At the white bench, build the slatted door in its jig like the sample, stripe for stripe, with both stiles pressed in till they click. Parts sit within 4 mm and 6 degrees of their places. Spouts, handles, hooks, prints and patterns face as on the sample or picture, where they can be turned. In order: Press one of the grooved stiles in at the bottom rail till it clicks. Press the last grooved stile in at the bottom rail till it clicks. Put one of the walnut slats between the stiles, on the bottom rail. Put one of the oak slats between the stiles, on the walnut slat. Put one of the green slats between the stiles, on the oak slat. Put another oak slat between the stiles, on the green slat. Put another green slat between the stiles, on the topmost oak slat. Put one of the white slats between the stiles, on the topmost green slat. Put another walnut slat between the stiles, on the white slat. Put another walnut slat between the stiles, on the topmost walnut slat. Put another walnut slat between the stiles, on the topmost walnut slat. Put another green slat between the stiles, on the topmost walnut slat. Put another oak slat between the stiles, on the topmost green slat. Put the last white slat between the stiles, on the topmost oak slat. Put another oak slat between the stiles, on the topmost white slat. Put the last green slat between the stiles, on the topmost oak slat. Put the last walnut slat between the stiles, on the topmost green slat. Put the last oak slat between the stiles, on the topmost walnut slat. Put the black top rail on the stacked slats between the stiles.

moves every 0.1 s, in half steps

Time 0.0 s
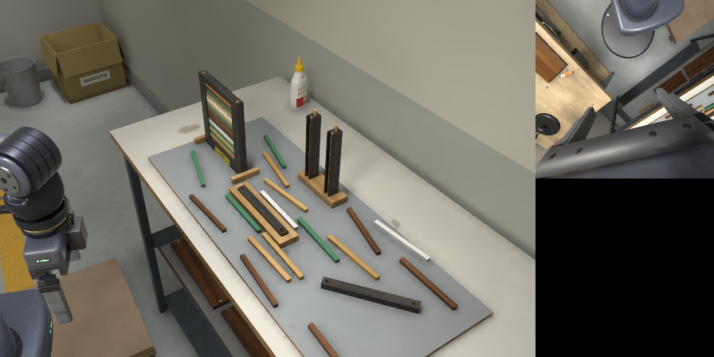C539 R423662389500600501483499598110e342606414

R500500500500500500460
R505500509501498497460
R511500523500496496460
R523502547501494491460
R534502570503492486500
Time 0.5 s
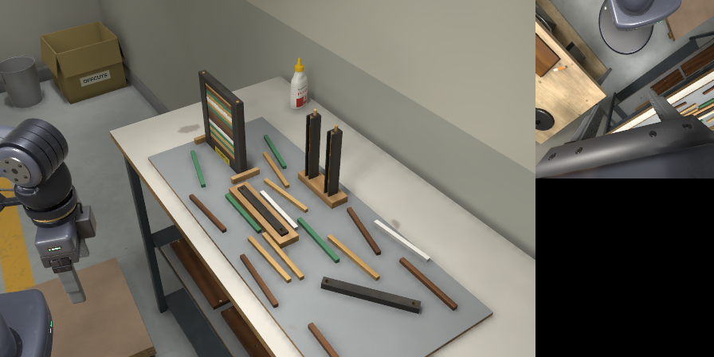C539 R427662397505600501479500598078e341606414

R542502587504488483500
R546502591504488483500
R546504590504488483500
R545502592506488483500
R535502574506490487500
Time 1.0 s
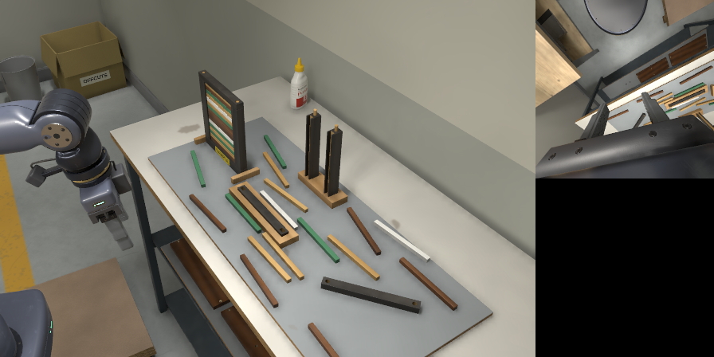C539 R438663422519598506469500595060e342606411

R524500551505494490500
R515500526504496494500
R506500510
hold
hold
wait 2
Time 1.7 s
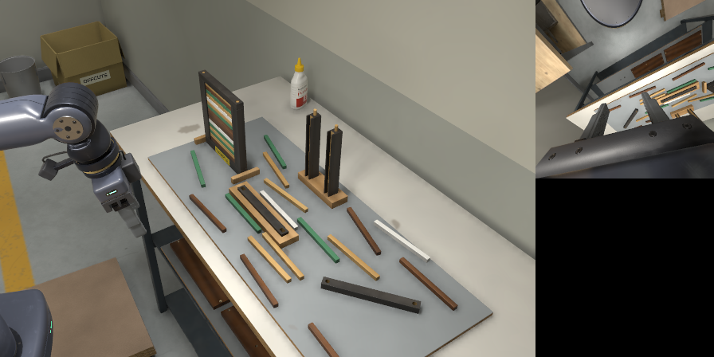C539 R441663427522597508466500594060e344606410

B501500501
B507501505
R500500500 B518502513
B529504522
B540505531
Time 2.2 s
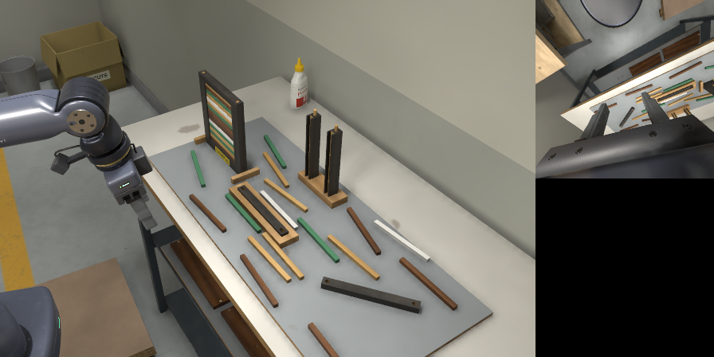C539 R447663433522597510463500593060e351606413

B549506537
B556508542
B560509546
B563509548
B564509549
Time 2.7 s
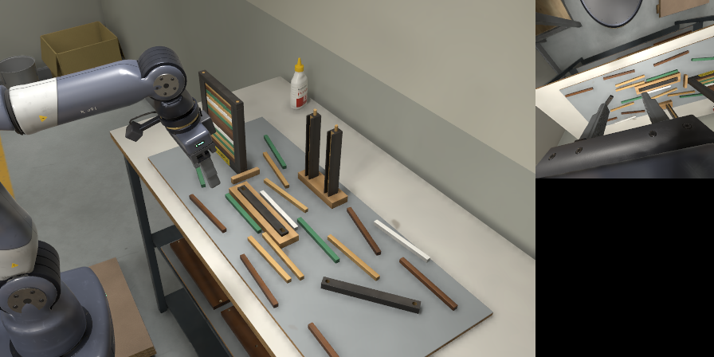C539 R471663462520597513448500585060e379606426

B561509546
B557509544
B550508539
B541506532
B533504525
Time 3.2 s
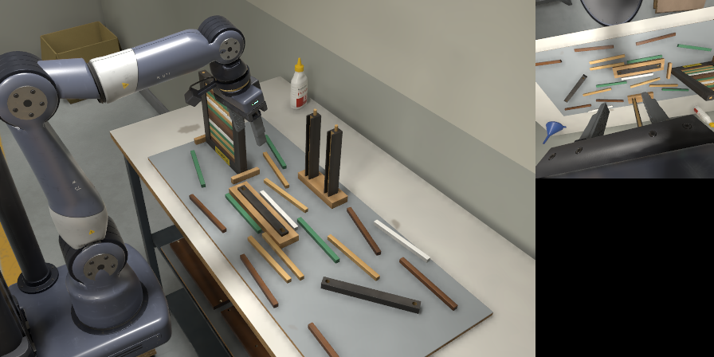C539 R489663493518597516435500576060e404606443

B522502517
B510501508
hold
hold
hold
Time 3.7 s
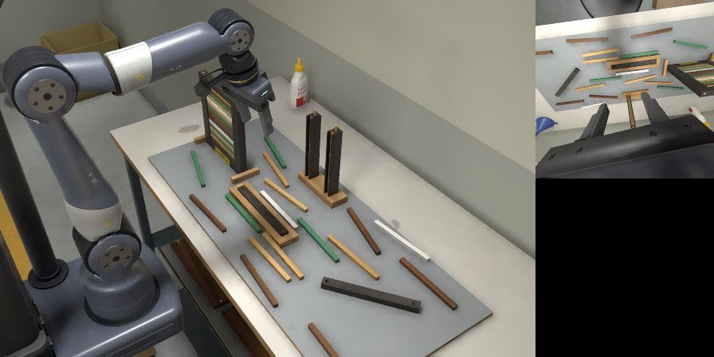C539 R491663499518597516433500574060e408606446

hold
hold
hold
R512506508498502501492
R529512519497504503500
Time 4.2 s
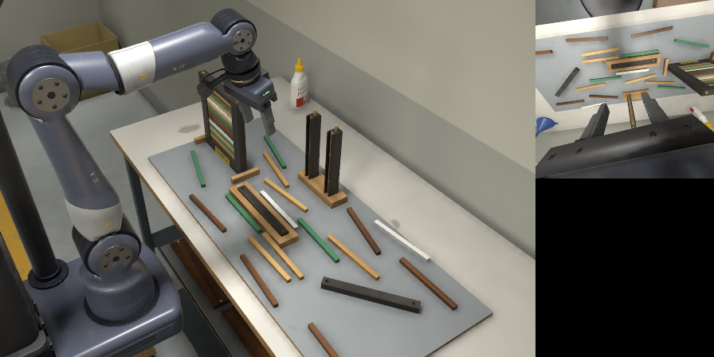C539 R493664500517597515434500575055e410606447

R549522532496504506500
R564530544495506508500
R571534550495508508500
R574536553493508509500
R572534551492508507500
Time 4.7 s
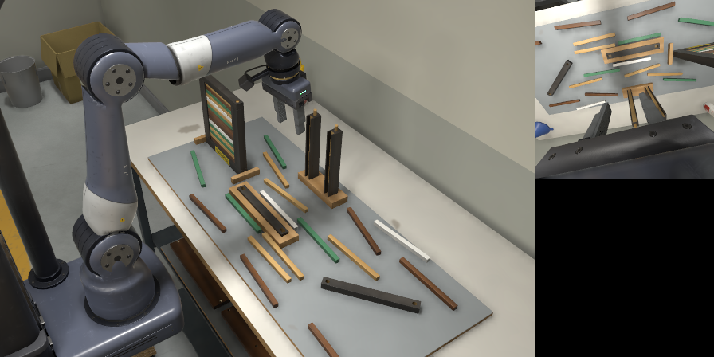C539 R511672513510599508439499579052e432608461

R574534553494508507500
R573534549495508508500
R573534549495510508500
R571534550495508508500
R566532547495506508500
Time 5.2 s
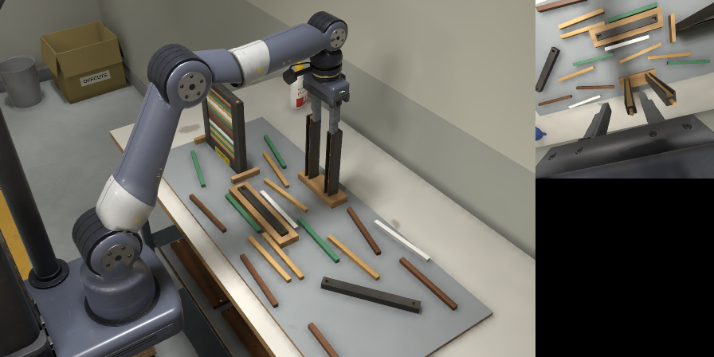C539 R531682528501600501445500583052e457621478

R551524536498506505500
R530514523499504503500
R513504510
R505500502
hold
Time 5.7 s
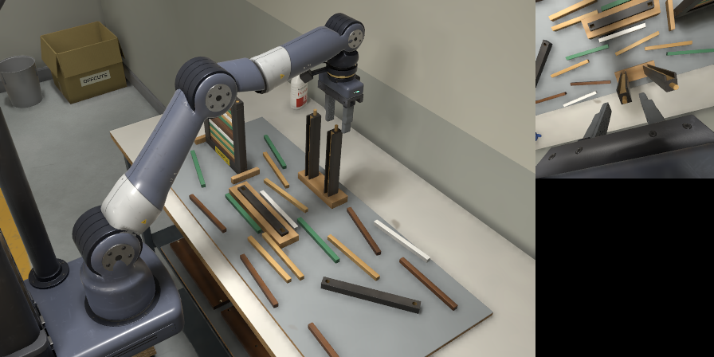C539 R538685532499600500447499585052e468631485

R499498498
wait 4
R497496497
R496496495
hold
R499498496
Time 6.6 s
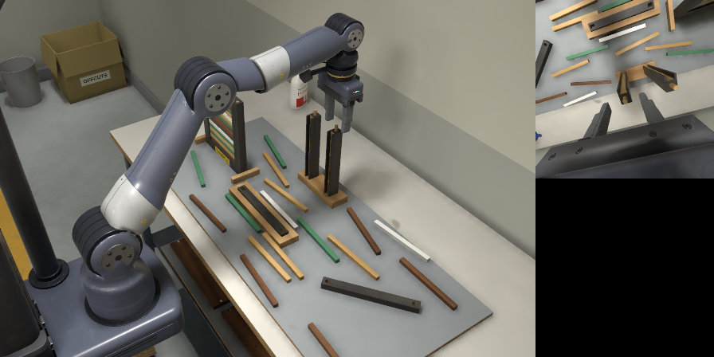C539 R538685532499600500447499585052e468630485

hold
hold
R497516497500502500489
R495536498
R497548499
R499552498
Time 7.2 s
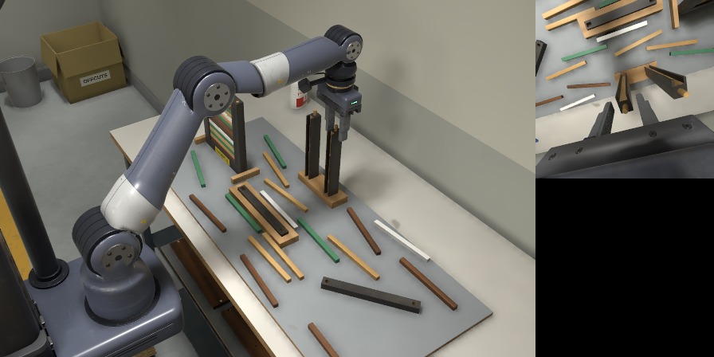C539 R537693532499600500448500585041e467630485

R499546498
R499532498
R497520499
R497510499
hold
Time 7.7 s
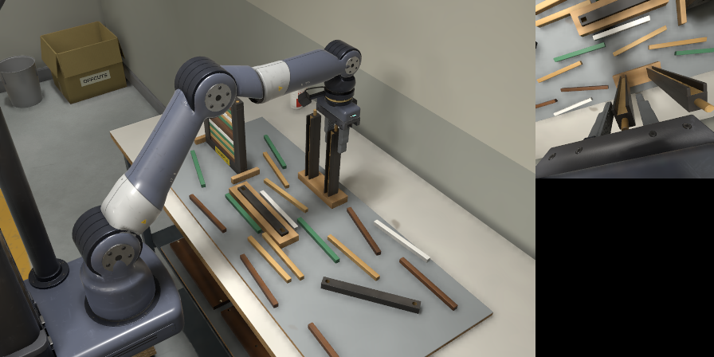C539 R537701532499600500448500585041e468631485

hold
R499498496500500500460
hold
hold
hold
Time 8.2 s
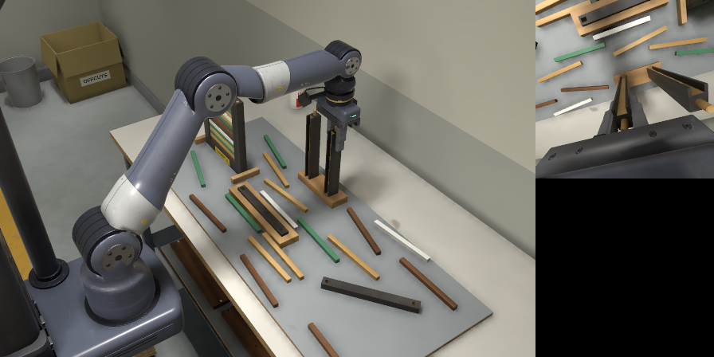C539 R537701532499600500448499585021e468631485

hold
hold
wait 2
R499488498
R499476498
R497462499
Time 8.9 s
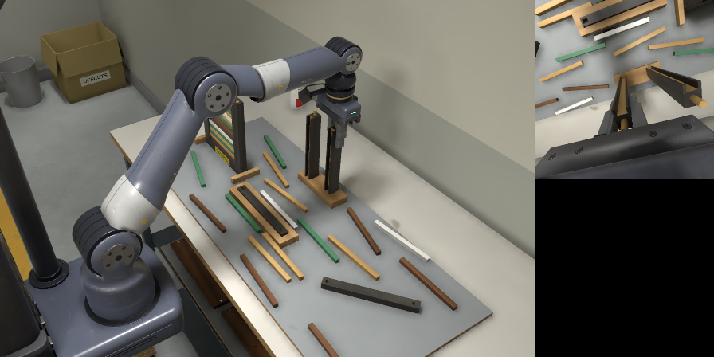C539 R537697532499600500448499585021e468631485

R497454497
R496464495500506500500
R495480491500514500500
R490486485500524500500
R482482477500532500500
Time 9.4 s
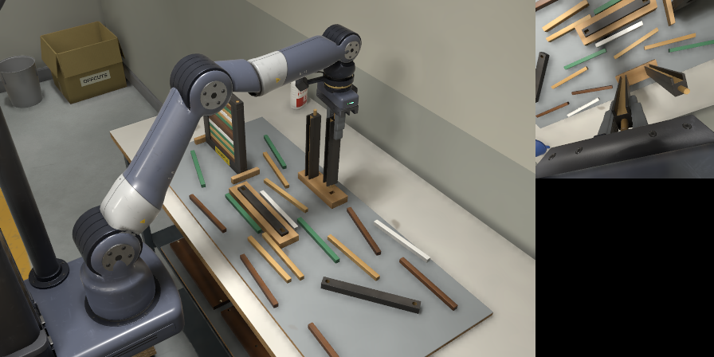C539 R536690530499600500460500592021e466628483

R475478469500536500500
R468476461500538500500
R461474451500538500500
R457472444500538500500
R454474443500538500500
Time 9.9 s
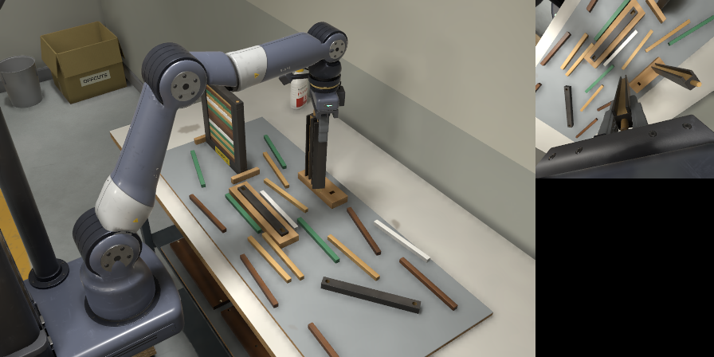C539 R526684518499600500495500600021e456619475

R452476444500538500500
R456478447500536500500
R460482453498536501500
R462488459498538501500
R467492464500538500500
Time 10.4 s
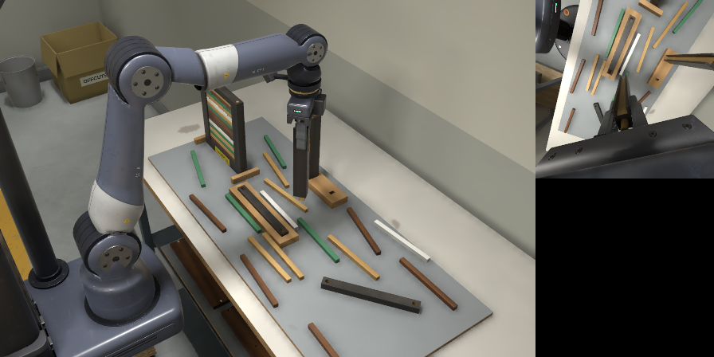C539 R515680505499600500531500595021e442611465

R471494469500536500500
R473498474500536500500
R474504478500538500500
R475510480500538500500
R476518482500538500500
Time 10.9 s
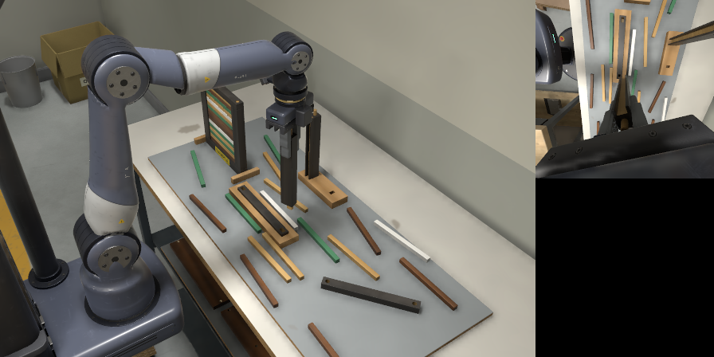C539 R508681499500600500562500578021e435608460

R476528483500538500500
R482534486500536500500
R486538491500534500500
R492532495500528500500
R497522497500518500500
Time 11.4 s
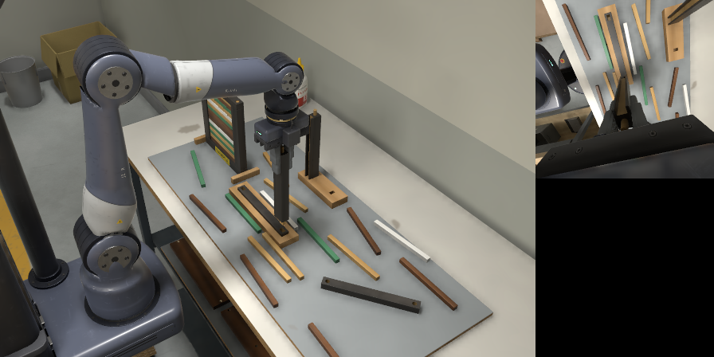C539 R504690496499600500583501555021e432607459

R499512498
R499504498500502500500
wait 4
R500498500
hold
R500500500
hold
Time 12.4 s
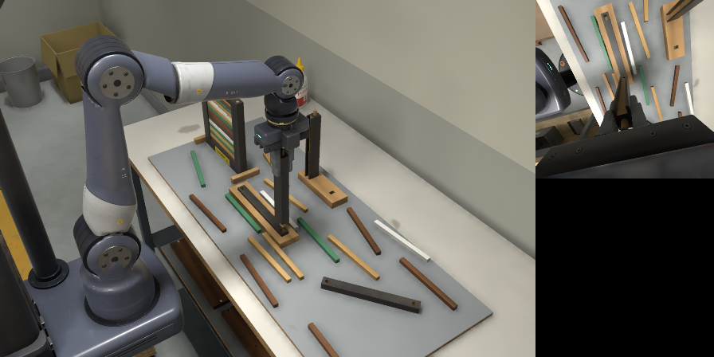C539 R504692496499600500584501553021e432607459

hold
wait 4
R499508498500502500500
R497516499
R499516498
R500510500
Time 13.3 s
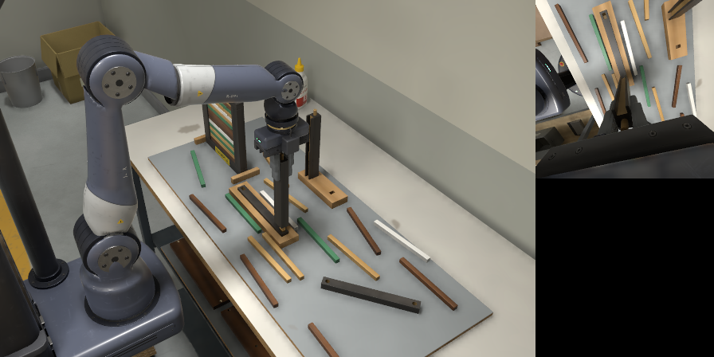C539 R504695496499600500585501553021e433608459

R500508500
R499506498
R499504498
hold
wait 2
R499504498
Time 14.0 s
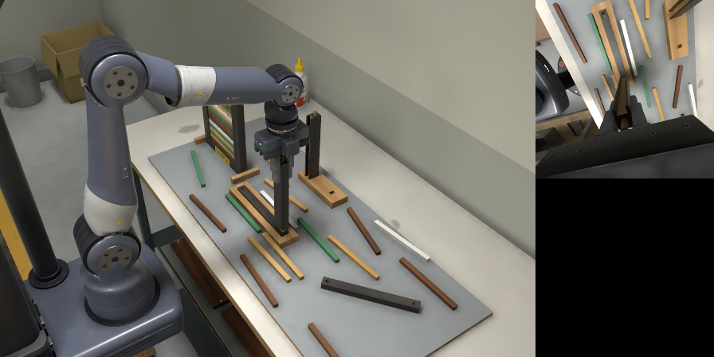C539 R504696496499600500585501553021e434608460

R499512498
R499514498
R500512500
R500510500
R499512498
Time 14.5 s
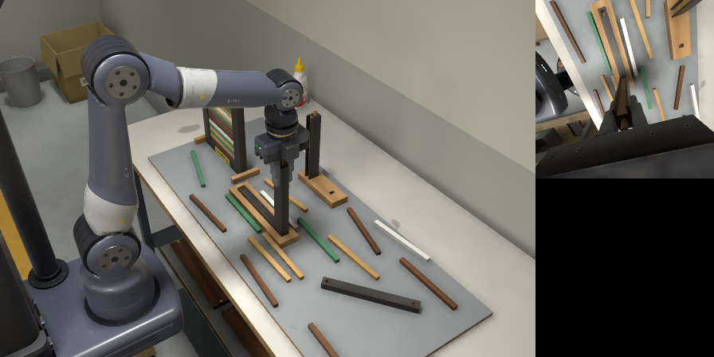C539 R504699496499600500585501553021e435608460

R499512498
hold
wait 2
R498506501
R498504501500500500529
hold
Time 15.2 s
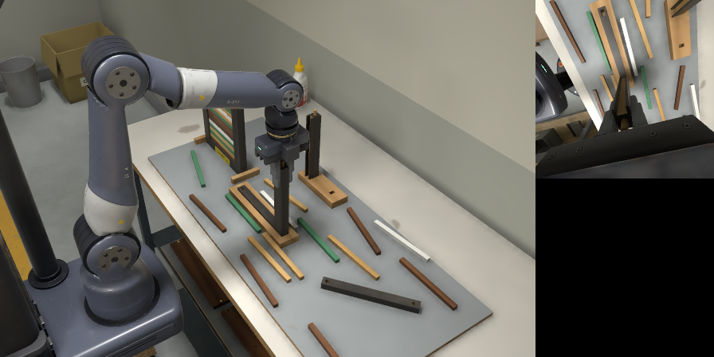C539 R504699496499600500585501553024e435608460

hold
hold
hold
hold
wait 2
R500480500
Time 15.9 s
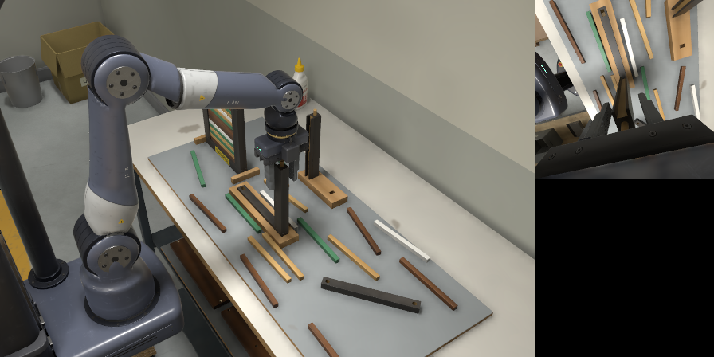C539 R504700496499600500585501553050e435608460

R498458501500498500503
R492444507500488500500
R488442518500476500500
R484446525500470500500
R483452528500466500500
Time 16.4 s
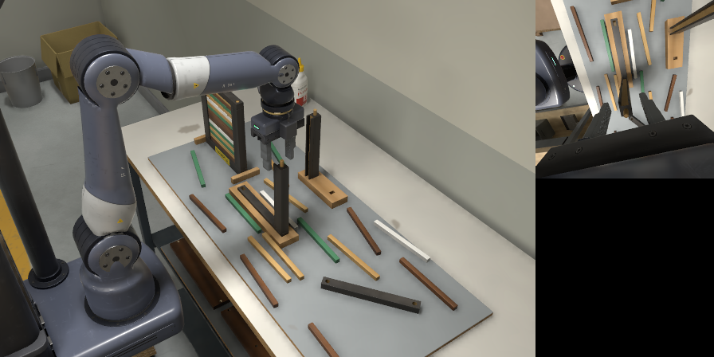C539 R501686500500600500576500565053e430607459

R486456529500462500500
R491464531501464502500
R501478536501464502500
R513490540500464500500
R522500545500464500500
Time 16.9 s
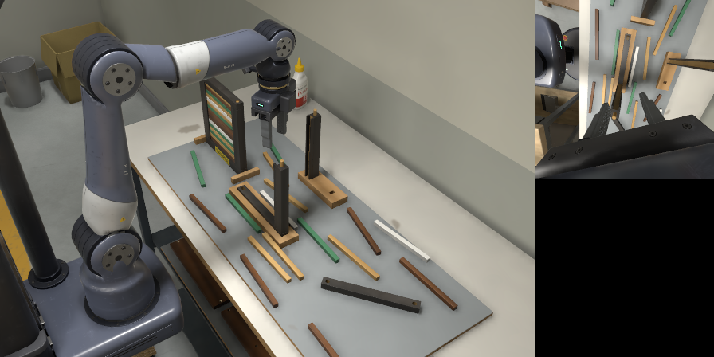C539 R500678510499600500548501587053e432608462

R529506547500464500500
R532508548500462500500
R531508546502464499500
R531508546502464499500
R530508549500464500500
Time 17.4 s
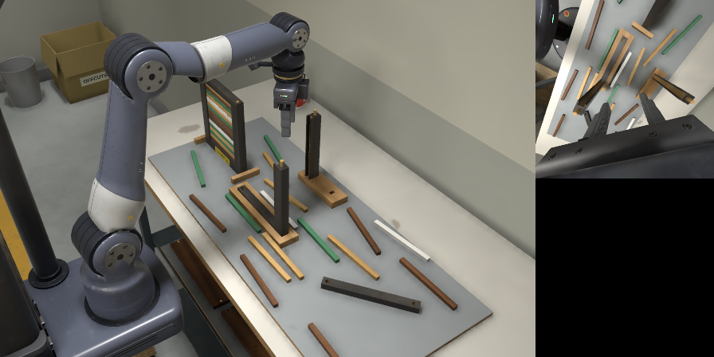C539 R509680523500600500515500599053e443612471

R529508547500464500500
R531508546500464500500
R531508546503464501500
R529508547503464501500
R528508545500464500500
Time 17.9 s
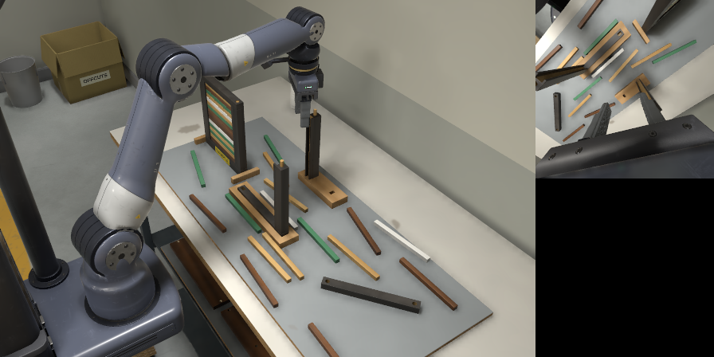C539 R517683537499600500481500598053e453620482

R529508547500464500500
R531508546500464500500
R528506545502466499500
R522506534502474499500
R512502519500482500500
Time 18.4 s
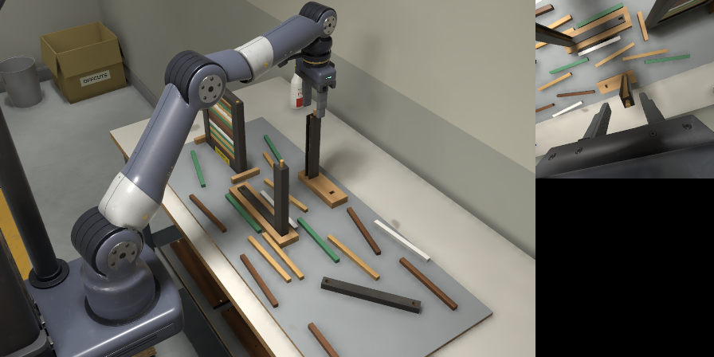C539 R525685550499600500451500587053e463631493

R505500509
R503498501
R501498497502500499500
hold
hold
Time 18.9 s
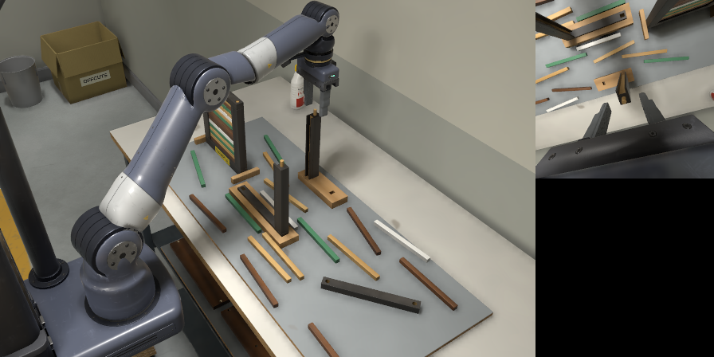C539 R526685551499600500447499585053e464633494

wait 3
R497498497
hold
hold
R499498496
hold
R499506496500500500488
R499522496
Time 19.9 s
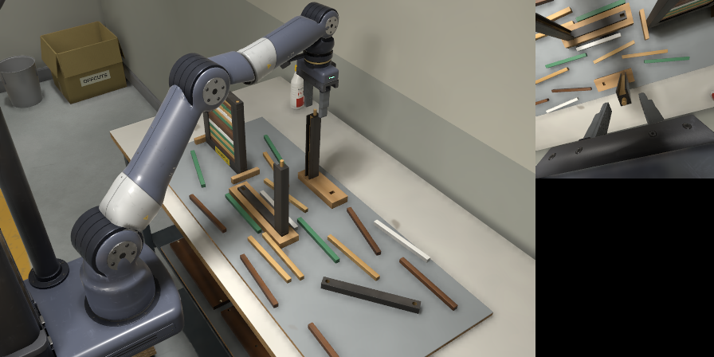C539 R526687551499600500447500585047e464633494

R500538496
R500550496
R499550498
R499540498500498500500
R499526498
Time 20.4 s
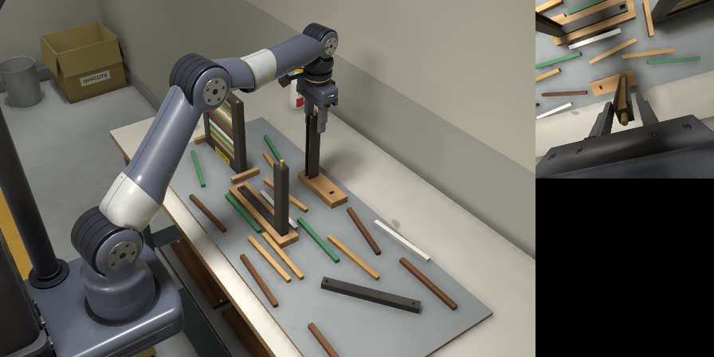C539 R526699551499600500447500585041e464633494

R499514496
R497506497
hold
R499498498
R499498498500500500460
hold
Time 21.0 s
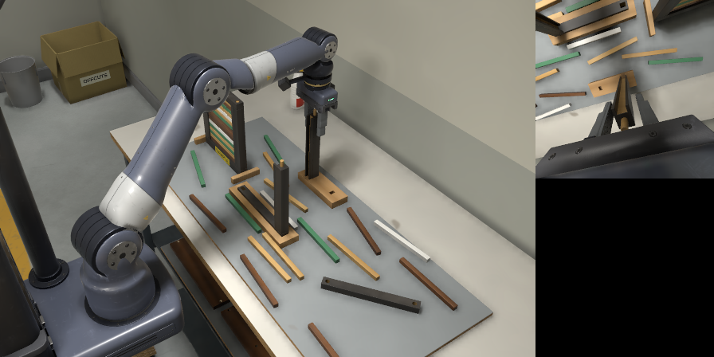C539 R526701551499600500447500584038e464633494

hold
hold
hold
hold
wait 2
R499488496
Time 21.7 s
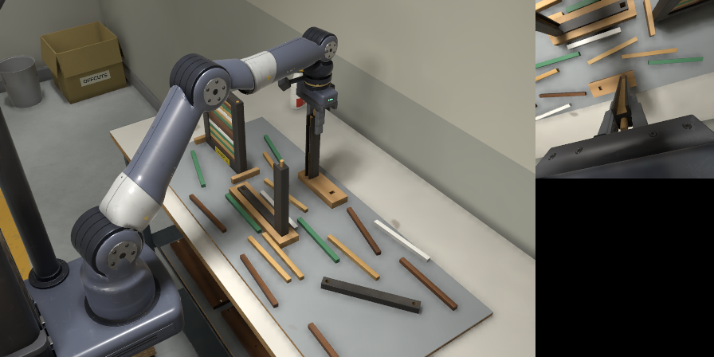C539 R526700551498600499447500584021e464633494

R499476496
R499462496
R499454496
R497464497500494500500
R492480497500486500500
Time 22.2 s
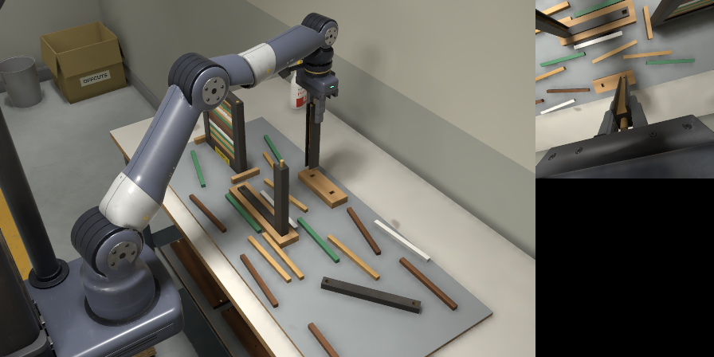C539 R525692550499600499444500583021e464632493

R483486494500476500500
R471482492500468500500
R461478489502464499500
R453476488500462500500
R440474485500462500500
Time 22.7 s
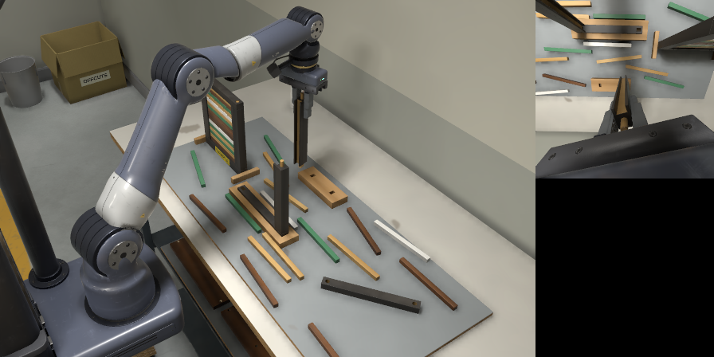C539 R516687548499600499421500561021e457626490

R431472484500462500500
R426472482500462500500
R429476483500462500500
R435480482501462502500
R440482483499462503500
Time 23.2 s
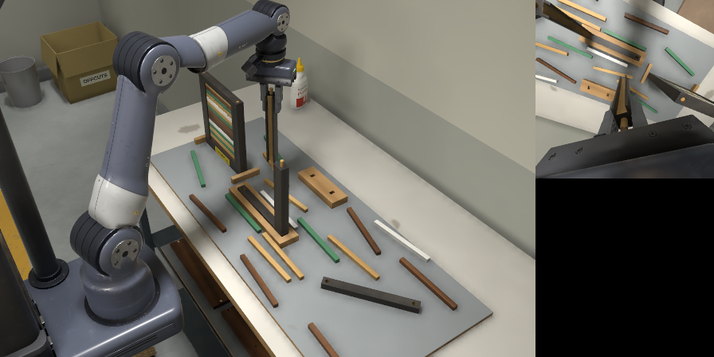C539 R497681544499600500404499528021e443615481

R449486484498464501500
R453490484500464500500
R457496484500462500500
R464500486500462500500
R471504486500462500500
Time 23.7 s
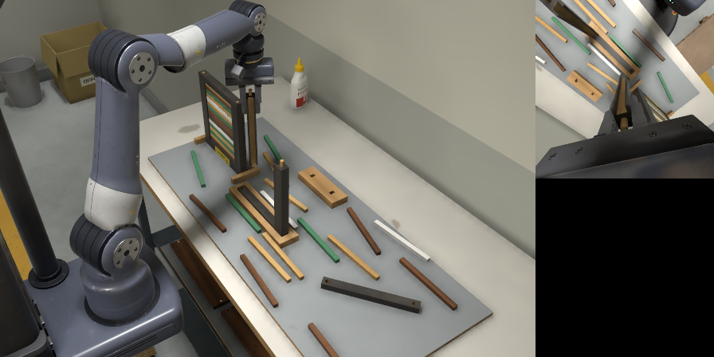C539 R485680540500600499400500492021e434611474

R475508484500464500500
R476518483500464500500
R476528483501464502500
R480536486501462502500
R487538488500464500500
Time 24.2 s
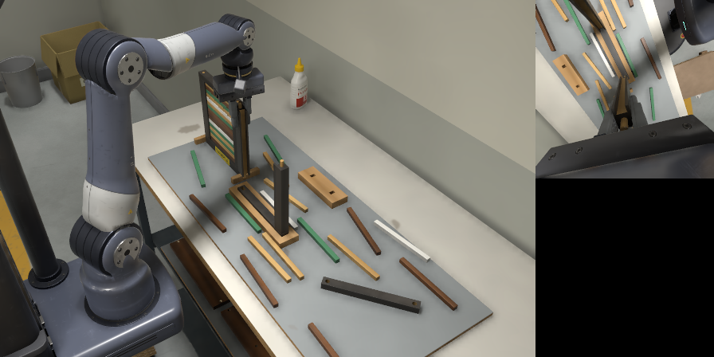C539 R479687537499600499409499458021e431609470

R493534492500472500500
R497522497500482500500
R499512498500490500500
R499504498
hold
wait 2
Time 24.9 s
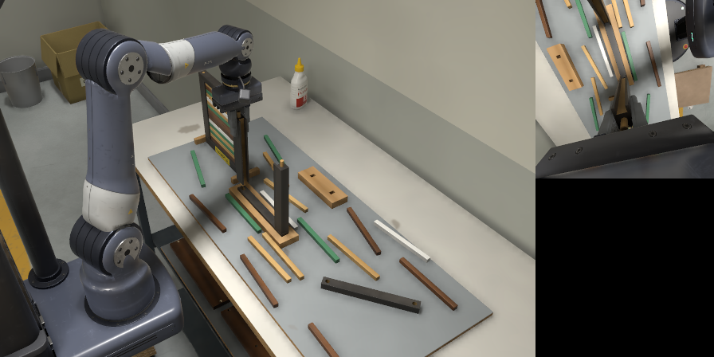C539 R478692536499600499415499447021e431609471

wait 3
R499508498
R499518498
R499516498
R501510497
R501506497
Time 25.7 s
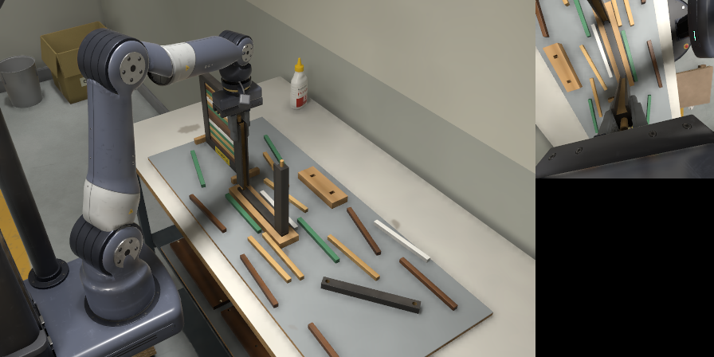C539 R478695536499600499415499447021e431609471

R499506498
hold
hold
hold
R501504497
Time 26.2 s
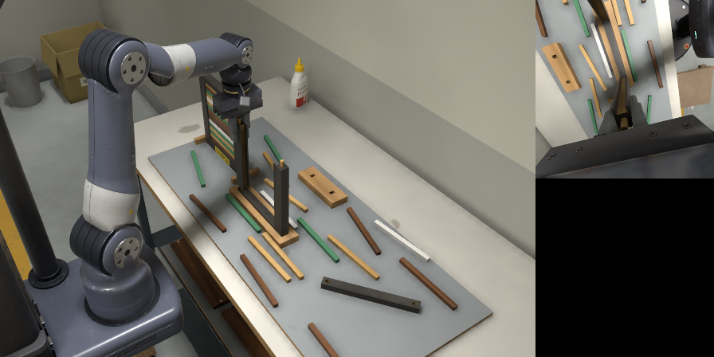C539 R478696536500600499415499447021e431609472

R501512497
R499514498
R499512498
R499512498
R499512498
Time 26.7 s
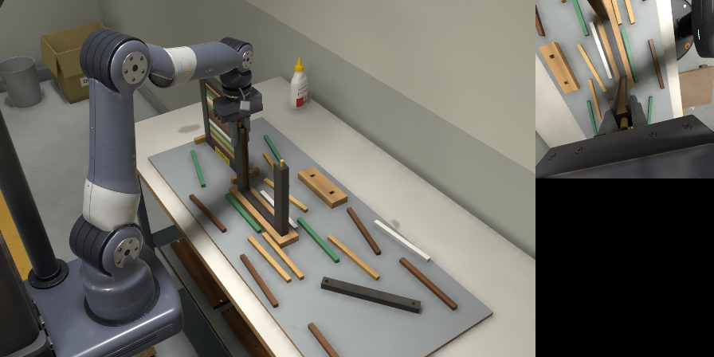C539 R478699536500600499415499447021e432610472

hold
R501512497
hold
hold
R501506497
R501504497500498500529
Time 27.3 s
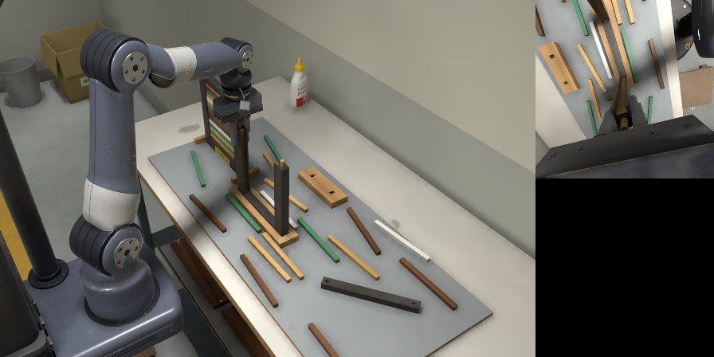C539 R478699536500600499415499447021e432610473

hold
hold
hold
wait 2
R499498498
hold
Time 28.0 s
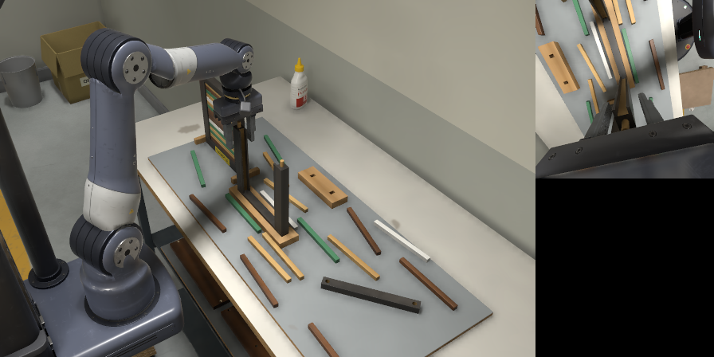C539 R478700536500600499416499446050e432610473

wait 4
R501500497
hold
hold
hold
R499482498
R499460498
R499430498
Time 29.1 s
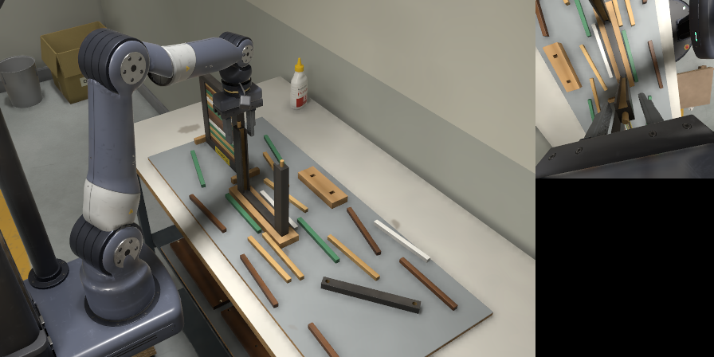C539 R478694536500600499416499446050e431609472

R499408498
R496400495
R490410491500500500488
R466464479
R445522468500498500500
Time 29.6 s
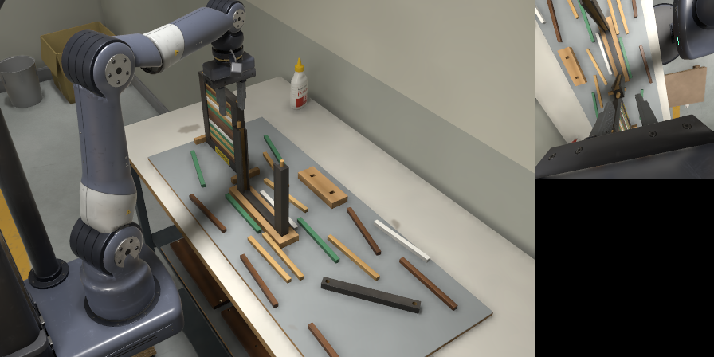C539 R473676533500600499416500446038e426607466

R439558464
R442572467501498502500
R447582469501496502500
R450586470
R458588476500498500500
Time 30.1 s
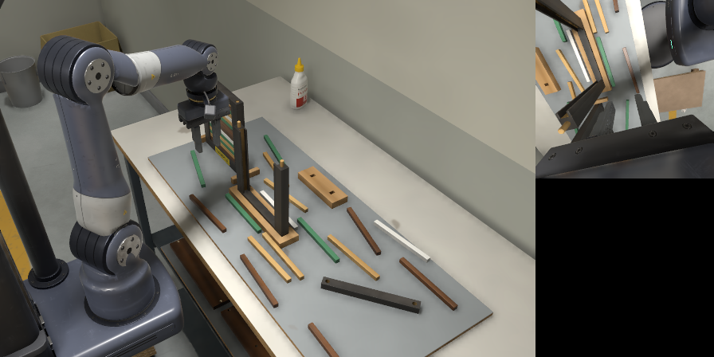C539 R458697525500600499417499444038e420606457

R466594479
R475598486500496500500
R484596491
R491600493501498502500
R497592497501498502500
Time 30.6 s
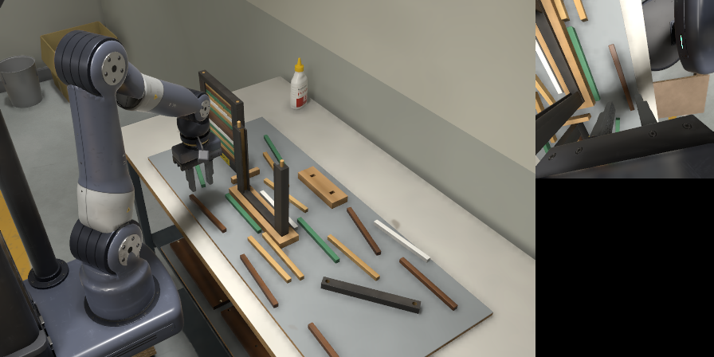C539 R453724522499600499418499442038e424607466

R499572498
R500546500502498499500
R501522497
R501506497
hold
R500500500
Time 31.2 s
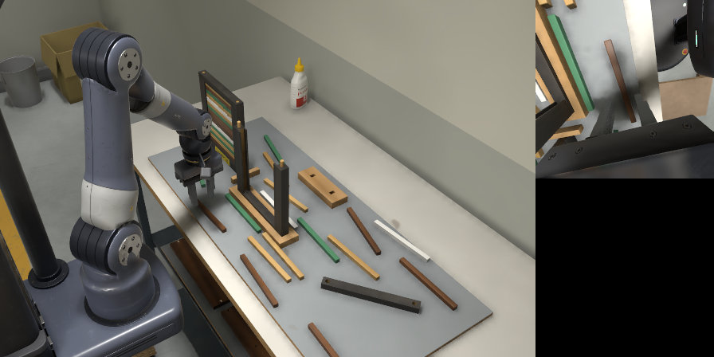C539 R453734522500600500419500441038e428609474

hold
hold
R499516498500500500485
R499532498
R499534498
R499528498
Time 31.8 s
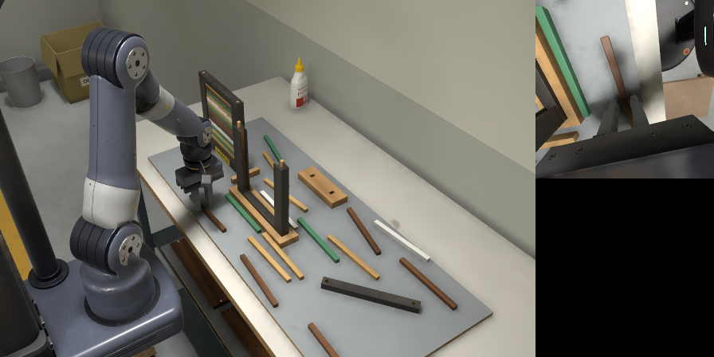C539 R453740522500600500419499441023e430611478

R499520498
R499510498
R499504498
hold
R501500497500500500477
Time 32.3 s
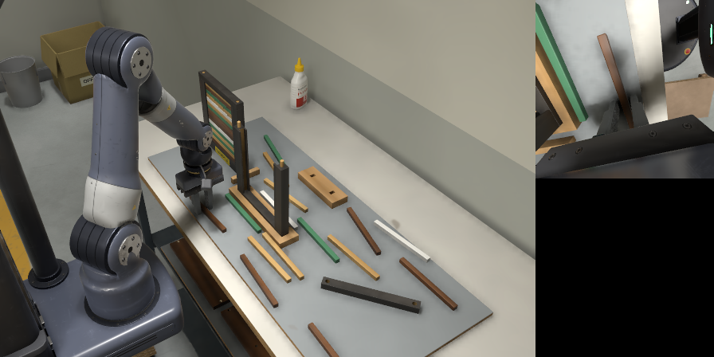C539 R453742522500600500419500441022e431612481

hold
hold
hold
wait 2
R500484500
R502462499
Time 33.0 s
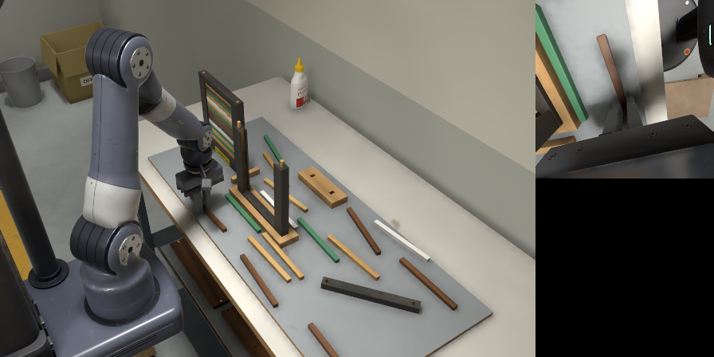C539 R453741522500600500419499441011e431612480

R506432500499502498500
R511412502497502497500
R513402506495502498500
R515402505
R516402507497502499500
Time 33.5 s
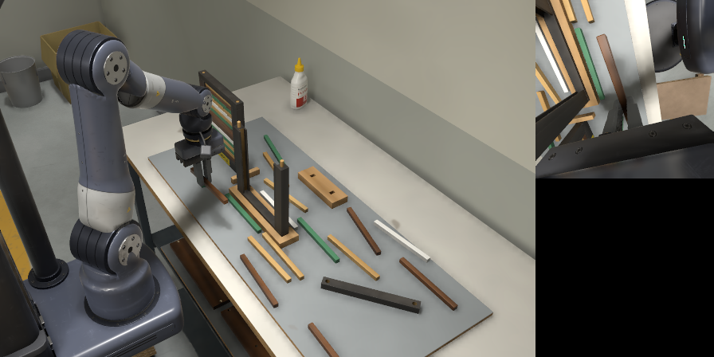C539 R456718523501600497418499442011e423607465

R517402506497502497500
R517400506495502498500
R522402506495504498500
R533406502494504496500
R546414497494502496500
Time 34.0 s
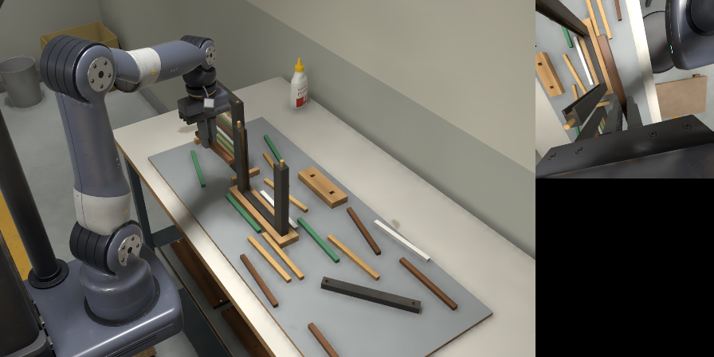C539 R462691525504600493417500445011e420606459

R563426490495502498500
R579442482495502498500
R587466477494502496500
R587482477496504495500
R569494479497502497500
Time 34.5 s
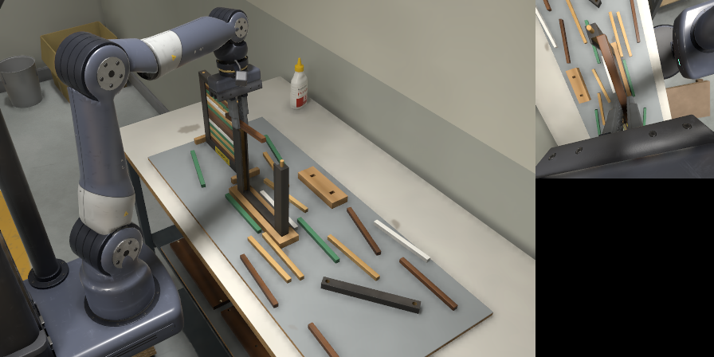C539 R483677521506599489415499447011e426607463

R544498485
R522500491499500498500
R509500496
hold
hold
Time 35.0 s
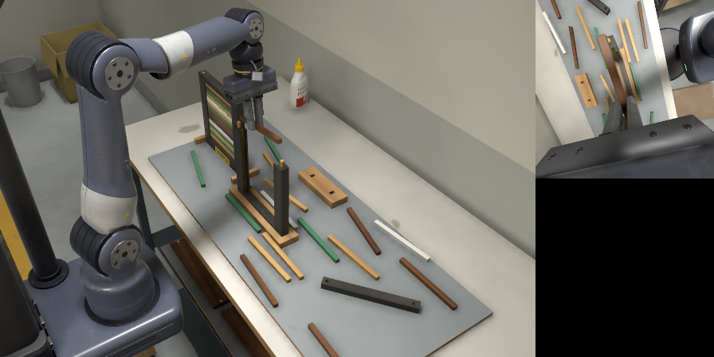C539 R489677520507599488415500447011e428608464

hold
R499520498
R501538497
R501540497
R500530500
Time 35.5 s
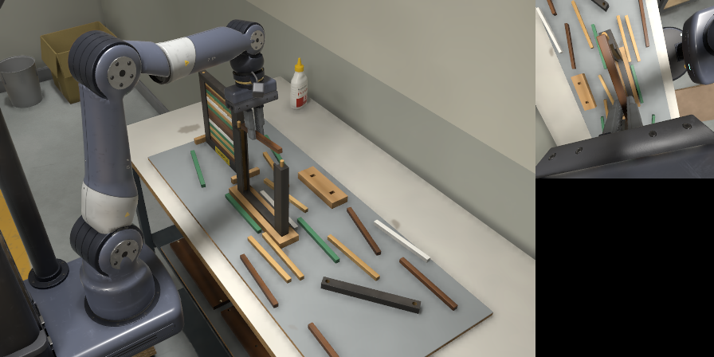C539 R489684519507599488415499447011e429608465

R498522501
R497518503
R497518503
R497518503503500501500
R498518501505500502500
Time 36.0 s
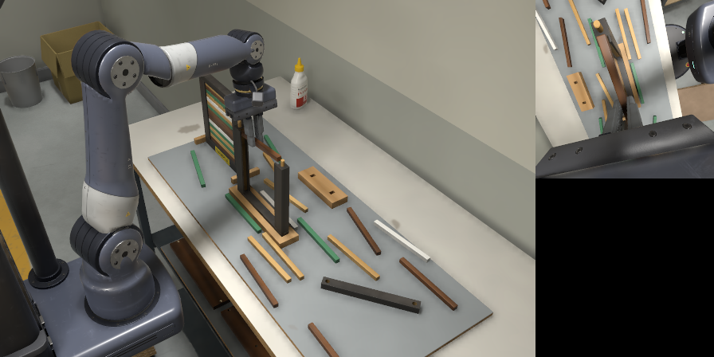C539 R489689521507599489415500447011e430608466

R499524498508500503500
R501544497515500505500
R502566495520500507500
R500580496516498502500
R501592497509500496500
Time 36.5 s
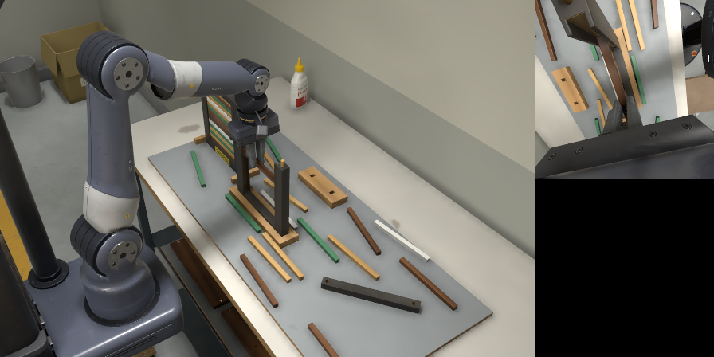C539 R489706520503600502416504447011e432608466

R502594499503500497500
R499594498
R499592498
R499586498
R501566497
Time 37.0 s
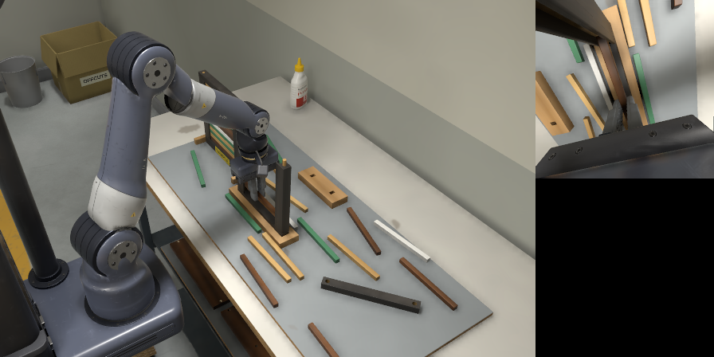C539 R488732520504600502416504447011e442613475

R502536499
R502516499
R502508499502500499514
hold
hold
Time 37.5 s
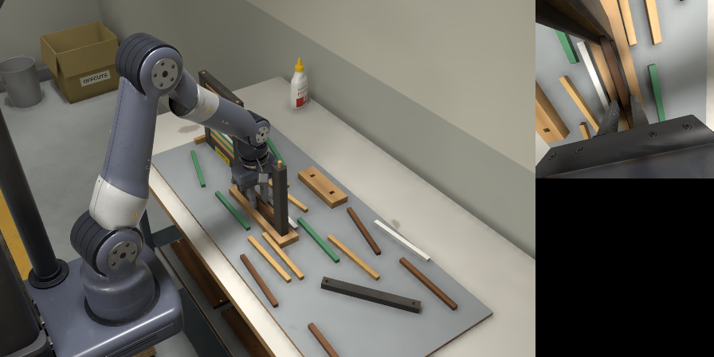C539 R489735520504600503415505447025e445615478

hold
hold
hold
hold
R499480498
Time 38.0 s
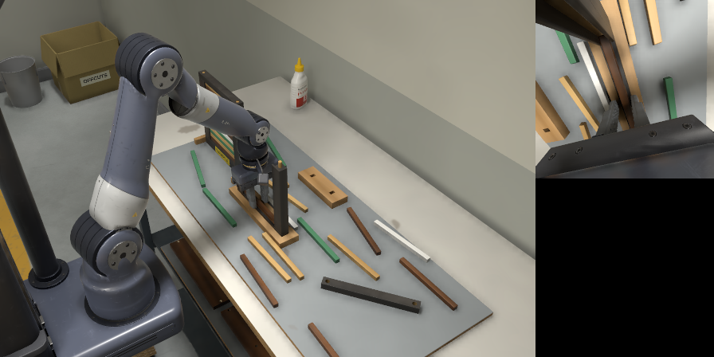C539 R489735520504600503416505447025e445615478

R499456498
R499424498
R497402497
R497392497
R499392498
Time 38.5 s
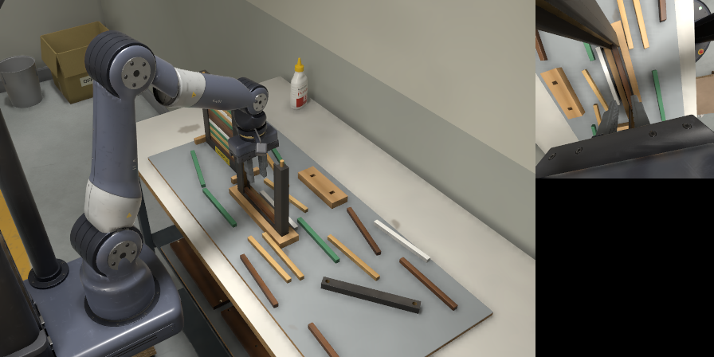C539 R488711520504600503416505447025e435609469

R507394506
R515404518498500501513
R531446541497492503500
R548488563496484506500
R550538562496482506500
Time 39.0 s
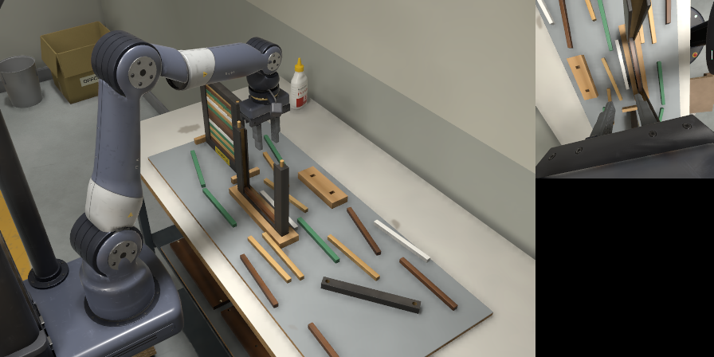C539 R497697531501600501420502440038e437611471

R542572552498484505500
R529594536499492503500
R519602521
R509606512
R503600503
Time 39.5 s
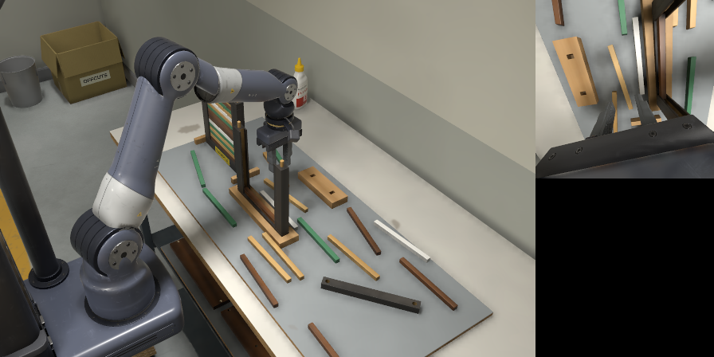C539 R503723538499600500423499436038e451620485

R500578500
R499550498
R499526498
hold
R499500498
hold
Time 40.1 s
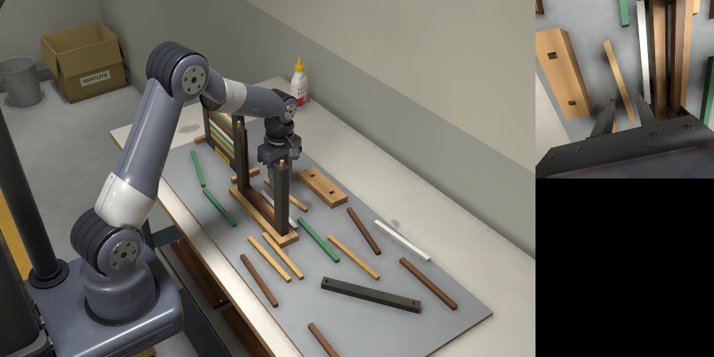C539 R503733538500600500423500436038e455624489

hold
R499498496500498500482
hold
R499498498500500500500
hold
hold
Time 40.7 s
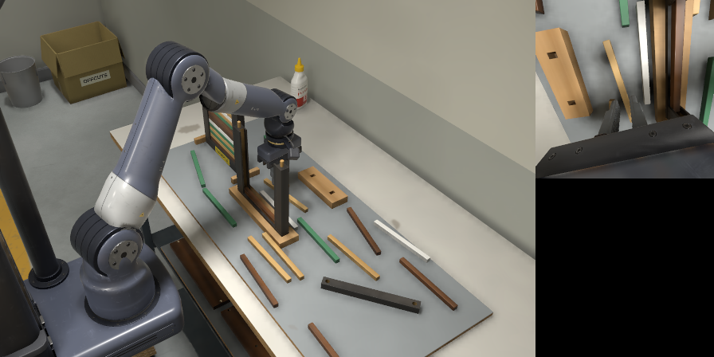C539 R503733538500600500423499436020e455624489

hold
R499508498
R499524498
R499534496
R501532497
R499522498
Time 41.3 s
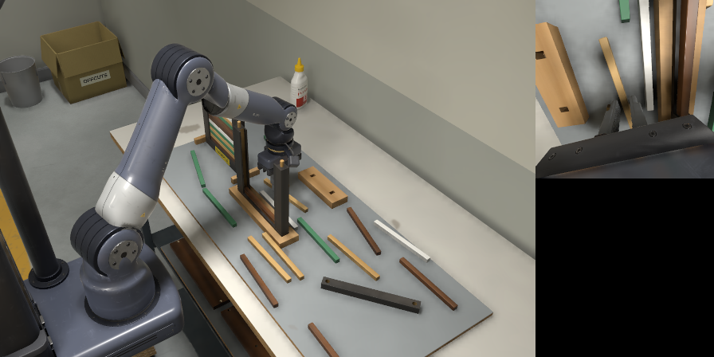C539 R503740538499600500423499436020e457627492

R499514498
R499506498
hold
hold
R499498496500500500480
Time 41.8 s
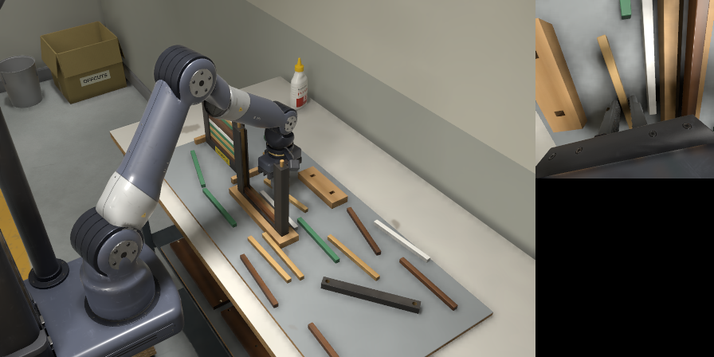C539 R503742538500600500423499436018e458628492

hold
hold
hold
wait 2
R499480498
R500458496
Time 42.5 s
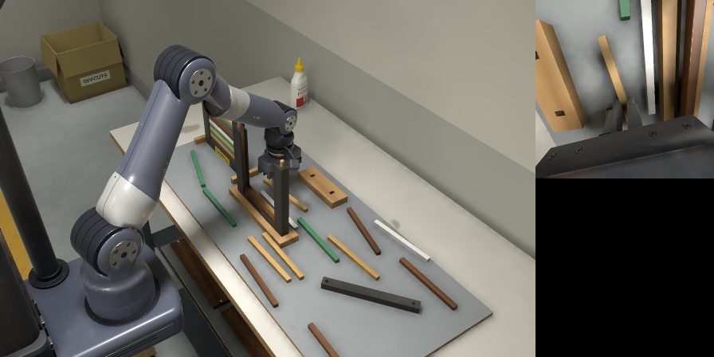C539 R503740538499600500423499436011e457627492

R503428490499502498500
R506408487497504497500
R509396484497504497500
R510394481497504497500
R509396479495506498500
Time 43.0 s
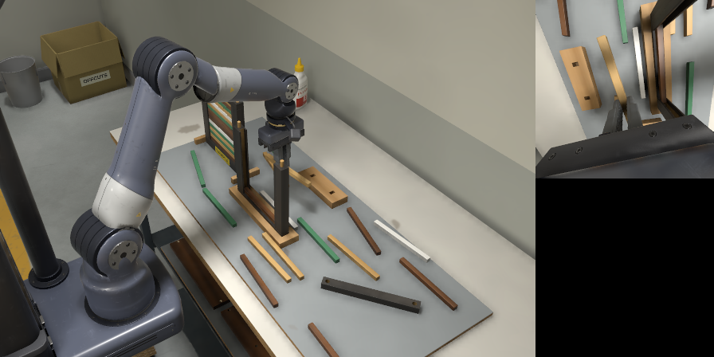C539 R505716535502600498421500438011e449619483

R509398479495506498500
R508394477495504498500
R502398473495504498500
R487404471494506496500
R467410466494508496500
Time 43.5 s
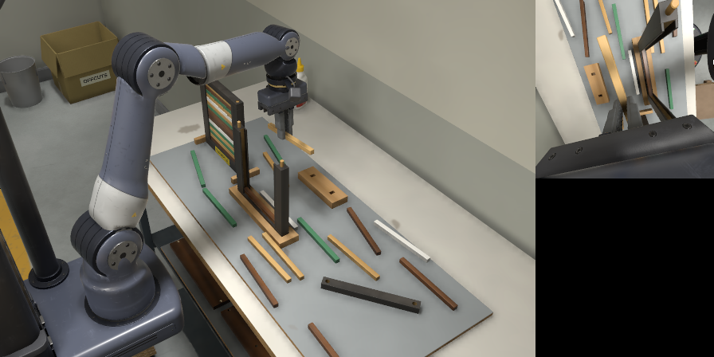C539 R505688529505600493418499442011e442613475

R441430459494508496500
R428456457494506496500
R438478468495504498500
R458492480
R477498490498502501500
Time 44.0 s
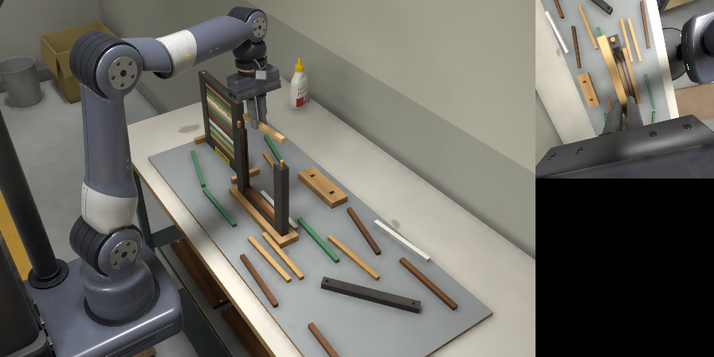C539 R490677520507599488416500446011e429608465

R489498494
hold
hold
hold
R502520499
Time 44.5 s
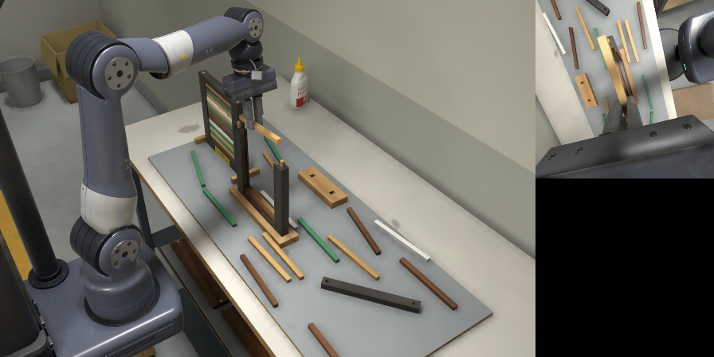C539 R489677520507599488415499447011e428607464

R501540497
R499540498
R499528498
R498524501
R497520503
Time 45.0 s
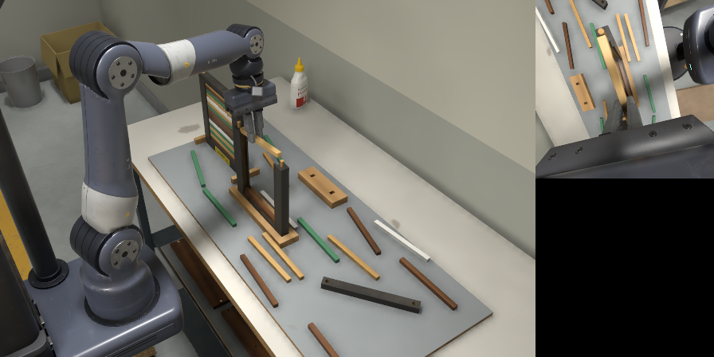C539 R489687520507599488415499447011e429608466

R497518503503500501500
R499516503
R498518501505500502500
R497524499508500503500
R501544497515500505500
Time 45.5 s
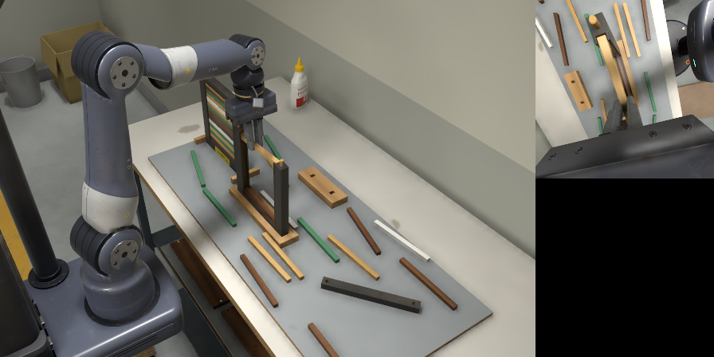C539 R488693520505600493415500447011e430608466

R503566497520498507500
R501576497516498502500
R501584497507500497500
R499584498503500497500
R499582498
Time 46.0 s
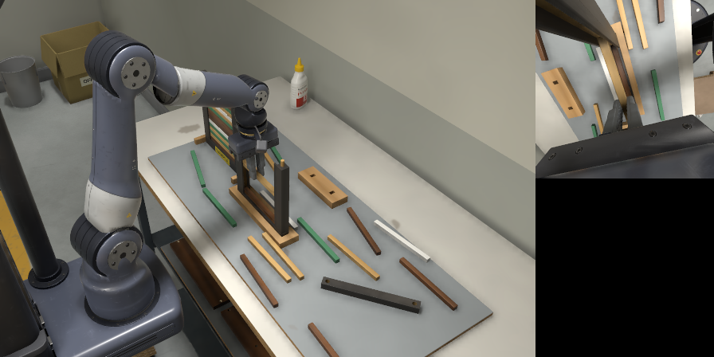C539 R488715520504600502416504447011e435609469

R501582497
R501580497
R499560498
R499536498
R499516498
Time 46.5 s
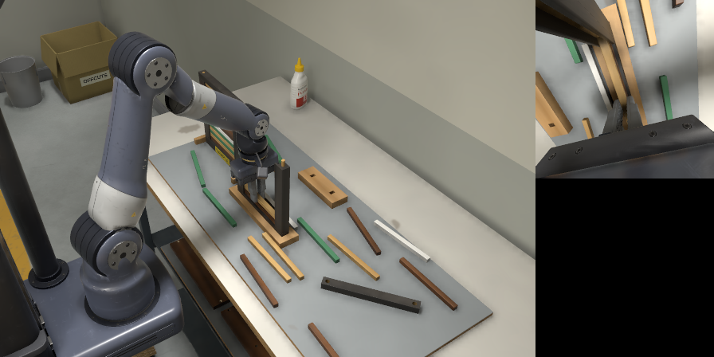C539 R488732520504600502416505447011e442613476

R499508498500500500514
hold
hold
hold
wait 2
R499482498
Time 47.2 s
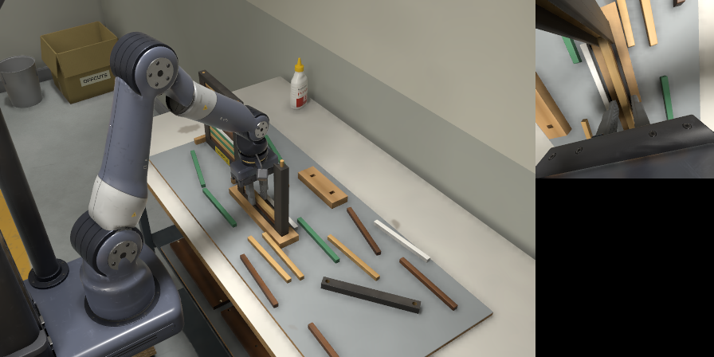C539 R488732520504600502416504447025e443614476

R495466493500500500513
R473466470501500497500
R448474445
R437478432501500497500
R437484439503500497500
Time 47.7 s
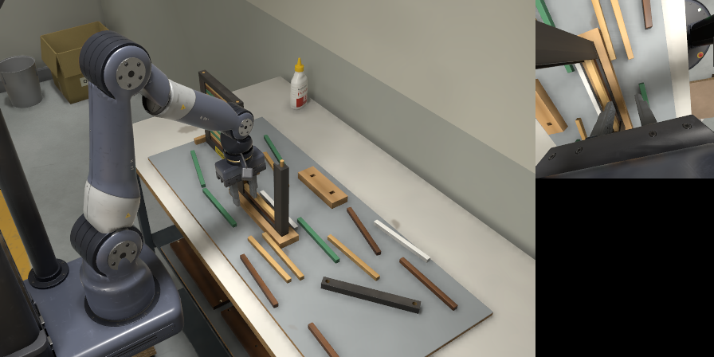C539 R479725510506600503416506447038e431608465

R438494484
R440502534502500499500
R445506569501500497500
R449510578501500497500
R457522572
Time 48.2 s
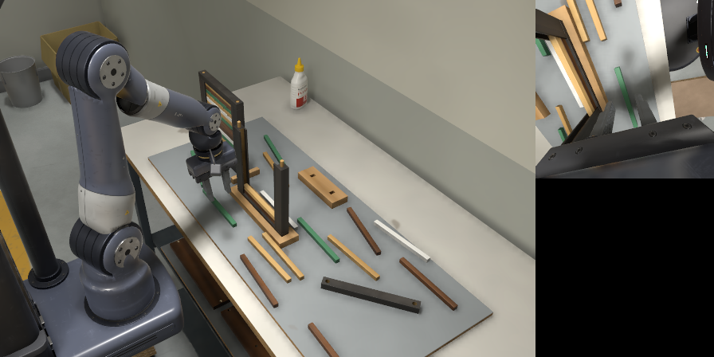C539 R463725518509600505416510447038e425607465

R468534560504500499500
R485536534
R498532511
R503520501
R502508499
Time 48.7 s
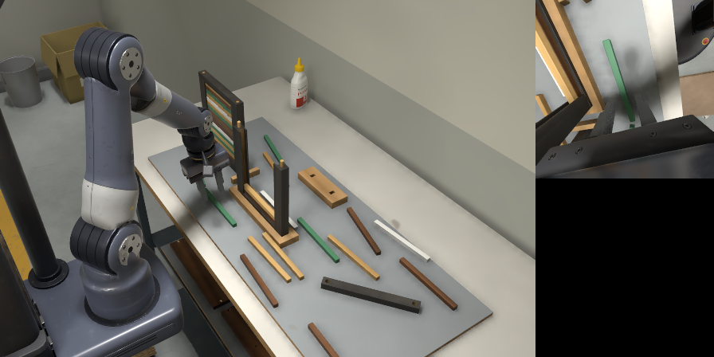C539 R459733527510599506416511447038e428610475

hold
hold
hold
R501512497500500500483
R504526499
R504528500
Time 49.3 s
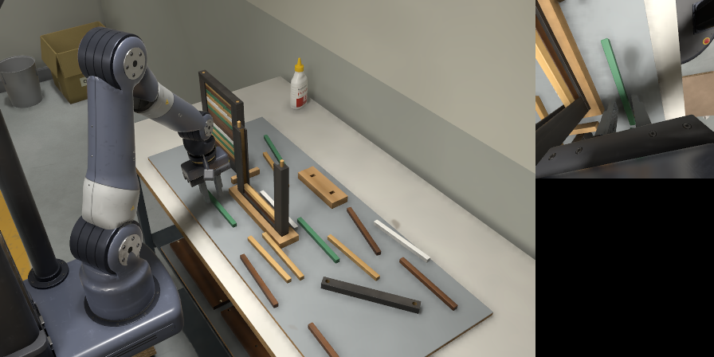C539 R459736527509599506416511447023e430611478

R504526499
R502518499
R502512499
hold
hold
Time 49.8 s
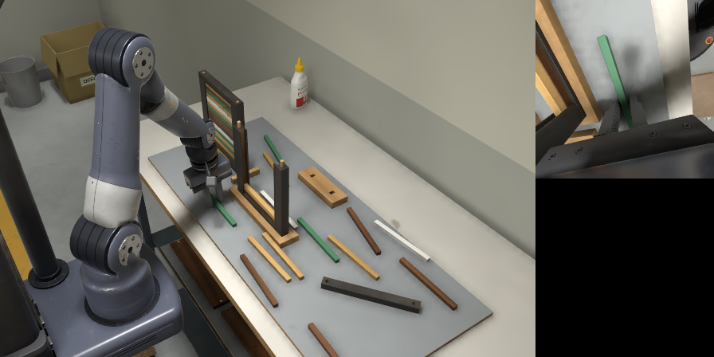C539 R460741527509599506416511447021e432613481

R499498498500500500479
hold
hold
hold
hold
hold
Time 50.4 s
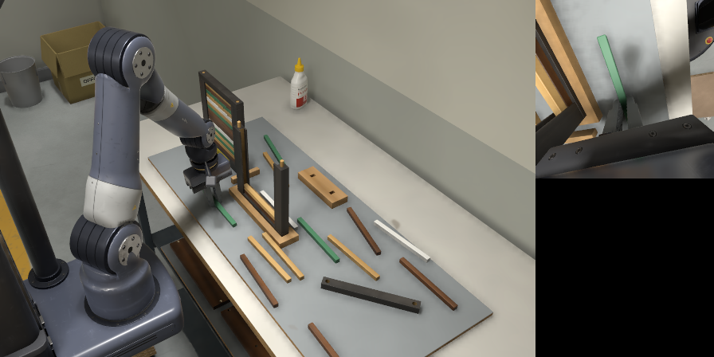C539 R460741527509599506416511447011e432613481

R500480496
R500456494
R502426489497500499500
R504404483494500500500
R507394480494500500500
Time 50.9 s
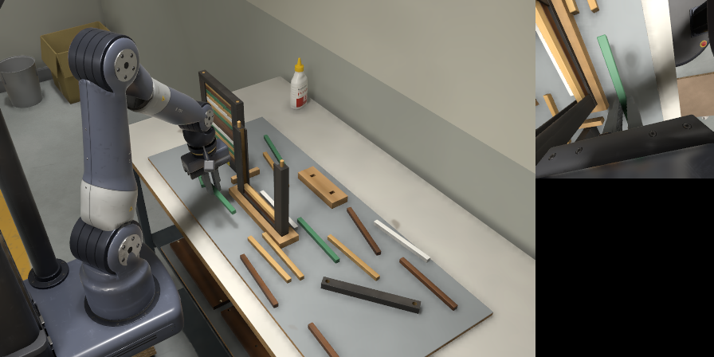C539 R460726525510599504416510447011e426608470

R509392479494500500500
R508392477494500502500
R511394479493500503500
R515396479492502501500
R524398480492502501500
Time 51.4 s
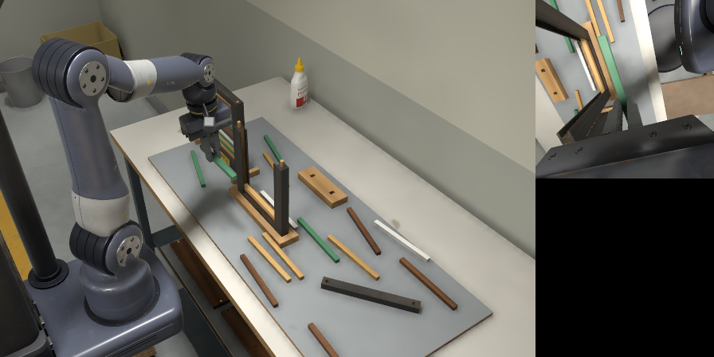C539 R463697520508600498416506447011e418606454

R544408485490500502500
R561420491490500502500
R583440498490502502500
R592462505491502499500
R578482506493500498500
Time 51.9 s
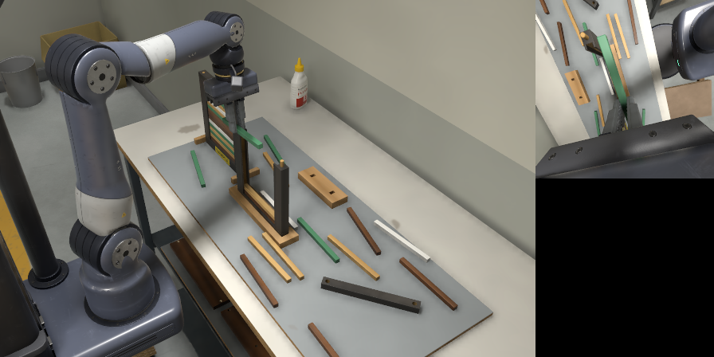C539 R481677519507599490415500447011e424606460

R552494506496500500500
R526498501
R511500500
hold
R502500499
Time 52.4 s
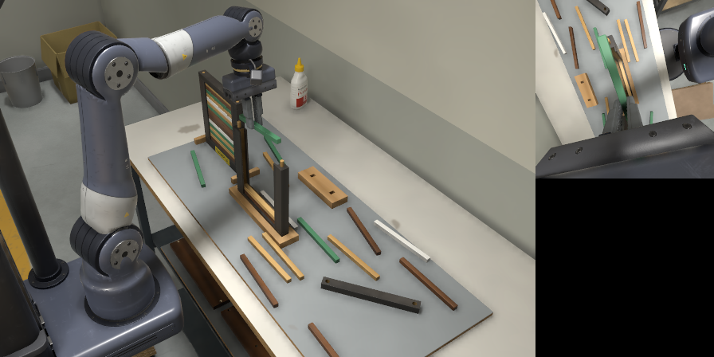C539 R489676520507599488415499447011e428607464

hold
hold
R499520498
R499538498
R499538498
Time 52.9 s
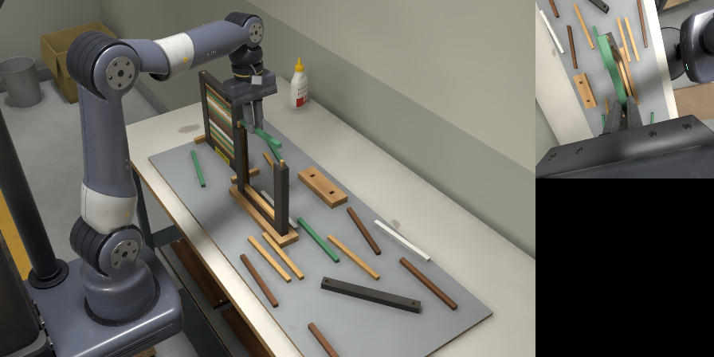C539 R489681520507599488415500447011e429608465

R499530498
R498522501
R497518503
R497518503503500501500
R498518501
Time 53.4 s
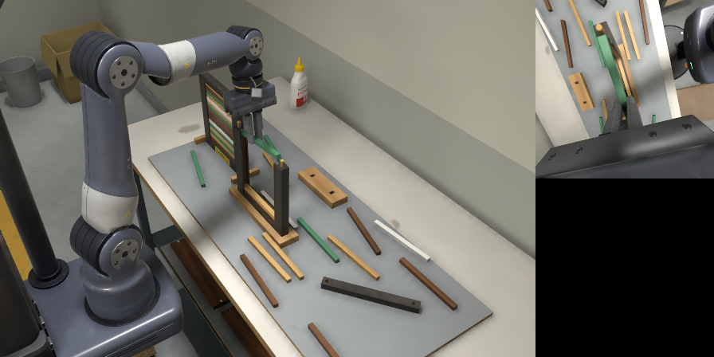C539 R488688521507599488415499447011e430608466

R498518501505500502500
R500524500508500503500
R501544497515500505500
R502566495520500507500
R500574496516500502500
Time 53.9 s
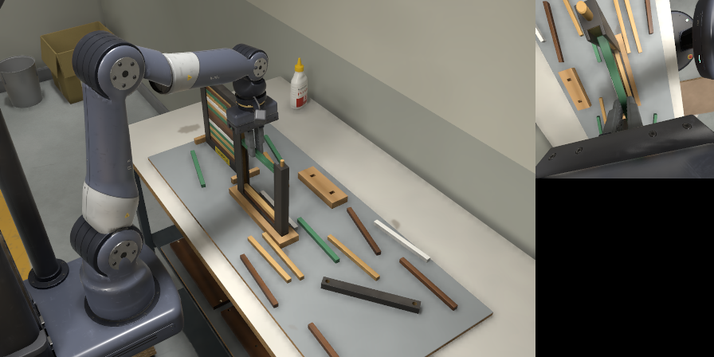C539 R488698520502600499415502447011e431608465

R499574498
R499574498503500497500
R502572499
R501576497500500500500
R499570498
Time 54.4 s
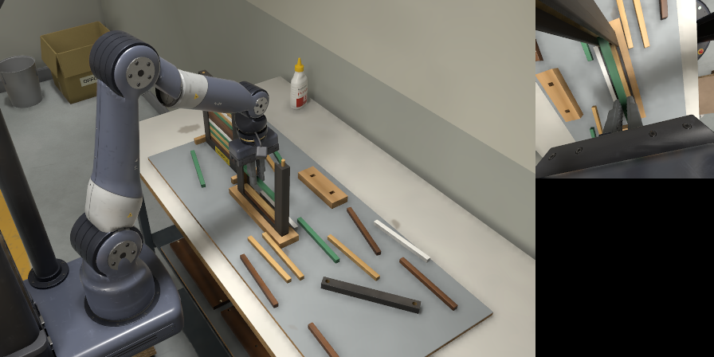C539 R488719520503600502415504447011e437611471

R499554498
R500534500
R500518500
R499508498500500500514
hold
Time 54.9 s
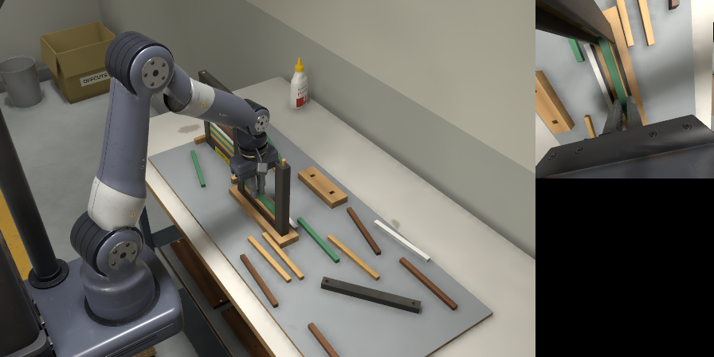C539 R488729520503600502415504447012e441613475

hold
hold
hold
hold
R503486497500504500513
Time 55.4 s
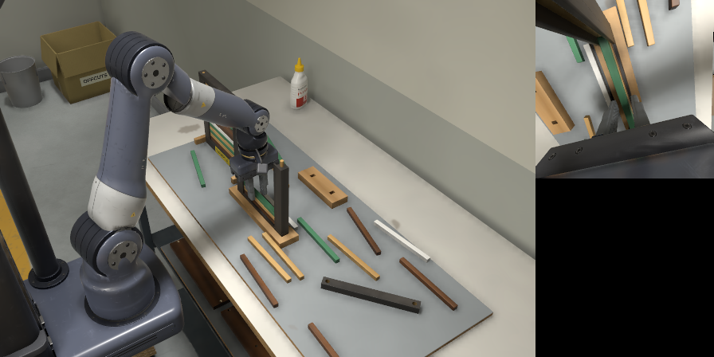C539 R488728520503600502415504447025e441613475

R509472495500508500500
R513466490500520500500
R516464487500532500500
R524462484500536500500
R531458481500536500500
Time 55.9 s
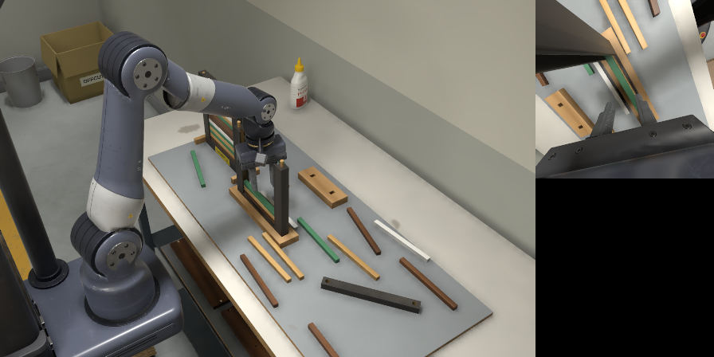C539 R494719517504600501405504470038e439611471

R536452477500536500500
R542448475500536500500
R544450474500536500500
R544452474500538500500
R540454476500538500500
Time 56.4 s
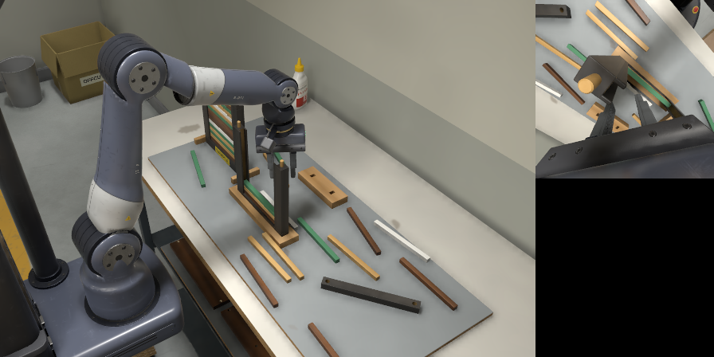C539 R505705511504600500400504506038e440610467

R537460479500536500500
R535464480500536500500
R533464481501536502500
R533462481500536500500
R535462480500536500500
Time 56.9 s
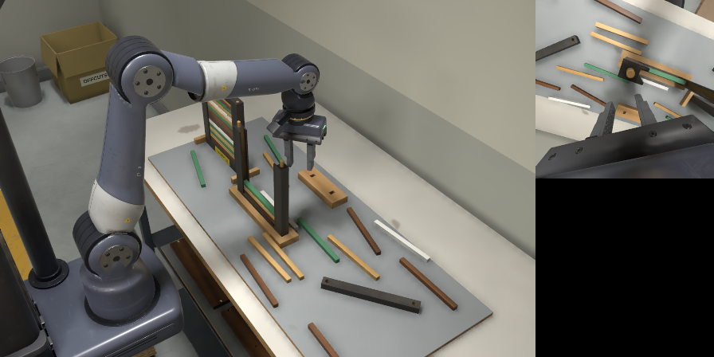C539 R515695506503600499408503540038e443611466

R532464479500536500500
R534466478500538500500
R533470481500536500500
R532474479500536500500
R528480478500536500500
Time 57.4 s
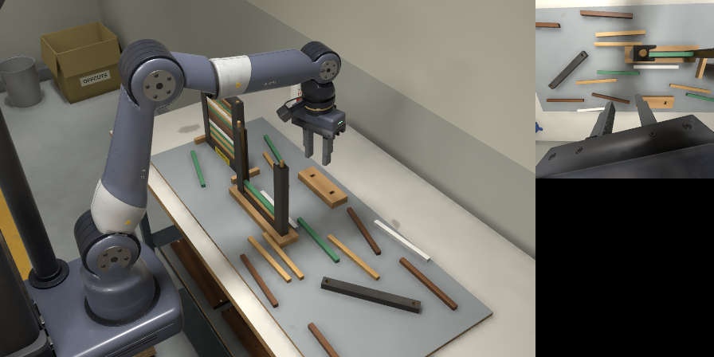C539 R525687501502600498428503569038e448613466

R528486478500538500500
R528492478502538499500
R526498479502536499500
R524506478500536500500
R522510479500536500500
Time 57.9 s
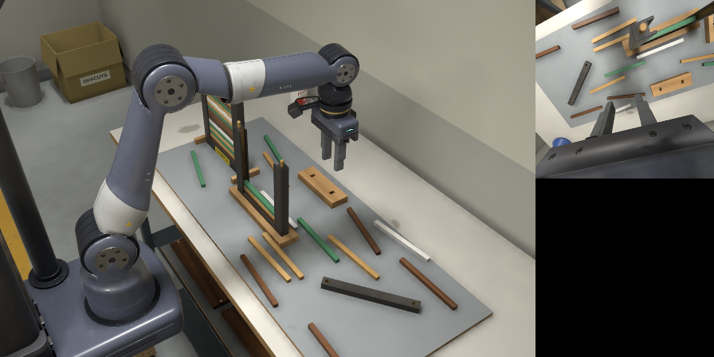C539 R532686495501600498456502590038e453615465

R521516477500536500500
R519520478500536500500
R518526476500536500500
R517532476502536499500
R515538477502536499500
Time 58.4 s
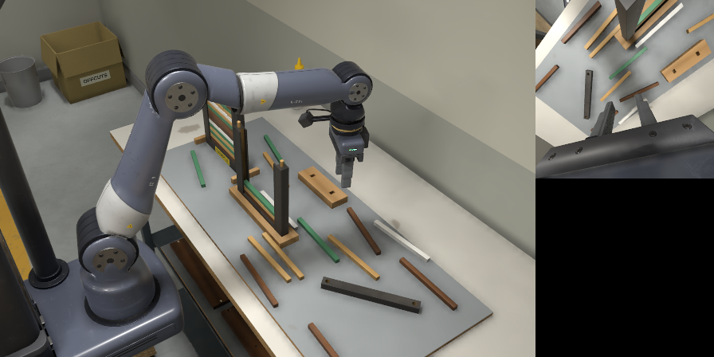C539 R538694489500600499490501600038e458617464

R514542475500538500500
R513546478500536500500
R514548475500536500500
R515552473502536499500
R515556473502536499500
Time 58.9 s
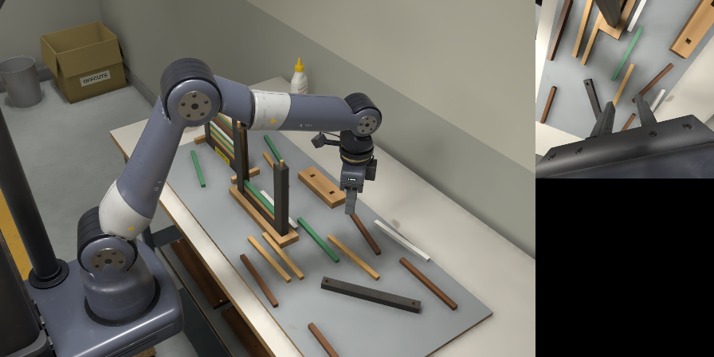C539 R542708482499600499525501597038e464621463

R515558473499536498500
R515560473500536500500
R514556475502536499500
R511554479502538499500
R509548484500536500500
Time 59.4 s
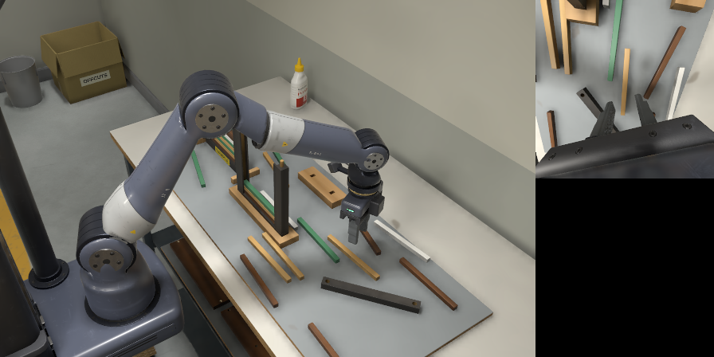C539 R546724476499600500558501582038e472626461

R508542486499536498500
R505538490499536498500
R503534492500534500500
R500526496502526499500
R499514498501518497500
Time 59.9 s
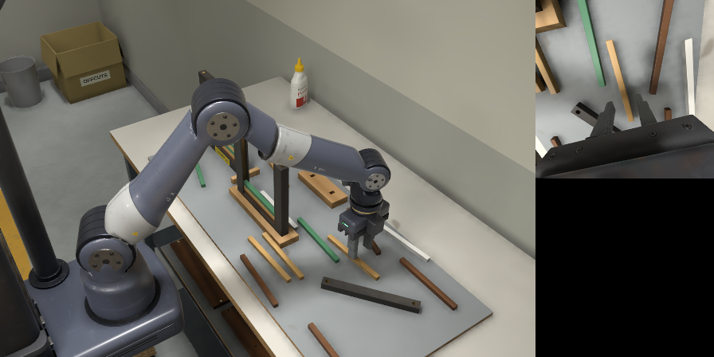C539 R547733474499600501579500561038e476630461

R497504499500510500500
hold
R500500500
hold
hold
R497498499
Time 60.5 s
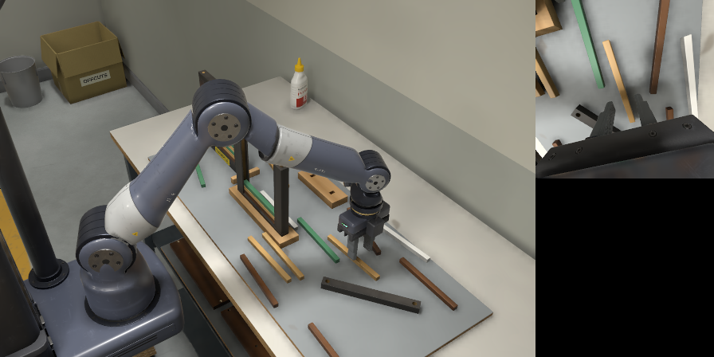C539 R547734474499600500581501559038e477630461

R497500499500500500485
R497516499
R499532498
R499534498
R497526499
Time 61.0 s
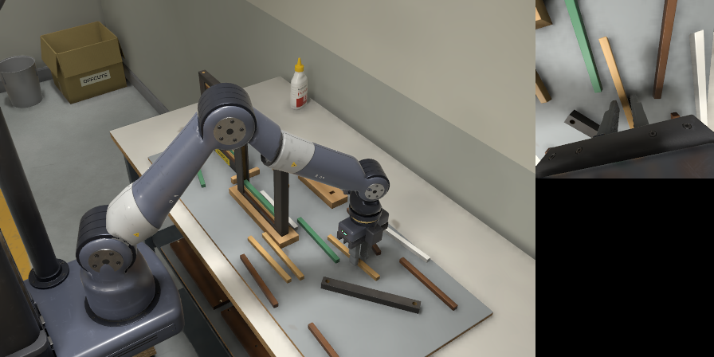C539 R547740474499600500581501559023e479632461

R497518499
R500510500
R500504500
hold
R497498499
R497498499499500498477
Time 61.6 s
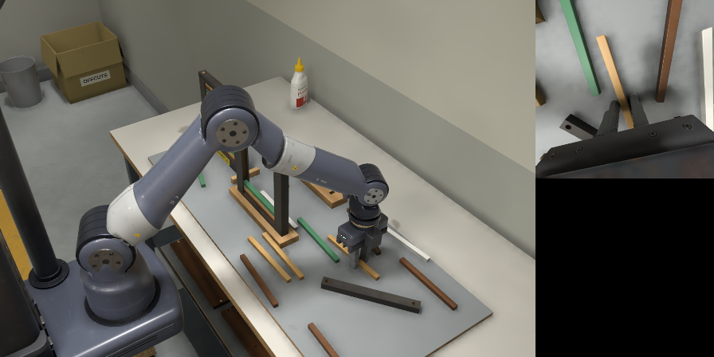C539 R547742474499600500581501559023e480633461

hold
hold
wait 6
R498498501
hold
hold
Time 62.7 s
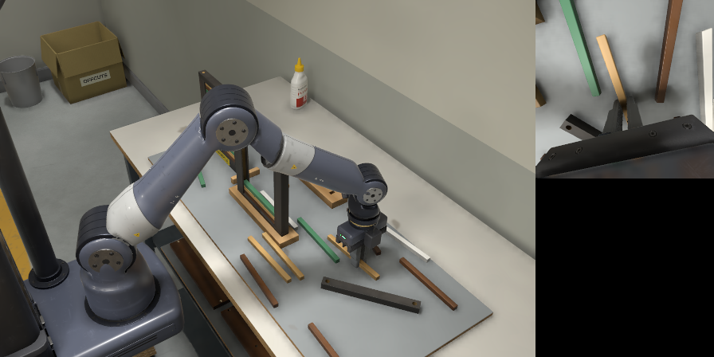C539 R547742474500600500581500559011e480633462

hold
R496478501
R493454505
R488426513
R483406524
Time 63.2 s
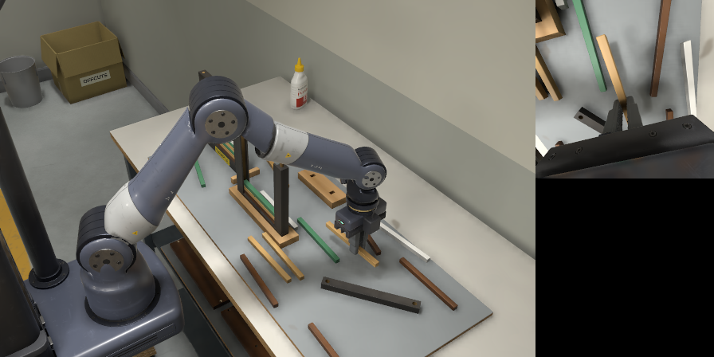C539 R545730476500600500581500559011e475629462

R478398532
R475400535
R472400539
R474400538
R472400539
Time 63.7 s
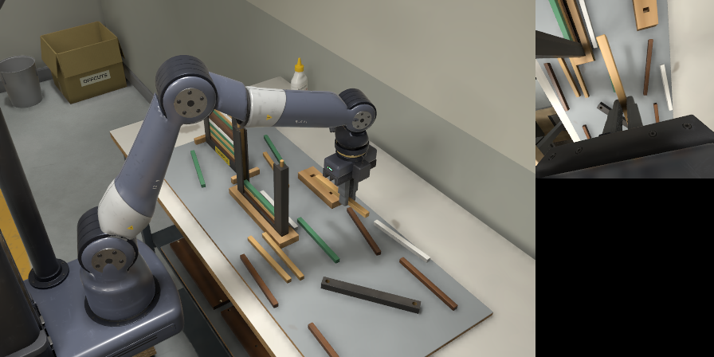C539 R539702487500600500581500559011e462619463

R470404538501502502500
R460410541
R448418544
R432430546503502503500
R418446547508504505500
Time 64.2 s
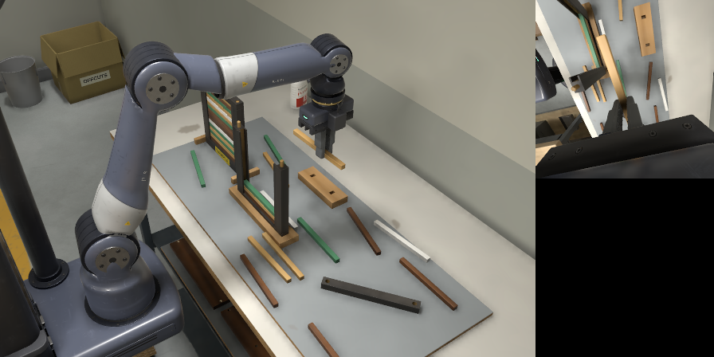C539 R525680499498600502582500557011e450613464

R409468546509504507500
R402484545509504507500
R396494543509504507500
R401498539511504506500
R425500529508504505500
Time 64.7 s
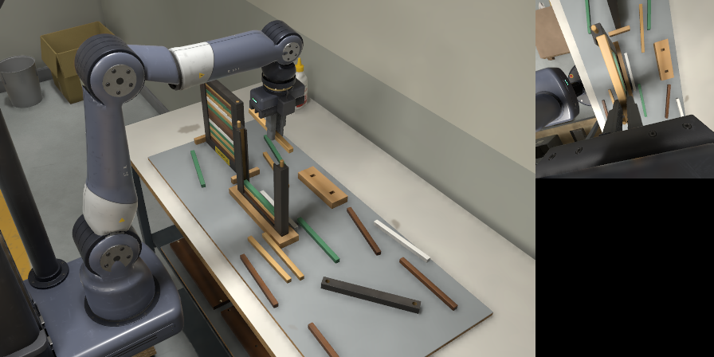C539 R498677511493599510584500554011e432608460

R452500519
R476500509503502501500
R490500502
R497500499501500502500
hold
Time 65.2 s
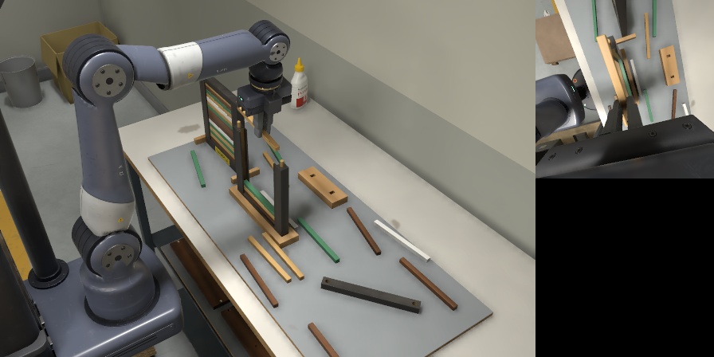C539 R493677513492599512585501553011e428607459

hold
hold
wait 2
R499520498
R501538497
R502538499
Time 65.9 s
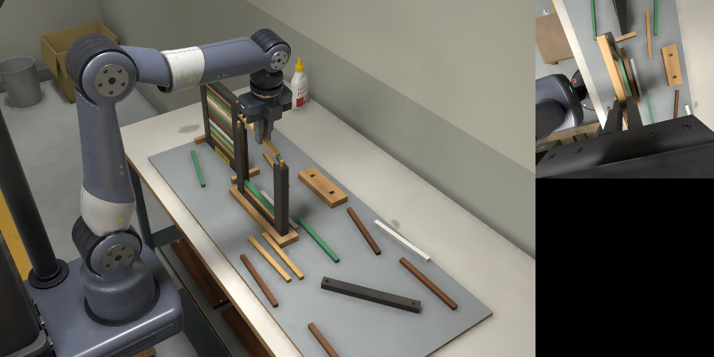C539 R493682513492599512585501553011e429607459

R499528498
R500524496
R502520495499500498500
R504518494
R502518495497500499500
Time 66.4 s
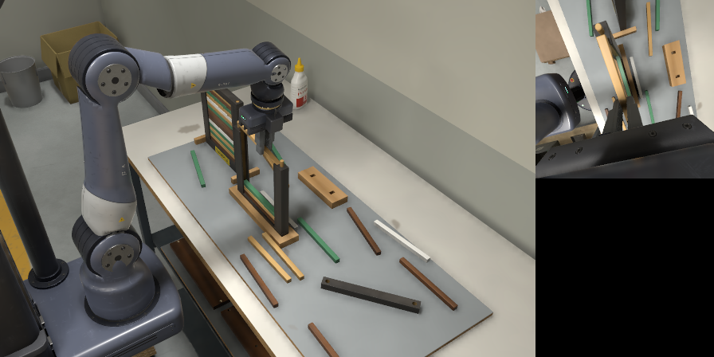C539 R494689512492599511585501553011e430607460

R500518496497500497500
R499522498494500496500
R500542500485500495500
R499568503478500494500
R498586501484500498500
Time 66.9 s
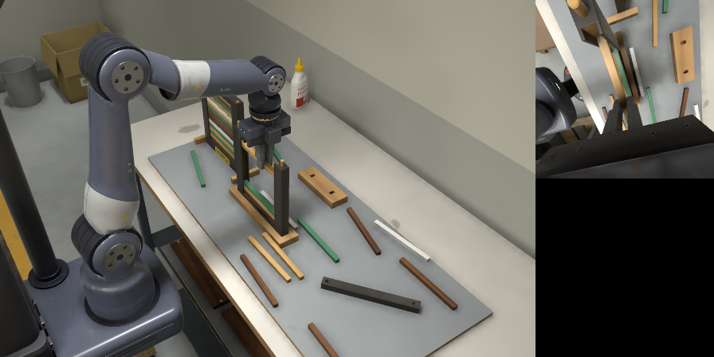C539 R493701512497600499585504553011e433608464

R499594498493500503500
R499598498
R500592500
R500570500
R500540500
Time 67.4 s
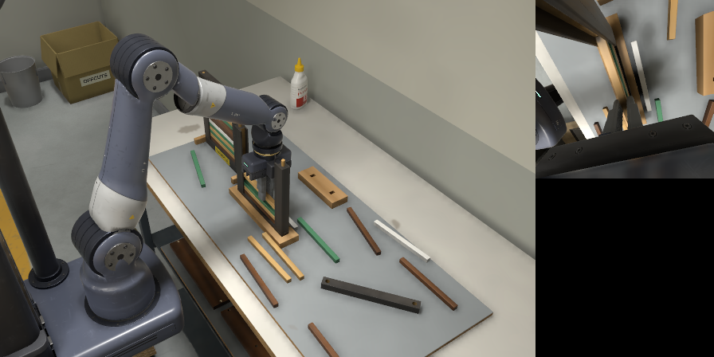C539 R493724512495600497585506553011e444613472

R497518499
R497508499500500500514
hold
hold
hold
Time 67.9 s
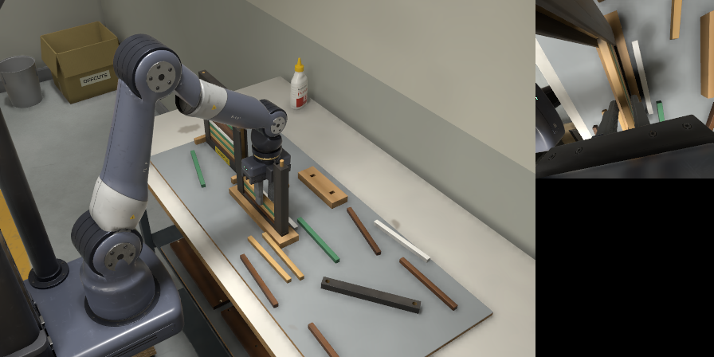C539 R493726512495600497585506553025e445614473

hold
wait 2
R502480499
R504458500502500499513
R510430505
R514410508
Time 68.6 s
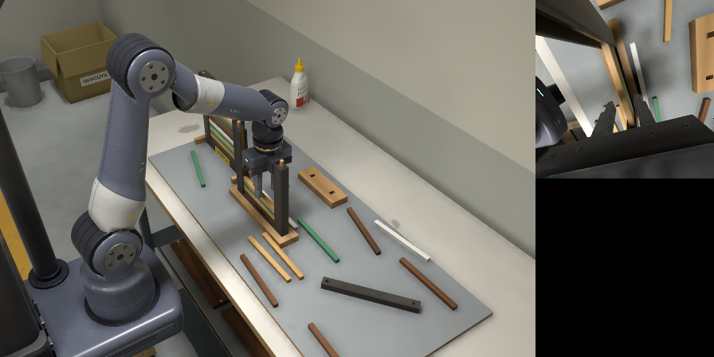C539 R494718513495600497585505553038e442612470

R517398511
R521396509499502498500
R524400508
R527400504
R538406492502502499500
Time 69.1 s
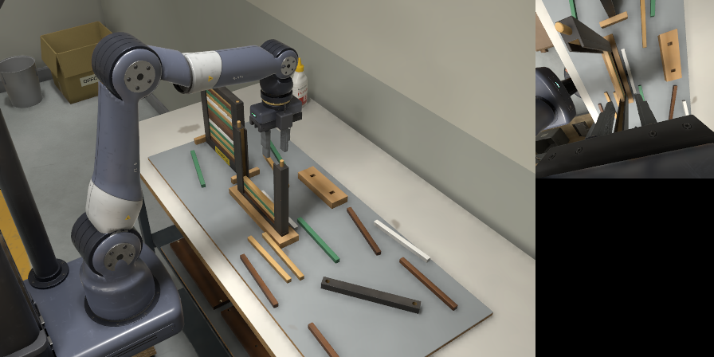C539 R501689516496600497585505552038e438610467

R546420476
R558448451
R564480434
R560518429501502497500
R552552435
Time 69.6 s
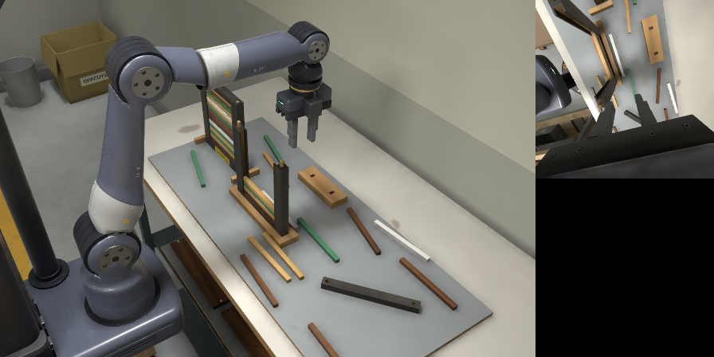C539 R516679503497600499586503551038e443611464

R539578446
R530590461
R521596470499502498500
R515600477501502497500
R512602480
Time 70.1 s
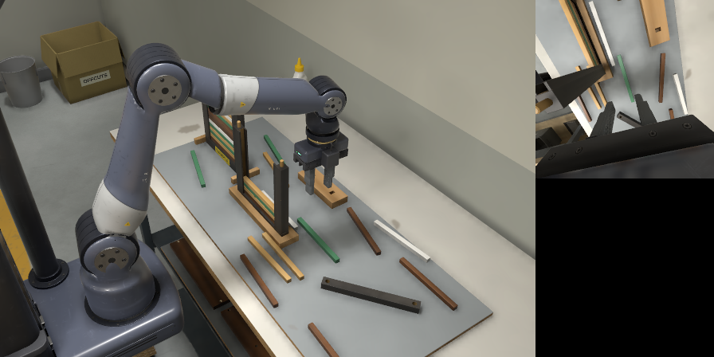C539 R524704492498600500586502550038e452614464

R511598483
R511600483
R509596486501500497500
R505574490
R500546496
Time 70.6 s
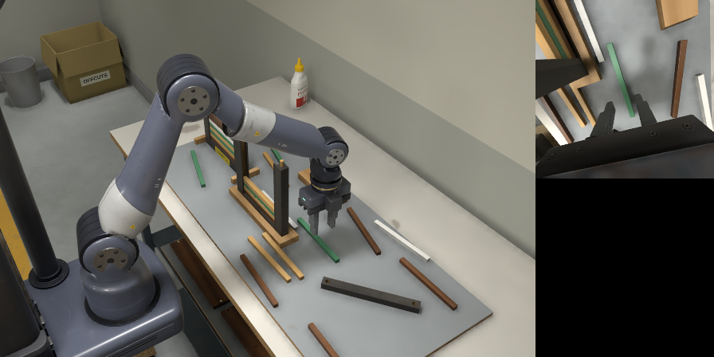C539 R527730488499600500587501550038e463621466

R499522498
R499510498
hold
R499498498500502500500
hold
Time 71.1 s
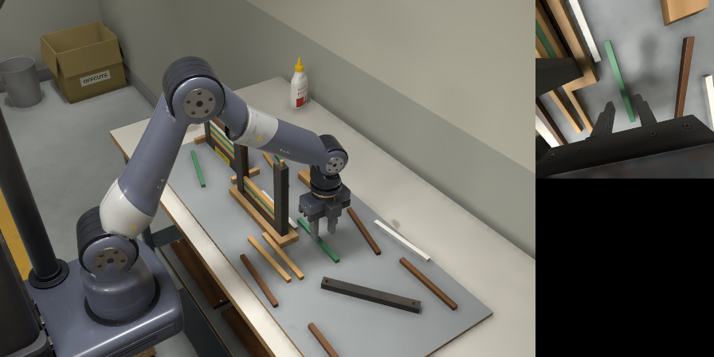C539 R527733488499600500587501550038e465622467

hold
R497516499500500500485
R497532499
R500534500
R500526500
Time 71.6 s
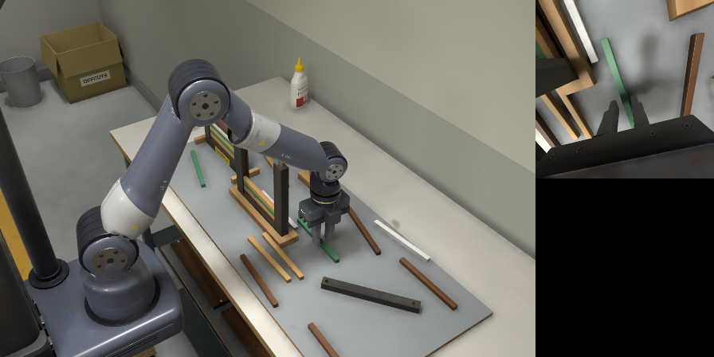C539 R527739488499600500587501549023e467624467

R498518501
R497510499
R499504498
hold
hold
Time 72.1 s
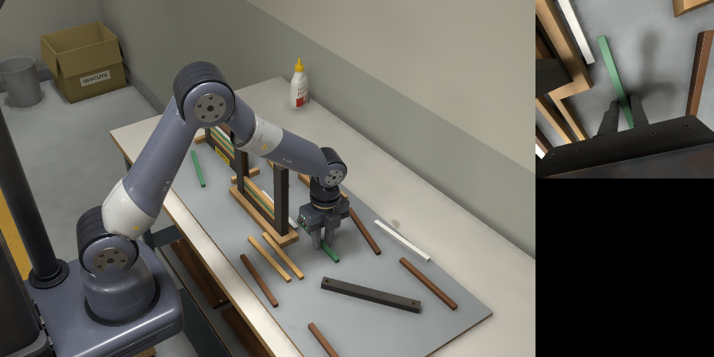C539 R527742488499600500587501549023e469625468

R497498499501500497477
hold
R499498498500500500500
hold
hold
hold
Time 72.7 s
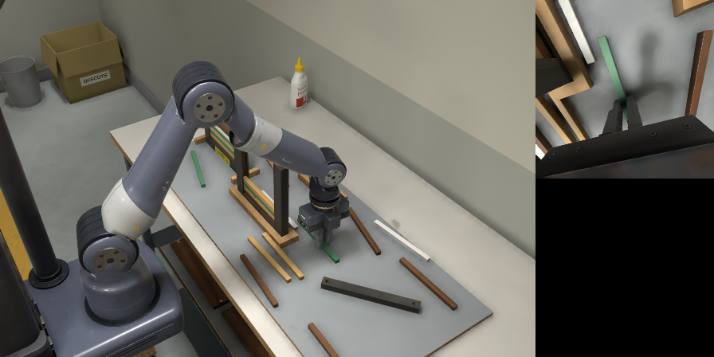C539 R527741488500600500587500549011e469625468

R498480501
R496456501
R493426505503500501500
R491404510503498503500
R488394513503498503500
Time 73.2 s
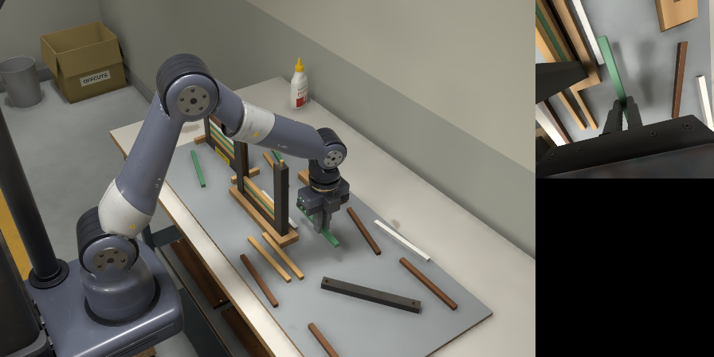C539 R526726490499600502587500550011e461619466

R487394516
R488392518503500503500
R488394518505498502500
R484394519505498502500
R479396519503498503500
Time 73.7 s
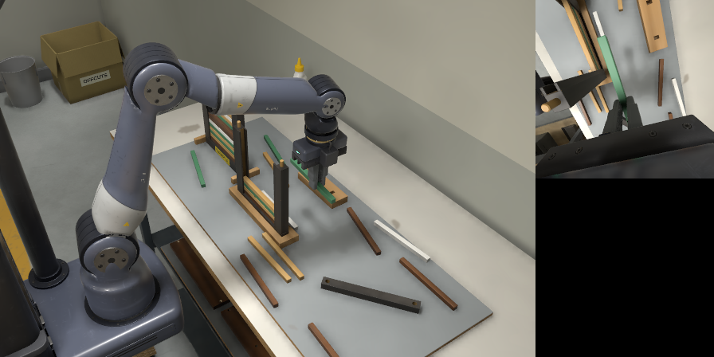C539 R523697495497600505586500551011e449613463

R469402525503498503500
R455408533505500502500
R435426538506500504500
R422448543506498504500
R411470548504498505500
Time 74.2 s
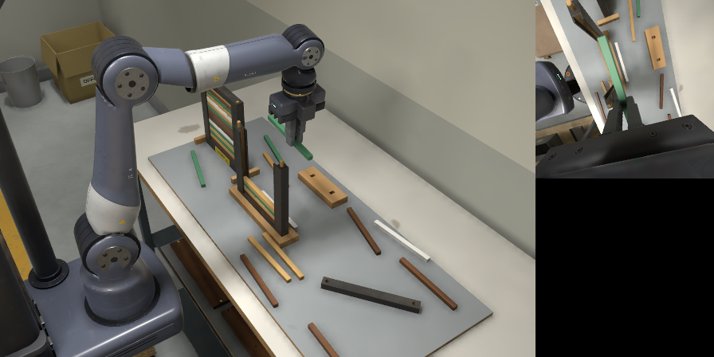C539 R508675504494599509585500552011e436609461

R412490545503498503500
R438508533505498502500
R465518520
R484514508
R493506503501500502500
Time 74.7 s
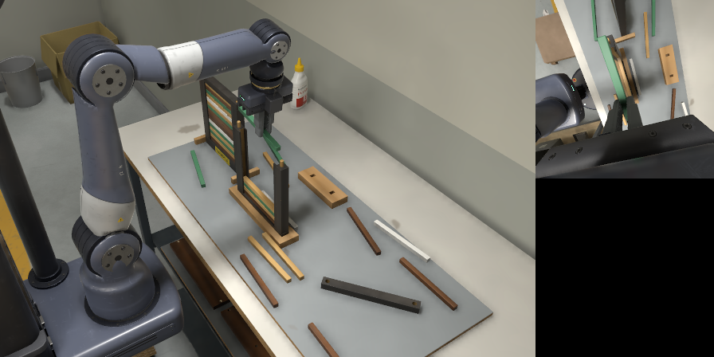C539 R493676513492599512585500553011e428607459

hold
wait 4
R501500497
hold
hold
hold
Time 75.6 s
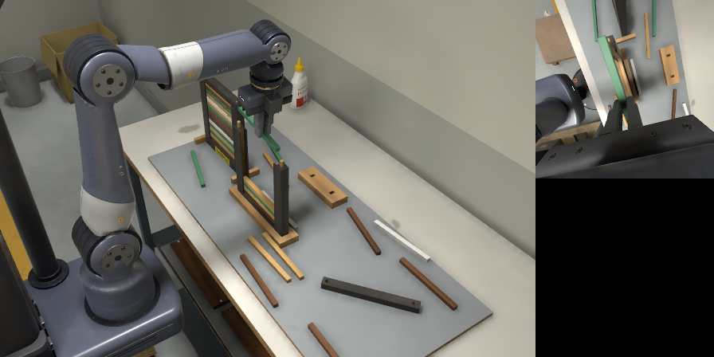C539 R493677513492599512585501553011e428607459

R502520499
R502538499
R502540499
R499530498
R500522496
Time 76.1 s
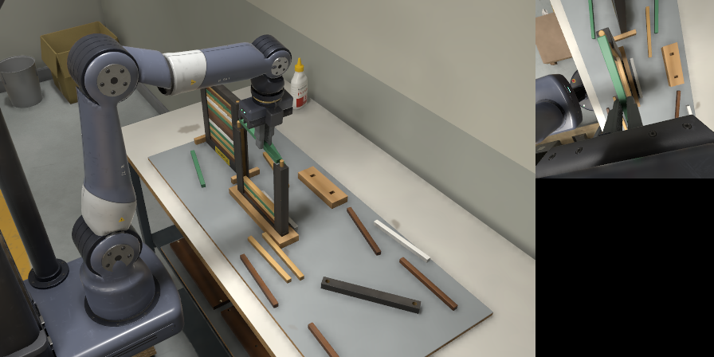C539 R493685513492599512585501553011e430607460

R502520493499500498500
R504518494
R502518495
R502518495497500497500
R501522497492500495500
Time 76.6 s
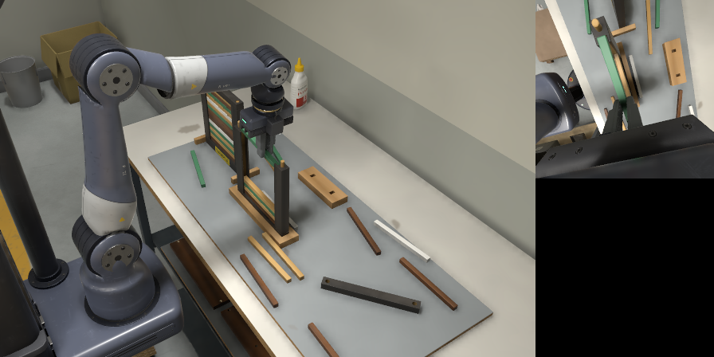C539 R494690512494599510585500553011e430607460

R498544501485500495500
R498568501478500494500
R500580500484500498500
R500584500493500503500
R499584498
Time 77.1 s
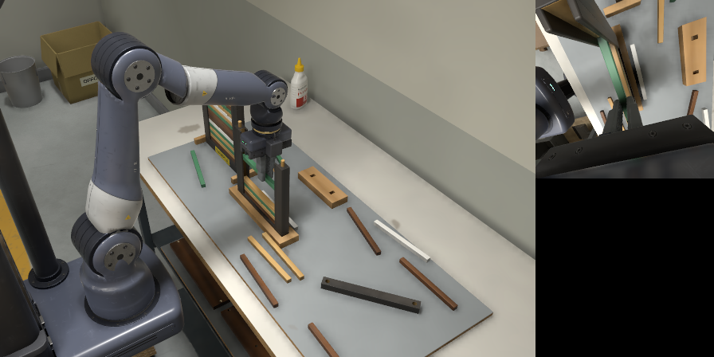C539 R494710512495600497585506553011e437610467

R499580498
R499560498
R500536500
R500518500
R499508498500500500514
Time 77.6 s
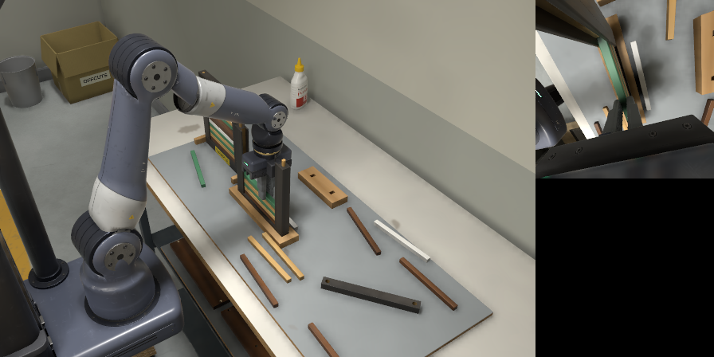C539 R494723512495600497585506553011e443613472

R499502498
hold
hold
hold
hold
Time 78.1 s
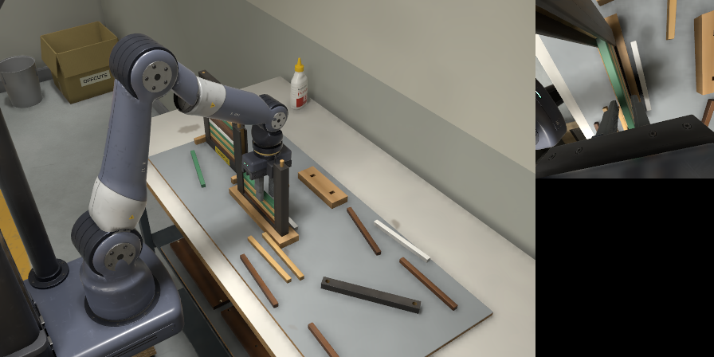C539 R494723512495600497585506553025e443613472

R502482499
R505460502500500500540
R516436509500502500540
R530420516502502499540
R539414523502504499540
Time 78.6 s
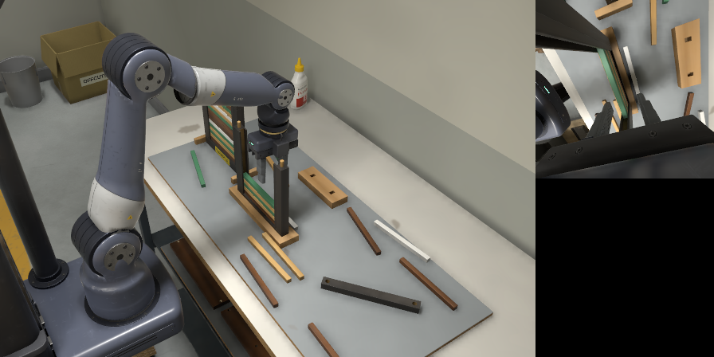C539 R499708515495600498585505552050e441611470

R545416527500504500540
R550418528499504498540
R553424526501506497533
R564444516501508497500
R570478503501510497500
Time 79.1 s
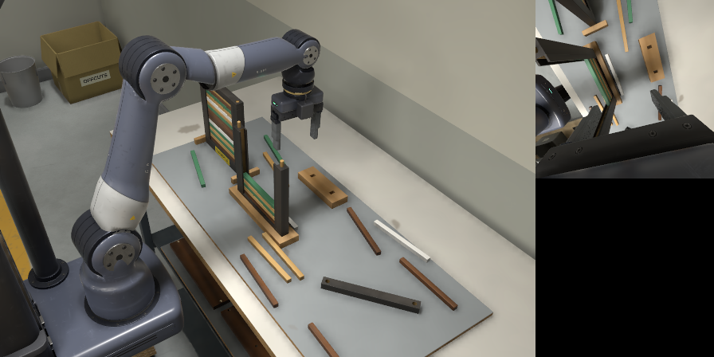C539 R514689522497600498588504547095e447614473

R555530483501508497500
R533572468502506499500
R519590460502506499500
R514594458501506497500
R512590459501504497500
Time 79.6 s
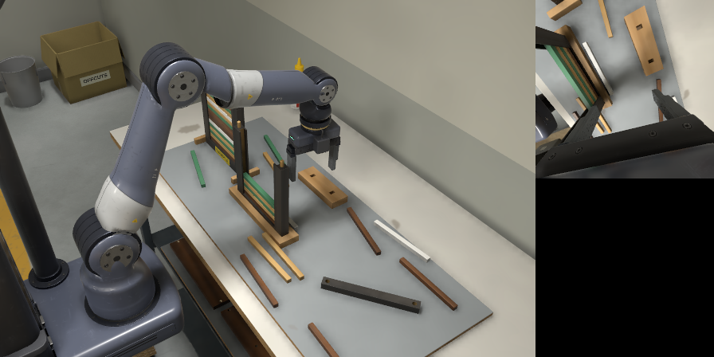C539 R522710513498600500591502541096e455618474

R512592459501504497500
R513590461501504497500
R511586461499504498500
R508564471499504498500
R505542481
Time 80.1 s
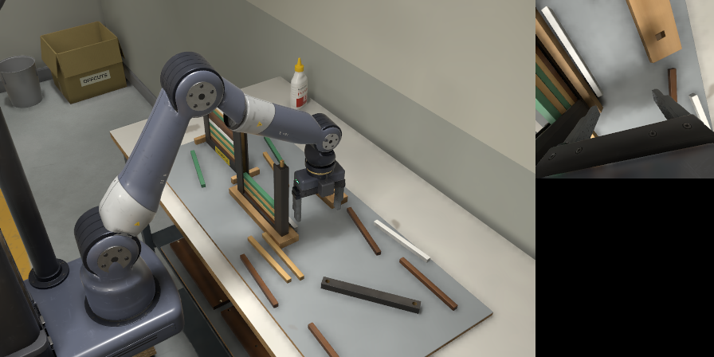C539 R525731504499600500593501538096e463623473

R502520489
R500506496
R499500498
hold
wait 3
R497496499
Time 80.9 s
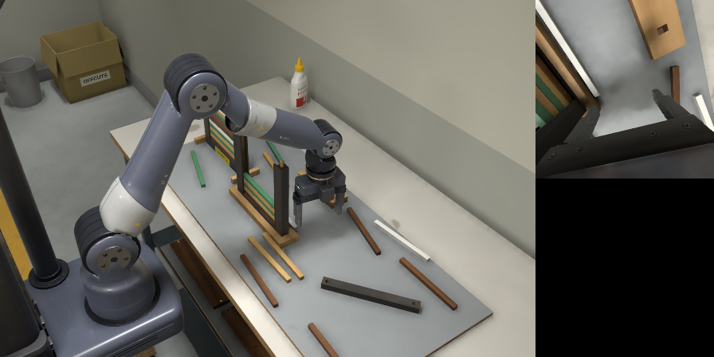C539 R526733503499600500593501538096e465624473

hold
hold
hold
R497516499
R498532501
R500534500
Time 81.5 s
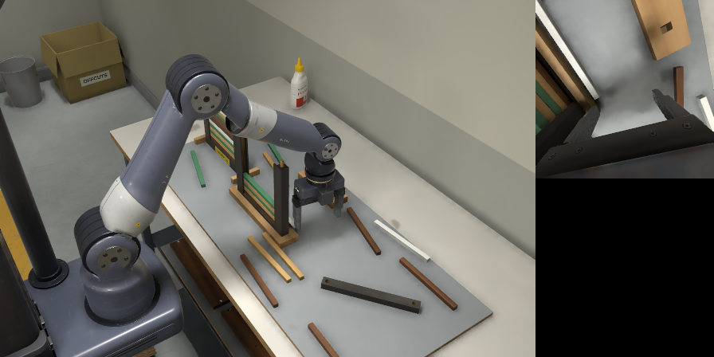C539 R525736503499600500593501538096e466625474

R499530498
R498520501
R497510508
R498502522
R504498533
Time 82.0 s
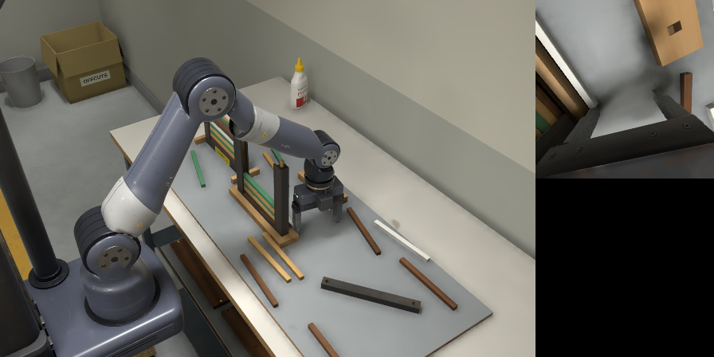C539 R525741506499600500593501538096e468627476

R506498538
R508500536
R504498522
R500490506
R500474496
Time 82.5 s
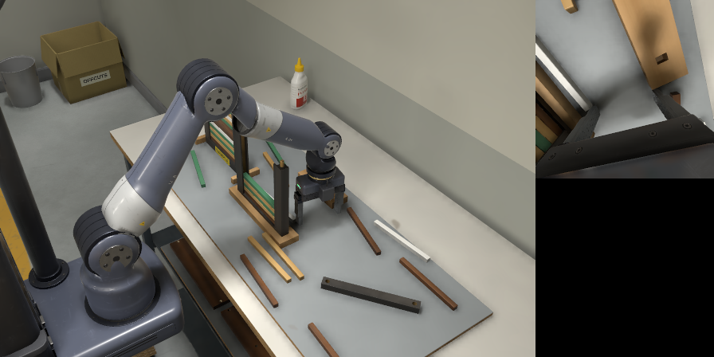C539 R527741513499600500593501538096e469629480

R502458493502500499460
R499454498501496502460
R490458508500490504460
R474460534498482505460
R458460557496478506464
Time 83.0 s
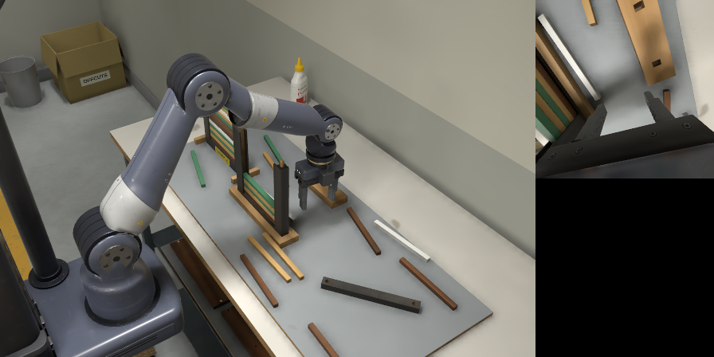C539 R524730516497600499589503545065e465626479

R446474570496476506500
R437494563497474508500
R431518527495472508500
R434532489494474507500
R449530475498482505500
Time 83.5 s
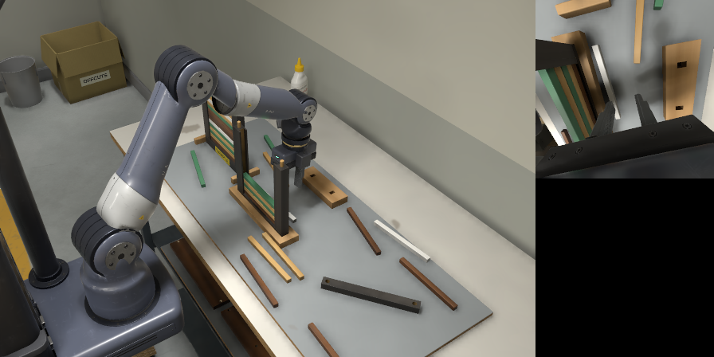C539 R508730526492599493575511565038e458624485

R471520475499490503500
R486512482499494503500
R495504491
R499500496
hold
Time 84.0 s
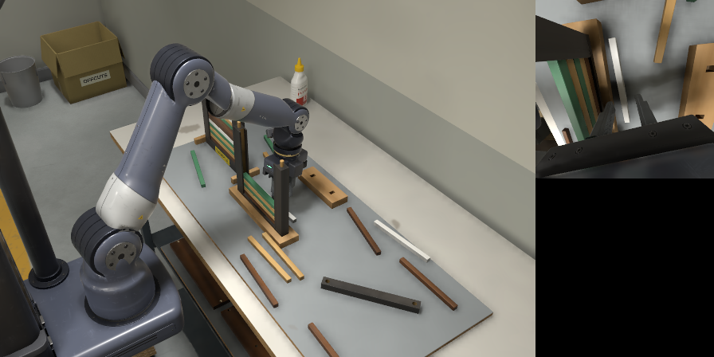C539 R503734523490599491571513569038e457624485

hold
R499498498500504500482
R499500498500508500500
R497500497502514499500
R495500498502516499500
R495498498500514500500
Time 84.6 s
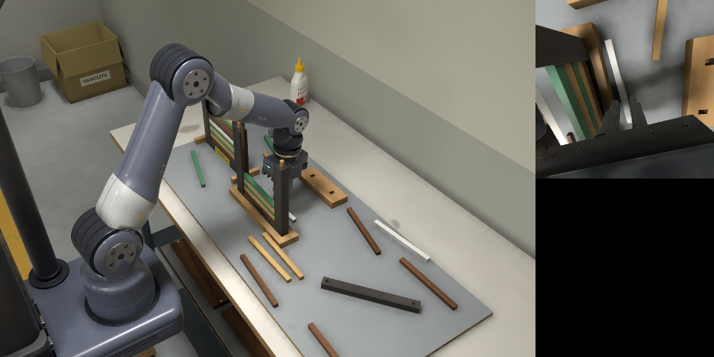C539 R503734523490599493578512562020e457623484

R497500497500510500500
R497512497500506500500
R497524497
R497528497
R499526496
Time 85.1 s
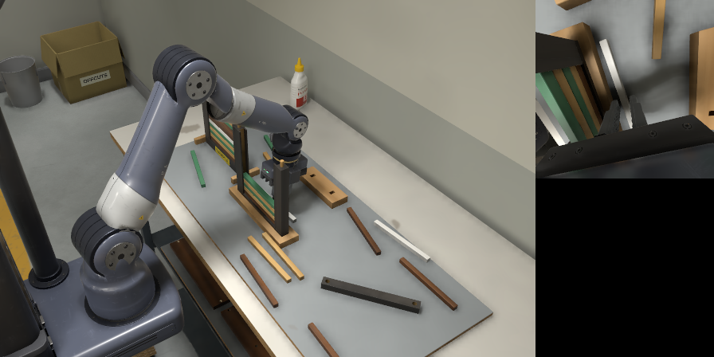C539 R502738522489599493581513558020e459625485

R499520496
R499510496
hold
hold
R499500498500500500480
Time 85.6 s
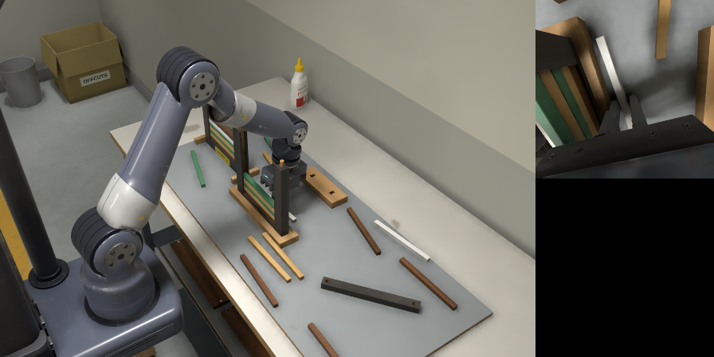C539 R502741522489599493581513558020e460626486

hold
hold
hold
hold
hold
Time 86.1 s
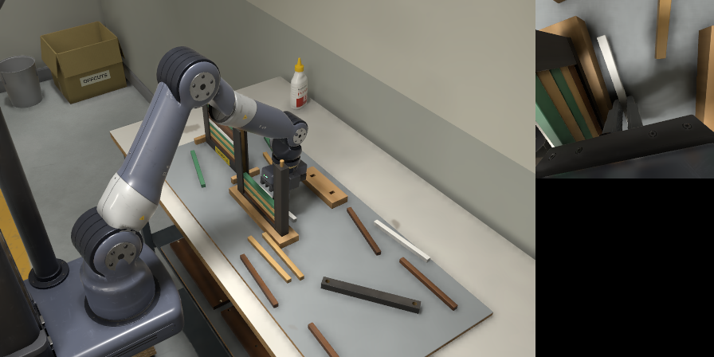C539 R502741522489599493581513558011e460626486

R499478498
R499456498
R499426498
R499406498
R499394498
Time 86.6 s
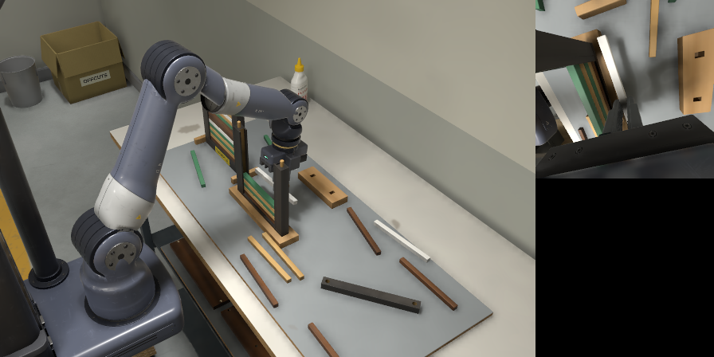C539 R502724522489599493581513558011e454620482

R499394498
R499394498
R499396498
R499392496
R495396491
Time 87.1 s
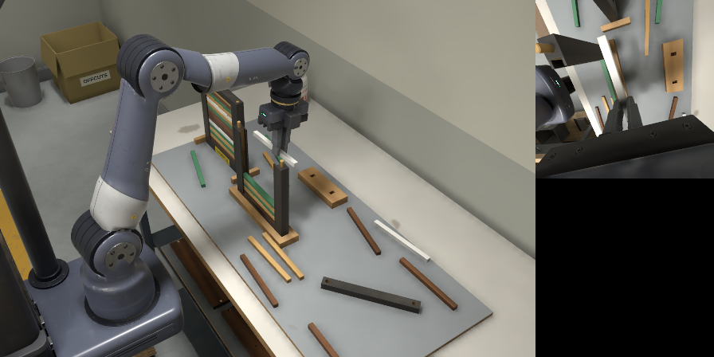C539 R502694522489599493580513558011e446614475

R485400482
R474412472504502499500
R469440465516506498500
R467464466525510499500
R474482472523508498500
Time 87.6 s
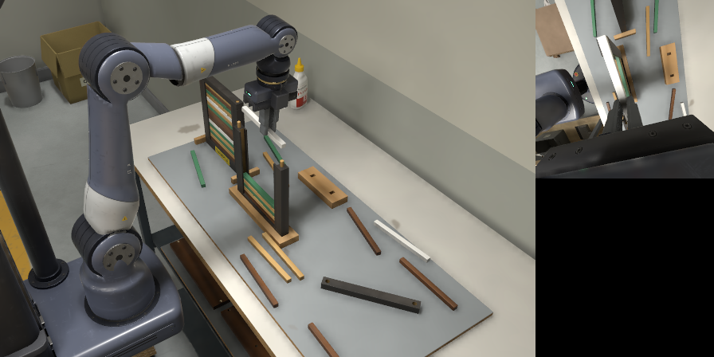C539 R495677514491599507584504555011e433608463

R481492479516506498500
R489498489
R496500495
R499500498500500500500
hold
hold
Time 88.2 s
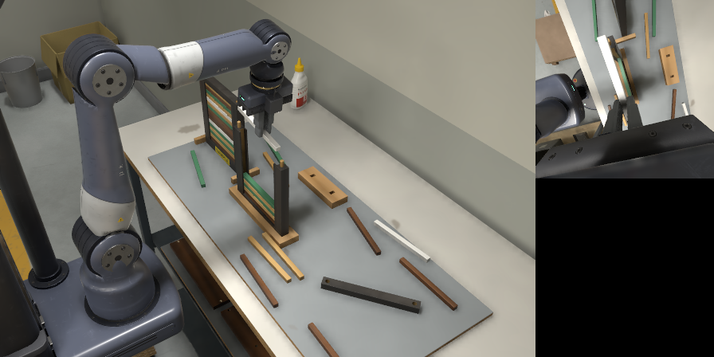C539 R493676513492599512585501553011e428607459

R499520498
R499540498
R502538499
R502528499
R500522496
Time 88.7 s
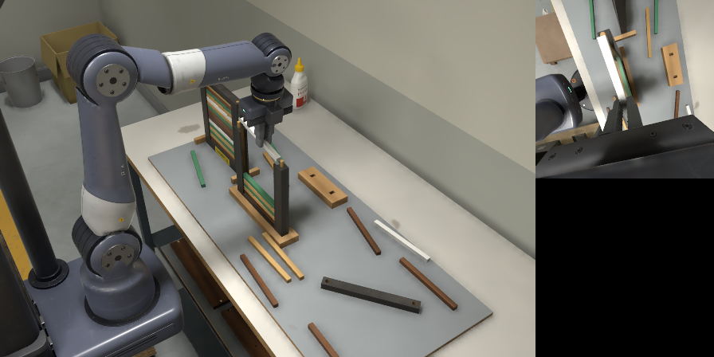C539 R493684513492599512585501553011e429607460

R502520493
R504518494
R502518495499500498500
R500518496497500497500
R501522497492500495500
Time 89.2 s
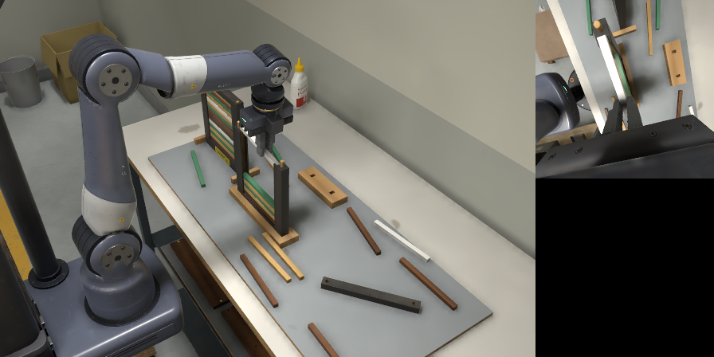C539 R494689512493599511585500553011e430607460

R500544500486500492500
R498566501483500489500
R498574501488500492500
R498572501
R499570498
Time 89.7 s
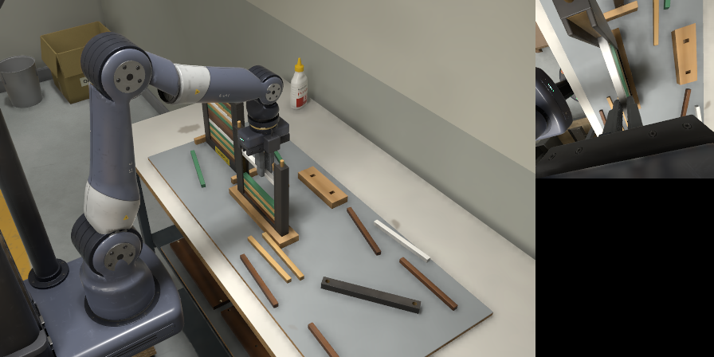C539 R493706512499600500585501553011e435609465

R500568500500500500500
R500552500
R499534498
R499518498
R499508498500500500514
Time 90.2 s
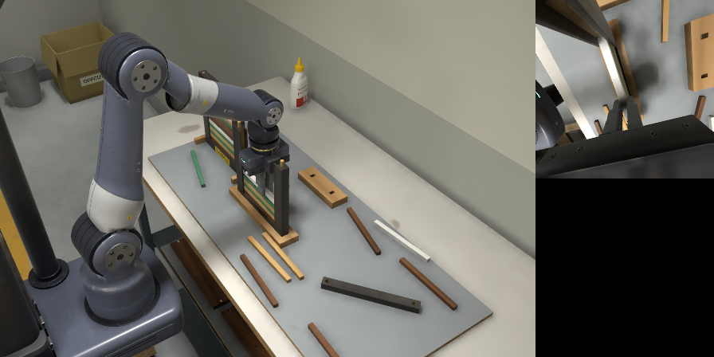C539 R493719512499600500585501553011e440611469

hold
hold
hold
hold
hold
R499480496
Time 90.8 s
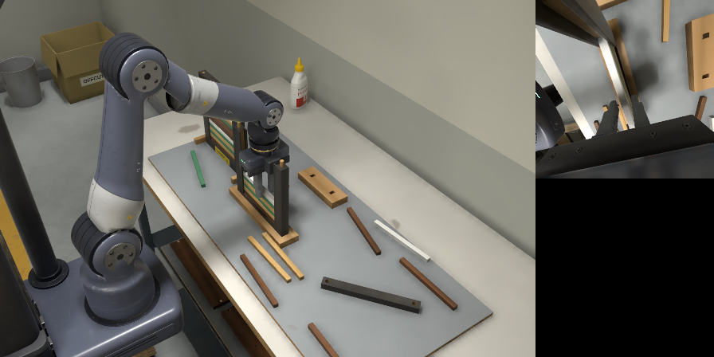C539 R493719512499600500585501553025e440611469

R496454495500500500513
R488424492
R482406488
R476396483
R476398477500502500500
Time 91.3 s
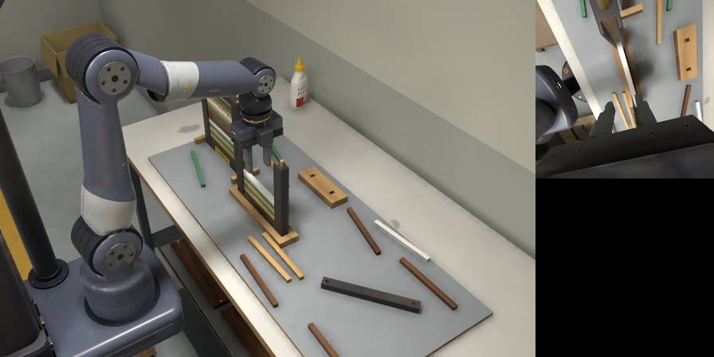C539 R489696509499600500585500553038e429607461

R483412457
R493430434
R510472417
R528510406500502500500
R538536406
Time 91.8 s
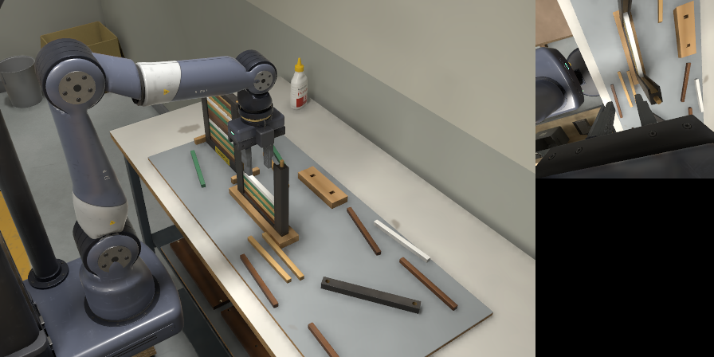C539 R492686489499600501585500552038e419606452

R542546409
R540552411
R540554411
R542554410
R542554409
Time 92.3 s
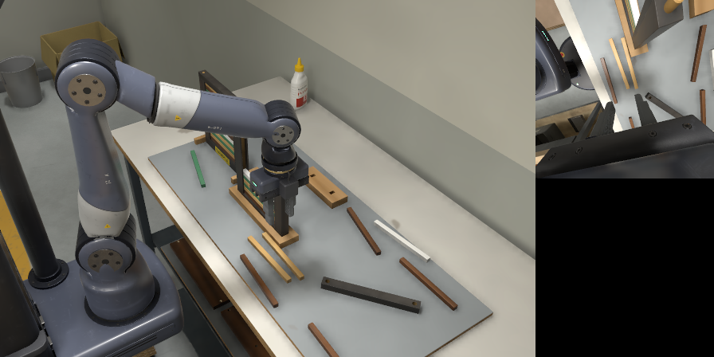C539 R503700464499600501586500552038e426606452

R540552411497502499500
R542554409
R543552412
R542552410
R540552411500500500500
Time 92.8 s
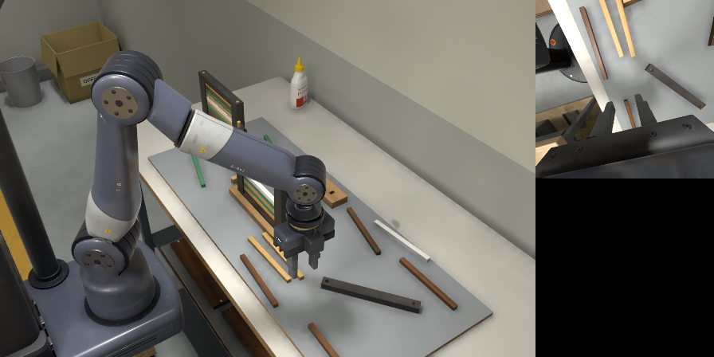C539 R514714440499600501586500551038e442609448

R540552411
R540552411
R540552411497502499500
R539550414
R538548416
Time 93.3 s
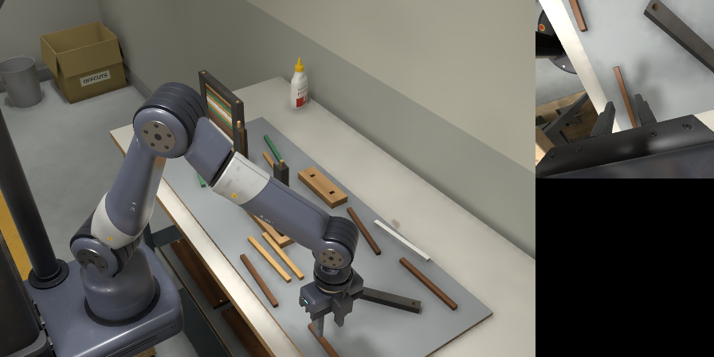C539 R526729416499600501587500550038e460618437

R528538435
R518524459
R509510479
R502504493
hold
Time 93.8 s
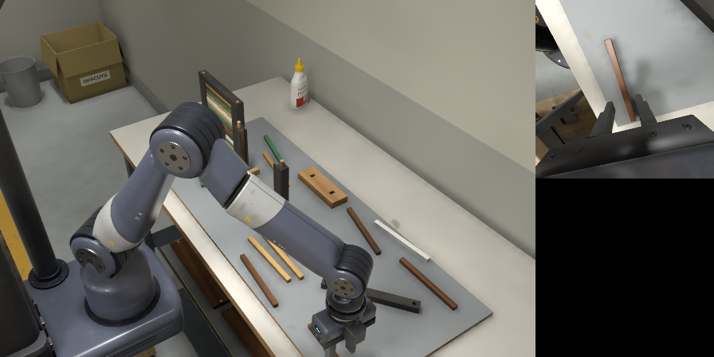C539 R529733407499600500587500550038e466624431

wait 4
R501500502
hold
hold
hold
R499516503500500500485
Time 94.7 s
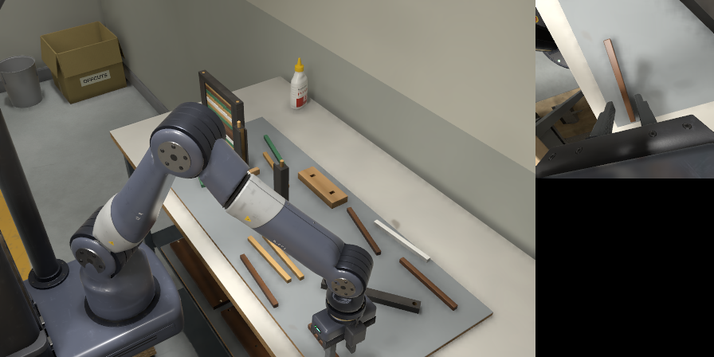C539 R530734408500600500587500550038e466624431

R500532504
R501536502
R500528500
R498518501
R498512501
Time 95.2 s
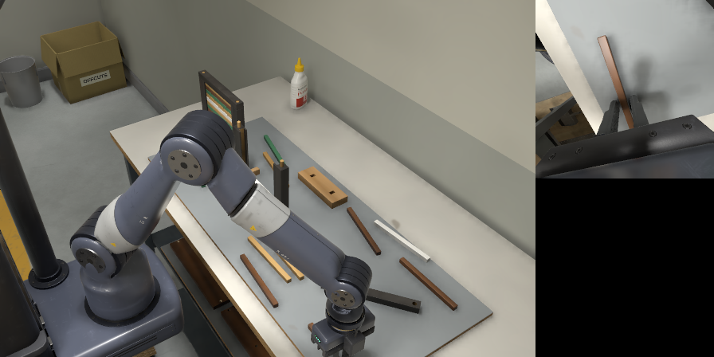C539 R530741408499600500587500550023e470627430

hold
hold
R498498501500500500477
hold
hold
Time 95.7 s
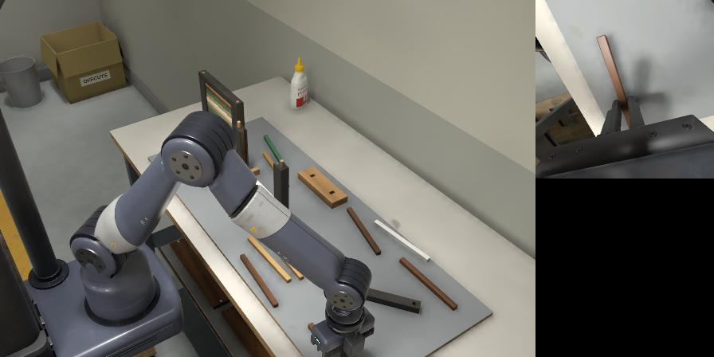C539 R530742408499600500587500550012e470627430

hold
hold
hold
R498480501
R498456505
R493430516
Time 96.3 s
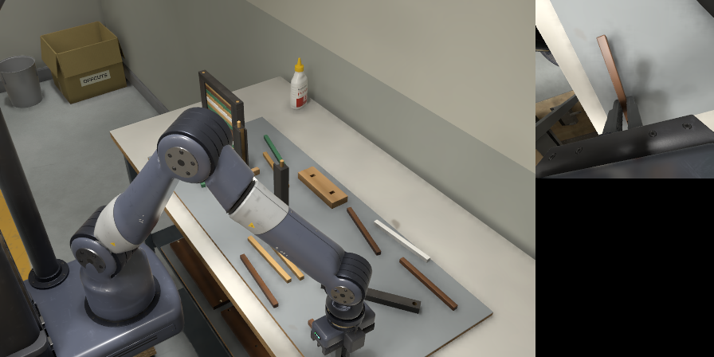C539 R530737408499600500587500550011e468625431

R490412530
R482410548503500501500
R477418563
R472430577503498501500
R470442583503498503500
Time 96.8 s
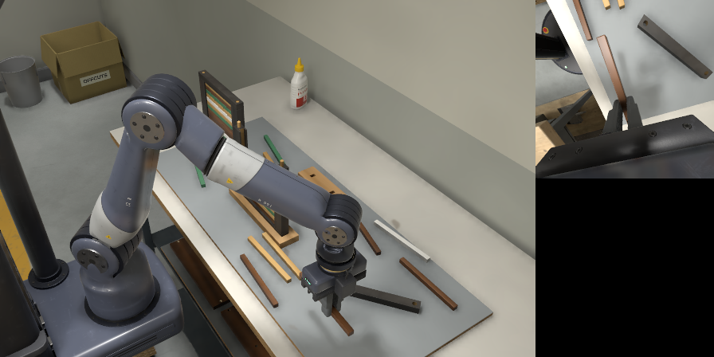C539 R525715423499600501586500551011e454615440

R468448590505500502500
R469452591505500502500
R469452591
R470452589503500503500
R468452590
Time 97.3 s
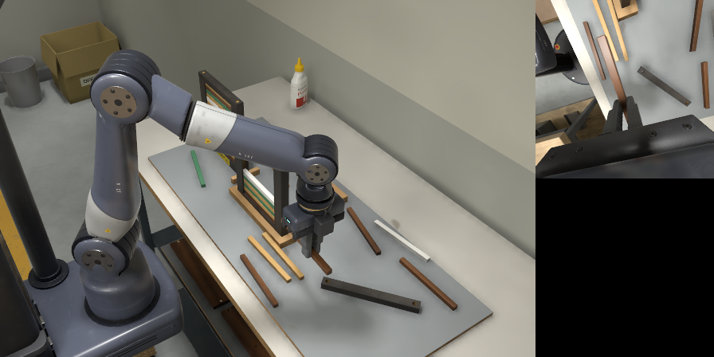C539 R516701447497600504586500551011e440609449

R469454591505498502500
R468454590505498502500
R469452591
R471452591503500503500
R471452591505500502500
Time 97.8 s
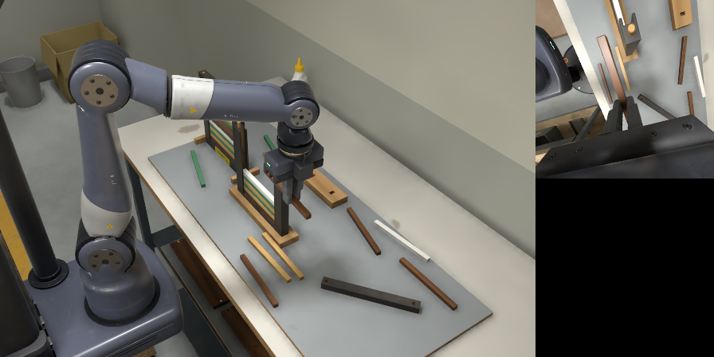C539 R507688473495600506586501552011e430607453

R470452589505498502500
R467452592
R469454591505500502500
R468458590505500502500
R468468594
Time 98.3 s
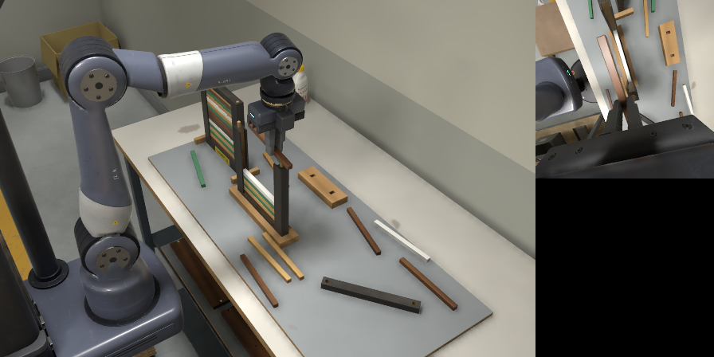C539 R499676498493599510585501552011e427606456

R469484591503498503500
R479506562505498502500
R488522530505500502500
R495520510
R499508503
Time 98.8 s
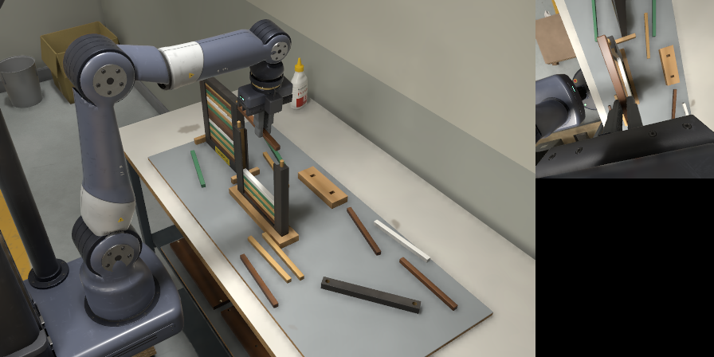C539 R493677513492599512585501553011e429607459

hold
R499500498
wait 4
R501500497
hold
hold
hold
R500520496
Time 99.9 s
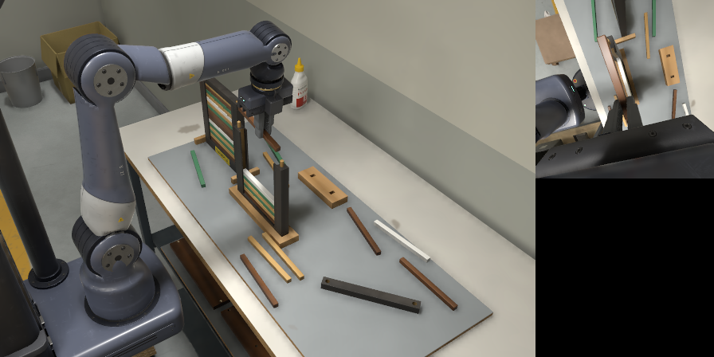C539 R493677513492599512585501553011e429607459

R500538496
R499538498
R500530500
R501522497
R504520494
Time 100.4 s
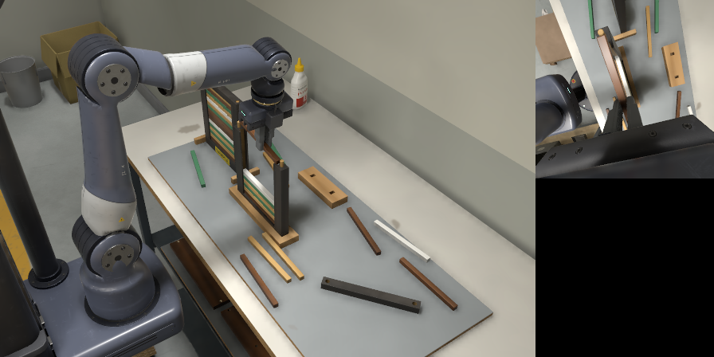C539 R493686512491599512585501553011e430607460

R503518492499500498500
R502518493497500499500
R500516496495500498500
R501522497493500494500
R500544500487500490500
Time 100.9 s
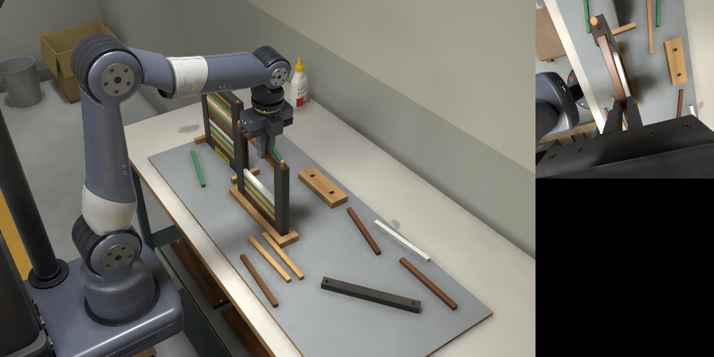C539 R494692512494599509585501553011e431607461

R498566501483500489500
R500568500487500494500
R500560500
R499558498
R499554498
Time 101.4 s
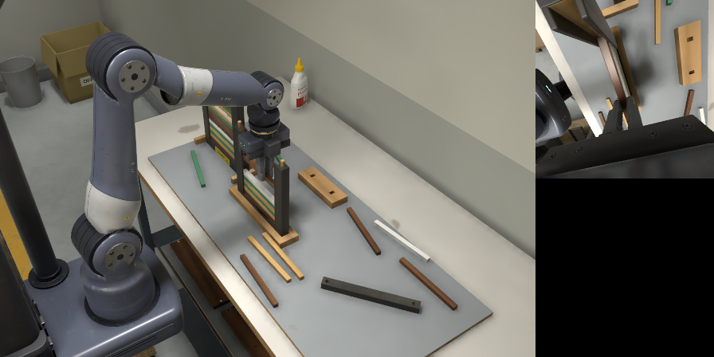C539 R494709512499600500585501553011e436609466

R500544500
R500532500
R499518498
R499506498500500500514
R499502498
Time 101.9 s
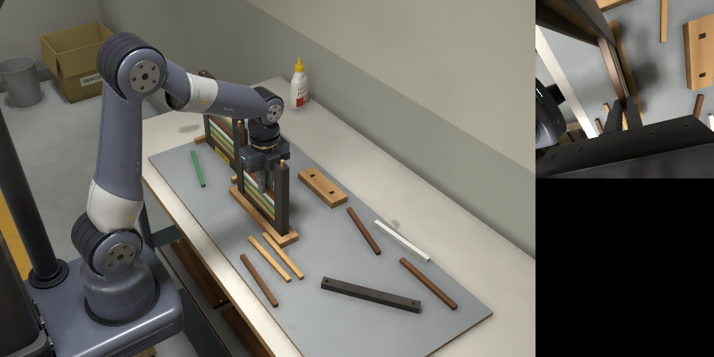C539 R494717512499600500585501553011e439611469

hold
hold
hold
hold
R499478498
R496454495502500499513
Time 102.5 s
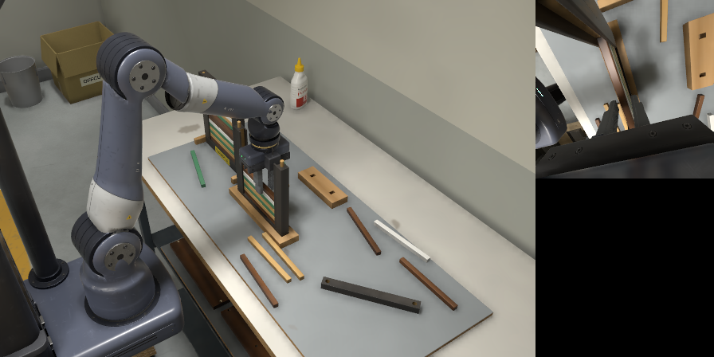C539 R494716512499600500585501553025e438610468

R487426490
R480406486500502500500
R474398482
R473402474
R476428449500502500500
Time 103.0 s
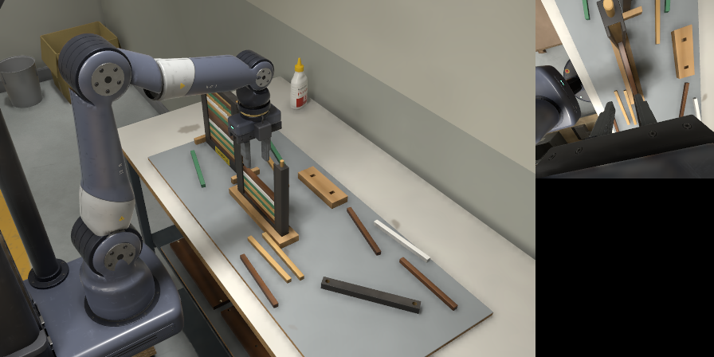C539 R488691508499600500585500552038e425606458

R481458424500504500500
R491506411498504501500
R504546411
R512568416500502500500
R512572420500502500500
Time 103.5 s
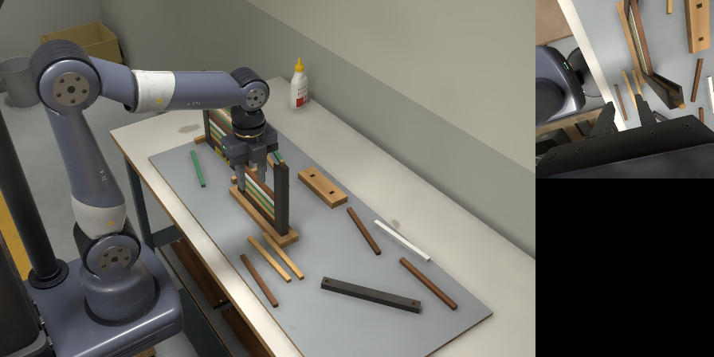C539 R487695486499600501587500550038e417605451

R511574418
R513574418498502501500
R513576422
R512580427499502498500
R509588436499502498500
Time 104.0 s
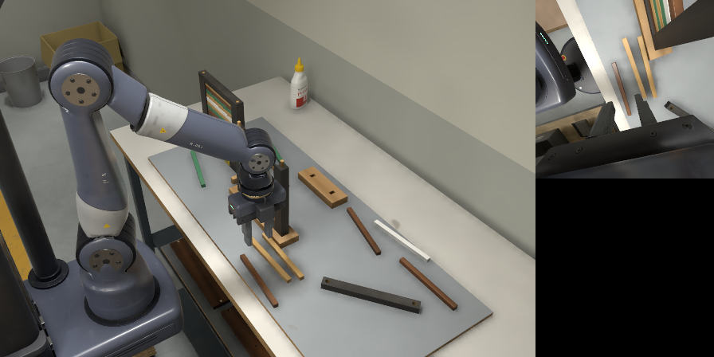C539 R491716464499600501588500548038e425606452

R508586450
R507570469
R503550486499502498500
R500526496
R499508498
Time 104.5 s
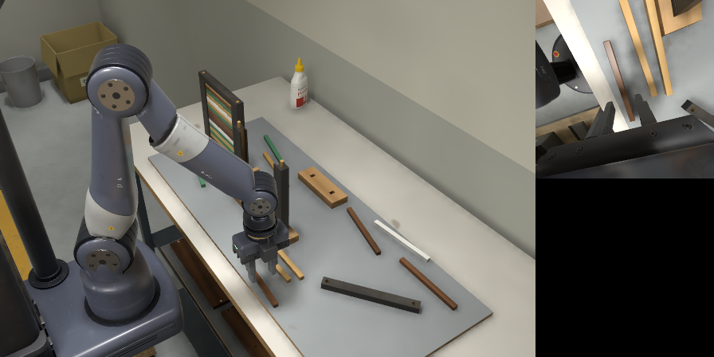C539 R492733457500600501588500547038e438608452

hold
R500500500
R500500500
hold
R500502500500500500485
R498516501
R497532499
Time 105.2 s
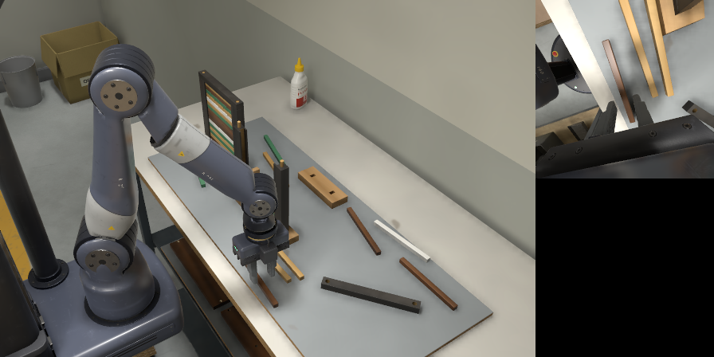C539 R492734457500600500588500547027e440609452

R500534500
R500526500
R500518500
R499512498
hold
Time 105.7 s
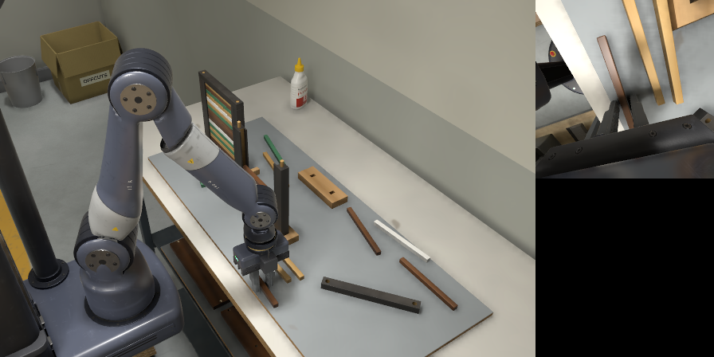C539 R492741457500600500588500547023e446611453

hold
R500498500500500500477
hold
hold
hold
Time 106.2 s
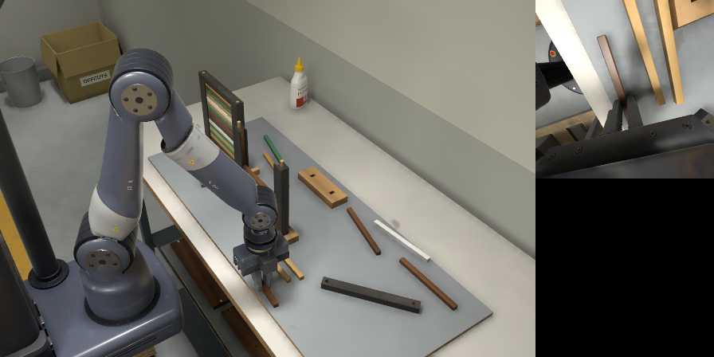C539 R492741457500600500588500547011e446611453

hold
hold
R496482501
R496460506
R491434514501500502500
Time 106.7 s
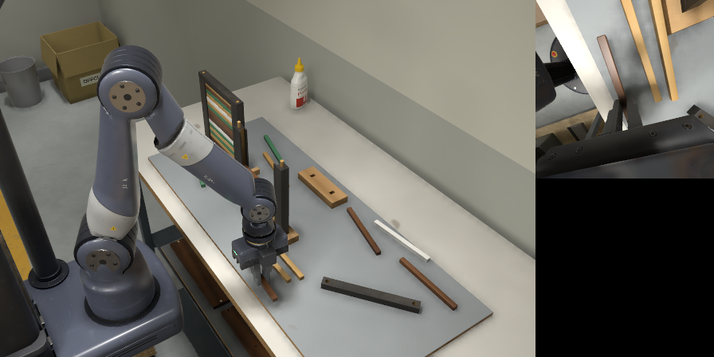C539 R491735458500600500588500547011e442609452

R485414523503498503500
R479404530
R476406533503498503500
R477408535503498503500
R476408537503498503500
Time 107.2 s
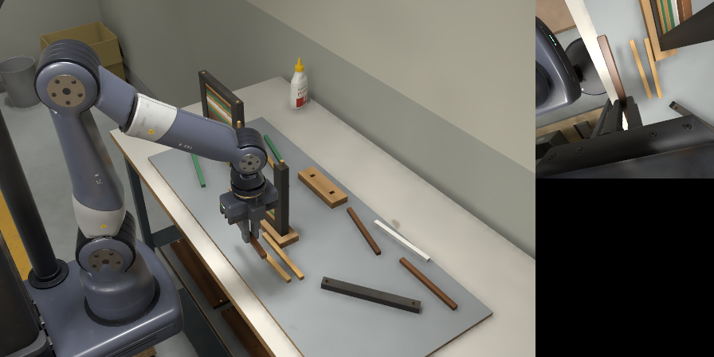C539 R485710466498600503587500549011e419606451

R475406540505498502500
R477408541505498502500
R481410546504498505500
R488416552504498505500
R499428565506498504500
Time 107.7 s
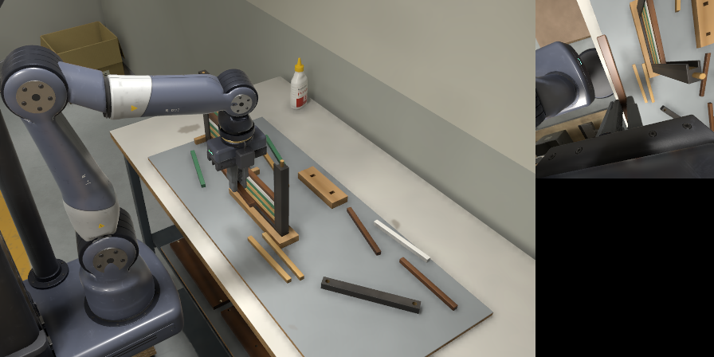C539 R480685480495600507586501550011e406606447

R513440578506496504500
R528458588505496502500
R537474591505498502500
R544488590505498502500
R546498585505498502500
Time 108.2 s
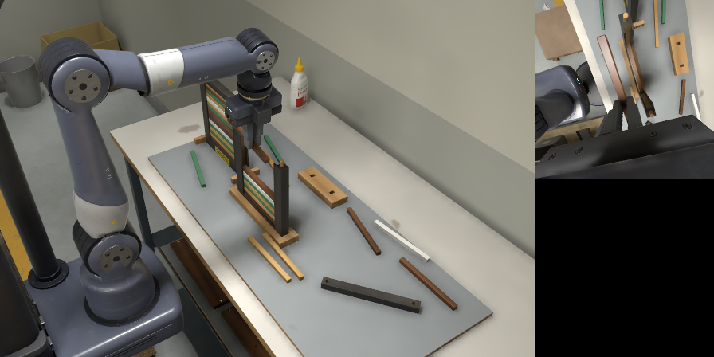C539 R489677504492599510585501553011e420606453

R536502565
R524500540503500501500
R512498519
R505500507502500499500
hold
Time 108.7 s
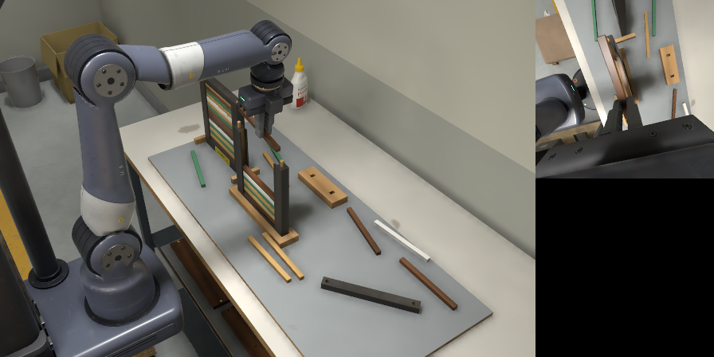C539 R493677513492599512585501553011e429607459

hold
hold
R499520498
R500538500
R502538499
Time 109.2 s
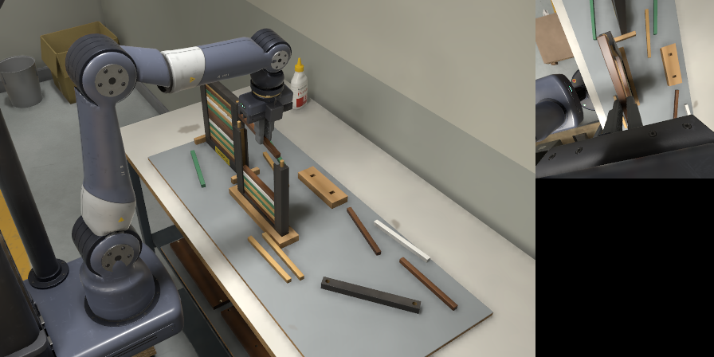C539 R493682513492599512585501553011e429607459

R501530497
R500522496
R502518495
R504518494499498498500
R502518495
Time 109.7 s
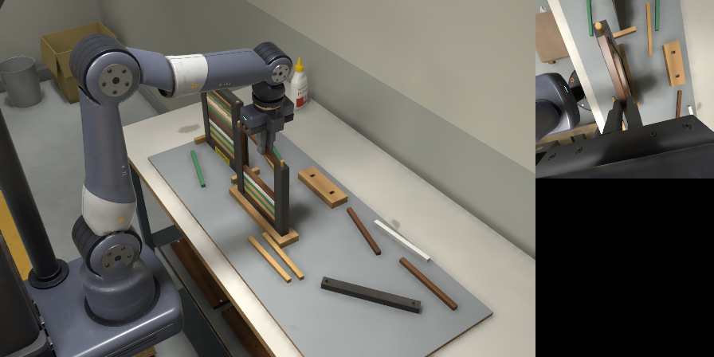C539 R494689512492599511584501554011e430607460

R500518496497500497500
R501522497492500497500
R500544500486500492500
R498568501482500488500
R498582501488500492500
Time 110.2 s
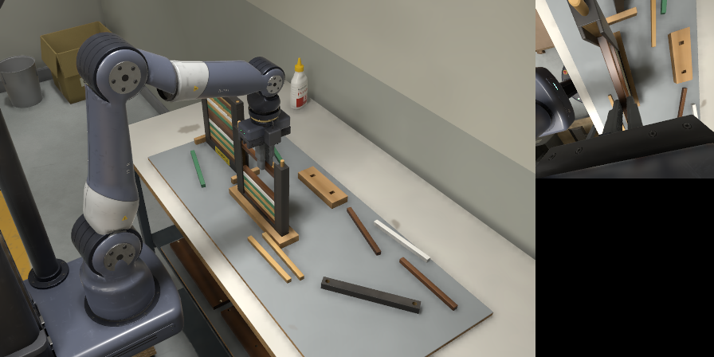C539 R494701512499600501584501554011e433608463

R500582500497500497500
R499564498
R499536498
R499518498
R499508498500500500514
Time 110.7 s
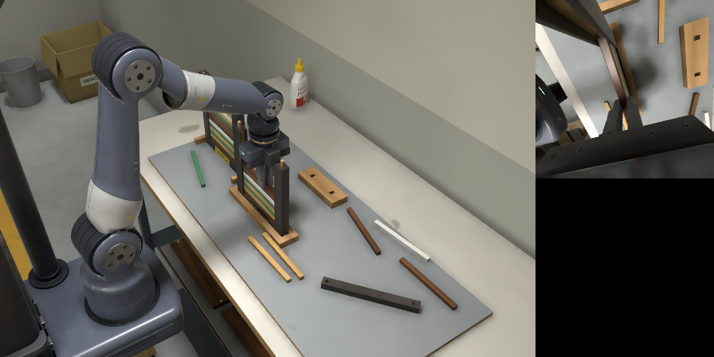C539 R494714512499600500585501553011e437610467

hold
hold
hold
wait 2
R499482498
R504464500500500500513
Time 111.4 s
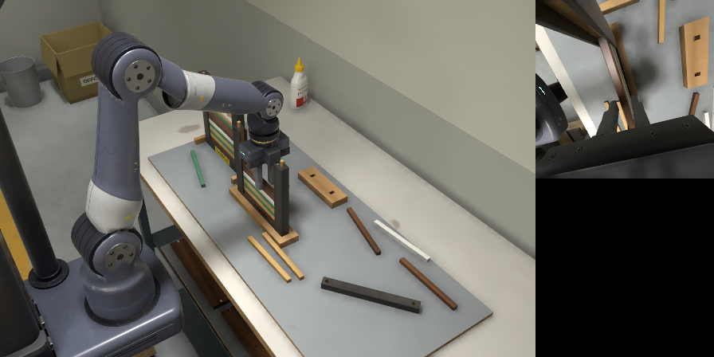C539 R494712512499600500585501553025e437610467

R527458515
R556462534
R576474546
R584488549
R584502540500502500500
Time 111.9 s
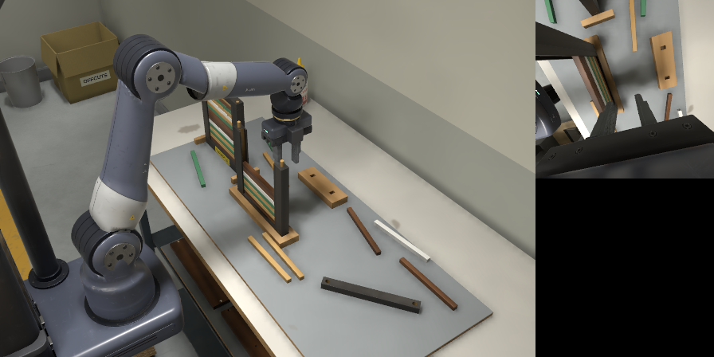C539 R509704521499600500584501554038e447614474

R585516525502504499500
R582536500502508499500
R578554480500510500500
R576564470499510498500
R575562466501510497500
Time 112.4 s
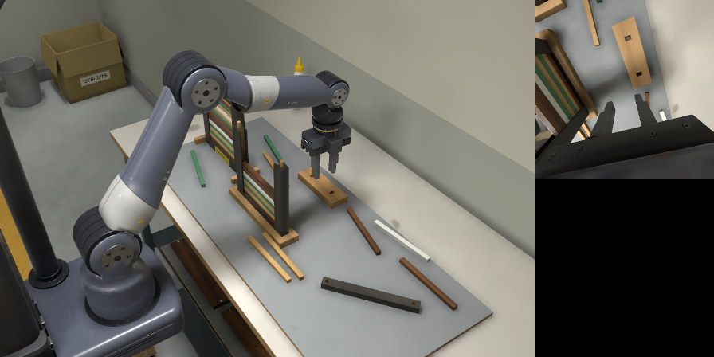C539 R532716522499600500588501547038e465626480

R568548454502512499500
R563532437500512500500
R559518421499510498500
R555514414499510498500
R548520419500512500500
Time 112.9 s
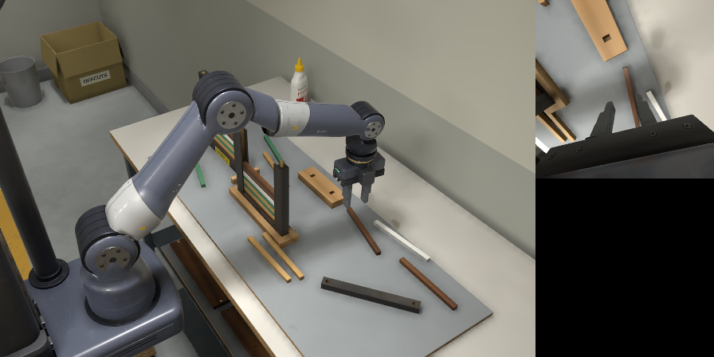C539 R549725504499600500593501538038e477634475

R538530433500512500500
R521534462
R506534487499504498500
R497522499
R496508501
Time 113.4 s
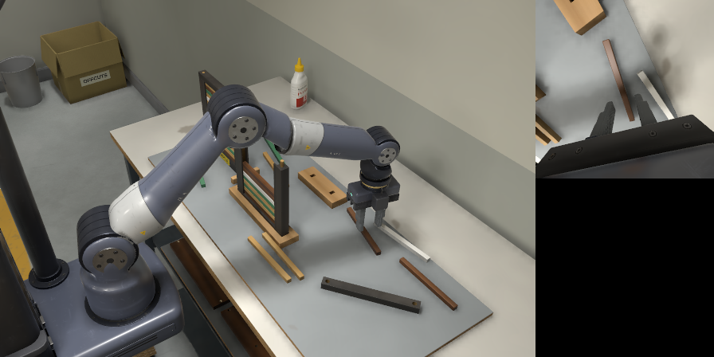C539 R555733495499600500595501532038e482639471

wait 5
R497498499
hold
R497498499
hold
hold
R497516499500500500485
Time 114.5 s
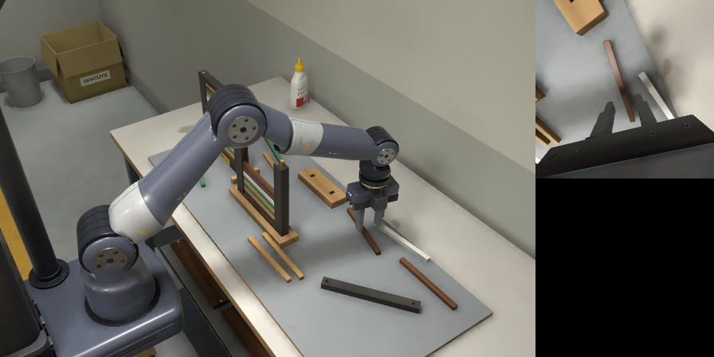C539 R555734495499600500595501532038e482638471

R497532499
R497534499
R499524498
R499518498
R499510498
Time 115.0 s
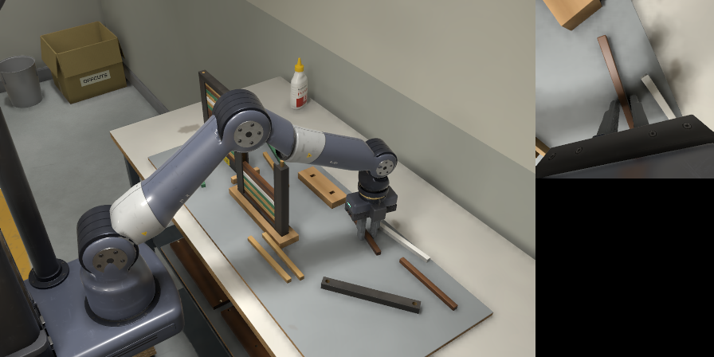C539 R555742495499600500595501532023e485642472

R497504499
R497500499
hold
R499498498502500499477
hold
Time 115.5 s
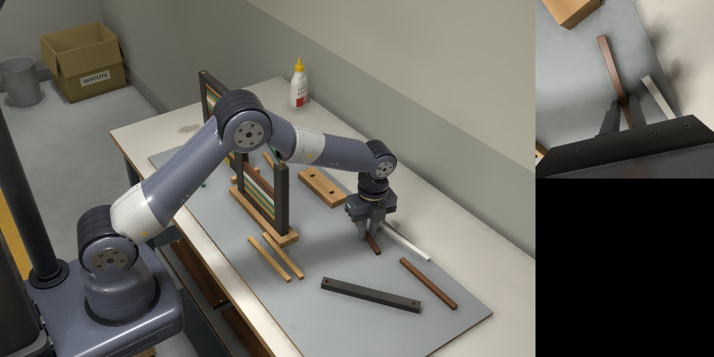C539 R555742495499600500595501532014e485642472

hold
hold
hold
hold
R497478499
R496456500
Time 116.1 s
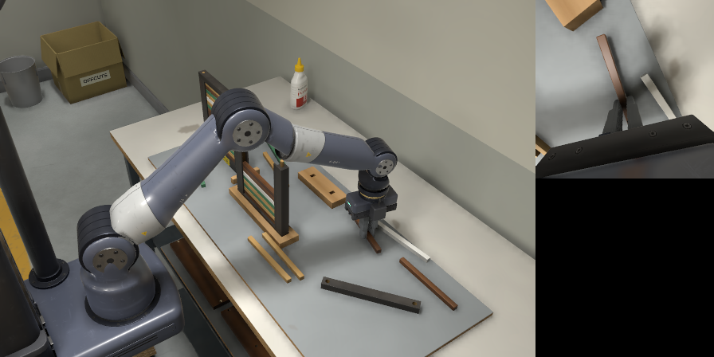C539 R555739495499600501595500532011e484641472

R484434504500498500500
R469420508501496502500
R448414514503494501500
R432422518505494502500
R426428518505492502500
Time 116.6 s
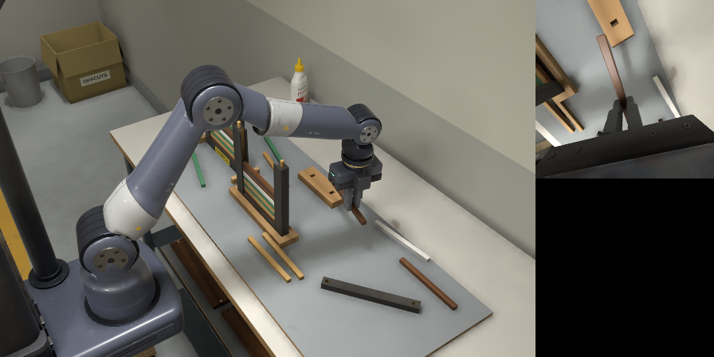C539 R542718499498600503593500536011e472628470

R424426519505492502500
R424426519503492503500
R424426519503492503500
R426426518505492502500
R424424519506492504500
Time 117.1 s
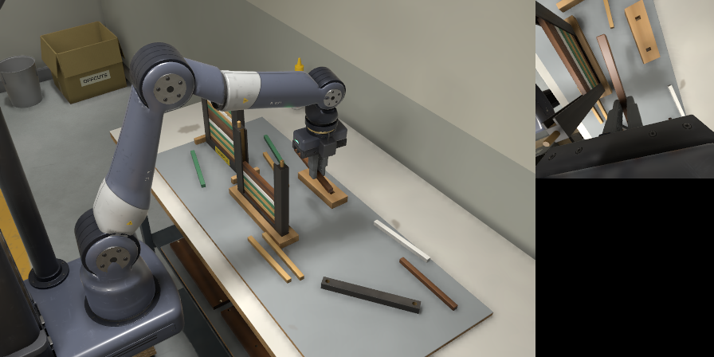C539 R522698504497600507590500543011e452615466

R424426519504494505500
R426428520503494503500
R426426520505492502500
R424428519505492502500
R426434518504492505500
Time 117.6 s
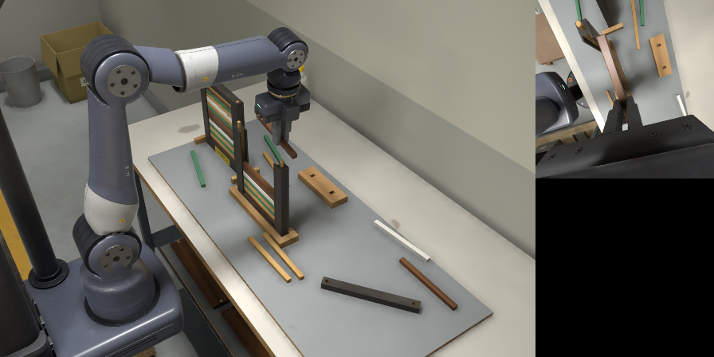C539 R501678510494599511587500549011e434608461

R432444518504492505500
R458482514503494503500
R483518507503496501500
R497524503
R500510500
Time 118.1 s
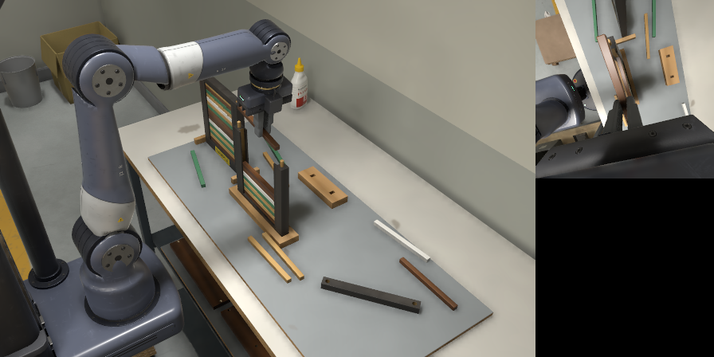C539 R493677513492599512585501553011e428607459

hold
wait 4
R502500499
hold
R501500497
hold
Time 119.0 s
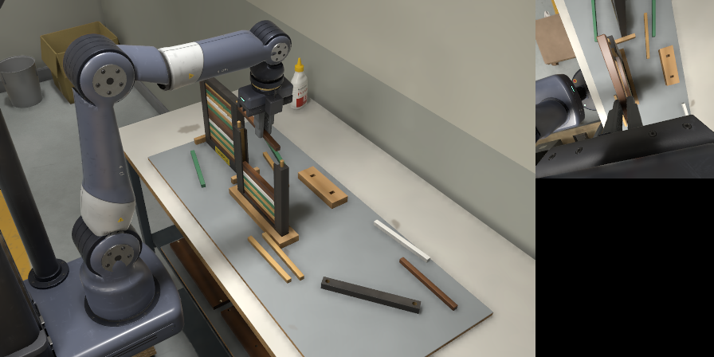C539 R493677513492599512585500553011e428607459

hold
R499520498
R500540500
R500538500
R501530497
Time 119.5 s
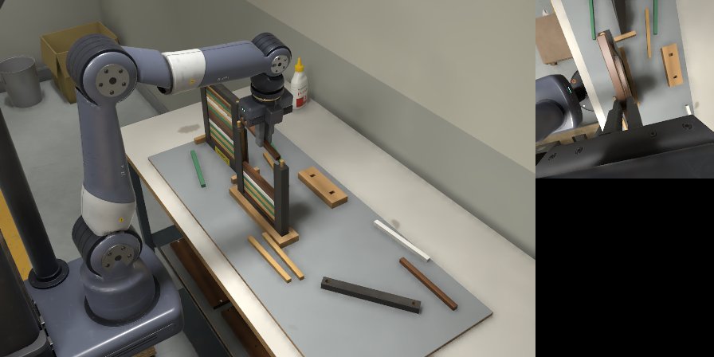C539 R493684513492599512585500553011e429607459

R502524495
R502520495498500501500
R502516495
R502518495499500498500
R500518496497500497500
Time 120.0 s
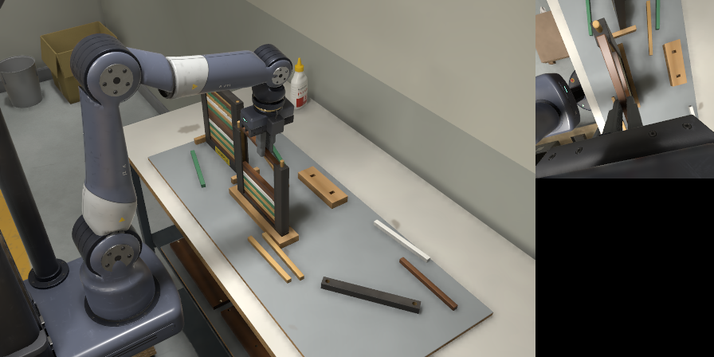C539 R494690512492599511585501553011e431607460

R501522497493500494500
R499544498486500492500
R498564501481500490500
R498570501488500492500
R500562500
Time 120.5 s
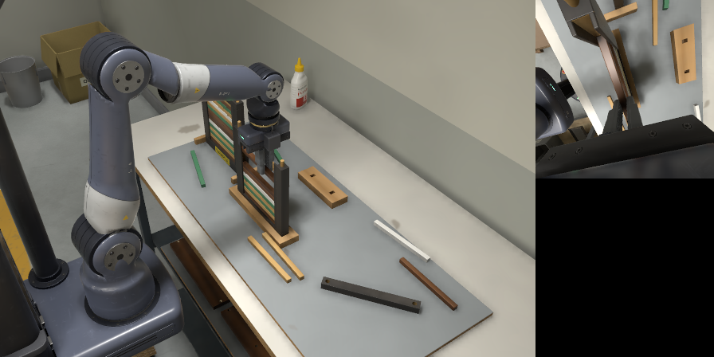C539 R494705512499600500585501553011e434608464

R499546498
R500532500500500500500
R499518498
R499508498500500500514
hold
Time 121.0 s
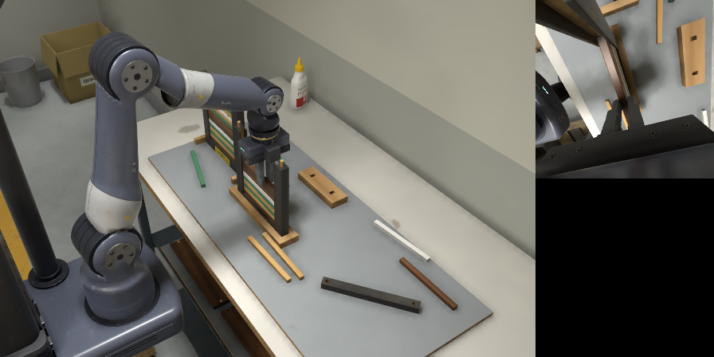C539 R494711512499600500585501553019e436609466

hold
hold
hold
hold
R499480498
R498460501500500500513
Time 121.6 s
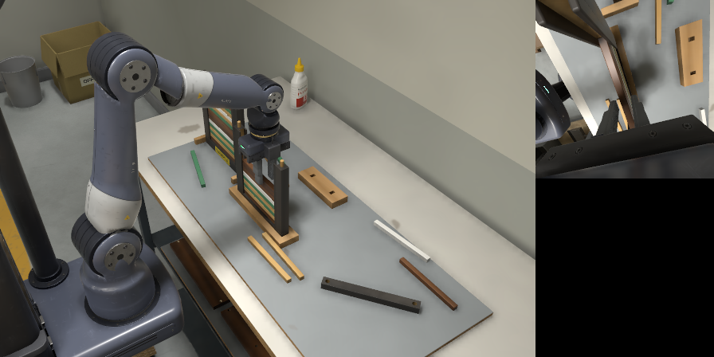C539 R494708512499600500585501553025e436609466

R488440518500502500500
R476426537500504500500
R466424550500506500500
R461424558500506500500
R459428561500506500500
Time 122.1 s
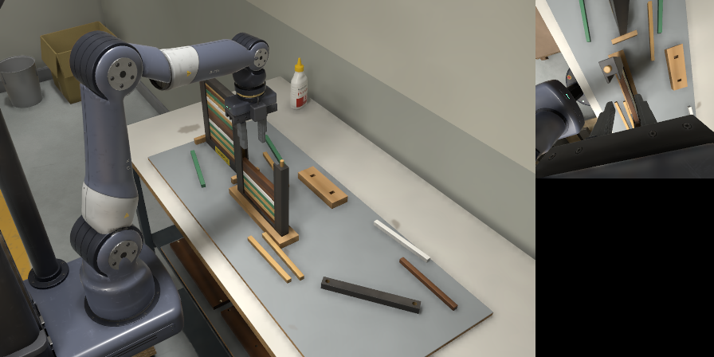C539 R486689524500600500587500549038e430608465

R459430559500508500500
R448440555501508502500
R435454547501508502500
R422488532500508500500
R414518527500508500500
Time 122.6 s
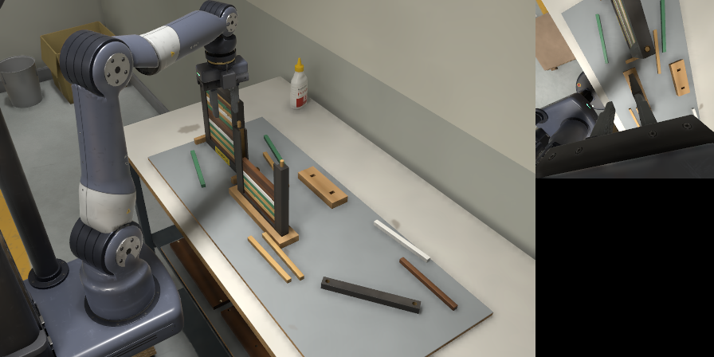C539 R468679537500600499591501542038e426607466

R422548531503508501500
R439568537503506501500
R458582540501506502500
R469586542500508500500
R474588542500508500500
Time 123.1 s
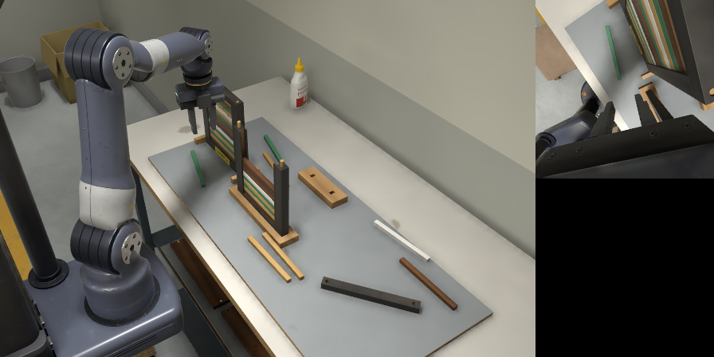C539 R454699548500600499593501536038e425609473

R474588542500506500500
R476590542503506501500
R477590539503506501500
R479590534500506500500
R480586527500506500500
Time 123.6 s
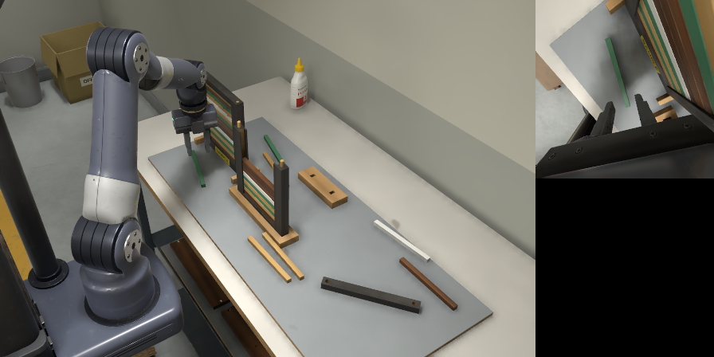C539 R447724559499600499595501530038e428616491

R489568515
R496544506502504499500
R500520500
R499508498
hold
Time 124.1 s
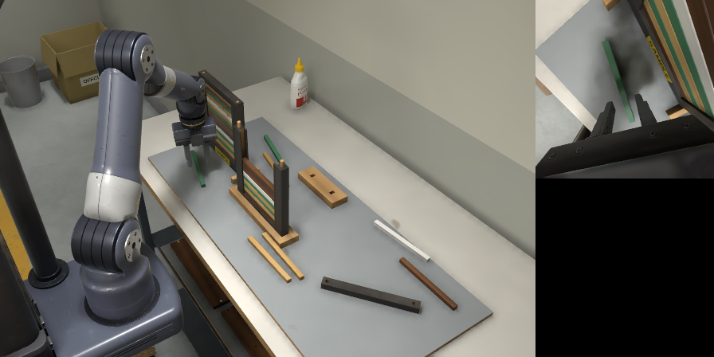C539 R446733560500600499596500528038e429620498

hold
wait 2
R499516496500500500485
R499532496
R499534498
R499526498
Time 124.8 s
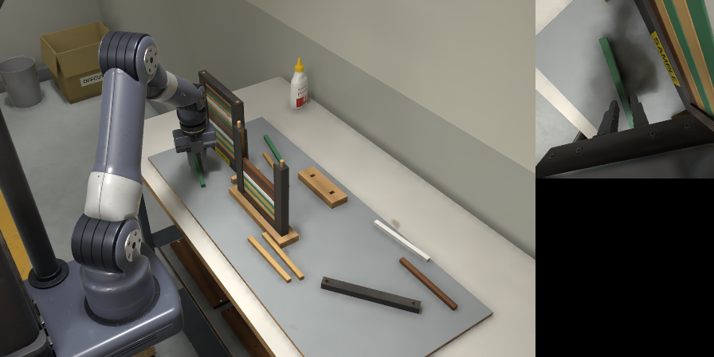C539 R446739560500600499596501528023e430622501

R499518498
R501510497
R501504497
hold
hold
R499498498501498502477
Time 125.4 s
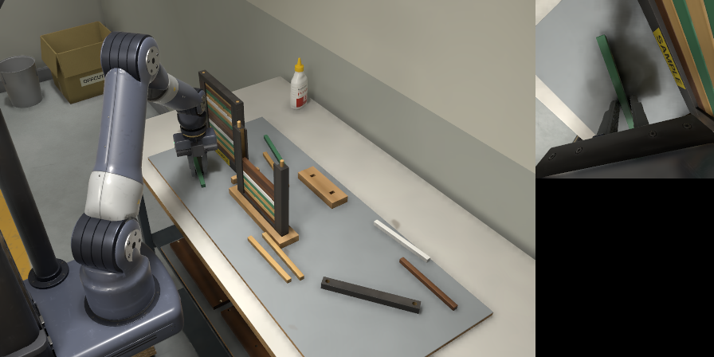C539 R446742560500600499596500528023e430623502

hold
R501498497500500500500
hold
hold
hold
R500478496
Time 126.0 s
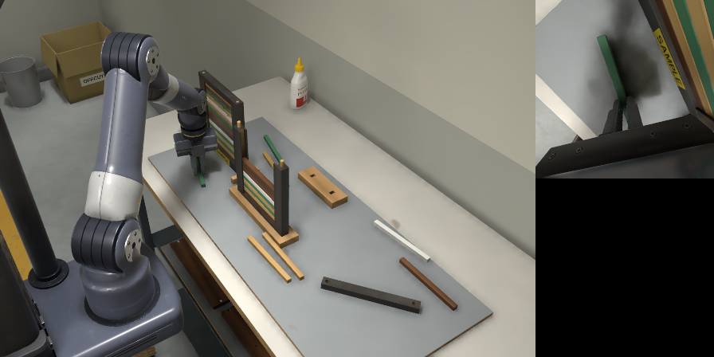C539 R446741560499600499596501528011e430623502

R503454492
R511426483503496501500
R517406472504494500500
R520396464504492500500
R523398459503492501500
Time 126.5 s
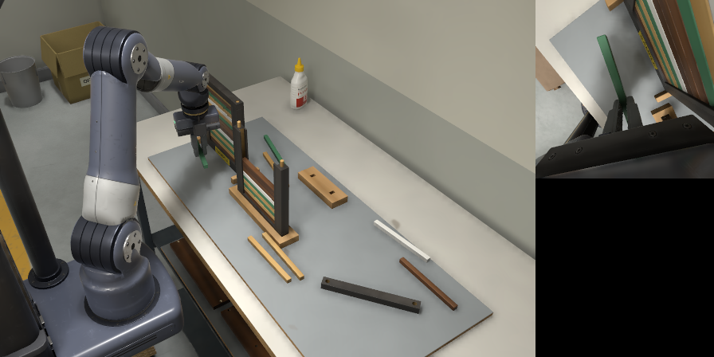C539 R450718554499600503594500533011e428614487

R523400459503492501500
R524400458503492501500
R526402458503492501500
R528404457503492503500
R536408449503492503500
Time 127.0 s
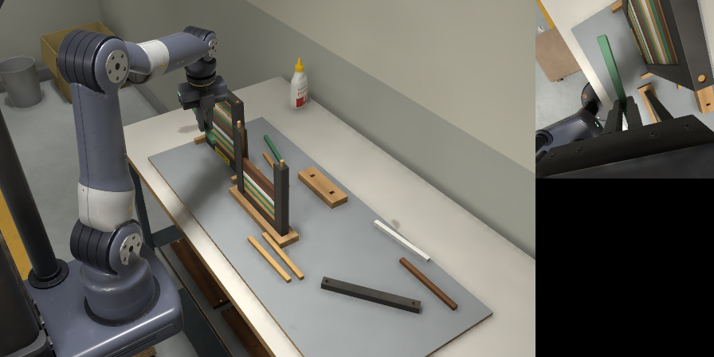C539 R457691543496600506592501540011e424608468

R545420446504492500500
R558432439504490500500
R569448434503490503500
R577470433503492503500
R583486431503492501500
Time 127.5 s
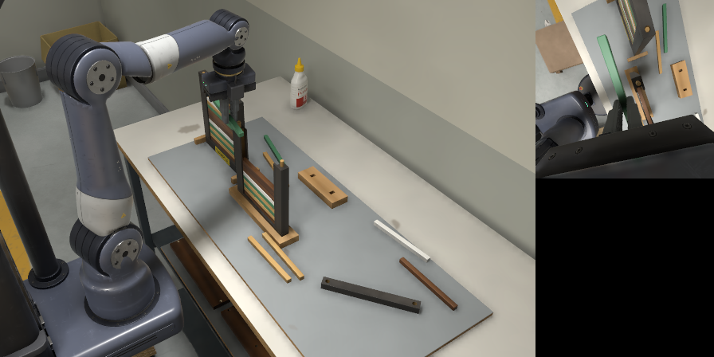C539 R476677526493599510588501548011e422606458

R583496431503492501500
R580500436503492501500
R565502451503494501500
R541502467500496500500
R521500483
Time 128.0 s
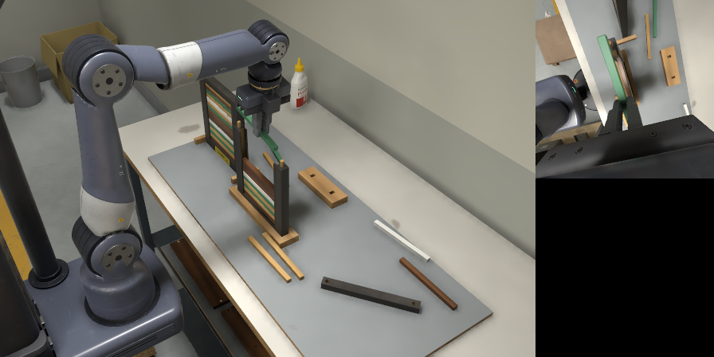C539 R493677513491599512585501553011e428607459

R510500492500498500500
hold
hold
hold
hold
R500518500
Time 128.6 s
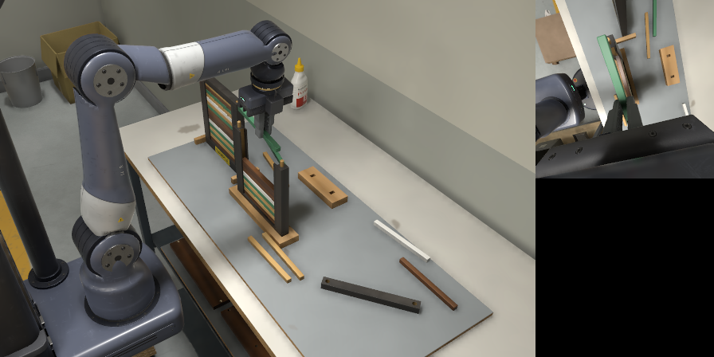C539 R493677513491599512584501554011e429607459

R498538501
R500540500
R499530498
R500522496
R502520493499500498500
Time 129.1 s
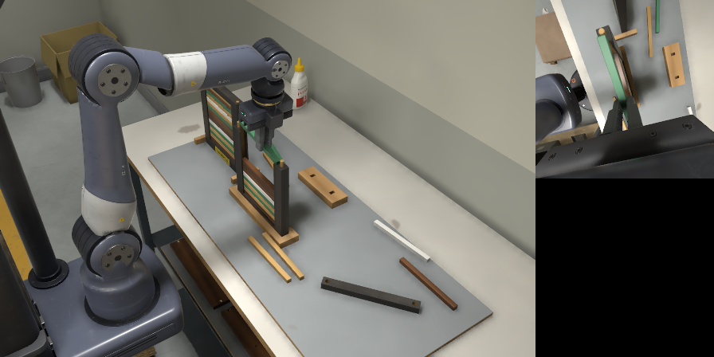C539 R493686512491599512584501554011e430607460

R504518494
R502518495497502499500
R500518496495502498500
R501522497494500496500
R500544500488498492500
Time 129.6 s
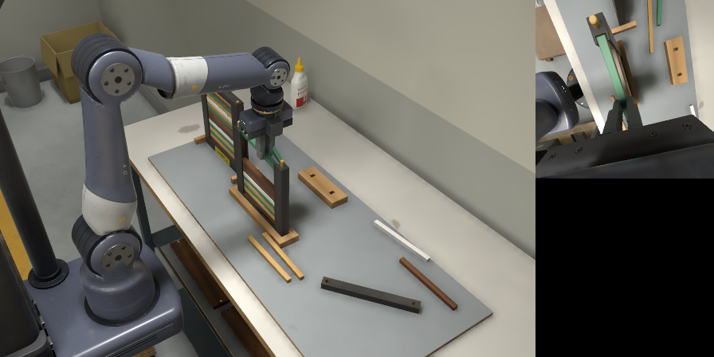C539 R494693512494600507585501553011e431607461

R498562501482500488500
R498558501486500492500
R500540500497500497500
R499534498
R499528498
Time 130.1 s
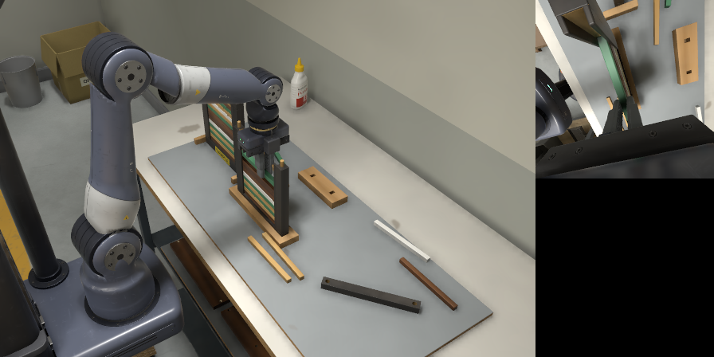C539 R493706512499600500585501553011e434609465

R500516500
R500508500500500500514
hold
R499500498
hold
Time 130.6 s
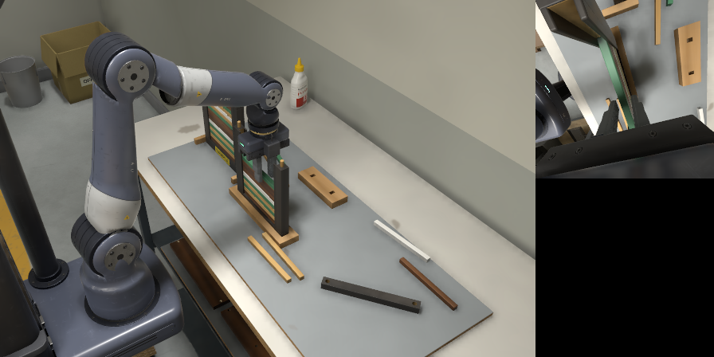C539 R494708512499600500585501553025e435609466

hold
hold
R497478497
R494454496500500500513
R485426489
R475406480
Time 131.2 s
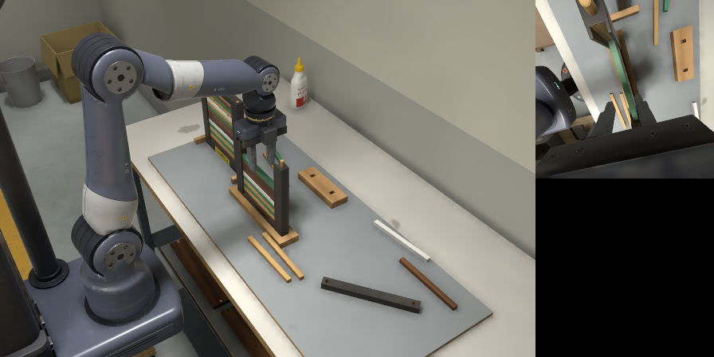C539 R491696510499600500585501553038e431608462

R470408462
R475426441500498500500
R495474420
R516522408
R530550407
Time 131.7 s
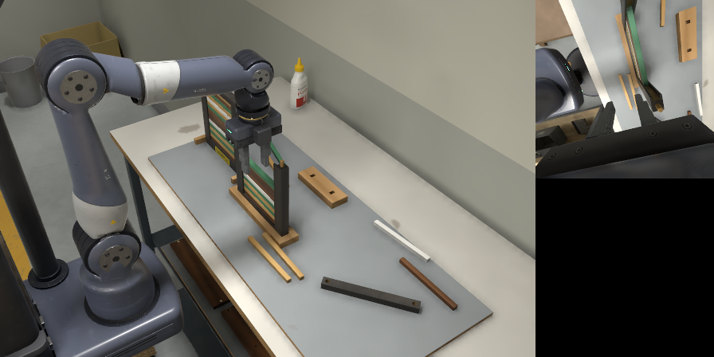C539 R490688491499600500584500554038e419606452

R533560414500498500500
R530572424
R527584432498498501500
R517594457
R509604479
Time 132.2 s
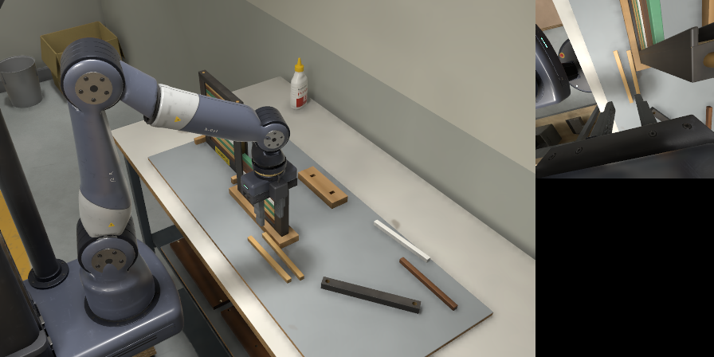C539 R497711474499600500583501555038e427606454

R503610492
R502604499
R500580500502498499500
R500552500
R500526500
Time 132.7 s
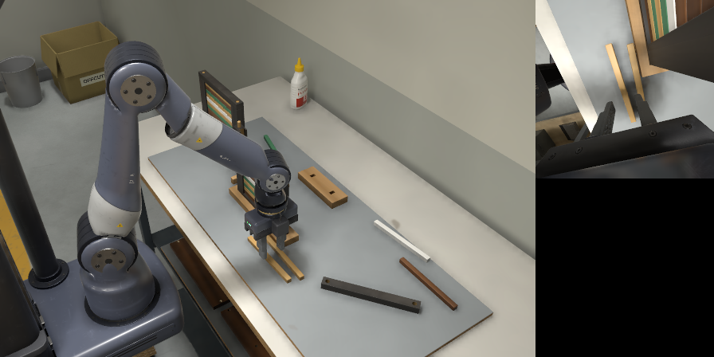C539 R497733474499600501583501556038e443610458

R500510500499500498500
hold
hold
hold
R499498498500500500484
hold
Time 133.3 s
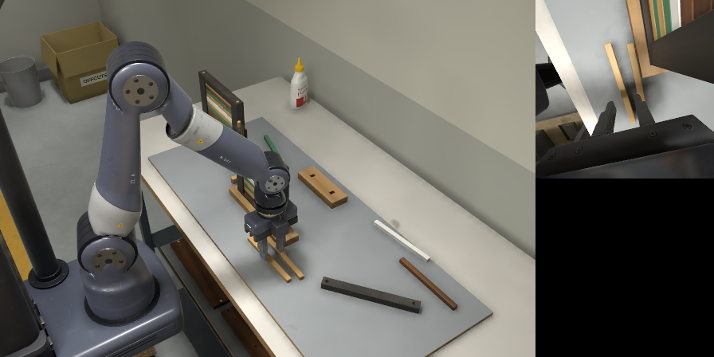C539 R497733474500600500583500556030e444610458

hold
R500500500
R499510498
R502524495
R502534495
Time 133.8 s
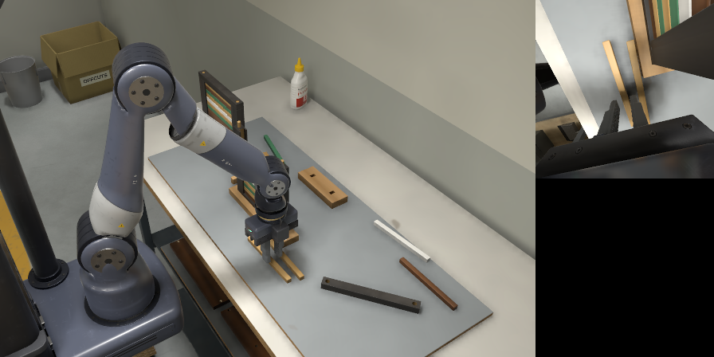C539 R497737473500600500583500556022e446611459

R501532497
R499524498
R500514500
R500506500
hold
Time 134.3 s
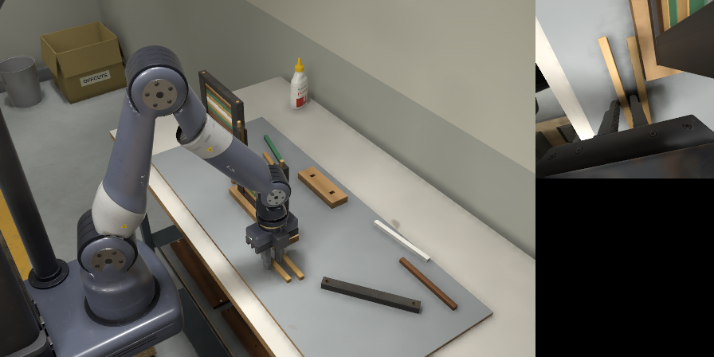C539 R497741473499600500583500556022e451613460

hold
R499500498500500500478
hold
hold
hold
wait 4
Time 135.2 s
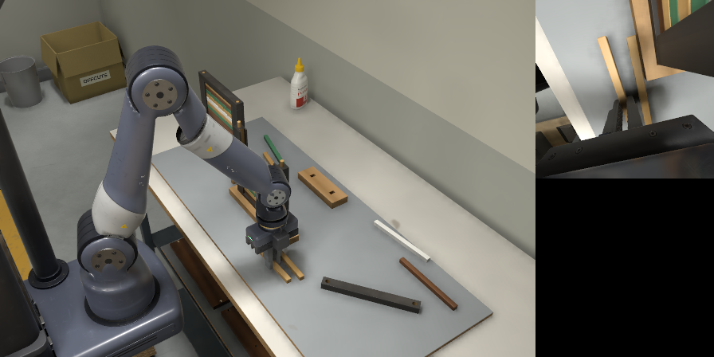C539 R497742473499600500583500556011e451613460

R500482500
R500460500
R497430499
R497410499
R499400498
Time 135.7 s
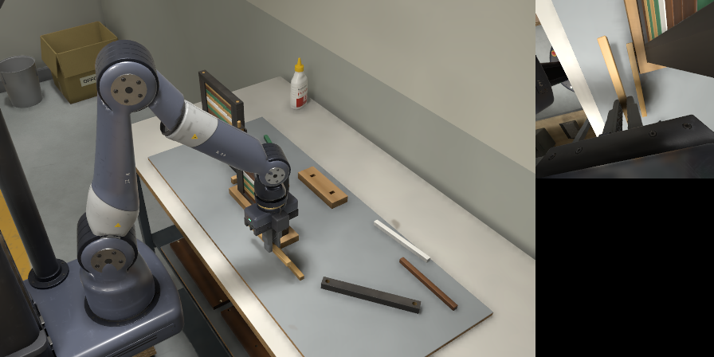C539 R497725473500600500583500556011e440609457

R500398500
R498400505
R497402514
R496404529501502502500
R497410542
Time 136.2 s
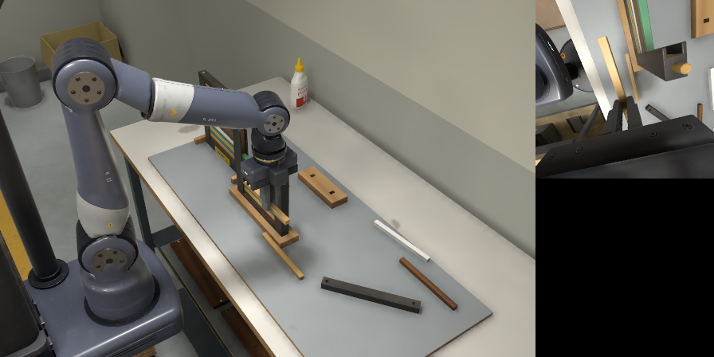C539 R497697478499600501583500555011e424606453

R495418558506500504500
R493428569508502505500
R494438578508502505500
R493446586508502505500
R492456589507502506500
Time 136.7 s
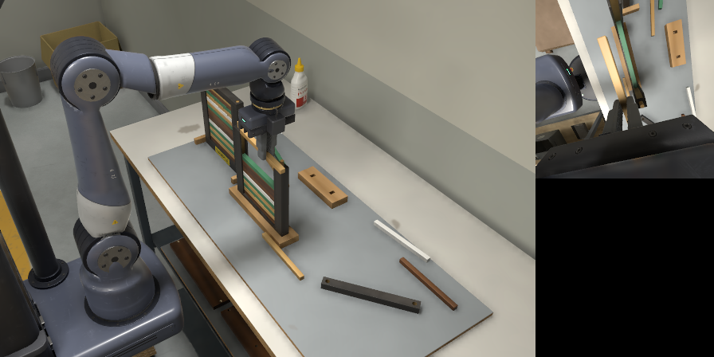C539 R495679499495600507584501554011e424606455

R492464589508500505500
R494484567508500505500
R494502539508502503500
R497506519505502502500
R498502505
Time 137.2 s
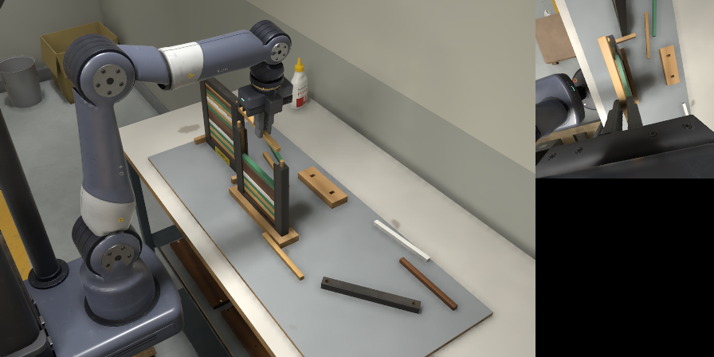C539 R493677513491599512585501553011e428607459

R500500500
hold
hold
R499520498
R499538498
R502540499
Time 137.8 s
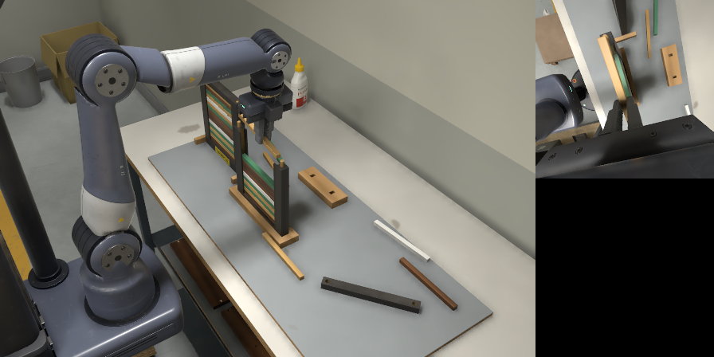C539 R493682513491599512585501553011e429607459

R501530497
R500522496
R502518495
R504518494
R502518495499500498500
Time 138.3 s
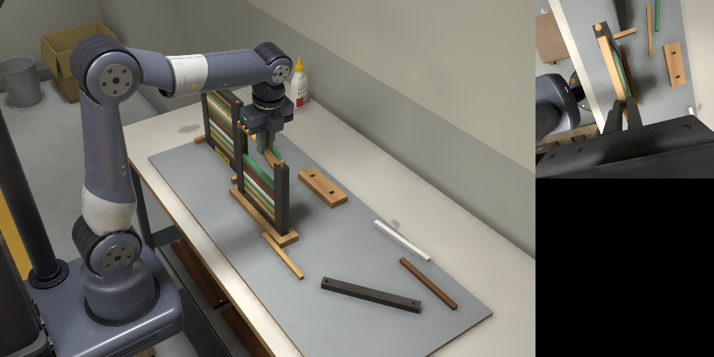C539 R494689512492599512585501553011e430607460

R500518496497500497500
R500524496492500497500
R499552498486500492500
R499574503482500488500
R498560501488500492500
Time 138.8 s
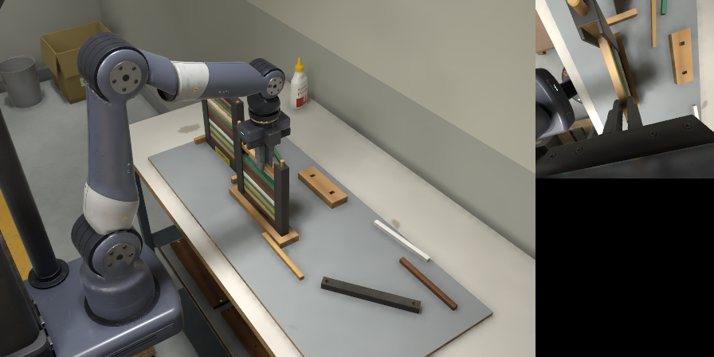C539 R493702512498600501585501553011e433608463

R499534498
R499514498
R499506498500500500514
hold
hold
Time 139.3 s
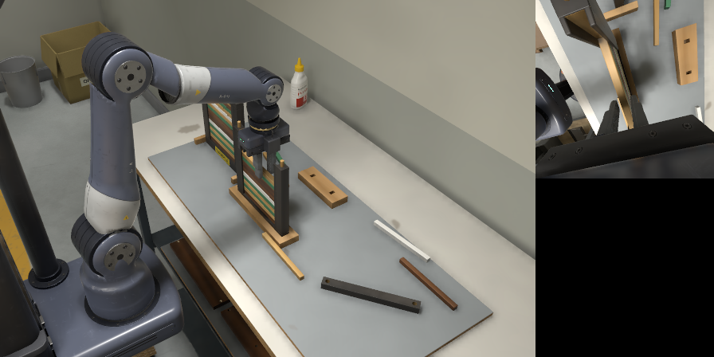C539 R494705512499600501585501553025e434609465

hold
hold
hold
R503482501
R511466506500500500513
R536458520500498500500
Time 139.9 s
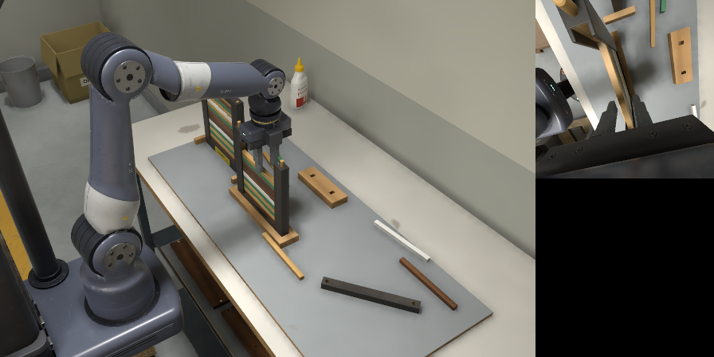C539 R496700513499600501584501554034e434609465

R562462534
R581480537500498500500
R591498531500496500500
R598514513
R595526495499496498500
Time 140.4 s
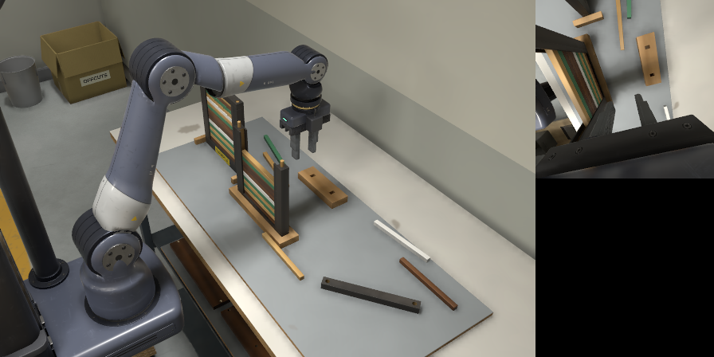C539 R520699521498600500583501556038e451616474

R587536477
R582542464502498499500
R579544454502498499500
R575546449499496498500
R574548448499496498500
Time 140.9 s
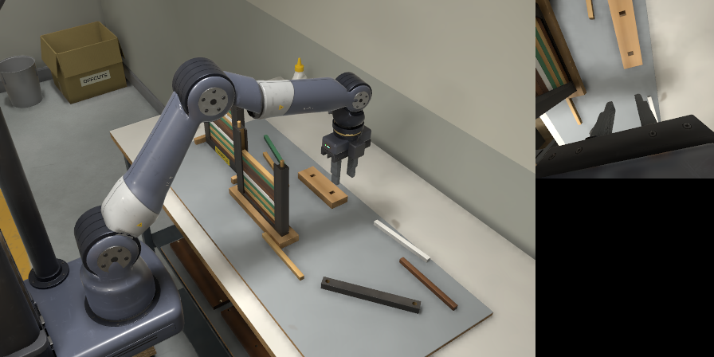C539 R542711510499600500581501559038e468627475

R573546450
R573546450502498499500
R573546450
R573546450499498498500
R573546450499496498500
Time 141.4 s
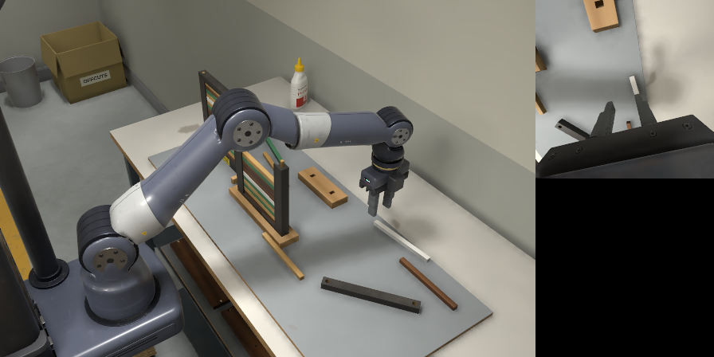C539 R563724497499600501580501560038e484641472

R572546448
R567544452499498498500
R552534463
R532520479
R515508488
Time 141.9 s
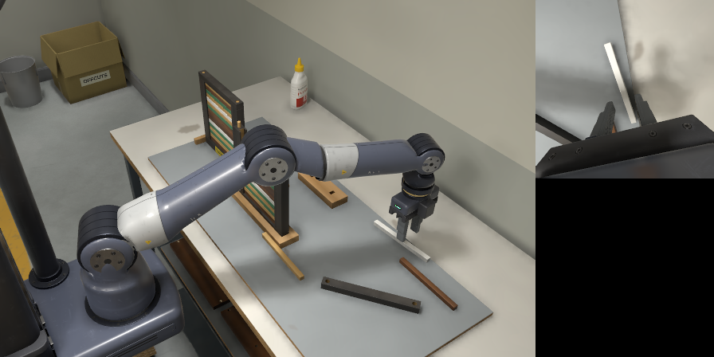C539 R578734487499600500579501561038e496659468

R504504494500498500500
hold
hold
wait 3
R498496501
R496496501
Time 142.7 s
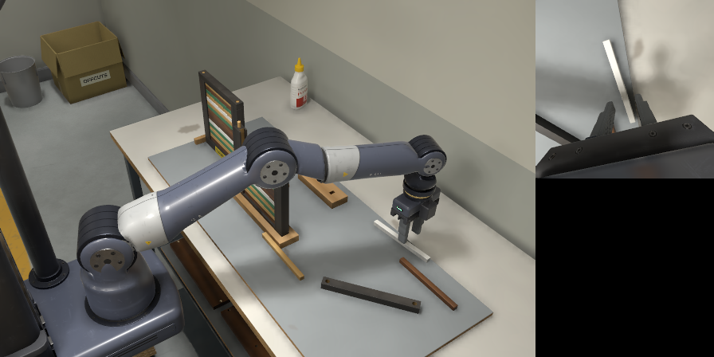C539 R578734487499600500578501562038e497660468

hold
hold
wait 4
R499516498500500500485
R499532496
R499536496
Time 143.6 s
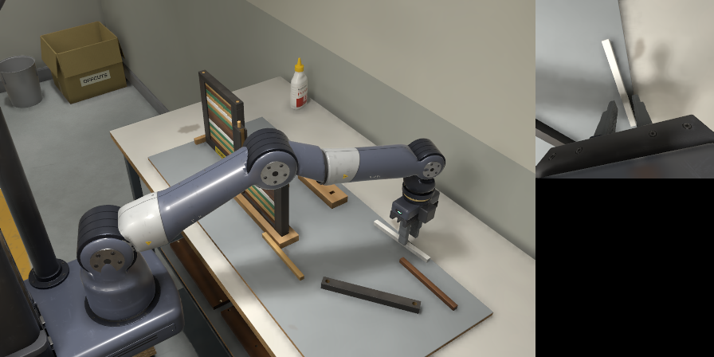C539 R578738487499600500578501562024e498661468

R499526498
R498518501
R498510501
hold
R497500499
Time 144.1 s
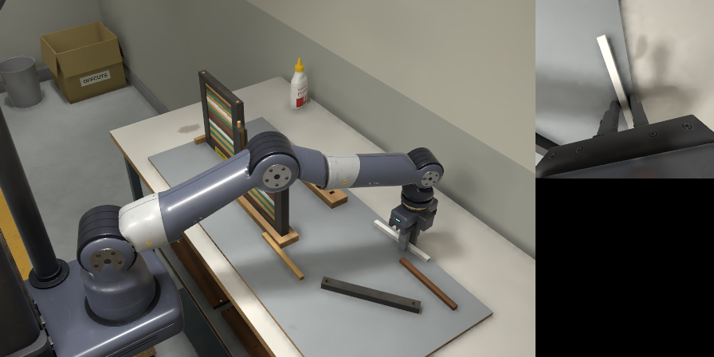C539 R578742487499600500578501562023e498663468

R497498499500500500477
hold
hold
hold
hold
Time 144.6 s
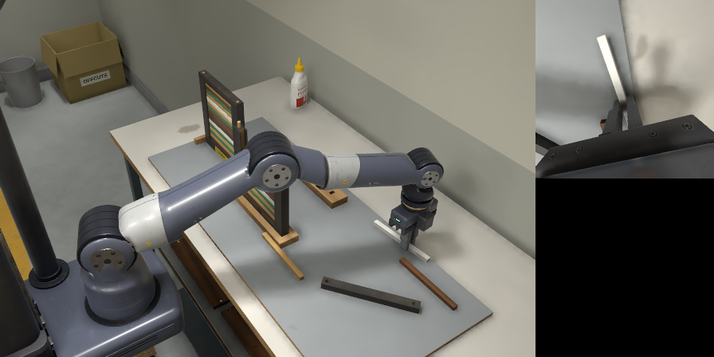C539 R578742487499600500578501562011e498663468

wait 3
R492482501
R481464505502502499500
R459442512
R438432518503502501500
R424428521503502503500
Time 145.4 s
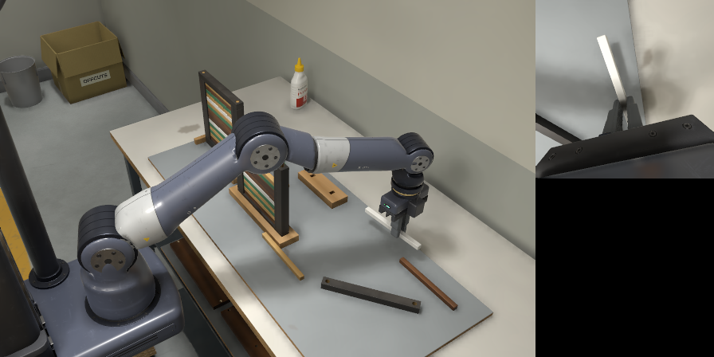C539 R570731490499600502579500561011e491649469

R421432522503502503500
R419436523503502503500
R415434525501504504500
R417436524501504504500
R417436524503502503500
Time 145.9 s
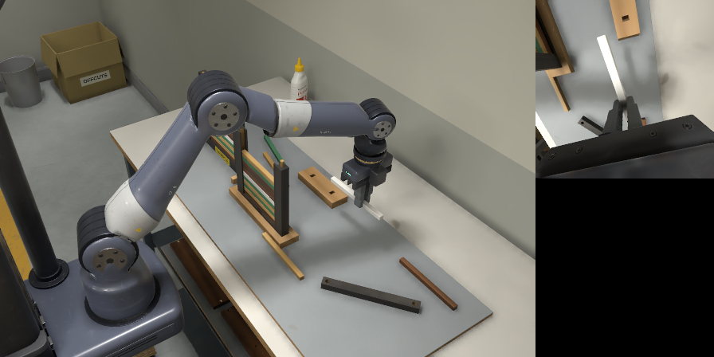C539 R547713496497600504581500559011e472628468

R419438523504502505500
R419436523504502505500
R419436523503502503500
R417436524503504503500
R417438524503504503500
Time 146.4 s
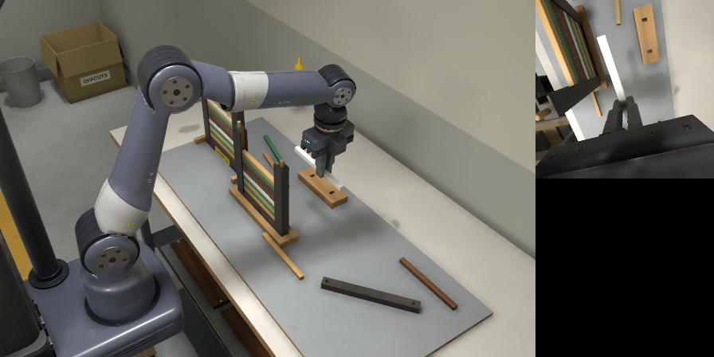C539 R525696503494600507582500557011e453615466

R417436524503502503500
R419436523503502503500
R417436524503502503500
R417442524503502503500
R421446524503504503500
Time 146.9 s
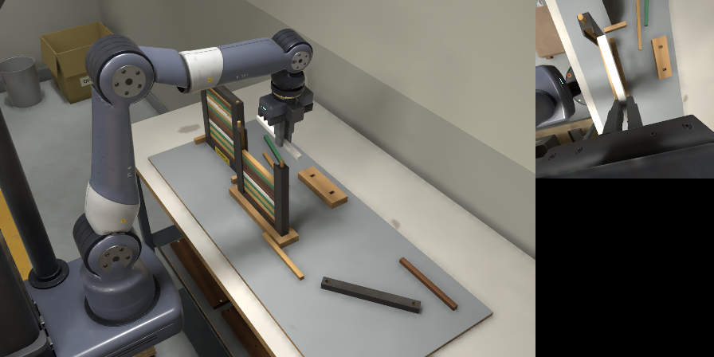C539 R502679510493599510584500555011e434608461

R443474518503504503500
R464500512503502503500
R483508507
R494504502
hold
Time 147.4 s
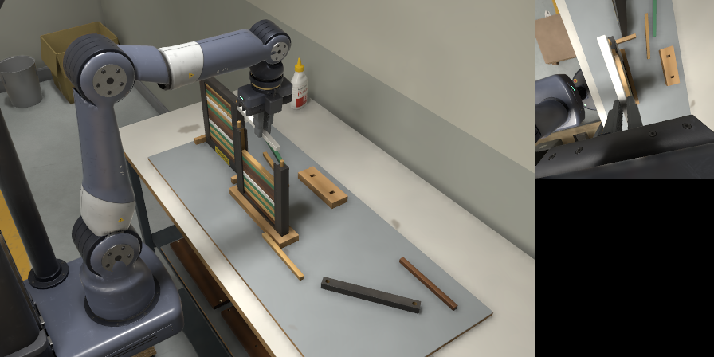C539 R493677513491599512585501553011e428607459

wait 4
R501500497
R503500497
hold
hold
hold
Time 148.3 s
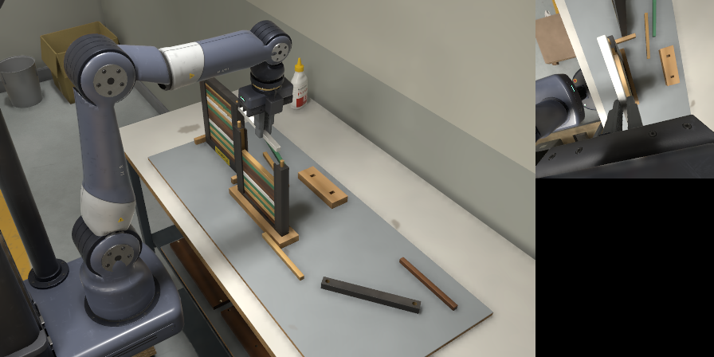C539 R493677513491599512585501553011e429607459

R499520498
R499538498
R502538499
R501530497
R500524496
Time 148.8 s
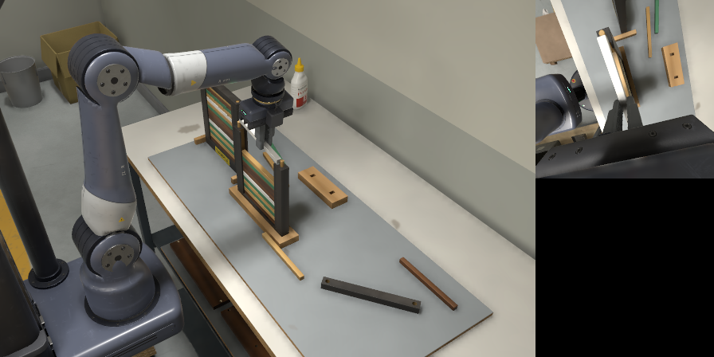C539 R493686512491599512585501553011e430607460

R502518495
R504516494499500498500
R502518495
R500520496497500497500
R500522496493500494500
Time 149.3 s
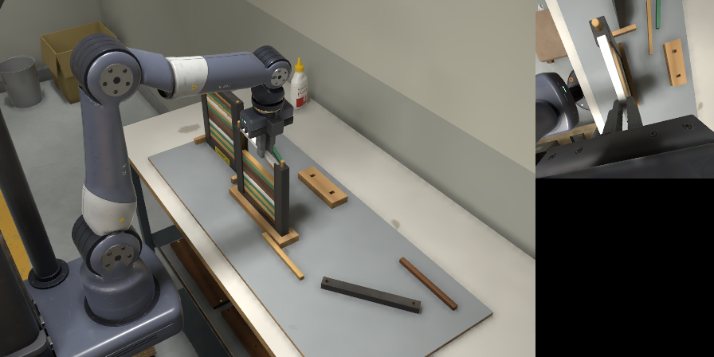C539 R494691512493599510585500553011e431607460

R499540498486500492500
R498554501481500490500
R499546503488500492500
R500526500
R499514498500500500500
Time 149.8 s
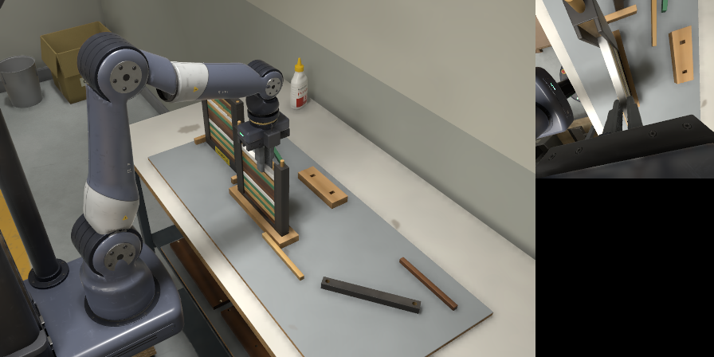C539 R494701512499600501585500553011e433608464

R499506498500500500514
R499502498
hold
hold
hold
hold
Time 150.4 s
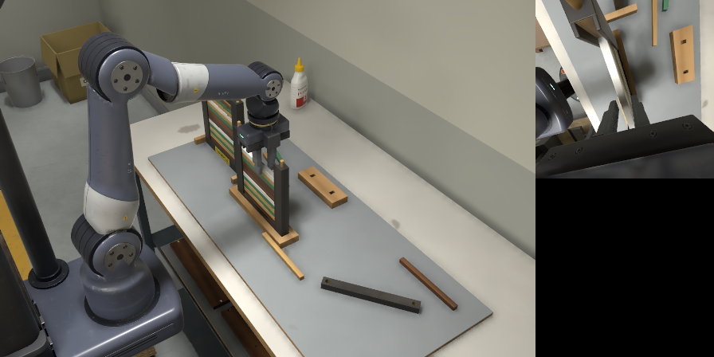C539 R494702512499600501585500553025e433608464

R505482502
R516464507500500500513
R541458523500502500500
R565462541500506500500
R576482558500508500500
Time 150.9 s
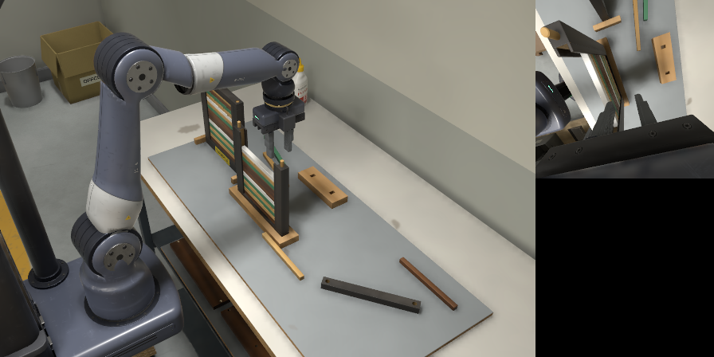C539 R505693519499600501586500551038e438610468

R570510565500508500500
R545540571500510500500
R516562573500508500500
R492574572499508498500
R478578564501506497500
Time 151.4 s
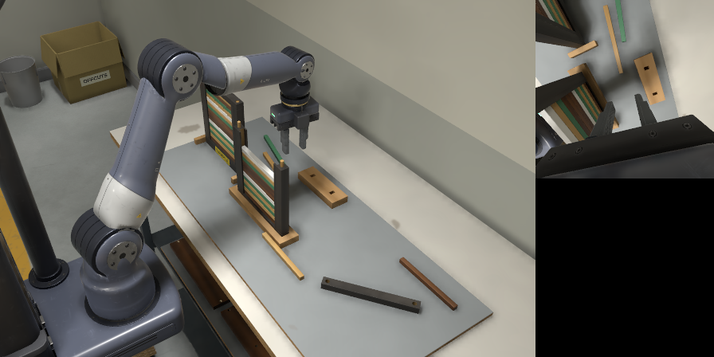C539 R511708539499600499590501544038e452620483

R472580560502506499500
R471580558502506499500
R469580559500506500500
R471576557500506500500
R478558543502506499500
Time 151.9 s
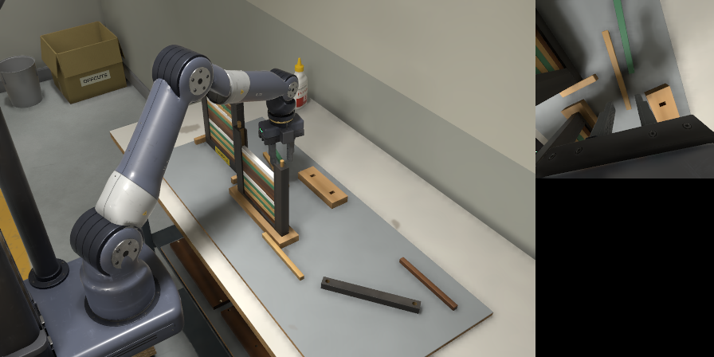C539 R503730555499600499592501539038e456629497

R486536525
R492516512
R495506504
hold
hold
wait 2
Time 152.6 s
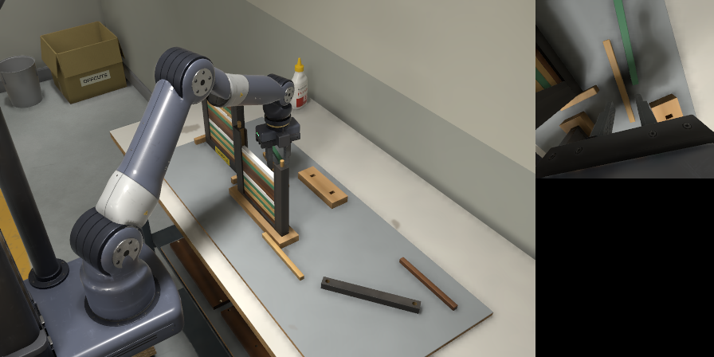C539 R502734558500600500593500538038e456632500

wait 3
R499514498500502500485
R499530498
R499534496
R499526496
R499518498
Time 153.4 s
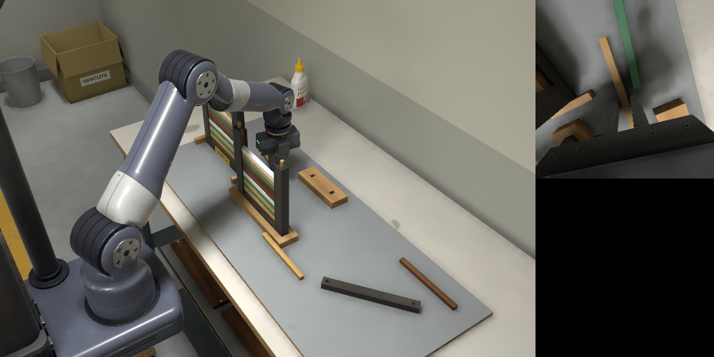C539 R502740558499600500593501537023e458635502

R499510498
hold
hold
R499498498500500500477
hold
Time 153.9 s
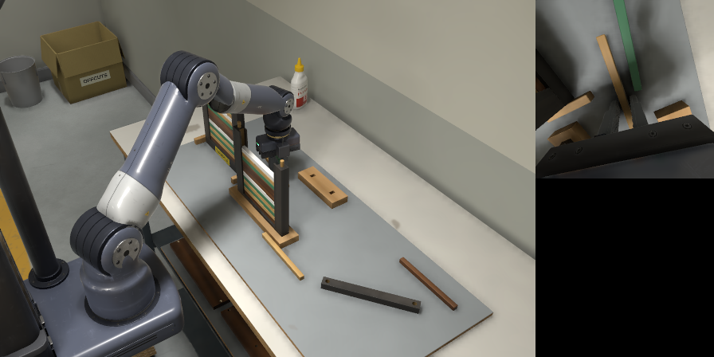C539 R502742558499600500593501537017e458635503

hold
hold
hold
hold
R499480498
R499458496
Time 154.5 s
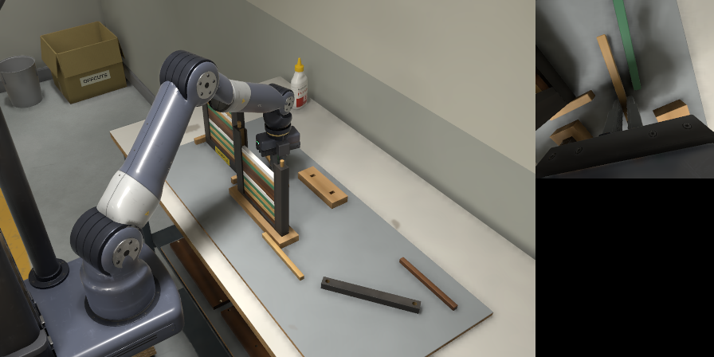C539 R502739558499600500593501537011e458635502

R499432496
R500412494
R497400486
R495400476
R492406462503498501500
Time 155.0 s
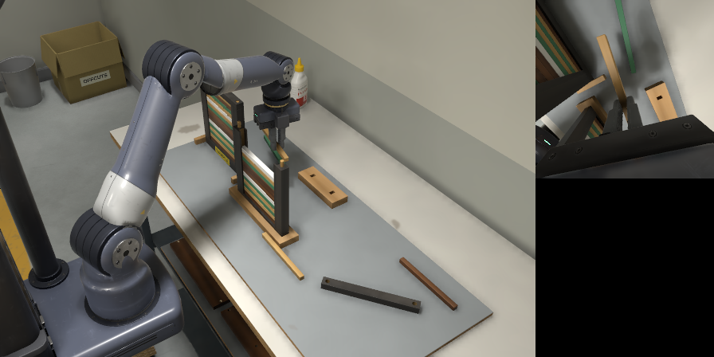C539 R501715554500600500593500537011e452626494

R490412452505494502500
R487418440505492502500
R486430432506492504500
R486434426506490504500
R486438420506490504500
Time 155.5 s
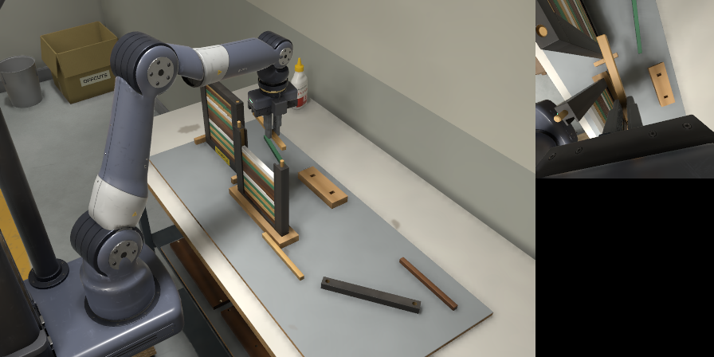C539 R498694537497600506589500545011e443614477

R483442419506490504500
R482442417505490502500
R483442419505492502500
R485446424506492504500
R490460442503494503500
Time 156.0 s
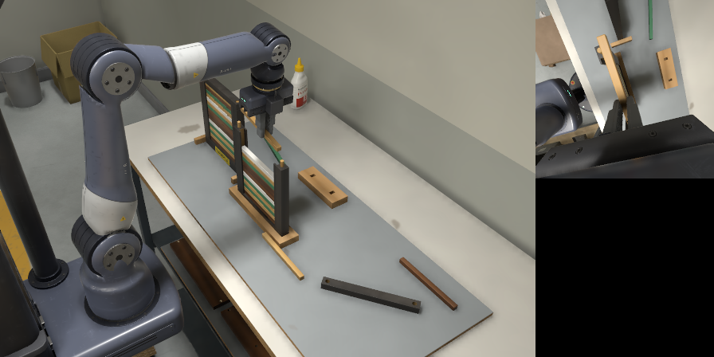C539 R494679516493599512585500552011e431607461

R494474462501496502500
R496486480
hold
R499498498
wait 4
R500500500
hold
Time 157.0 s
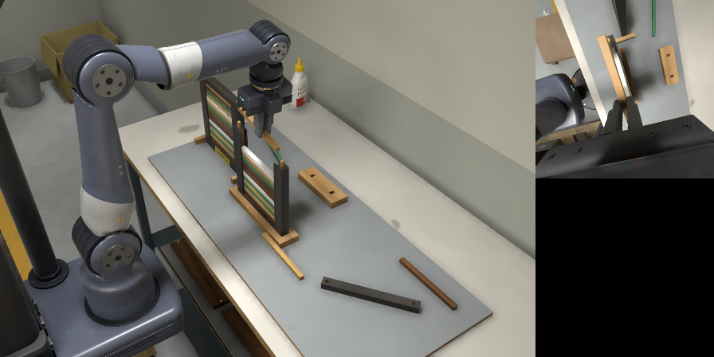C539 R493677513492599512585500553011e428607459

hold
hold
R499520498
R500540500501500502500
R502540499
R501528497
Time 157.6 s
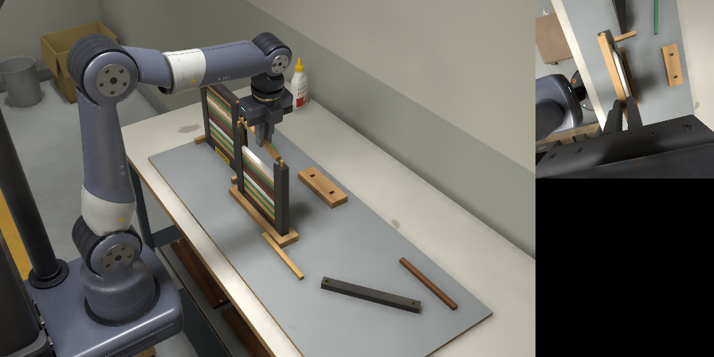C539 R493683513491599512585501553011e429607459

R500522496
R502520495499500498500
R504518494
R502518495499500498500
R500518496497500497500
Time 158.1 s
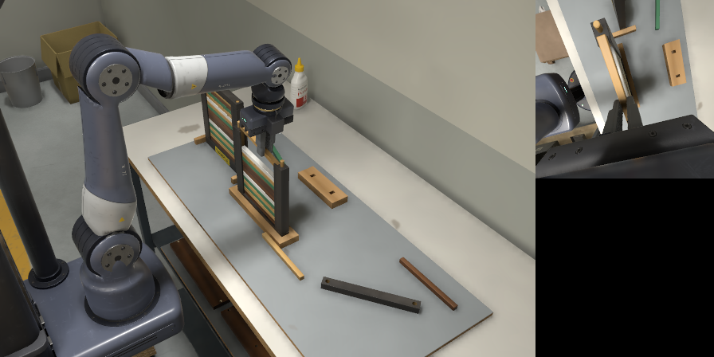C539 R494689512493599511585500553011e430607460

R499520498494500496500
R500528500486500492500
R498534501482498488500
R498530501488498492500
R499522498
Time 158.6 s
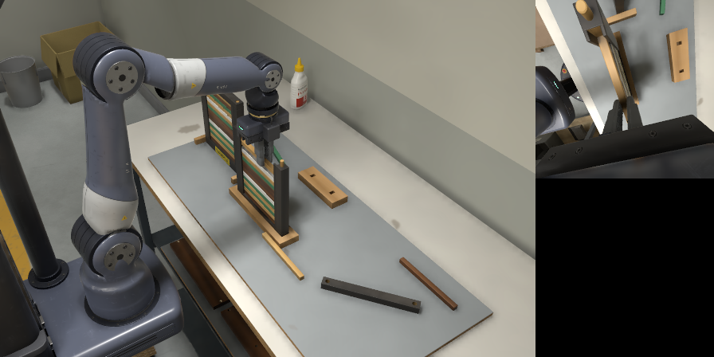C539 R494697512499600500584500554011e431608463

R500514500
R500506500500502500514
R499502498
hold
hold
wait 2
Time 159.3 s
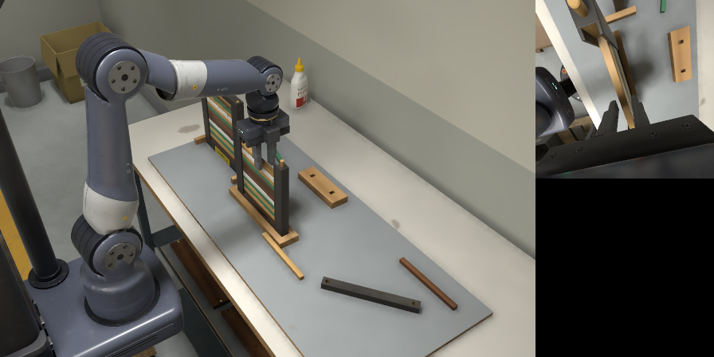C539 R494699512499600500585500553025e432608463

R505480502
R514462509500500500513
R542456524503502501500
R566464543506506504500
R577484560506508504500
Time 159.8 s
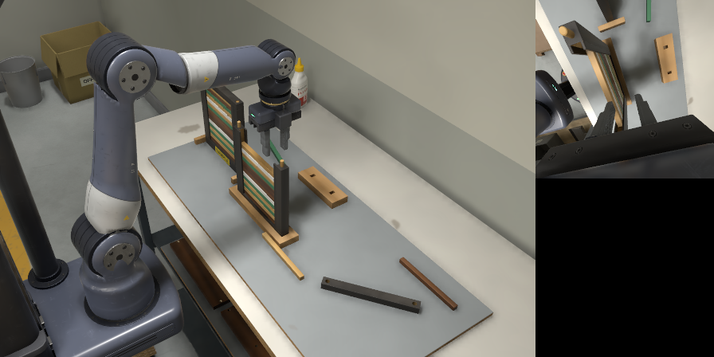C539 R502691518498600502586501551038e438610467

R571506573508510503500
R545530581508510503500
R522548588508510503500
R497560587508508503500
R484566586507508502500
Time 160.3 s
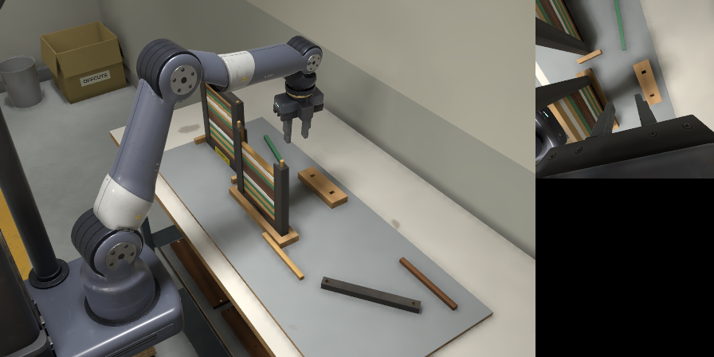C539 R513700540494599509590501544038e453620482

R476566582507508502500
R476566580509506501500
R476568580510506503500
R476568580508508503500
R477566578507508502500
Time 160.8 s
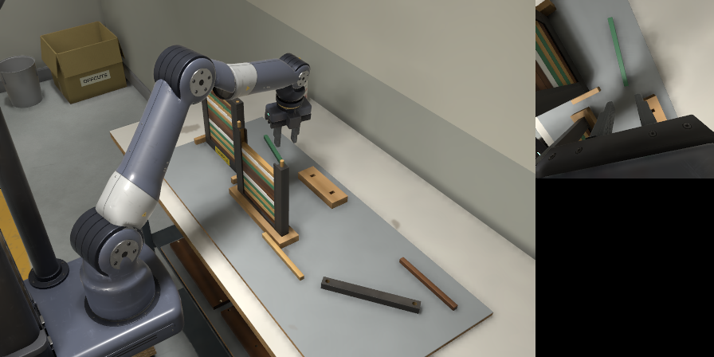C539 R506719563493599515593501537038e457630496

R478562575507508502500
R482548559507506502500
R488528535
R492514518
hold
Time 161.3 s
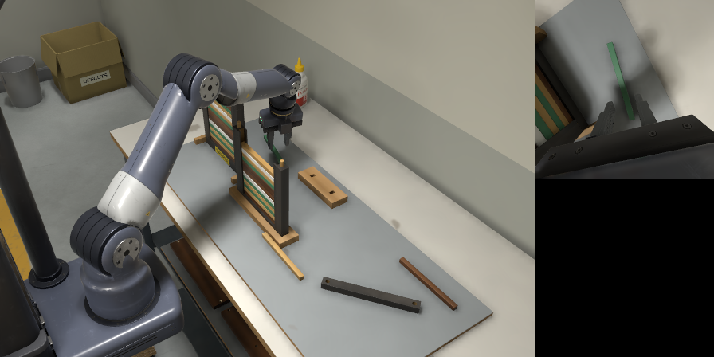C539 R502731577492598519594501533038e459638505

hold
R499498498
R499498498
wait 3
R499496496
hold
hold
R499498496
hold
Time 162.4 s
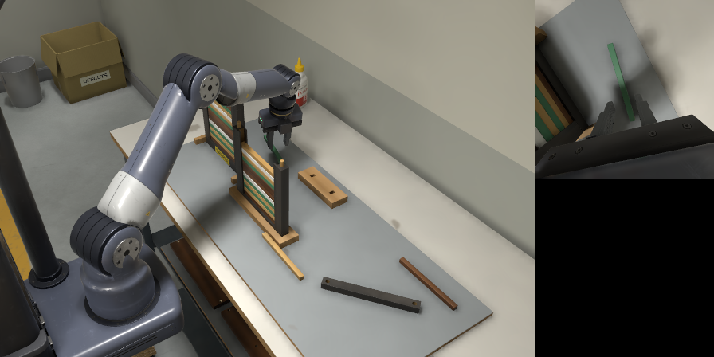C539 R502731578492598519594501533038e459638505

hold
R499524503500500500485
R497548508
R494548507
R495530504
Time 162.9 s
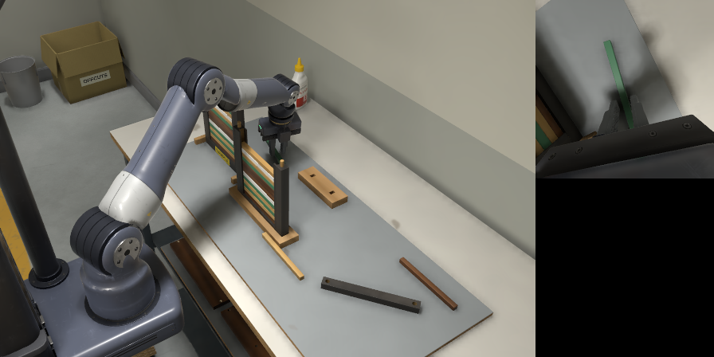C539 R501739579492598519594501533023e460642508

R498516501
R500508500
R499504498
hold
hold
R499498496500498500477
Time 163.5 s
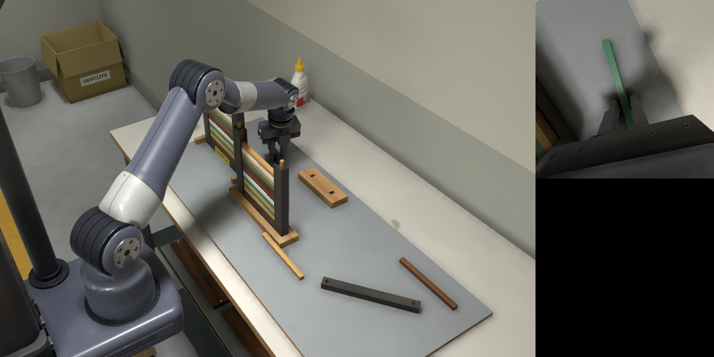C539 R501741580492598519594501533023e460643509

hold
hold
hold
hold
hold
R502478493
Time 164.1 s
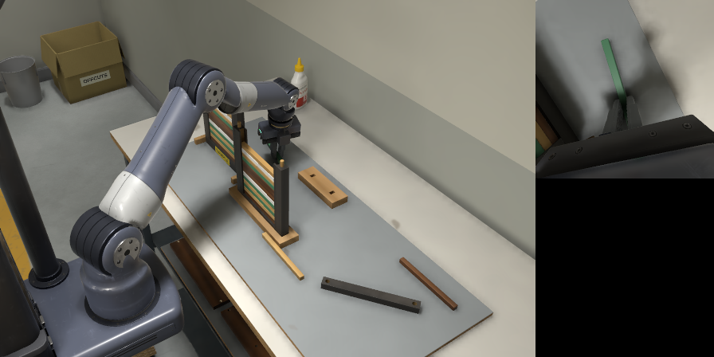C539 R501741579492598519594501534011e460643509

R506458487
R510432477503498501500
R514412469504496500500
R518400463504496500500
R521400462503496501500
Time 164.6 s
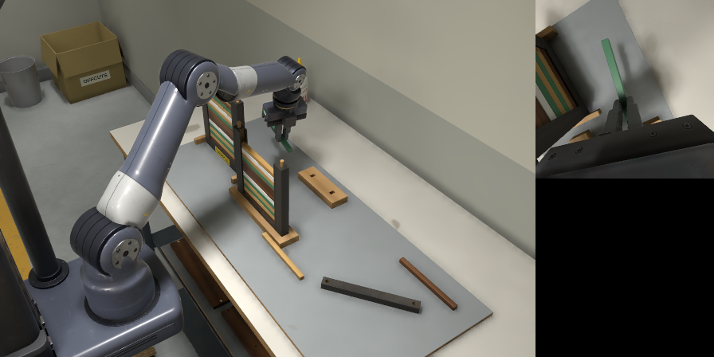C539 R505720572491597522593500537011e458634500

R521406462503494501500
R521406460503494501500
R523402459503494501500
R522404457503494503500
R515410451503494503500
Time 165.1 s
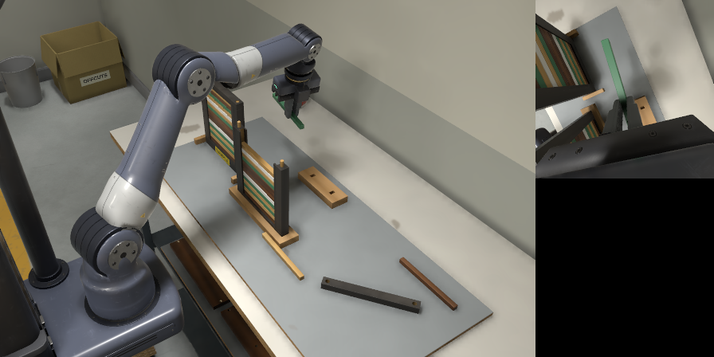C539 R511694562488596524591500542011e457626490

R508412443504494500500
R496424431504494500500
R485438418503494503500
R473456410503494503500
R461474406503494503500
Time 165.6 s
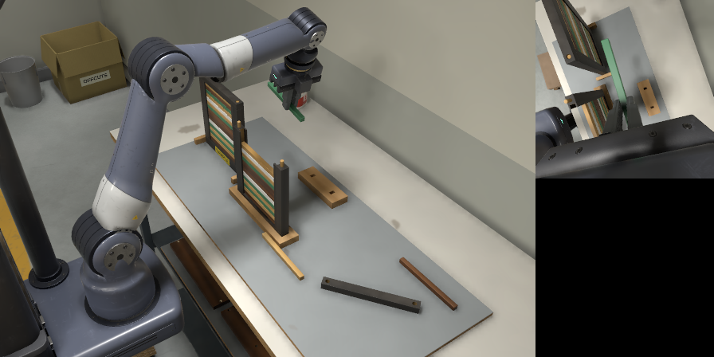C539 R508677541486595527588500547011e450616476

R455488406503494503500
R453494407503494501500
R451498407503494501500
R452500411503494503500
R465500432501494502500
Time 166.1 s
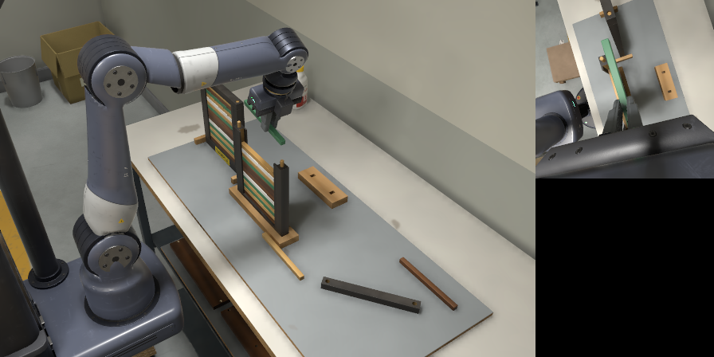C539 R496676516483594530586499552011e433608460

R477500457
R489500478
R496500491501500502500
hold
hold
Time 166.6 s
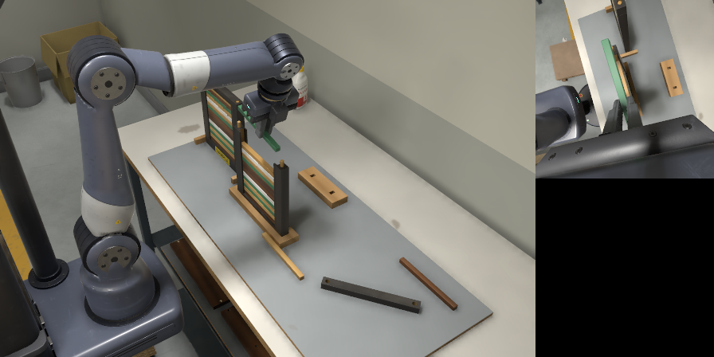C539 R493676512482594530585500553011e430607457

R499498498
hold
R499502498
R500520500
R500538500
R500538500
R499530498
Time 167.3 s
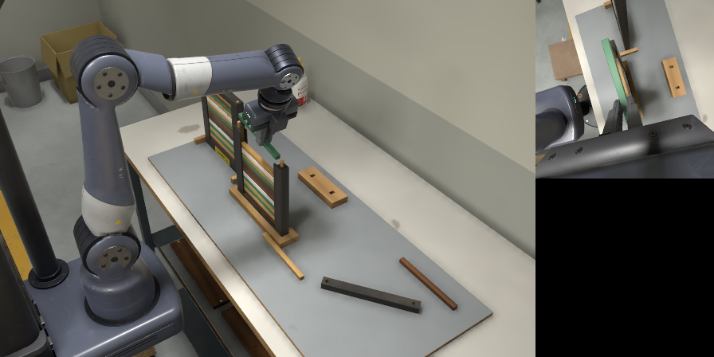C539 R493683512482594530585500553011e431607458

R501522497
R502520495497500499500
R503518492
R502518495499500498500
R501518497497500497500
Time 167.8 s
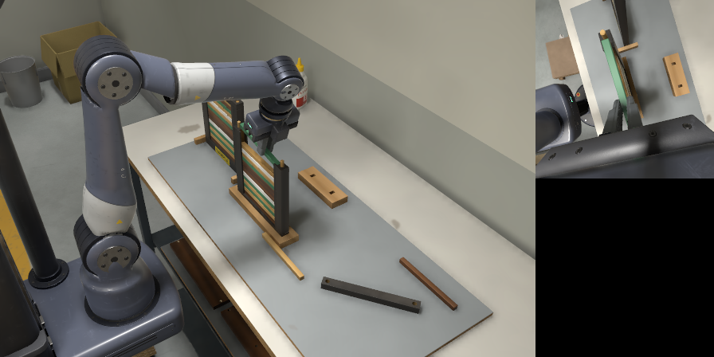C539 R494688512482594529585500553011e432607458

R499520498494500496500
R500524500486500492500
R498526501482500488500
R498520501488500492500
R497510499495500498514
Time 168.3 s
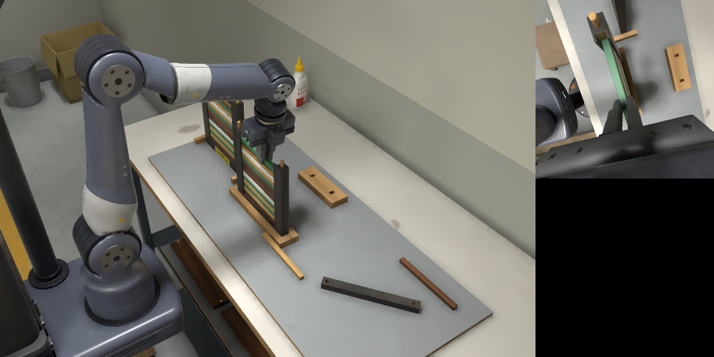C539 R494695512489598518585500553011e432608460

hold
R500500500
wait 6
R500500500
hold
hold
hold
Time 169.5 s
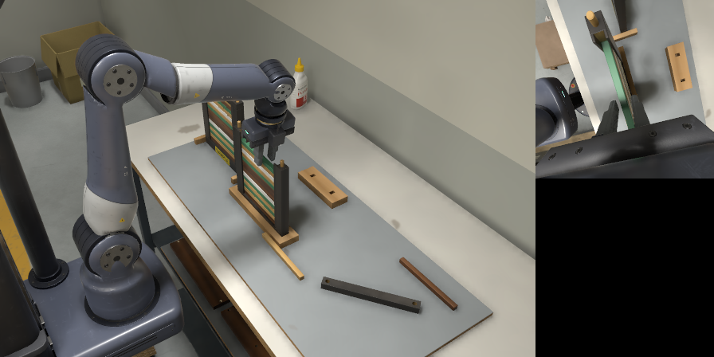C539 R494695512489598517585500553025e433608460

R503482490
R509462479500500500513
R524448456499500498500
R541442435497500497500
R552450419495500498500
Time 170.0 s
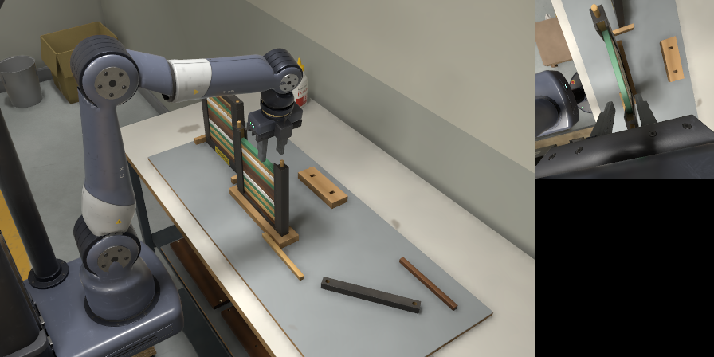C539 R499685503490598517585500553038e431607458

R560468417495500498500
R570492421495500498500
R579512428495500498500
R584532439495500498500
R584546450494500496500
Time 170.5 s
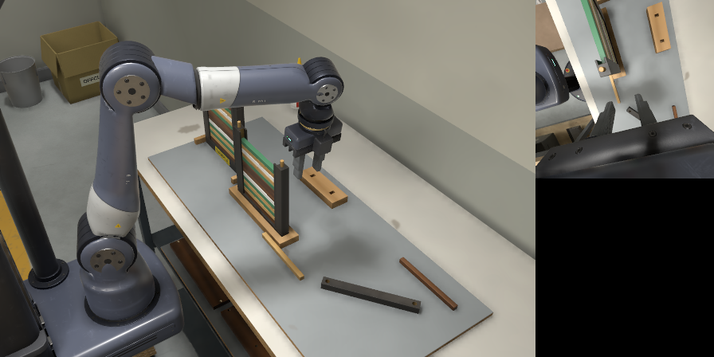C539 R519684483492599513585500553038e443610457

R583556459494500496500
R582560464494500496500
R584560463
R584560463497500497500
R582560464496500495500
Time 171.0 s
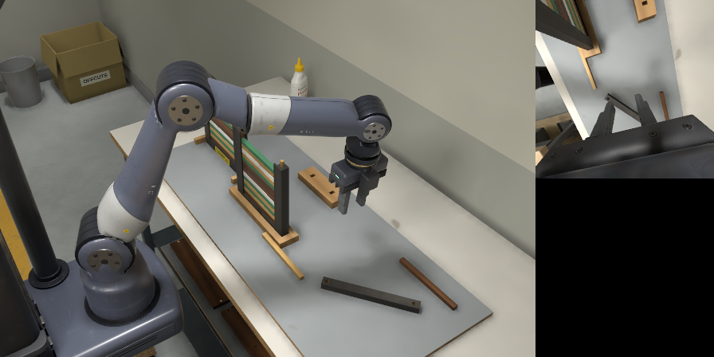C539 R542700473494599508585501553038e465620457

R582560464494500496500
R582560464494500496500
R581560464496500495500
R582560464496500495500
R582558464496500495500
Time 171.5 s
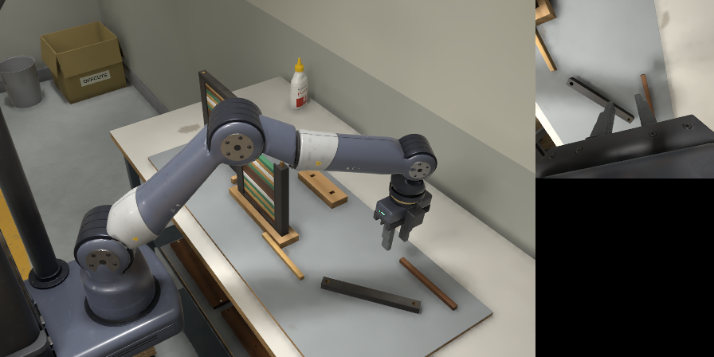C539 R566718463497600504585501553038e485638455

R581558464496500495500
R576554468497500497500
R559542475497500497500
R538528483
R518510491
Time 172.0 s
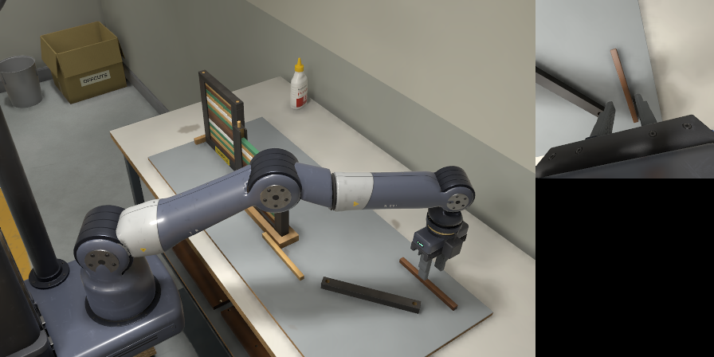C539 R584731455499600501585500553038e500663452

R506504498
R500498500
hold
hold
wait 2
R496498501
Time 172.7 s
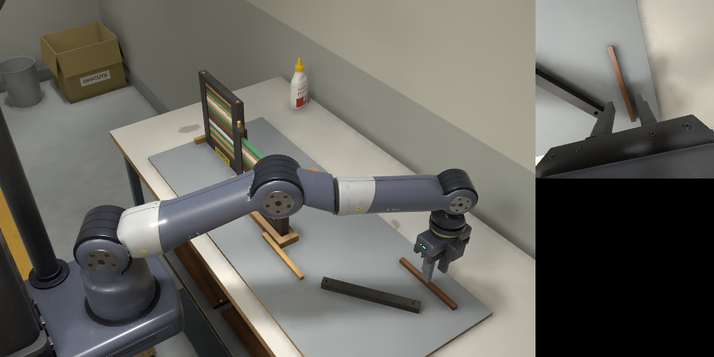C539 R585731455499600501585500553038e501665452

hold
R498496501
hold
R498498501
hold
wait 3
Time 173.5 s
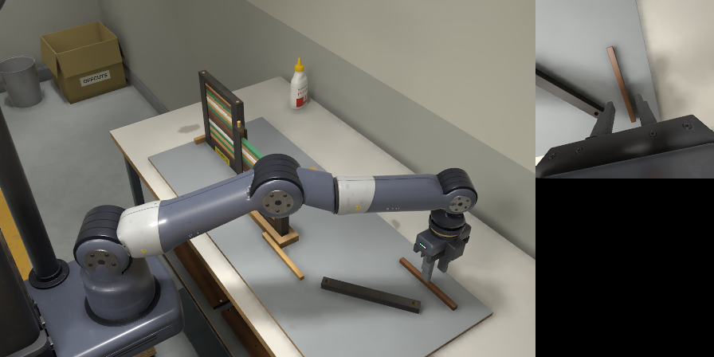C539 R585731455499600501585500553038e501665452

R498526501498500501485
R498550501
R498546501500498500500
R497530499
R497518499
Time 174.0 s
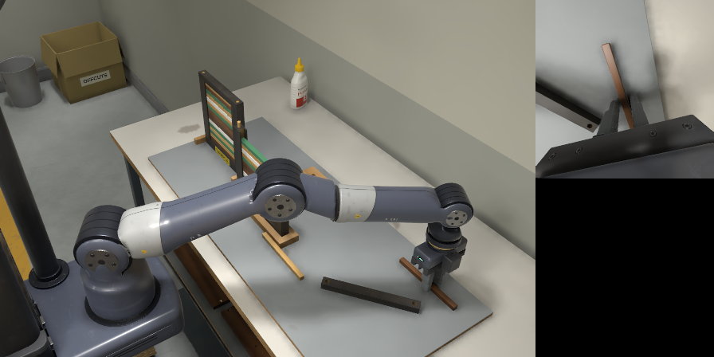C539 R585741455499600500584501554023e502667452

R497510499
hold
hold
hold
R498498501499500498477
hold
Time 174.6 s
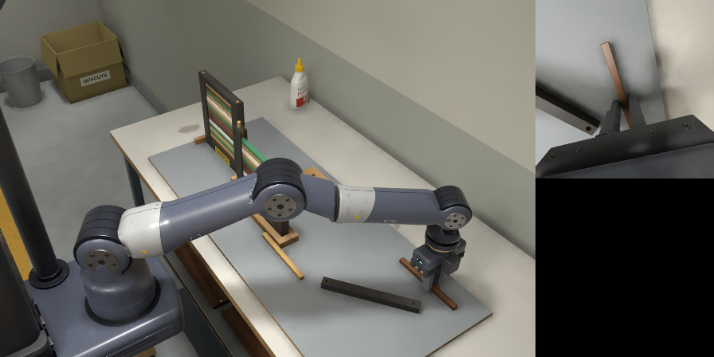C539 R585742455500600500584500554013e502667452

hold
hold
hold
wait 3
R491480504
R479460512503500501500
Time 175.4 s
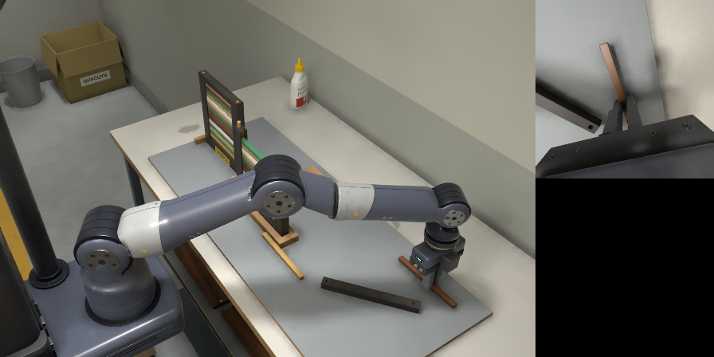C539 R584740456500600500584500554011e501665452

R457442527
R438438539503500501500
R426436546503500501500
R419438551501500504500
R421442550501500504500
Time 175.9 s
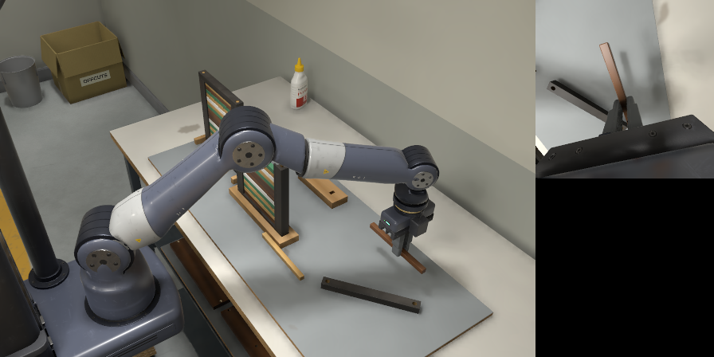C539 R565723468498600502584500554011e488641457

R419440551503500503500
R418442549503500503500
R419442551503500503500
R421444550503500503500
R419444551503500503500
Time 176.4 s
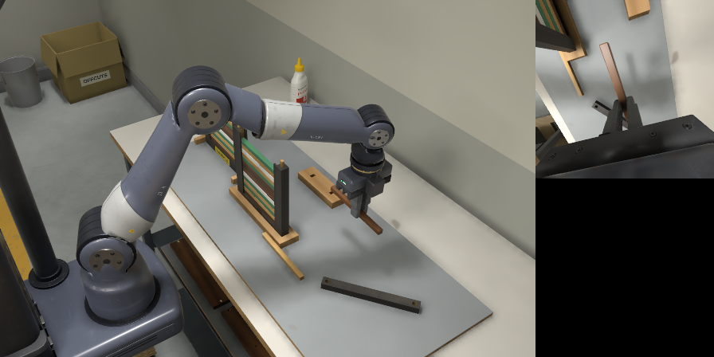C539 R543708482496600505584500554011e469623461

R419442551503502503500
R421442550503502503500
R421444550503500503500
R421444550503500503500
R420444548503500503500
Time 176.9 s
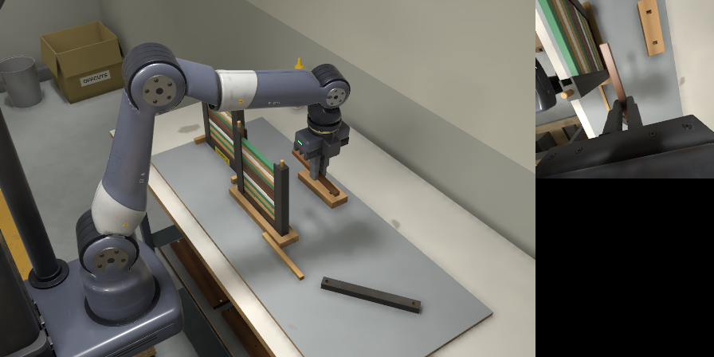C539 R521692496495600508585501553011e449613462

R418442549503500503500
R421444550503500503500
R421444550503500503500
R421448550503500503500
R424454547503500503500
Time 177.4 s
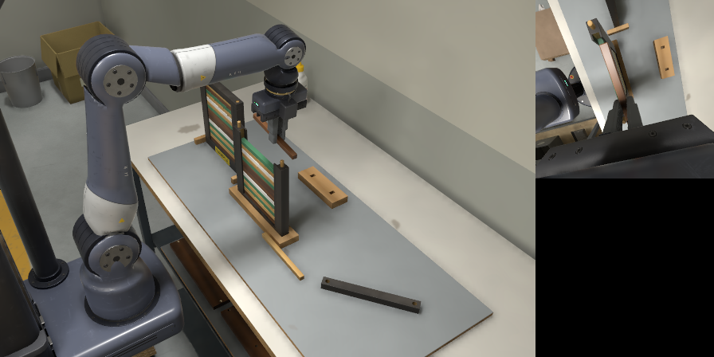C539 R499677510493599510585501553011e433608460

R444478537503500503500
R468504523
R485510510503500501500
R494504502
hold
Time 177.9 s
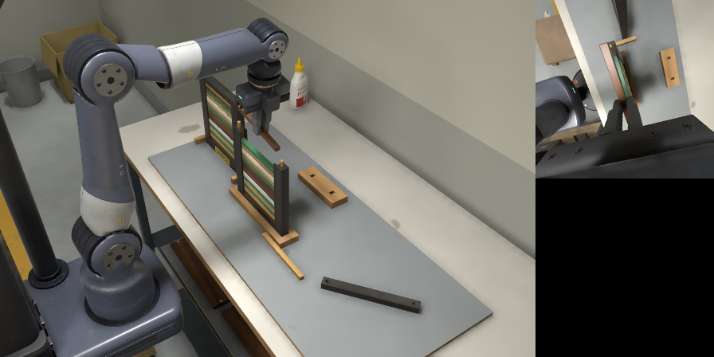C539 R492677515492599512585501553011e428607459

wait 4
R501500497
hold
R501500497
hold
hold
R499520498
R499538498
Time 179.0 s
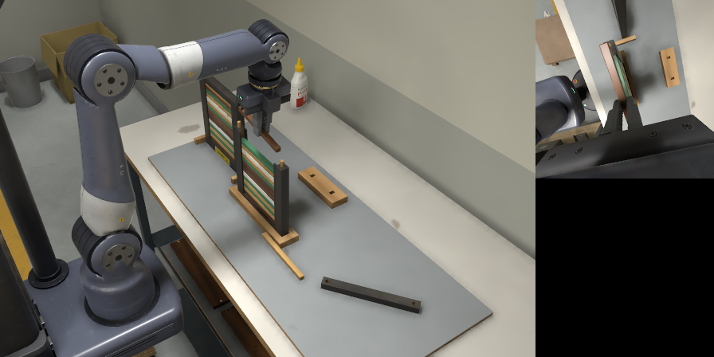C539 R492678514492599512585501553011e429607459

R501540497
R501530497
R501522497
R502520495
R504518494499500498500
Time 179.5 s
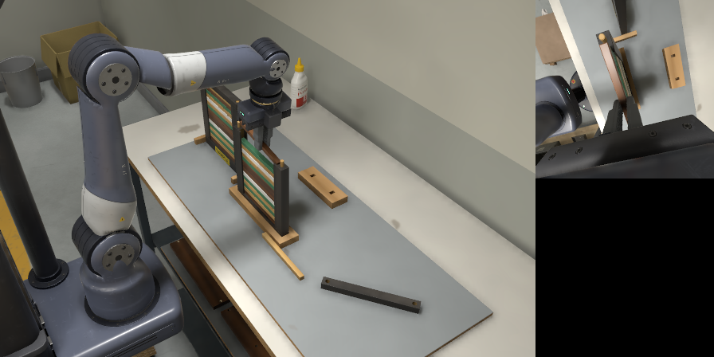C539 R493687514492599512585501553011e430607460

R502516493497500499500
R500516496494500496500
R501516497491500493500
R499514498486500491500
R500514500483500489500
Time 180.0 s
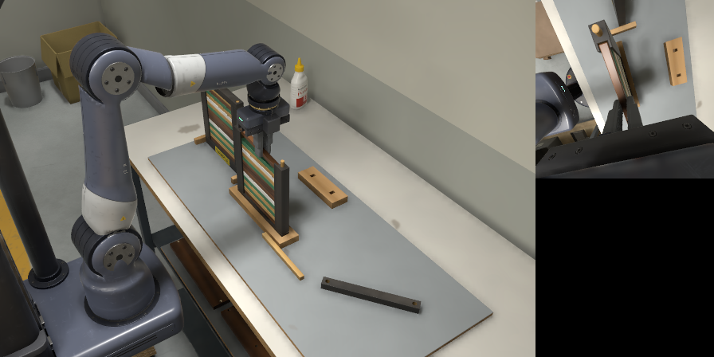C539 R493692514497600504585501553011e430607462

R500510500489500494500
R499506498497500499514
hold
hold
hold
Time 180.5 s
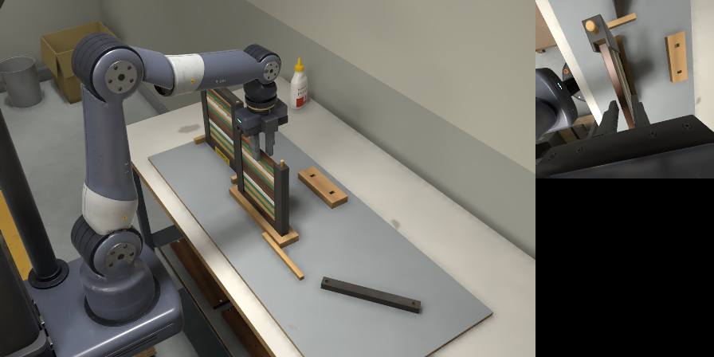C539 R493693514499600500585501553025e431608463

hold
hold
R499478498
R502456493500500500513
R519448467501500497500
R540450437503500497500
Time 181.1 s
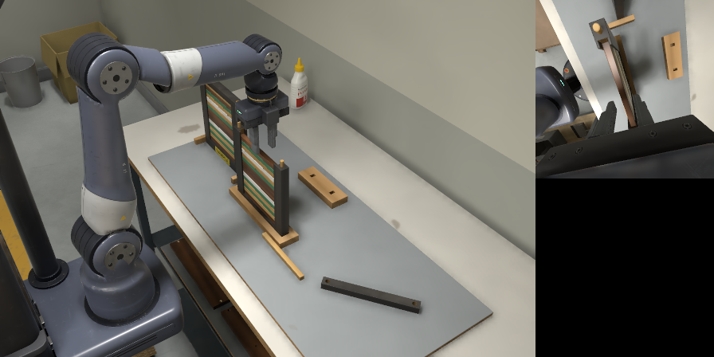C539 R495686511500600500585500553037e429607460

R552456418503500497500
R553468411502502495500
R539496414502502493500
R522526418502500493500
R502560428502500495500
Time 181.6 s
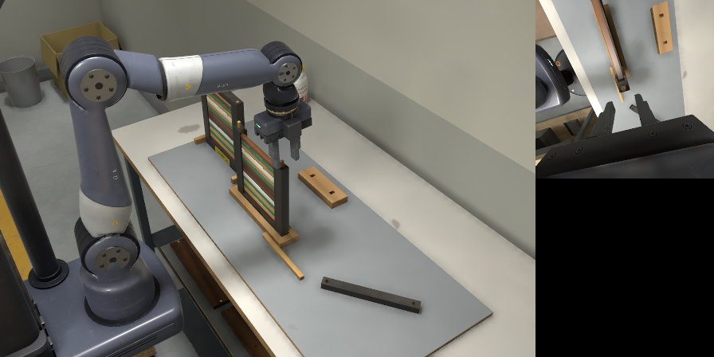C539 R506682489505600503585494552038e426606455

R489582438504500494500
R485594450504500494500
R487602460502500495500
R492604475502500495500
R499606486502500493500
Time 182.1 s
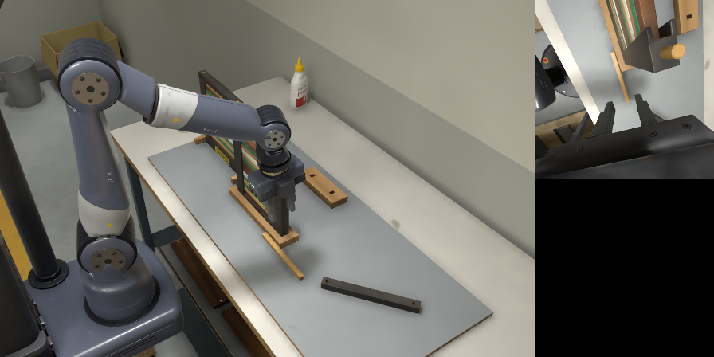C539 R503708476509599507585488552038e427606453

R502608495502502493500
R504604500504502494500
R503578503
R503550501501500497500
R501526502
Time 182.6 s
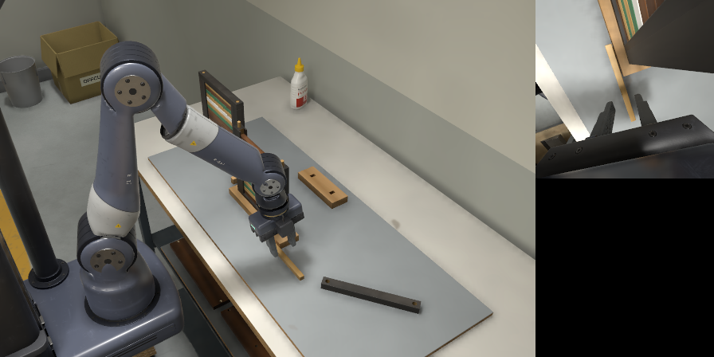C539 R504732476514599509585484551038e442610457

R500510500
hold
hold
hold
hold
R504512494500500500483
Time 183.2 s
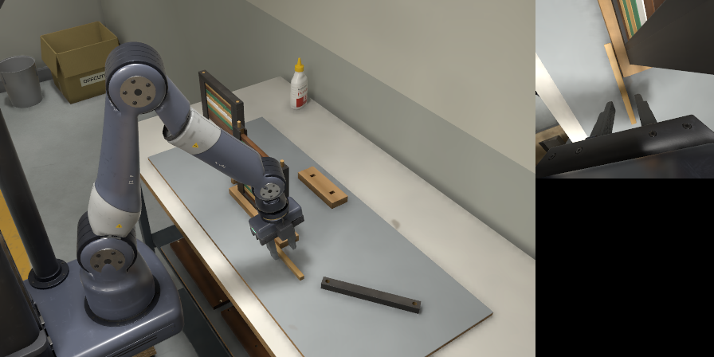C539 R504734476514599509584483551037e443610457

R508526493
R509530495
R504526499
R503518501
R501510502
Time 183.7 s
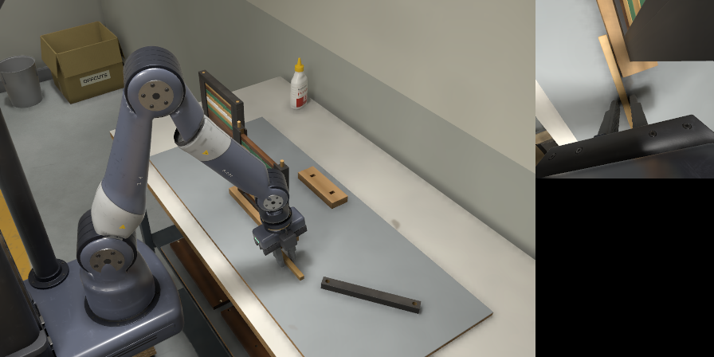C539 R506740475514599509584483551021e450613458

hold
hold
R499500498502500499479
hold
hold
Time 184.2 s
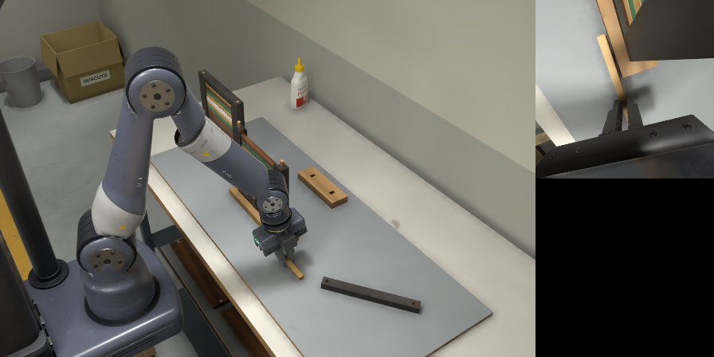C539 R506741475514598510584483551011e451613458

hold
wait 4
R498498501
hold
R500500500
hold
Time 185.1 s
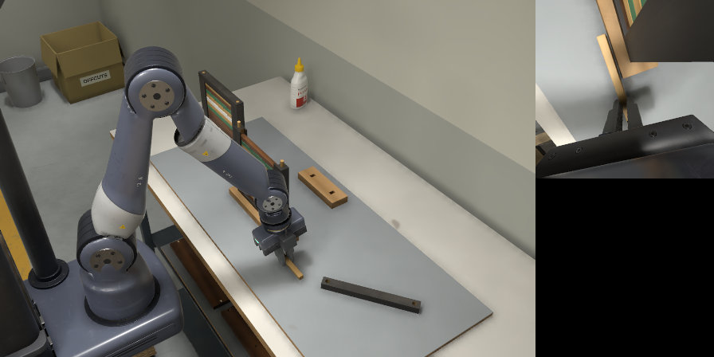C539 R505741475514598510584483551011e451613458

hold
R496480500
R493456498
R490430502501500502500
R488406507500500506500
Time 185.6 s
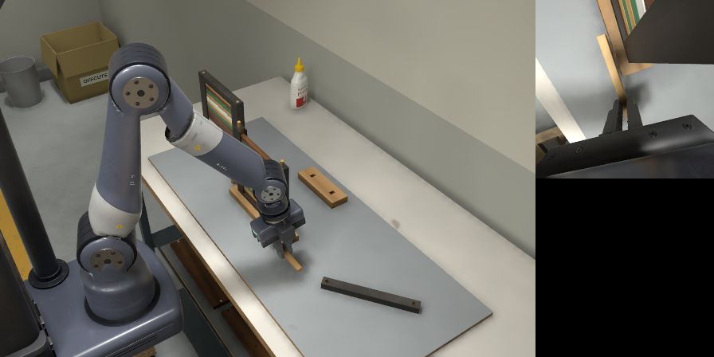C539 R504732475514599510584483551011e442610457

R485396512500500506500
R486396514502498506500
R487396516502498506500
R488396518502500506500
R486398518503500507500
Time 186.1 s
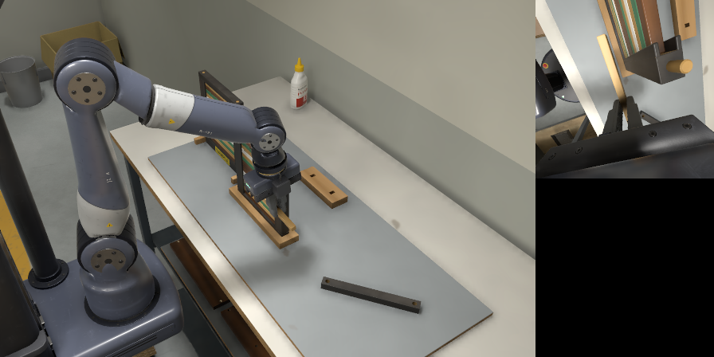C539 R501703480509599511585487551011e423606452

R485398523503500507500
R487402533502500506500
R486408546503498507500
R485426566503498507500
R486446580503498507500
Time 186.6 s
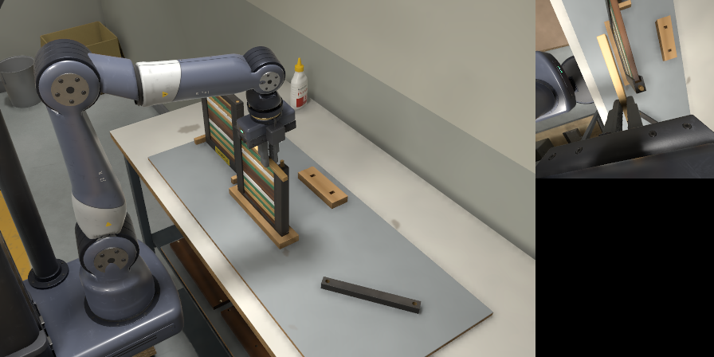C539 R497678491502599513585491552011e418606451

R486466596503498507500
R488488595503500507500
R492508572502500506500
R494518541504500505500
R496514517
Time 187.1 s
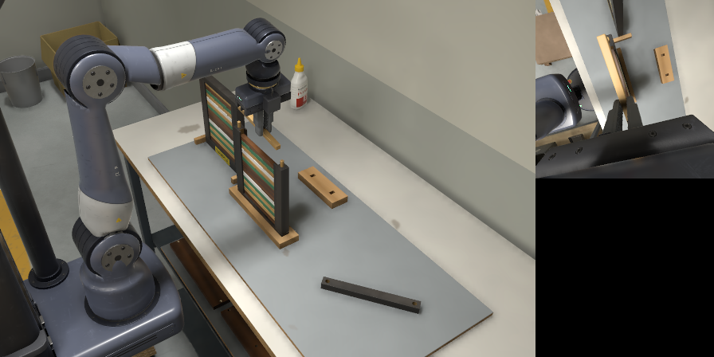C539 R494675512496599515585495552011e425606457

R500506504
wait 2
R499500498
hold
R499504498
R499520498498498501500
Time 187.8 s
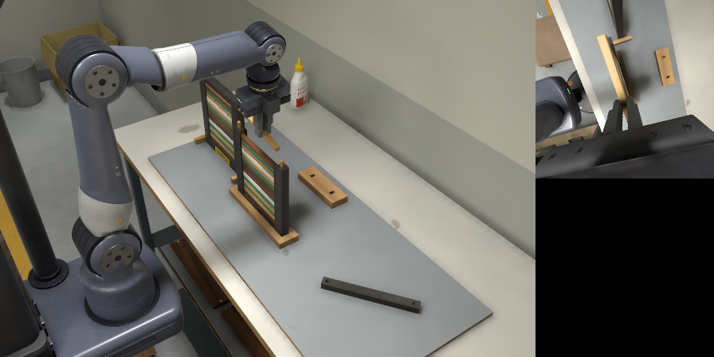C539 R493677513496599515585495552011e426606457

R501536497499498503500
R502536499
R499530498
R500524496499500498500
R502518495497500499500
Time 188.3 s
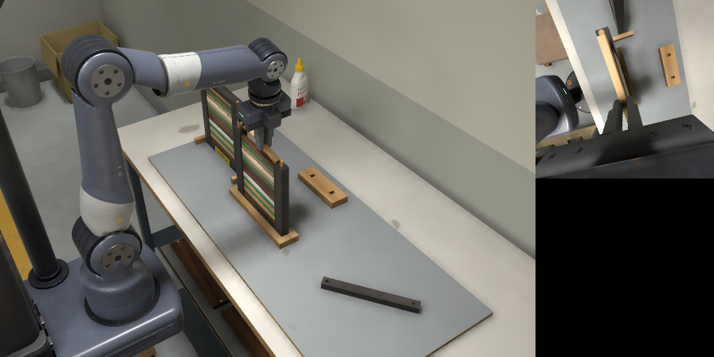C539 R494686512495599514585496553011e428607458

R504512494494500496500
R502508495489500494500
R501508497486500492500
R499508498486500491500
R498504501491500493500
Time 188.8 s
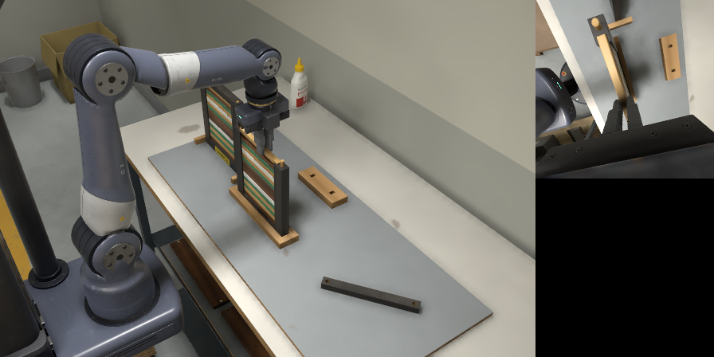C539 R494688512502600503585497553011e428607460

R496502501497500497500
R498502501
R498504501500500500514
hold
hold
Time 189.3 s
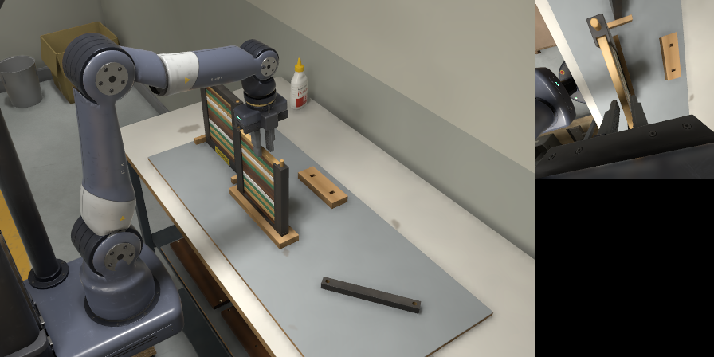C539 R494689512503600503585496553025e428607460

hold
hold
hold
R503482492
R509464484500498500527
R523458459500492500500
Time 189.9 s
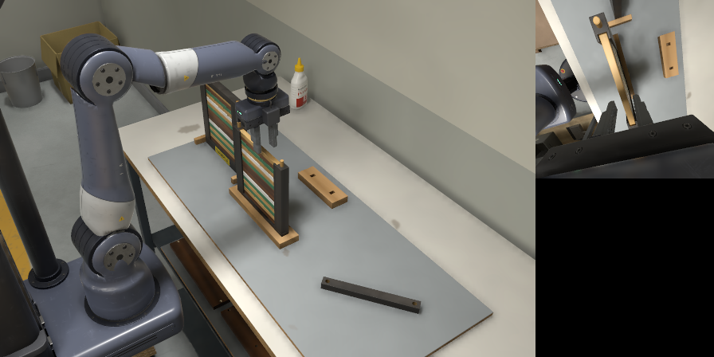C539 R495684510502600503584496554035e427607459

R538462432500484500500
R551480416498478501500
R555502414498476501500
R554528419498478501500
R554546423498478501500
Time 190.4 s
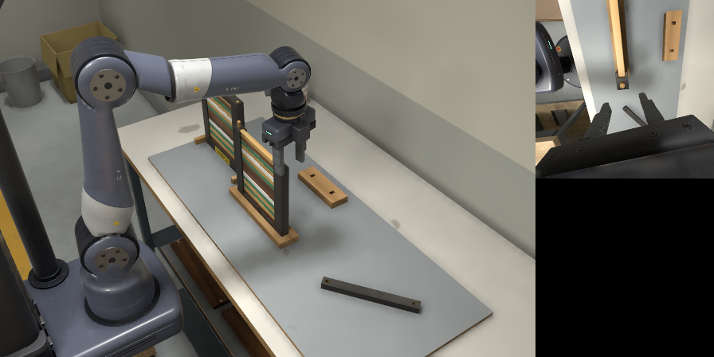C539 R509684488501600503571497570052e430607456

R547560434498480501500
R547572439498480501500
R545576444498482501500
R544580447497482499500
R542580447497480499500
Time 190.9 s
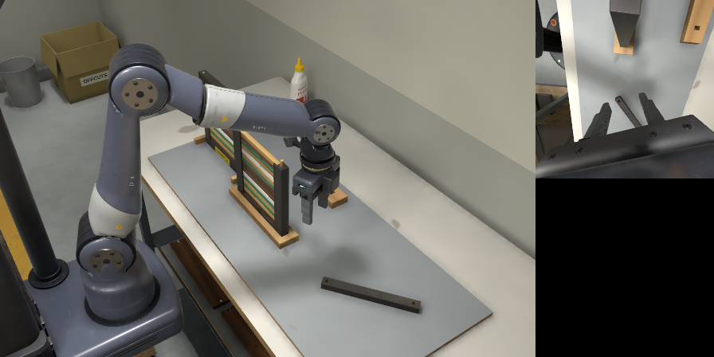C539 R522705472500600502557499582052e445611456

R541578450498480501500
R542578449500480500500
R542578449499480498500
R540578448497480499500
R539576451498482501500
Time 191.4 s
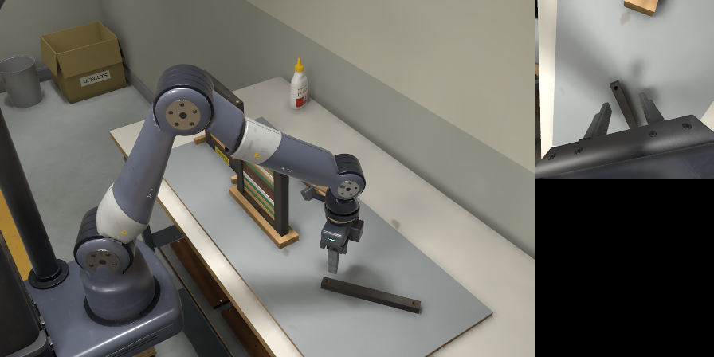C539 R534727458499600501540500592052e463619453

R530556462500486500500
R518534476499490498500
R508516488
R500506496
R499500498500500500500
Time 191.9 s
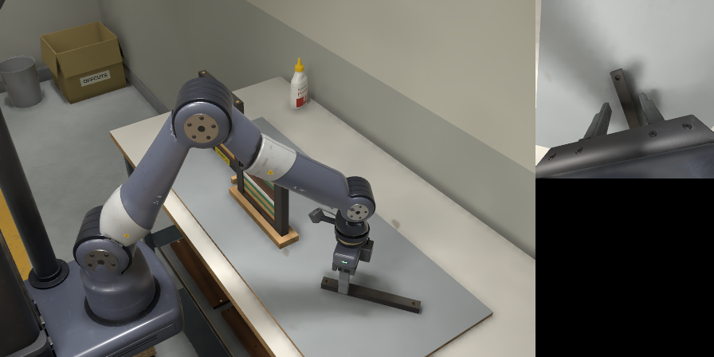C539 R538734453499600501534500594052e470624451

hold
hold
hold
hold
R498500501500500500481
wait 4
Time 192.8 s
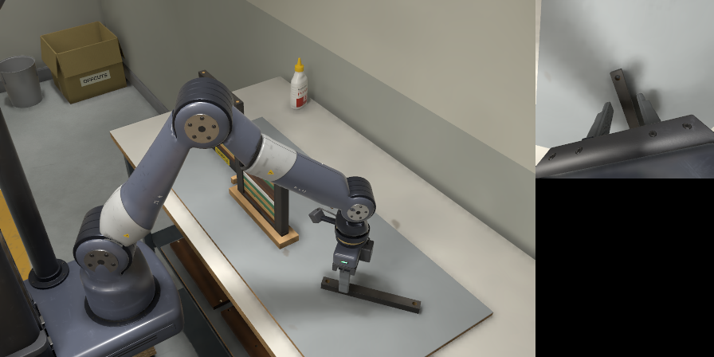C539 R538734454499600501534500594040e470624451

hold
hold
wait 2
R492504501
R486510503
R491514504
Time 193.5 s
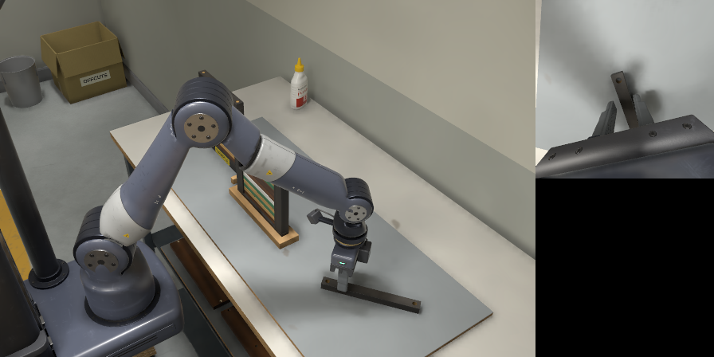C539 R536735454499600501534500594033e470624451

R496516501
R498520501
R498522501
R500518500
R499510498
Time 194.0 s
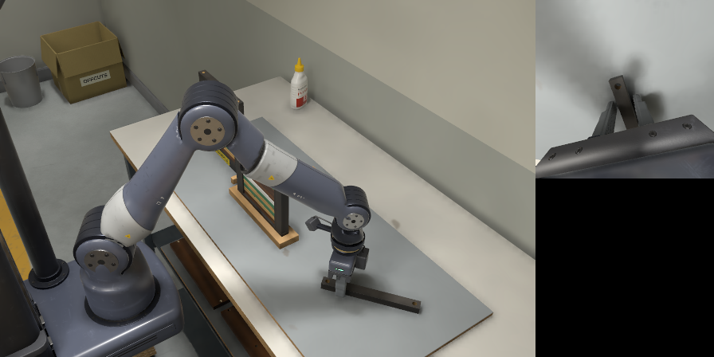C539 R536741454499600501534500594033e473626452

R499504498
hold
hold
R498500501500500500467
hold
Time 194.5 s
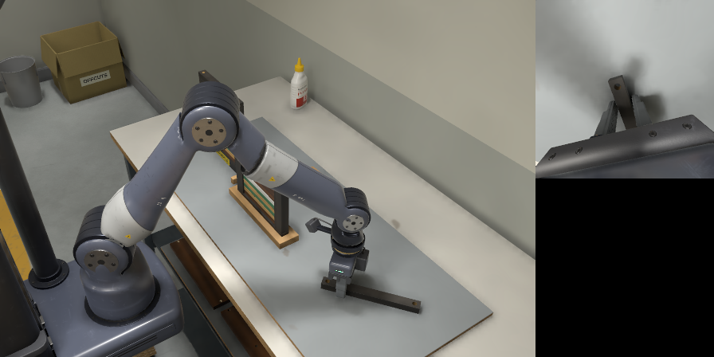C539 R536742454499600501534500594024e473626452

hold
hold
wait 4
R498478501
R496452506500502500500
R489424515499508498500
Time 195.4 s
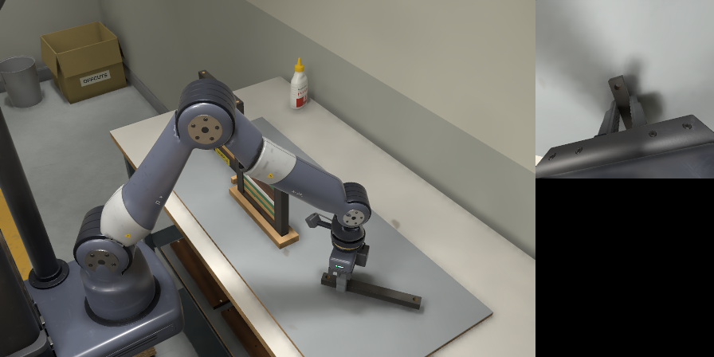C539 R536737455499600501535500594020e470624452

R482406524499514498500
R476396533500514500500
R474396538500512500500
R472398539500514500500
R472398539500516500500
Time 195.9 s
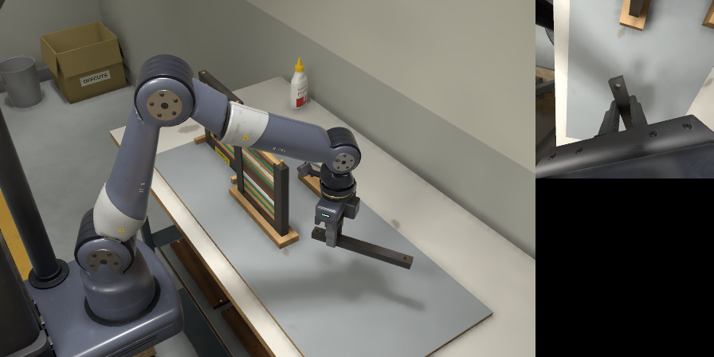C539 R530709464500600500547500588020e453614455

R475402540500516500500
R472406543500516500500
R464410551500516500500
R457420555500516500500
R446432566500518500500
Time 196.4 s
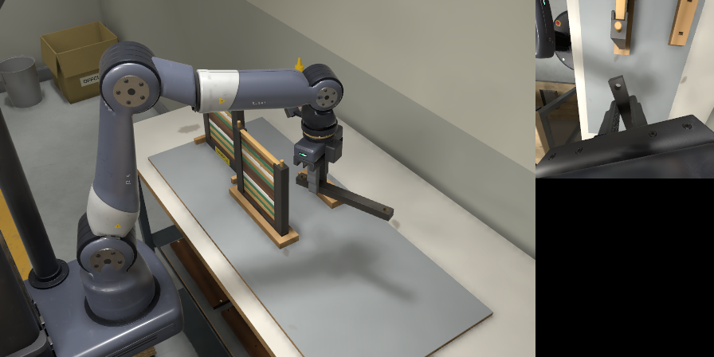C539 R521684477501600499560500580020e440609456

R439448575500518500500
R434468579501516502500
R432484580501516502500
R431492581500516500500
R428496584502516499500
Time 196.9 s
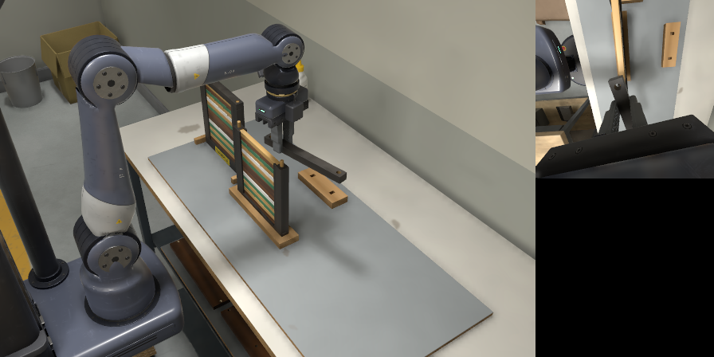C539 R502676499500600498572501569020e429607458

R429498581502514499500
R431498581500512500500
R429504583501514502500
R432512580503516501500
R453520555502514499500
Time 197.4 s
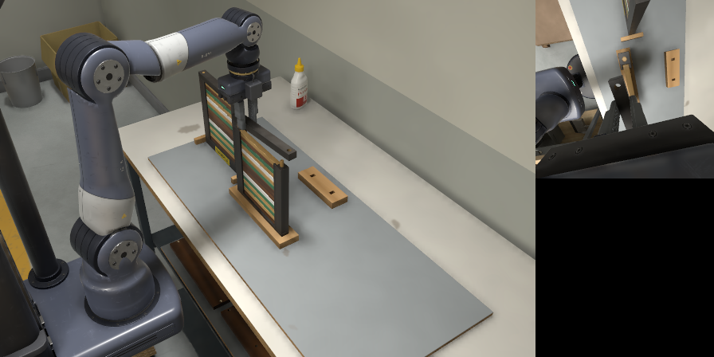C539 R483676522500600498581501558020e425607461

R473522530500512500500
R488516513501508502500
hold
hold
hold
hold
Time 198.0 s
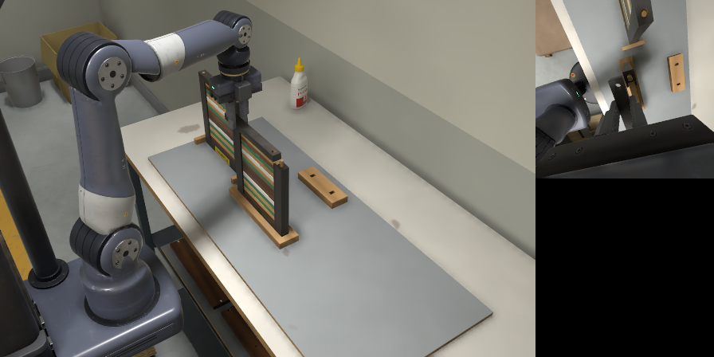C539 R479680526500600499585501553020e426607462

hold
hold
R501500497
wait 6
R508502503
R516504509
R519506510
R516504509
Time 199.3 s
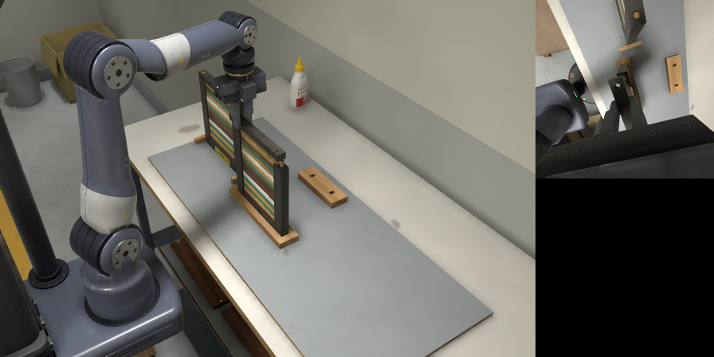C539 R482681528500600498585501553020e428608465

R510504505
R504504500
R501506497
R499508498
R499508498504500500500
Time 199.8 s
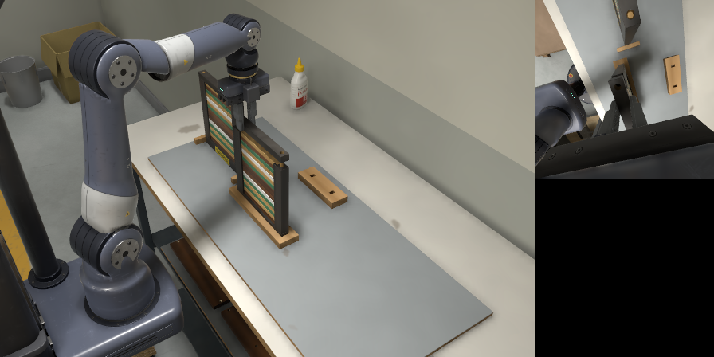C539 R483683529500600499585501553020e429608466

R499508498506500504500
R499508498503500503500
hold
R499504498
hold
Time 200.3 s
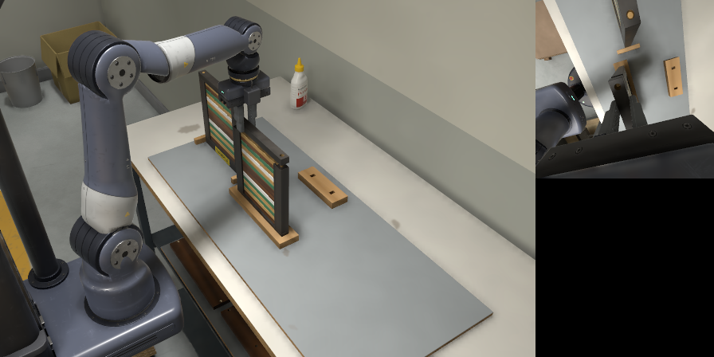C539 R483684529499600502585500553020e429608465

hold
hold
R499500498498498501500
hold
R502500499499496498500
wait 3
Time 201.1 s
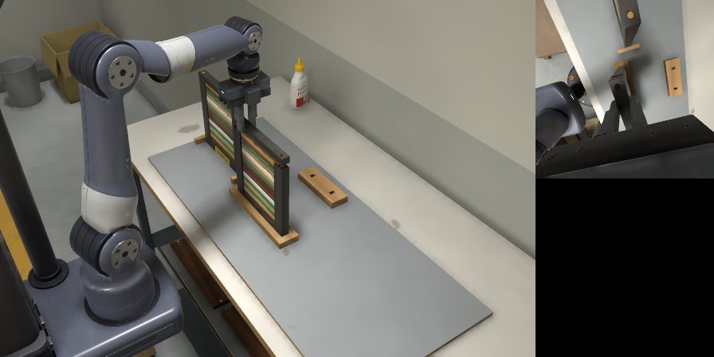C539 R483684529499600501584500554020e429608466

R499500498500500500500
R499500496500502500500
hold
R499500498498504501500
R499500498
R499500498500504500500
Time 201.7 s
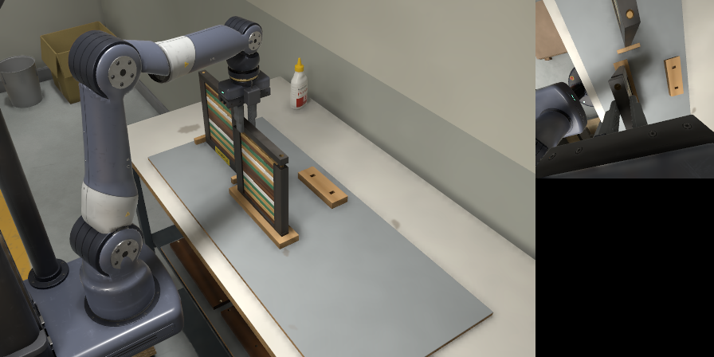C539 R483684529498600501585501553020e429608466

hold
hold
R499500498500500500500
hold
R502502499503498501500
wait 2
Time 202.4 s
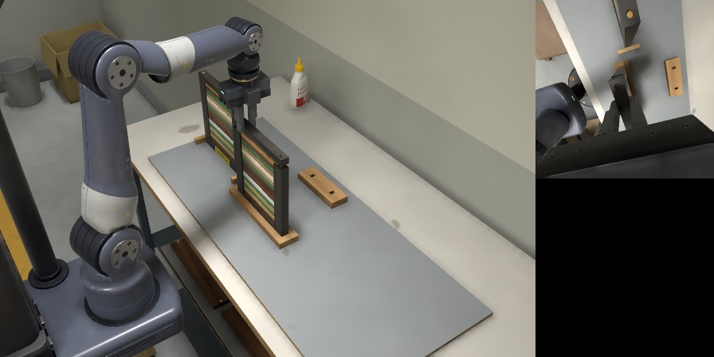C539 R483684529498600502585501553020e429608465

R499500498500500500500
hold
R499500498
R499504498
R499508498
R499512498
R502516499
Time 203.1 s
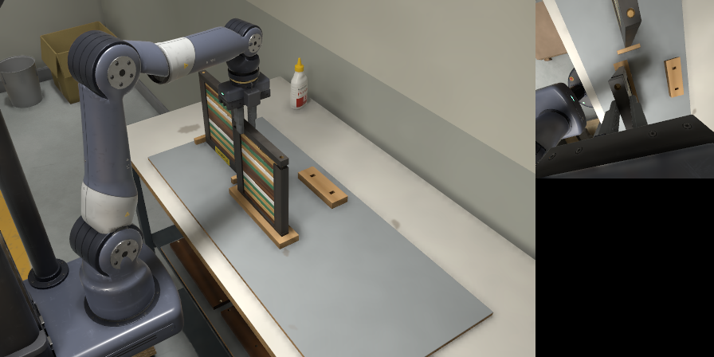C539 R483685529498600502585500553020e429608465

R502518499
R499516498
hold
R499508498
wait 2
R499504498
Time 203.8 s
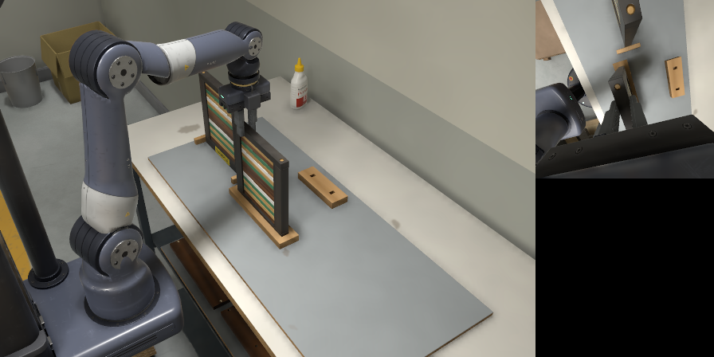C539 R483687529499600502585500553020e429608466

R499500498500500500521
hold
hold
hold
R501494497
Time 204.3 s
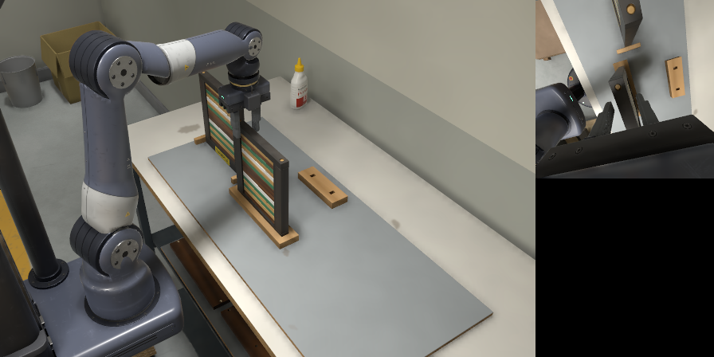C539 R483687529499600501585500553041e429608466

R501480497
R499460498
R499430498
R499406498
R499398496
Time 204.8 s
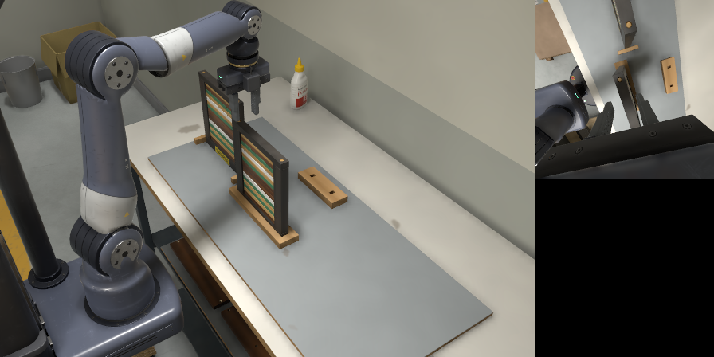C539 R483672529499600502585500553041e428607464

R499400496
R499424498
R499450498
R499474498
hold
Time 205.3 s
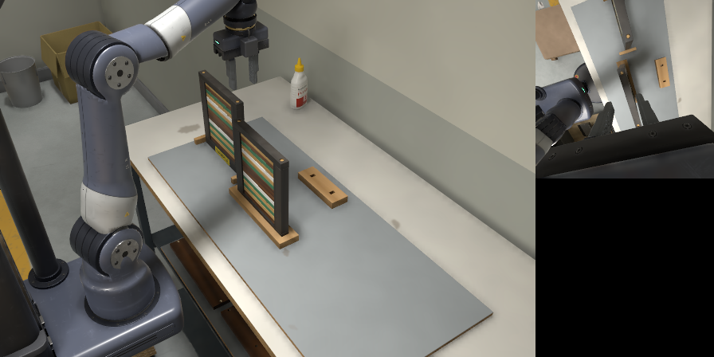C539 R483654529499600502585500553041e428608465

hold
hold
hold
hold
hold
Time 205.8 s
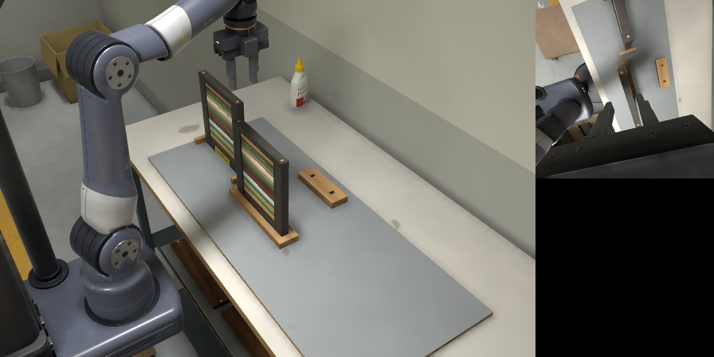C539 R483654529499600501585500553041e428608465

hold
hold
hold
hold
hold
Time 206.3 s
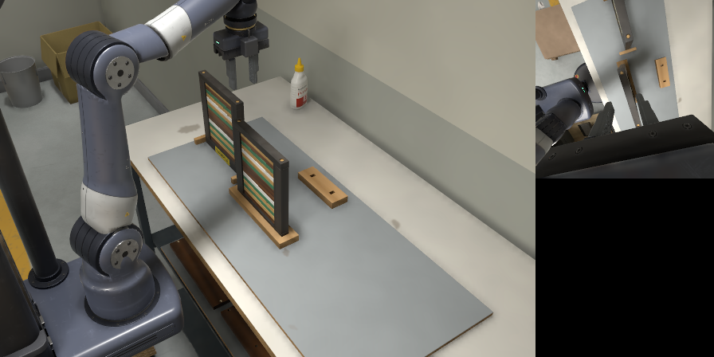C539 R483654529499600501585500553041e428608465

done
